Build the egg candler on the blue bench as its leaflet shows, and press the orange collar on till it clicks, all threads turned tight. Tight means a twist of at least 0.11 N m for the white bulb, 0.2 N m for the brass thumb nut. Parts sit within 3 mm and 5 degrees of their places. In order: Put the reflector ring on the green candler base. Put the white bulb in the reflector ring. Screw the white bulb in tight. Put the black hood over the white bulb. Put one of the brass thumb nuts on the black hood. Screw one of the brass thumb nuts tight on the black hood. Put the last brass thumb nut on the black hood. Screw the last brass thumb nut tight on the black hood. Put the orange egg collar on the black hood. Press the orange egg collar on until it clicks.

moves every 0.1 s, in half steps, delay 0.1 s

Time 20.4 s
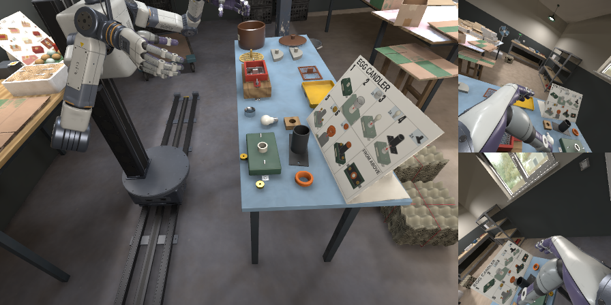C544 R459560408590536524524505403096t515488623i521606624m504606625r487607622l472604602e371609390 L498572532524540412403506476096t515512623i521394624m504394625r487393622l472396602e432609624

hold
Lm500502500
Li498500500m500519499r500511501l500502501
Li496500500m500544485r500542494l502524507
Li495500500m502555462r502563467l506554496
Lm502540457r503550448l507561468
Li498500500m502517469l505538455
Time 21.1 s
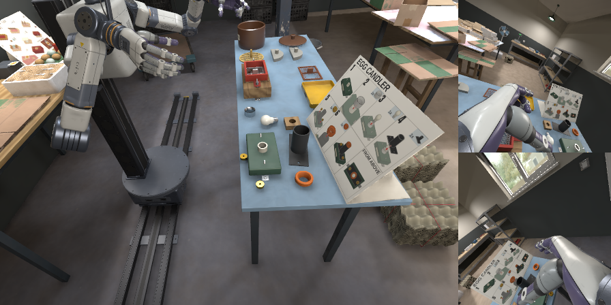C544 R459560408590536524524505403096t515488623i521606624m504606625r487607622l472604602e371609390 L498572532524540412403506476076t515512623i517395624m505448599r488450602l476438605e432609624

Ll501511465
Lm500501494l500500486
Lm500500496r500500495l501500495
R500494500 L500494500l501499497
R500482500e500482500 L500482500r500500498l501500498e500482500
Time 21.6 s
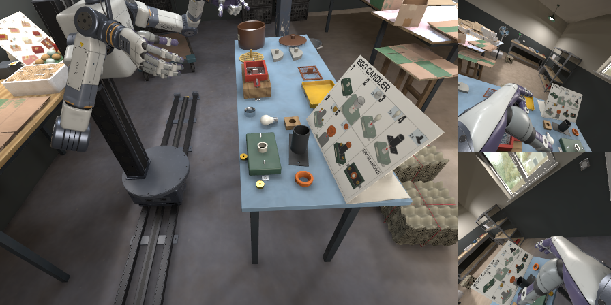C544 R459560408590536524524505403096t515488623i521606624m504606625r487607622l472604602e371609390 L498572532524541412403506476072t515512623i515395624m506456575r490460568l479462562e432609624

R500464500e500464500 L500464500r500500499l500499499e500464500
R500448500e502448498 L500448500e502450500
R498446500e502446496 L498446500e504450500
R500450500e502450498 L500452500e502454500
R500454500e500456500 L502454500e500454500
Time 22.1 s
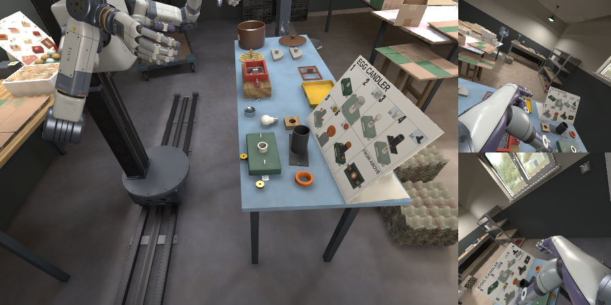C544 R459550408590536524524505403096t515488623i521606624m504606625r487607622l472604602e371599390 L498561532524540412403506476072t515512623i515394624m506456575r490460566l479461560e432600624

R500460500e498460502 L502458500e498456500
R500470500e497472506 L500468500e494464503
hold
hold
hold
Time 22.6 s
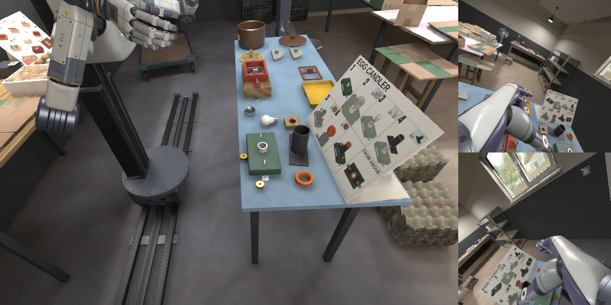C544 R459542408590536524524505403096t515488623i521606624m504606625r487607622l472604602e371591390 L498554532524541412403506476072t515512623i515394624m506456575r490460566l479461560e432591624

hold
hold
hold
B500497500
L500500500 B500491500
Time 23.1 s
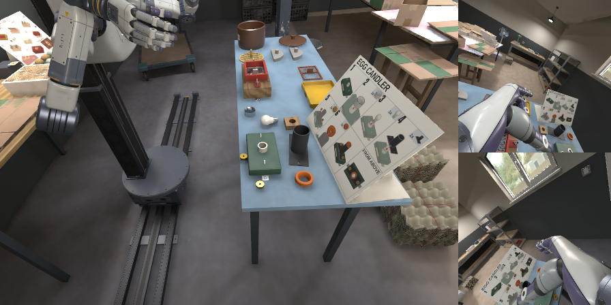C544 R459542408590536524524505403096t515488623i521606624m504606625r487607622l472604602e371591390 L498554532524540412403506476072t515512623i515394624m506456575r490460566l479461560e432591624

B500483500
B500474500
B500465500
B500458500
B500451500
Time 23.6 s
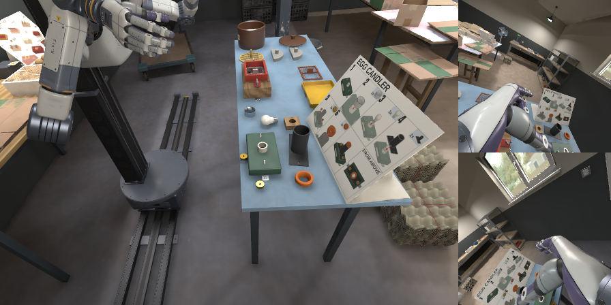C544 R459542396590536524524505403096t515488623i521606624m504606625r487607622l472604602e371591380 L498554520524540412403506476072t515512623i515394624m506456575r490460566l479461560e432591614

B500445501
B500439501
B500435500
B500431500
B500428500
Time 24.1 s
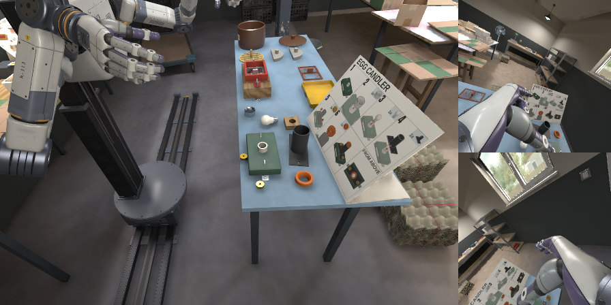C544 R459542365590536524524505403096t515488623i521606624m504606625r487607622l472604602e371591351 L498554490524540412403506476072t515512623i515394624m506456575r490460566l479461560e432591585

B500426501
B500425501
B500426500
B500427500
B500430500
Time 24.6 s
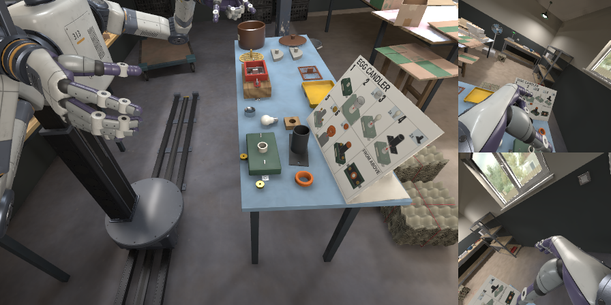C544 R460542327590536524524505403096t515488623i521606624m504606625r487607622l472604602e371591313 L498554451524541412403506476072t515512623i515394624m506456575r490460566l479461560e431591547

B500433501
B500436500
B500442500
B499447500
B499455501
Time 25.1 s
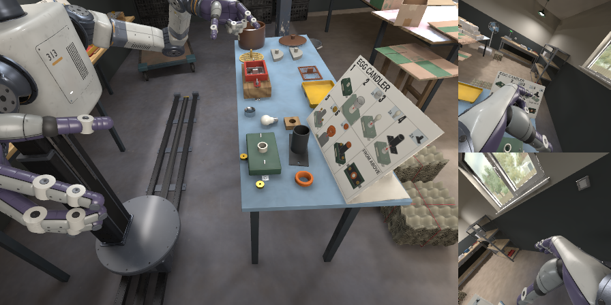C544 R460543293590536525524505403096t515488623i521606624m504606625r487607622l472604602e372591279 L498554418524541412403506476072t515512623i515394624m506456575r490460566l479461560e431591513

B500462500
B501469500
B500477500
B499486500
B500494500
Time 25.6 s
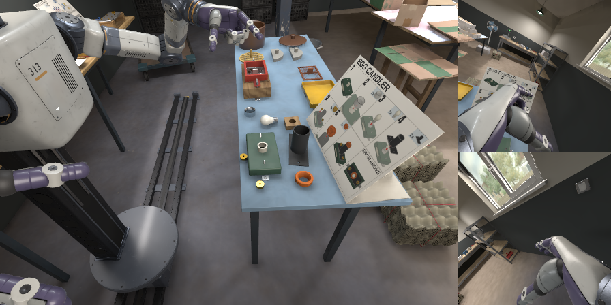C544 R460543276590536525524505403096t515488623i521606624m504606625r487607622l472604602e372591260 L498554401524541412403506476072t515512623i515394624m506456575r490460566l479461560e431591494

hold
hold
hold
hold
hold
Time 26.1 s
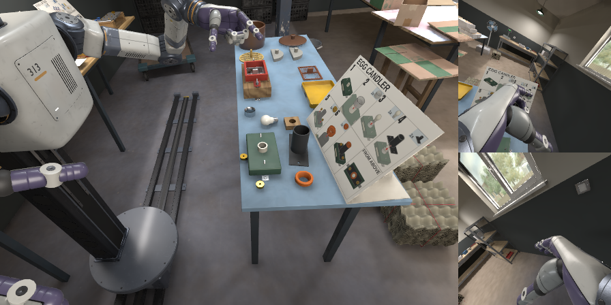C544 R460542277590536525524505403096t515488623i521606624m504606625r487607622l472604602e372591259 L498554401524540412403506476072t515512623i515394624m506456575r490460566l479461560e431591493

hold
L500500498494502503500
L495498494487504508500e498504500
L491494489477506513500e496504502
L488490483468508518500e494506503
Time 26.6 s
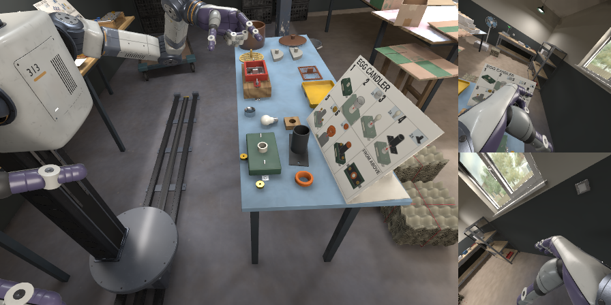C544 R460542276590536525524505403096t515488623i521606624m504606625r487607622l472604602e372591258 L497554400522536409403502477072t515512623i515394624m506456575r490460566l479461560e431592493

L486488479458510525500e492508503
L484482482449512532500e489512505
L482476484440514539500e487514508
L481470488429516546500e485518508
L483462496421518553500e483518508
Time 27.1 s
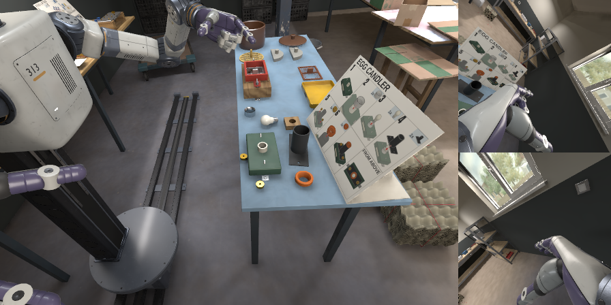C544 R460542276590536525524505403096t515488623i521606624m504606625r487607622l472604602e372591259 L493548395508500400405470493072t515512623i515394624m506456575r490460566l479461560e429594494

L489456507414520562500e481520508
L496454521407520569500e479520508
L506456538402522577500e477522509
L518456554394524582500e477522509
L532464571389526587500e475522509
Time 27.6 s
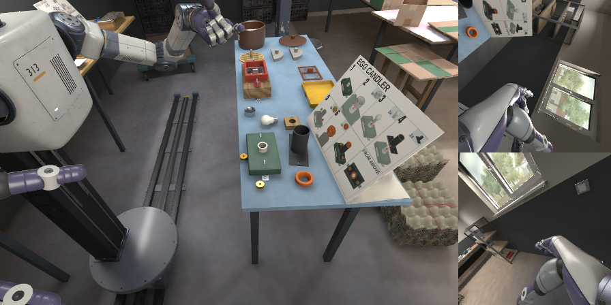C544 R460542276590536525524505403096t515488623i521606624m504606625r487607622l472604602e372591259 L492535401513433427438437546072t515512623i515394624m506456575r490460566l479461560e424599495

L546478585385528591500e475524509
L557494600380528594500
L566516609376528594500
L571540617371528593500
L574564621367526589500
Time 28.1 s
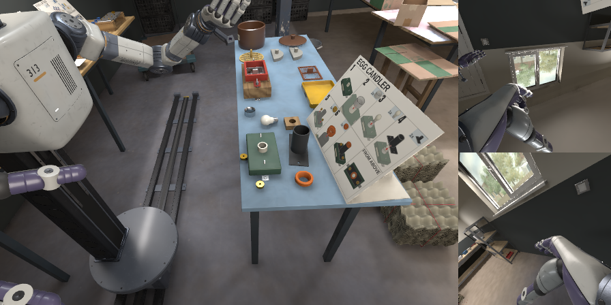C544 R460542276590536525524505403096t515488623i521606624m504606625r487607622l472604602e372591258 L507532427567426498492489599072t515512623i515394624m506456575r490460566l479461560e418603499

L570588619365522585500e468528502
L563608614364514579500e469518507
L553628611363508575500e469516509
L539640598367500569500e470518505
L526648588372492564500e473516507
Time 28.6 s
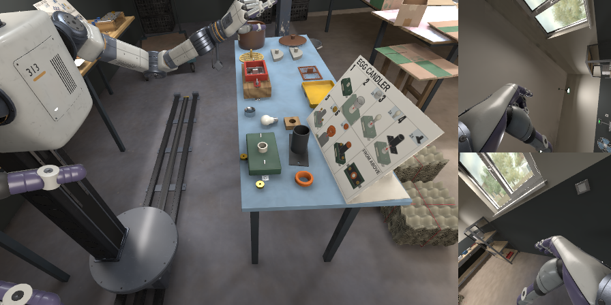C544 R460542276590536525524505403096t515488623i521606624m504606625r487607622l472604602e372591259 L523560456596509527478581554072t515512623i515394624m506456575r490460566l479461560e411608500

L510650575378486560500e475512507
L497650565385478555500e475512507
L484644554395472550500e477510507
L475636545407468547500e478510504
L466624536418466543500e480508504
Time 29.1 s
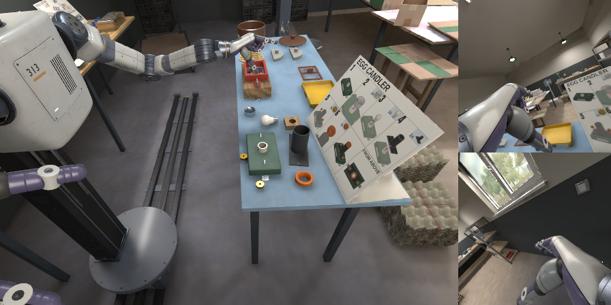C544 R460542276590536525524505403096t515488623i521606624m504606625r487607622l472604602e372591258 L523599472575566499438569463072t515512623i515394624m506456575r490460566l479461560e404612502

L463610528428466538500e482506504
L460596521437466535500e485504506
L462582516449468530500e489502505
L463568512461472526500e490502503
L471552507470478521500e492502503
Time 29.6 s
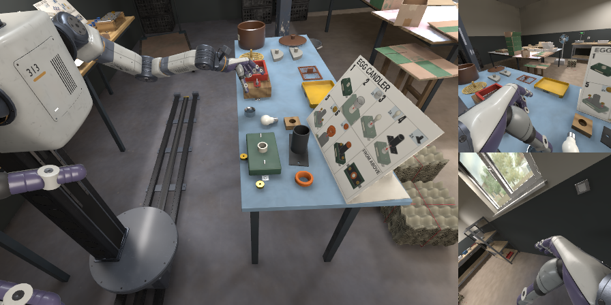C544 R460542276590536525524505403096t515488623i521606624m504606625r487607622l472604602e372591258 L513624477557579476442517420072t515512623i515394624m506456575r490460566l479461560e399614503

L476536505478484517500e496502500
L486522504487490509500e498500500
L494510503494496505500
L498504500
hold
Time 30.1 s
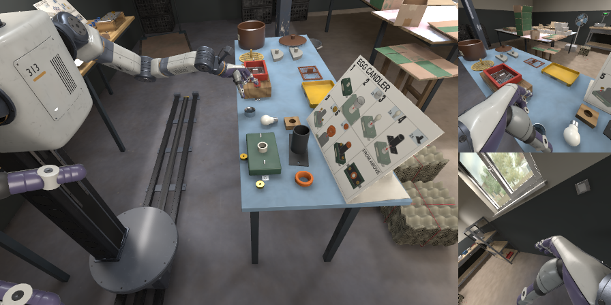C544 R460542276590536525524505403096t515488623i521606624m504606625r487607622l472604602e372591259 L509631478551581470450500413072t515512623i515394624m506456575r490460566l479461560e398614504

hold
L500508498t500498501i500502501
L500514498t500488501i500511501
L502520498i500512501
L502520498t500487501i500513500
L502520498i500505500
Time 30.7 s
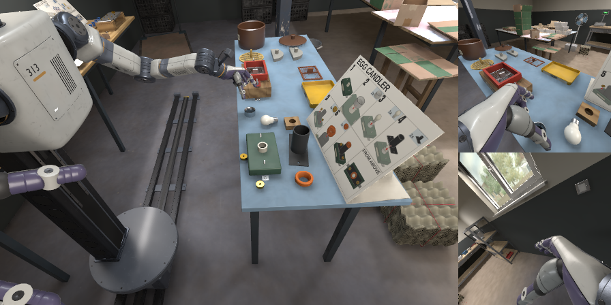C544 R460542276590536525524505403096t515488623i521606624m504606625r487607622l472604602e372591259 L509633478551581470450500414058t515504625i515405625m506456575r490460566l479461560e397615503

L500520498t500495498i500505500
L500520498t500494500i500513500m500500499r500499499l500500499
L500522498t500498500i500502500r500499500
L502522498
L502520498
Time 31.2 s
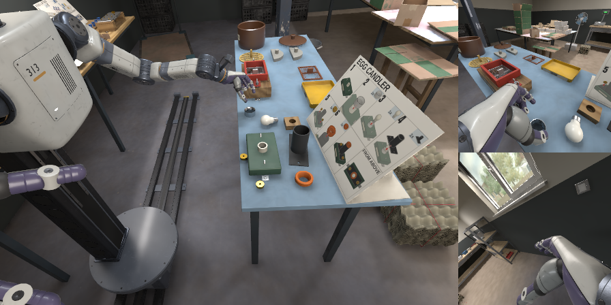C544 R460542276590536525524505403096t515488623i521606624m504606625r487607622l472604602e372591259 L509638477551581470450500414041t515493625i515418625m506456574r490460566l479461559e396616502

L502520498m500500501
L500520498
L500520498
L500520498
L500524500l500500501
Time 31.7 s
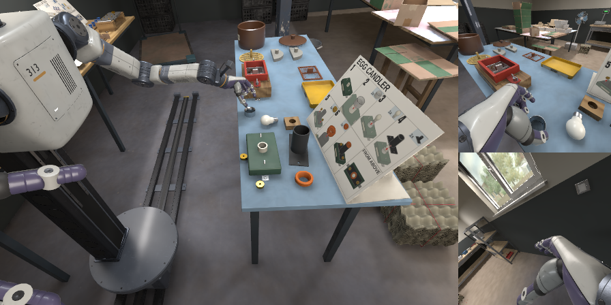C544 R460542276590536525524505403096t515488623i521606624m504606625r487607622l472604602e372591259 L509643477551581470450500414044t515494625i515413625m506456575r490459566l479461559e395618500

L500526500500500502500
L500518500
hold
hold
hold
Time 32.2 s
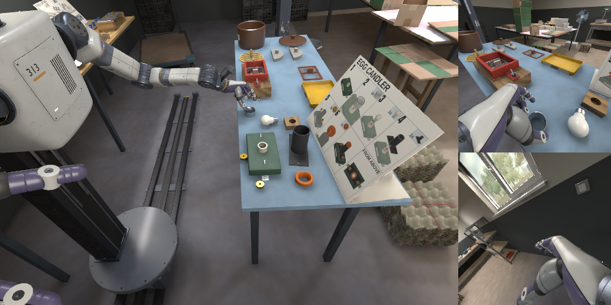C544 R460542276590536525524505403096t515488623i521606624m504606625r487607622l472604602e372591259 L509648476550581471450500414044t515494625i515413625m506456575r490459566l479461560e395619499

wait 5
L500510500e500498504
L500522500
L500530500
L500530500
L500526500
L500522500
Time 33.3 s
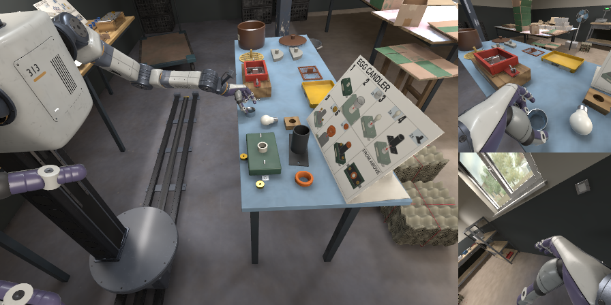C544 R460542276590536525524505403096t515488623i521606624m504606625r487607622l472604602e372591258 L509653476550581470450500414044t515494625i515413625m506456575r490459566l479461560e394620498

hold
hold
hold
Lt500490500i500513500
hold
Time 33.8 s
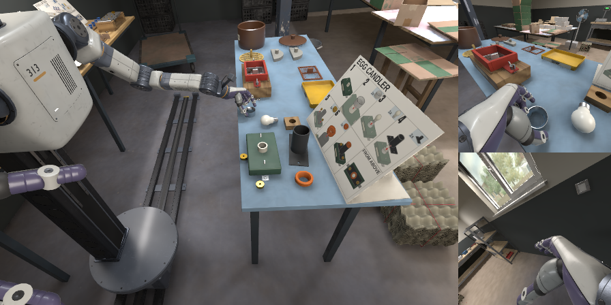C544 R460542276590536525524505403096t515488623i521606624m504606625r487607622l472604602e372591258 L509655476550581471450500414044t515494625i515413625m506456575r490459566l479461560e394621498

Lt500490500i500511500
Lt500497500i500501500
Li500504500m500500499r500500499l500500499
Lt500495499i500509499m500500497r500500497l501500497
Lt501492499i501512498
Lt501491499i501510498m500500497r500500497l501499497
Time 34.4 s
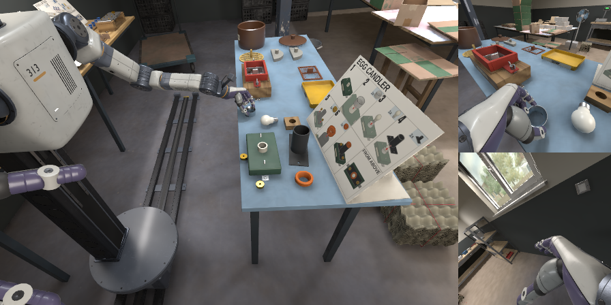C544 R460542276590536525524505403096t515488623i521606624m504606625r487607622l472604602e372591258 L509655476550581471450500414029t515485625i515426625m506456573r490459564l479461558e394621498

Lt501487498i501512498m500500497r500500497l501500497
Lt500486498m500500497l500500498
Lm500500497r500500497l500500498
Lt500488499m500500497l500500498
Lm500500497r500500497l500499498
L500498500
L500480498t501488498m500500497r499499498l500499498
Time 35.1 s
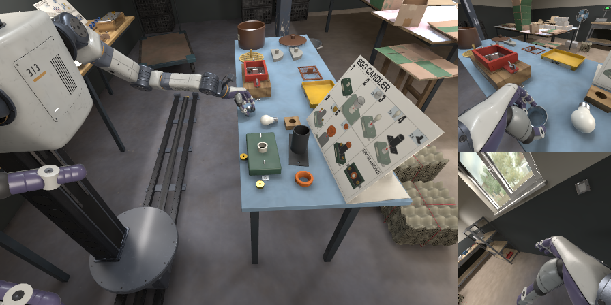C544 R460542276590536525524505403096t515488623i521606624m504606625r487607622l472604602e372591258 L509655476550581471450500414028t515485625i515427625m506456566r491459559l479460553e394621498

L501458492
L504434467500506498500
L509424437500514500500m500499499r500499499l500499499e532486496
L512430406500522500500e543488487
L516442390500528500500e548492477
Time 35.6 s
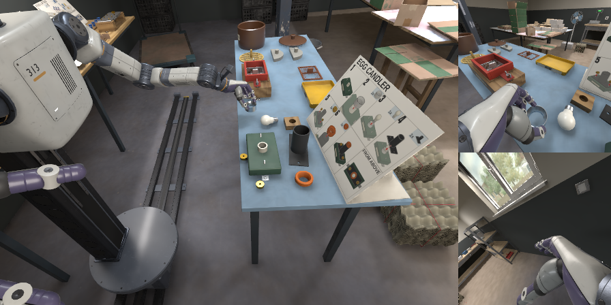C544 R460542276590536525524505403096t515488623i521606624m504606625r487607622l472604602e372591258 L510643468549581468445500417029t515485624i515426625m506456563r490458557l478459551e397619498

L517458377500532500500r500499499e549500466
L516464375498532500500e550500460
L516472375498532500500e549500456
L516478375500532500500e549498452
L518488375500532500500e548498446
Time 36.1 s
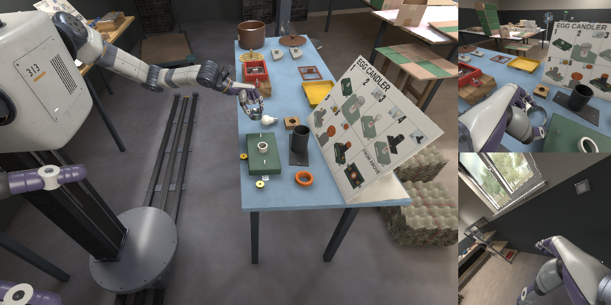C544 R460542276590536525524505403096t515488623i521606624m504606625r487607622l472604602e372591258 L514633438539581456425500433029t515485624i515426625m506455563r490457556l478458551e409618490

L517498377500530500500e544498443
L514516394500522500500e532502446
L509532417500516500500
L504538449
L503534475
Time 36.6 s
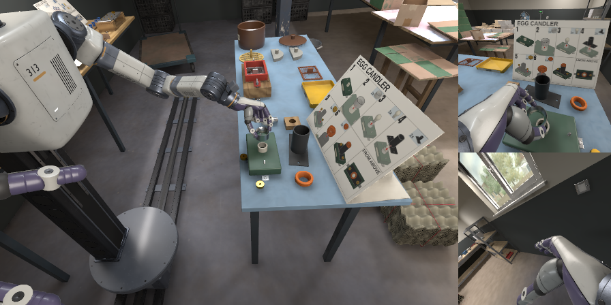C544 R460542276590536525524505403096t515488623i521606624m504606625r487607622l472604602e372591258 L517636412529581450414500450029t515485624i515426625m506455563r490457556l478458551e418619477

L501522494
L500510498
hold
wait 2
L500502500
L500504498
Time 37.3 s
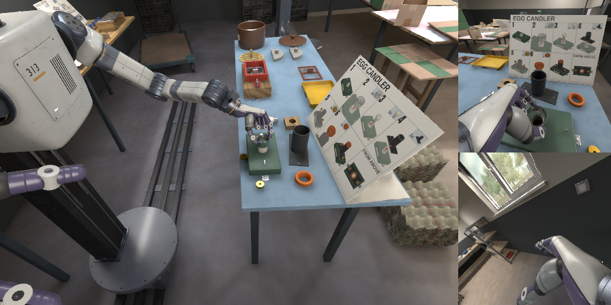C544 R460542276590536525524505403096t515488623i521606624m504606625r487607622l472604602e372591259 L517640410529581449413500450029t515485624i515426625m506455563r490457556l478458551e418620474

L499508494
L499510494
L500510496
L500510500
L500510500
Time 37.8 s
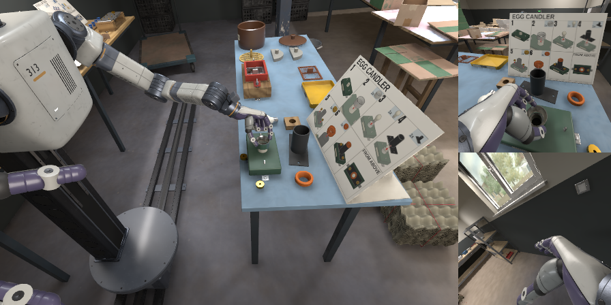C544 R460542276590536525524505403096t515488623i521606624m504606625r487607622l472604602e372591259 L517642409529581449413500450029t515485624i515426625m506455563r490457556l478458551e417621473

L500510500
L500510500
L500512500
L500512500
L500510500
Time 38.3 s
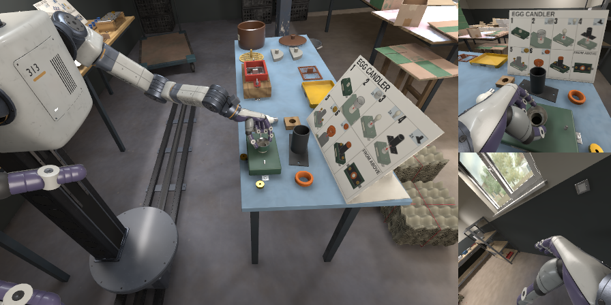C544 R460542276590536525524505403096t515488623i521606624m504606625r487607622l472604602e372591259 L517644409529581449413500450029t515485624i515426625m506455563r490457556l478458551e417621473

L500508500
L500510500
L500510500
L500508500
hold
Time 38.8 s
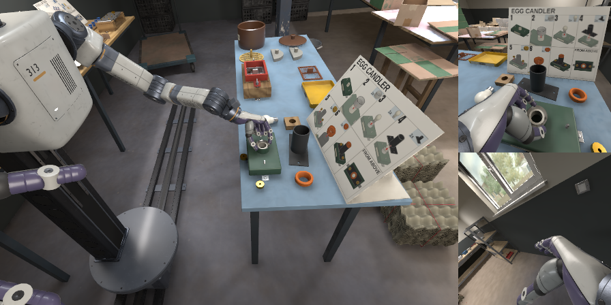C544 R460542276590536525524505403096t515488623i521606624m504606625r487607622l472604602e372591259 L517647409529581449413500450029t515485624i515427625m506455563r490457556l478458551e416622472

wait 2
Lt500493499i501508499
Lt500499500i500501500
Lt500502500i500498500
Lt500504500i500496500
Lt500506500i500491500m500500502r500501501l500501501
Lm500501505r500503503
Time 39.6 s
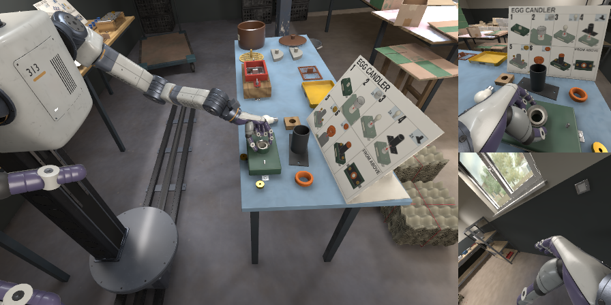C544 R460542276590536525524505403096t515488623i521606624m504606625r487607622l472604602e372591259 L517647409529581449413500450034t515488624i515423626m506455563r490457556l478458551e416622472

Lt500501500i500495500m500500506r500502506l501502505
Li500499500m500500506r500501504l501501504
Lt500498500m500500506r500500503
Lr500500502l500500502
Lr500500502
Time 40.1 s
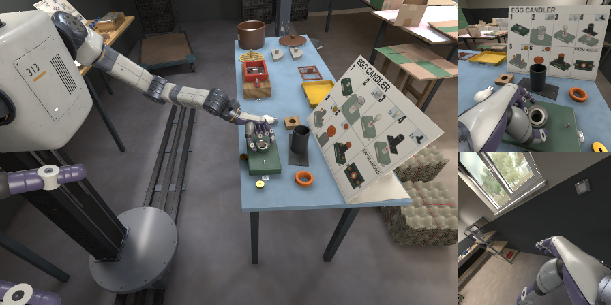C544 R460542276590536525524505403096t515488623i521606624m504606625r487607622l472604602e372591259 L517647409529581449413500450038t515490624i515417626m506456572r490460562l479460555e416622472

Lm500500501r500500502l500500502
Lr500500502l500500502
L500498500t500501500i500499500r500500502
L500484500r500500502l500500502
L500466502500502500500
L504454516506510497500l501500501
L506456534515520492500e513470549
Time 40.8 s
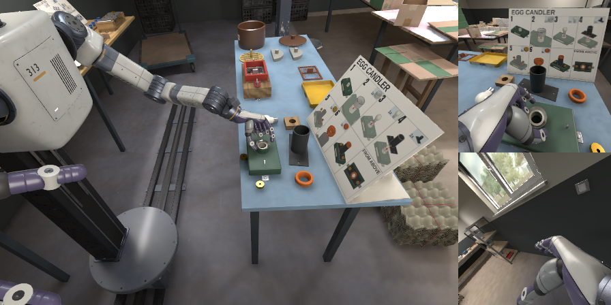C544 R460542276590536525524505403096t515488623i521606624m504606625r487607622l472604602e372591259 L517644409529581449413500450039t515490624i515416626m506456574r490460566l478461559e417622473

L507466547527534487500
L509480549534546484500
L509490549538552482500
L507496546538554480500
L507498542538552480500
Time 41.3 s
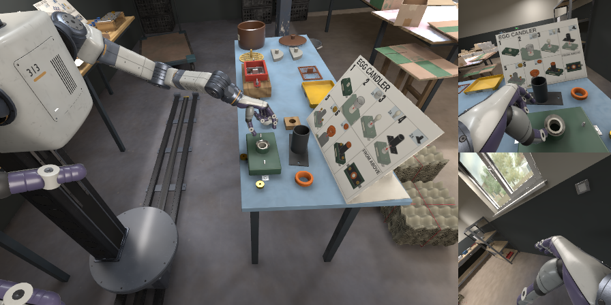C544 R460542276590536525524505403096t515488623i521606624m504606625r487607622l472604602e372591258 L519637420525588460404518480039t515490624i515416626m506456574r490460566l479461560e419612487

L507500542540552479500
L507502542540552481500
L505504542540554481500
L507502542540554481500
L505504542538552482500e512434535
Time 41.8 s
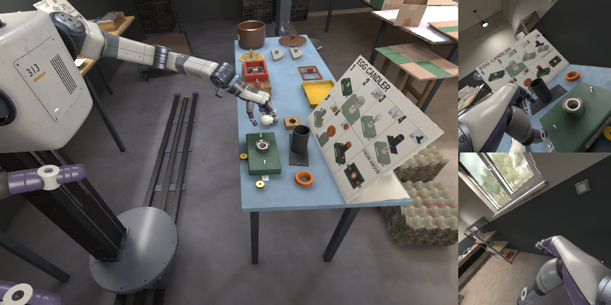C544 R460542276590536525524505403096t515488623i521606624m504606625r487607622l472604602e372591258 L520638431527594480411532532039t515490624i515416626m506456574r490460566l479461560e421599499

L505506542540554479500
L505508542540554479500
L505508542540554479500
L505510544540552481500
L503514542540552481500
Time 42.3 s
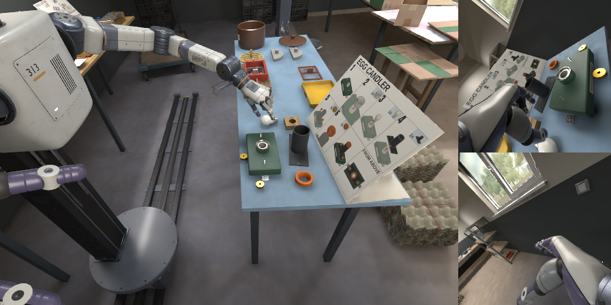C544 R460542276590536525524505403096t515488623i521606624m504606625r487607622l472604602e372591259 L522639442538592498440526576039t515490624i515416626m506456574r490460566l479461560e423585506

L503516542538552482500
L503520544534548482500
L505526542530542485500
L504532534521528490500
L502532522513516494500
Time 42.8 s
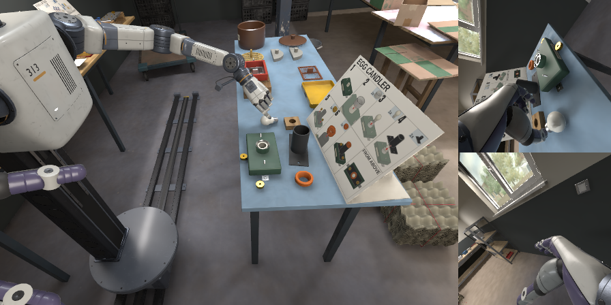C544 R460542276590536525524505403096t515488623i521606624m504606625r487607622l472604602e372591259 L523643453553585507479505598039t515490624i515416626m506456574r490460566l479461560e423585506

L501524510
hold
hold
hold
hold
L496516500
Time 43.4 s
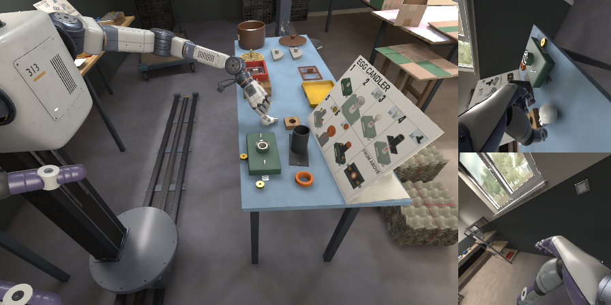C544 R460542276590536525524505403096t515488623i521606624m504606625r487607622l472604602e372591259 L524648456555583508486500599039t515490624i515416626m506456574r490460566l479461560e423588505

L494530501500502500500
L494540501
L498532500
L500520498
hold
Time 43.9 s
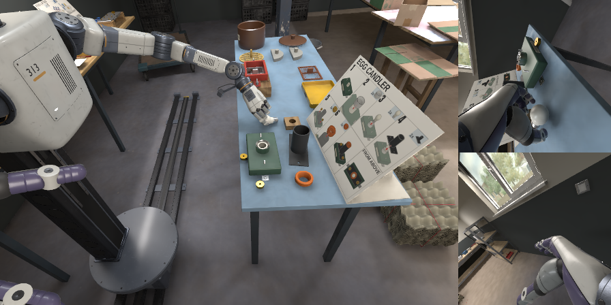C544 R460542276590536525524505403096t515488623i521606624m504606625r487607622l472604602e372591259 L523654456555583507487500599039t515490624i515416626m506456574r490460566l479461560e422591504

hold
Lt500494500i500505500
Lt500488500i500511500
Li500512500
Lt500498500i500503500
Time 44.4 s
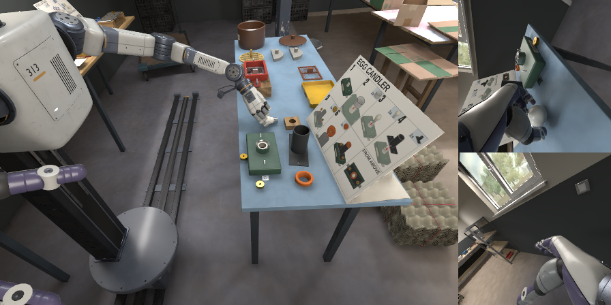C544 R460542276590536525524505403096t515488623i521606624m504606625r487607622l472604602e372591259 L523655456555583507487500599031t515485624i515421626m506456574r490460566l479461560e422592503

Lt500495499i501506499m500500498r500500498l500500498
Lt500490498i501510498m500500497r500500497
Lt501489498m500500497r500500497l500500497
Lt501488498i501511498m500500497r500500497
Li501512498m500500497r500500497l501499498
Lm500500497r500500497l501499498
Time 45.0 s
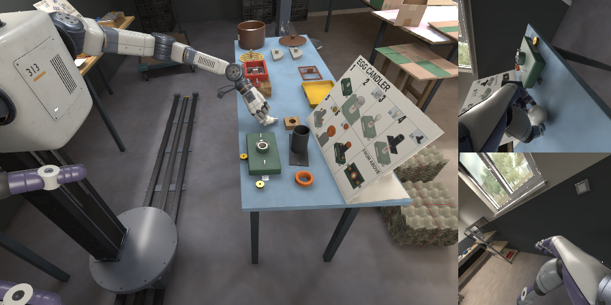C544 R460542276590536525524505403096t515488623i521606624m504606625r487607622l472604602e372591259 L523655456555583507487500599024t515480624i515426625m506456570r490460562l479460556e422592503

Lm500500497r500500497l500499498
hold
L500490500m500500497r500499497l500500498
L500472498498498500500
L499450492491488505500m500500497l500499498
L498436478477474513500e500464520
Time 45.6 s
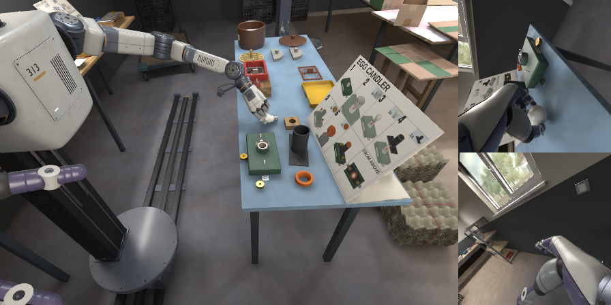C544 R460542276590536525524505403096t515488623i521606624m504606625r487607622l472604602e372591259 L523652455555583507486501599024t515480624i515426625m506456565r491459557l479459553e422591504

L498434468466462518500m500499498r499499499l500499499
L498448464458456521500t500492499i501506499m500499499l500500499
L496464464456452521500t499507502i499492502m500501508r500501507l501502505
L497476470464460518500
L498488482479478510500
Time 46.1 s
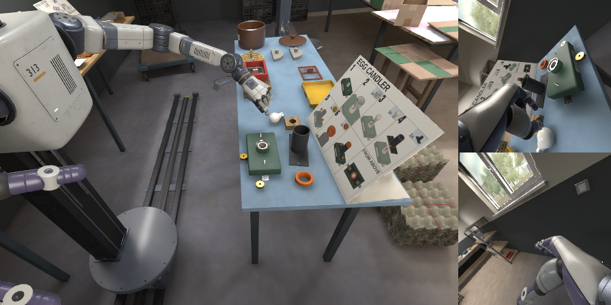C544 R460542276590536525524505403096t515488623i521606624m504606625r487607622l472604602e372591258 L522639447541591497452524584011t516471623i516434625m506457567r490460560l479460554e422584508

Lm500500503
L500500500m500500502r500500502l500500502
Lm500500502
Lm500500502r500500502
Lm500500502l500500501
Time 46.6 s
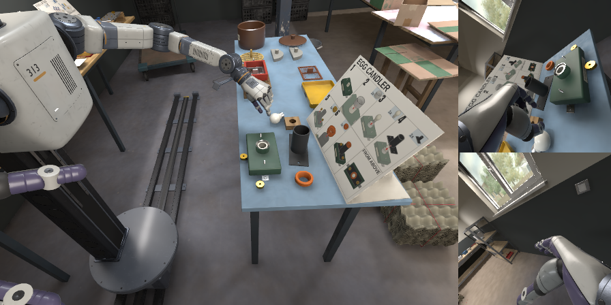C544 R460542276590536525524505403096t515488623i521606624m504606625r487607622l472604602e372591258 L521638446538592494447527580019t515477624i515429626m506457572r490460565l479460558e422584508

L502502502t500508500i500492500m500499502
L509506509504498500500t500513500i500488500
L516510516510496497500
L520512518519492494500
L522514516527488491500
L522516516531486489500
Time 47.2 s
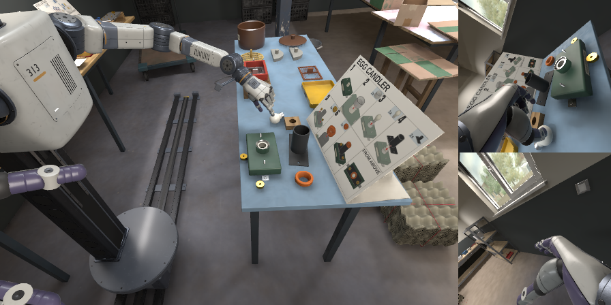C544 R460542276590536525524505403096t515488623i521606624m504606625r487607622l472604602e372591258 L524640449540592501445523580038t515489624i515417626m506456574r490460566l479460559e423583507

L522516518531486487500
L520518518531488489500
L520518518533488488500
L522520518533486488500
L520522514529486489500
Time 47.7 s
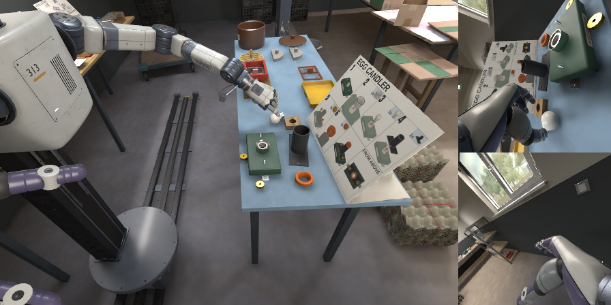C544 R460542276590536525524505403096t515488623i521606624m504606625r487607622l472604602e372591258 L529644454547584528438508578038t515490624i515417626m506456575r490460566l479460559e426585503

L516524514521490492500
L511524511513494494500
L507514507508498497500
L502506502
hold
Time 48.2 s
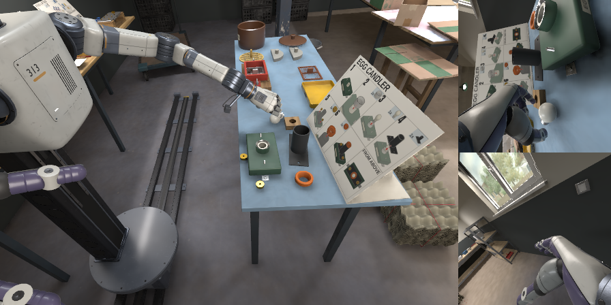C544 R460542276590536525524505403096t515488623i521606624m504606625r487607622l472604602e372591258 L533649457549575545433500574038t515490624i515417626m506456575r490460566l479460559e428591498

hold
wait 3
L500514500
L498530498
L498538498
L500530498
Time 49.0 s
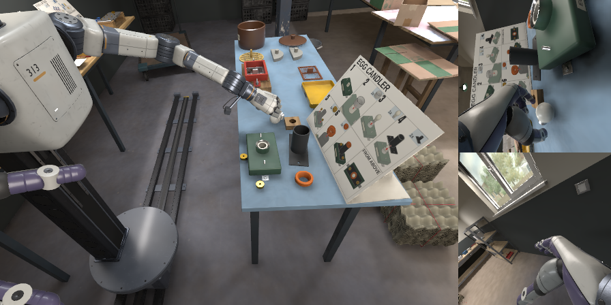C544 R460542276590536525524505403096t515488623i521606624m504606625r487607622l472604602e372591258 L533651457549574545433500574038t515490624i515417626m506456575r490460566l479460559e428592497

L500518500
hold
hold
Lt500492500i500506500
Lt500487500i500512500
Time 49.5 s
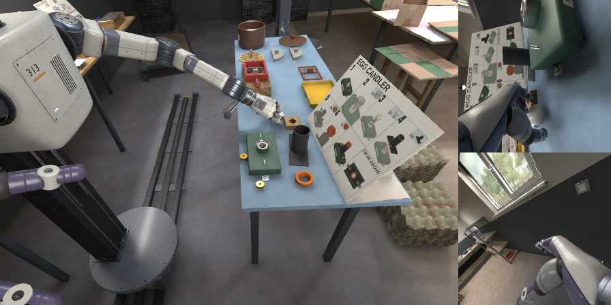C544 R460542276590536525524505403096t515488623i521606624m504606625r487607622l472604602e372591258 L533656457549574545433500574038t515490624i515417626m506456575r490460566l479460559e427594496

Lt500493500i500508500
Lt500495499i500504499m500500499r500500499
Lt501492499i501507499m500500497r500500497l500500498
Lt501489498i501510498
Lm500500497r500500497l501500497
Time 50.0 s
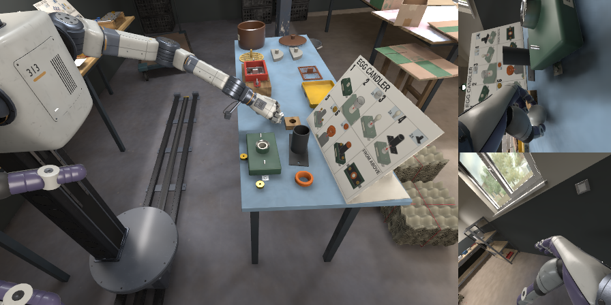C544 R460542276590536525524505403096t515488623i521606624m504606625r487607622l472604602e372591258 L533656457549574545433500574025t515481624i515425625m506456573r490460564l479460558e427594496

Lt500488498i501511498m500500497r500500497
Lm500500497r500500497l501499498
Li501511498m500500497r500500497l500500498
Lm500500497r500500497l500500498
hold
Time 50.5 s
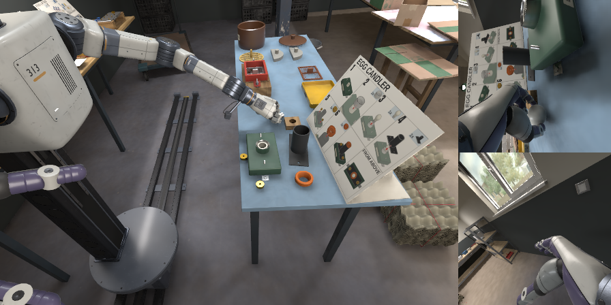C544 R460542276590536525524505403096t515488623i521606624m504606625r487607622l472604602e372591258 L533655457549574545433500574024t515480624i515426625m506456568r490460560l479460554e427594496

Lm500500497r500499498l500499498
hold
L500500498m500500497r499499498l500499498
hold
hold
Lm500499499r500498499l500499499
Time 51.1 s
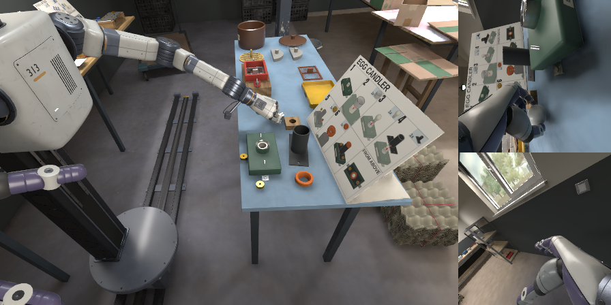C544 R460542276590536525524505403096t515488623i521606624m504606625r487607622l472604602e372591258 L533655457549574545433500574024t515480624i515426625m506456563r490459556l478459551e427594496

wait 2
L500480498
L499456494494496501500
L496432480480484502500e502476514
L488426465462472506500
L485434453451464507500
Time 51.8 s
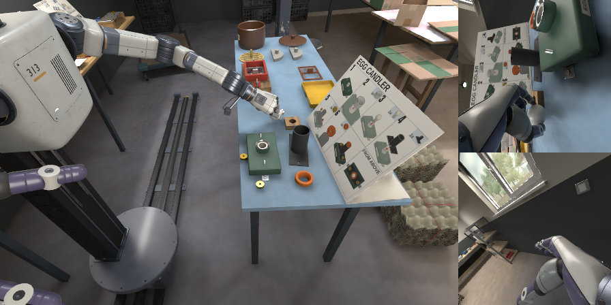C544 R460542276590536525524505403096t515488623i521606624m504606625r487607622l472604602e372591258 L533648456547577543430503571025t515480624i515426625m506455562r490457556l478458551e428592497

L485448453447458508500
L485462451445456508500
L485468451443456510500
L482474450443458508500
L480476450443458508500e496528482
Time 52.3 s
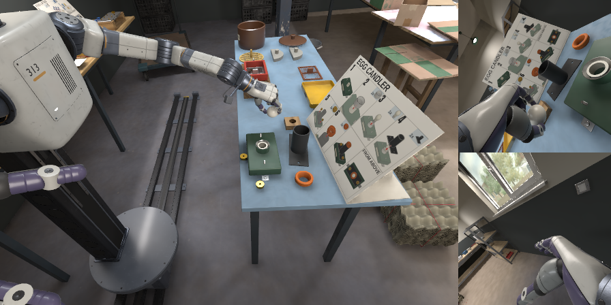C544 R460542276590536525524505403096t515488623i521606624m504606625r487607622l472604602e372591259 L528637443530594517410522537025t515480624i515426625m506455562r490457556l478458551e427595496

L480480448445458508500e494530481
L480480450445456510500
L478484446443456510500
L478486448445458508500
L478490446445458508500
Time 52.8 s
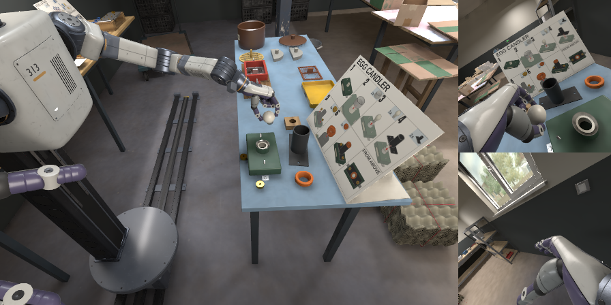C544 R460542276590536525524505403096t515488623i521606624m504606625r487607622l472604602e372591259 L523631429523595480403522490025t515480624i515426625m506455562r490457556l478458551e425603491

L478492444447458508500
L475500438453462507500
L475506438460470506500e487540455
L481518452474482505500
L491522473488492501500
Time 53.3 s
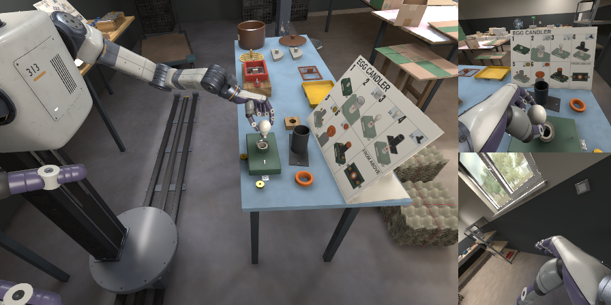C544 R460542276590536525524505403096t515488623i521606624m504606625r487607622l472604602e372591259 L517630413529582450411503454025t515480624i515426625m506455562r490457556l478458551e421615480

L496520486496498500500
hold
hold
hold
hold
L500502500
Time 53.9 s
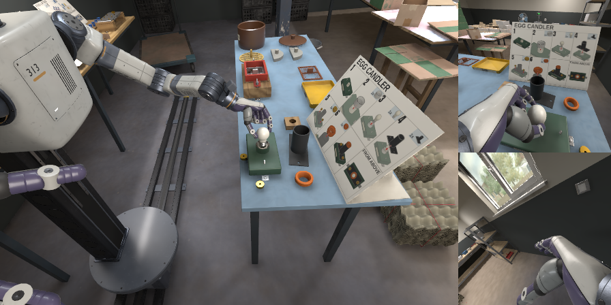C544 R460542276590536525524505403096t515488623i521606624m504606625r487607622l472604602e372591258 L516633409530579447413500450025t515480624i515426625m506455562r490457556l478458551e420617477

L502506500
L502508498498500498500
L500508498
L500508498
L500508500
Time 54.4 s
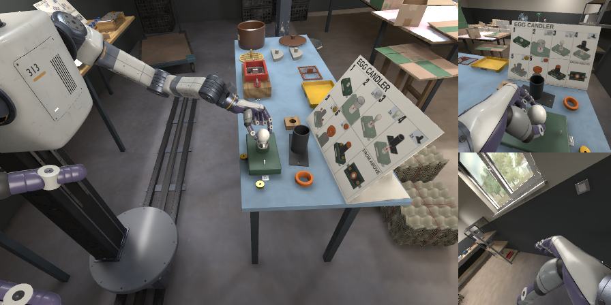C544 R460542276590536525524505403096t515488623i521606624m504606625r487607622l472604602e372591258 L516634409531578446413500450025t515480624i515426625m506455562r490457556l478458551e419618477

L500508500
L500508500
L500506500
hold
L500500500
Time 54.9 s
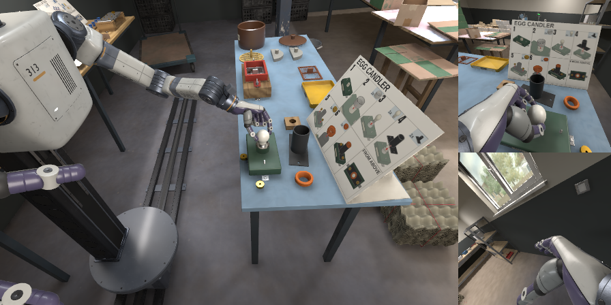C544 R460542276590536525524505403096t515488623i521606624m504606625r487607622l472604602e372591259 L516636409531578446413500450024t515480624i515426625m506455562r490457556l478458551e418618477

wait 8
Lt500494499i500505499
Lt499500500i500501500
Lt500502500i500498500
Lt500504500i500496500
Lt500507500i500494500m500501503r500501502l500501501
Lm500502507r500502506l501503503
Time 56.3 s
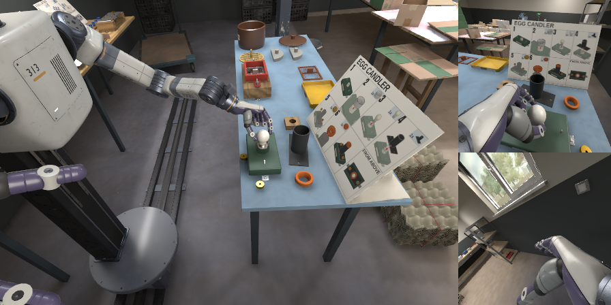C544 R460542276590536525524505403096t515488623i521606624m504606625r487607622l472604602e372591258 L516636409531578446413500450028t515482624i515423625m506455562r490457556l478458551e418618477

Li500498500m500502507r500502506l500502504
Lt500501500m500500506r500502504l501502504
L502500500504500502500m500499505r500500504l500501505
L502498498513500507500
L502498496524500513500r500499503l500499503
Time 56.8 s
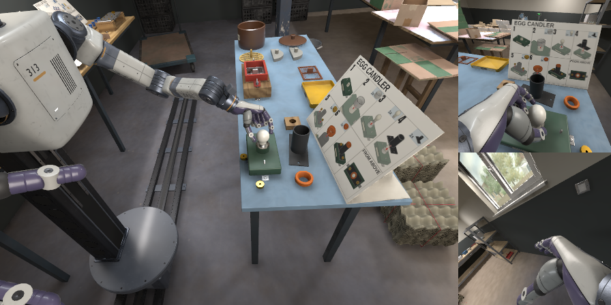C544 R460542276590536525524505403096t515488623i521606624m504606625r487607622l472604602e372591258 L516636409531579446413500450035t515488624i515419625m506457572r490460563l479461556e419618477

L503496494537500522500m500500501r500500502l501500502
L503498494545500527500
L505496491549500529500
L503498492549500529500
L503496494543500525500
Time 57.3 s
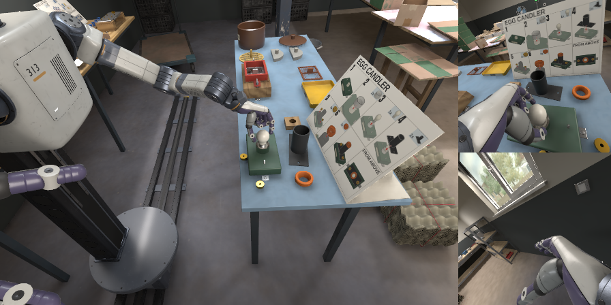C544 R460542276590536525524505403096t515488623i521606624m504606625r487607622l472604602e372591258 L516636409515595473413500450035t515488624i515419625m506456574r490460566l479461560e430610468

L502498496534500518500
L502500498524500513500
L502500498515500508500
hold
hold
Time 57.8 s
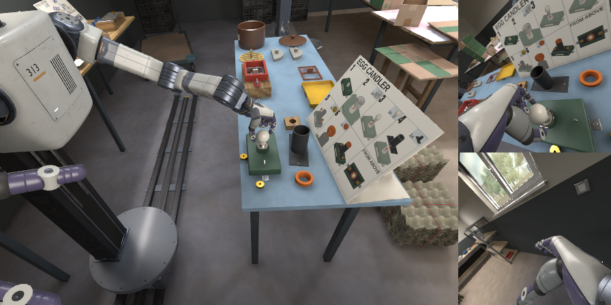C544 R460542276590536525524505403096t515488623i521606624m504606625r487607622l472604602e372591258 L516636409501600499413500450035t515488624i515419625m506456574r490460566l479461560e438603458

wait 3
Lt500495500i500505500
hold
Lt500495500i500505500
Lt500496500i500504500
Lt500496500i500499500
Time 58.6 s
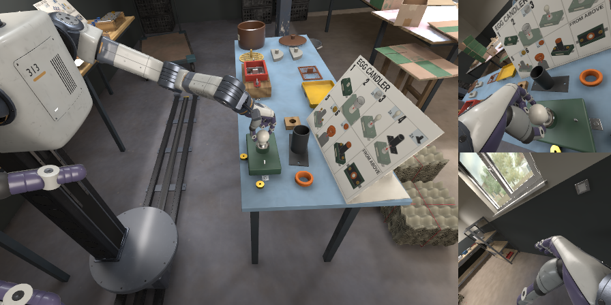C544 R460542276590536525524505403096t515488623i521606624m504606625r487607622l472604602e372591258 L516636409500600500413500450028t515483624i515423625m506456574r490460566l479461560e438602457

Lt500496500i500499500
Lt500498500i500503500
Lt501494499i501508499m500500498r500500498l500499498
Lt501490498i501512498m500500497r500500497l500500497
Lt501490498m500500497l501500497
Lt501489498i501512498m500500497r500500497l501500497
Lm500500497r500500497
Lm500500497r500500497l500500498
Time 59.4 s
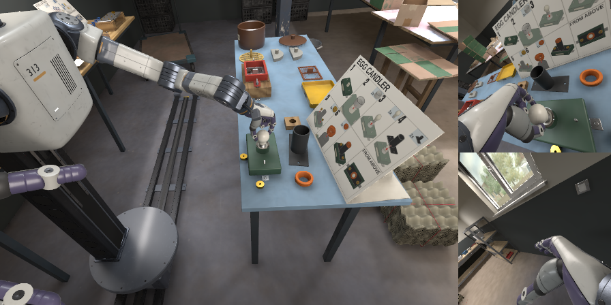C544 R460542276590536525524505403096t515488623i521606624m504606625r487607622l472604602e372591259 L516636409500600500413500450024t515480624i515425625m506456570r490460563l479461556e438602457

Lm500500497r500500497l500500498
hold
Lm500500497r500499497l500499498
hold
hold
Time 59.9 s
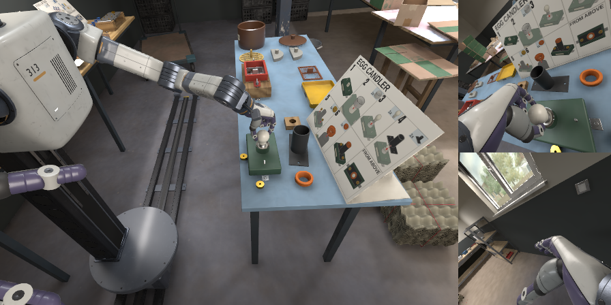C544 R460542276590536525524505403096t515488623i521606624m504606625r487607622l472604602e372591259 L516636409500600500413500450024t515480624i515425625m506456565r491459558l479460553e438602457

Lm500499498r499499499l500499499
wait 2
Lt501494499i501506499m500501502r500501501l500501501
Lt500504500i500496500m500501503r501501502l500501502
Lt500505500i500495500m500501504r501501503l501501503
Lt501504500i499496500m500500503r500500503
Lt502502500i498498500l501500502
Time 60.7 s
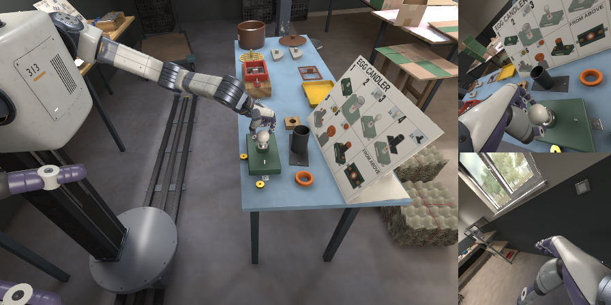C544 R460542276590536525524505403096t515488623i521606624m504606625r487607622l472604602e372591258 L516636409500600500413500450030t515484624i515421625m506456567r491460559l479460554e438602457

Lm500500502r500500502
Lt502499500i499501500l500500501
Lt501494500i501506500m500500502l500500501
Lt501487499i502513499r500500501
Lt500484498i502516498l500500501
Lt496486498i502514498
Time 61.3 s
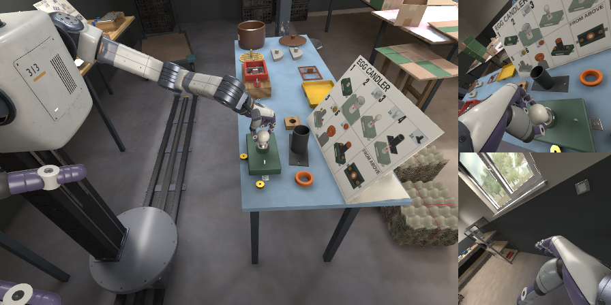C544 R460542276590536525524505403096t515488623i521606624m504606625r487607622l472604602e372591259 L516636409500600500413500450025t517480624i514425625m506456570r491459562l479460556e438602457

Lt495487497i503514497m500500501r500500501
Lt495486497i505514497
Lt494485497i506515497
Lt494484498i507515497
Lt494483498i506516497
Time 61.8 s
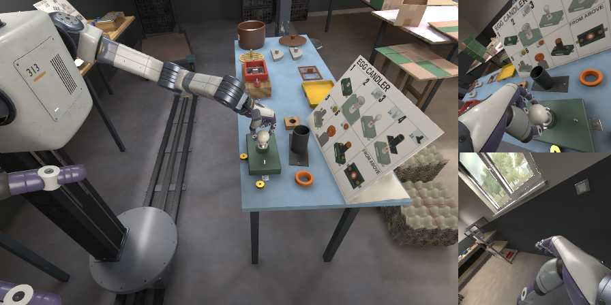C544 R460542276590536525524505403096t515488623i521606624m504606625r487607622l472604602e372591258 L516636409500600500413500450023t509479624i520426625m506456571r491459563l479460557e438602457

Lt496482499i505517497l501500501
Lt498482499i502517497
Lt500483499i499516497
Lt496499500i504502500
Lt495503500i504498500
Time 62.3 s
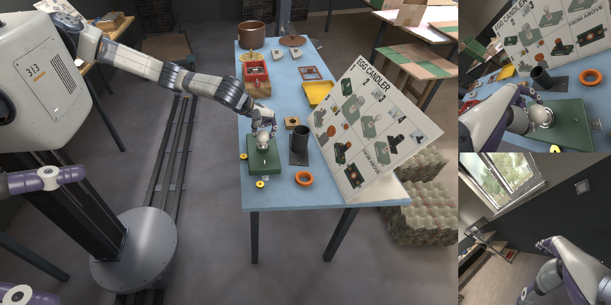C544 R460542276590536525524505403096t515488623i521606624m504606625r487607622l472604602e372591258 L516635409500600500413500450011t496471624i533433625m506456571r491459563l479460557e438602457

Lt496504500i503497500
Lt502506500i497493500
Lt512509500i488491500
Lt520510500i481491500
Lt520507500i482495500
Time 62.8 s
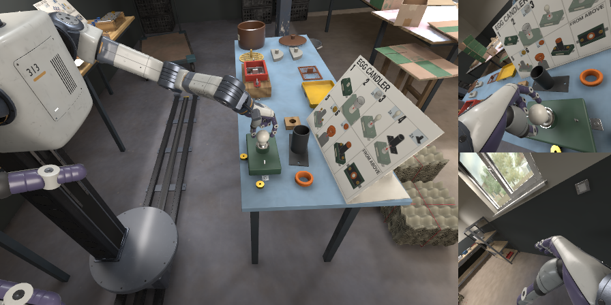C544 R460542276590536525524505403096t515488623i521606624m504606625r487607622l472604602e372591259 L516636409500600500413500450024t501480625i528424625m506456571r491459563l479460557e438602457

Lt512500499i489502499
L500502500t506491499i497510499
Lt502485498i501515498
Lt497486498i502514498
hold
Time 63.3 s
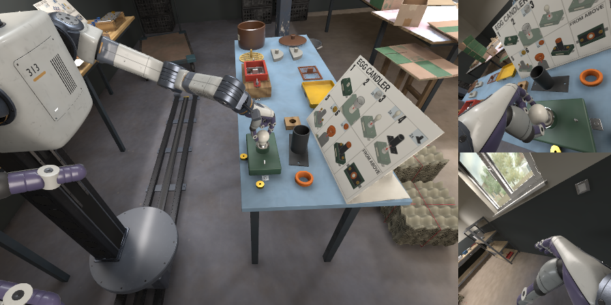C544 R460542276590536525524505403096t515488623i521606624m504606625r487607622l472604602e372591259 L516636409500600500413500450023t517479624i514426625m506456571r491459563l479460557e438603457

Lt496487498i504513498
Lt495487497i506513497
Lt494485498i507514497
Lt493484498i506515497
Lt495483498i505516497
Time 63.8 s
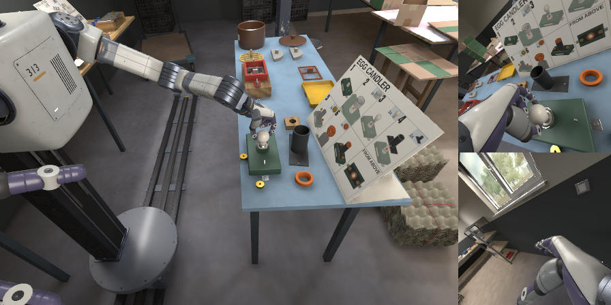C544 R460542276590536525524505403096t515488623i521606624m504606625r487607622l472604602e372591258 L516636409500600500413500450021t508478624i522427625m506456571r491459563l479460557e438603457

Lt497482498i504517497
Lt499483499
Lt495498500i504503500
Lt496501500i504499500
Lt496504500i504498500
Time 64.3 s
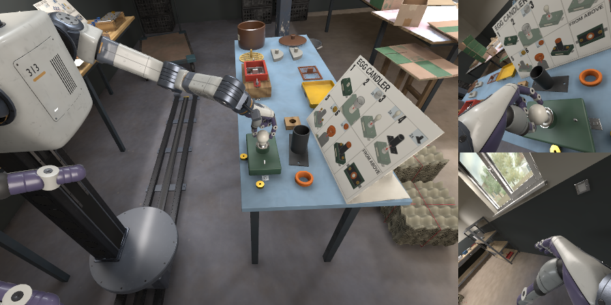C544 R460542276590536525524505403096t515488623i521606624m504606625r487607622l472604602e372591258 L516636409500600500413500450012t495472624i534432625m506456571r491459563l479460557e438602457

Lt499505500i500496500
Lt508508500i492492500
Lt517509500i483490500
Lt521508500i480493500
Lt516503500i486499500
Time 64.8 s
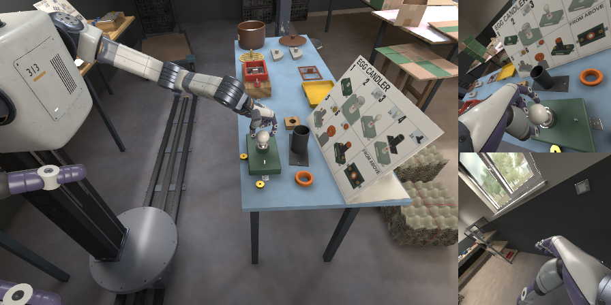C544 R460542276590536525524505403096t515488623i521606624m504606625r487607622l472604602e372591259 L516636409500600500413500450027t505481624i524422625m506456571r491459563l479460557e438603457

Lt508495499i494507499
Lt503487498i500513498
Lt501484498i502515498
Lt497486498
Lt496487498i503513498
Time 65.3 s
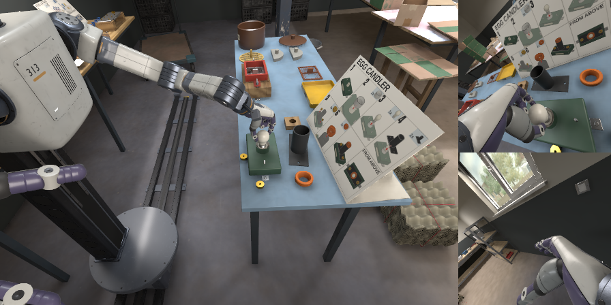C544 R460542276590536525524505403096t515488623i521606624m504606625r487607622l472604602e372591258 L516636409500600500413500450024t517480624i514425625m506456571r491459563l479460557e438603457

Lt494486497i504514497
Lt494485497i506515497
Lt494484498i507515497
Lt495482498i507516497
Lt496482499i505517497
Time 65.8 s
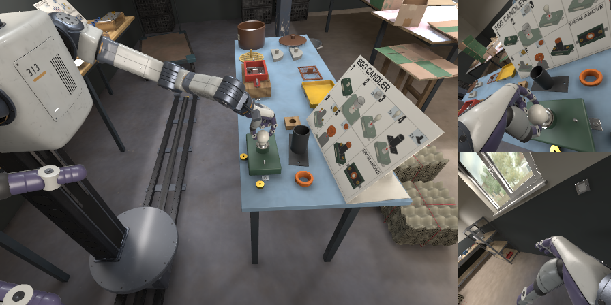C544 R460542276590536525524505403096t515488623i521606624m504606625r487607622l472604602e372591258 L516636409500600500413500450021t505478624i524427625m506456571r491459563l479460557e438603457

Lt498482499i502517497
Lt501483499i499516497
Lt496500500i503501500
Lt496504500i504497500
Lt497505500i502495500
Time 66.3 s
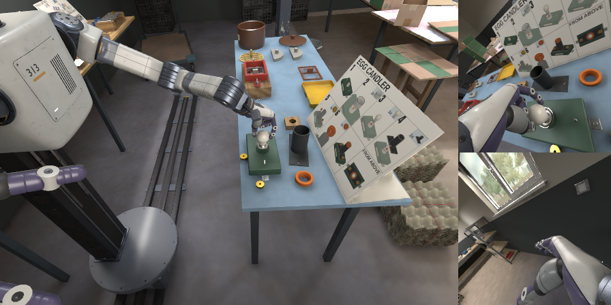C544 R460542276590536525524505403096t515488623i521606624m504606625r487607622l472604602e372591258 L516636409500600500413500450012t495471624i535433625m506456571r491459563l479460557e438603457

Lt504508500i496493500
Lt514509500i487491500
Lt521509500i480492500
Lt519505500i483496500
Lt511498499i491503499
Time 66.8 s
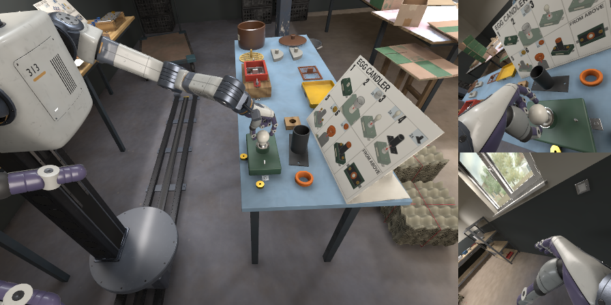C544 R460542276590536525524505403096t515488623i521606624m504606625r487607622l472604602e372591259 L516636409500600500413500450029t510483625i520421625m506456571r491459563l479460557e438603457

Lt504490499i498511499
Lt501485497i501515498
Lt497487498i502513498
Lt496487498i502513498
Lt495487498i504513498
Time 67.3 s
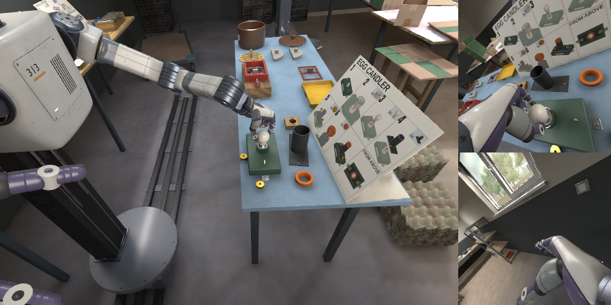C544 R460542276590536525524505403096t515488623i521606624m504606625r487607622l472604602e372591259 L516636409500600500413500450023t516479624i515426625m506456571r491459563l479460557e438603457

Lt494487497i505513497
Lt494485498i507514497
Lt494484498i507515497
Lt495482498i505516497
Lt497482499i503516497
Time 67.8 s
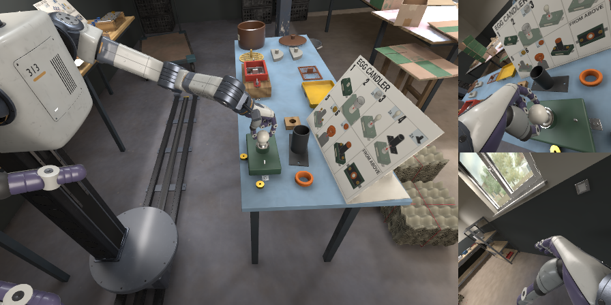C544 R460542276590536525524505403096t515488623i521606624m504606625r487607622l472604602e372591258 L516636409500600500413500450019t504476624i526428625m506456571r491459563l479460557e438603457

Lt499483499i500516497
Lt495498500i504503500
L500502502t495502500i504499500
Lt496504500i504497500
Lt501506500i499494500
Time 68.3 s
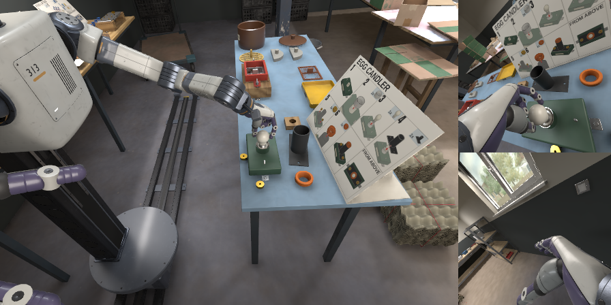C544 R460542276590536525524505403096t515488623i521606624m504606625r487607622l472604602e372591258 L516636409500600500413500450014t493473624i536432625m506456571r491459563l479460557e438602457

Lt510509500i490491500
Lt519510500i482491500
Lt520507500i480494500
Lt514501500i487500500
Lt506492499i495508499
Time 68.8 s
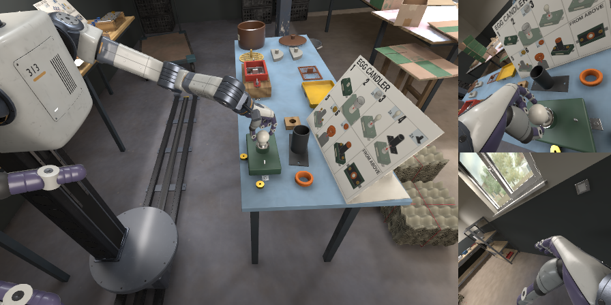C544 R460542276590536525524505403096t515488623i521606624m504606625r487607622l472604602e372591259 L516636409500600500413500450030t513484625i516421625m506456571r491459563l479460557e438603457

Lt502486498i501515498
Lt501485497i502515498
Lt497487498
Lt496487498i504513498
Lt494486497i505514497
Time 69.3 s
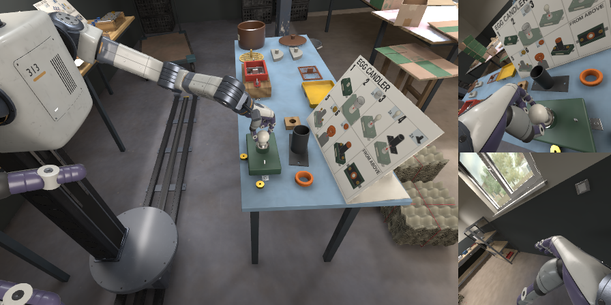C544 R460542276590536525524505403096t515488623i521606624m504606625r487607622l472604602e372591259 L516636409500600500413500450024t515480624i514426625m506456571r491459563l479460557e438603457

Lt494485498i507514497
Lt494484498i506515497
Lt495482498i506516497
Lt497482498i504516497
Lt499482499i502517497
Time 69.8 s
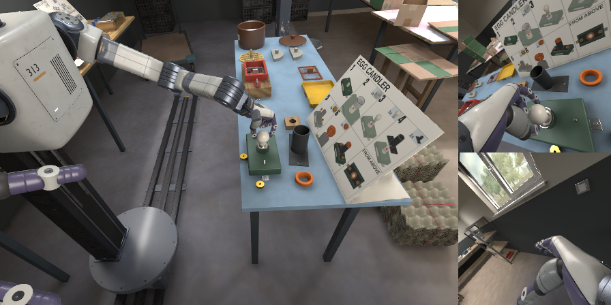C544 R460542276590536525524505403096t515488623i521606624m504606625r487607622l472604602e372591258 L516636409500600500413500450017t501475624i528429625m506456571r491459563l479460557e438603457

hold
Lt496501500i504500500
Lt495504500i504497500
L500502502t498506500i502495500
Lt505508500i494492500
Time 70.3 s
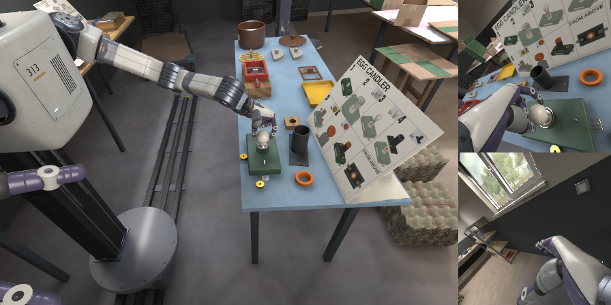C544 R460542276590536525524505403096t515488623i521606624m504606625r487607622l472604602e372591258 L516636409500600500413500450015t493474624i536431625m506456571r491459563l479460557e438603457

Lt516509500i485491500
Lt521509500i480492500
Lt517504500i484497500
Lt509496499i492505499
Lt504488498i499513498
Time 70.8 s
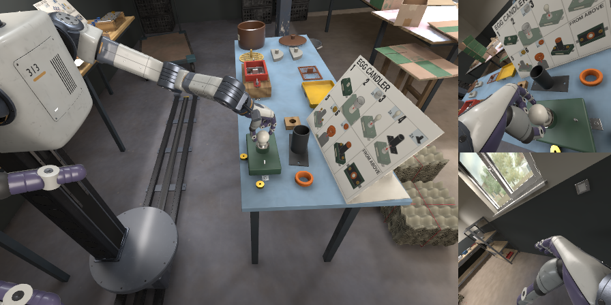C544 R460542276590536525524505403096t515488623i521606624m504606625r487607622l472604602e372591259 L516636409500600500413500450030t515483625i515421625m506456571r491459563l479460557e438603457

Lt501485498i501516498
Lt497487498i502513498
Li503513498
Lt495487497i505513497
Lt494486497i506514497
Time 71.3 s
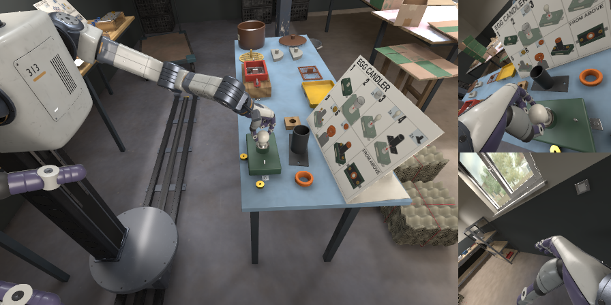C544 R460542276590536525524505403096t515488623i521606624m504606625r487607622l472604602e372591258 L516636409500600500413500450023t514479624i515426625m506456571r491459563l479460557e438603457

Lt494485498i507514497
Lt494484498i506515497
Lt495482499i505516497
Lt497482499i502517497
Lt500483499i500516497
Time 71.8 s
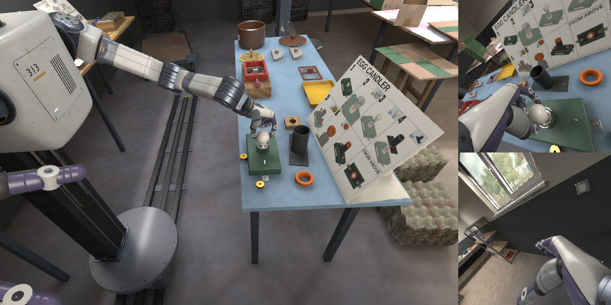C544 R460542276590536525524505403096t515488623i521606624m504606625r487607622l472604602e372591258 L516636409500600500413500450016t500474624i530430625m506456571r491459563l479460557e438603457

Lt496499500i504502500
Lt496503500i505498500
Lt496504500i503497500
Lt502507500i497494500
Lt512509500i488491500
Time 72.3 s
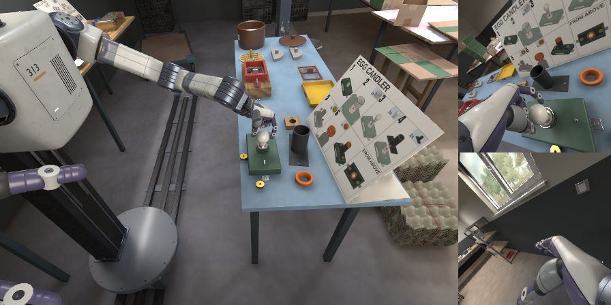C544 R460542276590536525524505403096t515488623i521606624m504606625r487607622l472604602e372591259 L516636409500600500413500450016t492475624i537430625m506456571r491459563l479460557e438603457

Lt520509500i481491500
Lt520507500i482494500
Lt513500499i489502499
Lt505491499i496510499
Lt501485497i501515498
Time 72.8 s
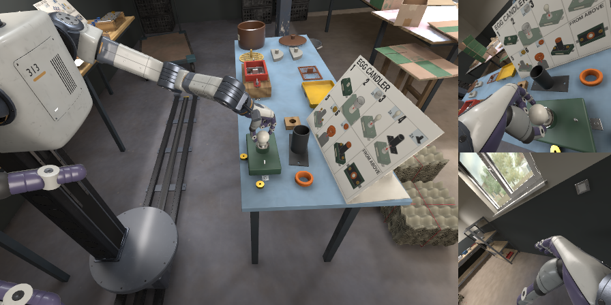C544 R460542276590536525524505403096t515488623i521606624m504606625r487607622l472604602e372591258 L516636409500600500413500450028t517482624i514423625m506456571r491459563l479460557e438603457

Lt497486498i502514498
hold
Lt496487498i504513498
Lt495486497i506514497
Lt494485497i507514497
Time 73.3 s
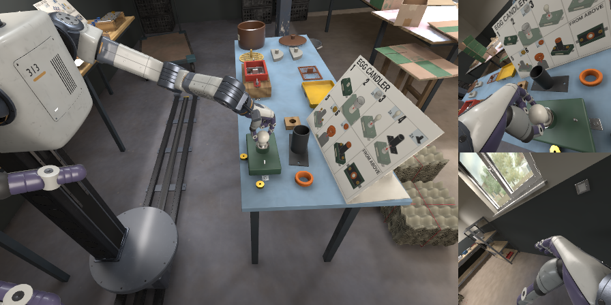C544 R460542276590536525524505403096t515488623i521606624m504606625r487607622l472604602e372591258 L516636409500600500413500450023t513479624i516426625m506456571r491459563l479460557e438603457

Lt494484498i506515497
Lt495483499i505516497
Lt497482499i504516497
Lt499482499i501516497
Lt495498500i504503500
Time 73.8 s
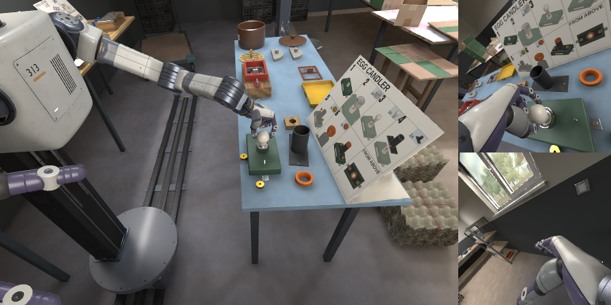C544 R460542276590536525524505403096t515488623i521606624m504606625r487607622l472604602e372591258 L516636409500600500413500450014t499472624i531432625m506456571r491459563l479460557e438603457

Lt496502500i504499500
Lt495504500i504497500
L500502500t499505500i500495500
Lt508508500i492492500
Lt518509500i484491500
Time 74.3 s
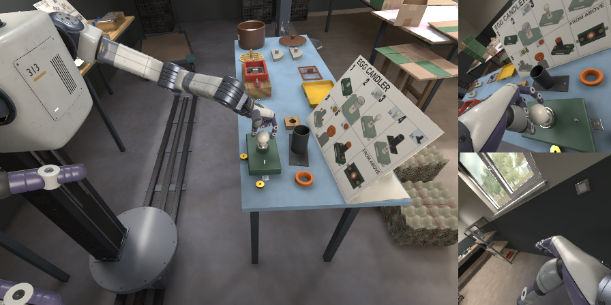C544 R460542276590536525524505403096t515488623i521606624m504606625r487607622l472604602e372591259 L516636409500600500413500450018t493475624i535429625m506456571r491459563l479460557e438603457

Lt521508500i480493500
Lt516503500i486498500
Lt508495499i494506499
Lt503487498i500514499
Lt500485497i501516498
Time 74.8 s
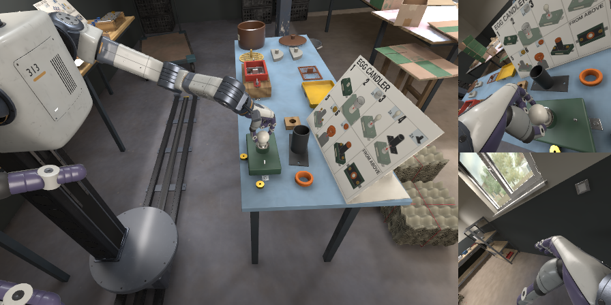C544 R460542276590536525524505403096t515488623i521606624m504606625r487607622l472604602e372591258 L516636409500600500413500450025t517480624i514425625m506456571r491459563l479460557e438603457

Lt497487498i502513498
Lt496488498
Lt495487498i505513497
Lt493486498i506514497
Lt493485498i507515497
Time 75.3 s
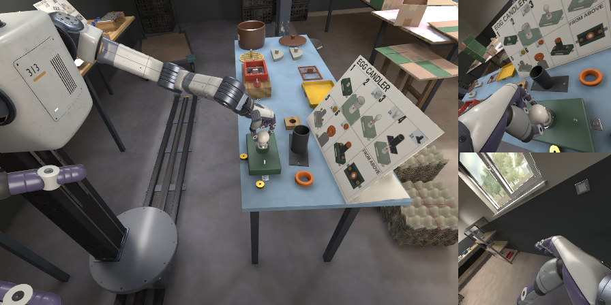C544 R460542276590536525524505403096t515488623i521606624m504606625r487607622l472604602e372591258 L516636409500600500413500450022t512479624i517426625m506456571r491459563l479460557e438603457

Lt494483498i506515497
Lt496482498i505516497
Lt497482499i502517497
Lt500483499
Lt496499500i504501500
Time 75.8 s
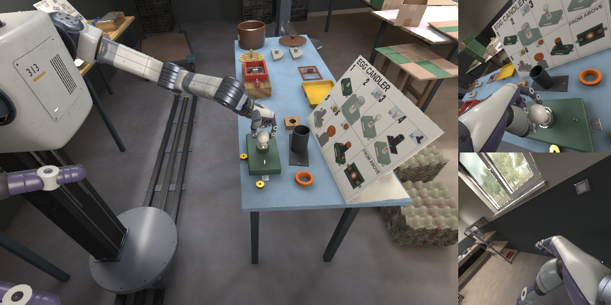C544 R460542276590536525524505403096t515488623i521606624m504606625r487607622l472604602e372591258 L516636408500600500413500450013t497472624i532432625m506456571r491459563l479460557e438603457

Lt496503500i505498500
Lt497505500i503496500
Lt504508500i496493500
L500500500t514509500i487491500
Lt521509500i480492500
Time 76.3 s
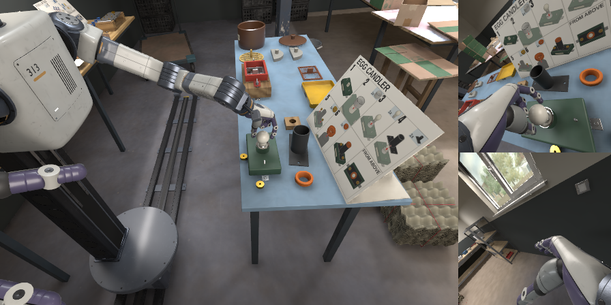C544 R460542276590536525524505403096t515488623i521606624m504606625r487607622l472604602e372591259 L516636409500600500413500450020t496477625i533427625m506456571r491459563l479460557e438603457

Lt519505500i483496500
Lt511498499i491503499
Lt504490498i498511498
Lt501485497i501515498
Lt497486498i502514498
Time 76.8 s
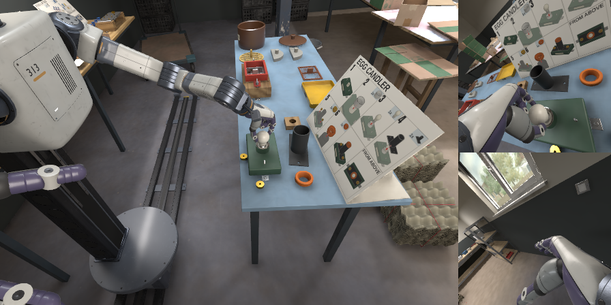C544 R460542276590536525524505403096t515488623i521606624m504606625r487607622l472604602e372591258 L516636409500600500413500450024t517480624i514425624m506456571r491459563l479460557e438603457

Lt496487498
Lt495487498i504513498
Lt494486497i505514497
Lt494485498i507514497
Lt494483498i507515497
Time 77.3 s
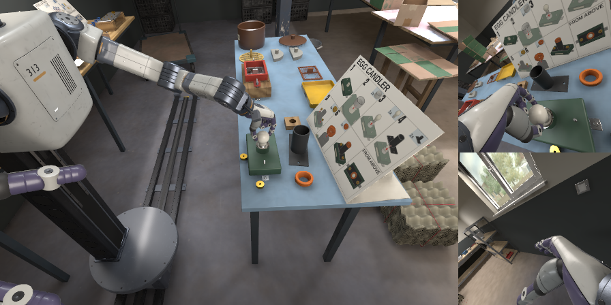C544 R460542276590536525524505403096t515488623i521606624m504606625r487607622l472604602e372591258 L516636409500600500413500450022t510479624i519427625m506456571r491459563l479460557e438603457

Lt495482498i505516497
Lt497482499i503516497
Lt499483499i500516497
Lt495498500i504502500
Lt495502500i504498500
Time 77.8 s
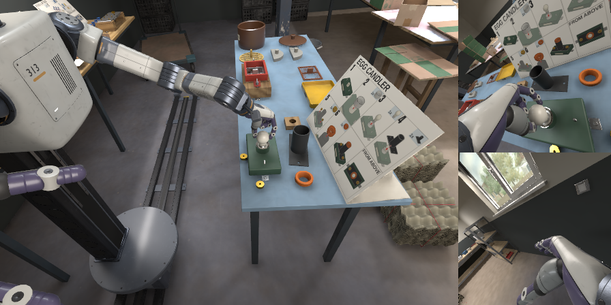C544 R460542276590536525524505403096t515488623i521606624m504606625r487607622l472604602e372591258 L516636409500600500413500450011t496471624i533433625m506456571r491459563l479460557e438603457

Lt496504500i504497500
Lt501506500i499494500
Lt510509500i490491500
Lt519510500i482491500
Lt521508500i481494500
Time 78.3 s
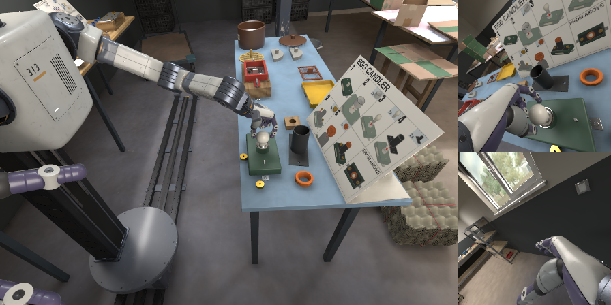C544 R460542276590536525524505403096t515488623i521606624m504606625r487607622l472604602e372591259 L516636409500600500413500450023t499479625i530425625m506456571r491459563l479460557e438603457

Lt514501500i487500500
L500502500t506493499i495508499
Lt502486498i501515499
Lt501485497i502515498
Lt497487498i502513498
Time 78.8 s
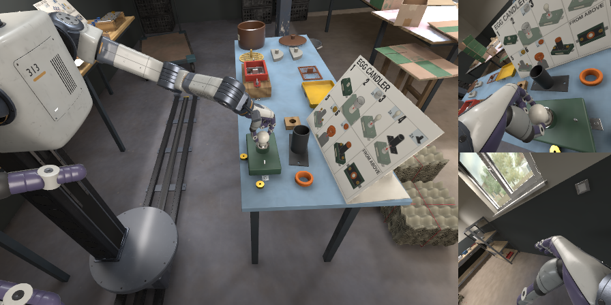C544 R460542276590536525524505403096t515488623i521606624m504606625r487607622l472604602e372591259 L516637409500600500413500450023t516479624i514426625m506456571r491459563l479460557e438603457

Lt496487497i503513497
Lt494487498i505513497
Lt494486498i507514497
Lt493484498i507515497
Lt494483498i506516497
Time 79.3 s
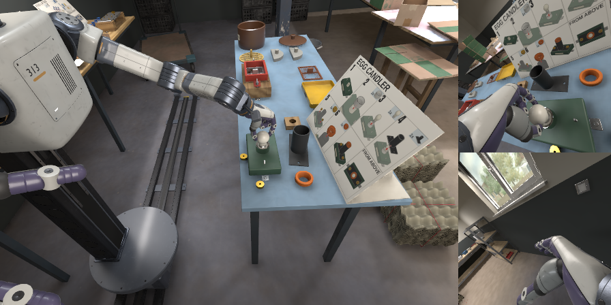C544 R460542276590536525524505403096t515488623i521606624m504606625r487607622l472604602e372591258 L516636409500600500413500450021t508478624i521427625m506456571r491459563l479460557e438603457

Lt496482499i504516497
Lt499482499i502517497
Lt502484499
Lt496501500i504500500
Lt496504500i504497500
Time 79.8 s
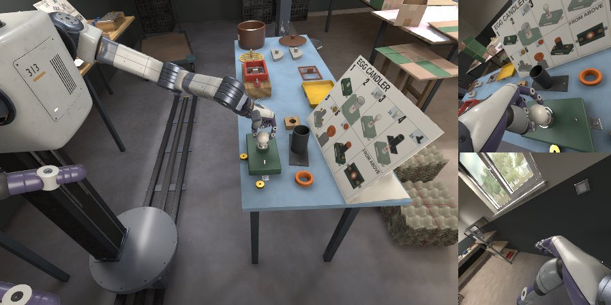C544 R460542276590536525524505403096t515488623i521606624m504606625r487607622l472604602e372591258 L516636409500600500413500450010t496470624i534434625m506456571r491459563l479460557e438603457

Lt498506500i501495500
Lt506508500i494492500
Lt516510500i485491500
Lt521509500i480492500
Lt517504500i484497500
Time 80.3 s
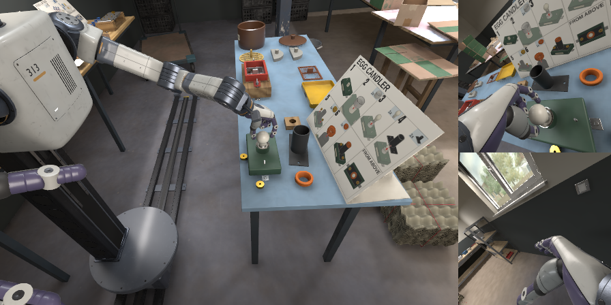C544 R460542276590536525524505403096t515488623i521606624m504606625r487607622l472604602e372591259 L516637409500600500413500450026t504481625i526423625m506456571r491459563l479460557e438603457

Lt509496499i492505499
Lt503488498i499513499
Lt501484497i502516498
Lt497487498
Lt496487498i503513498
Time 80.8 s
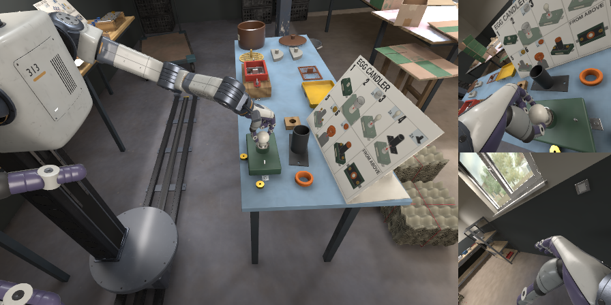C544 R460542276590536525524505403096t515488623i521606624m504606625r487607622l472604602e372591258 L516637409500600500413500450023t517479624i514426625m506456571r491459563l479460557e438603457

Lt495487497i504513497
Lt494486498i505514497
Lt494485498i506514497
Lt494483498i506515497
Lt495482498i505516497
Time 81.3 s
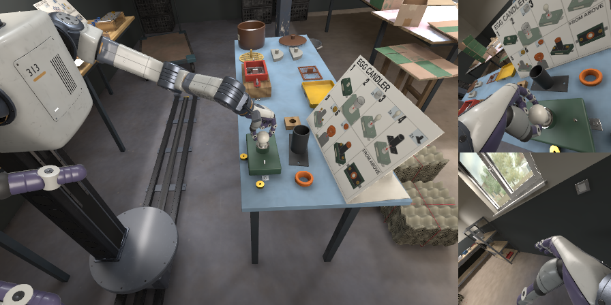C544 R460542276590536525524505403096t515488623i521606624m504606625r487607622l472604602e372591258 L516637409500600500413500450021t506477624i523427625m506456571r491459563l479460557e438603457

Lt497482499i503517497
Lt500483499i501516497
Lt496499500i505502500
Lt496503500i505498500
Lt496505500i503496500
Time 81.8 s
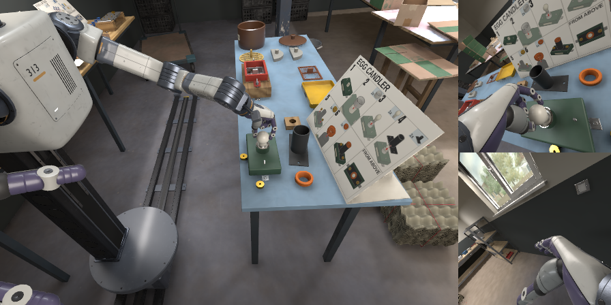C544 R460542276590536525524505403096t515488623i521606624m504606625r487607622l472604602e372591258 L516637409500600500413500450011t495471624i535433625m506456571r491459563l479460557e438603457

Lt502507500i497493500
Lt512509500i488490500
Lt520509500i481491500
Lt520507500i482495500
Lt513500499i489502499
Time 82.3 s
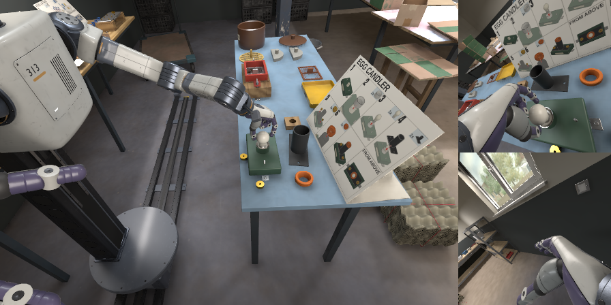C544 R460542276590536525524505403096t515488623i521606624m504606625r487607622l472604602e372591259 L516637409500600500413500450028t509482625i521421625m506456571r491459563l479460557e438603457

Lt505491499i496510499
Lt501485498i500515498
Lt497486498i502514498
Lt497488498
Lt496488498i504513498
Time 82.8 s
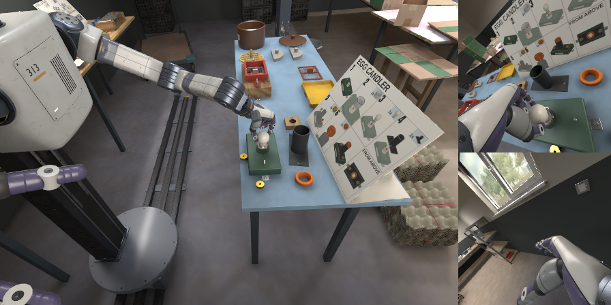C544 R460542276590536525524505403096t515488623i521606624m504606625r487607622l472604602e372591258 L516637409500600500413500450023t516479624i514426625m506456571r491459563l479460557e438603457

Lt495487497i506514497
Lt493485497i507514497
Lt493484498i506515497
Lt494483498i505516497
Lt496482499i503517497
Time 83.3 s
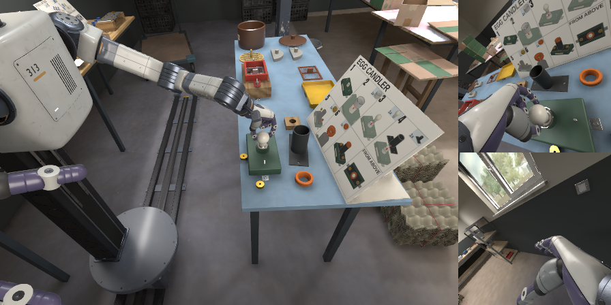C544 R460542276590536525524505403096t515488623i521606624m504606625r487607622l472604602e372591258 L516637409500600500413500450020t505477624i525428625m506456571r491459563l479460557e438603457

Lt499482499i502517497
Lt495497500i505503500
Lt495501500i504500500
L500502502t496503500i504497500
Lt500505500i500495500
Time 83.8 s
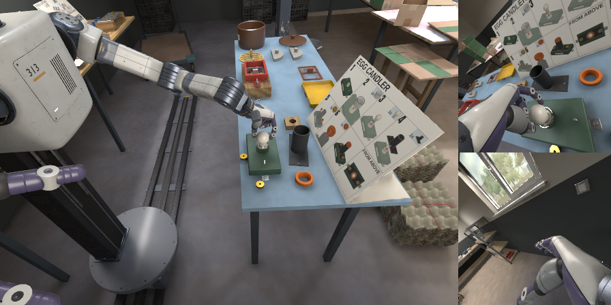C544 R460542276590536525524505403096t515488623i521606624m504606625r487607622l472604602e372591258 L516637409500600500413500450014t494473624i536432625m506456571r491459563l479460557e438603457

Lt508508500i492492500
Lt517510500i483491500
Lt521508500i479493500
Lt516502500i486499500
Lt508494499i494506499
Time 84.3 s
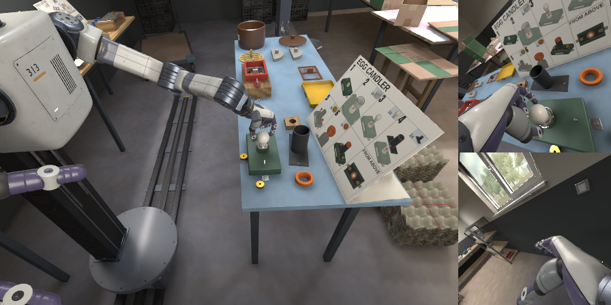C544 R460542276590536525524505403096t515488623i521606624m504606625r487607622l472604602e372591259 L516637409500600500413500450030t512484625i517421625m506456571r491459563l479460557e438603457

Lt502487498i500514498
Lt501485498i502515498
Lt497487498i502513498
Lt496488498i503513498
Lt494487497i504513497
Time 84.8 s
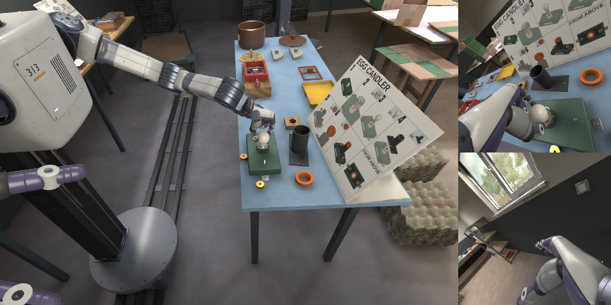C544 R460542276590536525524505403096t515488623i521606624m504606625r487607622l472604602e372591258 L516637409500600500413500450022t516479624i515426625m506456571r491459563l479460557e438603457

L500502500t494486497i506514497
Lt494485498i507514497
Lt494483498i506515497
Lt496483499i505516497
Lt498483499i502516497
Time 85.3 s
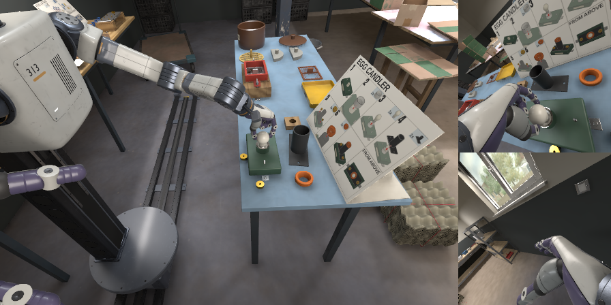C544 R460542276590536525524505403096t515488623i521606624m504606625r487607622l472604602e372591258 L516637409500600500413500450017t502475624i527429625m506456571r491459563l479460557e438603457

Lt501484499i500515497
Lt496500500i504500500
Lt495504500i505497500
Lt497506500i503495500
Lt504508500i496493500
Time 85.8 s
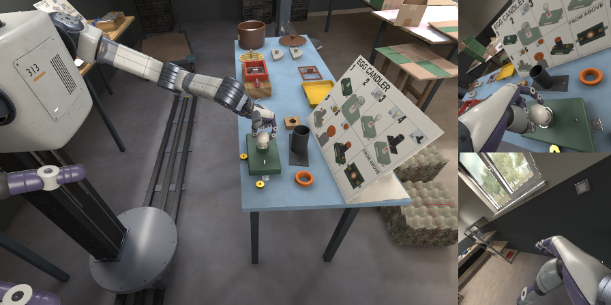C544 R460542276590536525524505403096t515488623i521606624m504606625r487607622l472604602e372591259 L516637409500600500413500450014t493473624i536432625m506456571r491459563l479460557e438603457

Lt514510500i487491500
Lt521509500i480492500
Lt519505500i483496500
Lt511498499i490503500
Lt504489498i498511499
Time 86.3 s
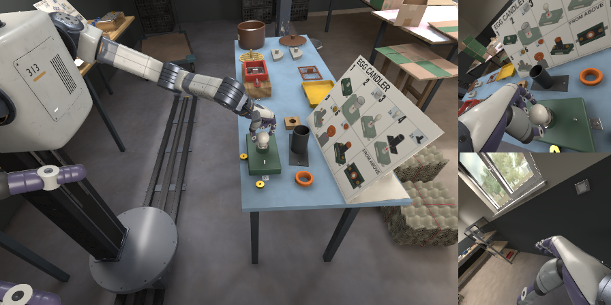C544 R460542276590536525524505403096t515488623i521606624m504606625r487607622l472604602e372591259 L516637409500600500413500450030t515484625i515421625m506456571r491459563l479460557e438603457

Lt501485498i501515498
Lt497487498i502514498
Lt496488498
Lt495487498i504513498
Lt494486498i506514497
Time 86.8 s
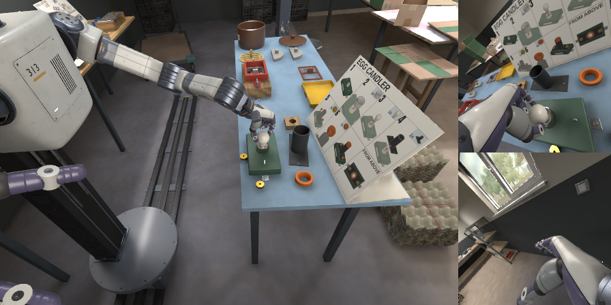C544 R460542276590536525524505403096t515488623i521606624m504606625r487607622l472604602e372591258 L516637409500600500413500450023t515479624i515426625m506456571r491459563l479460557e438603457

Lt493485498i507515497
Lt493484498i506516497
Lt495482498i505516496
Lt497482498i503517496
Lt500482499i501517497
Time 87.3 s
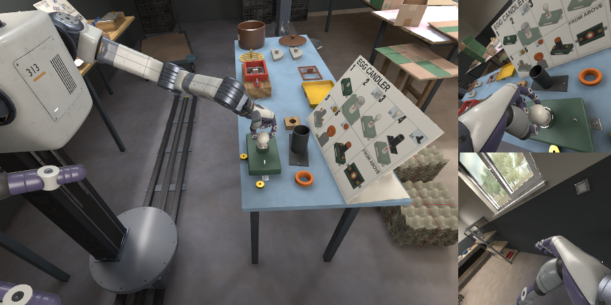C544 R460542276590536525524505403096t515488623i521606624m504606625r487607622l472604602e372591258 L516637409500600500413500450017t501475624i529429625m506456571r491459563l479460557e438603457

Lt495498500i504503500
Lt495502500i504499500
Lt496504500i503497500
L500502502t501506500i499495500
Lt510508500i490491500
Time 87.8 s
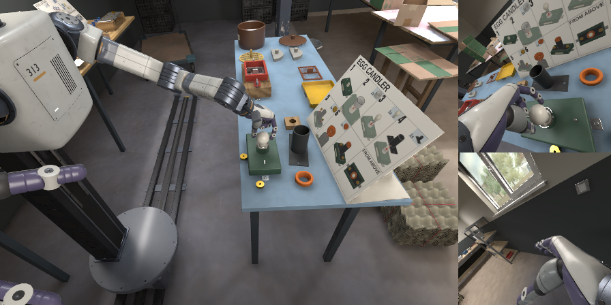C544 R460542276590536525524505403096t515488623i521606624m504606625r487607622l472604602e372591259 L516637409500600500413500450016t492475624i537431625m506456571r491459563l479460557e438603457

Lt519509500i482491500
Lt520507500i480494500
Lt514501500i487500500
Lt506493499i495508499
Lt502486498i501514498
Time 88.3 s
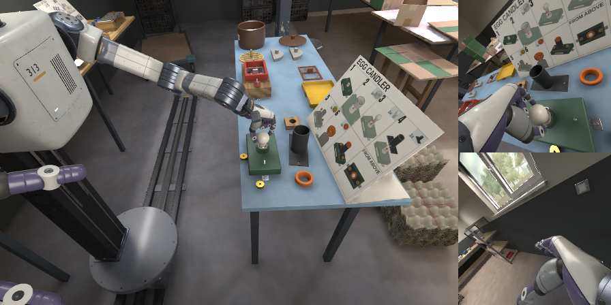C544 R460542276590536525524505403096t515488623i521606624m504606625r487607622l472604602e372591258 L516637409500600500413500450029t516483625i514422625m506456571r491459563l479460557e438603457

Lt501485497i502515498
Lt497488498
Lt495488498i503512498
Lt494487497i505513497
Lt494486498i507514497
Lt494484498i507514497
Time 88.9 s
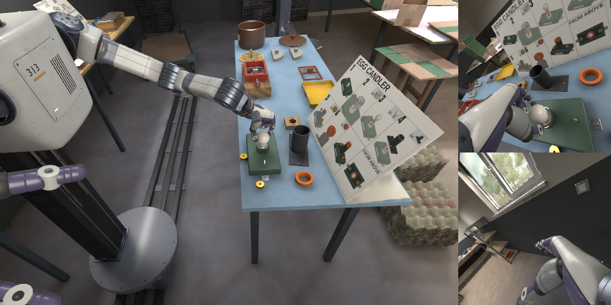C544 R460542276590536525524505403096t515488623i521606624m504606625r487607622l472604602e372591258 L516637409500600500413500450022t512478624i516427625m506456571r491459563l479460557e438603457

Lt494483498i506515497
Lt496482498i504516497
Lt499483499i502516497
Lt501484499i499515497
Lt495501500i504500500
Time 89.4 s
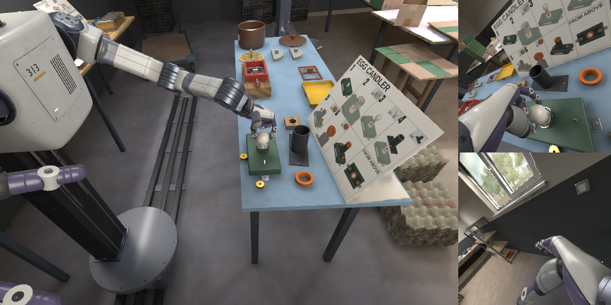C544 R460542276590536525524505403096t515488623i521606624m504606625r487607622l472604602e372591258 L516637409500600500413500450013t498472624i531432625m506456571r491459563l479460557e438603457

Lt495504500i505496500
Lt498506500i502495500
Lt506509500i495492500
Lt516510500i485491500
Lt521509500i479492500
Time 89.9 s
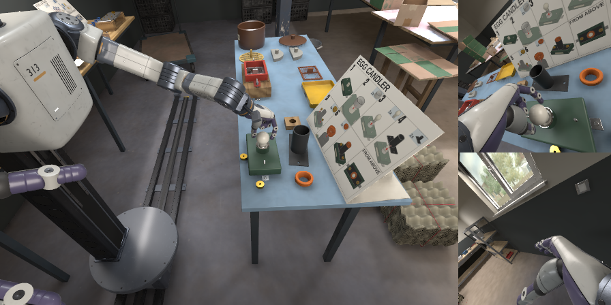C544 R460542276590536525524505403096t515488623i521606624m504606625r487607622l472604602e372591259 L516637409500600500413500450019t495476624i535428625m506456571r491459563l479460557e438603457

Lt517504500i484497500
Lt509496499i492505499
Lt503488499i499512499
Lt501484498i502515498
Lt497487498i502514498
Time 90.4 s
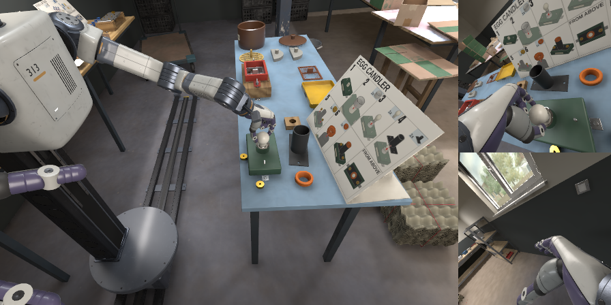C544 R460542276590536525524505403096t515488623i521606624m504606625r487607622l472604602e372591259 L516637409500600500413500450025t516480624i514425625m506456571r491459563l479460557e438603457

Li503513498
L500502500t495487497i504514497
Lt494486497i506514497
Lt494485498i507515497
Lt494483498i507516497
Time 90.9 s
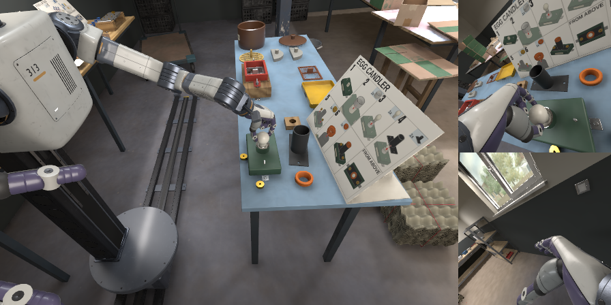C544 R460542276590536525524505403096t515488623i521606624m504606625r487607622l472604602e372591258 L516637409500600500413500450023t511479624i518426625m506456571r491459563l479460557e438603457

Lt496482499i505517497
Lt497482499i502517497
Lt500483499i499516497
Lt496499500i504502500
Lt496504500i504498500
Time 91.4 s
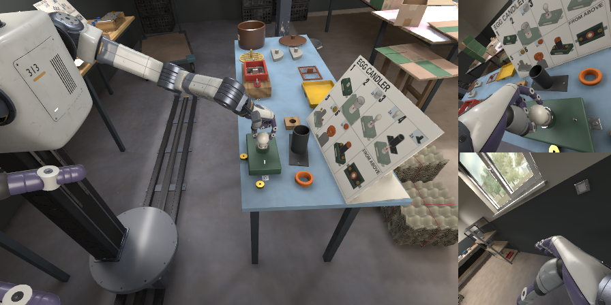C544 R460542276590536525524505403096t515488623i521606624m504606625r487607622l472604602e372591258 L516637409500600500413500450011t496471624i533433625m506456571r491459563l479460557e438603457

Lt497505500i503496500
Lt502507500i497493500
Lt512509500i489491500
Lt520510500i481491500
Lt520507500i481495500
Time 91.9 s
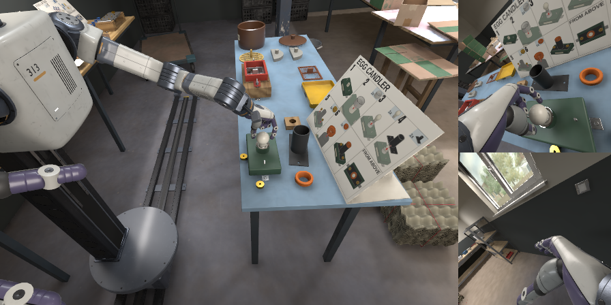C544 R460542276590536525524505403096t515488623i521606624m504606625r487607622l472604602e372591259 L516637409500600500413500450022t497478625i532426625m506456571r491459563l479460557e438603457

Lt513500499i489502499
Lt506491499i497510499
Lt501485498i501515498
Lt497486498i502514498
Lt496488498
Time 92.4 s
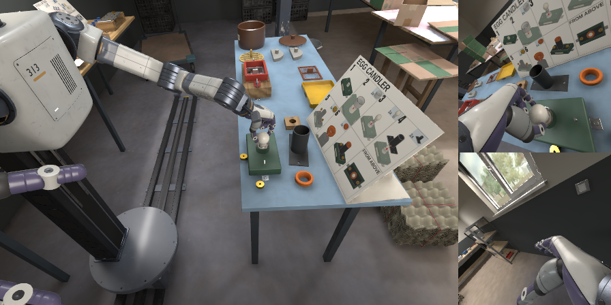C544 R460542276590536525524505403096t515488623i521606624m504606625r487607622l472604602e372591259 L516637409500600500413500450023t517479624i514426625m506456571r491459563l479460557e438603457

Lt495488498i503513498
Lt494487498i505513498
Lt494486498i507514497
Lt493485498i507515497
Lt495483498i506516497
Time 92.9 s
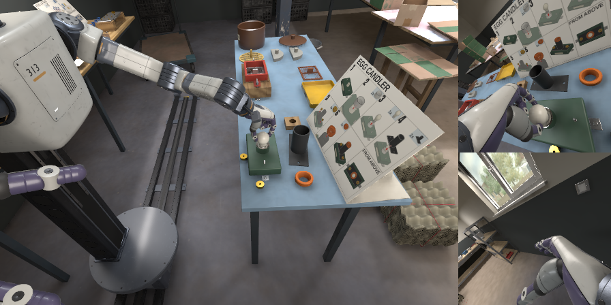C544 R460542276590536525524505403096t515488623i521606624m504606625r487607622l472604602e372591258 L516637409500600500413500450021t509478624i520427625m506456571r491459563l479460557e438603457

Lt496483498i503516497
Lt499483499i501516497
Lt495498500i505503500
Lt495501500i505499500
Lt495504500i504497500
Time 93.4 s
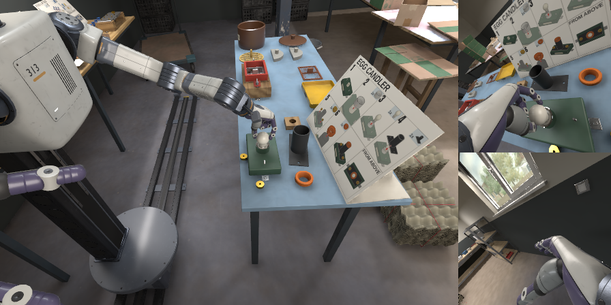C544 R460542276590536525524505403096t515488623i521606624m504606625r487607622l472604602e372591258 L516637409500600500413500450011t496471624i533433625m506456571r491459563l479460557e438603457

L500502500t499505500i500495500
Lt508508500i492492500
Lt517510500i483491500
Lt521508500i479493500
Lt516503500i486499500
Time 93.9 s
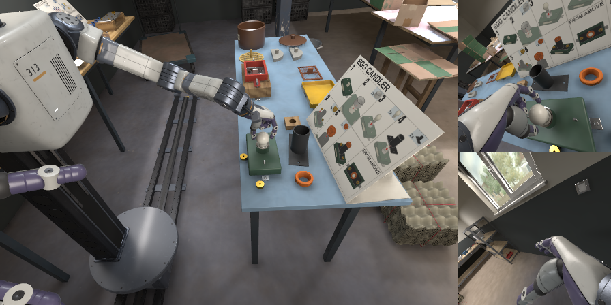C544 R460542276590536525524505403096t515488623i521606624m504606625r487607622l472604602e372591259 L516637409500600500413500450025t501480625i528424625m506456571r491459563l479460557e438603457

Lt508494499i494506499
Lt502487498i500514498
Lt501485498i502515498
Lt497487498
Lt496487498i503513498
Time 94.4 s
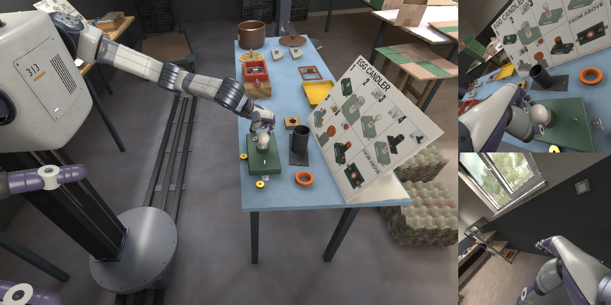C544 R460542276590536525524505403096t515488623i521606624m504606625r487607622l472604602e372591259 L516637409500600500413500450024t516479624i514425625m506456571r491459563l479460557e438603457

Lt495487497i505514497
Lt494486497i506514497
Lt494484498i507515497
Lt494483498i506516497
Lt496482499i505516497
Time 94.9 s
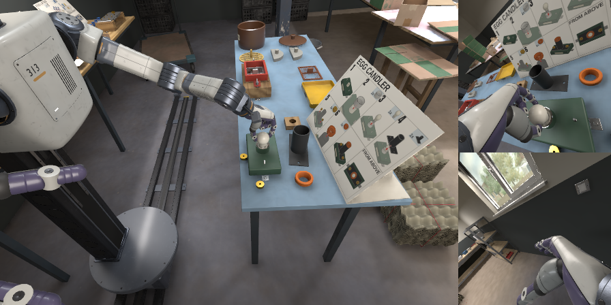C544 R460542276590536525524505403096t515488623i521606624m504606625r487607622l472604602e372591258 L516637409500600500413500450021t507478624i522427625m506456571r491459563l479460557e438603457

Lt498482499i502517497
hold
Lt496500500i504501500
Lt496504500i505497500
Lt497505500i503496500
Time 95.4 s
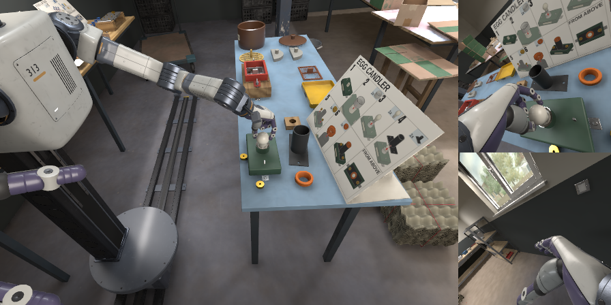C544 R460542276590536525524505403096t515488623i521606624m504606625r487607622l472604602e372591258 L516637409500600500413500450011t495470624i533433625m506456571r491459563l479460557e438603457

Lt504508500i496493500
Lt514510500i487491500
Lt521509500i480492500
Lt518505500i483496500
Lt511498499i491503499
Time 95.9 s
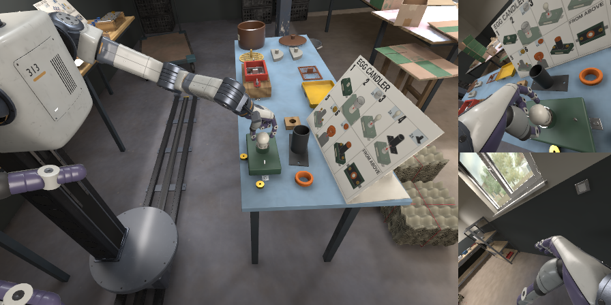C544 R460542276590536525524505403096t515488623i521606624m504606625r487607622l472604602e372591259 L516637409500600500413500450028t507482625i523422625m506456571r491459563l479460557e438603457

Lt504490499i498511499
Lt501485497i501515498
Lt497487498i502513498
Lt496488498
Lt495488498i504513498
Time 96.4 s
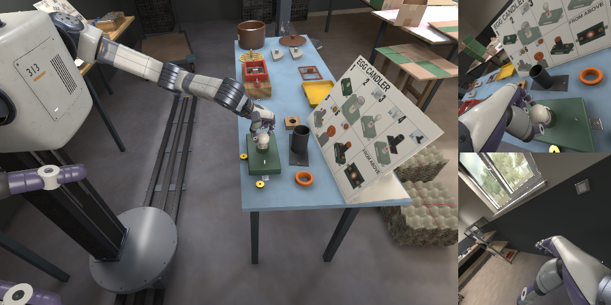C544 R460542276590536525524505403096t515488623i521606624m504606625r487607622l472604602e372591259 L516637409500600500413500450022t516478624i514426625m506456571r491459563l479460557e438603457

Lt494487497i505513497
Lt494486498i507514497
Lt494484498i507515497
Lt495483499i505516497
Lt497483499i503516497
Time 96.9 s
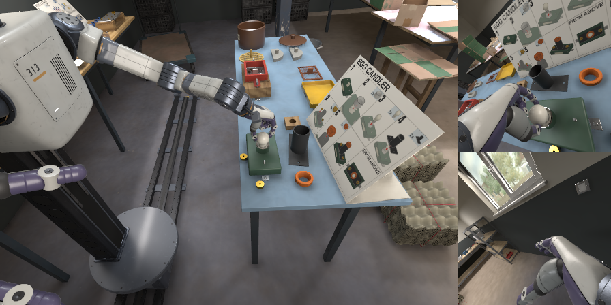C544 R460542276590536525524505403096t515488623i521606624m504606625r487607622l472604602e372591258 L516637409500600500413500450019t506476624i525428625m506456571r491459563l479460557e438603457

Lt499483499i500516497
L500502502t495499500i504502500
Lt495502500i504498500
Lt496504500i504496500
Lt501506500i499494500
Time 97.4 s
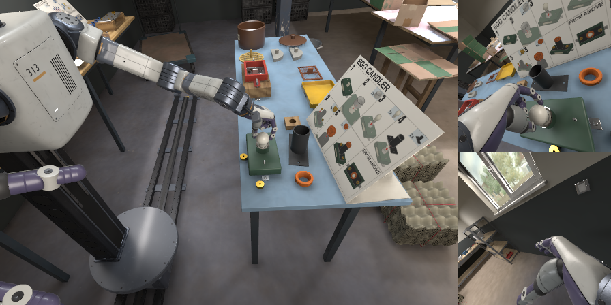C544 R460542276590536525524505403096t515488623i521606624m504606625r487607622l472604602e372591258 L516637409500600500413500450012t494472624i535433625m506456571r491459563l479460557e438603457

Lt510509500i490491500
Lt519510500i482491500
Lt521508500i481494500
Lt514501500i487500500
Lt506493499i495508499
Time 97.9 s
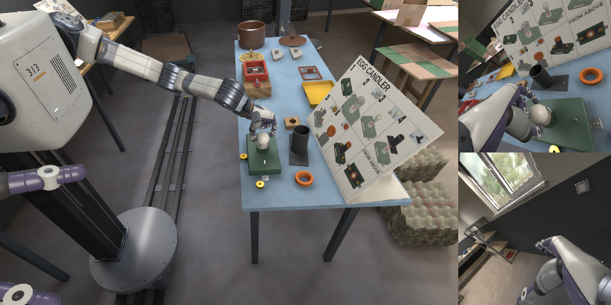C544 R460542276590536525524505403096t515488623i521606624m504606625r487607622l472604602e372591259 L516637409500600500413500450030t511483625i519421625m506456571r491459563l479460557e438603457

Lt501486498i500515498
Lt501485497i502515498
Lt497487498
Lt496487498i504513498
Lt494487497i505513497
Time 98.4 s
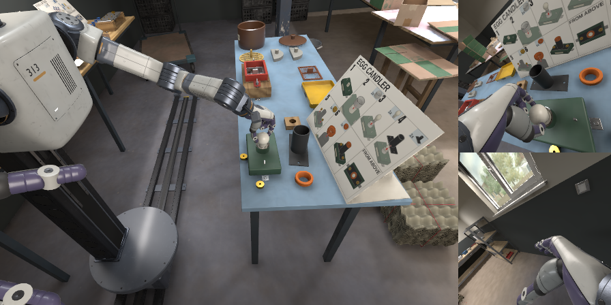C544 R460542276590536525524505403096t515488623i521606624m504606625r487607622l472604602e372591258 L516637409500600500413500450023t516479624i514426625m506456571r491459563l479460557e438603457

Lt494486498i507514497
Lt494484498i507515497
Lt493483498i506516497
Lt494482498i504517497
Lt496482498i502517497
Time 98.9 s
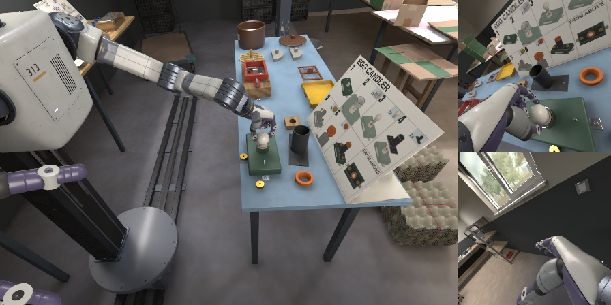C544 R460542276590536525524505403096t515488623i521606624m504606625r487607622l472604602e372591259 L516637409500600500413500450020t506477625i526428625m506456571r491459563l479460557e438603457

Lt498482498
Lt498489499i500509498
Lt494497499i503500499
L501504506t491501498i505496500
Lt495503499i502494500
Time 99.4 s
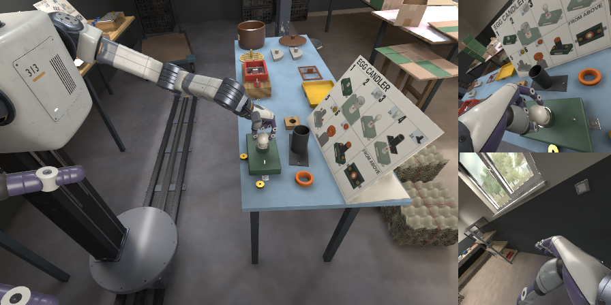C544 R460542276590536525524505403096t515488623i521606624m504606625r487607622l472604602e372591258 L516637408500600500413500450014t499474625i534434625m506456571r491459563l479460557e438603457

Lt505508500i494491501
Lt515510500i485490500
Lt518508500i481493500
Lt498499500i501501500
Lt502501501i498500501m500500502r500500501
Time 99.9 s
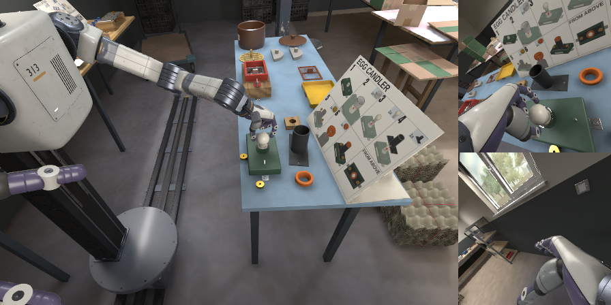C544 R460542276590536525524505403096t515488623i521606624m504606625r487607622l472604602e372591259 L516637409500600500413500450028t507482625i522422625m506456571r491459563l479460557e438603457

Lt507503499i496499500m500500504r499500502l500500502
Lt511504499m500500503
Lr500500502
L500490500t501502500i497499500r500500501e506490503
L500474500t500501500
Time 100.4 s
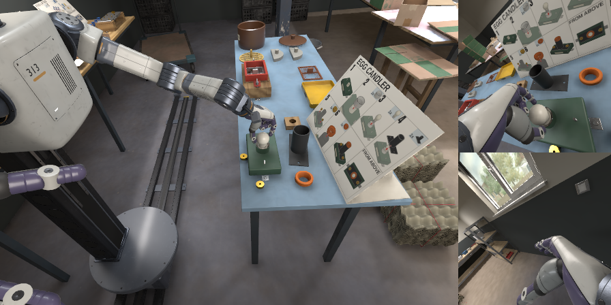C544 R460542276590536525524505403096t515488623i521606624m504606625r487607622l472604602e372591258 L516637409500600500413500450032t515485624i517421625m506456574r490460565l479460559e438603457

L504456502t500511500i498490500
L512444503496498496500
L531446507487494491500
L554460514476488483500
L573480522467484475500
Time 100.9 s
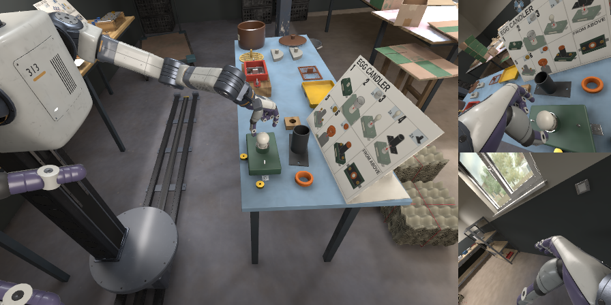C544 R460542276590536525524505403096t515488623i521606624m504606625r487607622l472604602e372591259 L519628409503600496414501449047t515495624i515411625m506456574r490460566l479460559e440599458

L579496525460480470500
L581506523458480466500e489514513
L581512523458480466500
L575522522462480470500
L566534517467484473500
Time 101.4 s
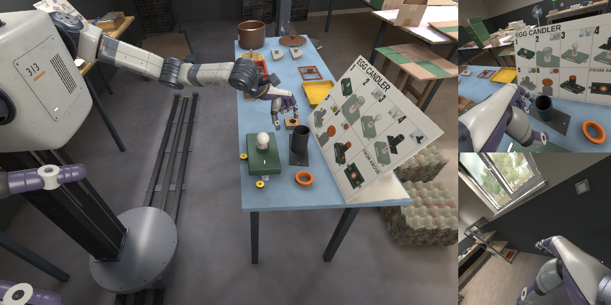C544 R460542276590536525524505403096t515488623i521606624m504606625r487607622l472604602e372591259 L539625413528591468423502436048t515497624i515411625m506456574r490460566l479460559e439601460

L549540511478488480500
L529538507487494487500
L510528503
L502514502
hold
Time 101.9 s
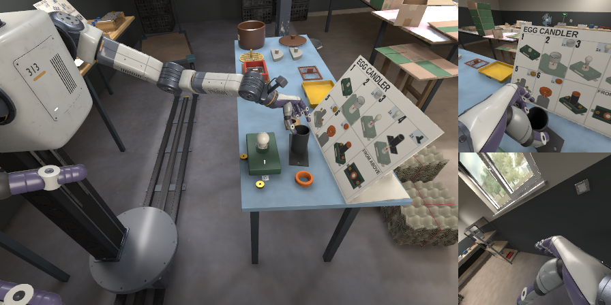C544 R460542276590536525524505403096t515488623i521606624m504606625r487607622l472604602e372591259 L550633416543579456429500430048t515497624i515411625m506456574r490460566l479460559e437604458

hold
hold
hold
L500514500
L502526500
L500534500
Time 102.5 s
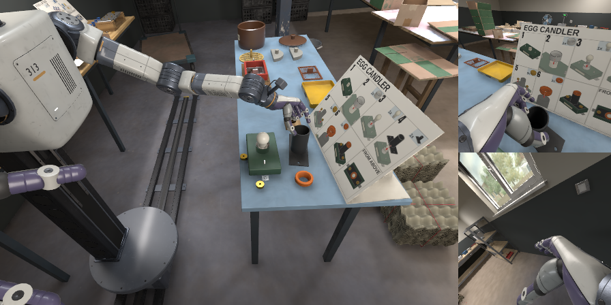C544 R460542276590536525524505403096t515488623i521606624m504606625r487607622l472604602e372591259 L550635416543579456429500430048t515497624i515411625m506456574r490460566l479460559e437604458

L500530500
L500520498
hold
hold
Lt500493500i500506500
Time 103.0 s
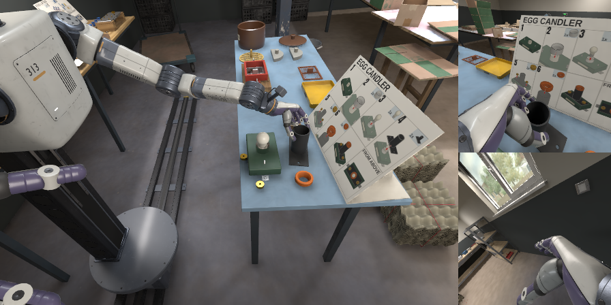C544 R460542276590536525524505403096t515488623i521606624m504606625r487607622l472604602e372591259 L550640415543579456429500430048t515497624i515411625m506456574r490460566l479460559e436605456

Lt500487500i500512500
Lt500488500i500512500
Lt500497500i501503500
Lt500493500i501507500m500500498r500500498l500500498
Lt501486498i502514498m500500497r500500497
Lt501483498i501517498m500500497l500500497
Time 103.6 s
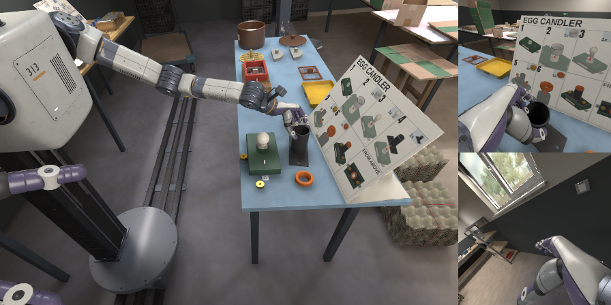C544 R460542276590536525524505403096t515488623i521606624m504606625r487607622l472604602e372591259 L550640415543579456429500430035t515487625i515419626m506456573r490460565l479460558e436605456

Lt502480497i502520497m500500497r500500497
Lt501480497i502520497m500500497r500500497l501500498
Lm500500497l501499498
Lm500500497r500500497l501499498
hold
L498488500m500500497r500499497l500500498
L498468500500498500500
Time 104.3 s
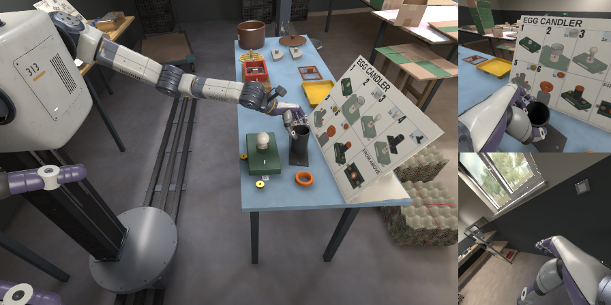C544 R460542276590536525524505403096t515488623i521606624m504606625r487607622l472604602e372591259 L550640415543579456429500430033t515486624i515420625m506456567r490460559l479459554e436605456

L490440499t502480497m500500497r500499498l500500498e506490517
L475416495500494500500e505490524
L457406493500492500500
L442408488500490500500t503480497m500499499r499499499l500499499
L430416488500488500500
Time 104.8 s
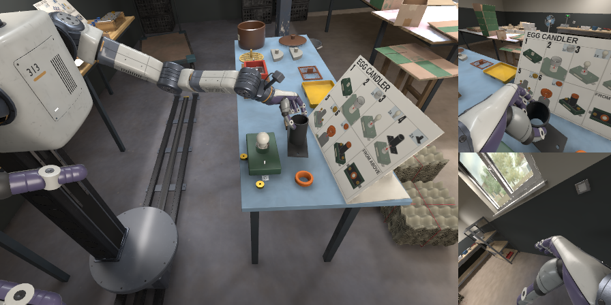C544 R460542276590536525524505403096t515488623i521606624m504606625r487607622l472604602e372591259 L546625415545579458432500427033t514486624i515420625m506456563r490459557l479459552e437604460

L422424485500486500500
L416432483500488502500
L412438484500488502500e494508505
L416462485500490502500e491510505
L428490486500492500500e484518504
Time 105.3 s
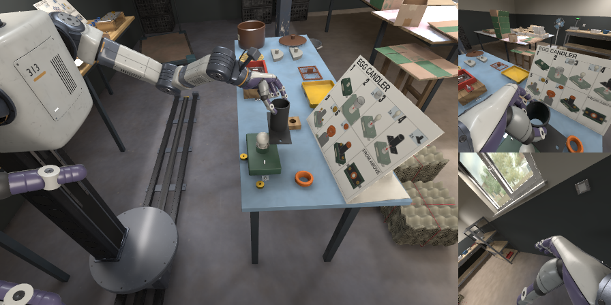C544 R460542276590536525524505403096t515488623i521606624m504606625r487607622l472604602e372591259 L527607411549579463439500420034t515486624i515420625m506455563r490458556l478458551e435607462

L449516490
L471530495
L488528499500498502500
hold
L500504500
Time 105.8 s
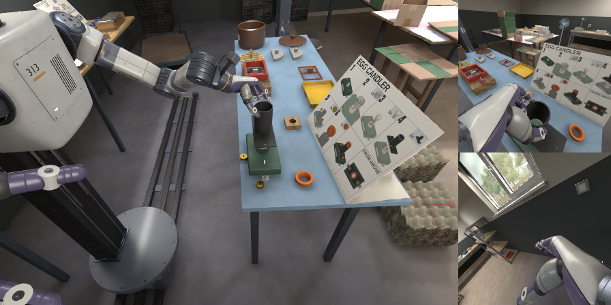C544 R460542276590536525524505403096t515488623i521606624m504606625r487607622l472604602e372591259 L515609409550579465443500418034t515486624i515420625m506455563r490458556l478458551e431611463

hold
hold
hold
L500514500500500498500
L500532498
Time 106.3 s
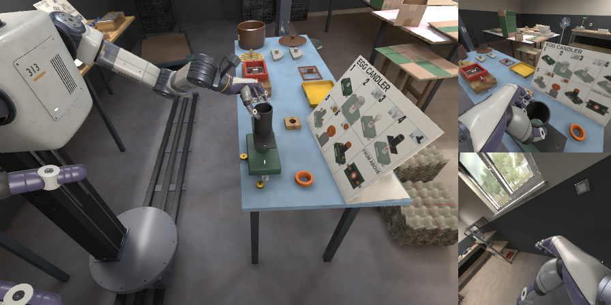C544 R460542276590536525524505403096t515488623i521606624m504606625r487607622l472604602e372591259 L515610409550579465443500418034t515486624i515420625m506455563r490458556l478458551e431612463

L500552500
L500556500
L500550500e483516510
L498540500
L498522500
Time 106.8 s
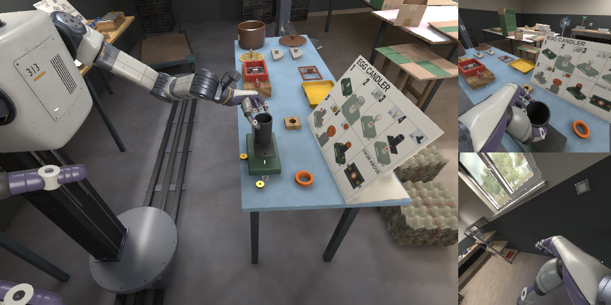C544 R460542276590536525524505403096t515488623i521606624m504606625r487607622l472604602e372591259 L516621409551579465443500418034t515486624i515420625m506455563r490458556l478458551e426616463

hold
hold
hold
hold
L500500500500502500500
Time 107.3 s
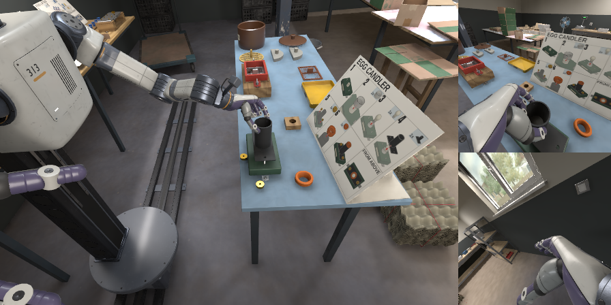C544 R460542276590536525524505403096t515488623i521606624m504606625r487607622l472604602e372591258 L516624409551579465443500418034t515486624i515420625m506455563r490458556l478458551e425617464

L500504500
L500508500
L500510500
L500508500
L498512500
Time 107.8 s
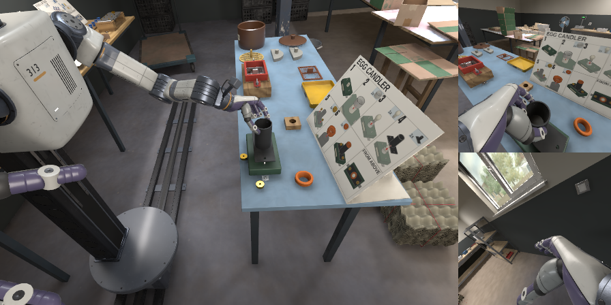C544 R460542276590536525524505403096t515488623i521606624m504606625r487607622l472604602e372591258 L516625409551579464442500418034t516486624i515420625m506455563r490458556l478458551e425617464

L500510502
L500510502
L500508500
L498508500
L498510498
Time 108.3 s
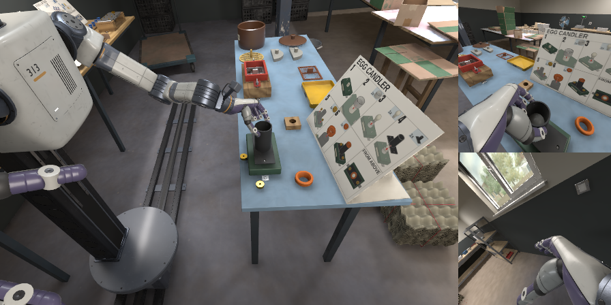C544 R460542276590536525524505403096t515488623i521606624m504606625r487607622l472604602e372591258 L516628409551579465442500418034t515486624i515420625m506455563r490458556l478458551e424618464

L498510500
L500510500
L500510500
L500508500
hold
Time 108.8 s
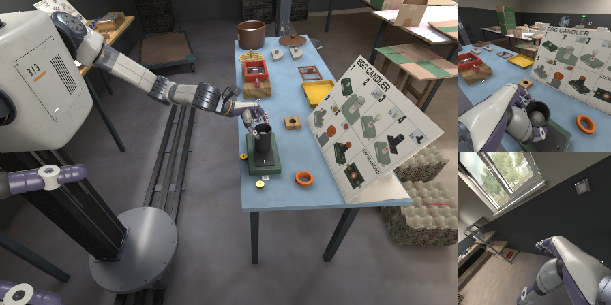C544 R460542276590536525524505403096t515488623i521606624m504606625r487607622l472604602e372591258 L516631409551579464442500418034t515486624i515420625m506455563r490458556l478458551e423619464

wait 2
Lt501490499i500510499
Lt499500500i499500500
L500502500t500502500i500498500
Lt500504500i500496500
Lt500507500i501494500m500501503r500501502l500501501
Li500495500m500501507r501503503l501503503
Lt499503500i500498500m500502507r500501506l501502505
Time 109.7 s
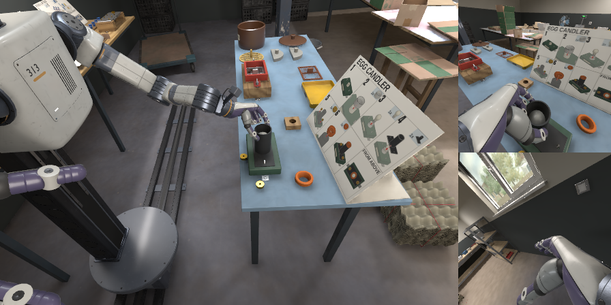C544 R460542276590536525524505403096t515488623i521606624m504606625r487607622l472604602e372591258 L516632409550579464442500418040t516491624i515415625m506456563r490458557l478459551e423619464

Lm500500506r500500504
Lm500500505r500501503l500500503
Lr500500502
Lr500500502l500500502
Lr500500502
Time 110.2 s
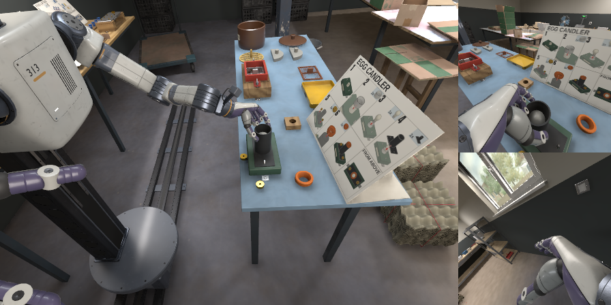C544 R460542276590536525524505403096t515488623i521606624m504606625r487607622l472604602e372591258 L516632409551579464442500418044t515494624i515413625m506457574r490460563l479461557e423619464

Lr500500502l500500502
L500498500r500500502
L500484500
L500470500e515484506
L500474498e527466525
Le535450542
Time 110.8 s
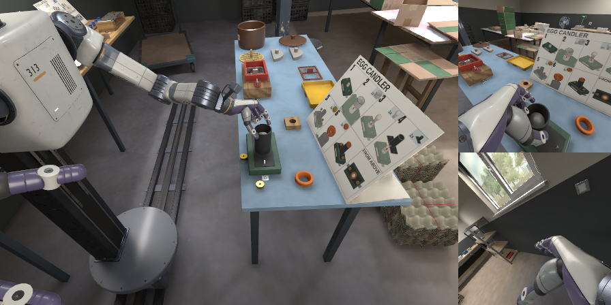C544 R460542276590536525524505403096t515488623i521606624m504606625r487607622l472604602e372591258 L516628409551579464442500418044t515494624i515413625m506457574r490460566l478461559e424618465

Le540440548
Le539436546
Le539432540
L500500500500502502500e536430534
L500498500e535426528
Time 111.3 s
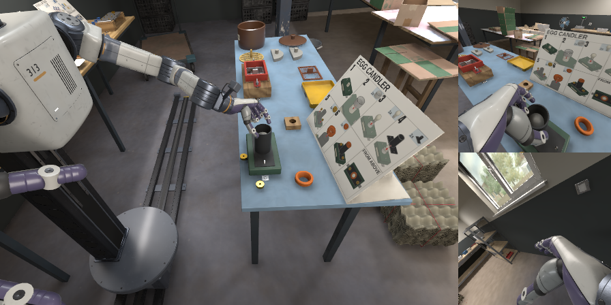C544 R460542276590536525524505403096t515488623i521606624m504606625r487607622l472604602e372591258 L516627409551578465442500418044t515494624i515413625m506457574r490460566l478461559e433604475

Le533426523
Le532422519
Le531420511
Le529420505
Le526420499
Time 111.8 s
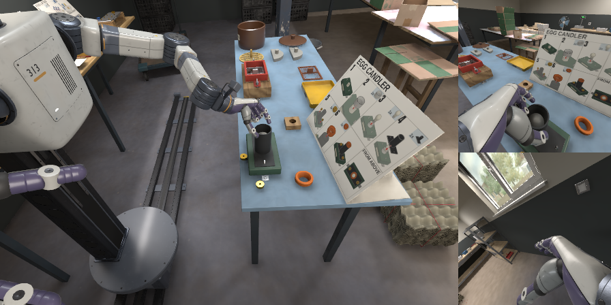C544 R460542276590536525524505403096t515488623i521606624m504606625r487607622l472604602e372591258 L516627409550579464442500419044t515494624i515413625m506457574r490460566l478461559e441586480

L494498505500498502500t500489500i500512500e518434500
L487492509502496504500e509456505
L479496512503492510500t500490500i500511500
L473508515506484517500i500501500
L471520513507478525500t501495499i501507499r500500499
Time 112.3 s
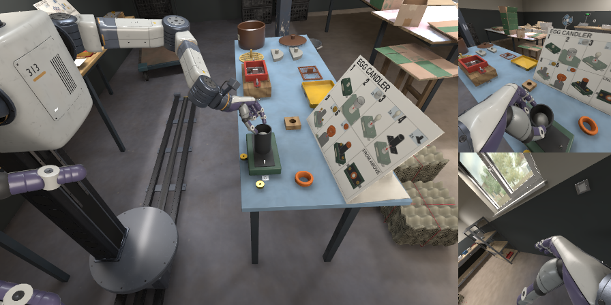C544 R460542276590536525524505403096t515488623i521606624m504606625r487607622l472604602e372591259 L513627411549581467445499416027t515483625i515425626m506457574r490460566l478461559e445573480

L473528509509472529500t501495499i501508499m500500498r500500498l501499498
L474530503509470531500t501494499i501510499m500500497r500500497
L473532493510468533500t500493499i500508499m500500497r500500497l501500497e516506444
L474532487510468533500t499499500i499500500m500500502r500500502l500501502e519502432
L477530478510468533500t499502501i499494501m500500502r500500502l500500502e516504426
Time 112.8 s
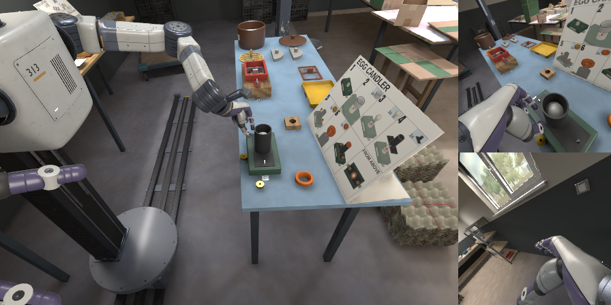C544 R460542276590536525524505403096t515488623i521606624m504606625r487607622l472604602e372591258 L505634413532593484468495405014t516475623i516436624m506457571r490460563l479460557e447575472

L481532476510468533500m500500502r500500502l500500502
L483534474510468533500m500500502r500500501l500500501
L487538477509470531500
L490542481509474529500
L492542487506480521500
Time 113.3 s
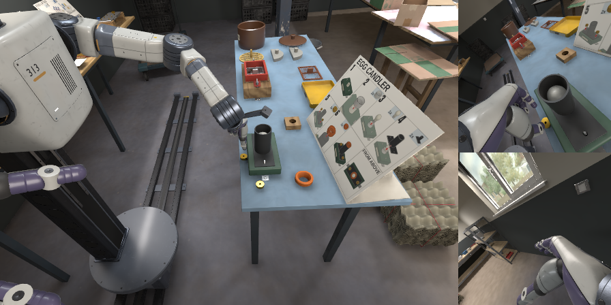C544 R460542276590536524524505403096t515488623i521606624m504606625r487607622l472604602e372591258 L500643408508600497495498400020t515478624i515429625m507457574r490460566l479461560e450578452

L495536492504488514500
L498528498503494506500
hold
hold
hold
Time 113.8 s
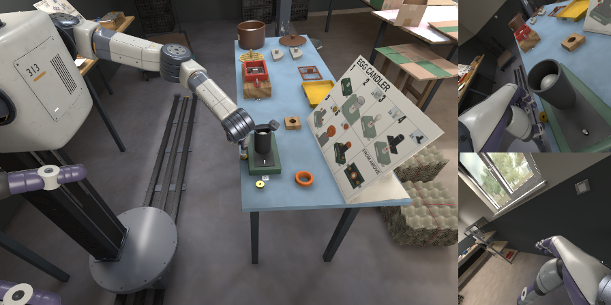C544 R460542276590536525524505403096t515488623i521606624m504606625r487607622l472604602e372591258 L499650407500600500503500400020t515478624i515429625m507457575r490460566l479461560e448582442

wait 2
L500512500
L500524500
L500532500
L502530500
L500528500
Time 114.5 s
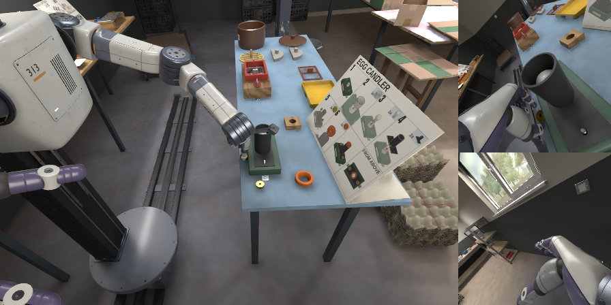C544 R460542276590536525524505403096t515488623i521606624m504606625r487607622l472604602e372591258 L499654407500600500503500400020t515478624i515429625m507457575r490460566l479461560e447584440

L500524500
L500514500
hold
hold
Lt500494500i500505500
hold
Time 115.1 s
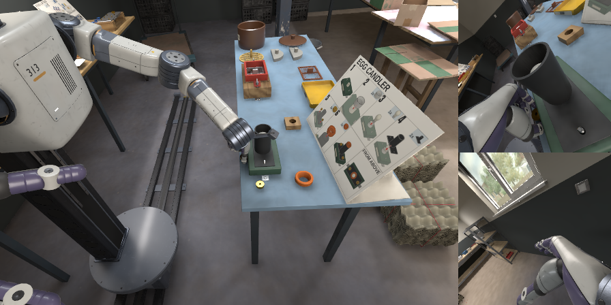C544 R460542276590536525524505403096t515488623i521606624m504606625r487607622l472604602e372591258 L499658407500600500503500400020t515478624i515429625m507457575r490460566l479461560e446587439

Lt500494500i500505500
Lt500499500i500501500
Lt500495499i500505499m500499499r500499499l500500499
Lt501491498i501509498m500500497r500500497l500500497
Lt501489497i501511497l501500497
Lm500500497r500500497
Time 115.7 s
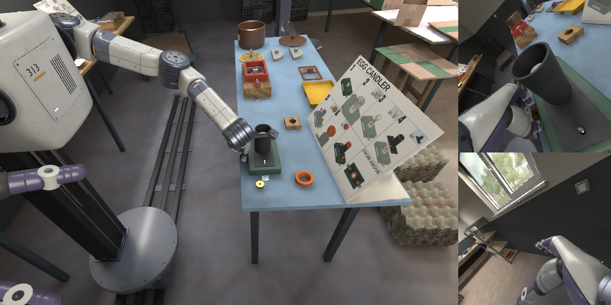C544 R460542276590536525524505403096t515488623i521606624m504606625r487607622l472604602e372591258 L499658407500600500503500400011t515471624i515435625m507456573r490460565l478461558e446587439

Lt501489497i502511497m500500497r500500497l501499498
Lm500500497r500500497l501499498
Lm500500497r500500497l500500498
Lm500500497r500500497l500500498
hold
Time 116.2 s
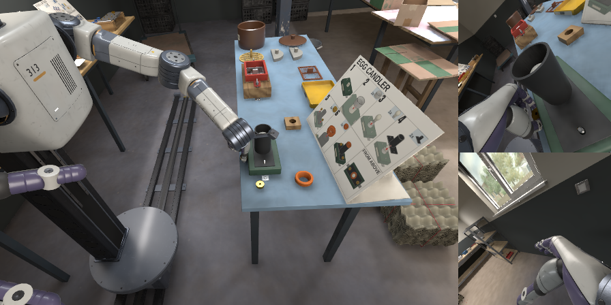C544 R460542276590536525524505403096t515488623i521606624m504606625r487607622l472604602e372591258 L499658407500600500503500400010t515470624i516435625m507457569r490460560l479460555e446587439

Lm500500497r500499498l500499498
L498498500
L496494500
L494486501m500499498r499499499l500499499
L494480501e506486513
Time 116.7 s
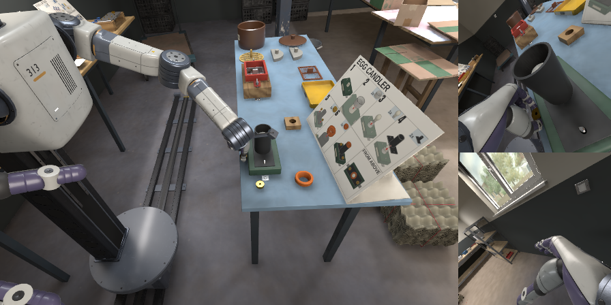C544 R460542276590536525524505403096t515488623i521606624m504606625r487607622l472604602e372591258 L498657407500600500503500400010t515470624i516435625m507456565r490459557l479459552e447586439

L496468500500502500500e510478515
L498456504500508500500m500499499r500499499
L504450514500528500500
L507452525500548500500
L508466533500562502500
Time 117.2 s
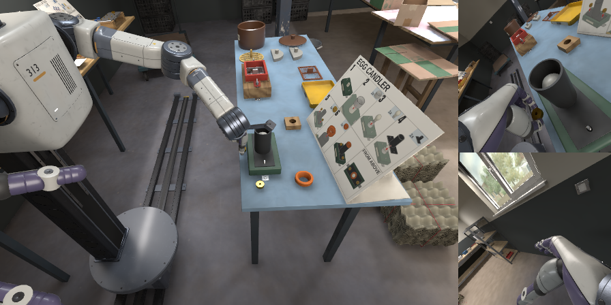C544 R460543276590536525524505403096t515488623i521606624m504606625r487607622l472604602e372591259 L498648408500600500491500400010t515470624i516435625m507455563r490458556l478458551e449581445

L508478537500568502500
L510486539500570500500e498466587
L512490539498568500500e493464585
L518492536498568500500
L522494534500568500500
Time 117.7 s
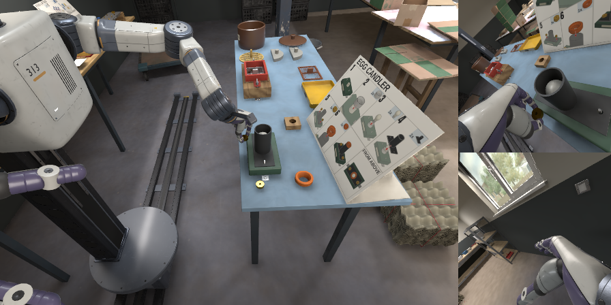C544 R460542276590536525525505403096t515488623i521606624m504606625r487607622l472604602e372591259 L501643417500600500439500421010t515470624i516435625m507455563r490458556l478458551e449573466

L528492531500568500500
L531492527500568500500e479472567
L537492522498568500500
L538494516498566500500
L540496516500560500500
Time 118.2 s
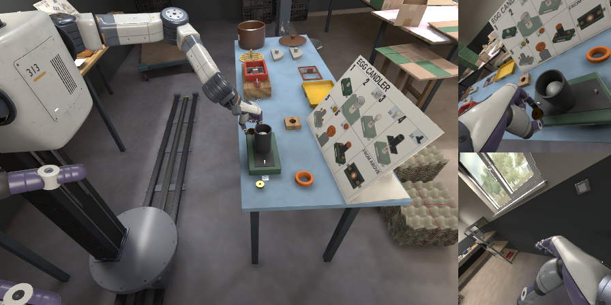C544 R460542276590536525524505403096t515488623i521606624m504606625r487607622l472604602e372591258 L508642424499600500405500468010t515470624i516435625m507455563r490458556l478458551e445567483

L538500514500550498500
L531510511498534498500
L523518508498518500500e500500500
L512516503500508500500e502500496
hold
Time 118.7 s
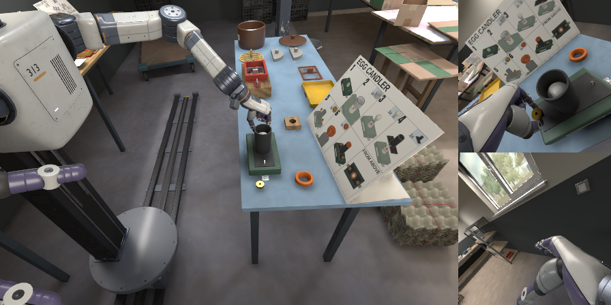C544 R460542276590536525524505403096t515488623i521606624m504606625r487607622l472604602e372591258 L516644426499600500400499499010t515470624i516435625m507455563r490458556l478458551e442567488

hold
hold
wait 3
L500502500
L500504500
L500508500
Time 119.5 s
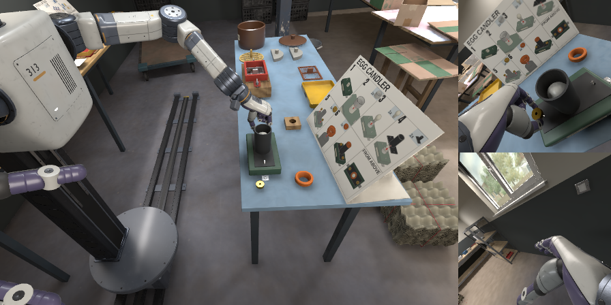C544 R460542276590536525524505403096t515488623i521606624m504606625r487607622l472604602e372591259 L516644426500600500400500500010t515470624i516435625m507455563r490458556l478458551e442567488

L500508500
L500508500
L500508500
L500508500
L500508500
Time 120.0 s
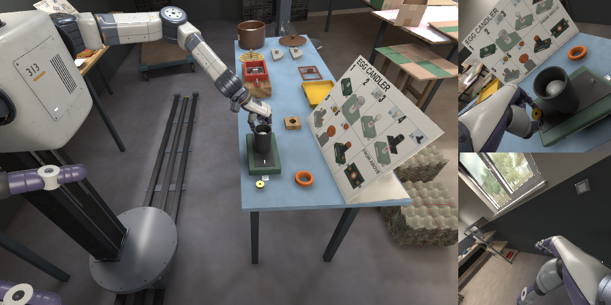C544 R460542276590536525524505403096t515488623i521606624m504606625r487607622l472604602e372591259 L516646426500600500400500500010t515470624i516435625m507455563r490458556l478458551e442568487

hold
hold
hold
L498500500m500500501r500500501
Lt500500499i500500499m500500502l500500501
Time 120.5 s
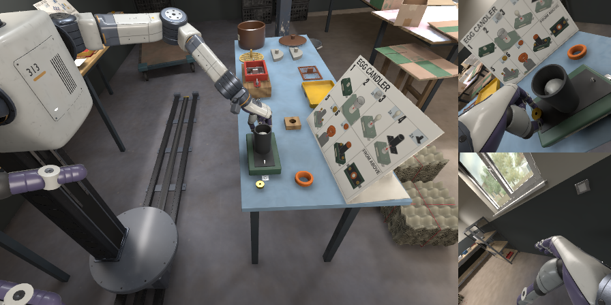C544 R460542276590536525524505403096t515488623i521606624m504606625r487607622l472604602e372591259 L516647426500600500400500500010t515470624i516435625m507455563r490458556l478458551e442569487

Lt500505500i500495500r500501502l500501502
Lm500500502r500501502l500501502
Lt501503500i499498500m500500502r500501502l501501502
Lm500501502r500500502l501500502
Lt502501500m500500502r500500502
Lt501497500i500503500m500500502
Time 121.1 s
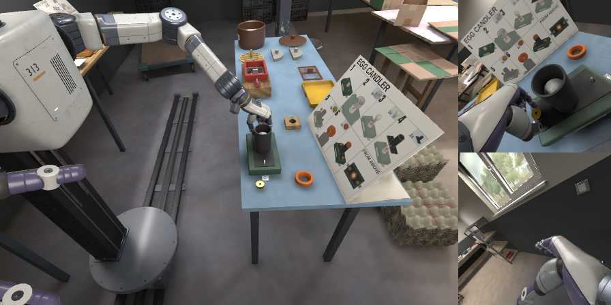C544 R460542276590536525524505403096t515488623i521606624m504606625r487607622l472604602e372591259 L516647426500600500400500500017t516474624i515431625m507455566r490459560l479460554e442568487

Lt501491499i501509499r500500501l500500501
Lt501485497i502515497
Lt497486497i502516497m500500501r500500501
hold
L500500500t497487497i503514496
Lt497487496i504515495l500500501
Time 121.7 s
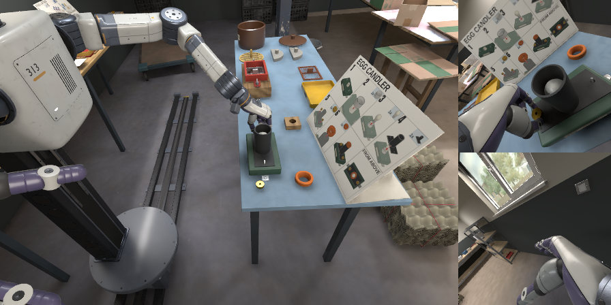C544 R460542276590536525524505403096t515488623i521606624m504606625r487607622l472604602e372591259 L516647426500600500400500500010t515469624i515434626m507455568r490459562l478459556e442568487

Lt496486496i505515495
Lt497484497i505516496m500500501
Lt498484497i504516496
Lt499483497i502516495
Lt501483497i499516495
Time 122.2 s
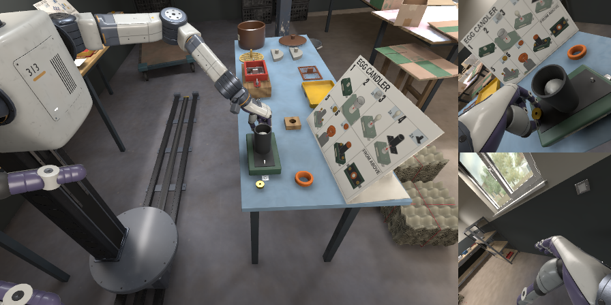C544 R460542276590536525524505403096t515488623i521606624m504606625r487607622l472604602e372591259 L516647426500600500400500500007t507468624i524437626m507455569r490459562l478459556e442568487

Lt496497500i502504500
Lt496500500i503501500r500500501
Lt495502500i504499500
Lt498503500i501497499
Lt505507500i496494500
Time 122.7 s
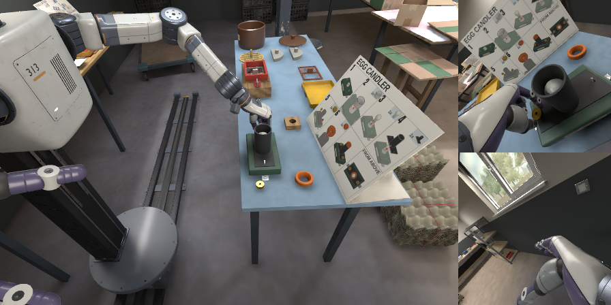C544 R460542276590536525524505403096t515488623i521606624m504606625r487607622l472604602e372591259 L516647426500600500400500500003t500465624i531439626m507455569r490459563l478459557e442568487

Lt512508500i489492500
Lt516507500i485494500
Lt512502500i488498500
Lt507495499i495506499
Lt503488497i500513497
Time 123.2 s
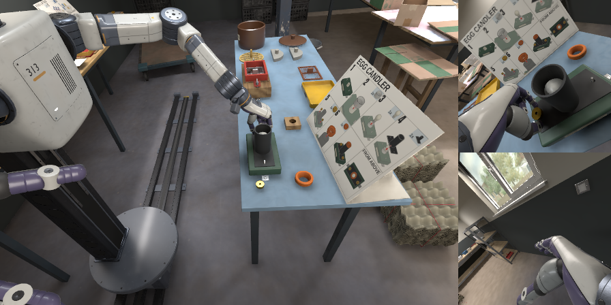C544 R460542276590536525524505403096t515488623i521606624m504606625r487607622l472604602e372591259 L516647426500600500400500500016t514474624i516431626m507455569r490459563l478459557e442569487

Lt501485496i502516496
Lt498487497
Lt497487497i503514497
Lt497486497i504514496
Lt496486497i504515496
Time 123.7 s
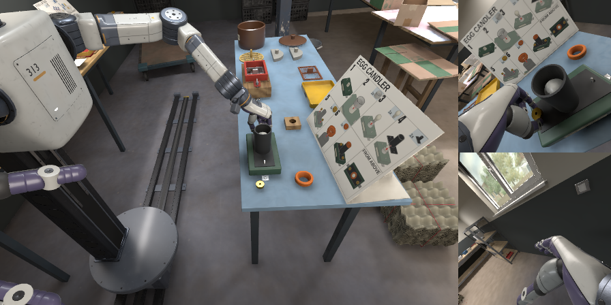C544 R460542276590536525524505403096t515488623i521606624m504606625r487607622l472604602e372591259 L516647426500600500400500500010t515470624i516434625m507455569r490459563l478459557e442569487

Lt497485496i504516495
Lt497484496i503516495
Lt499483497i503517496
hold
Lt503483497i499516495
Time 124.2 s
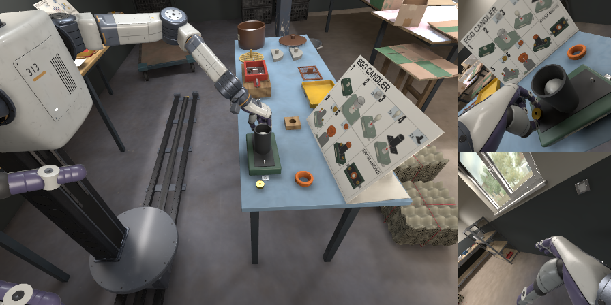C544 R460542276590536525524505403096t515488623i521606624m504606625r487607622l472604602e372591259 L516647426500600500400500500007t506467624i525437626m507455569r490459563l478459557e442568487

Lt496498500i502502500
Lt495501500i504500500
Lt496502500i503498500
Lt501505500i498495499
Lt509508500i491492500
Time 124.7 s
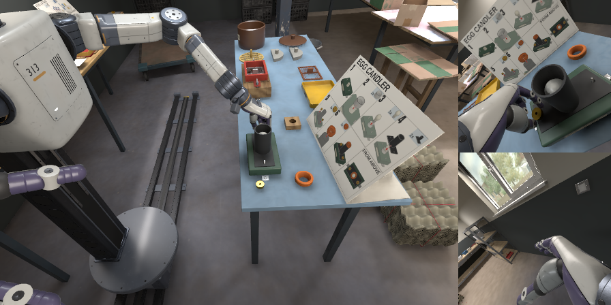C544 R460542276590536525524505403096t515488623i521606624m504606625r487607622l472604602e372591259 L516647426500600500400500500004t499466624i532439626m507455569r490459563l478459557e442568487

Lt515508500i486493500
Lt515506500i487496500
Lt509499499i492503499
Lt504490498i498510498
Lt501485497i501515497
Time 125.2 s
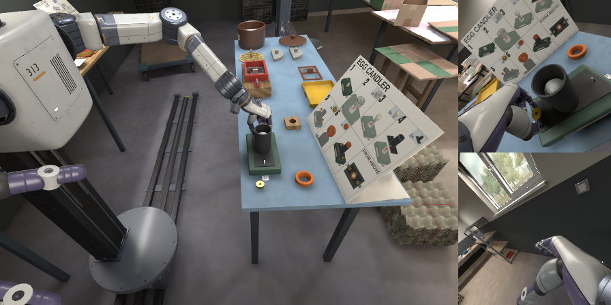C544 R460542276590536525524505403096t515488623i521606624m504606625r487607622l472604602e372591259 L516647426500600500400500500016t516474624i516431625m507455569r490459563l478459557e442569487

Lt498486497i502515497
Lt497487497
Lt497487497i503515496
Lt497486496i505515495
Lt496485496i505516495
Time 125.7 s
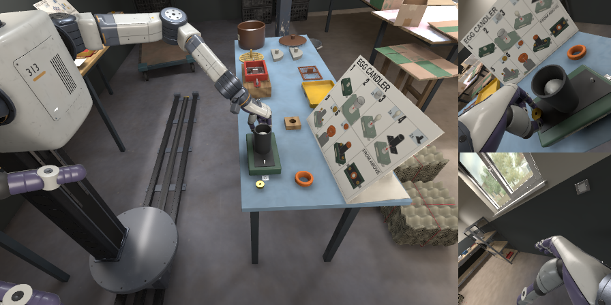C544 R460542276590536525524505403096t515488623i521606624m504606625r487607622l472604602e372591259 L516647426500600500400500500010t514470624i515434626m507455569r490459563l478459557e442568487

Lt497484496i505516495
Lt498483497i503517496
Lt500483497
Lt502483498i499517496
Lt497497500i503504499
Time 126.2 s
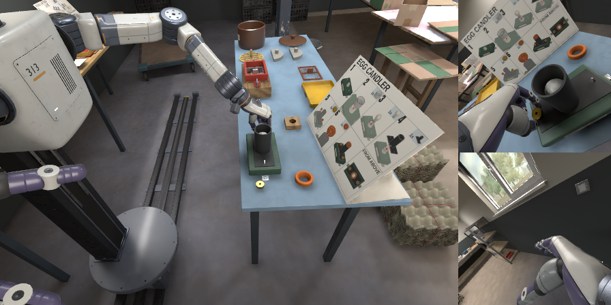C544 R460542276590536525524505403096t515488623i521606624m504606625r487607622l472604602e372591259 L516647426500600500400500500005t505467624i526438626m507455569r490459563l478459557e442568487

Lt496500500i504501499
L500502500t495501499i503499499
Lt499504500i500497500
Lt506507500i494493500
Lt513508500i487492500
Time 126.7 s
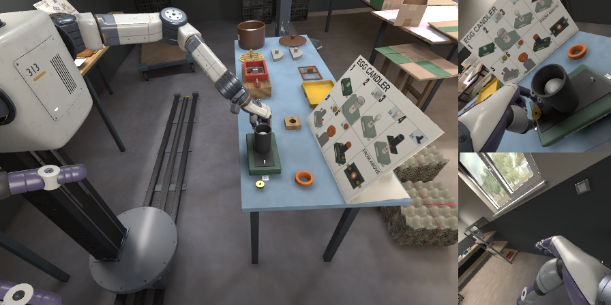C544 R460542276590536525524505403096t515488623i521606624m504606625r487607622l472604602e372591259 L516647427500600500400500500005t499466624i531439625m507455569r490459563l478459557e442569487

Lt515506500i485494500
Lt511501500i490499500
Lt506494499i496507499
Lt503487497i501514497
Lt501485497i502516497
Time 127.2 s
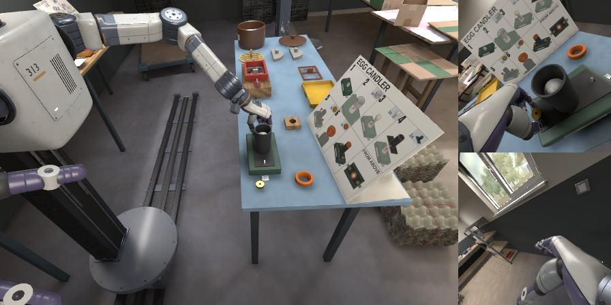C544 R460542276590536525524505403096t515488623i521606624m504606625r487607622l472604602e372591259 L516647426500600500400500500013t516472624i515432625m507455569r490459563l478459557e442569487

Lt498487497
Lt497487496i503515496
Lt497486496i504515495
Lt497485496i505516495
Lt497484496
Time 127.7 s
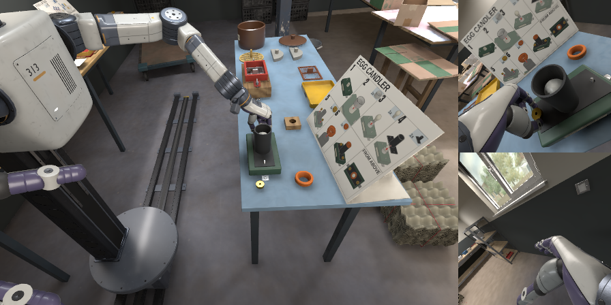C544 R460542276590536525524505403096t515488623i521606624m504606625r487607622l472604602e372591259 L516647426500600500400500500010t514470624i517434626m507455569r490459563l478459557e442569487

Lt497483497i503516496
Lt499482497i502517495
Lt500482497i501517495
Li498517495
Lt496499500i503502500
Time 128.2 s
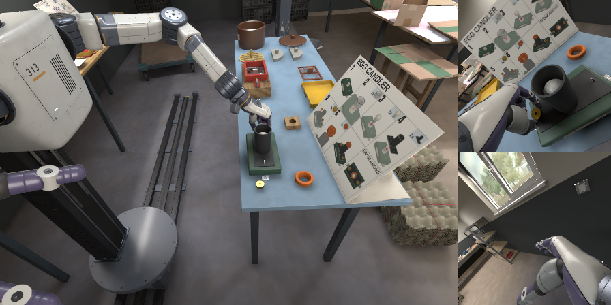C544 R460542276590536525524505403096t515488623i521606624m504606625r487607622l472604602e372591259 L516647426500600500400500500004t504466624i527438626m507455569r490459563l478459557e442569487

Lt496502500i504499500
Lt498504500i503497500
Lt503506500i497494500
Lt510508500i490492500
Lt515508500i485493500
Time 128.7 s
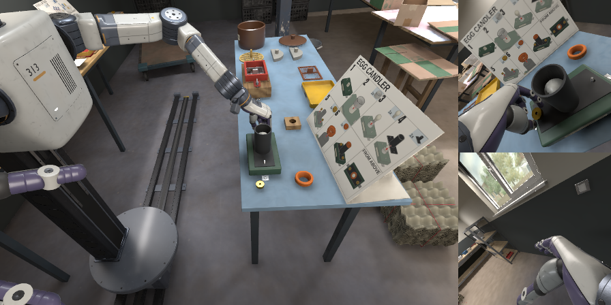C544 R460542276590536525524505403096t515488623i521606624m504606625r487607622l472604602e372591259 L516647427500600501400500500007t500467624i531437626m507455569r490459563l478459557e442569487

Lt513504500i487498500
Lt508497499i493504499
Lt503489498i499512498
Lt502485497i502515497
Lt498487497i503515496
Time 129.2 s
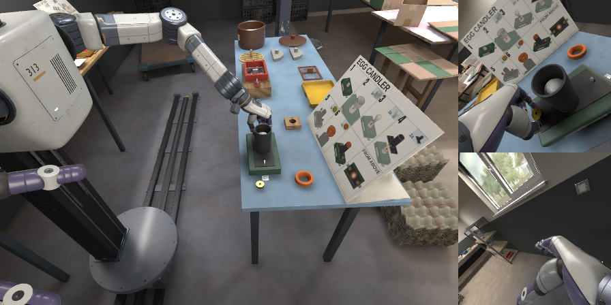C544 R460542276590536525524505403096t515488623i521606624m504606625r487607622l472604602e372591259 L516647426500600500400500500011t516471624i515434625m507455569r490459563l478459557e442569487

hold
Lt496487497i503514496
Lt497486497i504515496
Lt497485497i504515496
Lt498484496i504516495
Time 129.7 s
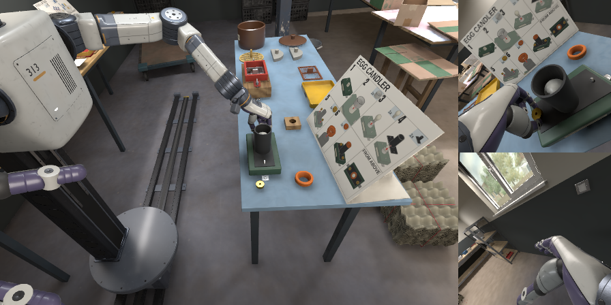C544 R460542276590536525524505403096t515488623i521606624m504606625r487607622l472604602e372591259 L516647426500600500400500500009t512469624i518435626m507455569r490459563l478459557e442569487

Lt499484497
Lt501484497i501516495
Lt502484498i499516496
Lt497498500i504503500
Lt495501500i504500500
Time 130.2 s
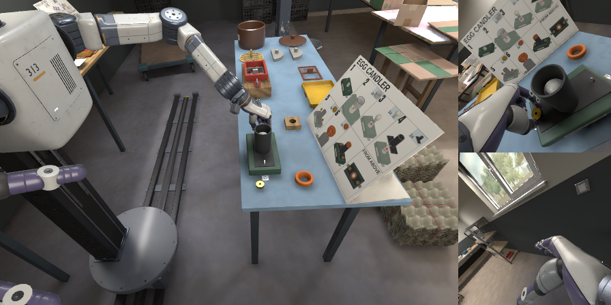C544 R460542276590536525524505403096t515488623i521606624m504606625r487607622l472604602e372591259 L516647426500600501400500500002t503464624i527439625m507455569r490459563l478459557e442569487

Lt496503500i504499500
Lt500505500i500496500
Lt508508500i493493500
Lt514508500i486492500
Lt515506500i485495500
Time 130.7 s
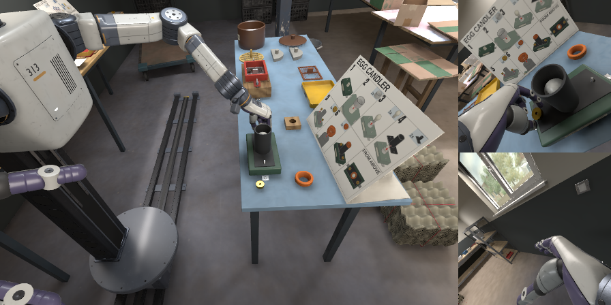C544 R460542276590536525524505403096t515488623i521606624m504606625r487607622l472604602e372591259 L516647427500600501400500500009t502469624i529436626m507455569r490459563l478459557e442569487

Lt510500499i491501499
Lt505492498i497509498
Lt501486497i501514497
Lt498486497i502515497
hold
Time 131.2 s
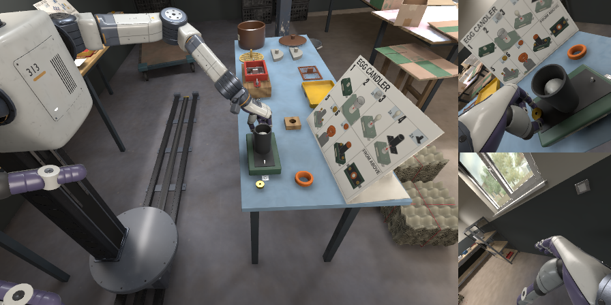C544 R460542276590536525524505403096t515488623i521606624m504606625r487607622l472604602e372591259 L516647426500600500400500500011t516470623i515434625m507455569r490459563l478459557e442569487

Lt497487497i503514496
Li504515496
Lt496486496i505515495
Lt497485496i505516495
Lt497484497i504516496
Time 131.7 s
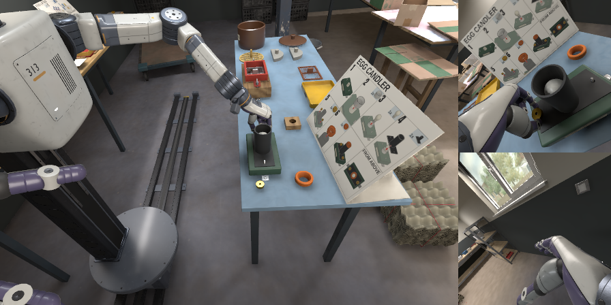C544 R460542276590536525524505403096t515488623i521606624m504606625r487607622l472604602e372591259 L516647426500600500400500500009t511469624i520435626m507455569r490459563l478459557e442569487

Lt499483498i502516496
Lt501483498i500516496
Lt496496500i503504500
Lt496500499i504501499
Lt495502499i504499499
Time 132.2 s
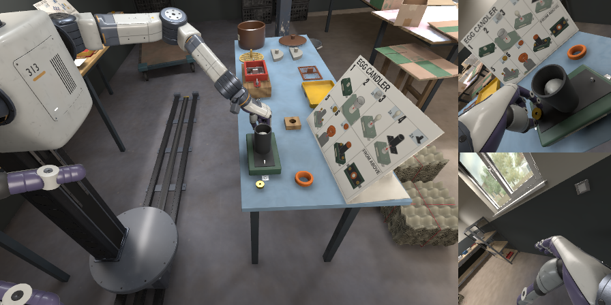C544 R460542276590536525524505403096t515488623i521606624m504606625r487607622l472604602e372591259 L516647426500600500400500500002t501464624i529439626m507455569r490459563l478459557e442568487

Lt498503500i501497499
Lt504507500i495494500
L500500500t512508500i488492500
Lt516507500i485494500
Lt513503500i489498500
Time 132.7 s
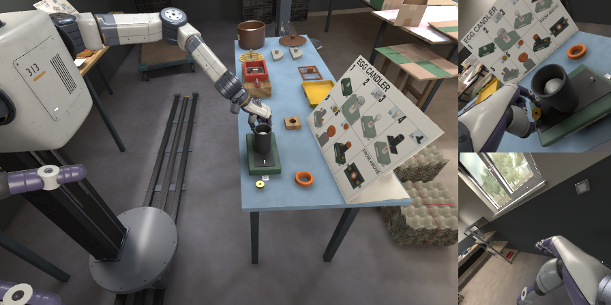C544 R460542276590536525524505403096t515488623i521606624m504606625r487607622l472604602e372591259 L516647426500600500400500500013t507472624i523432625m507455569r490459563l478459557e442569487

Lt507495499i495506499
Lt503488498i500513498
Lt501485497i502516497
Lt497487497
Li503515496
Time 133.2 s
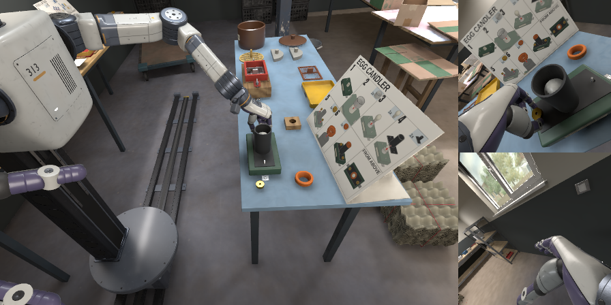C544 R460542276590536525524505403096t515488623i521606624m504606625r487607622l472604602e372591259 L516647426500600500400500500010t516470624i515434626m507455569r490459563l478459557e442569487

Lt497487496i504515495
Lt497486496i505515495
Lt496485496i504516495
Lt497484497i503516496
Lt499483497i502516496
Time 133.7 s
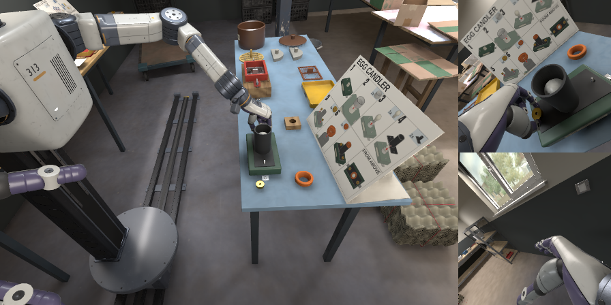C544 R460542276590536525524505403096t515488623i521606624m504606625r487607622l472604602e372591259 L516647426500600500400500500009t509469624i522435626m507455569r490459563l478459557e442569487

Lt501483498i501517496
Lt503483497
Lt496498500i503503500
Lt495501500i504499500
Lt496502500i503498499
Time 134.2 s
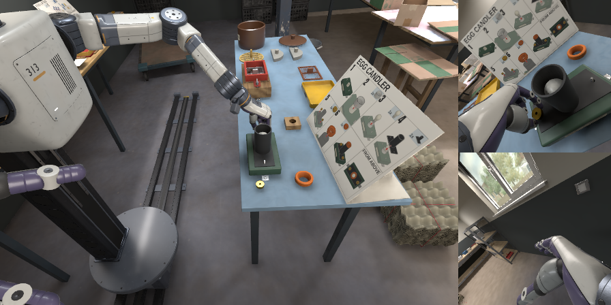C544 R460542276590536525524505403096t515488623i521606624m504606625r487607622l472604602e372591259 L516647426500600500400500500003t501465624i530440626m507455569r490459563l478459557e442569487

Lt501505500i498495499
Lt509508500i491492500
Lt515508500i486493500
Lt515506500i486496500
Lt509499499i492503499
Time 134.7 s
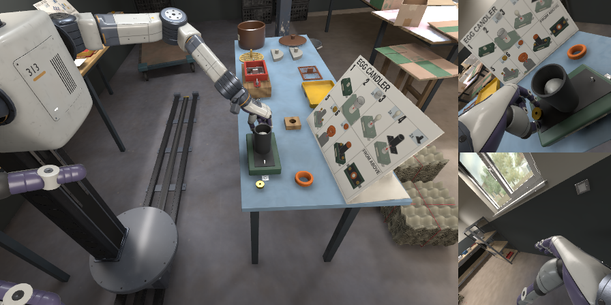C544 R460542276590536525524505403096t515488623i521606624m504606625r487607622l472604602e372591259 L516647427500600500400500500015t510473624i520431625m507455569r490459563l478459557e442569487

Lt504490498i498510498
Lt501485497i501515497
Lt498486497i502516497
Li503515497
Lt498486496i504515496
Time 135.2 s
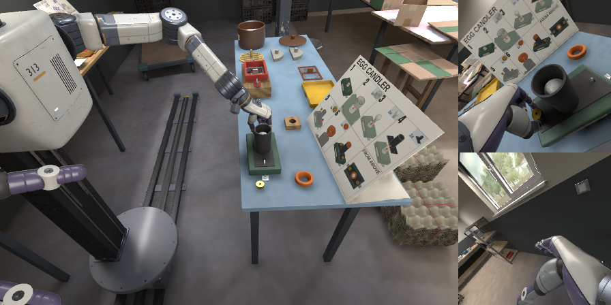C544 R460542276590536525524505403096t515488623i521606624m504606625r487607622l472604602e372591259 L516647426500600500400500500011t515470624i515434626m507455569r490459563l478459557e442569487

Lt497486496i504515495
Lt497485496i505516495
Lt497484496
Lt498483497i503517496
Lt500483497
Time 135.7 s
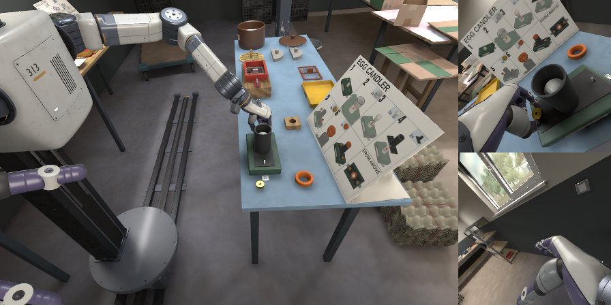C544 R460542276590536525524505403096t515488623i521606624m504606625r487607622l472604602e372591259 L516647426500600500400500500008t508468624i523436626m507455569r490459563l478459557e442569487

Lt502483497i500517495
Lt496496500i503504499
Lt495500500i504501499
Lt495501500i504499500
Lt500504500i501497500
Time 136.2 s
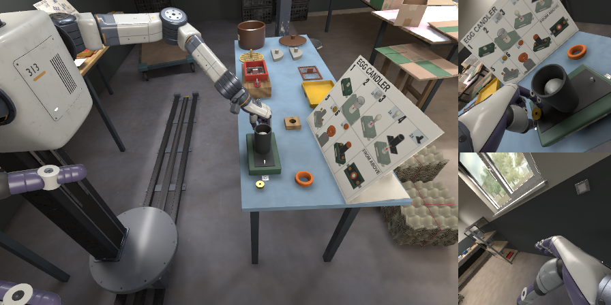C544 R460542276590536525524505403096t515488623i521606624m504606625r487607622l472604602e372591259 L516647426500600500400500500003t500465624i531439625m507455569r490459563l478459557e442569487

Lt506507500i494493500
Lt513508500i487492500
Lt515507500i485494500
Lt512501499i490500499
Lt506494499i496507499
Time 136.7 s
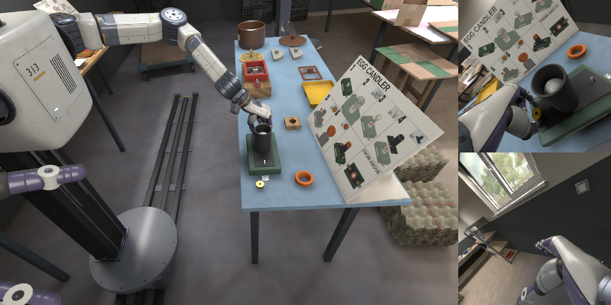C544 R460542276590536525524505403096t515488623i521606624m504606625r487607622l472604602e372591259 L516647426500600500400500500016t513474624i517430626m507455569r490459563l478459557e442569487

Lt502487497i500514497
Lt501485497i502516497
Lt497487497
Lt497487497i503515496
Lt497486496i504515495
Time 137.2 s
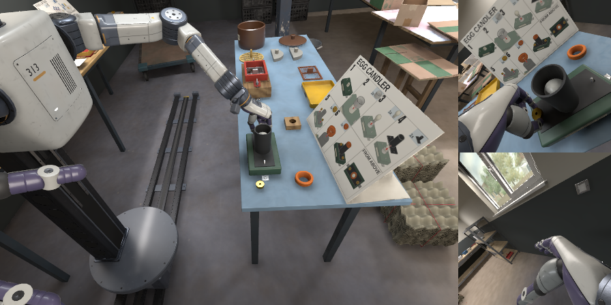C544 R460542276590536525524505403096t515488623i521606624m504606625r487607622l472604602e372591259 L516647426500600500400500500010t515470624i515434626m507455569r490459563l478459557e442569487

Lt497485496i505515495
Lt496484496i504516495
Lt497483497i503516496
Lt498482497i502517496
Li501517496
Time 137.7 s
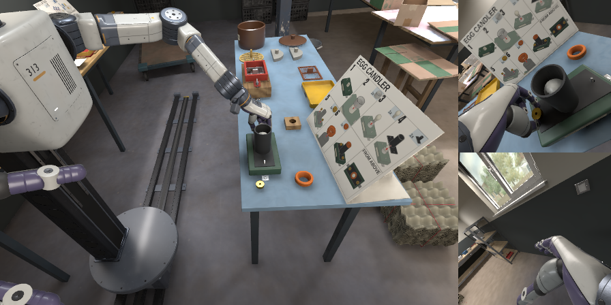C544 R460542276590536525524505403096t515488623i521606624m504606625r487607622l472604602e372591259 L516647426500600500400500500008t507468624i524436626m507455569r490459563l478459557e442569487

Lt502483497i498516495
Lt497499500i503502499
Lt495502500i504499499
Lt497503500i503497500
Lt503506500i497494500
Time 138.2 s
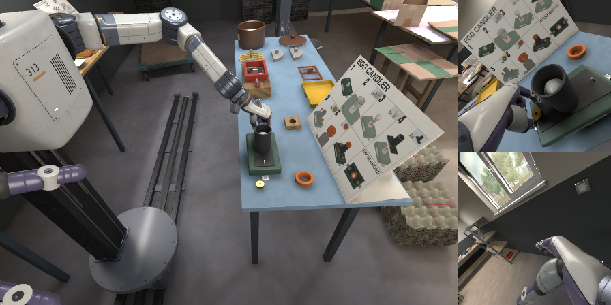C544 R460542276590536525524505403096t515488623i521606624m504606625r487607622l472604602e372591259 L516647426500600501400500500003t499466624i531439625m507455569r490459563l478459557e442569487

Lt511508500i490492500
Lt516508500i485493500
Lt513504500i487498500
Lt507497499i493504499
Lt503489498i499512498
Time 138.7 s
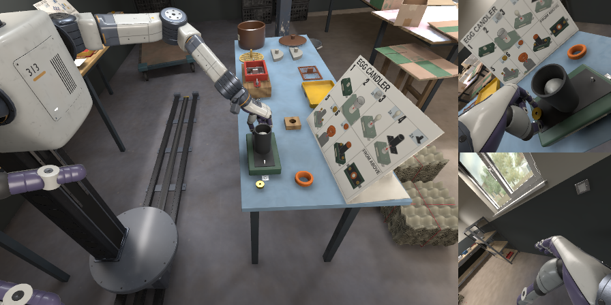C544 R460542276590536525524505403096t515488623i521606624m504606625r487607622l472604602e372591259 L516647427500600501400500500016t515474624i516431625m507455569r490459563l478459557e442569487

Lt502485497i502515497
Lt498487497i502515497
Li503514497
Lt497487496i504514496
L500502500t497486496i505515495
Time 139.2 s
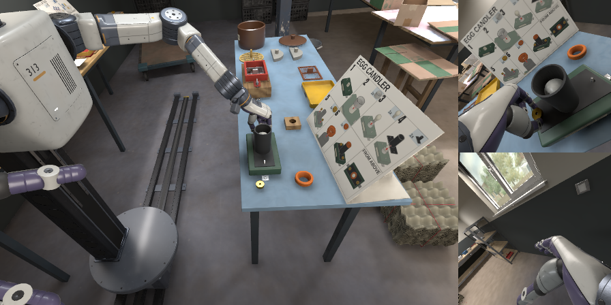C544 R460542276590536525524505403096t515488623i521606624m504606625r487607622l472604602e372591259 L516647426500600500400500500010t514470624i516435626m507455569r490459563l478459557e442569487

Lt497485496i504515495
Lt498484497i503515496
Lt499483497i502516496
Lt501483498i501516496
Li499516496
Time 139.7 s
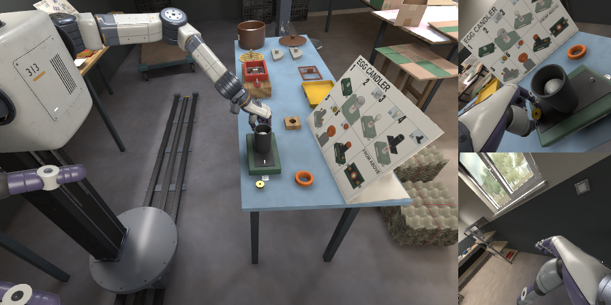C544 R460542276590536525524505403096t515488623i521606624m504606625r487607622l472604602e372591259 L516647426500600500400500500004t505466624i525438626m507455569r490459563l478459557e442569487

Lt497498500i503502499
Lt496501500i504499500
Lt496503500i504498500
Lt500505500i500496500
Lt508508500i493493500
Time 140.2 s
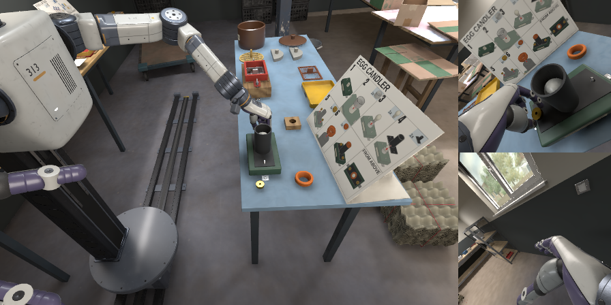C544 R460542276590536525524505403096t515488623i521606624m504606625r487607622l472604602e372591259 L516647427500600501400500500004t499466624i532439626m507455569r490459563l478459557e442569487

Lt514508500i486492500
Lt515506500i485495500
Lt510500499i491501499
Lt505492498i497509498
Lt502486497i501515497
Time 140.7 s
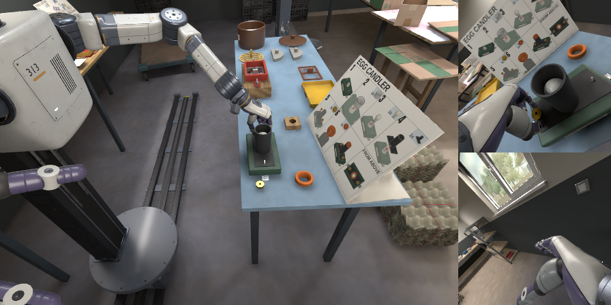C544 R460542276590536525524505403096t515488623i521606624m504606625r487607622l472604602e372591259 L516647426500600500400500500014t516473624i515432625m507455569r490459563l478459557e442569487

Lt498486497i502515497
hold
Lt497487497i503514496
Lt497487497i504515496
Lt496486497i505515496
Lt497484496i505516495
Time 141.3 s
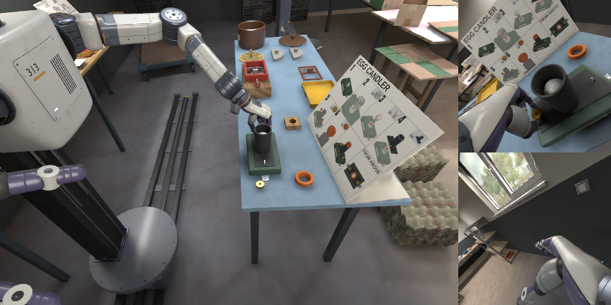C544 R460542276590536525524505403096t515488623i521606624m504606625r487607622l472604602e372591259 L516647426500600500400500500010t513470624i517435626m507455569r490459563l478459557e442569487

Lt498483497i504516496
Lt499483497i502517495
Lt501483497
Lt497497500i503504500
Lt496500500i503501500
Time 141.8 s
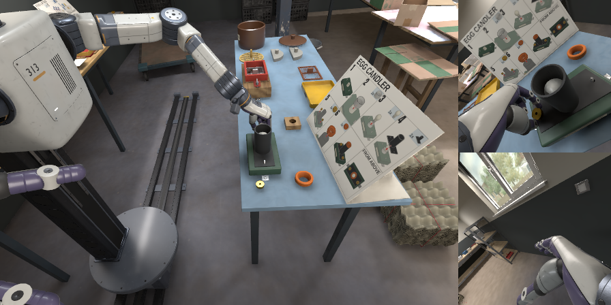C544 R460542276590536525524505403096t515488623i521606624m504606625r487607622l472604602e372591259 L516647426500600500400500500003t503465624i527439626m507455569r490459563l478459557e442569487

Lt496502500i505499500
Lt498503500i502497499
Lt505507500i496494500
Lt512508500i488492500
Lt516507500i485494500
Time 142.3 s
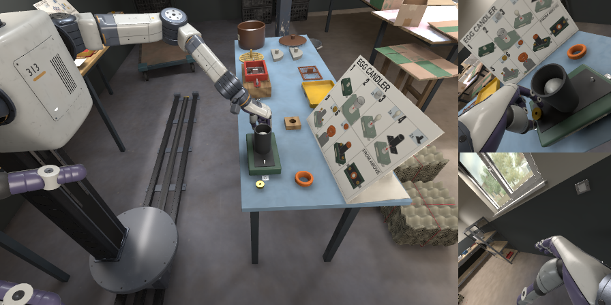C544 R460542276590536525524505403096t515488623i521606624m504606625r487607622l472604602e372591259 L516647427500600500400500500007t500468624i531436625m507455569r490459563l478459557e442569487

Lt512502499i488498499
Lt507495499i495506499
Lt503488498i500513498
Lt501485497i502516497
Lt497487497
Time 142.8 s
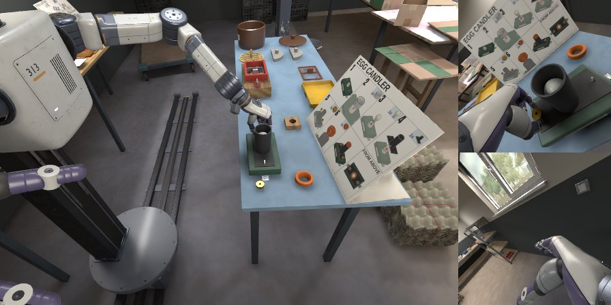C544 R460542276590536525524505403096t515488623i521606624m504606625r487607622l472604602e372591259 L516647426500600500400500500011t517471624i515434625m507455569r490459563l478459557e442569487

Li503514496
Lt497486496
Lt496486496i504515495
Lt496485496i504515495
Lt497483497i504516496
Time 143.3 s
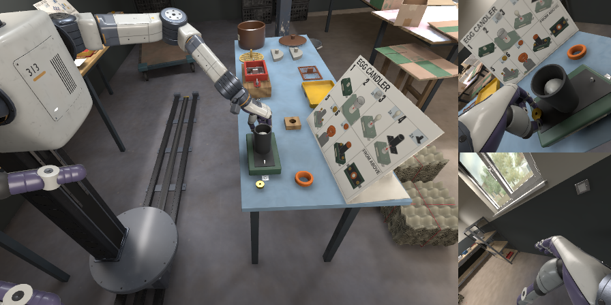C544 R460542276590536525524505403096t515488623i521606624m504606625r487607622l472604602e372591259 L516647426500600500400500500010t513470624i518435626m507455569r490459563l478459557e442569487

Lt499483497i503516496
Lt500482497i501517496
hold
Lt496498500i503503499
Lt495501500i504500499
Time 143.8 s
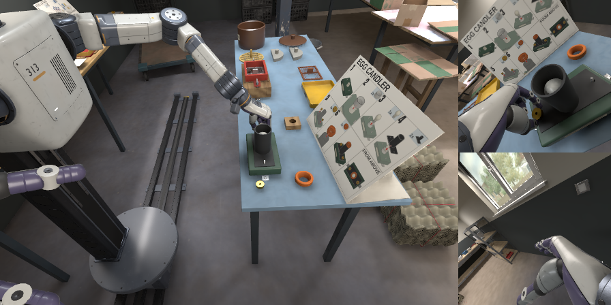C544 R460542276590536525524505403096t515488623i521606624m504606625r487607622l472604602e372591259 L516647426500600500400500500003t503465624i528439626m507455569r490459563l478459557e442569487

Lt497502500i504498499
Lt502505500i499495500
Lt509508500i491492500
Lt515508500i486493500
Lt514506500i486496500
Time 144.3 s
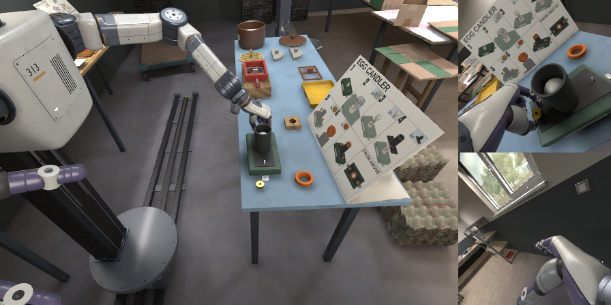C544 R460542276590536525524505403096t515488623i521606624m504606625r487607622l472604602e372591259 L516647427500600500400500500010t503469624i528435625m507455569r490459563l478459557e442569487

Lt509498499i492502500
Lt504490498i498510499
Lt501485497i501515497
Lt498486497i502516496
hold
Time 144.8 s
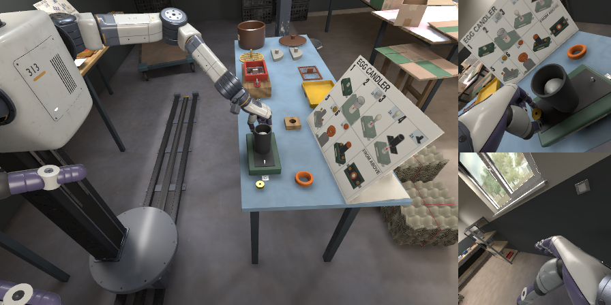C544 R460542276590536525524505403096t515488623i521606624m504606625r487607622l472604602e372591259 L516647426500600500400500500011t516471624i515434626m507455569r490459563l478459557e442569487

Lt498487497i504515496
Lt497486496
Lt496485496i505516495
Lt496484496i504516495
Lt498483497i504517496
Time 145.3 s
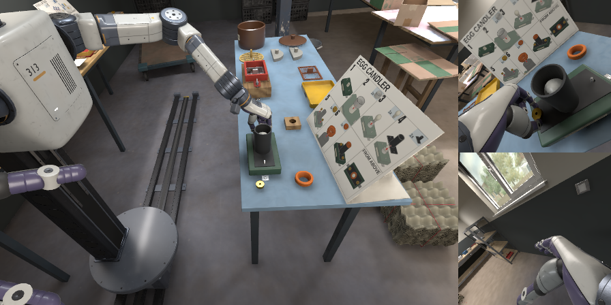C544 R460542276590536525524505403096t515488623i521606624m504606625r487607622l472604602e372591259 L516647426500600500400500500010t512470624i519434626m507455569r490459563l478459557e442569487

Lt500483497
Lt502483498i500517496
Lt496497500i503504499
Lt496499500i504501499
Lt496501499i504499499
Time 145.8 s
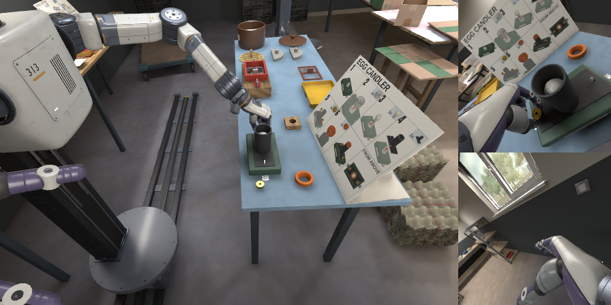C544 R460542276590536525524505403096t515488623i521606624m504606625r487607622l472604602e372591259 L516647426500600500400500500003t502465624i529440626m507455569r490459563l478459557e442569487

Lt499504500i500496500
Lt506507500i494493500
Lt513509500i487492500
Lt516507500i485494500
Lt511501500i489499500
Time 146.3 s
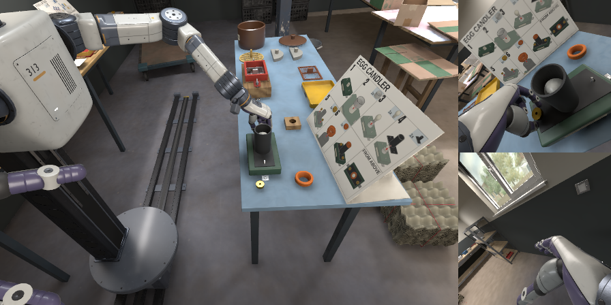C544 R460542276590536525524505403096t515488623i521606624m504606625r487607622l472604602e372591259 L516647426500600500400500500012t506471624i525433625m507455569r490459563l478459557e442569487

Lt506493499i496507499
Lt502486497i501514497
Lt501485497i502516497
Lt497487497
Lt497487496i503515496
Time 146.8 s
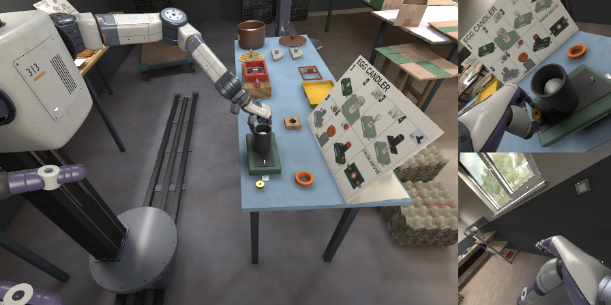C544 R460542276590536525524505403096t515488623i521606624m504606625r487607622l472604602e372591259 L516647426500600500400500500011t516471624i515434625m507455569r490459563l478459557e442569487

Lt497486496i504515495
Lt497485496i505515495
Lt497484496i505516495
Lt497483497
Lt499482497i502517496
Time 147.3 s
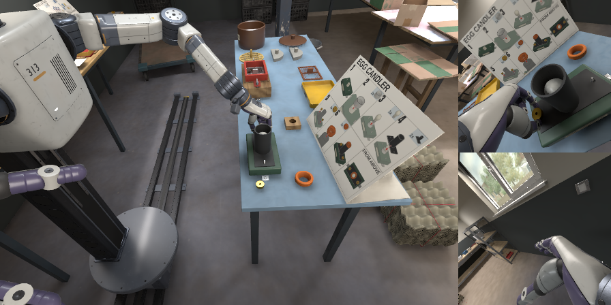C544 R460542276590536525524505403096t515488623i521606624m504606625r487607622l472604602e372591259 L516647426500600500400500500010t510470624i521435626m507455569r490459563l478459557e442569487

Li500517496
Lt503483497
Lt496499500i502502500
Lt495501500i503498500
Lt497503500i502497500
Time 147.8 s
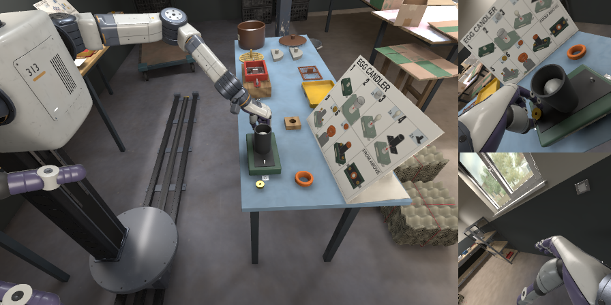C544 R460542276590536525524505403096t515488623i521606624m504606625r487607622l472604602e372591259 L516647426500600500400500500002t501464624i530440626m507455569r490459563l478459557e442569487

Lt503506500i497494500
Lt510508500i490492500
Lt516508500i486493500
Lt514504499i488498499
Lt508497499i493504499
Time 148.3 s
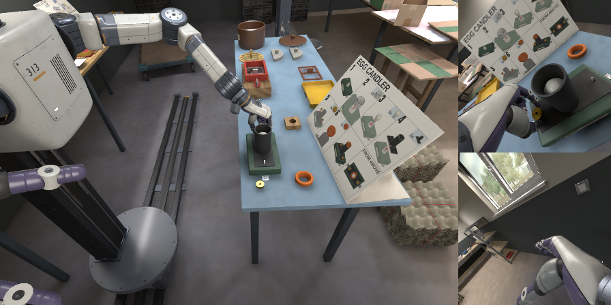C544 R460542276590536525524505403096t515488623i521606624m504606625r487607622l472604602e372591259 L516647427500600500400500500015t509473624i522431626m507455569r490459563l478459557e442569487

Lt503489498i499511498
Lt501485497i501515497
Lt497487497i502515496
Li503514496
Lt497487497
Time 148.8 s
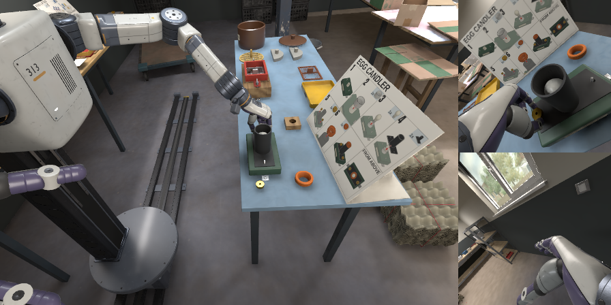C544 R460542276590536525524505403096t515488623i521606624m504606625r487607622l472604602e372591259 L516647426500600500400500500010t516470624i515434625m507455569r490459563l478459557e442569487

Lt497486497i504515496
Lt497485497i504515496
Lt497484497i504516496
Lt499483497i504516496
Lt501483497i502516496
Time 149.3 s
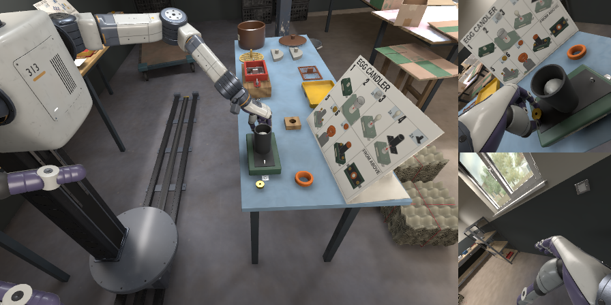C544 R460542276590536525524505403096t515488623i521606624m504606625r487607622l472604602e372591259 L516647426500600500400500500008t508468624i522436626m507455569r490459563l478459557e442569487

Lt502484497i499516495
Lt497498500i503502500
Lt496501500i504499500
Lt496502500
L500502500t500505500i500496500
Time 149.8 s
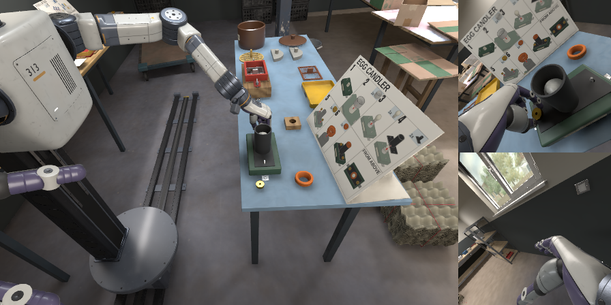C544 R460542276590536525524505403096t515488623i521606624m504606625r487607622l472604602e372591259 L516647426500600501400500500002t501465624i530440626m507455569r490459563l478459557e442569487

Lt507508500i493493500
Lt514509500i487492500
Lt515506500i485494500
Lt510500499i490501499
Lt505492498i497509498
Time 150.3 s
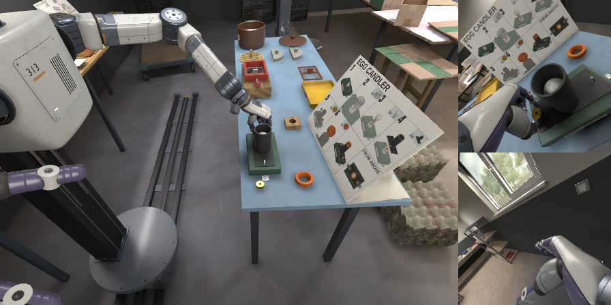C544 R460542276590536525524505403096t515488623i521606624m504606625r487607622l472604602e372591259 L516648426500600500400500500016t512474624i519431626m507455569r490459563l478459557e442569487

Lt502486497i501515497
Lt498486497i502515497
hold
Lt497487497i503514496
Lt497487497i504515496
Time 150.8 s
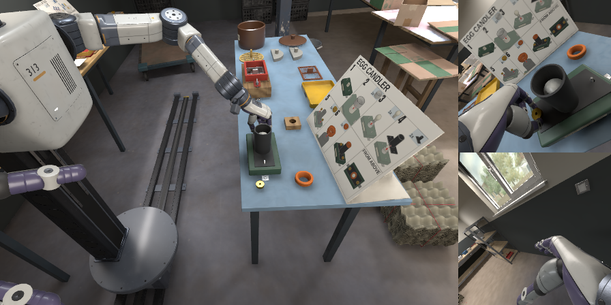C544 R460542276590536525524505403096t515488623i521606624m504606625r487607622l472604602e372591259 L516647426500600500400500500010t515469624i515434626m507455569r490459563l478459557e442569487

Lt496486496i505515495
Lt497485496i505516495
Lt498484497i504516496
Lt499483498i502516496
Lt501483498i500516496
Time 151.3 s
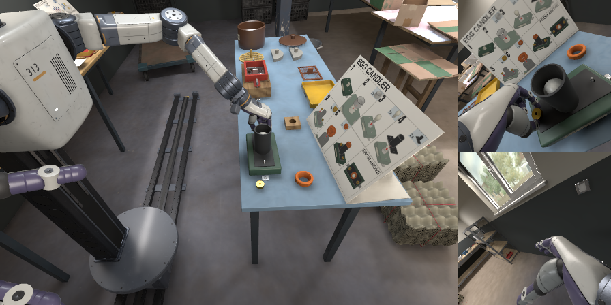C544 R460542276590536525524505403096t515488623i521606624m504606625r487607622l472604602e372591259 L516647426500600500400500500006t506467624i525437626m507455569r490459563l478459557e442569487

Lt496496500i503504500
Lt496500499i504501499
Lt495502499i504499499
Lt499503500i502497499
Lt505507500i496494500
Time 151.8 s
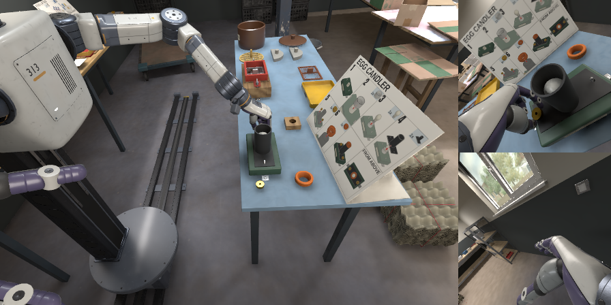C544 R460542276590536525524505403096t515488623i521606624m504606625r487607622l472604602e372591259 L516648426500600500400500500004t499466624i531439625m507455569r490459563l478459557e442569487

Lt512508500i489492500
Lt516507500i485494500
Lt512503500i488498500
Lt506495499i494506499
Lt502488498i499513498
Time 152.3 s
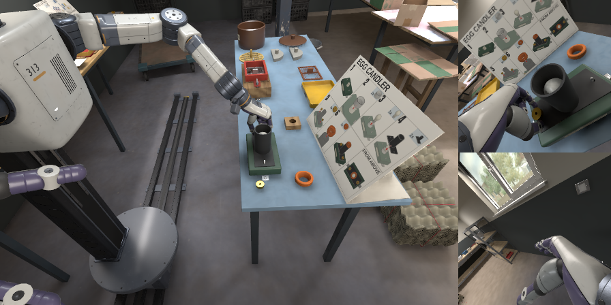C544 R460542276590536525524505403096t515488623i521606624m504606625r487607622l472604602e372591259 L516648426500600500400500500016t516474624i516431625m507455569r490459563l478459557e442569487

Lt501485497i502516497
Lt498487497
Li503514496
Lt497487496i504515495
Lt497486496i505515495
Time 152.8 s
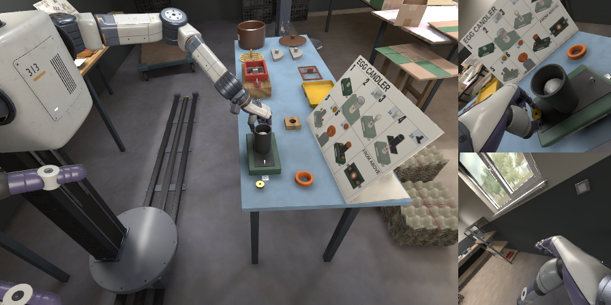C544 R460542276590536525524505403096t515488623i521606624m504606625r487607622l472604602e372591259 L516647426500600500400500500010t515470624i516435626m507455569r490459563l478459557e442569487

Lt497485496i505515495
Lt497483497i504516496
Li502516496
Lt500483498i500516496
Lt503483497i498516495
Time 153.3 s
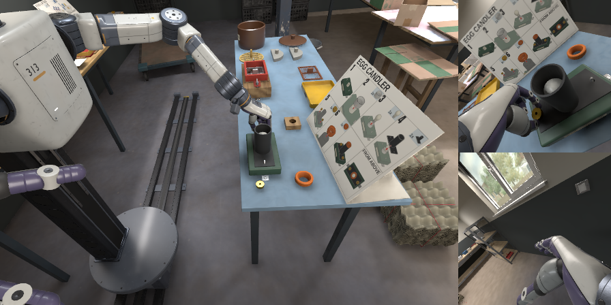C544 R460542276590536525524505403096t515488623i521606624m504606625r487607622l472604602e372591259 L516647426500600500400500500006t505467624i527438626m507455569r490459563l478459557e442569487

Lt496498500i502502500
Lt495501500i504499500
Lt496502500i503498500
Lt502505500i499495500
Lt509508500i491492500
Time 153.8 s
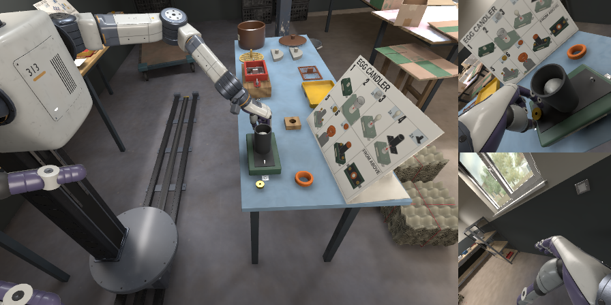C544 R460542276590536525524505403096t515488623i521606624m504606625r487607622l472604602e372591259 L516648426500600501400500500005t498466624i532439626m507455569r490459563l478459557e442569487

Lt515508500i485492500
Lt514505499i486495499
Lt509498499i492503499
Lt504490498i498511498
Lt502485497i502516497
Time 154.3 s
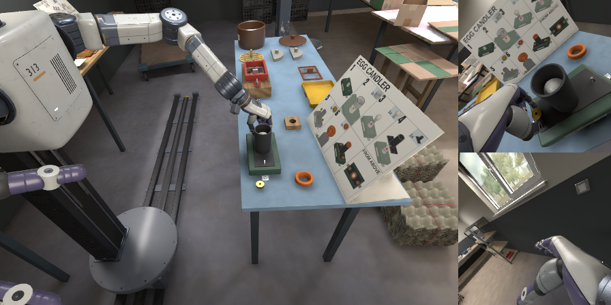C544 R460542276590536525524505403096t515488623i521606624m504606625r487607622l472604602e372591259 L516648426500600500400500500014t516472624i515432625m507455569r490459563l478459557e442569487

Lt498486497i503515497
hold
Lt497487497i503515496
Lt498486496i504515495
Lt497485496i504516495
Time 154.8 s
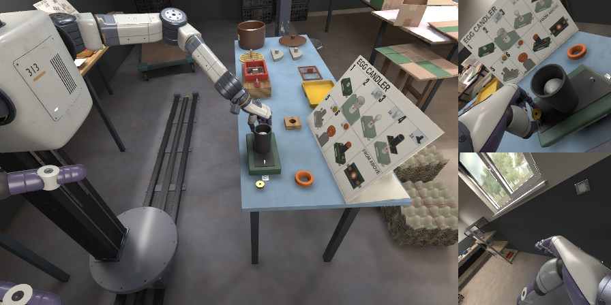C544 R460542276590536525524505403096t515488623i521606624m504606625r487607622l472604602e372591259 L516647426500600500400500500010t513470624i517434626m507455569r490459563l478459557e442569487

Lt498484497i504516496
Lt500483497i503516496
Lt501483498i501516496
Li499516495
Lt497498500i502503500
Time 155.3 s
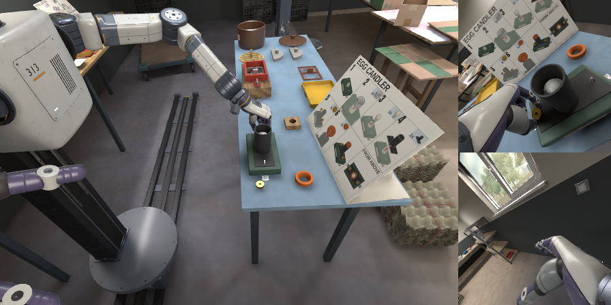C544 R460542276590536525524505403096t515488623i521606624m504606625r487607622l472604602e372591259 L516647426500600500400500500003t503465624i527439626m507455569r490459563l478459557e442569487

Lt497501500i504500500
Lt496503500i504498500
Lt499504500i501496500
Lt505507500i494493500
L500500500t513508500i487492500
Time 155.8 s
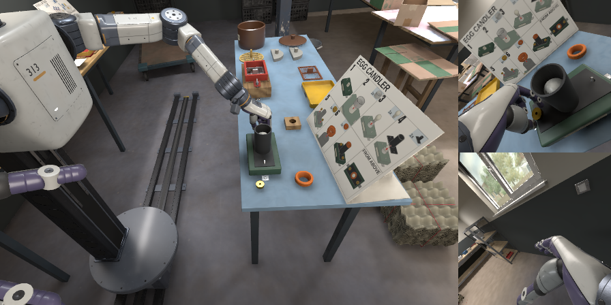C544 R460542276590536525524505403096t515488623i521606624m504606625r487607622l472604602e372591259 L516648426500600501400500500006t499467624i531437626m507455569r490459563l478459557e442569487

Lt516507500i485494500
Lt512502499i490500499
Lt506494498i496507498
Lt502486497i501514497
Lt501485497i502515497
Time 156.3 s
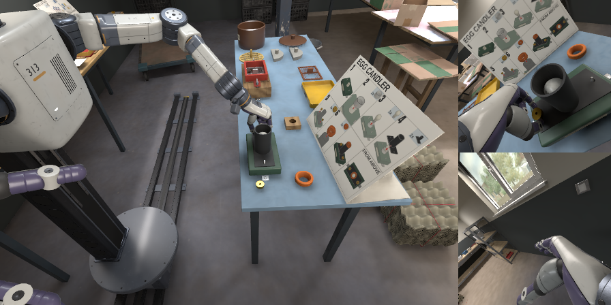C544 R460542276590536525524505403096t515488623i521606624m504606625r487607622l472604602e372591259 L516648427500600500400500500012t517471623i515434625m507455569r490459563l478459557e442569487

Lt497488498i502514497
Lt497488497i503514496
Lt496487497
Lt496486497i504515496
Lt496485497i504515496
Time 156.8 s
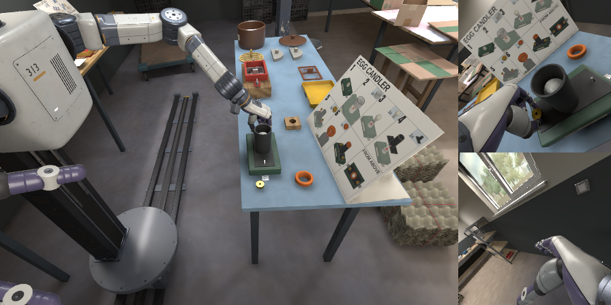C544 R460542276590536525524505403096t515488623i521606624m504606625r487607622l472604602e372591259 L516647426500600500400500500009t513469624i518435625m507455569r490459563l478459557e442569487

Lt497484497i504516496
Lt499483497i502516496
Li500516495
Lt503484497i498516495
Lt496499500i504502500
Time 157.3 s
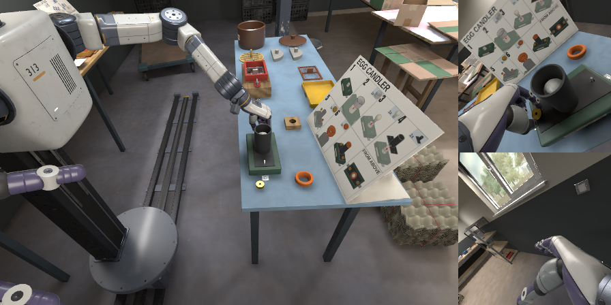C544 R460542276590536525524505403096t515488623i521606624m504606625r487607622l472604602e372591259 L516647426500600500400500500003t503465624i527439626m507455569r490459563l478459557e442569487

Lt495501500i505499500
Lt497503500i503498500
Lt503506500i498494500
Lt510509500i490492500
Lt515508500i485493500
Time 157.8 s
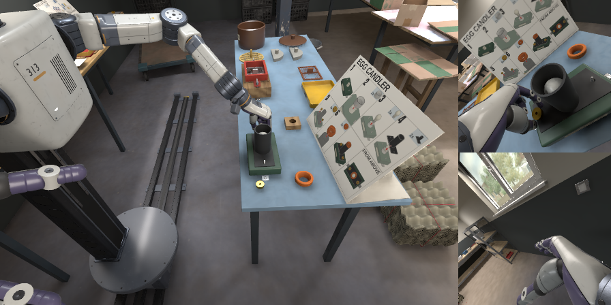C544 R460542276590536525524505403096t515488623i521606624m504606625r487607622l472604602e372591259 L516648427500600501400500500008t501468624i530436626m507455569r490459563l478459557e442569487

Lt513504499i487497499
Lt508497499i493504499
Lt503489498i499512498
Lt502485497i502515497
Lt498487497i502515496
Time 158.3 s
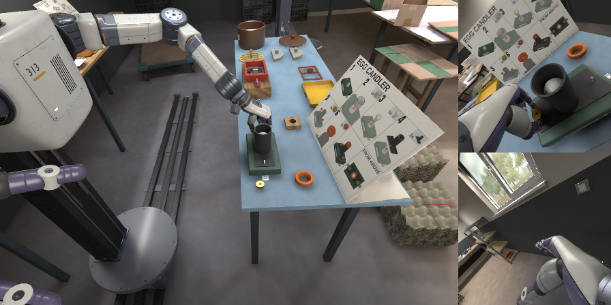C544 R460542276590536525524505403096t515488623i521606624m504606625r487607622l472604602e372591259 L516648426500600500400500500011t516470624i515434625m507455569r490459563l478459557e442569487

Li503514496
Lt497487497i503515496
Lt497486497i505515496
Lt497485497
Lt497484496i504516495
Lt498483497i502517496
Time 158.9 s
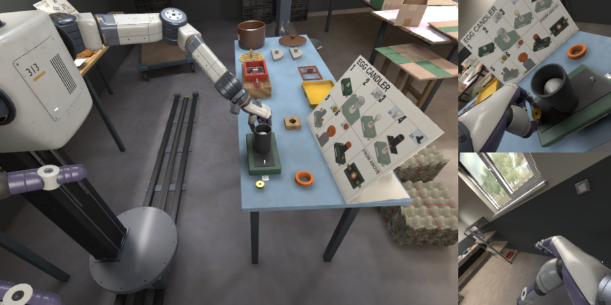C544 R460542276590536525524505403096t515488623i521606624m504606625r487607622l472604602e372591259 L516647426500600500400500500009t511469624i520435626m507455569r490459563l478459557e442569487

Lt500483497i502517496
Lt502483497i500517495
Lt496497499i503504499
Lt495500500i503500500
Lt496502500i503498500
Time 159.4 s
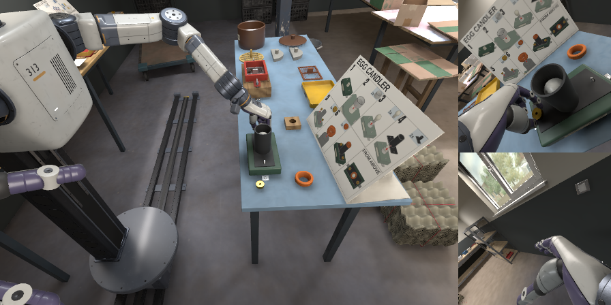C544 R460542276590536525524505403096t515488623i521606624m504606625r487607622l472604602e372591259 L516647426500600500400500500002t502464624i530440626m507455569r490459563l478459557e442569487

Lt501505500i500496499
Lt508508500i493493500
Lt514508500i486492500
Lt515506500i485494500
Lt510500499i491501499
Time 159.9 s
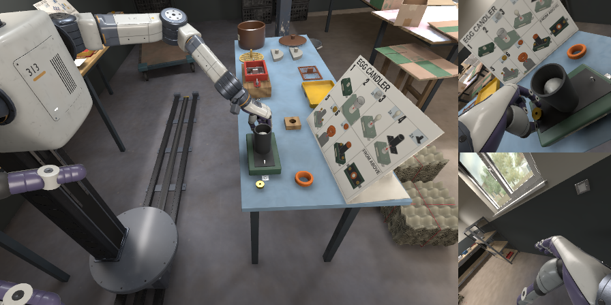C544 R460542276590536525524505403096t515488623i521606624m504606625r487607622l472604602e372591259 L516648426500600500400500500013t507472624i524433626m507455569r490459563l478459557e442569487

Lt505492498i497509498
Lt501486497i501515497
Lt498486497i502516497
Li503515497
Lt498486497
Lt498486497i504515496
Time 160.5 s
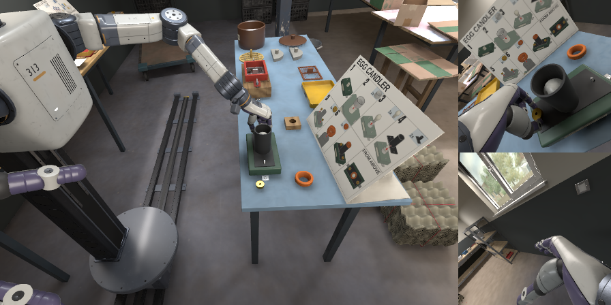C544 R460542276590536525524505403096t515488623i521606624m504606625r487607622l472604602e372591259 L516647426500600500400500500011t515470624i515434626m507455569r490459563l478459557e442569487

Lt497485496i505516495
Lt497484496i505516495
L500502500t497483496i503517495
Lt499482497i501517495
Li499517496
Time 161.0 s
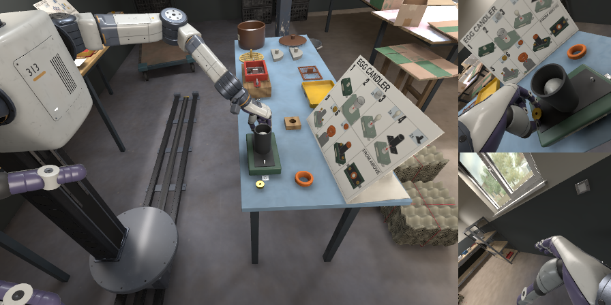C544 R460542276590536525524505403096t515488623i521606624m504606625r487607622l472604602e372591259 L516647426500600500400500500008t508468624i524436626m507455569r490459563l478459557e442569487

Lt497496500i503504500
Lt496500500i503501500
Lt496502500i504499499
Lt498503500i501497499
Lt505506500i496494500
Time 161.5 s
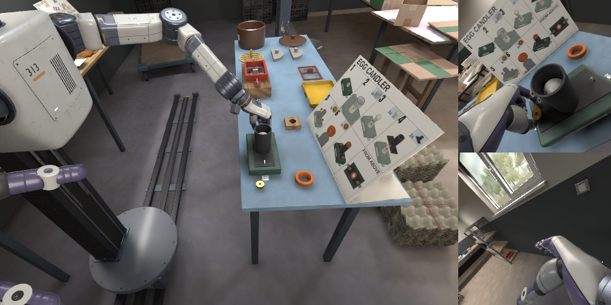C544 R460542276590536525524505403096t515488623i521606624m504606625r487607622l472604602e372591259 L516648426500600500400500500003t499466624i531439626m507455569r490459563l478459557e442569487

Lt512508500i489492500
Lt516507500i485494500
Lt512503500i488498500
Lt506495499i494506499
Lt503488498i500513498
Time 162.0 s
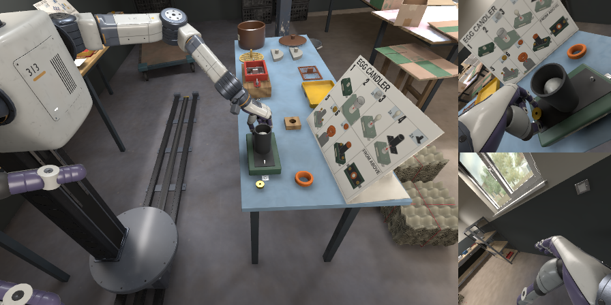C544 R460542276590536525524505403096t515488623i521606624m504606625r487607622l472604602e372591259 L516648427500600501400500500016t514474624i517431625m507455569r490459563l478459557e442569487

Lt501485497i502516497
Lt498487497
Lt497487496i503514496
Lt497487496i504514495
Lt497486496i505515495
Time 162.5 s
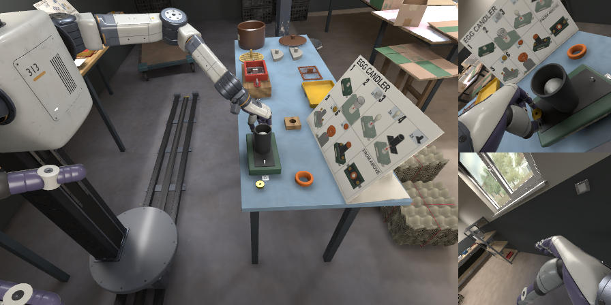C544 R460542276590536525524505403096t515488623i521606624m504606625r487607622l472604602e372591259 L516648426500600500400500500010t515470624i516435626m507455569r490459563l478459557e442569487

Lt497485497i504515496
Lt498484497i503516496
Lt500483497i502516496
Lt501484497
Lt503484497i499516495
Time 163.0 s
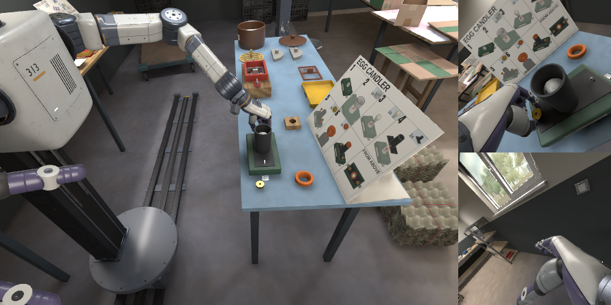C544 R460542276590536525524505403096t515488623i521606624m504606625r487607622l472604602e372591259 L516648426500600500400500500005t505466624i525438626m507455569r490459563l478459557e442569487

Lt497499500i503502499
Lt495502500i504499500
Lt496503500i503497500
Lt501506500i498495500
Lt509508500i491492500
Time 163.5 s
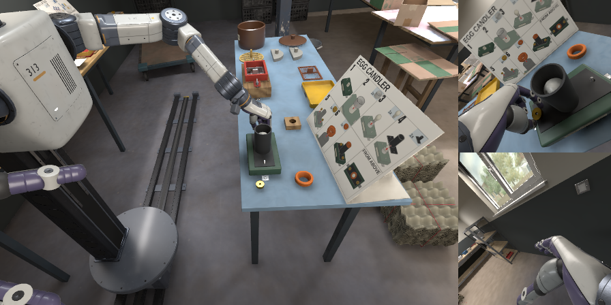C544 R460542276590536525524505403096t515488623i521606624m504606625r487607622l472604602e372591259 L516648426500600501400500500004t499466624i531439625m507455569r490459563l478459557e442569487

Lt515508500i486493500
Lt515505500i487495500
Lt509498499i492502499
Lt504490498i498510498
Lt501485497i501516497
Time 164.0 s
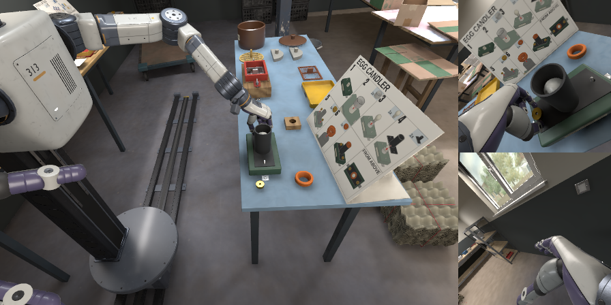C544 R460542276590536525524505403096t515488623i521606624m504606625r487607622l472604602e372591259 L516648426500600500400500500016t516473624i515431625m507455569r490459563l478459557e442569487

Lt498487497i502515497
Li503514497
Lt498487497i504514496
Lt497486497i504515496
Lt497485497i504515496
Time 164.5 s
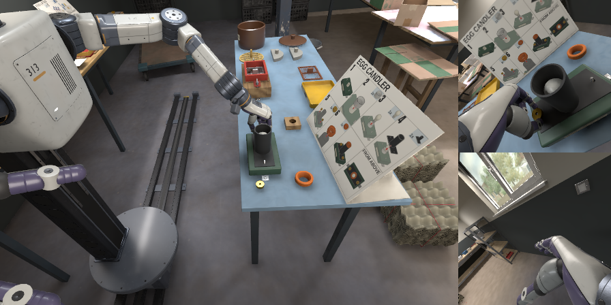C544 R460542276590536525524505403096t515488623i521606624m504606625r487607622l472604602e372591259 L516648426500600500400500500010t514470624i517435626m507455569r490459563l478459557e442569487

Lt497484497i504516496
Lt498483497i503516496
Lt500483497i502517495
Lt502483497
Lt497497500i503503500
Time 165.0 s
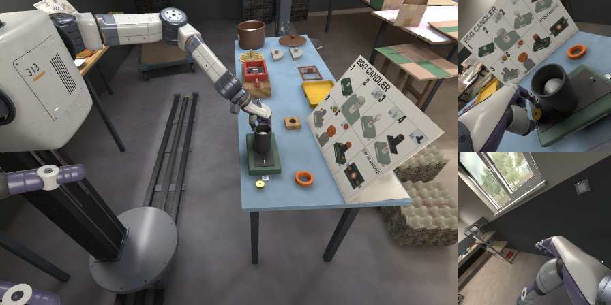C544 R460542276590536525524505403096t515488623i521606624m504606625r487607622l472604602e372591259 L516647426500600500400500500005t505466624i526438626m507455569r490459563l478459557e442569487

Lt496501500i503500500
Lt496502500i504499500
Lt499504500i500497500
Lt506507500i494493500
Lt513508500i487492500
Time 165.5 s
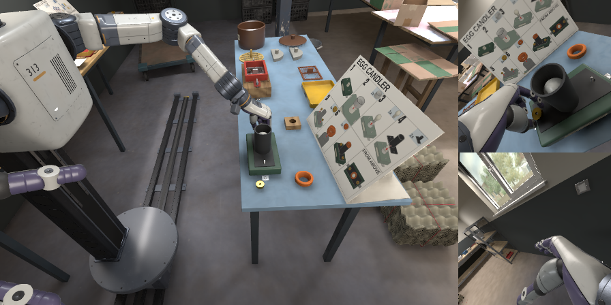C544 R460542276590536525524505403096t515488623i521606624m504606625r487607622l472604602e372591259 L516648427500600501400500500004t499466624i532439626m507455569r490459563l478459557e442569487

Lt516507500i485494500
Lt511502499i489499499
Lt506494498i496507498
Lt502487497i501514497
Lt501485497i502516497
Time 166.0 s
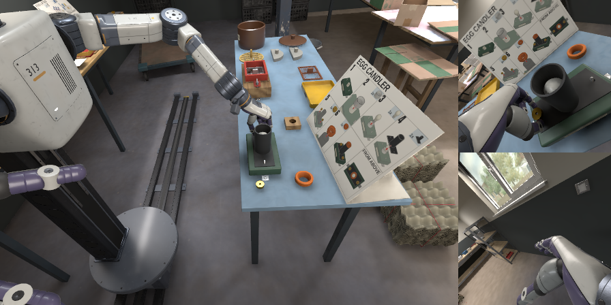C544 R460542276590536525524505403096t515488623i521606624m504606625r487607622l472604602e372591259 L516648426500600500400500500014t516472623i515432625m507455569r490459563l478459557e442569487

Lt497487497i502515497
Lt497487497i503514496
Lt497486497i504515496
Lt497485496i505515495
Lt497484496i505516495
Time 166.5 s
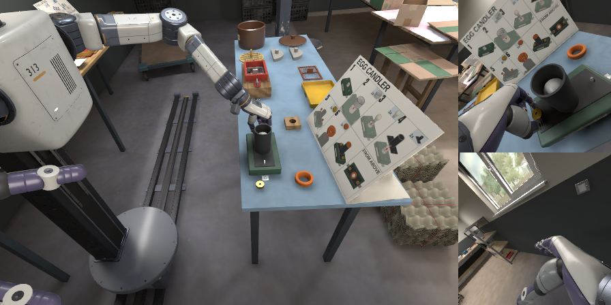C544 R460542276590536525524505403096t515488623i521606624m504606625r487607622l472604602e372591259 L516648426500600500400500500010t514470624i517435626m507455569r490459563l478459557e442569487

Lt497483496
Lt499483497i501517495
Lt501483498i499517496
Lt503483498
Lt496498500i503502500
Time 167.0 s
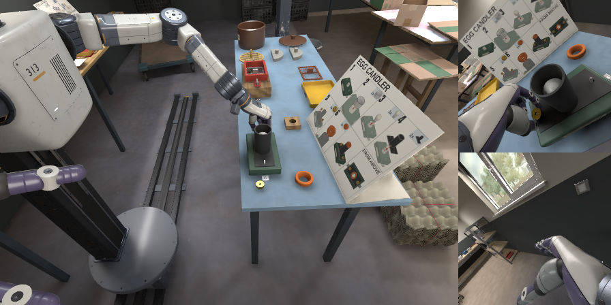C544 R460542276590536525524505403096t515488623i521606624m504606625r487607622l472604602e372591259 L516648426500600500400500500004t504466624i527439626m507455569r490459563l478459557e442569487

Lt495501499i505499499
Lt497503499i503498499
Lt503506500i497495500
Lt511508500i490492500
Lt515507500i485493500
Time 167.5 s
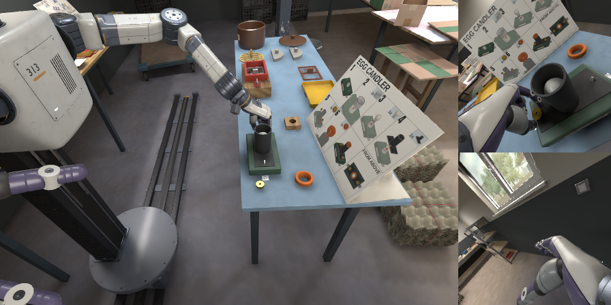C544 R460542276590536525524505403096t515488623i521606624m504606625r487607622l472604602e372591259 L516648427500600501400500500006t500468624i531437625m507455569r490459563l478459557e442569487

Lt513503500i487497500
Lt507497499i493504499
Lt503489498i499511498
Lt502485497i502515497
Lt498487497i502515497
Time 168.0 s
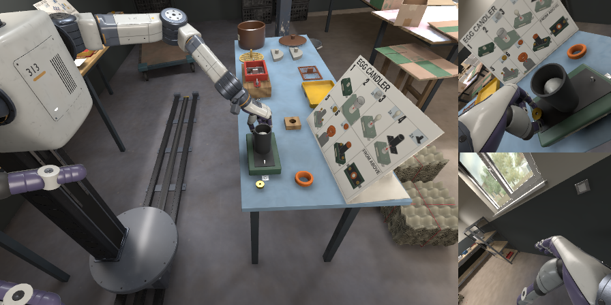C544 R460542276590536525524505403096t515488623i521606624m504606625r487607622l472604602e372591259 L516648427500600500400500500012t516471624i515433625m507455569r490459563l478459557e442569487

Li503514497
Lt497487497i504515496
Lt497486496i504515495
Lt497485496i504515495
Lt498484497i503516496
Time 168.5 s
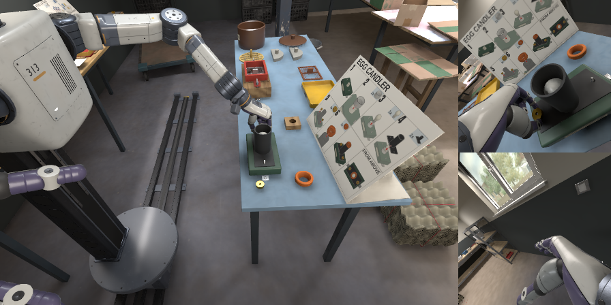C544 R460542276590536525524505403096t515488623i521606624m504606625r487607622l472604602e372591259 L516648426500600500400500500010t512470624i519435626m507455569r490459563l478459557e442569487

Lt500483497i503516496
Lt501483498i501516496
Li499516495
Lt497498500i503502499
Lt496502500i504499500
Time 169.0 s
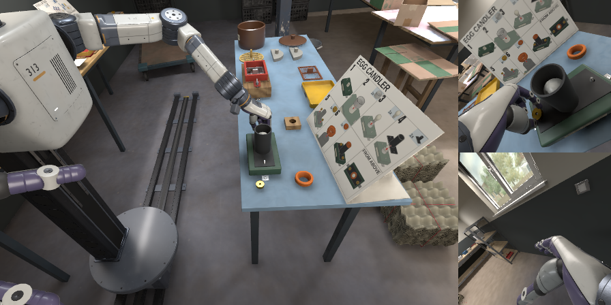C544 R460542276590536525524505403096t515488623i521606624m504606625r487607622l472604602e372591259 L516648426500600500400500500002t503464624i528440626m507455569r490459563l478459557e442569487

Lt496503500i504498500
L500502500t500505500i500496500
Lt508508500i493493500
Lt514508500i486492500
Lt515506500i485495500
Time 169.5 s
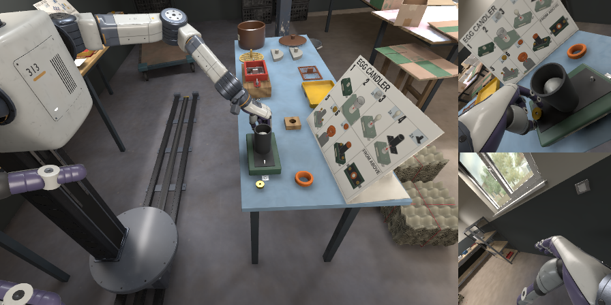C544 R460542276590536525524505403096t515488623i521606624m504606625r487607622l472604602e372591259 L516648427500600501400500500009t502469624i529436626m507455569r490459563l478459557e442569487

Lt510500499i491501499
Lt505492498i497509498
Lt502486497i501514497
Lt498486497i502515497
hold
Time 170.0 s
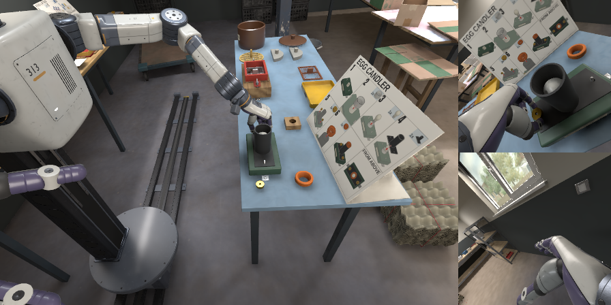C544 R460542276590536525524505403096t515488623i521606624m504606625r487607622l472604602e372591259 L516648426500600500400500500010t516470623i515434625m507455569r490459563l478459557e442569487

Lt497487497i503514496
Lt497487497i504515496
Lt497486497i505515496
Lt497485497i505516496
Lt498484497
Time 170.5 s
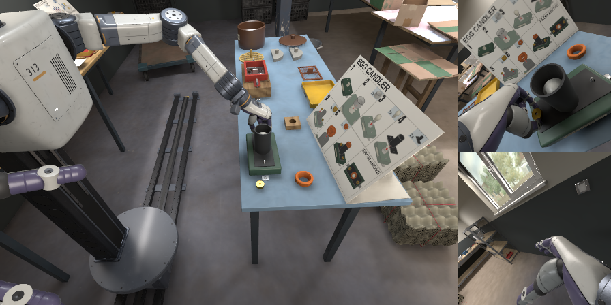C544 R460542276590536525524505403096t515488623i521606624m504606625r487607622l472604602e372591259 L516648426500600500400500500009t512469624i519435626m507455569r490459563l478459557e442569487

Lt499483497i501516495
Lt501483497i499516495
Lt496496500i504504500
Lt496499500i504502500
Lt495502500i505499500
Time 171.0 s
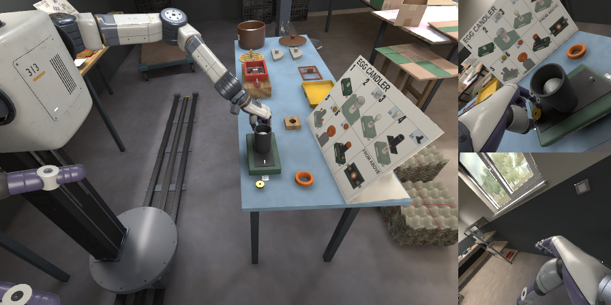C544 R460542276590536525524505403096t515488623i521606624m504606625r487607622l472604602e372591259 L516648426500600501400500500003t502465624i528439626m507455569r490459563l478459557e442569487

Lt498503499i501497499
Lt505507500i496494500
Lt512508500i489492500
Lt516507500i485494500
Lt512503499i488498499
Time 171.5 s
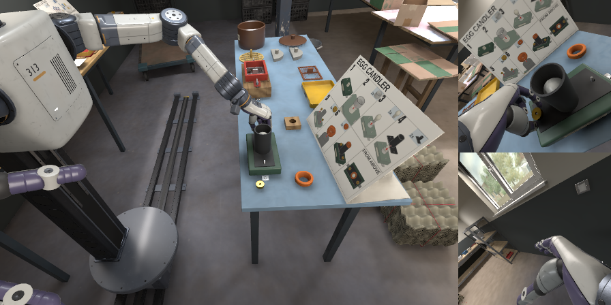C544 R460542276590536525524505403096t515488623i521606624m504606625r487607622l472604602e372591259 L516648426500600501400500500011t505471624i526434626m507455569r490459563l478459557e442569487

Lt507495499i495506499
Lt503488498i500512498
Lt501485497i502515497
Lt498487497i502515497
Lt497487496
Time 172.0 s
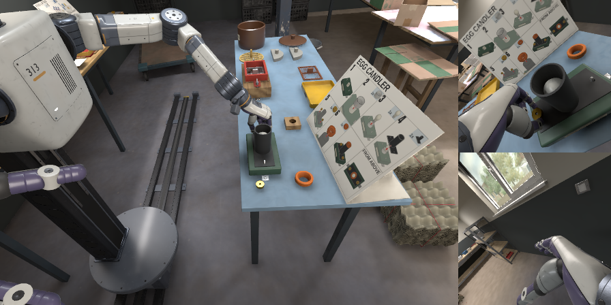C544 R460542276590536525524505403096t515488623i521606624m504606625r487607622l472604602e372591259 L516648426500600500400500500010t516470624i516434625m507455569r490459563l478459557e442569487

Lt497487497i504515496
Lt497486496
Lt496485496i505515495
Lt497484497i504516495
Lt498483497i503516495
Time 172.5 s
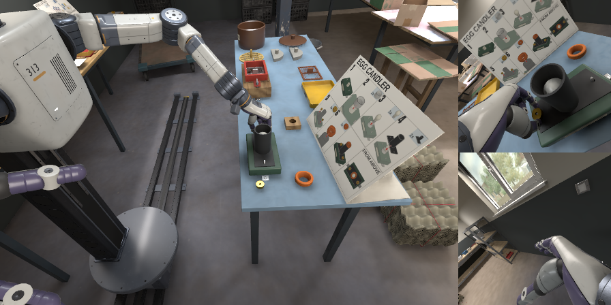C544 R460542276590536525524505403096t515488623i521606624m504606625r487607622l472604602e372591259 L516648426500600500400500500009t510469624i522436626m507455569r490459563l478459557e442569487

Lt500483497i500516495
Lt502483497i498516496
Lt495498500i503503500
Lt494501500i505500500
Li503498499
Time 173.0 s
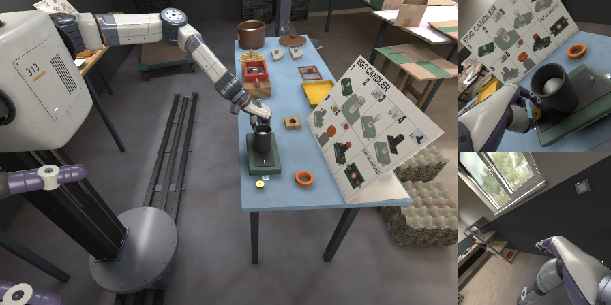C544 R460542276590536525524505403096t515488623i521606624m504606625r487607622l472604602e372591259 L516648426500600500400500500002t502465624i530440626m507455569r490459563l478459557e442569487

Lt501505500i498495500
Lt509508500i491492500
Lt515508500i486492500
Lt514506500i486495500
Lt509498499i492502499
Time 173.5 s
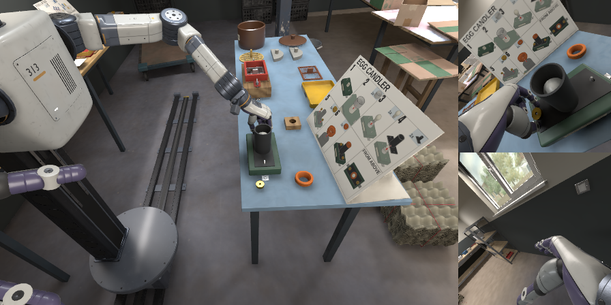C544 R460542276590536525524505403096t515488623i521606624m504606625r487607622l472604602e372591259 L516648426500600500400500500015t511473625i520431625m507455569r490459563l478459557e442569487

Lt504490497i498511498
Lt502485496i502516497
Lt498487497i503515497
hold
Lt497487497i503514496
Lt496486497i503515496
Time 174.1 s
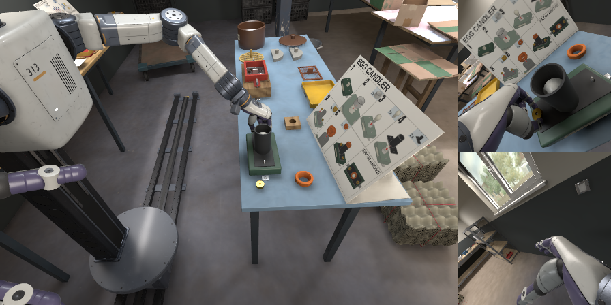C544 R460542276590536525524505403096t515488623i521606624m504606625r487607622l472604602e372591259 L516648426500600500400500500010t516470624i516435626m507455569r490459563l478459557e442569487

Li504515496
Lt495484496i504516495
Lt496483496i504516495
Lt496483497i502517496
Lt498483497
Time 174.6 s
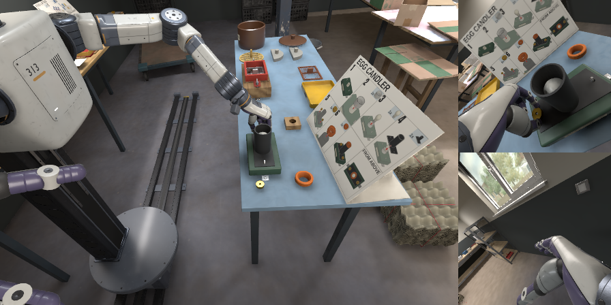C544 R460542276590536525524505403096t515488623i521606624m504606625r487607622l472604602e372591259 L516648426500600500400500500008t511468625i523436626m507455569r490459563l478459557e442569487

Lt500487498i499514497
Lt498491498i501509497
Lt492497498i504503498
Lt491499498i504499499
Lt496503499i501494500
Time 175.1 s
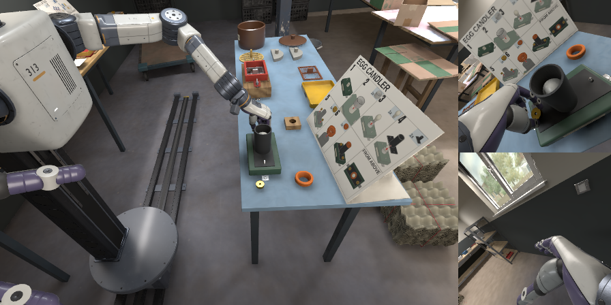C544 R460542276590536525524505403096t515488623i521606624m504606625r487607622l472604602e372591259 L516648426500600500400500500003t505467625i530442625m507455569r490459563l478459557e442569487

Lt505507500i494492501
Lt512508500i488492500
Lt514506500i487494500
L500500500t499499500i501501500
Lt503501500i497500500m500501504r500500502l500501501
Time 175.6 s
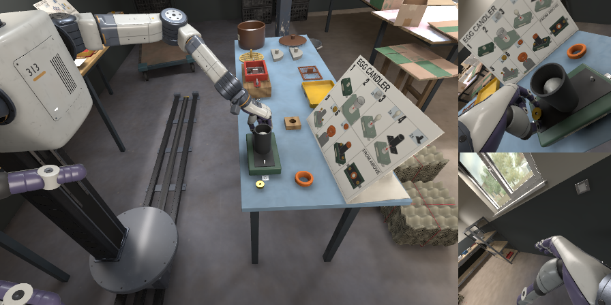C544 R460542276590536525524505403096t515488623i521606624m504606625r487607622l472604602e372591259 L516648426500600500400500500016t511474624i520431625m507455569r490459563l478459557e442569487

Lt503502500i496500500m499501505r500501503l500500502
Li494498500r500500502
L500500500500496500500i497499500r500500502l501500501
L500500500500488500500t501501500l501501501
L500500498500478500500i499500500
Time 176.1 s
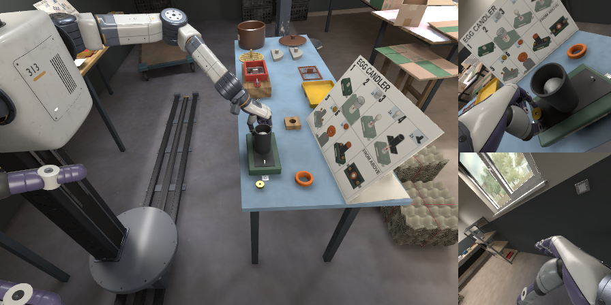C544 R460542276590536525524505403096t515488623i521606624m504606625r487607622l472604602e372591259 L516648427500600500400500499017t514476624i516431625m506456574r490459565l478460559e442569487

L500502498500470500500
L502502498498466500500
L502500500500464500500e511504475
L502500500500468500500
L500500498500472500500
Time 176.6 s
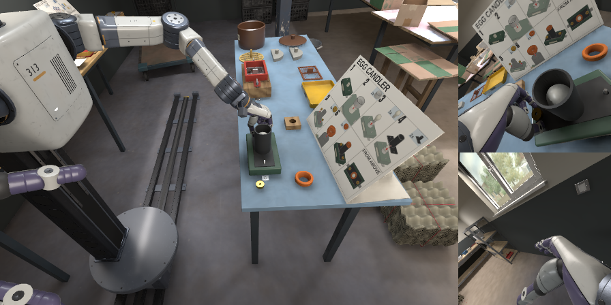C544 R460542276590536525524505403096t515488623i521606624m504606625r487607622l472604602e372591259 L516648426500600500403500475018t515476624i516430626m506456574r490460566l479461559e444571483

L500500500500478500500
L500500500500484500500
hold
L500502500500496500500
hold
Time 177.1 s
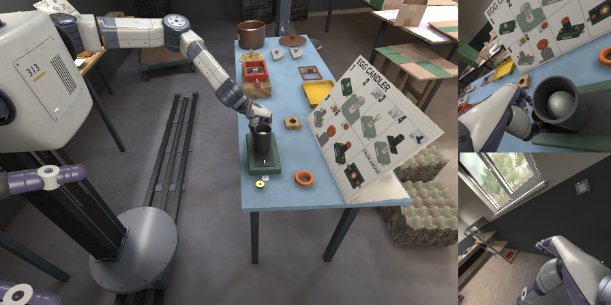C544 R460542276590536525524505403096t515488623i521606624m504606625r487607622l472604602e372591258 L516648426500600500409500459018t515476624i516430626m506456574r490460566l479461559e445572479

Lt500491500i500510500
Lt500488500i500512500
Lt500495500i500506500
L500500500t501486495i502515494m500500498r500500498l500500499
Lt503471487i505529486m500500497r500500497l500500497
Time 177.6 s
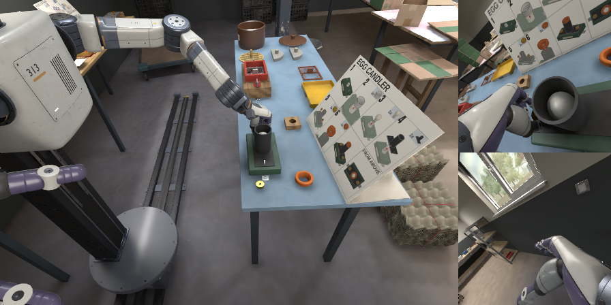C544 R460542276590536525524505403096t515488623i521606624m504606625r487607622l472604602e372591258 L516648426500600500409500458011t515471625i515435627m506456574r490460566l479461559e445572479

Lt505462481i508538479
Li506536480m500500497r500500497l501500497
Lt505461481i506538480m500500497r500500497
Lm500500497r500500497l501499498
Lm500500497r500500497l500500498
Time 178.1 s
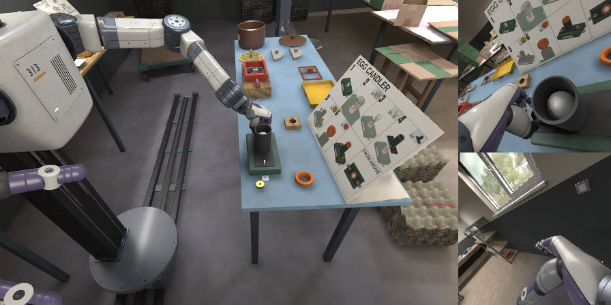C544 R460542276590536525524505403096t515488623i521606624m504606625r487607622l472604602e372591258 L516648426500600500409500458008t515470624i516437625m506456570r490460562l479460555e445572479

hold
Lm500500497r500499497l500500498
L500498500500512500500
L500498500500526500500m500500497l500499498
L500498500500536500500r499499498e492490523
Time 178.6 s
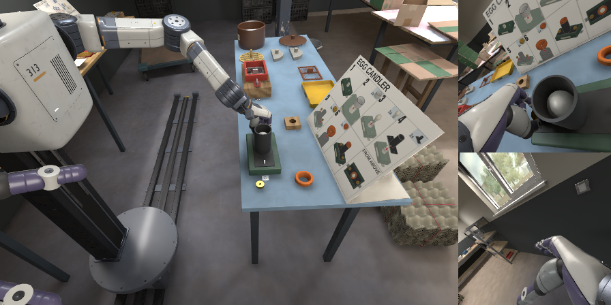C544 R460542276590536525524505403096t515488623i521606624m504606625r487607622l472604602e372591258 L516648426500600500407500463008t515469624i515436625m506456565r491459558l479460552e445572479

L500498500500538500500
L500498500500538500500m500499499r499499499l500499499
L500498498500538500500
L500498496498534500500
L502498496498528500500t498462481i508538479r500499499
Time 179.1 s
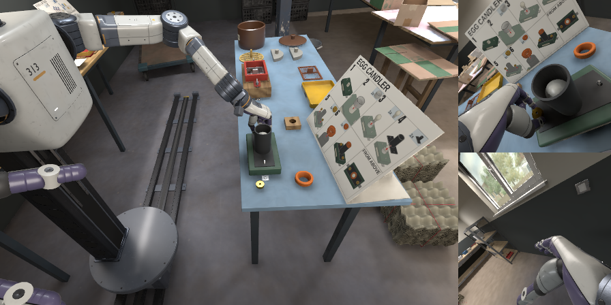C544 R460542276590536525524505403096t515488623i521606624m504606625r487607622l472604602e372591259 L516648427500600500400500493008t521469624i515436625m506455563r490458556l478458551e443570485

L500498496498520500500
L500498496500514500500e500490504
L500498496500510500500t496462481
L499498494500508500500
L500498496498508500500
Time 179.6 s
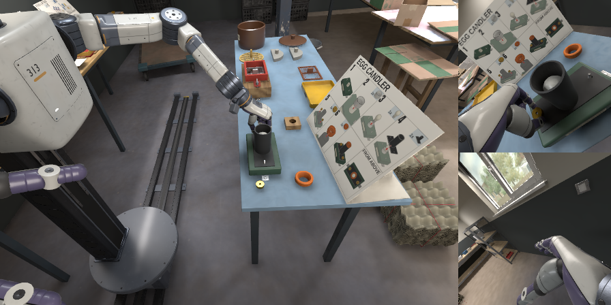C544 R460542276590536525524505403096t515488623i521606624m504606625r487607622l472604602e372591258 L516648427500600500400500507008t521469624i515436625m506455563r490457556l478458551e442569488

L500498496498508500500
L500498496500508500500t495462481i508539478
L499498494500508500500
L499498494500510500500
L500498496498508500500t494462481
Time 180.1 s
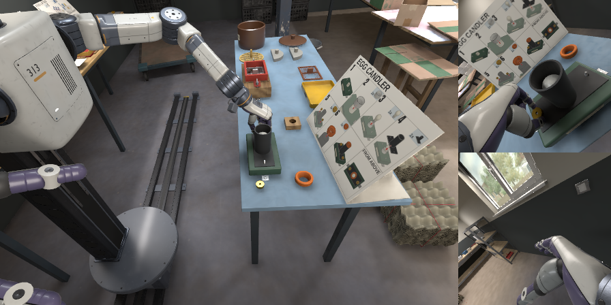C544 R460542276590536525524505403096t515488623i521606624m504606625r487607622l472604602e372591258 L516648427500600500401500512008t521469624i515436625m506455563r490457556l478458551e442569488

L500498496498508500500
L500498496500508500500
L500498496500510500500
L500498496500510500500t494462481
L500498496498508500500
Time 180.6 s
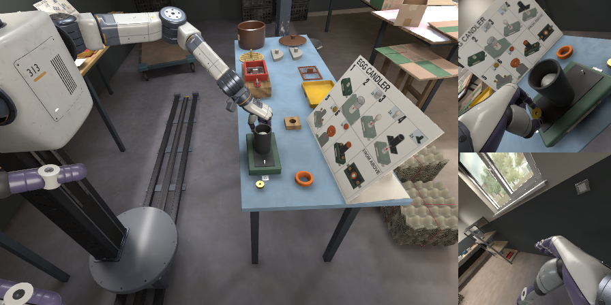C544 R460542276590536525524505403096t515488623i521606624m504606625r487607622l472604602e372591258 L516648427500600500402500519008t520469624i515436625m506455563r490457556l478458551e441568489

L500498496500508500500
L500498496500508500500t493462481
L500498496500508500500
L500498496498508500500
L500500500500498500500
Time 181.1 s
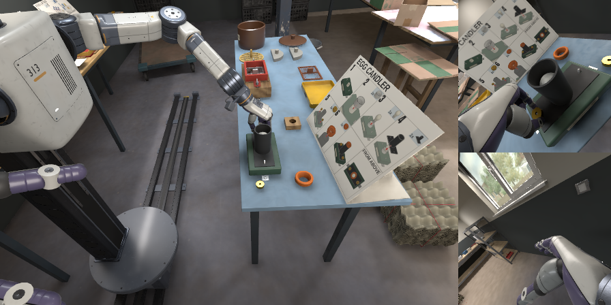C544 R460542276590536525524505403096t515488623i521606624m504606625r487607622l472604602e372591258 L516648427500600500403500524009t519469624i515436625m506455563r490457556l478458551e441568490

Lt493462481i508540478
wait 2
Lt492463481i507540477
Lt496480493i504522492
Lt501500500i500501500
Lt500502500i500498500
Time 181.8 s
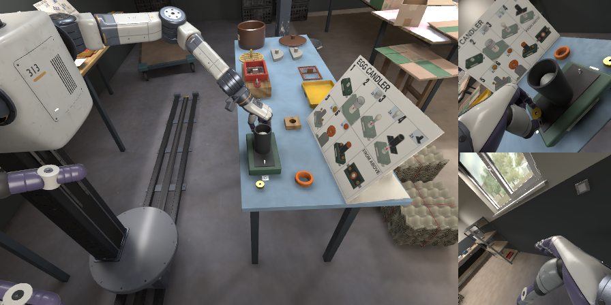C544 R460542276590536525524505403096t515488623i521606624m504606625r487607622l472604602e372591258 L516648427500600500402500522009t518469624i515436625m506455563r490457556l478458551e441568490

Lt499503500i500496500
Lt497508500i500492500m500500502r500501502l500501501
Lt496509500i500492500m500499504r500502506l501502505
Lt497506500i500497500m500502508r500501504l500501504
Lt498501500m500502508r500501503l501502504
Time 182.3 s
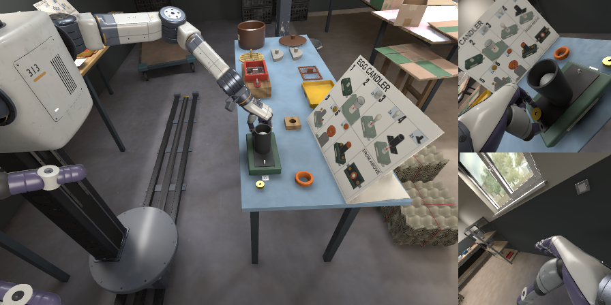C544 R460542276590536525524505403096t515488623i521606624m504606625r487607622l472604602e372591258 L516648427500600500403500523021t517477624i515427626m506455565r490459558l478460552e441568490

L500500500m500501506r500501505l500501504
Lm500500502l501501504
Lm500500502r500500504l500499503
Ll500500502
Ll500500501
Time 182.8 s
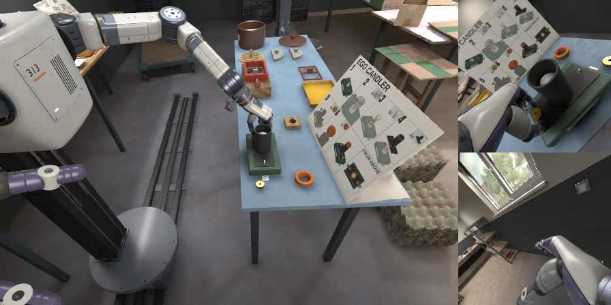C544 R460542276590536525524505403096t515488623i521606624m504606625r487607622l472604602e372591258 L516648427500600500403500523022t515479624i515427626m506457573r490460565l478461559e441568490

hold
Ri499500500m500493500r500499500
Ri497500500m500467494r500480501l501492504
Ri495500500m501445473r501448487l503463506
Ri495500500m502450457r502438457l507439486
Rm502473461r502459447l506447460
Rr502487462l504474456
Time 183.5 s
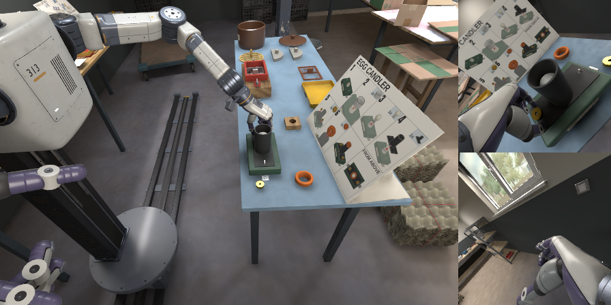C544 R460542276590536525524505403075t515488623i516605624m505551599r488553606l475564607e372591258 L516648427500600500403500523021t515479624i515427626m506457574r490460566l478461560e441568490

Rm501497492r501499488l500497474
Rm500499495r500500498l500500492
Rm500500496r500500497l501500495
Rl501500496
Rl501500498
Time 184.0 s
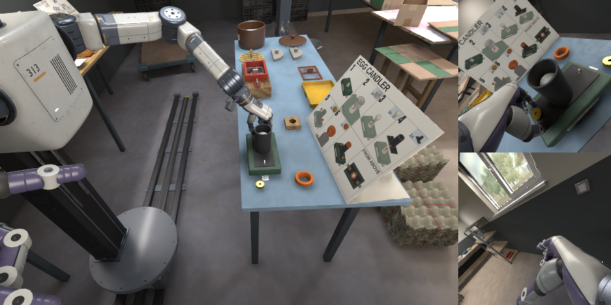C544 R460542276590536525524505403072t515488623i515605624m506543575r490540569l479538562e372591258 L516648427500600500403500523021t515479624i515427626m506457574r490460566l478461560e441568490

Rl500501499
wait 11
R508512513t500508502i500486502 L500482500
R515526530498498500500t500512502i500483502 L500464500t500506500i500495500
R528542553496494502500t500512501i500485501 L497444506498500500500t500510500i500491500
R536554566492492505500t500511500i500489500 L491438513496498500500
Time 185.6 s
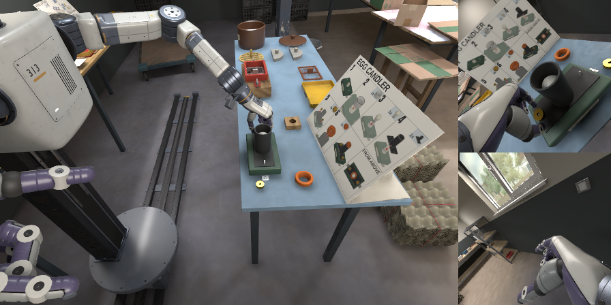C544 R461545279590536525525505403059t515495625i515593626m506543574r490540566l479539560e372591258 L516645427500600500403500523023t515480624i515426626m506457574r490460566l478461560e441567491

R541562576489486507500t500509500i500489500 L485436530490498501500e477464543
R541564578483480508500t500510500i500489500 L479442545482496504500
R541562576479474510500t500510500i500496500e500456484 L474452559476494505500
R541560576475470513500t500509500i500496500e504438479 L473456561474494505500
R538554566477472513500t500508500e508428479 L472468557476494505500
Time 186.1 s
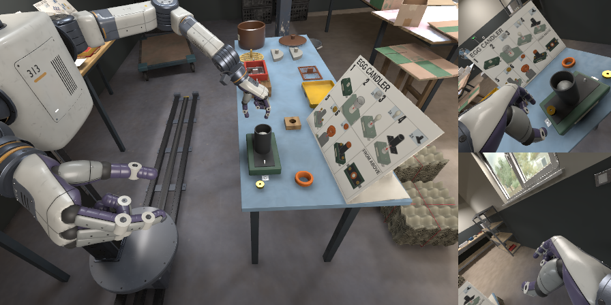C544 R471559296584545532537496407035t515511625i515577626m506543574r490540566l479539560e372585256 L512631434499599490402501520036t515488624i515419626m506457574r490460566l478461560e434560502

R532546555479474512500t500506499i501488498m500500499r500500499l500500499e512422481 L477474547480496504500
R527540545481476510500t500502500i500499500m500501500l500499500e517428488 L480480540482496504500
R527540543481476510500t500501500m500500501e530474499 L481482542482496504500
R527542545481478510500m500500501e547532511 L479480545480494504500
R532544553481476512500r500500501 L477482547480494504500
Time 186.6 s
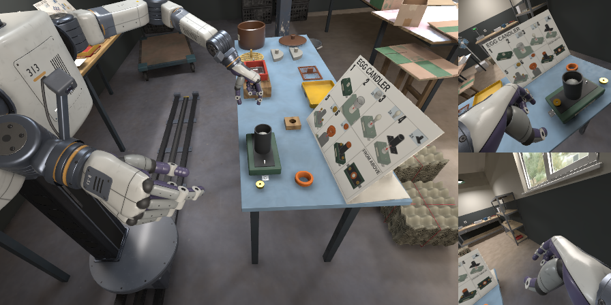C544 R478572310571559539557485419025t515518625i515573625m506544574r490540566l479539559e375570252 L507624445497596473401501516036t515488624i515419626m506457574r490460566l478461560e422558514

R535552561477472513500 L474480553478494502500
R540560570473466515500 L469478564476494503500
R543566576470464515500 L465478568476496505500
R543568578470464515500 L467478566480496504500
R543570576470464515500 L474482553488498503500
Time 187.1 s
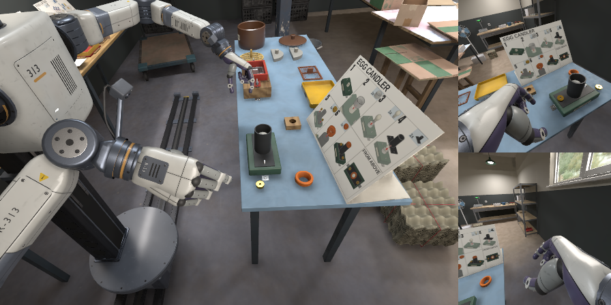C544 R486586325553574541577478440025t515519625i515575626m506544575r490540566l479539560e392586260 L500619459496589455401501511036t515488624i515419626m506457574r490460566l478461560e407560524

R542570574470464515500 L482488538
R542570574470464515500 L490492519498500500500
R542572574472464515500
R540572572472464515500
R538574572472464515500e562508555
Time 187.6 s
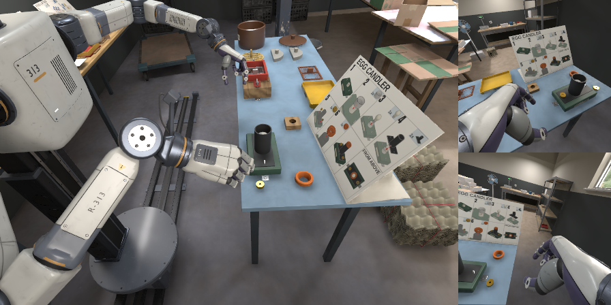C544 R496604344530590532594478473025t515519625i515575626m506544575r490540566l479539560e410595273 L495616467495587450400500509036t515488624i515419626m506457574r490460566l478461560e400560527

R538576570470466515500
R538580568470466515500
R538582568472466515500
R535582565475468513500
R533590563477472513500
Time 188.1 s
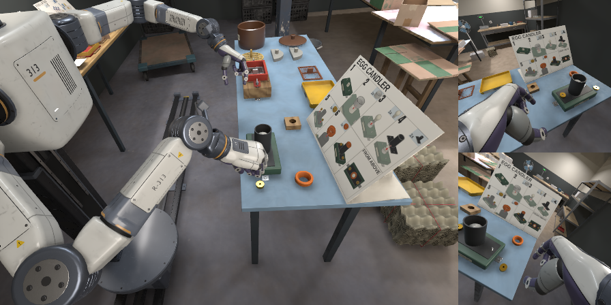C544 R504623360510598514599489506025t515519625i515575626m506544575r490540566l479539560e425598288 L495616467495587450400500509036t515488624i515419626m506457574r490460566l478461560e400560527

R531596559481478510500
R525594547487484506500
R518588534492490503500
R510568519496496500500e503516526
R503548508
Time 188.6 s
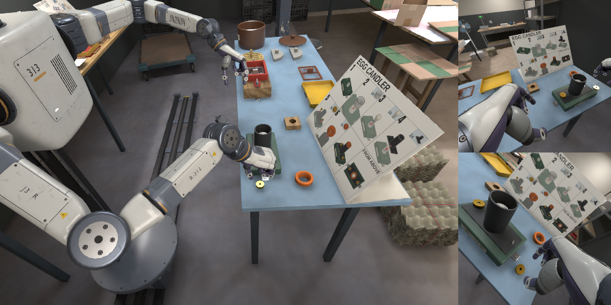C544 R511646373500600501597500525025t515519625i515575626m506544575r490540566l479539560e432602304 L496616467495587450400500509036t515488624i515419626m506457574r490460566l478461560e400560527

R502526502
R500512500500500500500
hold
hold
hold
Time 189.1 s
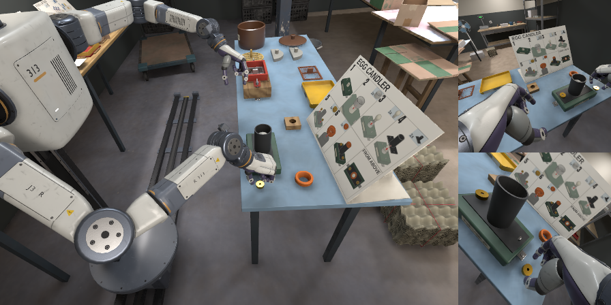C544 R512652374500600500597500526025t515519625i515575626m506544575r490540566l479539560e432604306 L495616467495587450400500509036t515488624i515419626m506457574r490460566l478461560e400560527

R498512496
R496524496
R496532496
R500526500
R500518500
hold
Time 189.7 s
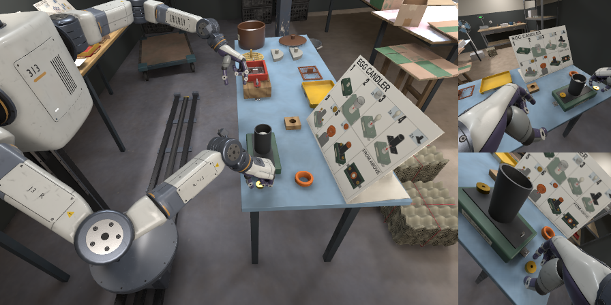C544 R511657373500600500597500526025t515519625i515575626m506544575r490540566l479539560e431606306 L495616467495587450400500509036t515488624i515419626m506457574r490460566l478461560e400560527

hold
Rt500507500i500493500
Rt500503499i500497499
Rt500508499i500492499m500500498r500500498l500501499
Rt500505500i500495500m500500499r500500499l500501500
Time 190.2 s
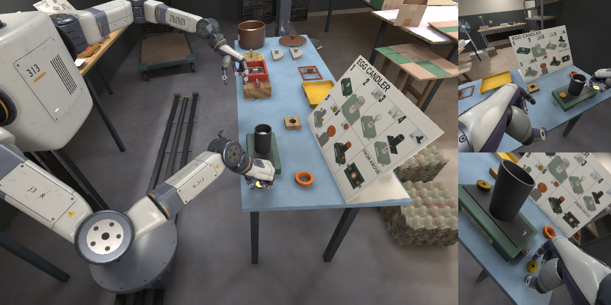C544 R511658373500600500597500526019t515523625i515571626m506544575r490540566l479539560e430606306 L495616467495587450400500509036t515488624i515419626m506457574r490460566l478461560e400560527

Rt500503500i500497500
Rt500503500i500496500m500500501r500500501
Rt499500500i500499500
Rt500504499i500495499m500500499r500500499l501500499
Rt501509498i501491498m500500497r500500497l501500497
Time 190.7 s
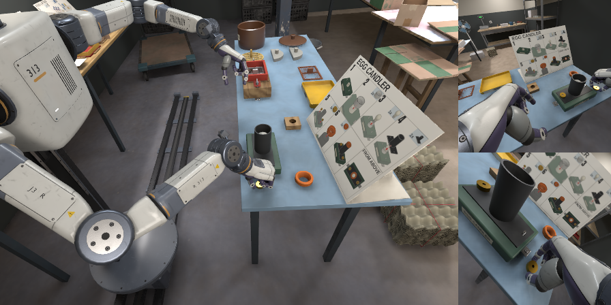C544 R511658373500600500597500526013t515527624i515567626m506543574r490540566l478539559e431606306 L495616467495587450400500509036t515488624i515419626m506457574r490460566l478461560e400560527

Rt501511497i501489497
Rm500500497r500500497l500500497
Rt501511497i502489497m500500497r500500497
Ri502489497m500500497r500500497l500500498
Rt500510498m500500497r500500497l501501498
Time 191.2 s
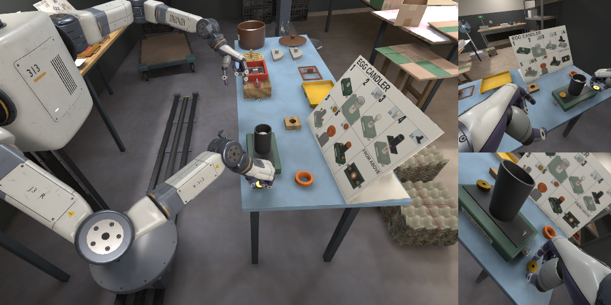C544 R511658373500600500597500526010t516529624i515565625m506544570r490540562l479540556e430606306 L495616467495587450400500509036t515488624i515419626m506457574r490460566l478461560e400560527

hold
Rm500500497r500501497l500501498
R500488500
R500468502m500500497l500500498
R506446517
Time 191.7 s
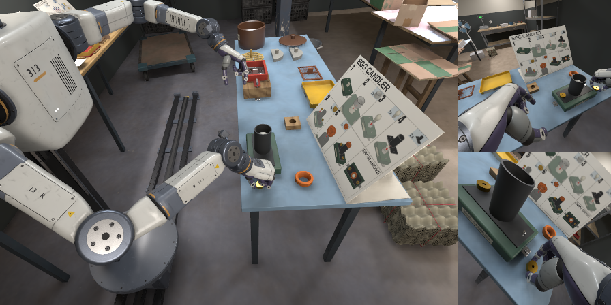C544 R511658374500600500597500526010t515529624i516565625m507544565r491540558l479541553e431606306 L495616467495587450400500509036t515488624i515419626m506457574r490460566l478461560e400560527

R513430543500502500500m500501498r499501499l500501499
R520432568
R523450582
R518476572m500501500r500502499e531482563
R514498551e517490544
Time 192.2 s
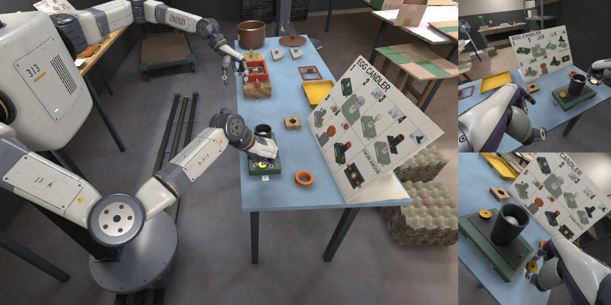C544 R514644385500600500597500525011t515529624i515565625m507545563r490541556l478542551e437601314 L495616467495587450400500509036t515488624i515419626m506457574r490460566l478461560e400560527

R507510523e507496523
hold
hold
R500500500
hold
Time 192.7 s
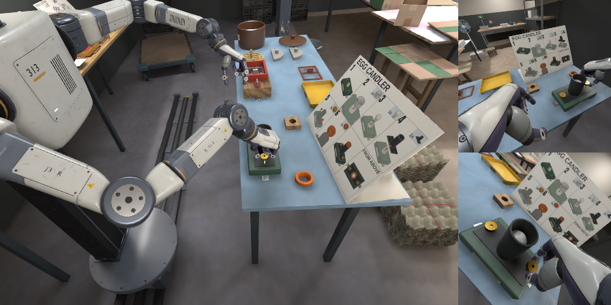C544 R516644391500600500597500525011t515529624i515565625m507545563r490543556l478542551e439600321 L495616467495587450400500509036t515488624i515419626m506457574r490460566l478461560e400560527

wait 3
R502504498
R502508498
R502512498500502500500
R500510500
R500508500
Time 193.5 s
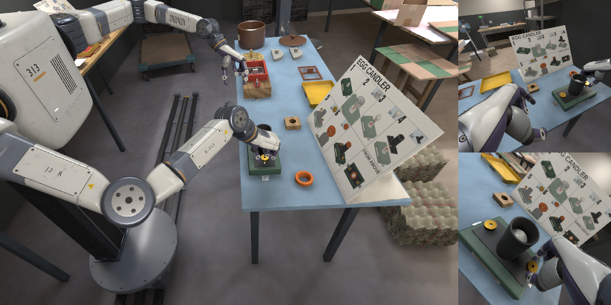C544 R516646391500600500597500524011t515529624i515565625m507545563r490543556l478542551e439600321 L495616467495587450400500509036t515488624i515419626m506457574r490460566l478461560e400560527

R500508500
R500508500
R500508500
hold
hold
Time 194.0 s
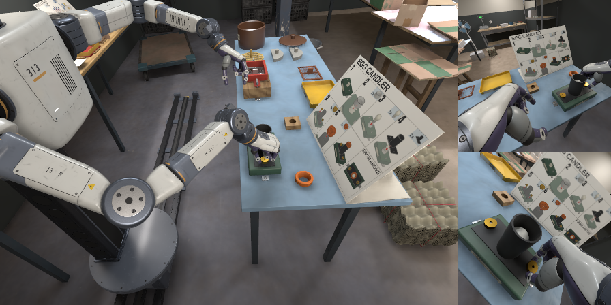C544 R516647391500600500597500524011t515529624i515564625m507545563r490543556l478542551e439601321 L495616467495587450400500509036t515488624i515419626m506457574r490460566l478461560e400560527

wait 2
Rt501511497
Rt500500499i500500499m500500502r500499501l500500501
Rt500495500i501505500m500500503r500499502l500499502
Rt496496500i504504500r500499503
Rt490499500i510501500m500500502l501499502
Rt485505500i513495500m500500502r500500502l501500502
Rt486508500i512493500
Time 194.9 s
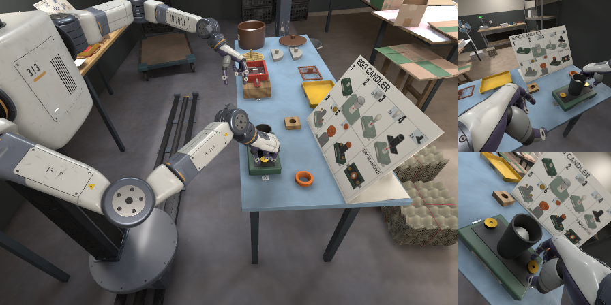C544 R516648391500600500597500524017t508525624i523568625m507545566r490542559l478541554e439601321 L495616467495587450400500509036t515488624i515419626m506457574r490460566l478461560e400560527

Rt494509500i505492500m500500502r500500501
Rt503510500i498490499r500500501l500500501
Rt510512499i494488497
Rt512508500i494491497r500500501
hold
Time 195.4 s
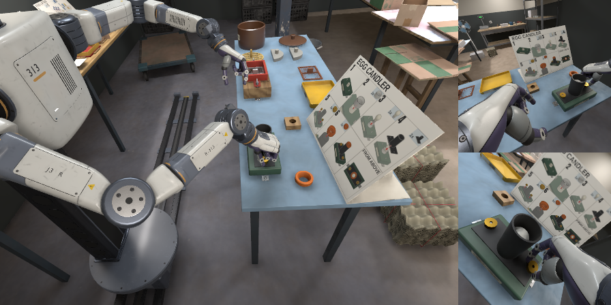C544 R516648391500600500597500524001t501536624i529557625m507545568r490542561l478541555e439601321 L495616467495587450400500509036t515488624i515419626m506457574r490460566l478461560e400560527

Rt511507499i494492497m500500501
Rt511507498i494492497l500500501
Rt512508497i494492496
Rt512509497i494491496
Rt512511497i494491496
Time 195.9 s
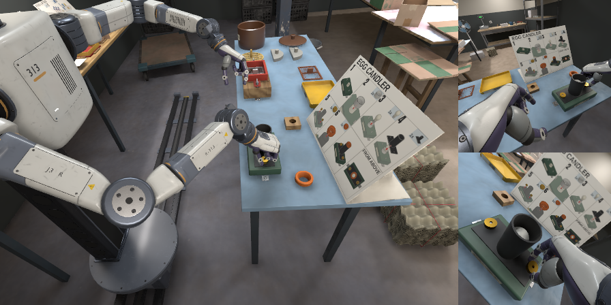C544 R517648391500600500597500524007t506531625i524561625m507545569r490542561l478541556e439601321 L495616467495587450400500509036t515488624i515419626m506457574r490460566l478461560e400560527

Rt511512496i494490496
Rt510513496
Rt505500499i497501500
Rt503497499i499503500
R500500502t502496500i499505500r500500501
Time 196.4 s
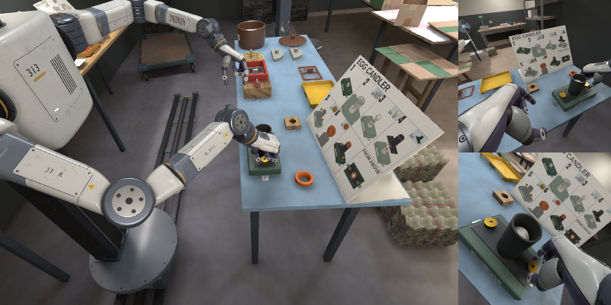C544 R517648391500600500597500524012t515528624i515565625m507545569r490542561l478541556e439601321 L495616467495587450400500509036t515488624i515419626m506457574r490460566l478461560e400560527

Rt499497500i501504500
Rt492499500i507502500
Rt486503500i513497500
Rt484507500i515493500
Rt490508500i510492500
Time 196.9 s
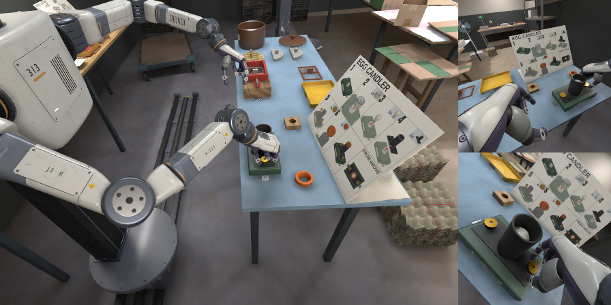C544 R517648391500600500597500524015t506526624i525567625m507545569r490542562l478541556e439601322 L495616467495587450400500509036t515488624i515419626m506457574r490460566l478461560e400560527

Rt499510500i501491499
Rt507512499i494488497
Rt510512498i493487496
Rt511508499i495492497
R500500500t511507499
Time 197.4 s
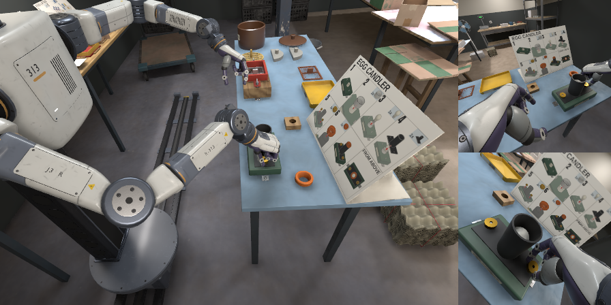C544 R517648391500600500597500524002t501535624i529557625m507545569r490542562l478541556e439601322 L495616467495587450400500509036t515488624i515419626m506457574r490460566l478461560e400560527

Rt511507499i494493497
Rt512508498i494493497
Rt513509497i493492496
Rt513510497i493491496
Rt513511496i494490496
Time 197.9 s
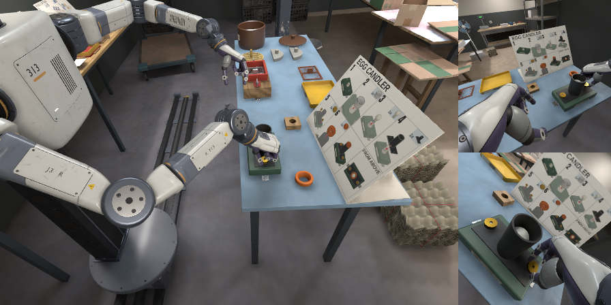C544 R517648391500600500597500524008t507530625i523562625m507545569r490542562l478541556e439601321 L495616467495587450400500509036t515488624i515419626m506457574r490460566l478461560e400560527

Rt511513496i496489496
Rt509514496
Rt504500500i498502500
Rt503497499i499505500
Rt501496500i499505500
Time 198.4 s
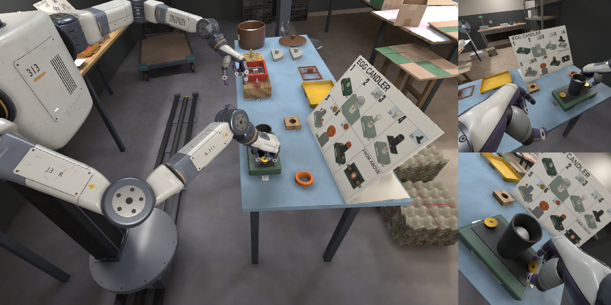C544 R517648391500600500597500524013t516527625i515565625m507545569r490542562l478541556e439601321 L495616467495587450400500509036t515488624i515419626m506457574r490460566l478461560e400560527

Rt495497500i504503500
Rt488501500i511499500
Rt484506500i515494500
Rt486508500i513492500
Rt495509500i505492500
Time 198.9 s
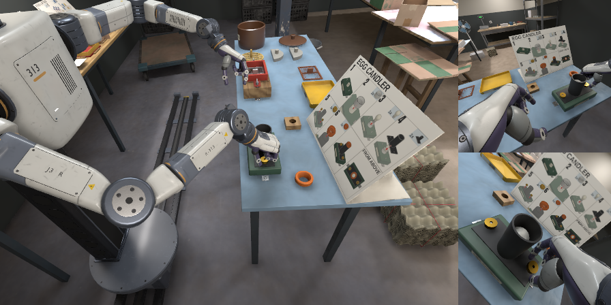C544 R517648391500600500597500524013t503528625i528565625m507545569r490542562l478541556e439601321 L495616467495587450400500509036t515488624i515419626m506457574r490460566l478461560e400560527

Rt505511499i497490498
Rt510513498i492487496
Rt512508499i494491497
hold
Rt511508499i495492497
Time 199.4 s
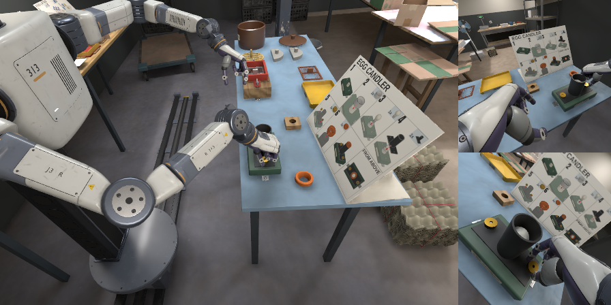C544 R517648391500600500597500524003t502534624i528558625m507545569r490542562l478541556e439601321 L495616467495587450400500509036t515488624i515419626m506457574r490460566l478461560e400560527

Rt511508498i493492496
Rt513509497i493492496
Rt513510497i493491496
Rt513511496i494490496
Rt512513496i495489496
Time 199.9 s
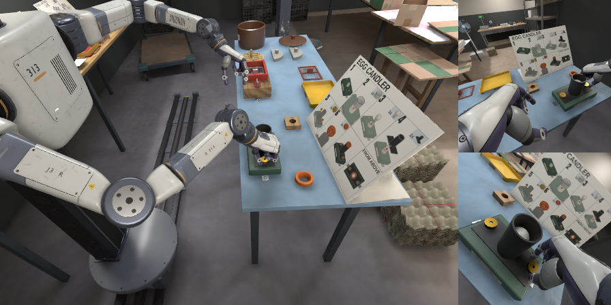C544 R517648391500600500597500524010t508529625i521563625m507545569r490542562l478541556e439601321 L495616467495587450400500509036t515488624i515419626m506457574r490460566l478461560e400560527

Rt510514496
Rt505500500i498501500
Rt503498500i499504500
Rt502496500i499505500
Rt497497500i501503500
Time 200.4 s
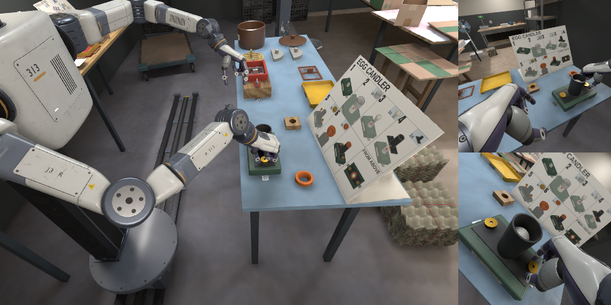C544 R516648391500600500597500524015t517526625i515567625m507545569r490542562l478541556e439601321 L495616467495587450400500509036t515488624i515419626m506457574r490460566l478461560e400560527

Rt490499500i508500500
Rt485504500i514496500
Rt485508500i515493500
Rt492509499i508492499
Rt501510499i499490498
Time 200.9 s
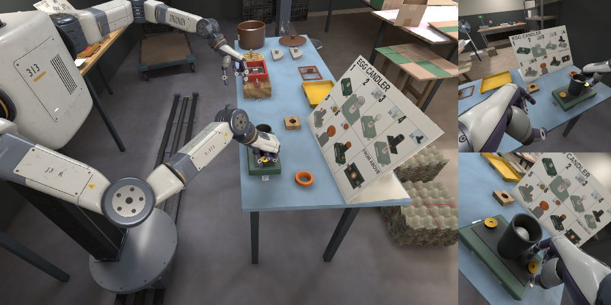C544 R517648391500600500597500524010t500529625i531564625m507545569r490542562l478541556e439601321 L495616467495587450400500509036t515488624i515419626m506457574r490460566l478461560e400560527

Rt508512498i493488497
Rt510512499i493488497
Rt511508500i495492498
Rt511508499i495492497
Rt512508498i494492496
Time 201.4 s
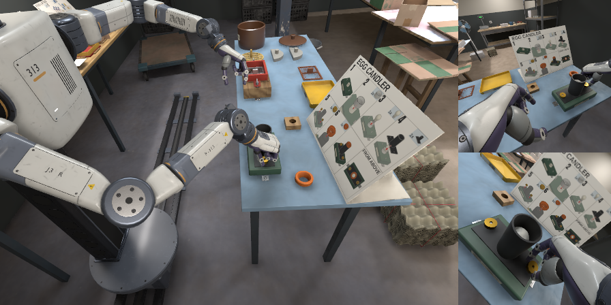C544 R517648391500600500597500524003t502534625i528558625m507545569r490542562l478541556e439601321 L495616467495587450400500509036t515488624i515419626m506457574r490460566l478461560e400560527

Rt512508497i493492496
Rt513509497i493492496
Rt513511497i494491496
Rt512512496i495490496
Rt511514496
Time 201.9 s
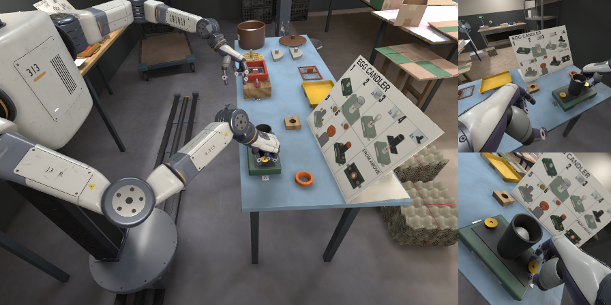C544 R517648391500600500597500524011t510529625i520563625m507545569r490542562l478541556e439601321 L495616467495587450400500509036t515488624i515419626m506457574r490460566l478461560e400560527

Ri498488497
Rt504499500i498502500
Rt502496500i498505500
Rt500496500i500504500
Rt494498500i506502500
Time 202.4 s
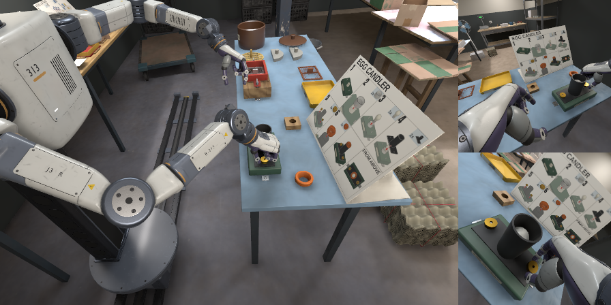C544 R516648391500600500597500524015t517526625i515567625m507545569r490542562l478541556e439601321 L495616467495587450400500509036t515488624i515419626m506457574r490460566l478461560e400560527

Rt487502500i512498500
Rt484506500i515494500
Rt488508500i511492500
Rt497510499i503491499
Rt506512499i496489498
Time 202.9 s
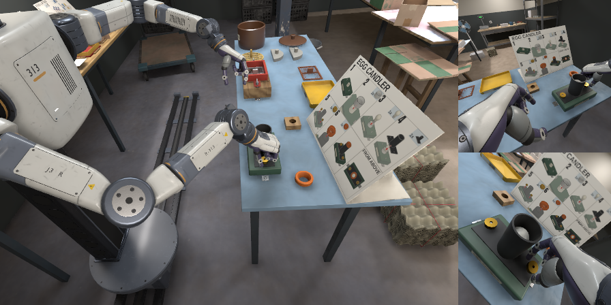C544 R517648391500600500597500524008t499531625i532562625m507545569r490542562l478541556e439601321 L495616467495587450400500509036t515488624i515419626m506457574r490460566l478461560e400560527

Rt510513498i493488496
Rt511508499i494491497
Rt511508499i494492497
Rt511508499i494492497
Rt512508498i494492496
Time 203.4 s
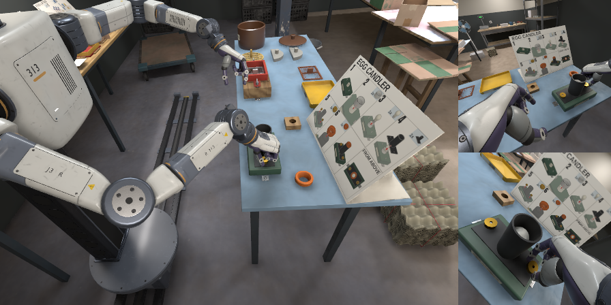C544 R517648391500600500597500524004t502533625i528559625m507545569r490542562l478541556e439601321 L495616467495587450400500509036t515488624i515419626m506457574r490460566l478461560e400560527

Rt513509497i493492496
Rt513510497i493491496
Rt513512496i494490496
R500500500t512513496i496489496
hold
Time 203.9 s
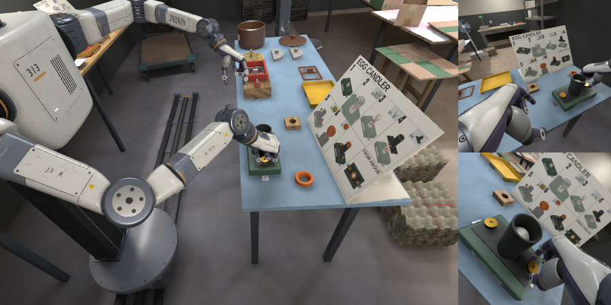C544 R517648391500600500597500524011t511528625i518564625m507545569r490542562l478541556e439601321 L495616467495587450400500509036t515488624i515419626m506457574r490460566l478461560e400560527

Rt505500500i498501500
Rt503497499i499504500
Rt502497500i499505500
Rt497498500i503503500
Rt489501500i509500500
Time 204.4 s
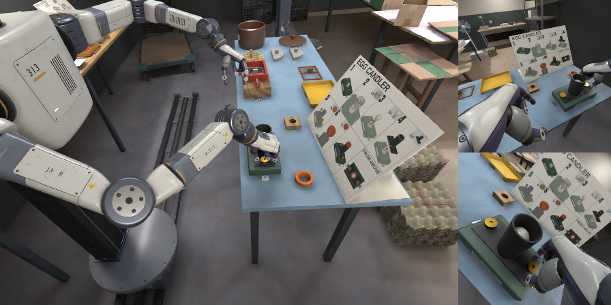C544 R517648391500600500597500524017t517525624i515568625m507545569r490542562l478541556e439601322 L495616467495587450400500509036t515488624i515419626m506457574r490460566l478461560e400560527

Rt484505500i514495500
Rt485508500i513492500
Rt493509500i506492500
Rt503511499i498490498
Rt510513499i494488497
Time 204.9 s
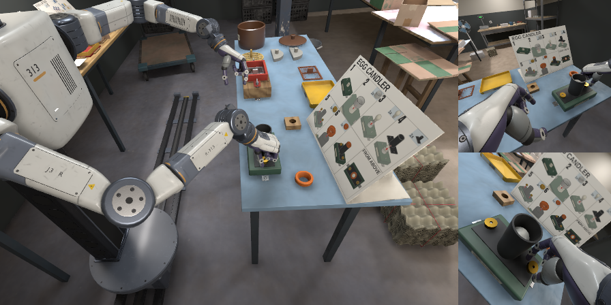C544 R517648391500600500597500524005t499533625i531561625m507545569r490542562l478541556e439601322 L495616467495587450400500509036t515488624i515419626m506457574r490460566l478461560e400560527

Rt512508499i494491497
hold
Rt511507499
Rt511508498i494492496
Rt512509497i494492496
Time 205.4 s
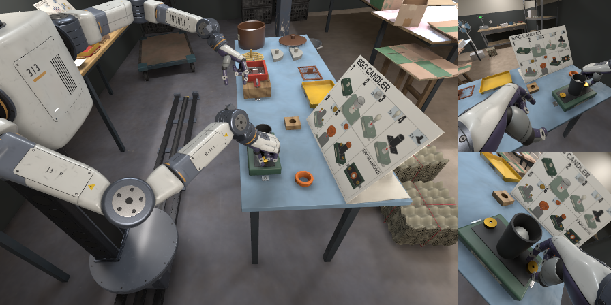C544 R517648391500600500597500524005t504533625i527559625m507545569r490542562l478541556e439601321 L495616467495587450400500509036t515488624i515419626m506457574r490460566l478461560e400560527

Rt512510497i493491496
Rt512511496i494490496
Rt511512496i495490496
Rt510513496i497489497
Rt505500500i497501500
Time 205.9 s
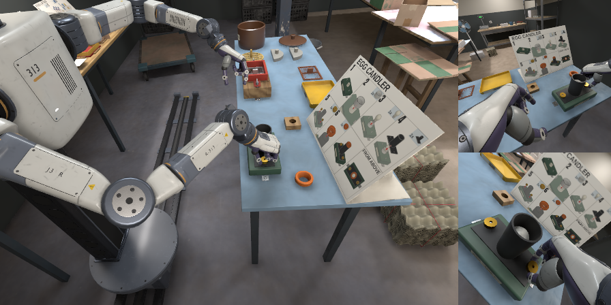C544 R517648391500600500597500524011t513529625i517563625m507545569r490542562l478541556e439601321 L496616467495587450400500509036t515488624i515419626m506457574r490460566l478461560e400560527

Rt503498500i498503500
Rt502496500i499505500
Rt499497500i501504500
Rt492499500i507502500
Rt486503500i513497500
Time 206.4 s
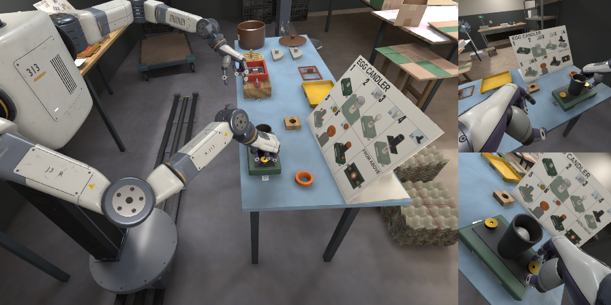C544 R516648391500600500597500524017t515525625i516569625m507545569r490542562l478541556e439601322 L495616467495587450400500509036t515488624i515419626m506457574r490460566l478461560e400560527

Rt484507500i514493500
Rt490508500i509492500
Rt499510499i501491499
Rt507512498i495489497
Rt510512498i493488496
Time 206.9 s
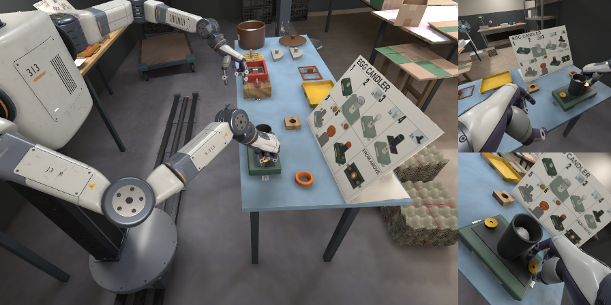C544 R517648391500600500597500524003t500534625i530558625m507545569r490542562l478541556e439601322 L495616467495587450400500509036t515488624i515419626m506457574r490460566l478461560e400560527

Rt511507499i495492497
R500500500
Rt512507499i495493497
Rt512508498i494493497
Rt512509497i493492496
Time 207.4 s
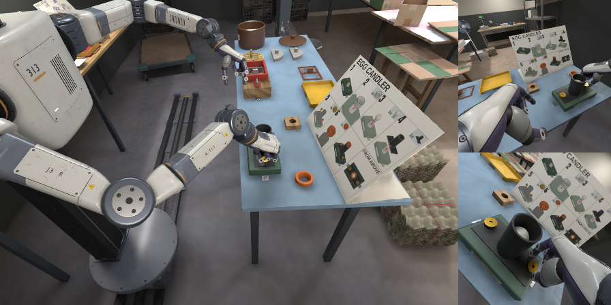C544 R517648391500600500597500524005t504533625i526559625m507545569r490542562l478541556e439601321 L495616467495587450400500509036t515488624i515419626m506457574r490460566l478461560e400560527

Rt513510497i494491496
Rt512511496i494490496
Rt511513496
hold
Rt504499499i498502500
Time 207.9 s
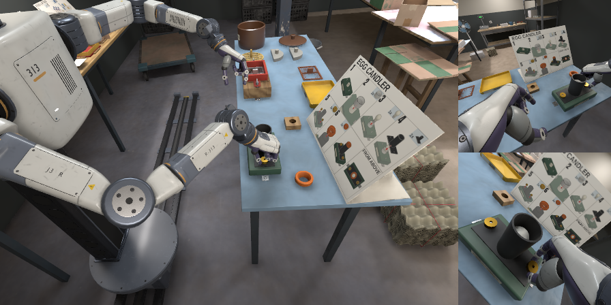C544 R517648391500600500597500524011t514528625i516563625m507545569r490542562l478541556e439601321 L495616467495587450400500509036t515488624i515419626m506457574r490460566l478461560e400560527

Rt503496499i499505500
Rt501496500i499505500
Rt495497500i504503500
Rt488501500i511499500
Rt484506500i515494500
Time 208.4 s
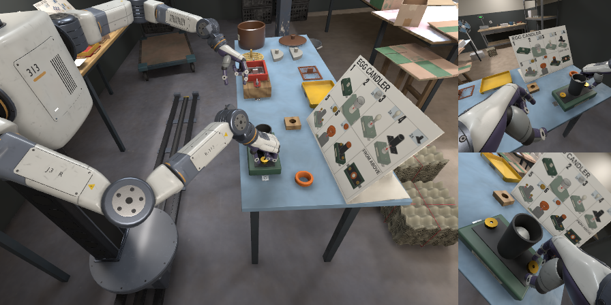C544 R516648391500600500597500524018t514524624i517569625m507545569r490542562l478541556e439601321 L495616467495587450400500509036t515488624i515419626m506457574r490460566l478461560e400560527

Rt486508500i513493500
Rt495509500i505492499
Rt505511499i497490498
Rt510513499i493487497
Rt511508500i494491498
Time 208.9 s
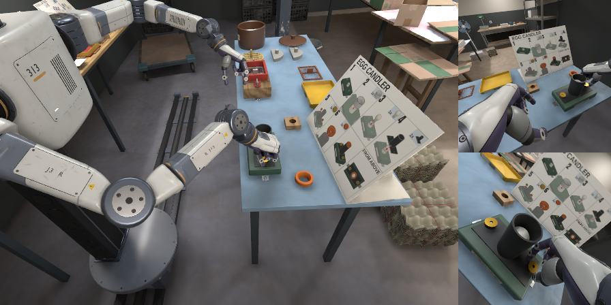C544 R516648391500600500597500524002t501535624i530558624m507545569r490542562l478541556e439601321 L495616467495587450400500509036t515488624i515419626m506457574r490460566l478461560e400560527

hold
Rt511507499i494492497
Rt512508498i494492496
Rt513508497i493492496
Rt513510497i493492496
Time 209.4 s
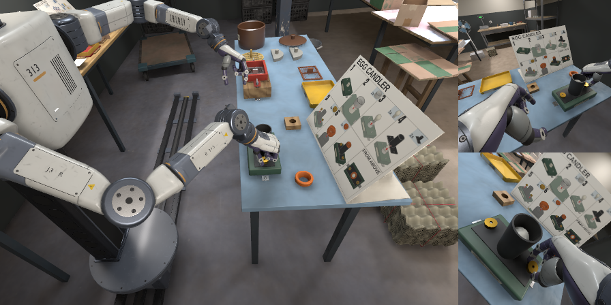C544 R517648391500600500597500524006t504532625i526560625m507545569r490542562l478541556e439601321 L495616467495587450400500509036t515488624i515419626m506457574r490460566l478461560e400560527

Rt513511496i494491496
Rt512513496i495489496
hold
Rt505500500i497501500
Rt503498500i498504500
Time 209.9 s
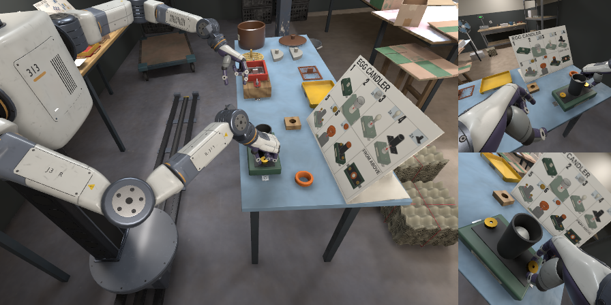C544 R517648391500600500597500524012t514528625i516564625m507545569r490542562l478541556e439601321 L495616467495587450400500509036t515488624i515419626m506457574r490460566l478461560e400560527

Rt502496500i499505500
Rt498497500i502503500
Rt490499500i508500500
Rt485504500i514496500
Rt484508500i514493500
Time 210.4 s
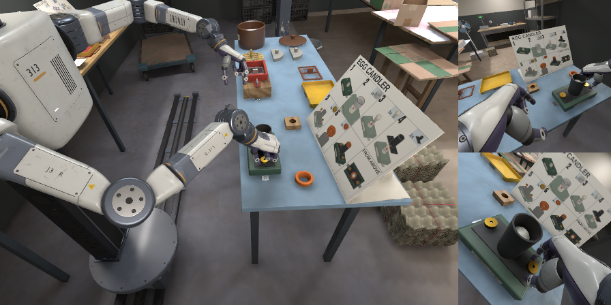C544 R516648391500600500597500524017t510525625i520568625m507545569r490542562l478541556e439601321 L495616467495587450400500509036t515488624i515419626m506457574r490460566l478461560e400560527

Rt492509499i508492499
Rt502510499i500490499
Rt509512498i494488497
Rt510512499i493488497
Rt511508499i494491497
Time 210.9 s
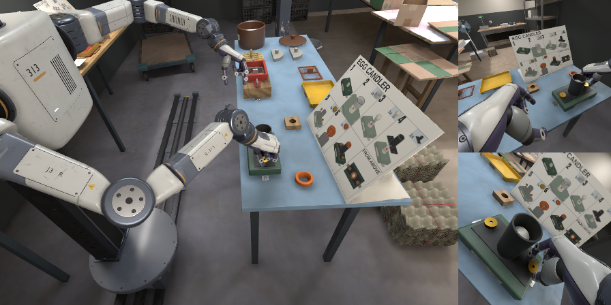C544 R516648391500600500597500524002t501534624i529558625m507545569r490542562l478541556e439601321 L495616467495587450400500509036t515488624i515419626m506457574r490460566l478461560e400560527

Ri494492497
Rt512508498i494492496
Rt513508498i494492496
Rt513509497i494491496
Rt513511497i493491496
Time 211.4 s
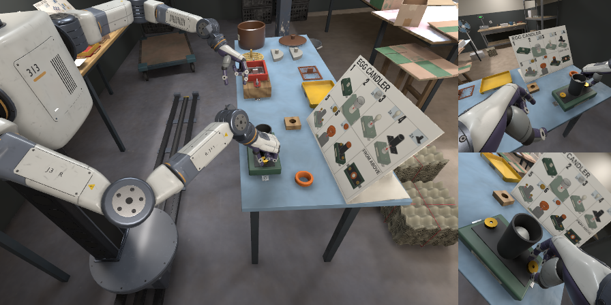C544 R517648391500600500597500524007t505531625i524561625m507545569r490542562l478541556e439601321 L495616467495587450400500509036t515488624i515419626m506457574r490460566l478461560e400560527

Rt512512496
Rt511513496i496488496
Rt509514496
Rt504499500i498502500
Rt502496500i498505500
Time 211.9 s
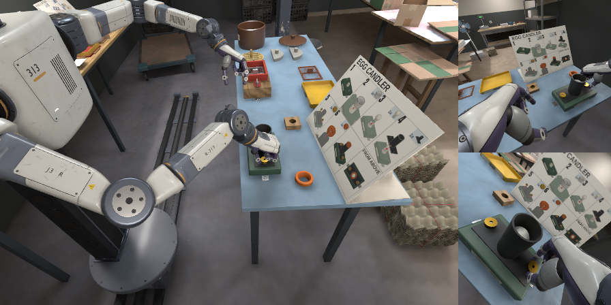C544 R517648391500600500597500524012t516528625i516564625m507545569r490542562l478541556e439601321 L495616467495587450400500509036t515488624i515419626m506457574r490460566l478461560e400560527

Rt500496500i500505500
Rt493498500i505502500
Rt487502500i512498500
Rt484507500i515494500
Rt488508499i511492499
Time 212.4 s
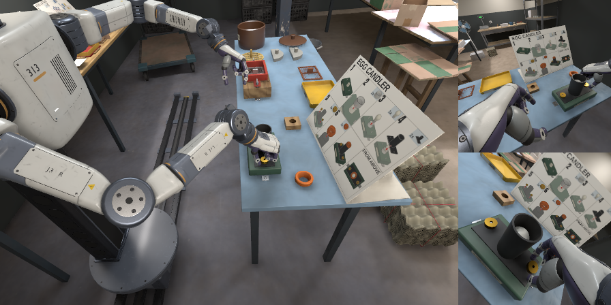C544 R517648391500600500597500524016t507526625i524567625m507545569r490542562l478541556e439601321 L495616467495587450400500509036t515488624i515419626m506457574r490460566l478461560e400560527

Rt497509499i503491499
Rt506511499i496489498
Rt510513499i493488497
Rt511508500i494491498
Rt511508499i495492497
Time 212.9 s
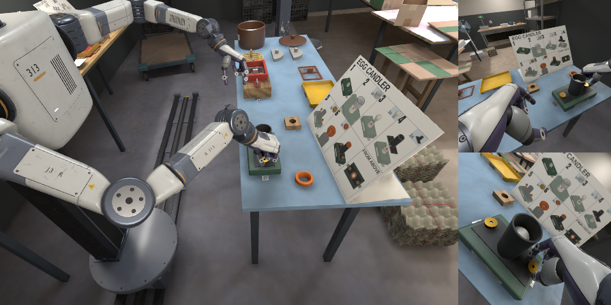C544 R516648391500600500597500524003t501534625i529558625m507545569r490542562l478541556e439601321 L495616467495587450400500509036t515488624i515419626m506457574r490460566l478461560e400560527

Rt511508498i494492496
Rt512508498i494492496
Rt513509497i494491496
Rt513510497i494491496
Rt513511496i494490496
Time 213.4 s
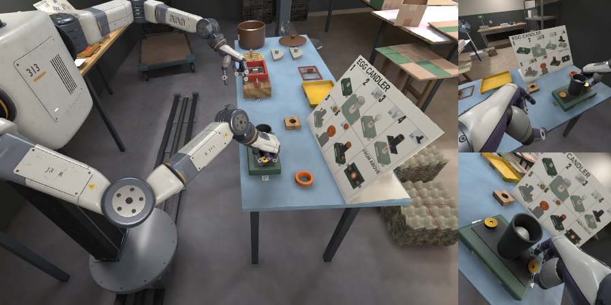C544 R517648391500600500597500524008t506530624i523562625m507545569r490542562l478541556e439601321 L495616467495587450400500509036t515488624i515419626m506457574r490460566l478461560e400560527

Rt512513496i495489496
hold
Rt504500500i497501500
Rt503497500i498504500
Rt502496500i499505500
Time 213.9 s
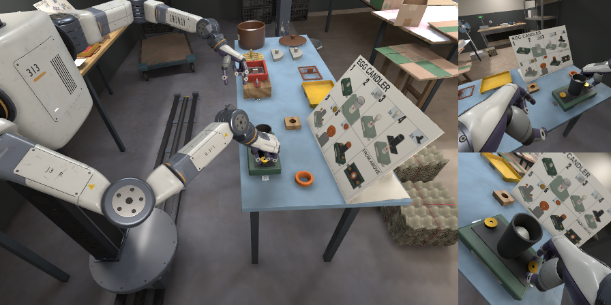C544 R517648391500600500597500524013t516527625i515565625m507545569r490542562l478541556e439601321 L495616467495587450400500509036t515488624i515419626m506457574r490460566l478461560e400560527

Rt497497500i503503500
Rt489500500i510500500
Rt484505500i514495500
Rt485508500i513493500
Rt493509499i506492499
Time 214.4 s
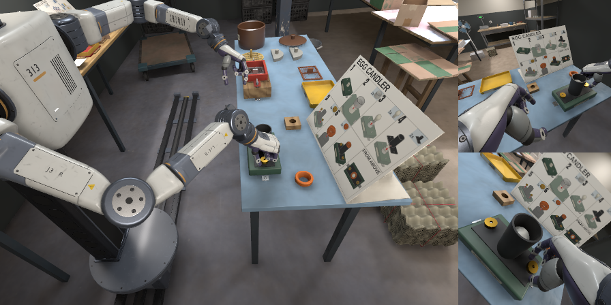C544 R516648391500600500597500524014t504527625i527566625m507545569r490542562l478541556e439601321 L495616467495587450400500509036t515488624i515419626m506457574r490460566l478461560e400560527

Rt503511499i499490498
Rt509513499i493487497
Rt512508500
hold
R500502500t511508499i495492497
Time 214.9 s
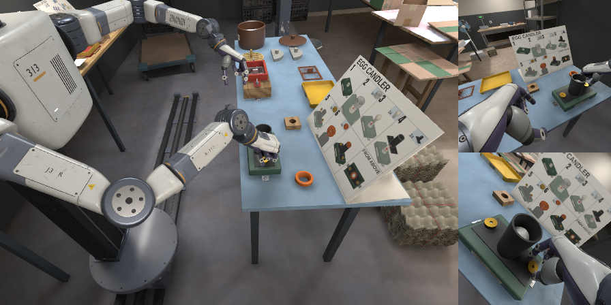C544 R517648391500600500597500524003t502534625i528558625m507545569r490542562l478541556e439601321 L495616467495587450400500509036t515488624i515419626m506457574r490460566l478461560e400560527

Rt512508498i494492496
Rt513508497i493492496
Rt513509497i493491496
Rt513511496i493490496
Rt512512496
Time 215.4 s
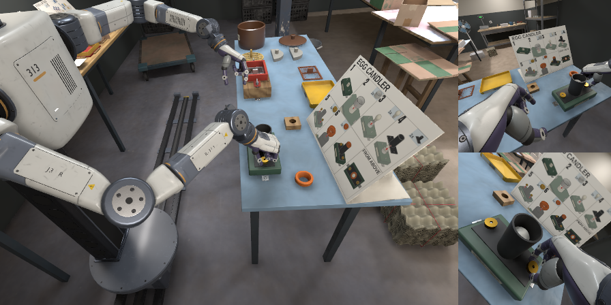C544 R517648391500600500597500524010t508529625i522562625m507545569r490542562l478541556e439601321 L495616467495587450400500509036t515488624i515419626m506457574r490460566l478461560e400560527

Rt511514496i497488496
Rt505501500i497501500
Rt503498500i498503500
Rt502496500i499505500
Rt499497500i501503500
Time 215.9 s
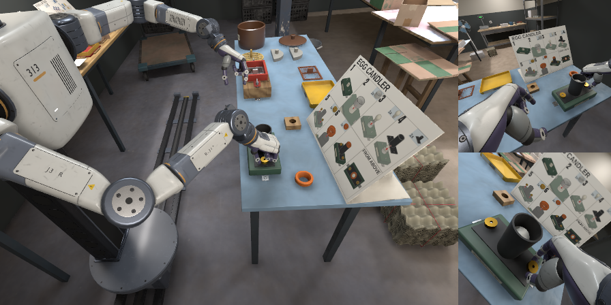C544 R516648391500600500597500524014t516527625i515566625m507545569r490542562l478541556e439601321 L495616467495587450400500509036t515488624i515419626m506457574r490460566l478461560e400560527

Rt492499500i507501500
Rt486503500i513497500
Rt484507500i515493500
Rt490508499i509492499
Rt499510499i501491498
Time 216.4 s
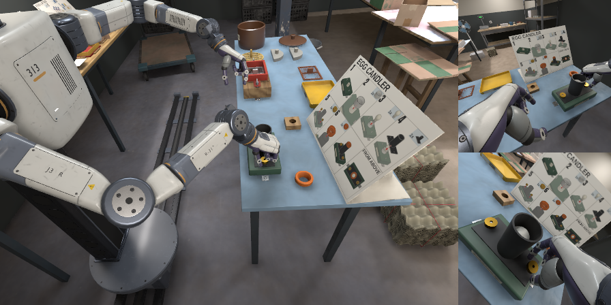C544 R516648391500600500597500524011t501528625i530564626m507545569r490542562l478541556e439601321 L495616467495587450400500509036t515488624i515419626m506457574r490460566l478461560e400560527

Rt507512499i494489497
Rt510512499i493488497
Rt511508500i495491498
Rt511508499i495492497
Rt511508498i494492496
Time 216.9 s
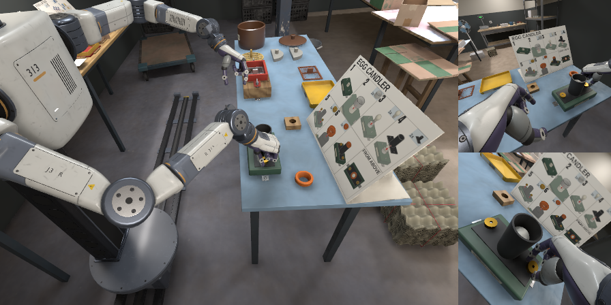C544 R517648391500600500597500524003t502534625i528559625m507545569r490542562l478541556e439601321 L495616467495587450400500509036t515488624i515419626m506457574r490460566l478461560e400560527

Rt512508497i493492496
Rt513509497i494491496
Rt513510497i494491496
Rt512512496i494490496
Rt511513496
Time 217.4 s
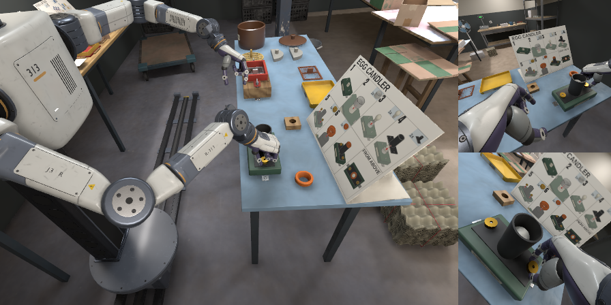C544 R517648391500600500597500524010t509529625i520563625m507545569r490542562l478541556e439601321 L495616467495587450400500509036t515488624i515419626m506457574r490460566l478461560e400560527

Rt509514496
Rt504499500i499502500
Rt503496500i499505501
Rt501496500i499505500
Rt495498500i504502500
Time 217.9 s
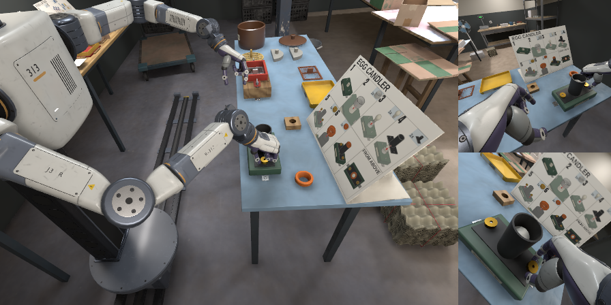C544 R516648391500600500597500524016t517526625i515567625m507545569r490542562l478541556e439601321 L495616467495587450400500509036t515488624i515419626m506457574r490460566l478461560e400560527

Rt488501500i511499500
Rt484506500i515494500
Rt486508500i512493500
Rt495509499i505491499
Rt505511499i497489498
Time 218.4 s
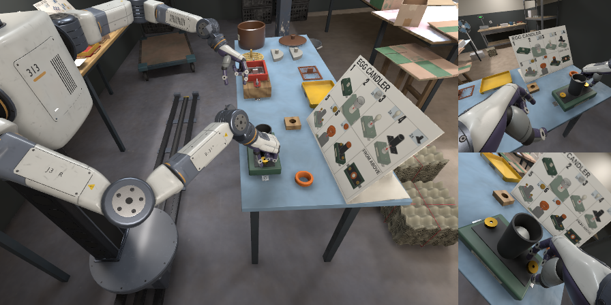C544 R516648391500600500597500524009t499530625i531563625m507545569r490542562l478541556e439601321 L495616467495587450400500509036t515488624i515419626m506457574r490460566l478461560e400560527

Rt510513498i493487496
Rt511508499i493491497
Rt511508499
Rt511508499i494492497
Rt512508498
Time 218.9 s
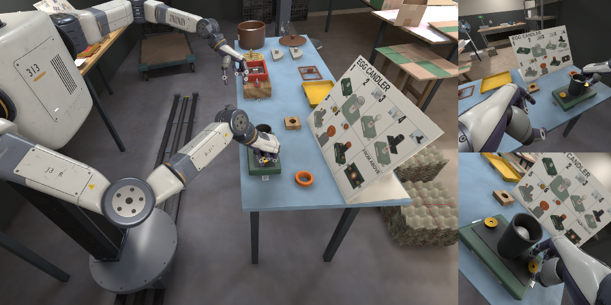C544 R517648391500600500597500524004t502533624i527559625m507545569r490542562l478541556e439601321 L495616467495587450400500509036t515488624i515419626m506457574r490460566l478461560e400560527

Rt513509497i494492496
Rt513510497i493491496
Rt513511497i493490496
R500500500t512513496i495489496
Ri497488496
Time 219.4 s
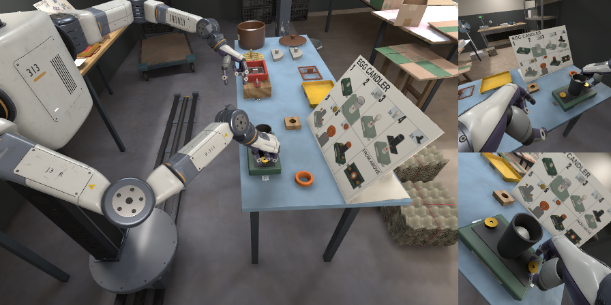C544 R517648391500600500597500524011t510528625i519564625m507545569r490542562l478541556e439601321 L495616467495587450400500509036t515488624i515419626m506457574r490460566l478461560e400560527

Rt505501500i497501500
Rt503498500i498503500
Rt502496500i499504500
Rt498497499i502503499
Rt491500500i508501500
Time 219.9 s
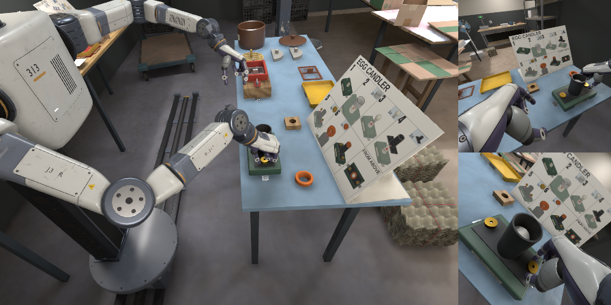C544 R516648391500600500597500524017t516525625i515568625m507545569r490542562l478541556e439601321 L495616467495587450400500509036t515488624i515419626m506457574r490460566l478461560e400560527

Rt485504500i514496500
Rt485508500i515493500
Rt492509499i508492499
Rt501510499i500491498
Rt508512499i494488498
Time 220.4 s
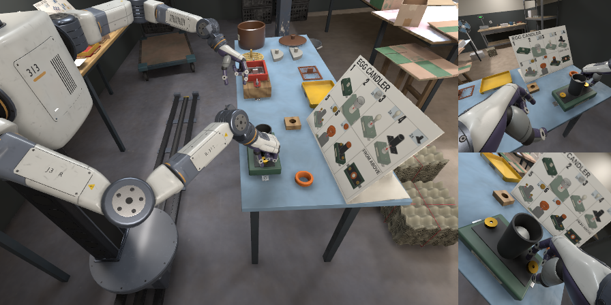C544 R517648391500600500597500524006t499532624i531561625m507545569r490542562l478541556e439601322 L495616467495587450400500509036t515488624i515419626m506457574r490460566l478461560e400560527

Rt510512499i493488497
Rt511508500i494492498
Rt512507499
Rt512508498i494492496
Rt512509497i494492496
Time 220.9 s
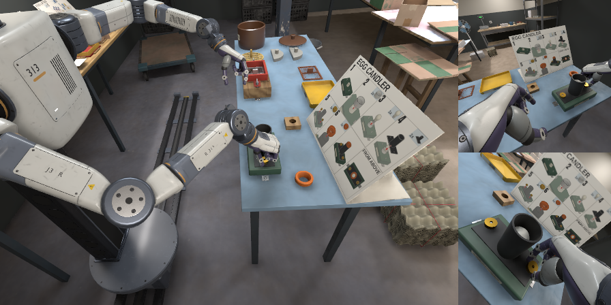C544 R517648391500600500597500524005t504532625i527559625m507545569r490542562l478541556e439601321 L495616467495587450400500509036t515488624i515419626m506457574r490460566l478461560e400560527

Rt512510497i494491496
Rt512511496i494491496
Rt511512496i495490496
Rt510513496i496489496
hold
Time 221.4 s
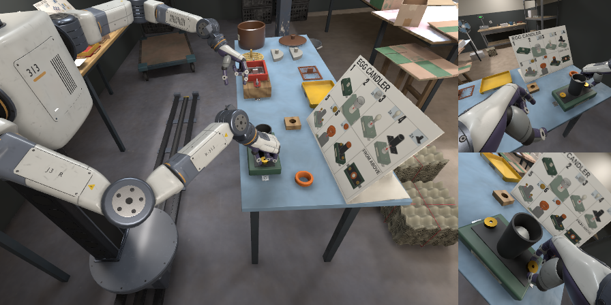C544 R517648391500600500597500524011t513529625i518563625m507545569r490542562l478541556e439601321 L495616467495587450400500509036t515488624i515419626m506457574r490460566l478461560e400560527

Rt503498500i498503500
Rt501496499i499506500
Rt499496500i500505500
Rt494498500i506503500
Rt487502500i512498500
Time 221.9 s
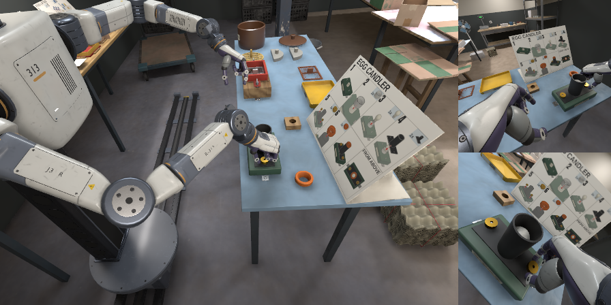C544 R516648391500600500597500524017t516525624i515569625m507545569r490542562l478541556e439601322 L495616467495587450400500509036t515488624i515419626m506457574r490460566l478461560e400560527

Rt484506500i515494500
Rt488508500i511492500
Rt497509500i503491499
Rt506512499i496489498
Rt510513499i493487497
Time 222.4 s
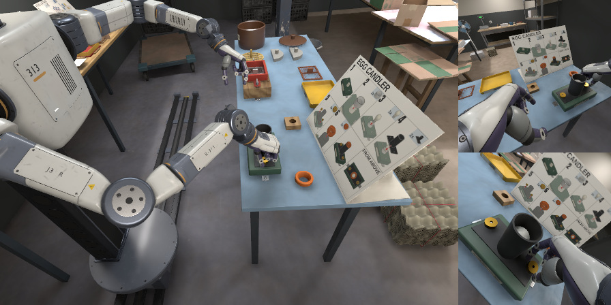C544 R517648391500600500597500524004t500534625i531559625m507545569r490542562l478541556e439601322 L495616467495587450400500509036t515488624i515419626m506457574r490460566l478461560e400560527

Rt511508500i494492498
Rt511507499
Ri494493496
Rt511508497i494492496
Rt512509497i494492496
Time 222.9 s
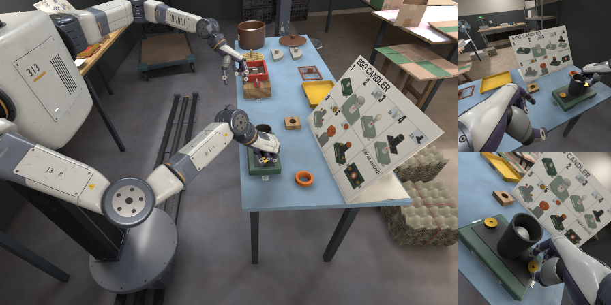C544 R517648391500600500597500524005t504533625i526559625m507545569r490542562l478541556e439601321 L495616467495587450400500509036t515488624i515419626m506457574r490460566l478461560e400560527

Rt513510496i494491496
Rt512511496i494491496
Rt511513496i495490496
Rt509514496
Rt504500500i498502500
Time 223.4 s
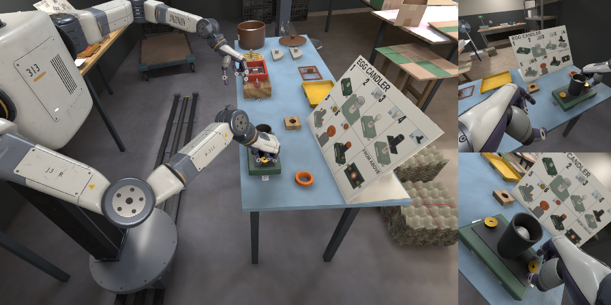C544 R517648391500600500597500524011t513528624i516564625m507545569r490542562l478541556e439601321 L495616467495587450400500509036t515488624i515419626m506457574r490460566l478461560e400560527

Rt503497500i499504501
Rt501496500i499505501
Rt497497500i503503500
Rt489500500i510500500
Rt484505500i514495500
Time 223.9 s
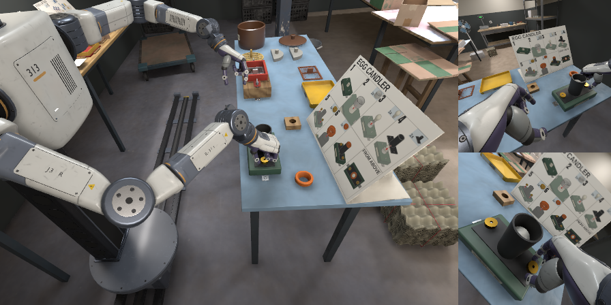C544 R517648391500600500597500524018t514524625i517568625m507545569r490542562l478541556e439601322 L495616467495587450400500509036t515488624i515419626m506457574r490460566l478461560e400560527

Rt485508500i513493500
Rt493509499i506492499
Rt503511499i498490498
Rt510512499i494488497
Rt512508499i494491497
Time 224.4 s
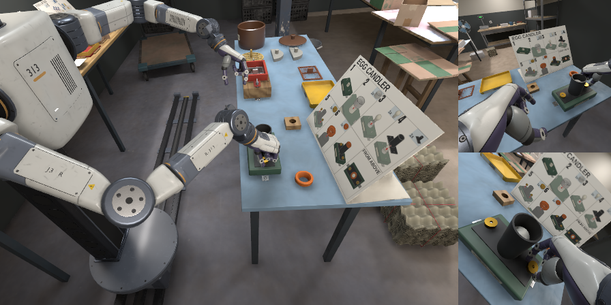C544 R517648391500600500597500524002t500535624i529558625m507545569r490542562l478541556e439601322 L495616467495587450400500509036t515488624i515419626m506457574r490460566l478461560e400560527

hold
Rt511507499i495492497
Rt511508498i494492496
Rt513508498i494492496
Rt513509497i493491496
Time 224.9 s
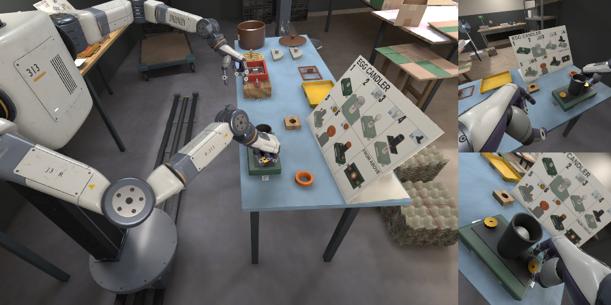C544 R517648391500600500597500524006t504532624i525560625m507545569r490542562l478541556e439601321 L495616467495587450400500509036t515488624i515419626m506457574r490460566l478461560e400560527

Rt513511497i494490497
Rt512512496i494489496
Rt511514496
Rt506501500i497501500
Rt503499500i499503500
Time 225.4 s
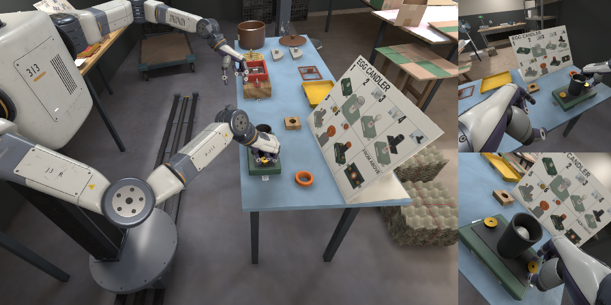C544 R517648391500600500597500524012t514528625i515564625m507545569r490542562l478541556e439601321 L495616467495587450400500509036t515488624i515419626m506457574r490460566l478461560e400560527

Rt502496500i499505500
Rt500497499i501503499
Rt493499500i507501500
Rt486503500i513497500
Rt484507500i515493500
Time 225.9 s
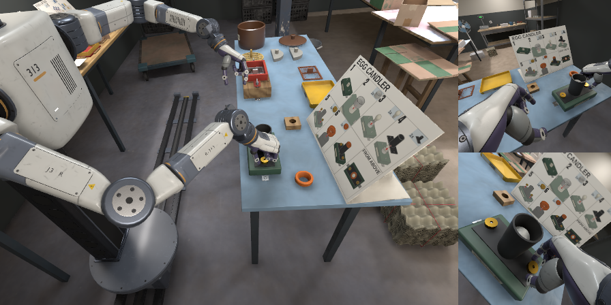C544 R517648391500600500597500524018t512524625i519568625m507545569r490542562l478541556e439601322 L495616467495587450400500509036t515488624i515419626m506457574r490460566l478461560e400560527

Rt490509500i510492500
Rt499510499i501491499
Rt508512499i495489498
Rt510512498i493488496
Rt511508499i494491497
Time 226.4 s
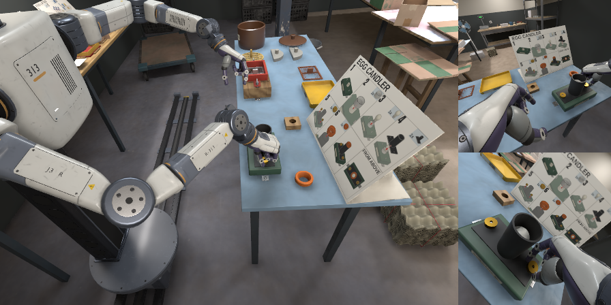C544 R516648391500600500597500524003t501534624i529558625m507545569r490542562l478541556e439601322 L495616467495587450400500509036t515488624i515419626m506457574r490460566l478461560e400560527

Rt511508499i494492497
Rt512508499
Rt512509498i494492496
Rt512510497i493491496
Rt512511496i493491496
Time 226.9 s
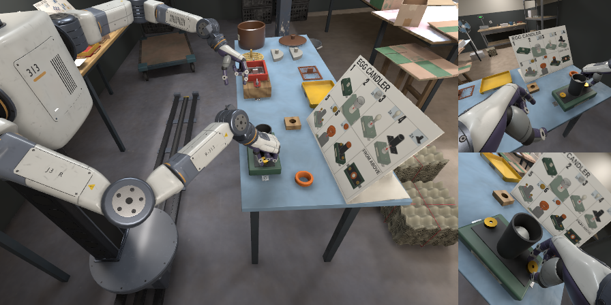C544 R517648391500600500597500524008t506531625i525561625m507545569r490542562l478541556e439601321 L495616467495587450400500509036t515488624i515419626m506457574r490460566l478461560e400560527

Rt511512496i494489496
Rt510513496
hold
Rt503499499i499502500
Rt501496499i499505500
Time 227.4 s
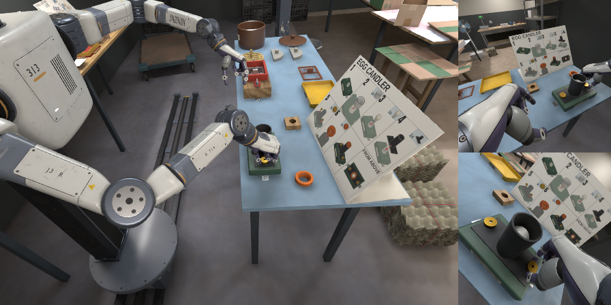C544 R517648391500600500597500524011t516528625i515564625m507545569r490542562l478541556e439601321 L496616467495587450400500509036t515488624i515419626m506457574r490460566l478461560e400560527

Rt500496500i499505500
Rt495498500i504503500
Rt488501500i511499500
Rt484506500i515495500
Rt487508500i513493500
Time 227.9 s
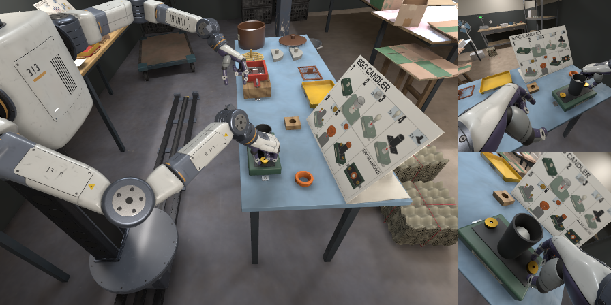C544 R516648391500600500597500524016t508525624i523568625m507545569r490542562l478541556e439601322 L495616467495587450400500509036t515488624i515419626m506457574r490460566l478461560e400560527

R500502500t496509500i505492499
Rt505511499i497489498
Rt510513499i493487497
Rt511508500i494491498
Rt510507499
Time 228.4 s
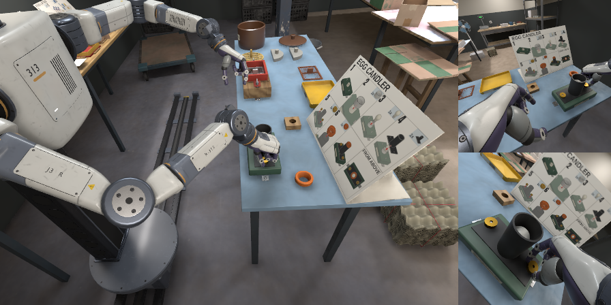C544 R516648391500600500597500524001t502535624i529557625m507545569r490542562l478541556e439601322 L495616467495587450400500509036t515488624i515419626m506457574r490460566l478461560e400560527

Rt511507499i494493497
Rt511508498i494493496
Rt512508498i493492496
R500500500t513510497i494492496
Rt513511496i494491496
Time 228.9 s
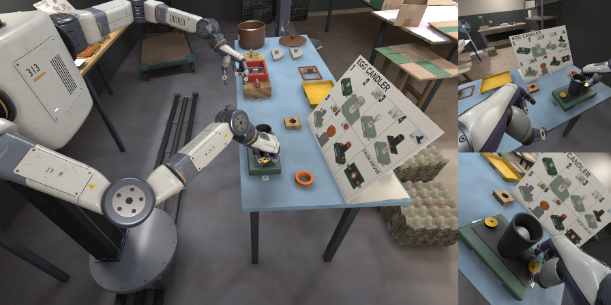C544 R517648391500600500597500524008t506531625i523561625m507545569r490542562l478541556e439601322 L495616467495587450400500509036t515488624i515419626m506457574r490460566l478461560e400560527

Ri495490496
Rt510513496
Rt504500499i497501500
Rt503497499i499504500
Rt502496499i499505500
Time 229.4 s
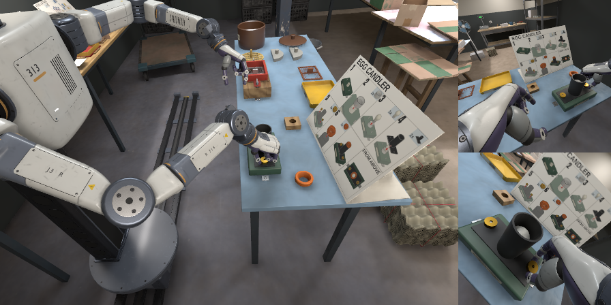C544 R517648391500600500597500524013t516527624i515565625m507545569r490542562l478541556e439601322 L495616467495587450400500509036t515488624i515419626m506457574r490460566l478461560e400560527

Rt498497500i502504500
Rt490499500i508501500
Rt485504500i514496500
Rt484508500i514493500
Rt491509500i508492499
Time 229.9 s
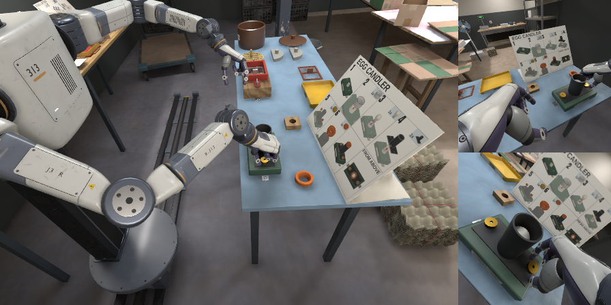C544 R517648391500600500597500524015t505526624i526566625m507545569r490542562l478541556e439601322 L495616467495587450400500509036t515488624i515419626m506457574r490460566l478461560e400560527

Rt501510500i500490499
Rt509512499i494488497
Rt510512499i493488497
Rt511508499i495492497
Ri495492497
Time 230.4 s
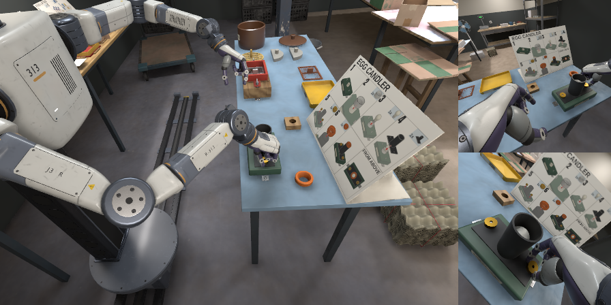C544 R517648391500600500597500524002t501534624i529558625m507545569r490542562l478541556e439601322 L495616467495587450400500509036t515488624i515419626m506457574r490460566l478461560e400560527

Rt512507498i494492496
Rt512508498i493492496
Rt513509497i493492496
Rt513510497i493491496
Rt513512496i494490496
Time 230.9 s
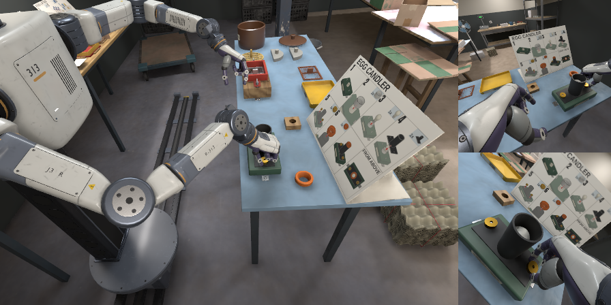C544 R517648391500600500597500524009t507530624i522562625m507545569r490542562l478541556e439601322 L495616467495587450400500509036t515488624i515419626m506457574r490460566l478461560e400560527

Rt511513496
Rt509514496i499488497
Rt504499499i499502500
Rt503496500i499505500
Rt500497500i500505500
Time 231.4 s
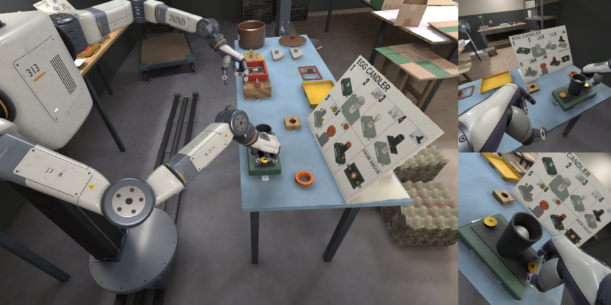C544 R517648391500600500597500524014t515526624i515565625m507545569r490542562l478541556e439601321 L495616467495587450400500509036t515488624i515419626m506457574r490460566l478461560e400560527

Rt494499500i506502500
Rt487502500i512498500
Rt484507500i515494500
Rt489508500i511492500
Rt497510500i503491499
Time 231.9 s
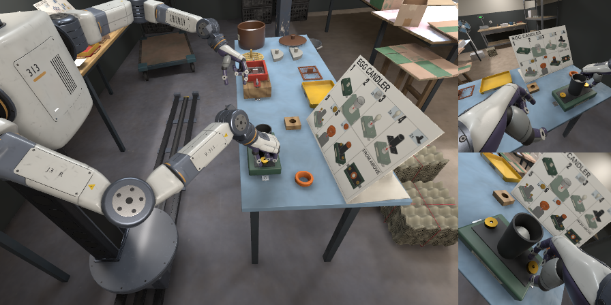C544 R517648391500600500597500524012t501528625i529565625m507545569r490542562l478541556e439601322 L495616467495587450400500509036t515488624i515419626m506457574r490460566l478461560e400560527

Rt506511499i496489497
Rt510513498i493488496
Rt511508499i494491497
Rt511508499
Rt511508499i494492497
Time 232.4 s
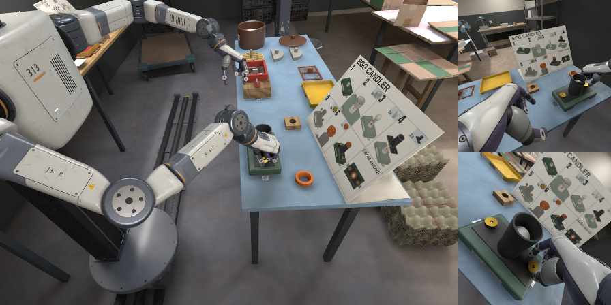C544 R516648391500600500597500524004t502533625i528558625m507545569r490542562l478541556e439601322 L495616467495587450400500509036t515488624i515419626m506457574r490460566l478461560e400560527

Rt512509498i494492497
Rt512510497i493492496
Rt512511496i493491496
Rt512512496i494490496
Ri496489496
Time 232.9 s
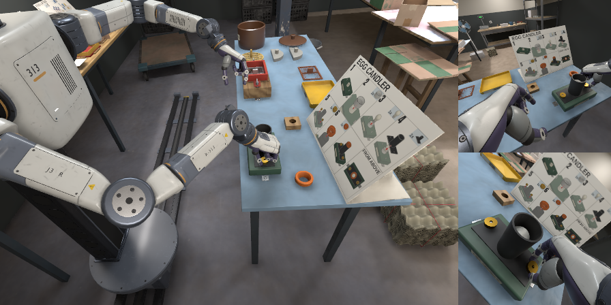C544 R517648391500600500597500524010t510529625i520563625m507545569r490542562l478541556e439601322 L495616467495587450400500509036t515488624i515419626m506457574r490460566l478461560e400560527

Rt508514496i498489497
Rt503500499i498502500
Rt502497499i499505500
Rt501496500i499505500
Rt497497500i503503500
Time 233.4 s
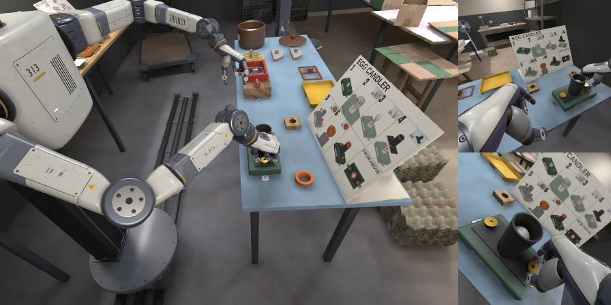C544 R517648391500600500597500524015t516526624i515567625m507545569r490542562l478541556e439601322 L495616467495587450400500509036t515488624i515419626m506457574r490460566l478461560e400560527

Rt489500500i509500500
Rt484505500i514495500
Rt486508500i514493500
Rt494509500i507492500
Rt503511499i499490498
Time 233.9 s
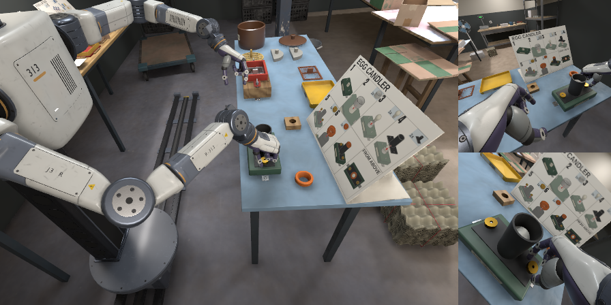C544 R517648391500600500597500524009t500530625i531563625m507545569r490542562l478541556e439601322 L495616467495587450400500509036t515488624i515419626m506457574r490460566l478461560e400560527

Rt509512499i493487497
Rt511508499
Ri495492497
Rt511507499i495493497
Rt511508498i494493496
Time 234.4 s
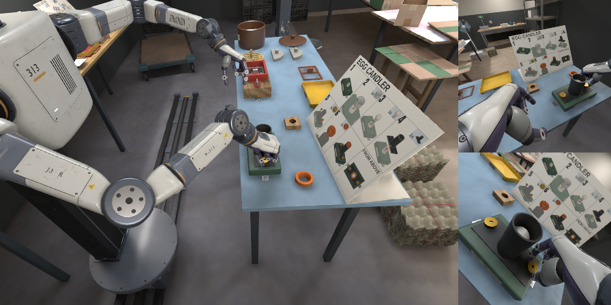C544 R517648391500600500597500524003t503534624i528557625m507545569r490542562l478541556e439601322 L495616467495587450400500509036t515488624i515419626m506457574r490460566l478461560e400560527

Rt512508498i493493497
Rt513509497i493492496
Rt513510496i494491496
Rt512512496i495490496
hold
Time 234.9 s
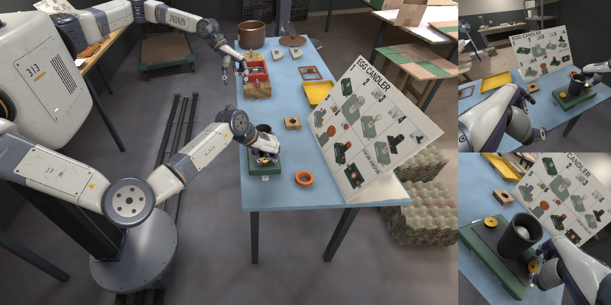C544 R517648391500600500597500524010t511529624i520563625m507545569r490542562l478541556e439601322 L495616467495587450400500509036t515488624i515419626m506457574r490460566l478461560e400560527

Rt505500500i497502500
Rt503498500i498504500
Rt502496500i498505500
Rt499497500i500504500
Rt492499500i507501500
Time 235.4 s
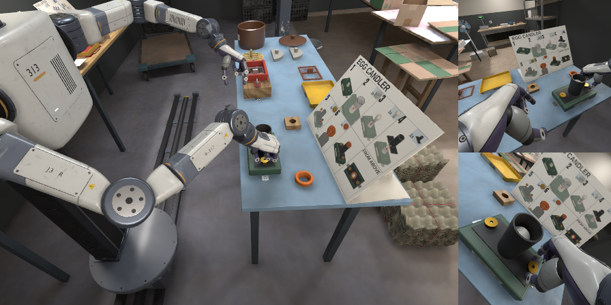C544 R516648391500600500597500524016t516525625i515568625m507545569r490542562l478541556e439601322 L495616467495587450400500509036t515488624i515419626m506457574r490460566l478461560e400560527

Rt486503500i513497500
Rt484507500i515493500
Rt490508500i509492500
Rt499510499i501491499
Rt508512499i495489498
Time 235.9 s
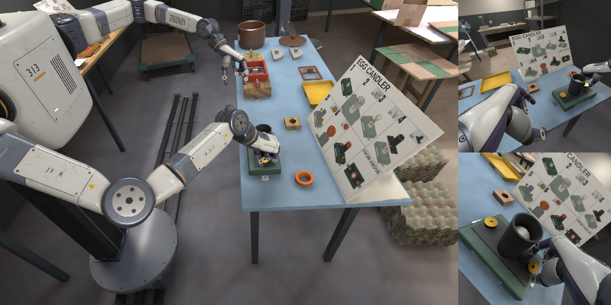C544 R517648391500600500597500524007t499531625i531561625m507545569r490542562l478541556e439601322 L495616467495587450400500509036t515488624i515419626m506457574r490460566l478461560e400560527

Rt510512498i493488496
Rt511507499i495492497
Ri495492497
Rt511507499i494492497
Rt512508498i494493496
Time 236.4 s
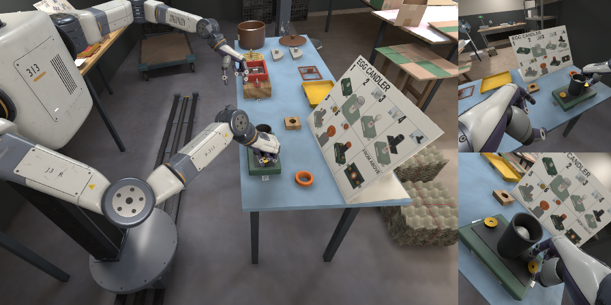C544 R517648391500600500597500524004t503533624i527558625m507545569r490542562l478541556e439601322 L495616467495587450400500509036t515488624i515419626m506457574r490460566l478461560e400560527

Rt513509497i494492496
Rt513510497i494491496
Rt513511496i494490496
Rt512513496i495489496
Ri498489497
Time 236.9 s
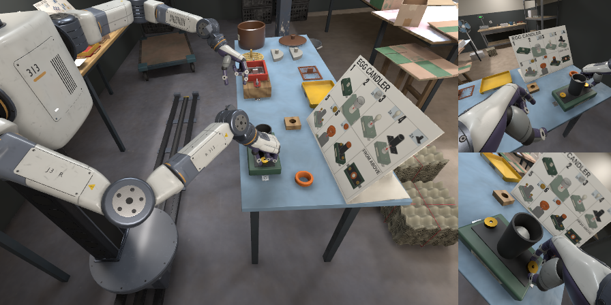C544 R517648391500600500597500524011t511528625i518563625m507545569r490542562l478541556e439601322 L495616467495587450400500509036t515488624i515419626m506457574r490460566l478461560e400560527

Rt504500500i498502500
Rt502497500i499505500
Rt501496500i499505500
R500502500t495497500i504503500
Rt488501500i511499500
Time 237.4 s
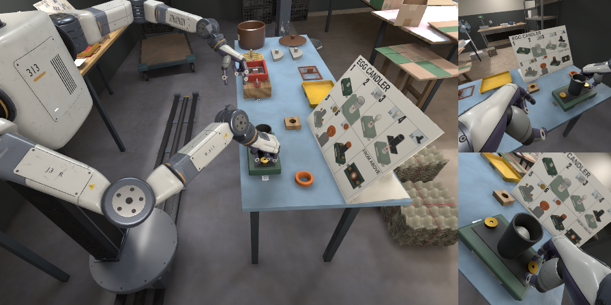C544 R517648391500600500597500524017t516525625i515568625m507545569r490542562l478541556e439601322 L495616467495587450400500509036t515488624i515419626m506457574r490460566l478461560e400560527

Rt484506500i515494500
R500500500t486508500i512493500
Rt495509499i504491499
Rt505511499i497489498
Rt510513499i493487497
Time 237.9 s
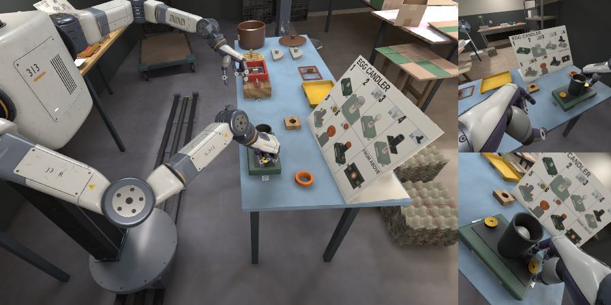C544 R517648391500600500597500524004t499533625i531560625m507545569r490542562l478541556e439601322 L495616467495587450400500509036t515488624i515419626m506457574r490460566l478461560e400560527

Rt511508500i494491498
Rt511508499
Rt511508498i494492496
Rt512508498i494492496
Rt513509497i494492495
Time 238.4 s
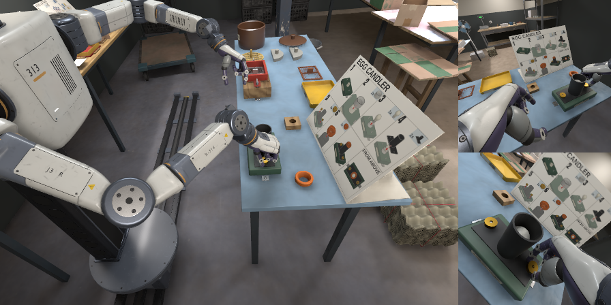C544 R517648391500600500597500524005t503533625i526560625m507545569r490542562l478541556e439601322 L495616467495587450400500509036t515488624i515419626m506457574r490460566l478461560e400560527

Rt513510497i494491496
Rt513511496i494490496
Rt512512496i494489496
Rt511514496
Rt506501500i498501500
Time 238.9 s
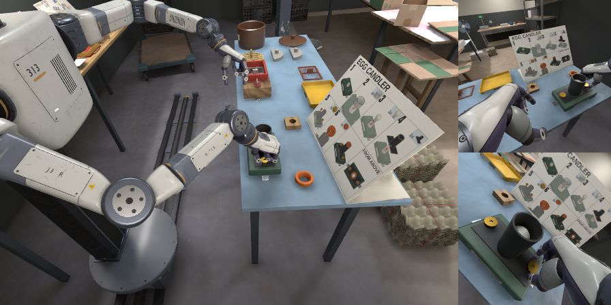C544 R517648391500600500597500524012t512528624i516564625m507545569r490542562l478541556e439601322 L496616467495587450400500509036t515488624i515419626m506457574r490460566l478461560e400560527

Rt504498500i500504500
Rt503496500i500505500
Rt499497500i502503500
Rt491500500i508500500
Rt485504500i514496500
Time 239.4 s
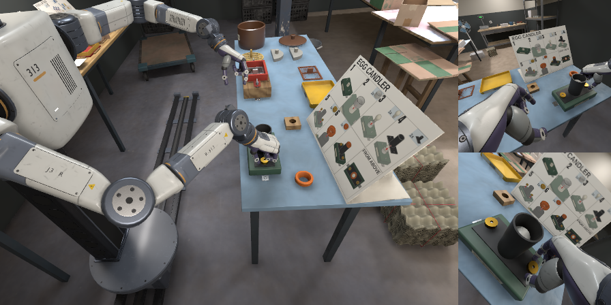C544 R517648391500600500597500524018t515524625i516569625m507545569r490542562l478541556e439601322 L495616467495587450400500509036t515488624i515419626m506457574r490460566l478461560e400560527

Rt484508500i514493500
Rt491509500i508492500
Rt501511499i500490499
Rt509513498i494488497
Rt511512498i493488496
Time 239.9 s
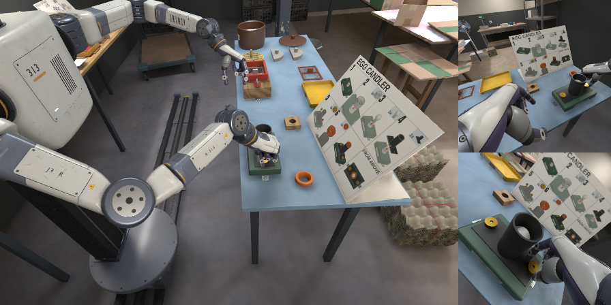C544 R517648391500600500597500524002t500534625i530558625m507545569r490542562l478541556e439601322 L495616467495587450400500509036t515488624i515419626m506457574r490460566l478461560e400560527

Rt511507499i494492497
Rt511506499
Rt512507499i494492497
Rt512508498i493492496
Rt512510497i493492496
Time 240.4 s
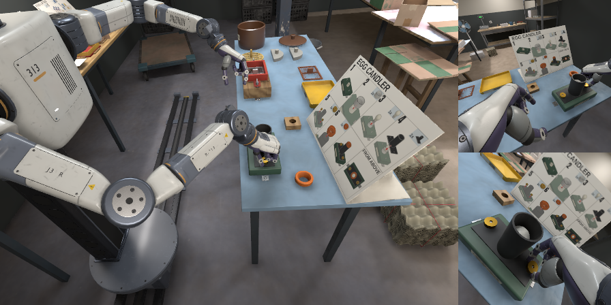C544 R517648391500600500597500524006t504532625i526560625m507545569r490542562l478541556e439601322 L495616467495587450400500509036t515488624i515419626m506457574r490460566l478461560e400560527

Rt512511496i493491496
Rt512512496i495490496
Ri497489496
Rt508514496
Rt503498500i498503500
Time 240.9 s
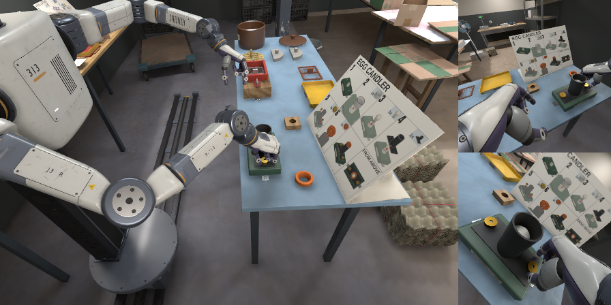C544 R517648391500600500597500524011t514529625i516564625m507545569r490542562l478541556e439601322 L495616467495587450400500509036t515488624i515419626m506457574r490460566l478461560e400560527

Rt503495500i499505500
Rt501495500
Rt494498500i505503500
Rt487502500i512498500
Rt484507500i515494500
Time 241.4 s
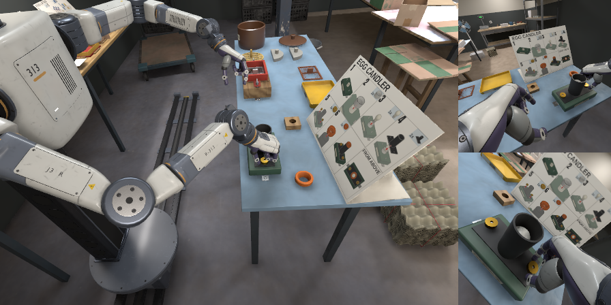C544 R517648391500600500597500524018t512524625i518569625m507545569r490542562l478541556e439601322 L495616467495587450400500509036t515488624i515419626m506457574r490460566l478461560e400560527

Rt488509500i511492500
Rt497510499i503491499
Rt506512499i496489498
Rt511512498i493488496
Rt511507500i494492498
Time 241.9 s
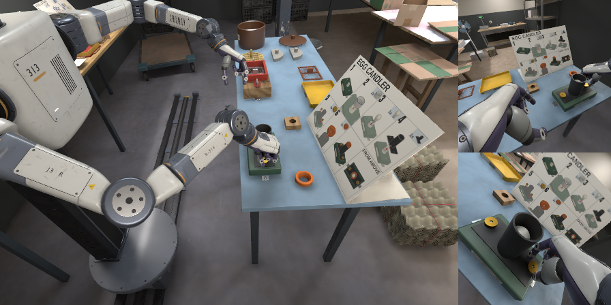C544 R517648391500600500597500524001t501535624i529557625m507545569r490542562l478541556e439601322 L495616467495587450400500509036t515488624i515419626m506457574r490460566l478461560e400560527

Rt511507499
Rt511507499i494493497
Rt511508498i494492496
Rt512509497i494492496
Rt512510496i494491496
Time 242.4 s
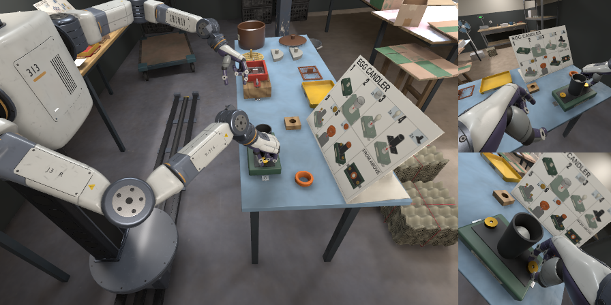C544 R517648391500600500597500524006t505532625i524560625m507545569r490542562l478541556e439601322 L495616467495587450400500509036t515488624i515419626m506457574r490460566l478461560e400560527

Rt513511496i495491496
Ri496489496
Rt510514496
Rt505500500i497502500
Rt503497500i498505500
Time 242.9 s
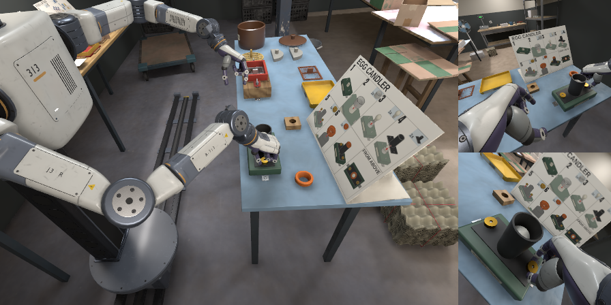C544 R517648391500600500597500524011t514528625i516563625m507545569r490542562l478541556e439601322 L495616467495587450400500509036t515488624i515419626m506457574r490460566l478461560e400560527

Rt502496500i498505500
Rt497497500i503503500
Rt490500500i510500500
Rt484505500i514495500
Rt485508500i513493500
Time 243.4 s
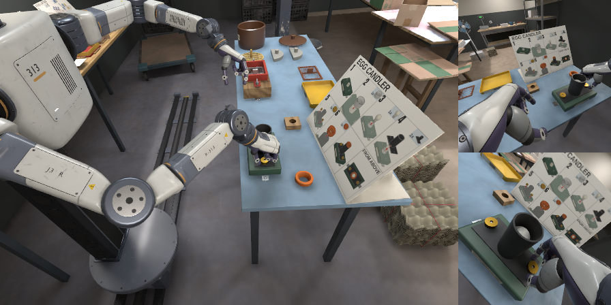C544 R517648391500600500597500524017t510525625i522568625m507545569r490542562l478541556e439601322 L495616467495587450400500509036t515488624i515419626m506457574r490460566l478461560e400560527

Rt493509499i506492499
Rt503511499i499490498
Rt510512498i494488497
Rt512508500i494491498
hold
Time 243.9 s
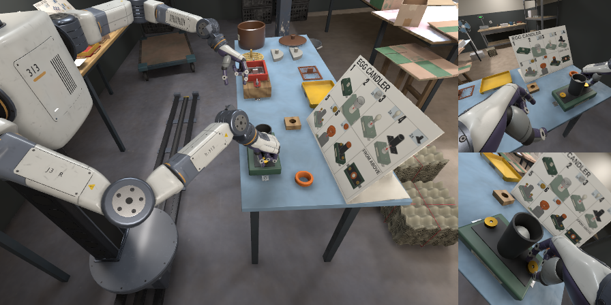C544 R517648391500600500597500524002t501535624i529558625m507545569r490542562l478541556e439601322 L495616467495587450400500509036t515488624i515419626m506457574r490460566l478461560e400560527

Rt511507499i495492497
Rt511508498i494492496
Rt512508497i493492496
Rt513509497i493492496
Rt513511496i494491496
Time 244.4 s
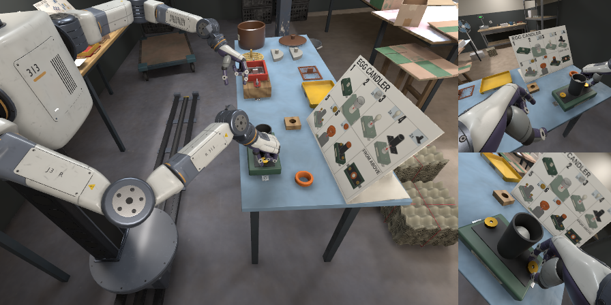C544 R517648391500600500597500524008t505531624i523561625m507545569r490542562l478541556e439601322 L495616467495587450400500509036t515488624i515419626m506457574r490460566l478461560e400560527

Rt512512496i495490496
Rt511514496
Rt505501500i497501500
Rt503498500i498503500
Rt502496499i499505500
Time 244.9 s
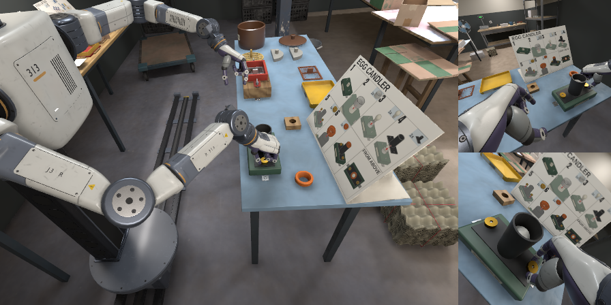C544 R517648391500600500597500524013t515527625i515565625m507545569r490542562l478541556e439601322 L495616467495587450400500509036t515488624i515419626m506457574r490460566l478461560e400560527

Rt499497500i501504500
Rt492499500i507501500
Rt486503500i513497500
Rt485507500i515493500
Rt490508500i509492500
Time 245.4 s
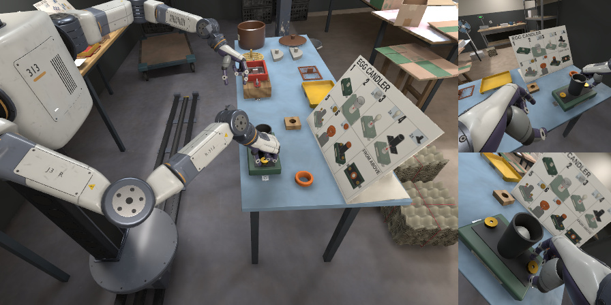C544 R517648391500600500597500524015t506526624i525567625m507545569r490542562l478541556e439601322 L495616467495587450400500509036t515488624i515419626m506457574r490460566l478461560e400560527

Rt499510500i501491499
Rt507512499i495488497
Rt510513498i493488496
Rt511508499i494491497
Rt511507499
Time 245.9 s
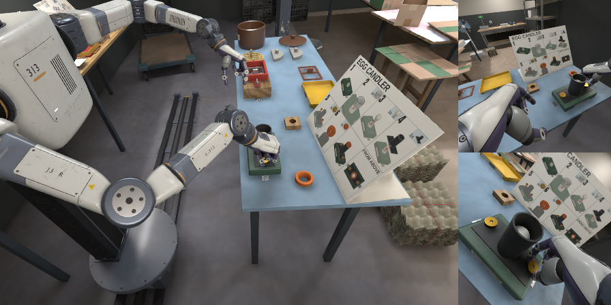C544 R517648391500600500597500524002t501535624i529558625m507545569r490542562l478541556e439601322 L495616467495587450400500509036t515488624i515419626m506457574r490460566l478461560e400560527

Rt512507499i495492497
Rt512508498i494492497
Rt513509497i493492496
Rt513510497i493491496
Rt513512496i494490496
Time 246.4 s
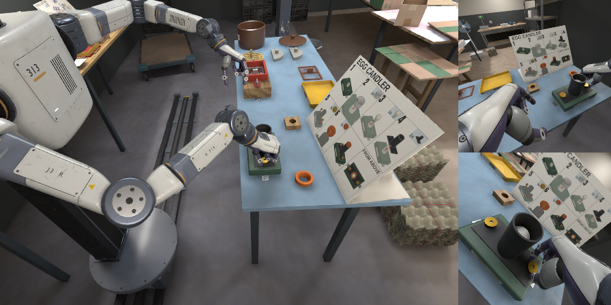C544 R517648391500600500597500524009t507530625i523562625m507545569r490542562l478541556e439601322 L495616467495587450400500509036t515488624i515419626m506457574r490460566l478461560e400560527

Ri496489496
Rt510514496
Rt505499500i498502500
Rt504496500i498505500
Rt502496500i499505500
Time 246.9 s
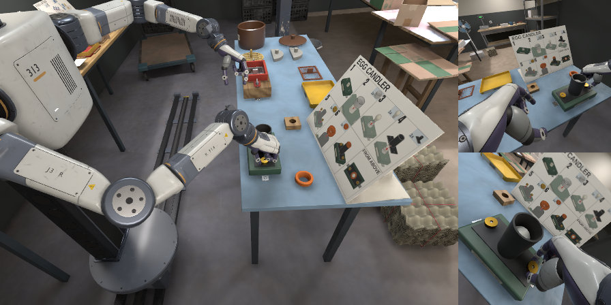C544 R517648391500600500597500524013t515527625i516565625m507545569r490542562l478541556e439601322 L495616467495587450400500509036t515488624i515419626m506457574r490460566l478461560e400560527

Rt495497500i504503500
Rt488501500i511499500
Rt484506500i515495500
Rt486508500i512493500
Rt495509499i504492499
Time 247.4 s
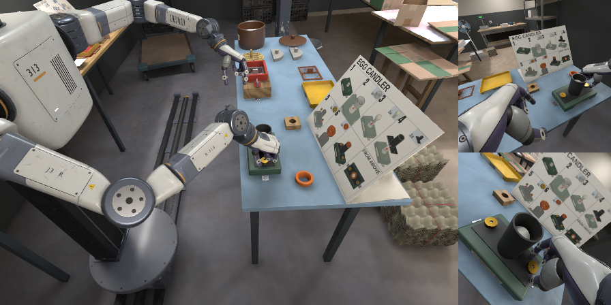C544 R517648391500600500597500524013t502527625i528565625m507545569r490542562l478541556e439601322 L495616467495587450400500509036t515488624i515419626m506457574r490460566l478461560e400560527

Rt505511499i497489498
Rt510513498i493487497
Rt511508500i494491498
Rt511507499
Rt511507499i495492497
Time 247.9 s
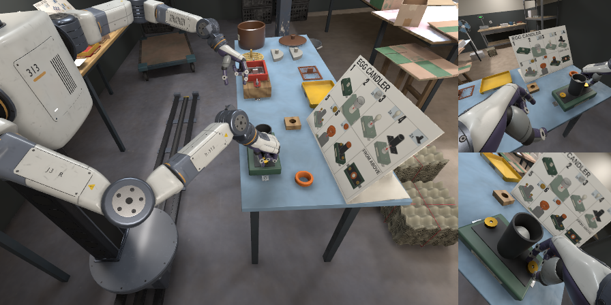C544 R517648391500600500597500524002t502534625i528558625m507545569r490542562l478541556e439601322 L495616467495587450400500509036t515488624i515419626m506457574r490460566l478461560e400560527

R500502500t512508498i495492496
Rt513509498i494492496
Rt513510497i493492496
Rt513511496i493491496
Rt513512496i495490496
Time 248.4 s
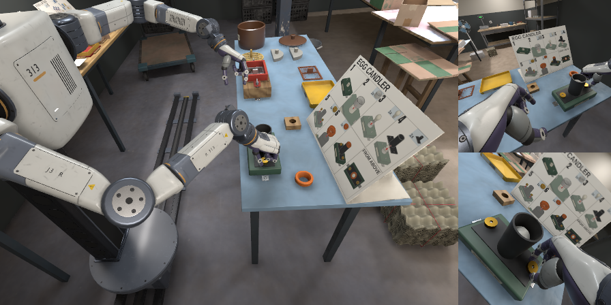C544 R517648391500600500597500524009t507530625i521562625m507545569r490542562l478541556e439601322 L495616467495587450400500509036t515488624i515419626m506457574r490460566l478461560e400560527

hold
Rt507500500i497502500
Rt506497500i498504500
Rt505495500i498506500
Rt499497500i501504500
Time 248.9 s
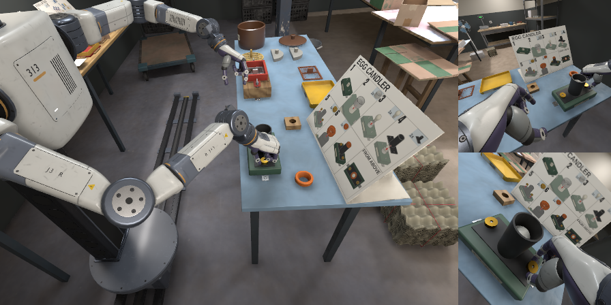C544 R516648391500600500597500524014t515527624i515566625m507545569r490542562l478541556e439601322 L495616467495587450400500509036t515488624i515419626m506457574r490460566l478461560e400560527

Rt491499500i508501500
Rt485504500i514496500
Rt485508500i515492500
Rt491509500i508492500
Rt501510500i500490499
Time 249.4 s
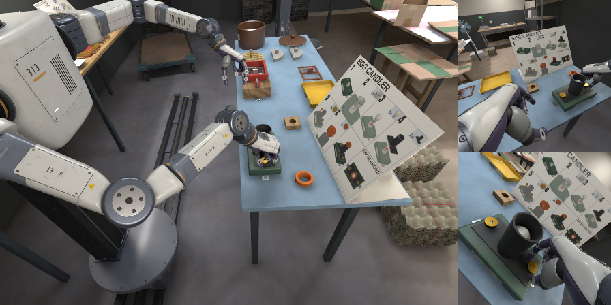C544 R517648391500600500597500524010t500529625i531564625m507545569r490542562l478541556e439601322 L495616467495587450400500509036t515488624i515419626m506457574r490460566l478461560e400560527

Rt508512499i493488497
Rt510512498i493488496
Rt511507499i495492497
Ri495493497
Rt512506499i494493497
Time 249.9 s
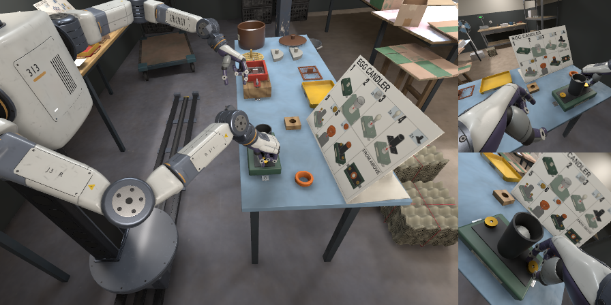C544 R517649391500600500597500524002t502535624i528558625m507545569r490542562l478541556e438602322 L495616467495587450400500509036t515488624i515419626m506457574r490460566l478461560e400560527

Rt513507498i494493496
Rt514508497i493492496
Rt516508497i494492496
Rt517509498i494491497
Rt517510498i495491497
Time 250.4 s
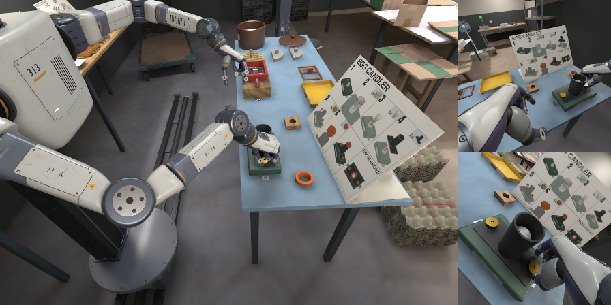C544 R517649392500600500597500525006t502532623i521561625m507545569r490542562l478541556e439602322 L496616467495587450400500509036t515488624i515419626m506457574r490460566l478461560e400560527

hold
Rt513508499i498493498
Rt511500500i499501499
Rt508494500i499506500
Ri499506500
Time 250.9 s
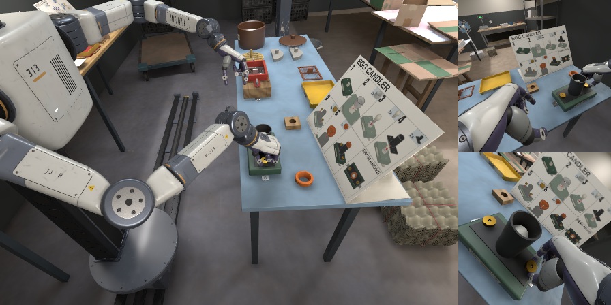C544 R517649390500600500597500524011t511529624i516564625m507545569r490542562l478541556e438601321 L496616466495587450400500510036t515488624i515419626m506457574r490460566l478461560e400560527

Rt504497500
Rt500498500
Rt499499500i501500500
Rt500501500i500499500
Rt499500500i500500501m500500502r500499501l500500501
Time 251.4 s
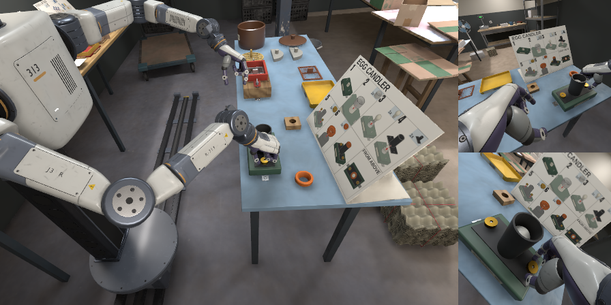C544 R517649391500600500597500524018t516524624i515569625m507545569r490542562l478541556e439601322 L495616467495587450400500509036t515488624i515419626m506457574r490460566l478461560e400560527

Rr500500502l501498503
hold
R500500500500496500500i500501500m499500502r500500502
R500500500500490500500
R498500500500482500500i500501499
R498500500500476500500m500499501r500499501
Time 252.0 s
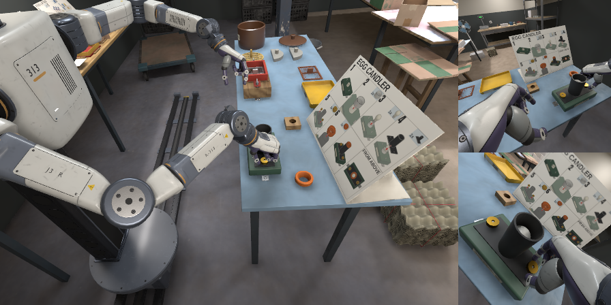C544 R516648391500600500596500528018t515524624i515570626m506545572r490541565l479539559e439601321 L495616467495587450400500509036t515488624i515419626m506457574r490460566l478461560e400560527

R498498498500474500500
R500498500500480500500m500499501
R500498500500488500500m500499501
R500500500502494500500
hold
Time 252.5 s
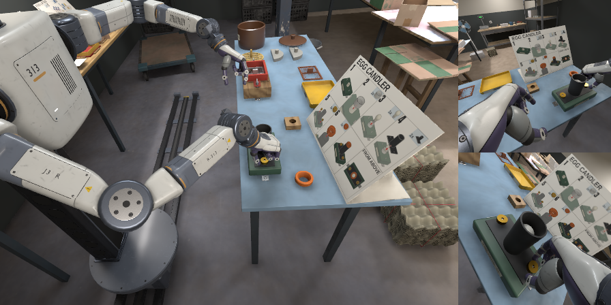C544 R516648391500600500590500543018t515524624i515570625m506544574r490540566l479539559e439600319 L495616467495587450400500509036t515488624i515419626m506457574r490460566l478461560e400560527

hold
hold
Rt500509501i500491501
Rt500511501i500490501
Rt500511500i501489500
Rt501511496i502487495m500500499r500500499l500500499
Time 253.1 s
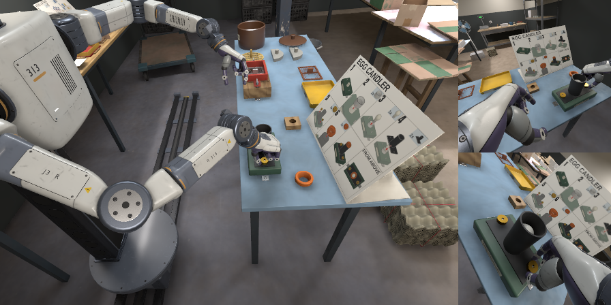C544 R516648391500600501590499544011t515529625i515567627m506543574r490540566l479539559e439600318 L495616467495587450400500509036t515488624i515419626m506457574r490460566l478461560e400560527

Rt503526488i505473487m500500497r500500497l500500498
Rt504535482i507464481l501500497
Rt503537482i505463481m500500497r500500497
Rt504533485i502468484m500500497r500500497l501501497
Rt504535482i505465481m500500497
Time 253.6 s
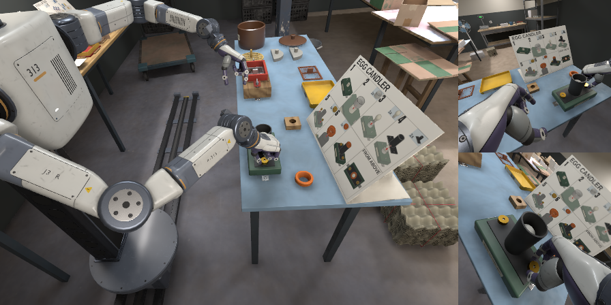C544 R516648392500600501590500544007t516532624i517563625m506543571r490540563l479539557e438601319 L495616467495587450400500509036t515488624i515419626m506457574r490460566l478461560e400560527

Rm500500497r500500497l500500498
Rt505535482m500500497r500500497l500500498
R500500500500500500500
Rm500500497r499501498l500501498
hold
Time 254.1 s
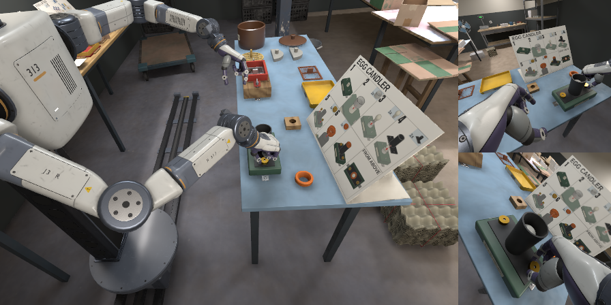C544 R516649392500600501590500544006t516533623i517563624m506543566r491540558l479540553e438601319 L495616467495587450400500509036t515488624i515419626m506457574r490460566l478461560e400560527

hold
Rt503530487i504470485m500501499r500501499l500501499
Rt501514495i501485495
Rt500499500i500501500m500500501r500500501l500500501
Rt500498500i500502500r500499501l500499501
Rt500496500i501504500
Rt499491500i499507500m500499503r500500502l501499502
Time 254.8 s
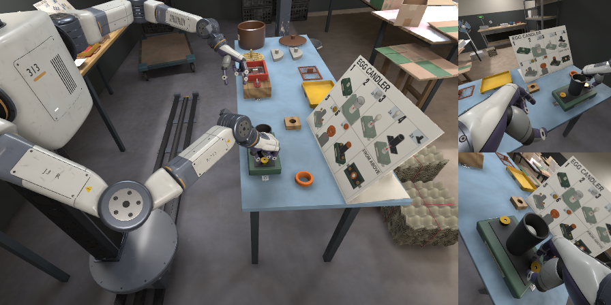C544 R515648392500600501590500544008t517531623i517564625m506544565r490541558l478541552e438601319 L495616467495587450400500509036t515488624i515419626m506457574r490460566l478461560e400560527

R502500496t498490501i498509501m500500506r500500502l501498503
Rt499493501m500500506r500501504l501499505
Rt499498501i499501501m500500506r500500504
Rr500500504l500500503
Ri500498500m500500502
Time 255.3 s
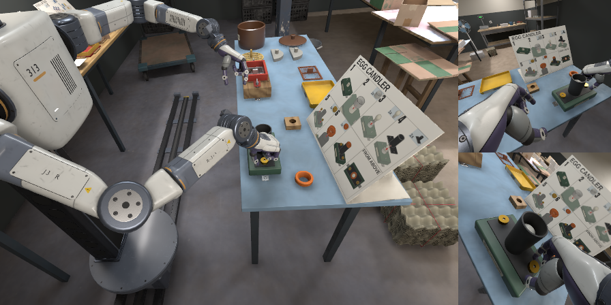C544 R516648392500600501590500544022t515521624i515574626m506543572r490541562l479539557e438601319 L495616467495587450400500509036t515488624i515419626m506457574r490460566l478461560e400560527

Rr500500502l500500502
Rm500501501r500500502
hold
R500500500500498500500t500502500i500497500
R502498498500494500500t501509498i501491498m500500499r500500499l500500499
R504498496498488500500t501517496i501483496m500500497r500500497l501500497
R504498498498480500500t500499500i499501500m500500501r500500501l501500500
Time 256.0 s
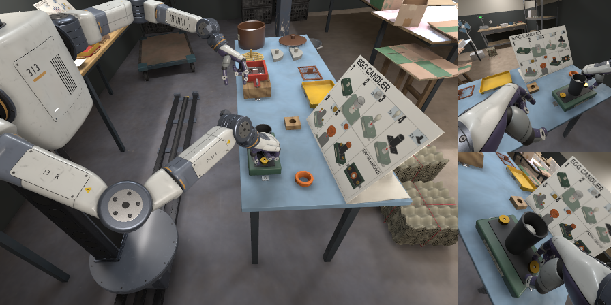C544 R516648392500600501589500546017t515524624i516569625m506544574r490541566l479539560e438600318 L495616467495587450400500509036t515488624i515419626m506457574r490460566l478461560e400560527

R502498498500474500500i499504501m500500501l500500501
R502498498500474500500t499493502i499505501m500500502r500500502
R500498498500476500500t499497501
R500500500500482500500i500501500
R500500500500488500500t500501500i500499500
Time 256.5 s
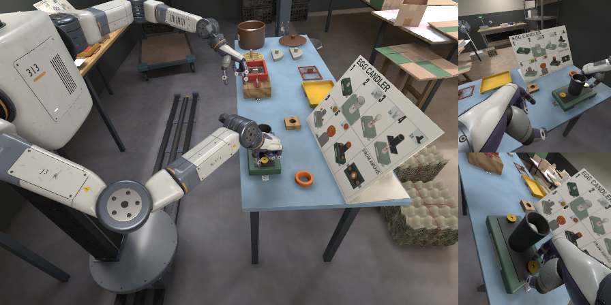C544 R516648391500600500579500562020t515523625i515571626m506544574r490541566l479539560e439599318 L495616467495587450400500509036t515488624i515419626m506457574r490460566l478461560e400560527

R500500502
hold
hold
Rt500510500i501491500
Rt501507499i501493499
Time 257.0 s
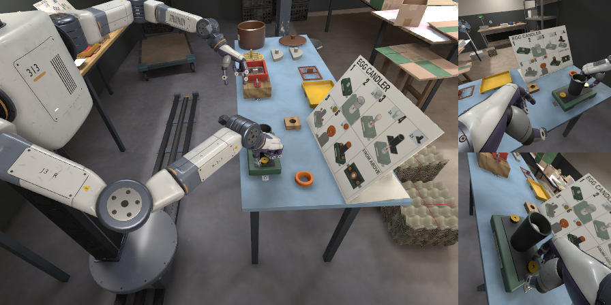C544 R516648391500600500575500566018t515524625i515570626m506544574r490541566l479539560e440598317 L495616467495587450400500509036t515488624i515419626m506457574r490460566l478461560e400560527

Rt500502500i500497500
Rt501512496i501488496m500500499r500500499l500500499
Rt503527490i504473489m500500497r500500497l501501498
Rt505540481i508461480l501500497
Rt506540481i508461480m500500497r500500497l501501497
Rm500500497r500500497
Ri508462480m500500497r500500497l500500498
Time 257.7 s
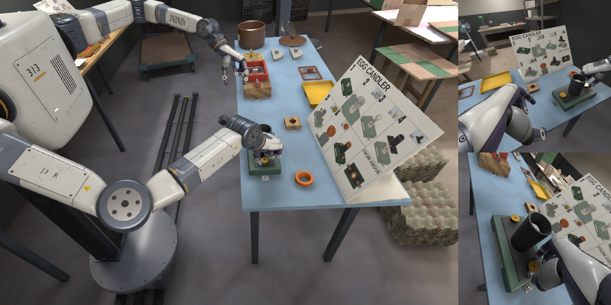C544 R516648391500600500575500566009t514530624i515564625m506544571r490540563l479539557e440598318 L495616467495587450400500509036t515488624i515419626m506457574r490460566l478461560e400560527

Rm500500497r500500497l500500498
Rm500500497r500500497l500500498
hold
R500498500502510500500m500500497r500501497l500501498
R500498500502524500500
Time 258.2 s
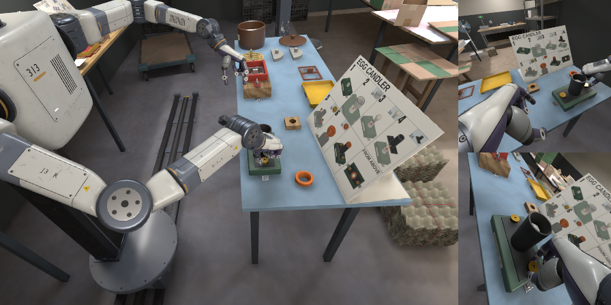C544 R516648391500600500575500566009t514530624i515564625m507544567r491540559l479540554e440598317 L495616467495587450400500509036t515488624i515419626m506457574r490460566l478461560e400560527

R500498500500536500500m500500497l500501498
R500498500498540500500m500501498r499501499l500501499
R500498498500540500500
R502498498500538500500t511539481m500501499r499501499
R502498498500534500500
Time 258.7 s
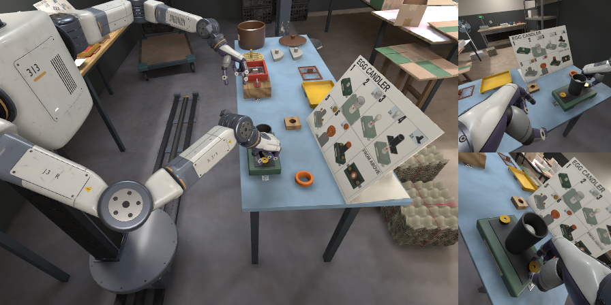C544 R516648392500600500590500544009t510531624i516564625m507545563r490542556l478541551e438601319 L495616467495587450400500509036t515488624i515419626m506457574r490460566l478461560e400560527

R500498498498528500500
R500500498498524500500t513539480r500501500e503498510
R502500496498522500500
R500498496500520500500
R500498496500514500500t515539480
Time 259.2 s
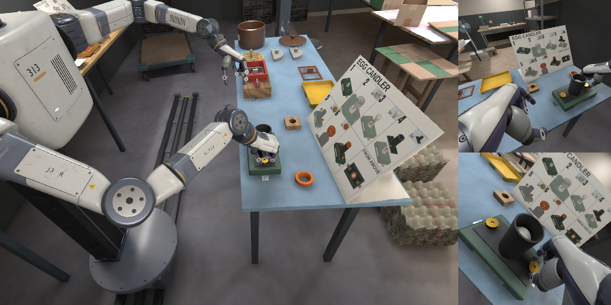C544 R516648392500600500598500522009t509531624i516564625m507545563r490543556l478542551e439602322 L495616467495587450400500509036t515488624i515419626m506457574r490460566l478461560e400560527

R500498496500510500500
R502498496498508500500
R502500496498508500500
R501500492498508500500t505535482
R501500492500512500500
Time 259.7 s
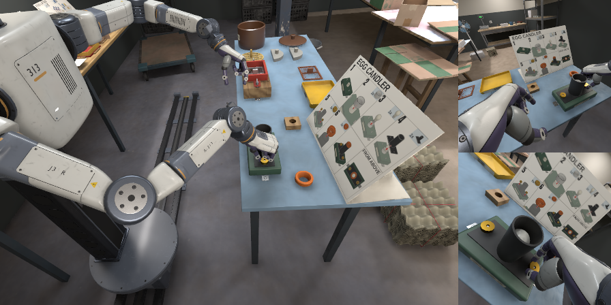C544 R516648392500600500599500514006t519533623i516563625m507545563r490543556l478542551e439602324 L495616467495587450400500509036t515488624i515419626m506457574r490460566l478461560e400560527

R501500492500518500500
R501500492498518502500
R501500492498514502500
R501500490498512500500
R498502484496510500500t496523487i506467481
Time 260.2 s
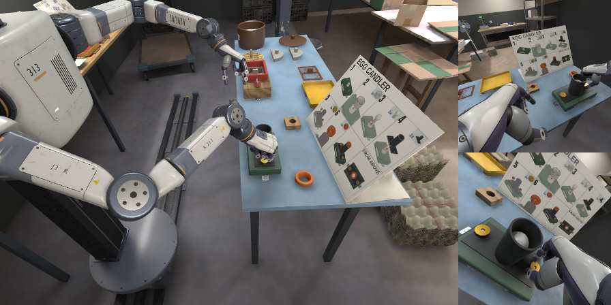C544 R516648393500600501600500504000t524544619i517559624m507545562r490543556l478542551e439603326 L496616467495587450400500509036t515488624i515419626m506457574r490460566l478461560e400560527

R490500485498508500500t495514492i507468481
R488500485498508502500t494511495
R488500485498508502500t495512494
Rt494511494i506468482
Rt494509495i506470484
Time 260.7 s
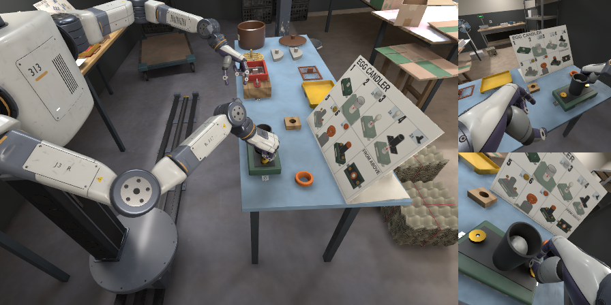C544 R517648393501600501600499497000t526557615i516556623m507545562r490543556l478542551e439603328 L496616467495586450400500509036t515488624i515419626m506457574r490460566l478461560e400560527

R496496496500500500500t494508495i506471484
Rt494508495i505471484
Rt495510493i506470483
R493498493500500500500i506471484
Rt495510493i505471484
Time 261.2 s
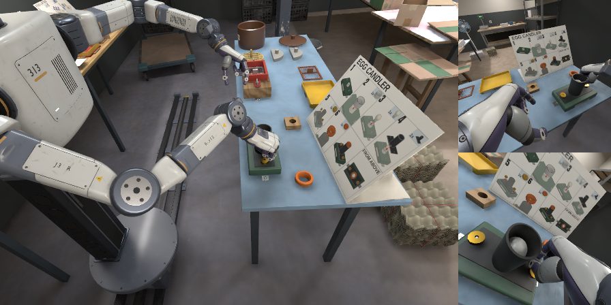C544 R518648393501600501600499496000t526556615i517555624m507545562r490543556l478542551e439603329 L496616467495587450400500510036t515488624i515419626m506457574r490460566l478461560e400560527

R493496495t494507495i504474487m500500499r500501499l500501499
R496484496t493500499i502482493m500501497r500501498l500501498
R498472498t495496501i501487495m500500498
R493472495t490492502i496494498m500499501r500499501l501499501
R489486487t489481504i493509502m500500507r500499504l501498505
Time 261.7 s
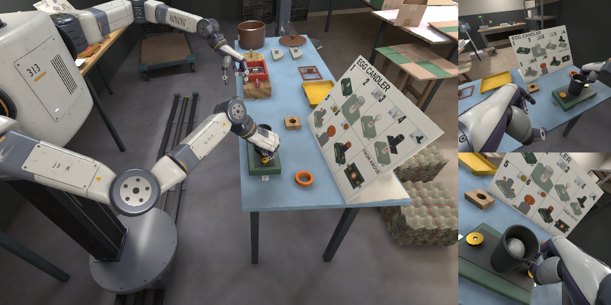C544 R518645393501600501600499496000t531549617i523550624m507546560r490544555l478543550e439602328 L496616467495587450400500510036t515488624i515419626m506457574r490460566l478461560e400560527

R491498487t492472505i495524505m500499509r500498507l501497506
R495500494t492475504i496524504m499499511r500498509l500498505
Rt495485502
Rt497494501m500499504r500499504l500500502
Rt498498501m500500501
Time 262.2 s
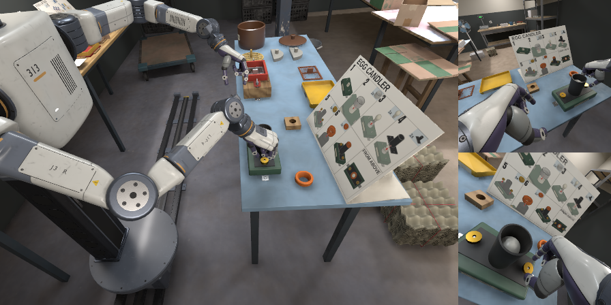C544 R516643391501600501600499496022t518522621i513573628m506544573r490541564l478539556e439602326 L495616467495587450400500509036t515488624i515419626m506457574r490460566l478461560e400560527

R500500500t499501501l501500502
Rt499501501
Rl500500502
hold
Rt500501501l500500501
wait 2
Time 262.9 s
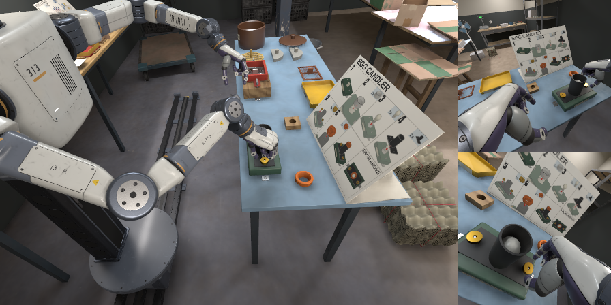C544 R516643391501600501600499496024t516521624i513575628m506544574r490540566l478539559e439602326 L495616467495587450400500509036t515488624i515419626m506457574r490460566l478461560e400560527

hold
Rt499500500
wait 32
R500502500500492500500t500503500i500498500
R500506500500484500500
R500510500498474500500
R502512500498466500500
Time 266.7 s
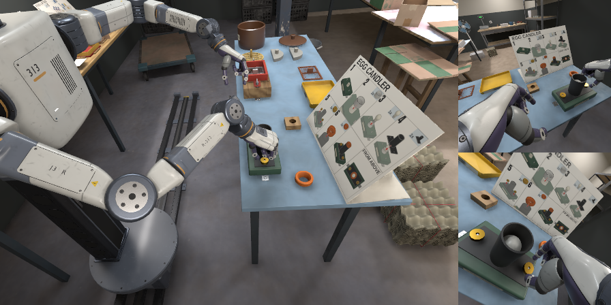C544 R516644391501600501600499503020t515524624i514573628m506544574r490540566l479539560e439602325 L495616467495587450400500509036t515488624i515419626m506457574r490460566l478461560e400560527

R502514500498460502500
R502514498500460502500
R500514500500464500500
R500512500500468500500
R500508500500476500500
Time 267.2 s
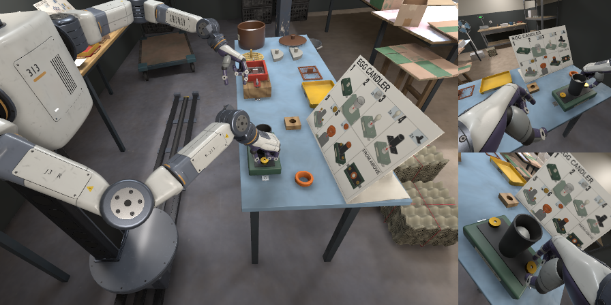C544 R516647391500600500594500534019t515524624i514573628m506544574r490540566l479539560e438601320 L495616467495587450400500509036t515488624i515419626m506457574r490460566l478461560e400560527

R500504500500484500500e503492492
R500502500500492500500
hold
hold
Ri500499499
Rt500510500i501487499
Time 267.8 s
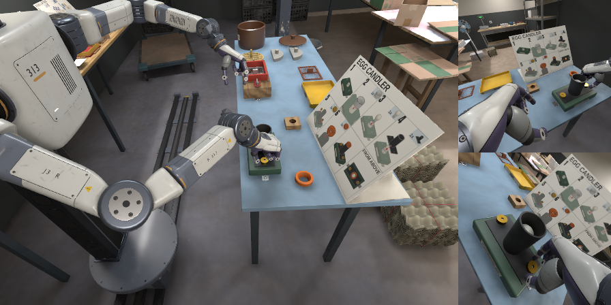C544 R516648391500600500590500543019t515524624i514573628m506544574r490540566l479539560e439600319 L495616467495587450400500509036t515488624i515419626m506457574r490460566l478461560e400560527

Ri500488499
Rt500510500
Rt501508497i502483496l500500499
Rt503522491i505469488m500500497r500500497l500500497
Rt504530486i507461481l501500497
Rt504529488i505464483m500500497r500500497
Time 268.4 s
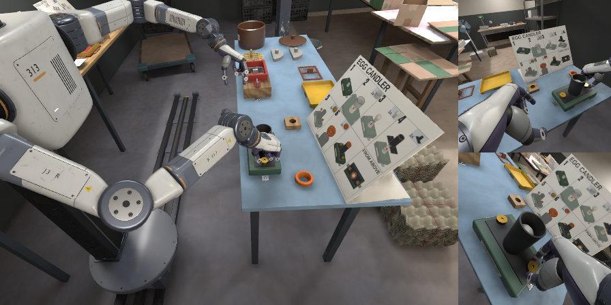C544 R516648391500600500590500543010t515529624i516564628m506544573r490540565l478539558e439600319 L495616467495587450400500509036t515488624i515419626m506457574r490460566l478461560e400560527

Rt504535484i503461478m500500497r500500497l501501498
Rt506538482i506459477m500500497l501501498
Rm500500497r500500497l500500498
Rt507535484i507460478m500500497r500500497l500500498
R498500498500502500500t507533486i507462480m500500497l500500498
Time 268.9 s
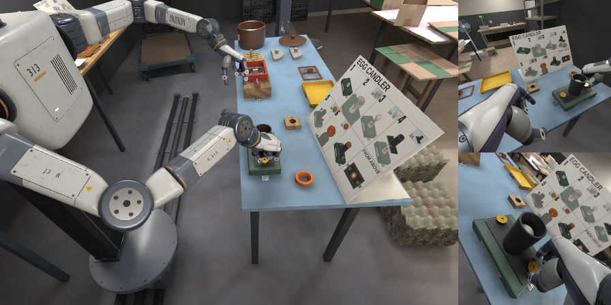C544 R516648391500600500590500543009t514529624i516562627m506544568r490540561l479540555e439600319 L495616467495587450400500509036t515488624i515419626m506457574r490460566l478461560e400560527

R500500498500514500500t507531487i507463481m500500497r500501498l500501498
R500500498500528500500t507530488i506465483m500500497r500501498l500501498
R498500498500528502500t507529489i506466484m500501498
R498500498498520502500t508528489i506468485m500501498r499501499l500501499
R498500496498510500500
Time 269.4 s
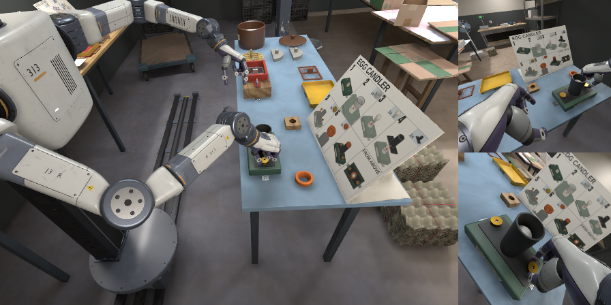C544 R517648392500600500595500532010t512529624i516562627m506544564r490541557l478541552e438601321 L495616467495587450400500509036t515488624i515419626m506457574r490460566l478461560e400560527

R498500496t510527489r500502499
R498500496500504500500t512530488
Rt512532487i507466483
Rt513535485i508463481
Rt513535484
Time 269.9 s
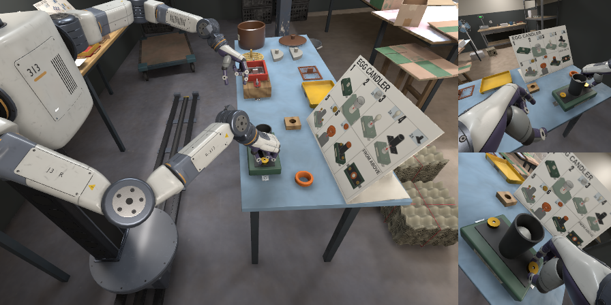C544 R517648392500600500596500528010t511528623i515562627m506545563r490543556l478542551e438602321 L496616467495587450400500509036t515488624i515419626m506457574r490460566l478461560e400560527

Rt513537483i508462480
R500492496t514537483
R500478498500500500500
R500468498t507519494i503479492
R498464498t499500500i499500500
R498466496t499498500i500502500
Rt498488501i499515501m500500502r500499501l500499501
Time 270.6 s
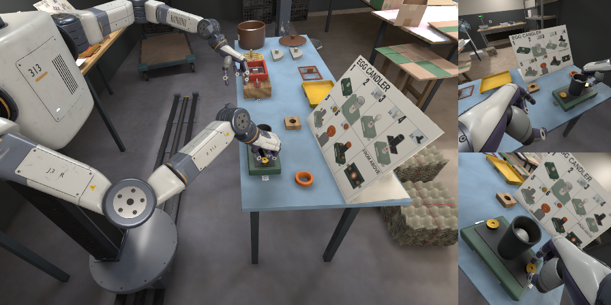C544 R517645392500600500596500528001t514534622i516556625m506545562r490543556l478542551e439600321 L496616467495587450400500510036t515488624i515419626m506457574r490460566l478461560e400560527

Rt500489501i499515500r500497503l500500503
R502504502t502494501i499509499m500499507r500498506l500499503
Ri500503499m500500506r500499504l501498506
Rt502500500m500500506r500500503
Rm500500505r500500502l500500503
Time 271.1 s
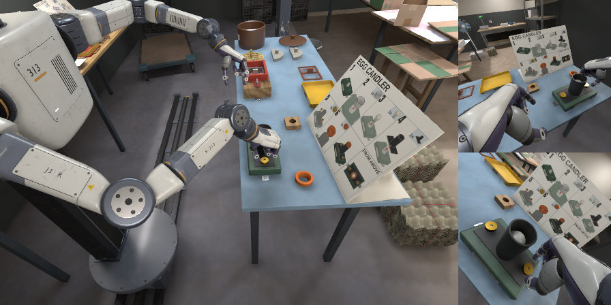C544 R517643391500600500596500528023t513521624i515573625m506544569r490540561l478540555e439600320 L496616467495587450400500509036t515488624i515419626m506457574r490460566l478461560e400560527

Rm500500502r500500502l500500502
R500500500m500500502r500500502
Ri500499500r500500502
Rr500500502
Rm500499501
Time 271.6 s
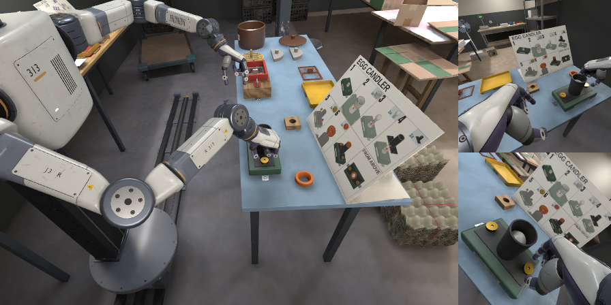C544 R516643391500600500596500528022t515521624i515572625m506544573r490540564l479539559e439600320 L496616467495587450400500509036t515488624i515419626m506457574r490460566l478461560e400560527

hold
Rm500500501
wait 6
R502500500
hold
hold
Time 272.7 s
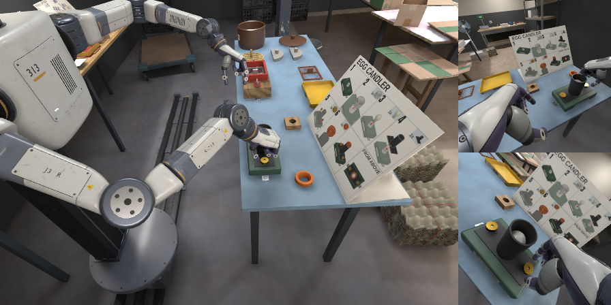C544 R516643391500600500596500528021t515521624i515572625m506544574r490540566l479539559e439600320 L495616467495587450400500509036t515488624i515419626m506457574r490460566l478461560e400560527

hold
R500484500t501487500i500513500
R504468500502502500500t501482500i500518500
R517462492506508499500t500485500
R528472485512518497500
R538486478518530496500
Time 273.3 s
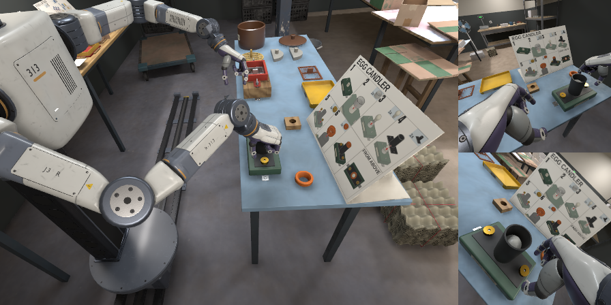C544 R518638391500600502597499526045t515506624i515588625m506544574r490540566l479539559e440598320 L495616467495587450400500509036t515488624i515419626m506457574r490460566l478461560e400560527

R544498475525540493500t500499500e494510497
R546508475529544493500
R543512473531546493500
R544516475531548493500
R544518475531548491500
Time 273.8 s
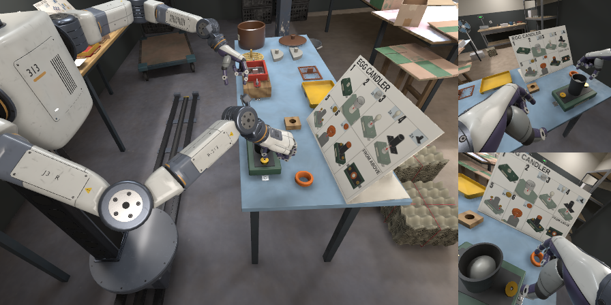C544 R528637386509597521600493494048t515504624i515590625m506544574r490540566l479539559e439601320 L495616467495587450400500509036t515488624i515419626m506457574r490460566l478461560e400560527

R542520477529548491500
R540522477529548491500
R538524480529548491500
R538528480531548493500
R536532482529544493500e496510535
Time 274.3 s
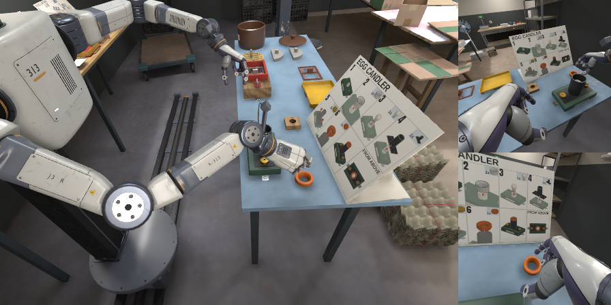C544 R539642380528588538588493452048t515504624i515590625m506544574r490540566l479539559e435607326 L495616467495587450400500509036t515488624i515419626m506457574r490460566l478461560e400560527

R532540482523538493500e500506534
R523540487515526494500e499504528
R513536492508516497500
R506520497504506498500
R502508498
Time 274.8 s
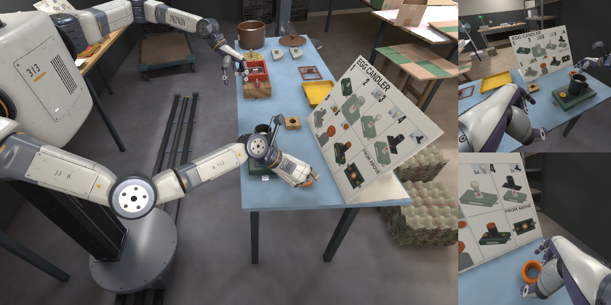C544 R546651377543579543571500430048t515504624i515590625m506544574r490540566l479539559e435609333 L496616467495587450400500509036t515488624i515419626m506457574r490460566l478461560e400560527

hold
hold
hold
R502512500
R502524498
R502530500
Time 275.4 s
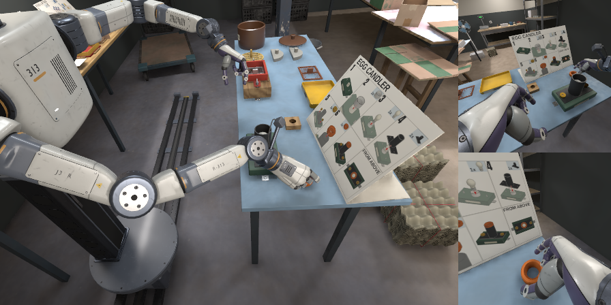C544 R547652377543579544571500429048t515504624i515590625m506544574r490540566l479539559e435609334 L495616467495587450400500509036t515488624i515419626m506457574r490460566l478461560e400560527

R500526500
R500516500
hold
R500502500
Rt500507500i500493500
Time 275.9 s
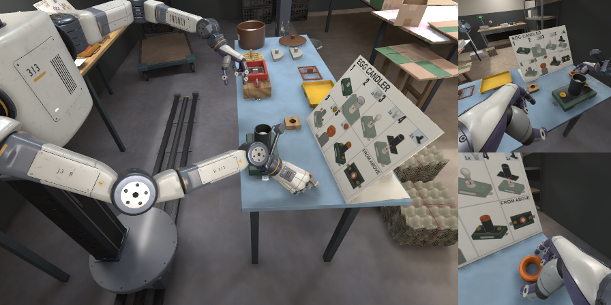C544 R547657377543579544571500430048t515504624i515590625m506544574r490540566l479539559e434609336 L495616467495587450400500509036t515488624i515419626m506457574r490460566l478461560e400560527

Rt500513500i500487500
Rt500512500i500487500
Rt500502500i500497500
Rt500506500i500494500m500500498r500500499l500500499
Rt501512499i501488499m500500497r500500497l500500497
Rt501516498i501485498m500500497l501500497
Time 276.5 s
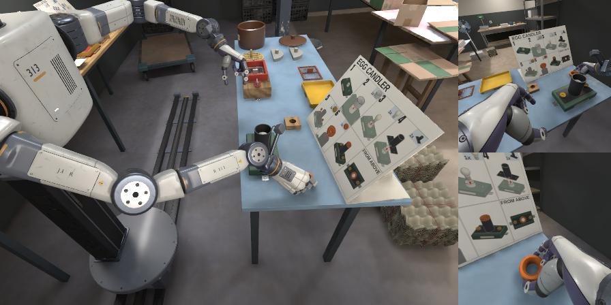C544 R547657377543579544571500430035t515512624i515580625m506544574r490540565l479539559e434609336 L495616467495587450400500509036t515488624i515419626m506457574r490460566l478461560e400560527

Rt501517498i501483498m500500497r500500497
Rt501517498m500500497r500500497l501501498
Rm500500497l500500498
Ri502483497m500500497r500500497l500500498
R500500500m500500497l500500498
R500490500m500500497r499501497l500501498
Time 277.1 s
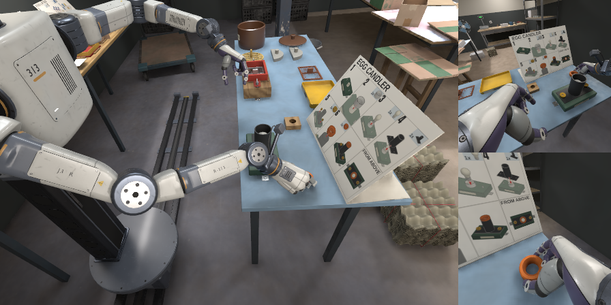C544 R547657377543579544571500430033t515513624i514579626m506544568r491540560l479540554e434609336 L495616467495587450400500509036t515488624i515419626m506457574r490460566l478461560e400560527

R500472500
R496446504m500500497l500501498
R489420511
R478402523m500501498r500501499l500501499e506492477
R466398534e504492481
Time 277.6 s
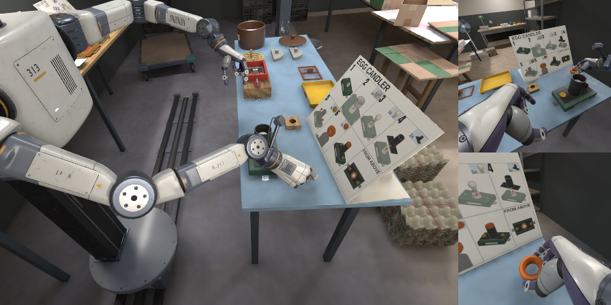C544 R546648378544579543571500429033t515513624i515578625m506544564r490541557l478541551e435609333 L495616467495587450400500509036t515488624i515419626m506457574r490460566l478461560e400560527

R453406547e503496494
R442416561r500502499
R435428566
R430436572
R428448574
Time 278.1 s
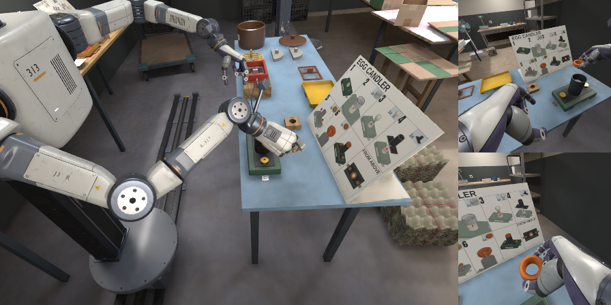C544 R534626389544579543571500429034t515513624i515578625m506545563r490543556l478542551e435609332 L495616467495587450400500510036t515488624i515419626m506457574r490460566l478461560e400560527

R426462577
R433484570e494508535
R446510556
R466526536
R480534518
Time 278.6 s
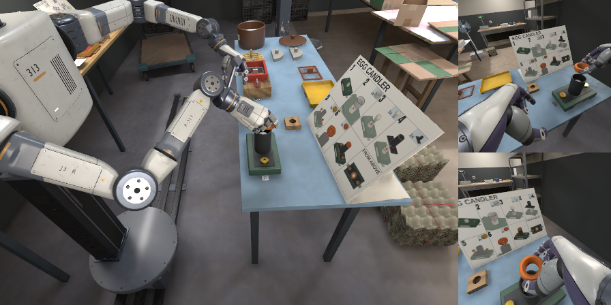C544 R518619406544579543571499429034t515513624i515578625m506545563r490543556l478542551e433612340 L495616467495587450400500509036t515488624i515419626m506457574r490460566l478461560e400560527

R493526507
hold
R500504500
hold
hold
hold
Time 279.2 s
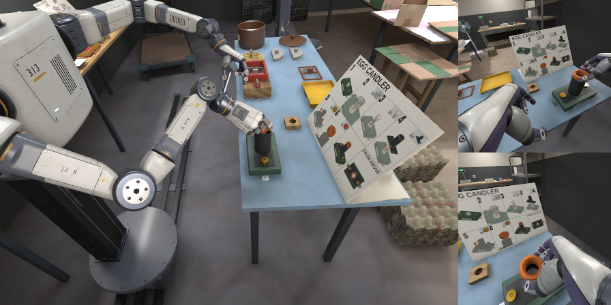C544 R515624408543579544571500429034t515513624i515578625m506545563r490543556l478542551e430614341 L495616467495587450400500509036t515488624i515419626m506457574r490460566l478461560e400560527

R502502500
R504506498
R504510498
R502512498
R500510500
R500510500
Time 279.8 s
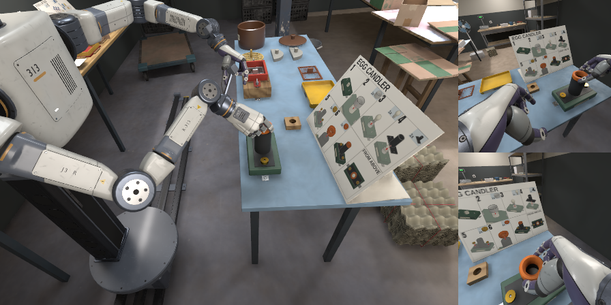C544 R516626408543579544571500429034t515513624i515578625m506545563r490543556l478542551e430614341 L495616467495587450400500509036t515488624i515419626m506457574r490460566l478461560e400560527

R500508500
hold
Rt500518498
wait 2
R500500500
hold
Rt499517497
hold
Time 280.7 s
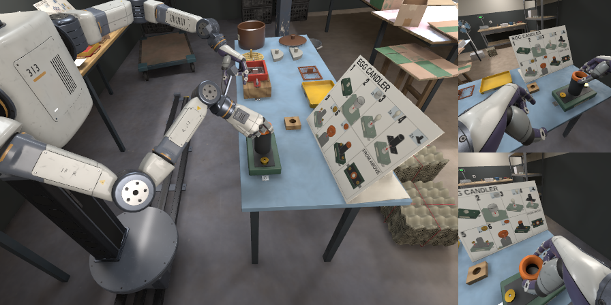C544 R516626408543579544571500429034t515513625i515578625m506545563r490543556l478542551e430615341 L495616467495587450400500509036t515488624i515419626m506457574r490460566l478461560e400560527

R500500500
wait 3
Rt500514498i501487498
Rt500505500i501495500
Rt500499500i500501500
Rt500497500i500503500
Rt500495500i500505500
Rt500493500i500508500m500499505r500499502l500500502
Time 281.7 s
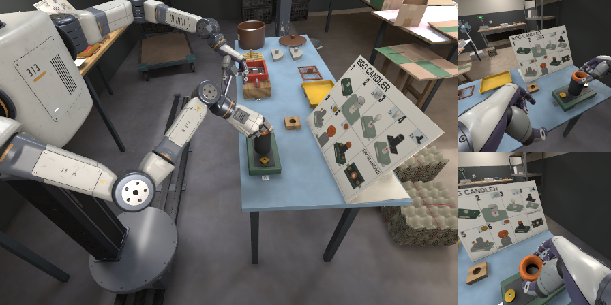C544 R516626408543579544571500429037t515511624i515581625m506545563r490543556l478542551e430615341 L495616467495587450400500509036t515488624i515419626m506457574r490460566l478461560e400560527

Rt500496500i500506500m500498507r500498506l500499504
Ri500503500m500498508r500498504l501497504
Rm500500506r500497504l501498505
R500490502m500501504r500498504l500500503
R500480502l500500503
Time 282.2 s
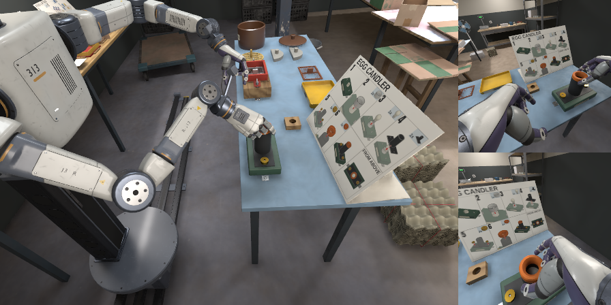C544 R516627408543579544571500429045t515506624i515588626m506543571r490541561l479539556e430615341 L495616467495587450400500509036t515488624i515419626m506457574r490460566l478461560e400560527

R500472502
R498474502m500500501r500501502
R498482502l501500501
R500492500
Rl500500501
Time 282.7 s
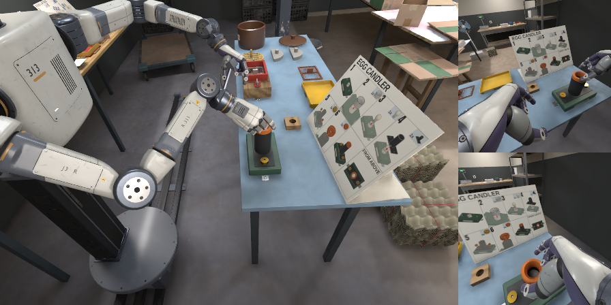C544 R516621408543579544571500430045t515506624i515588626m506544574r490540565l479539559e431613342 L495616467495587450400500509036t515488624i515419626m506457574r490460566l478461560e400560527

Rt501505500i500496500
R500500500t501512500i500489500
Rt500512500i500489500
Rt500511500i500488500
Rt500508500i500495500
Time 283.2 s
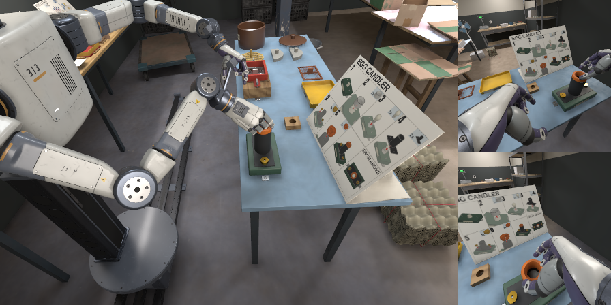C544 R516621408543579544571500429031t515515624i515578626m506544574r490540566l478539560e431613342 L495616467495587450400500509036t515488624i515419626m506457574r490460566l478461560e400560527

Rt500501500i500495500
Rt500502500
Ri500495499
Rt501511498i501487497m500500498r500500498l501500498
Rt500501500i500501500m499500500r500500501l501500500
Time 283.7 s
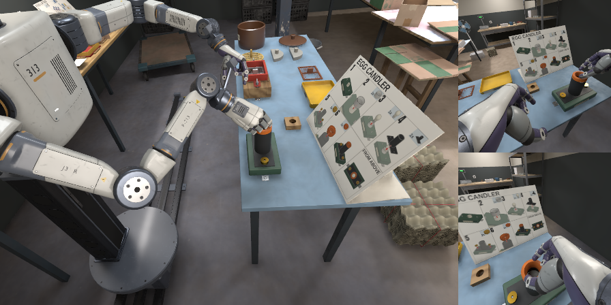C544 R516621408543579544571500429019t515522624i515569625m506544574r490540566l478539560e431613342 L495616467495587450400500509036t515488624i515419626m506457574r490460566l478461560e400560527

Rm500500501r500500501
Ri499507501l500500501
hold
hold
R500502500
R500508500
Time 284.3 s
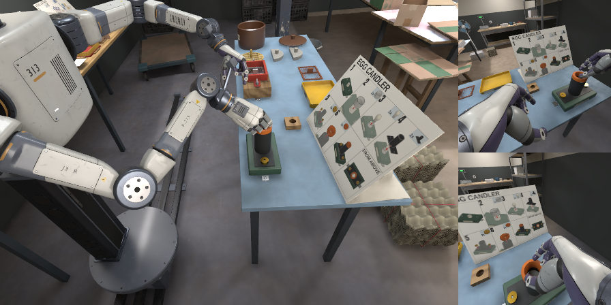C544 R516621408543579544571500430020t515523624i515571625m507544575r490540566l479539560e431613342 L495616467495587450400500509036t515488624i515419626m506457574r490460566l478461560e400560527

R500514500
R500516500
R500518500
R500522500
R502526500t498500500
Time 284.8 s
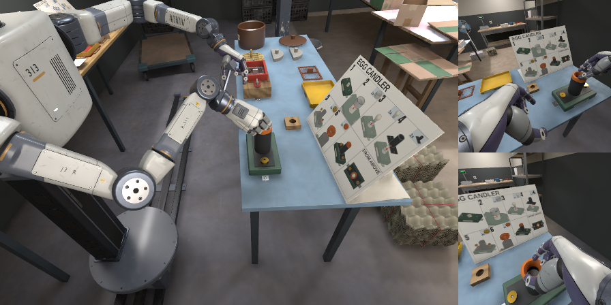C544 R516622408544578544571500430020t517523624i515571625m507544575r490540566l479539560e430614342 L495616467495587450400500509036t515488624i515419626m506457574r490460566l478461560e400560527

R502528500t498501500
R502530500t498506499i500495499m500500499r500500499l500500499
R502532500t499512498i501489498m500500497r500500497l500500497
R502532500t499518496i501483496
R502532502t498519495i501481495m500500497r500500497l501500497
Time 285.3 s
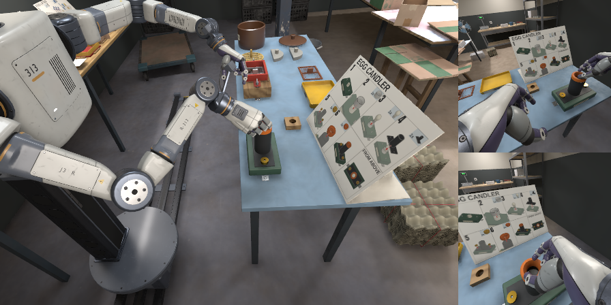C544 R516623408545578544571499429013t519529623i517569625m507544573r490540564l479539558e430615341 L495616467496587450400500509036t515488624i515419626m506457574r490460566l478461560e400560527

Rt497490502i498503501m500500502r500500502l500500502
R495532509i497506502r500500502l500500502
R495532509i497508502
Ri497506502r500500501l500500501
Rt499489501i496506501
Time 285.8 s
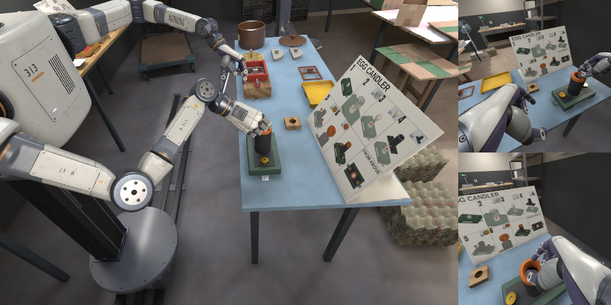C544 R516623407546577543571497429010t516531623i517569625m507544574r490540565l479539559e430615341 L495615467496587450400500509036t515488624i515419626m506457574r490460566l478461560e400560527

Rt499488502i496506502
Rt499487502i496507502
R501536506t499486502i495508501
Rt498485502
R501534506t498483502i495509501
R500520504t498482502i495509501
R500498502t498477501i494513500
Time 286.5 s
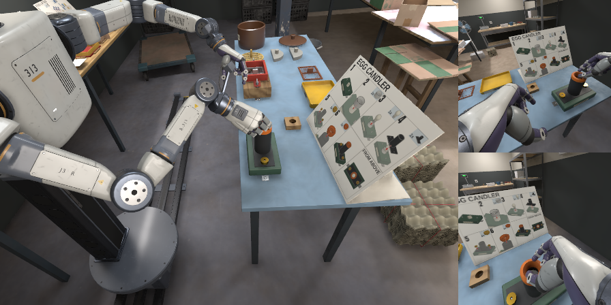C544 R516623408546577544571497430012t516529623i516568625m507544574r490540566l478539559e430615341 L495615467496587450400500509036t515488624i515419626m506457574r490460566l478461560e400560527

R496472498t498462499i494527499
R491444489t498469497i495532497
R472424481t500493499i500514498e513484491
R453424473t501507501i503497500e510490481
R443434472t501511502i504491502e504496477
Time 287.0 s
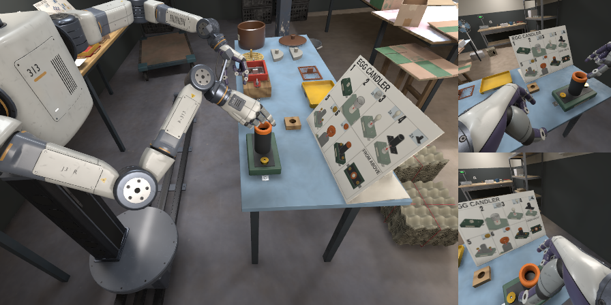C544 R512612405544579544571500429060t514496623i512598624m507544574r490540566l478539559e432613341 L495616467495587450400500509036t515488624i515419626m506457574r490460566l478461560e400560527

R445442474
R457456479
R468468483t500501500i500499500
R483484492
hold
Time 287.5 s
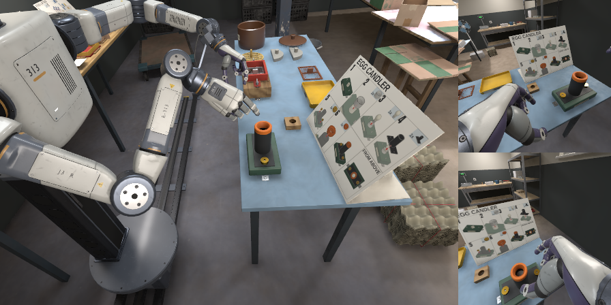C544 R501600400544579544571500429048t515504625i515590626m507544574r490540566l478539559e432612337 L495616467495587450400500509036t515488624i515419626m506457574r490460566l478461560e400560527

R500500500
hold
hold
hold
hold
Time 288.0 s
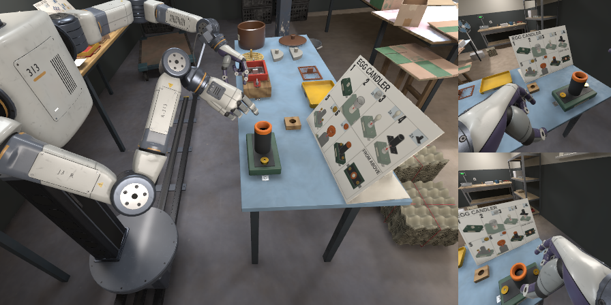C544 R501600400543579544571500429047t515504625i515589626m507544574r490540566l478539559e432612337 L495616467495587450400500509036t515488624i515419626m506457574r490460566l478461560e400560527

hold
hold
hold
hold
hold
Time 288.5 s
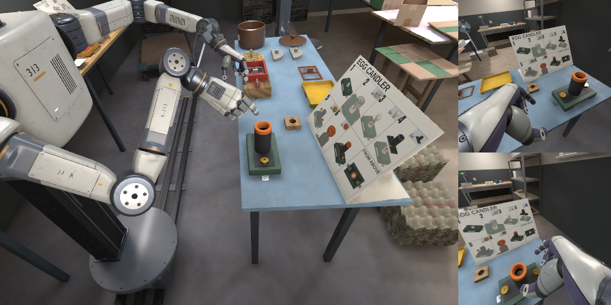C544 R501600400543579544571500429047t515504625i515589626m507544574r490540566l478539559e432612337 L495616467495587450400500509036t515488624i515419626m506457574r490460566l478461560e400560527

done
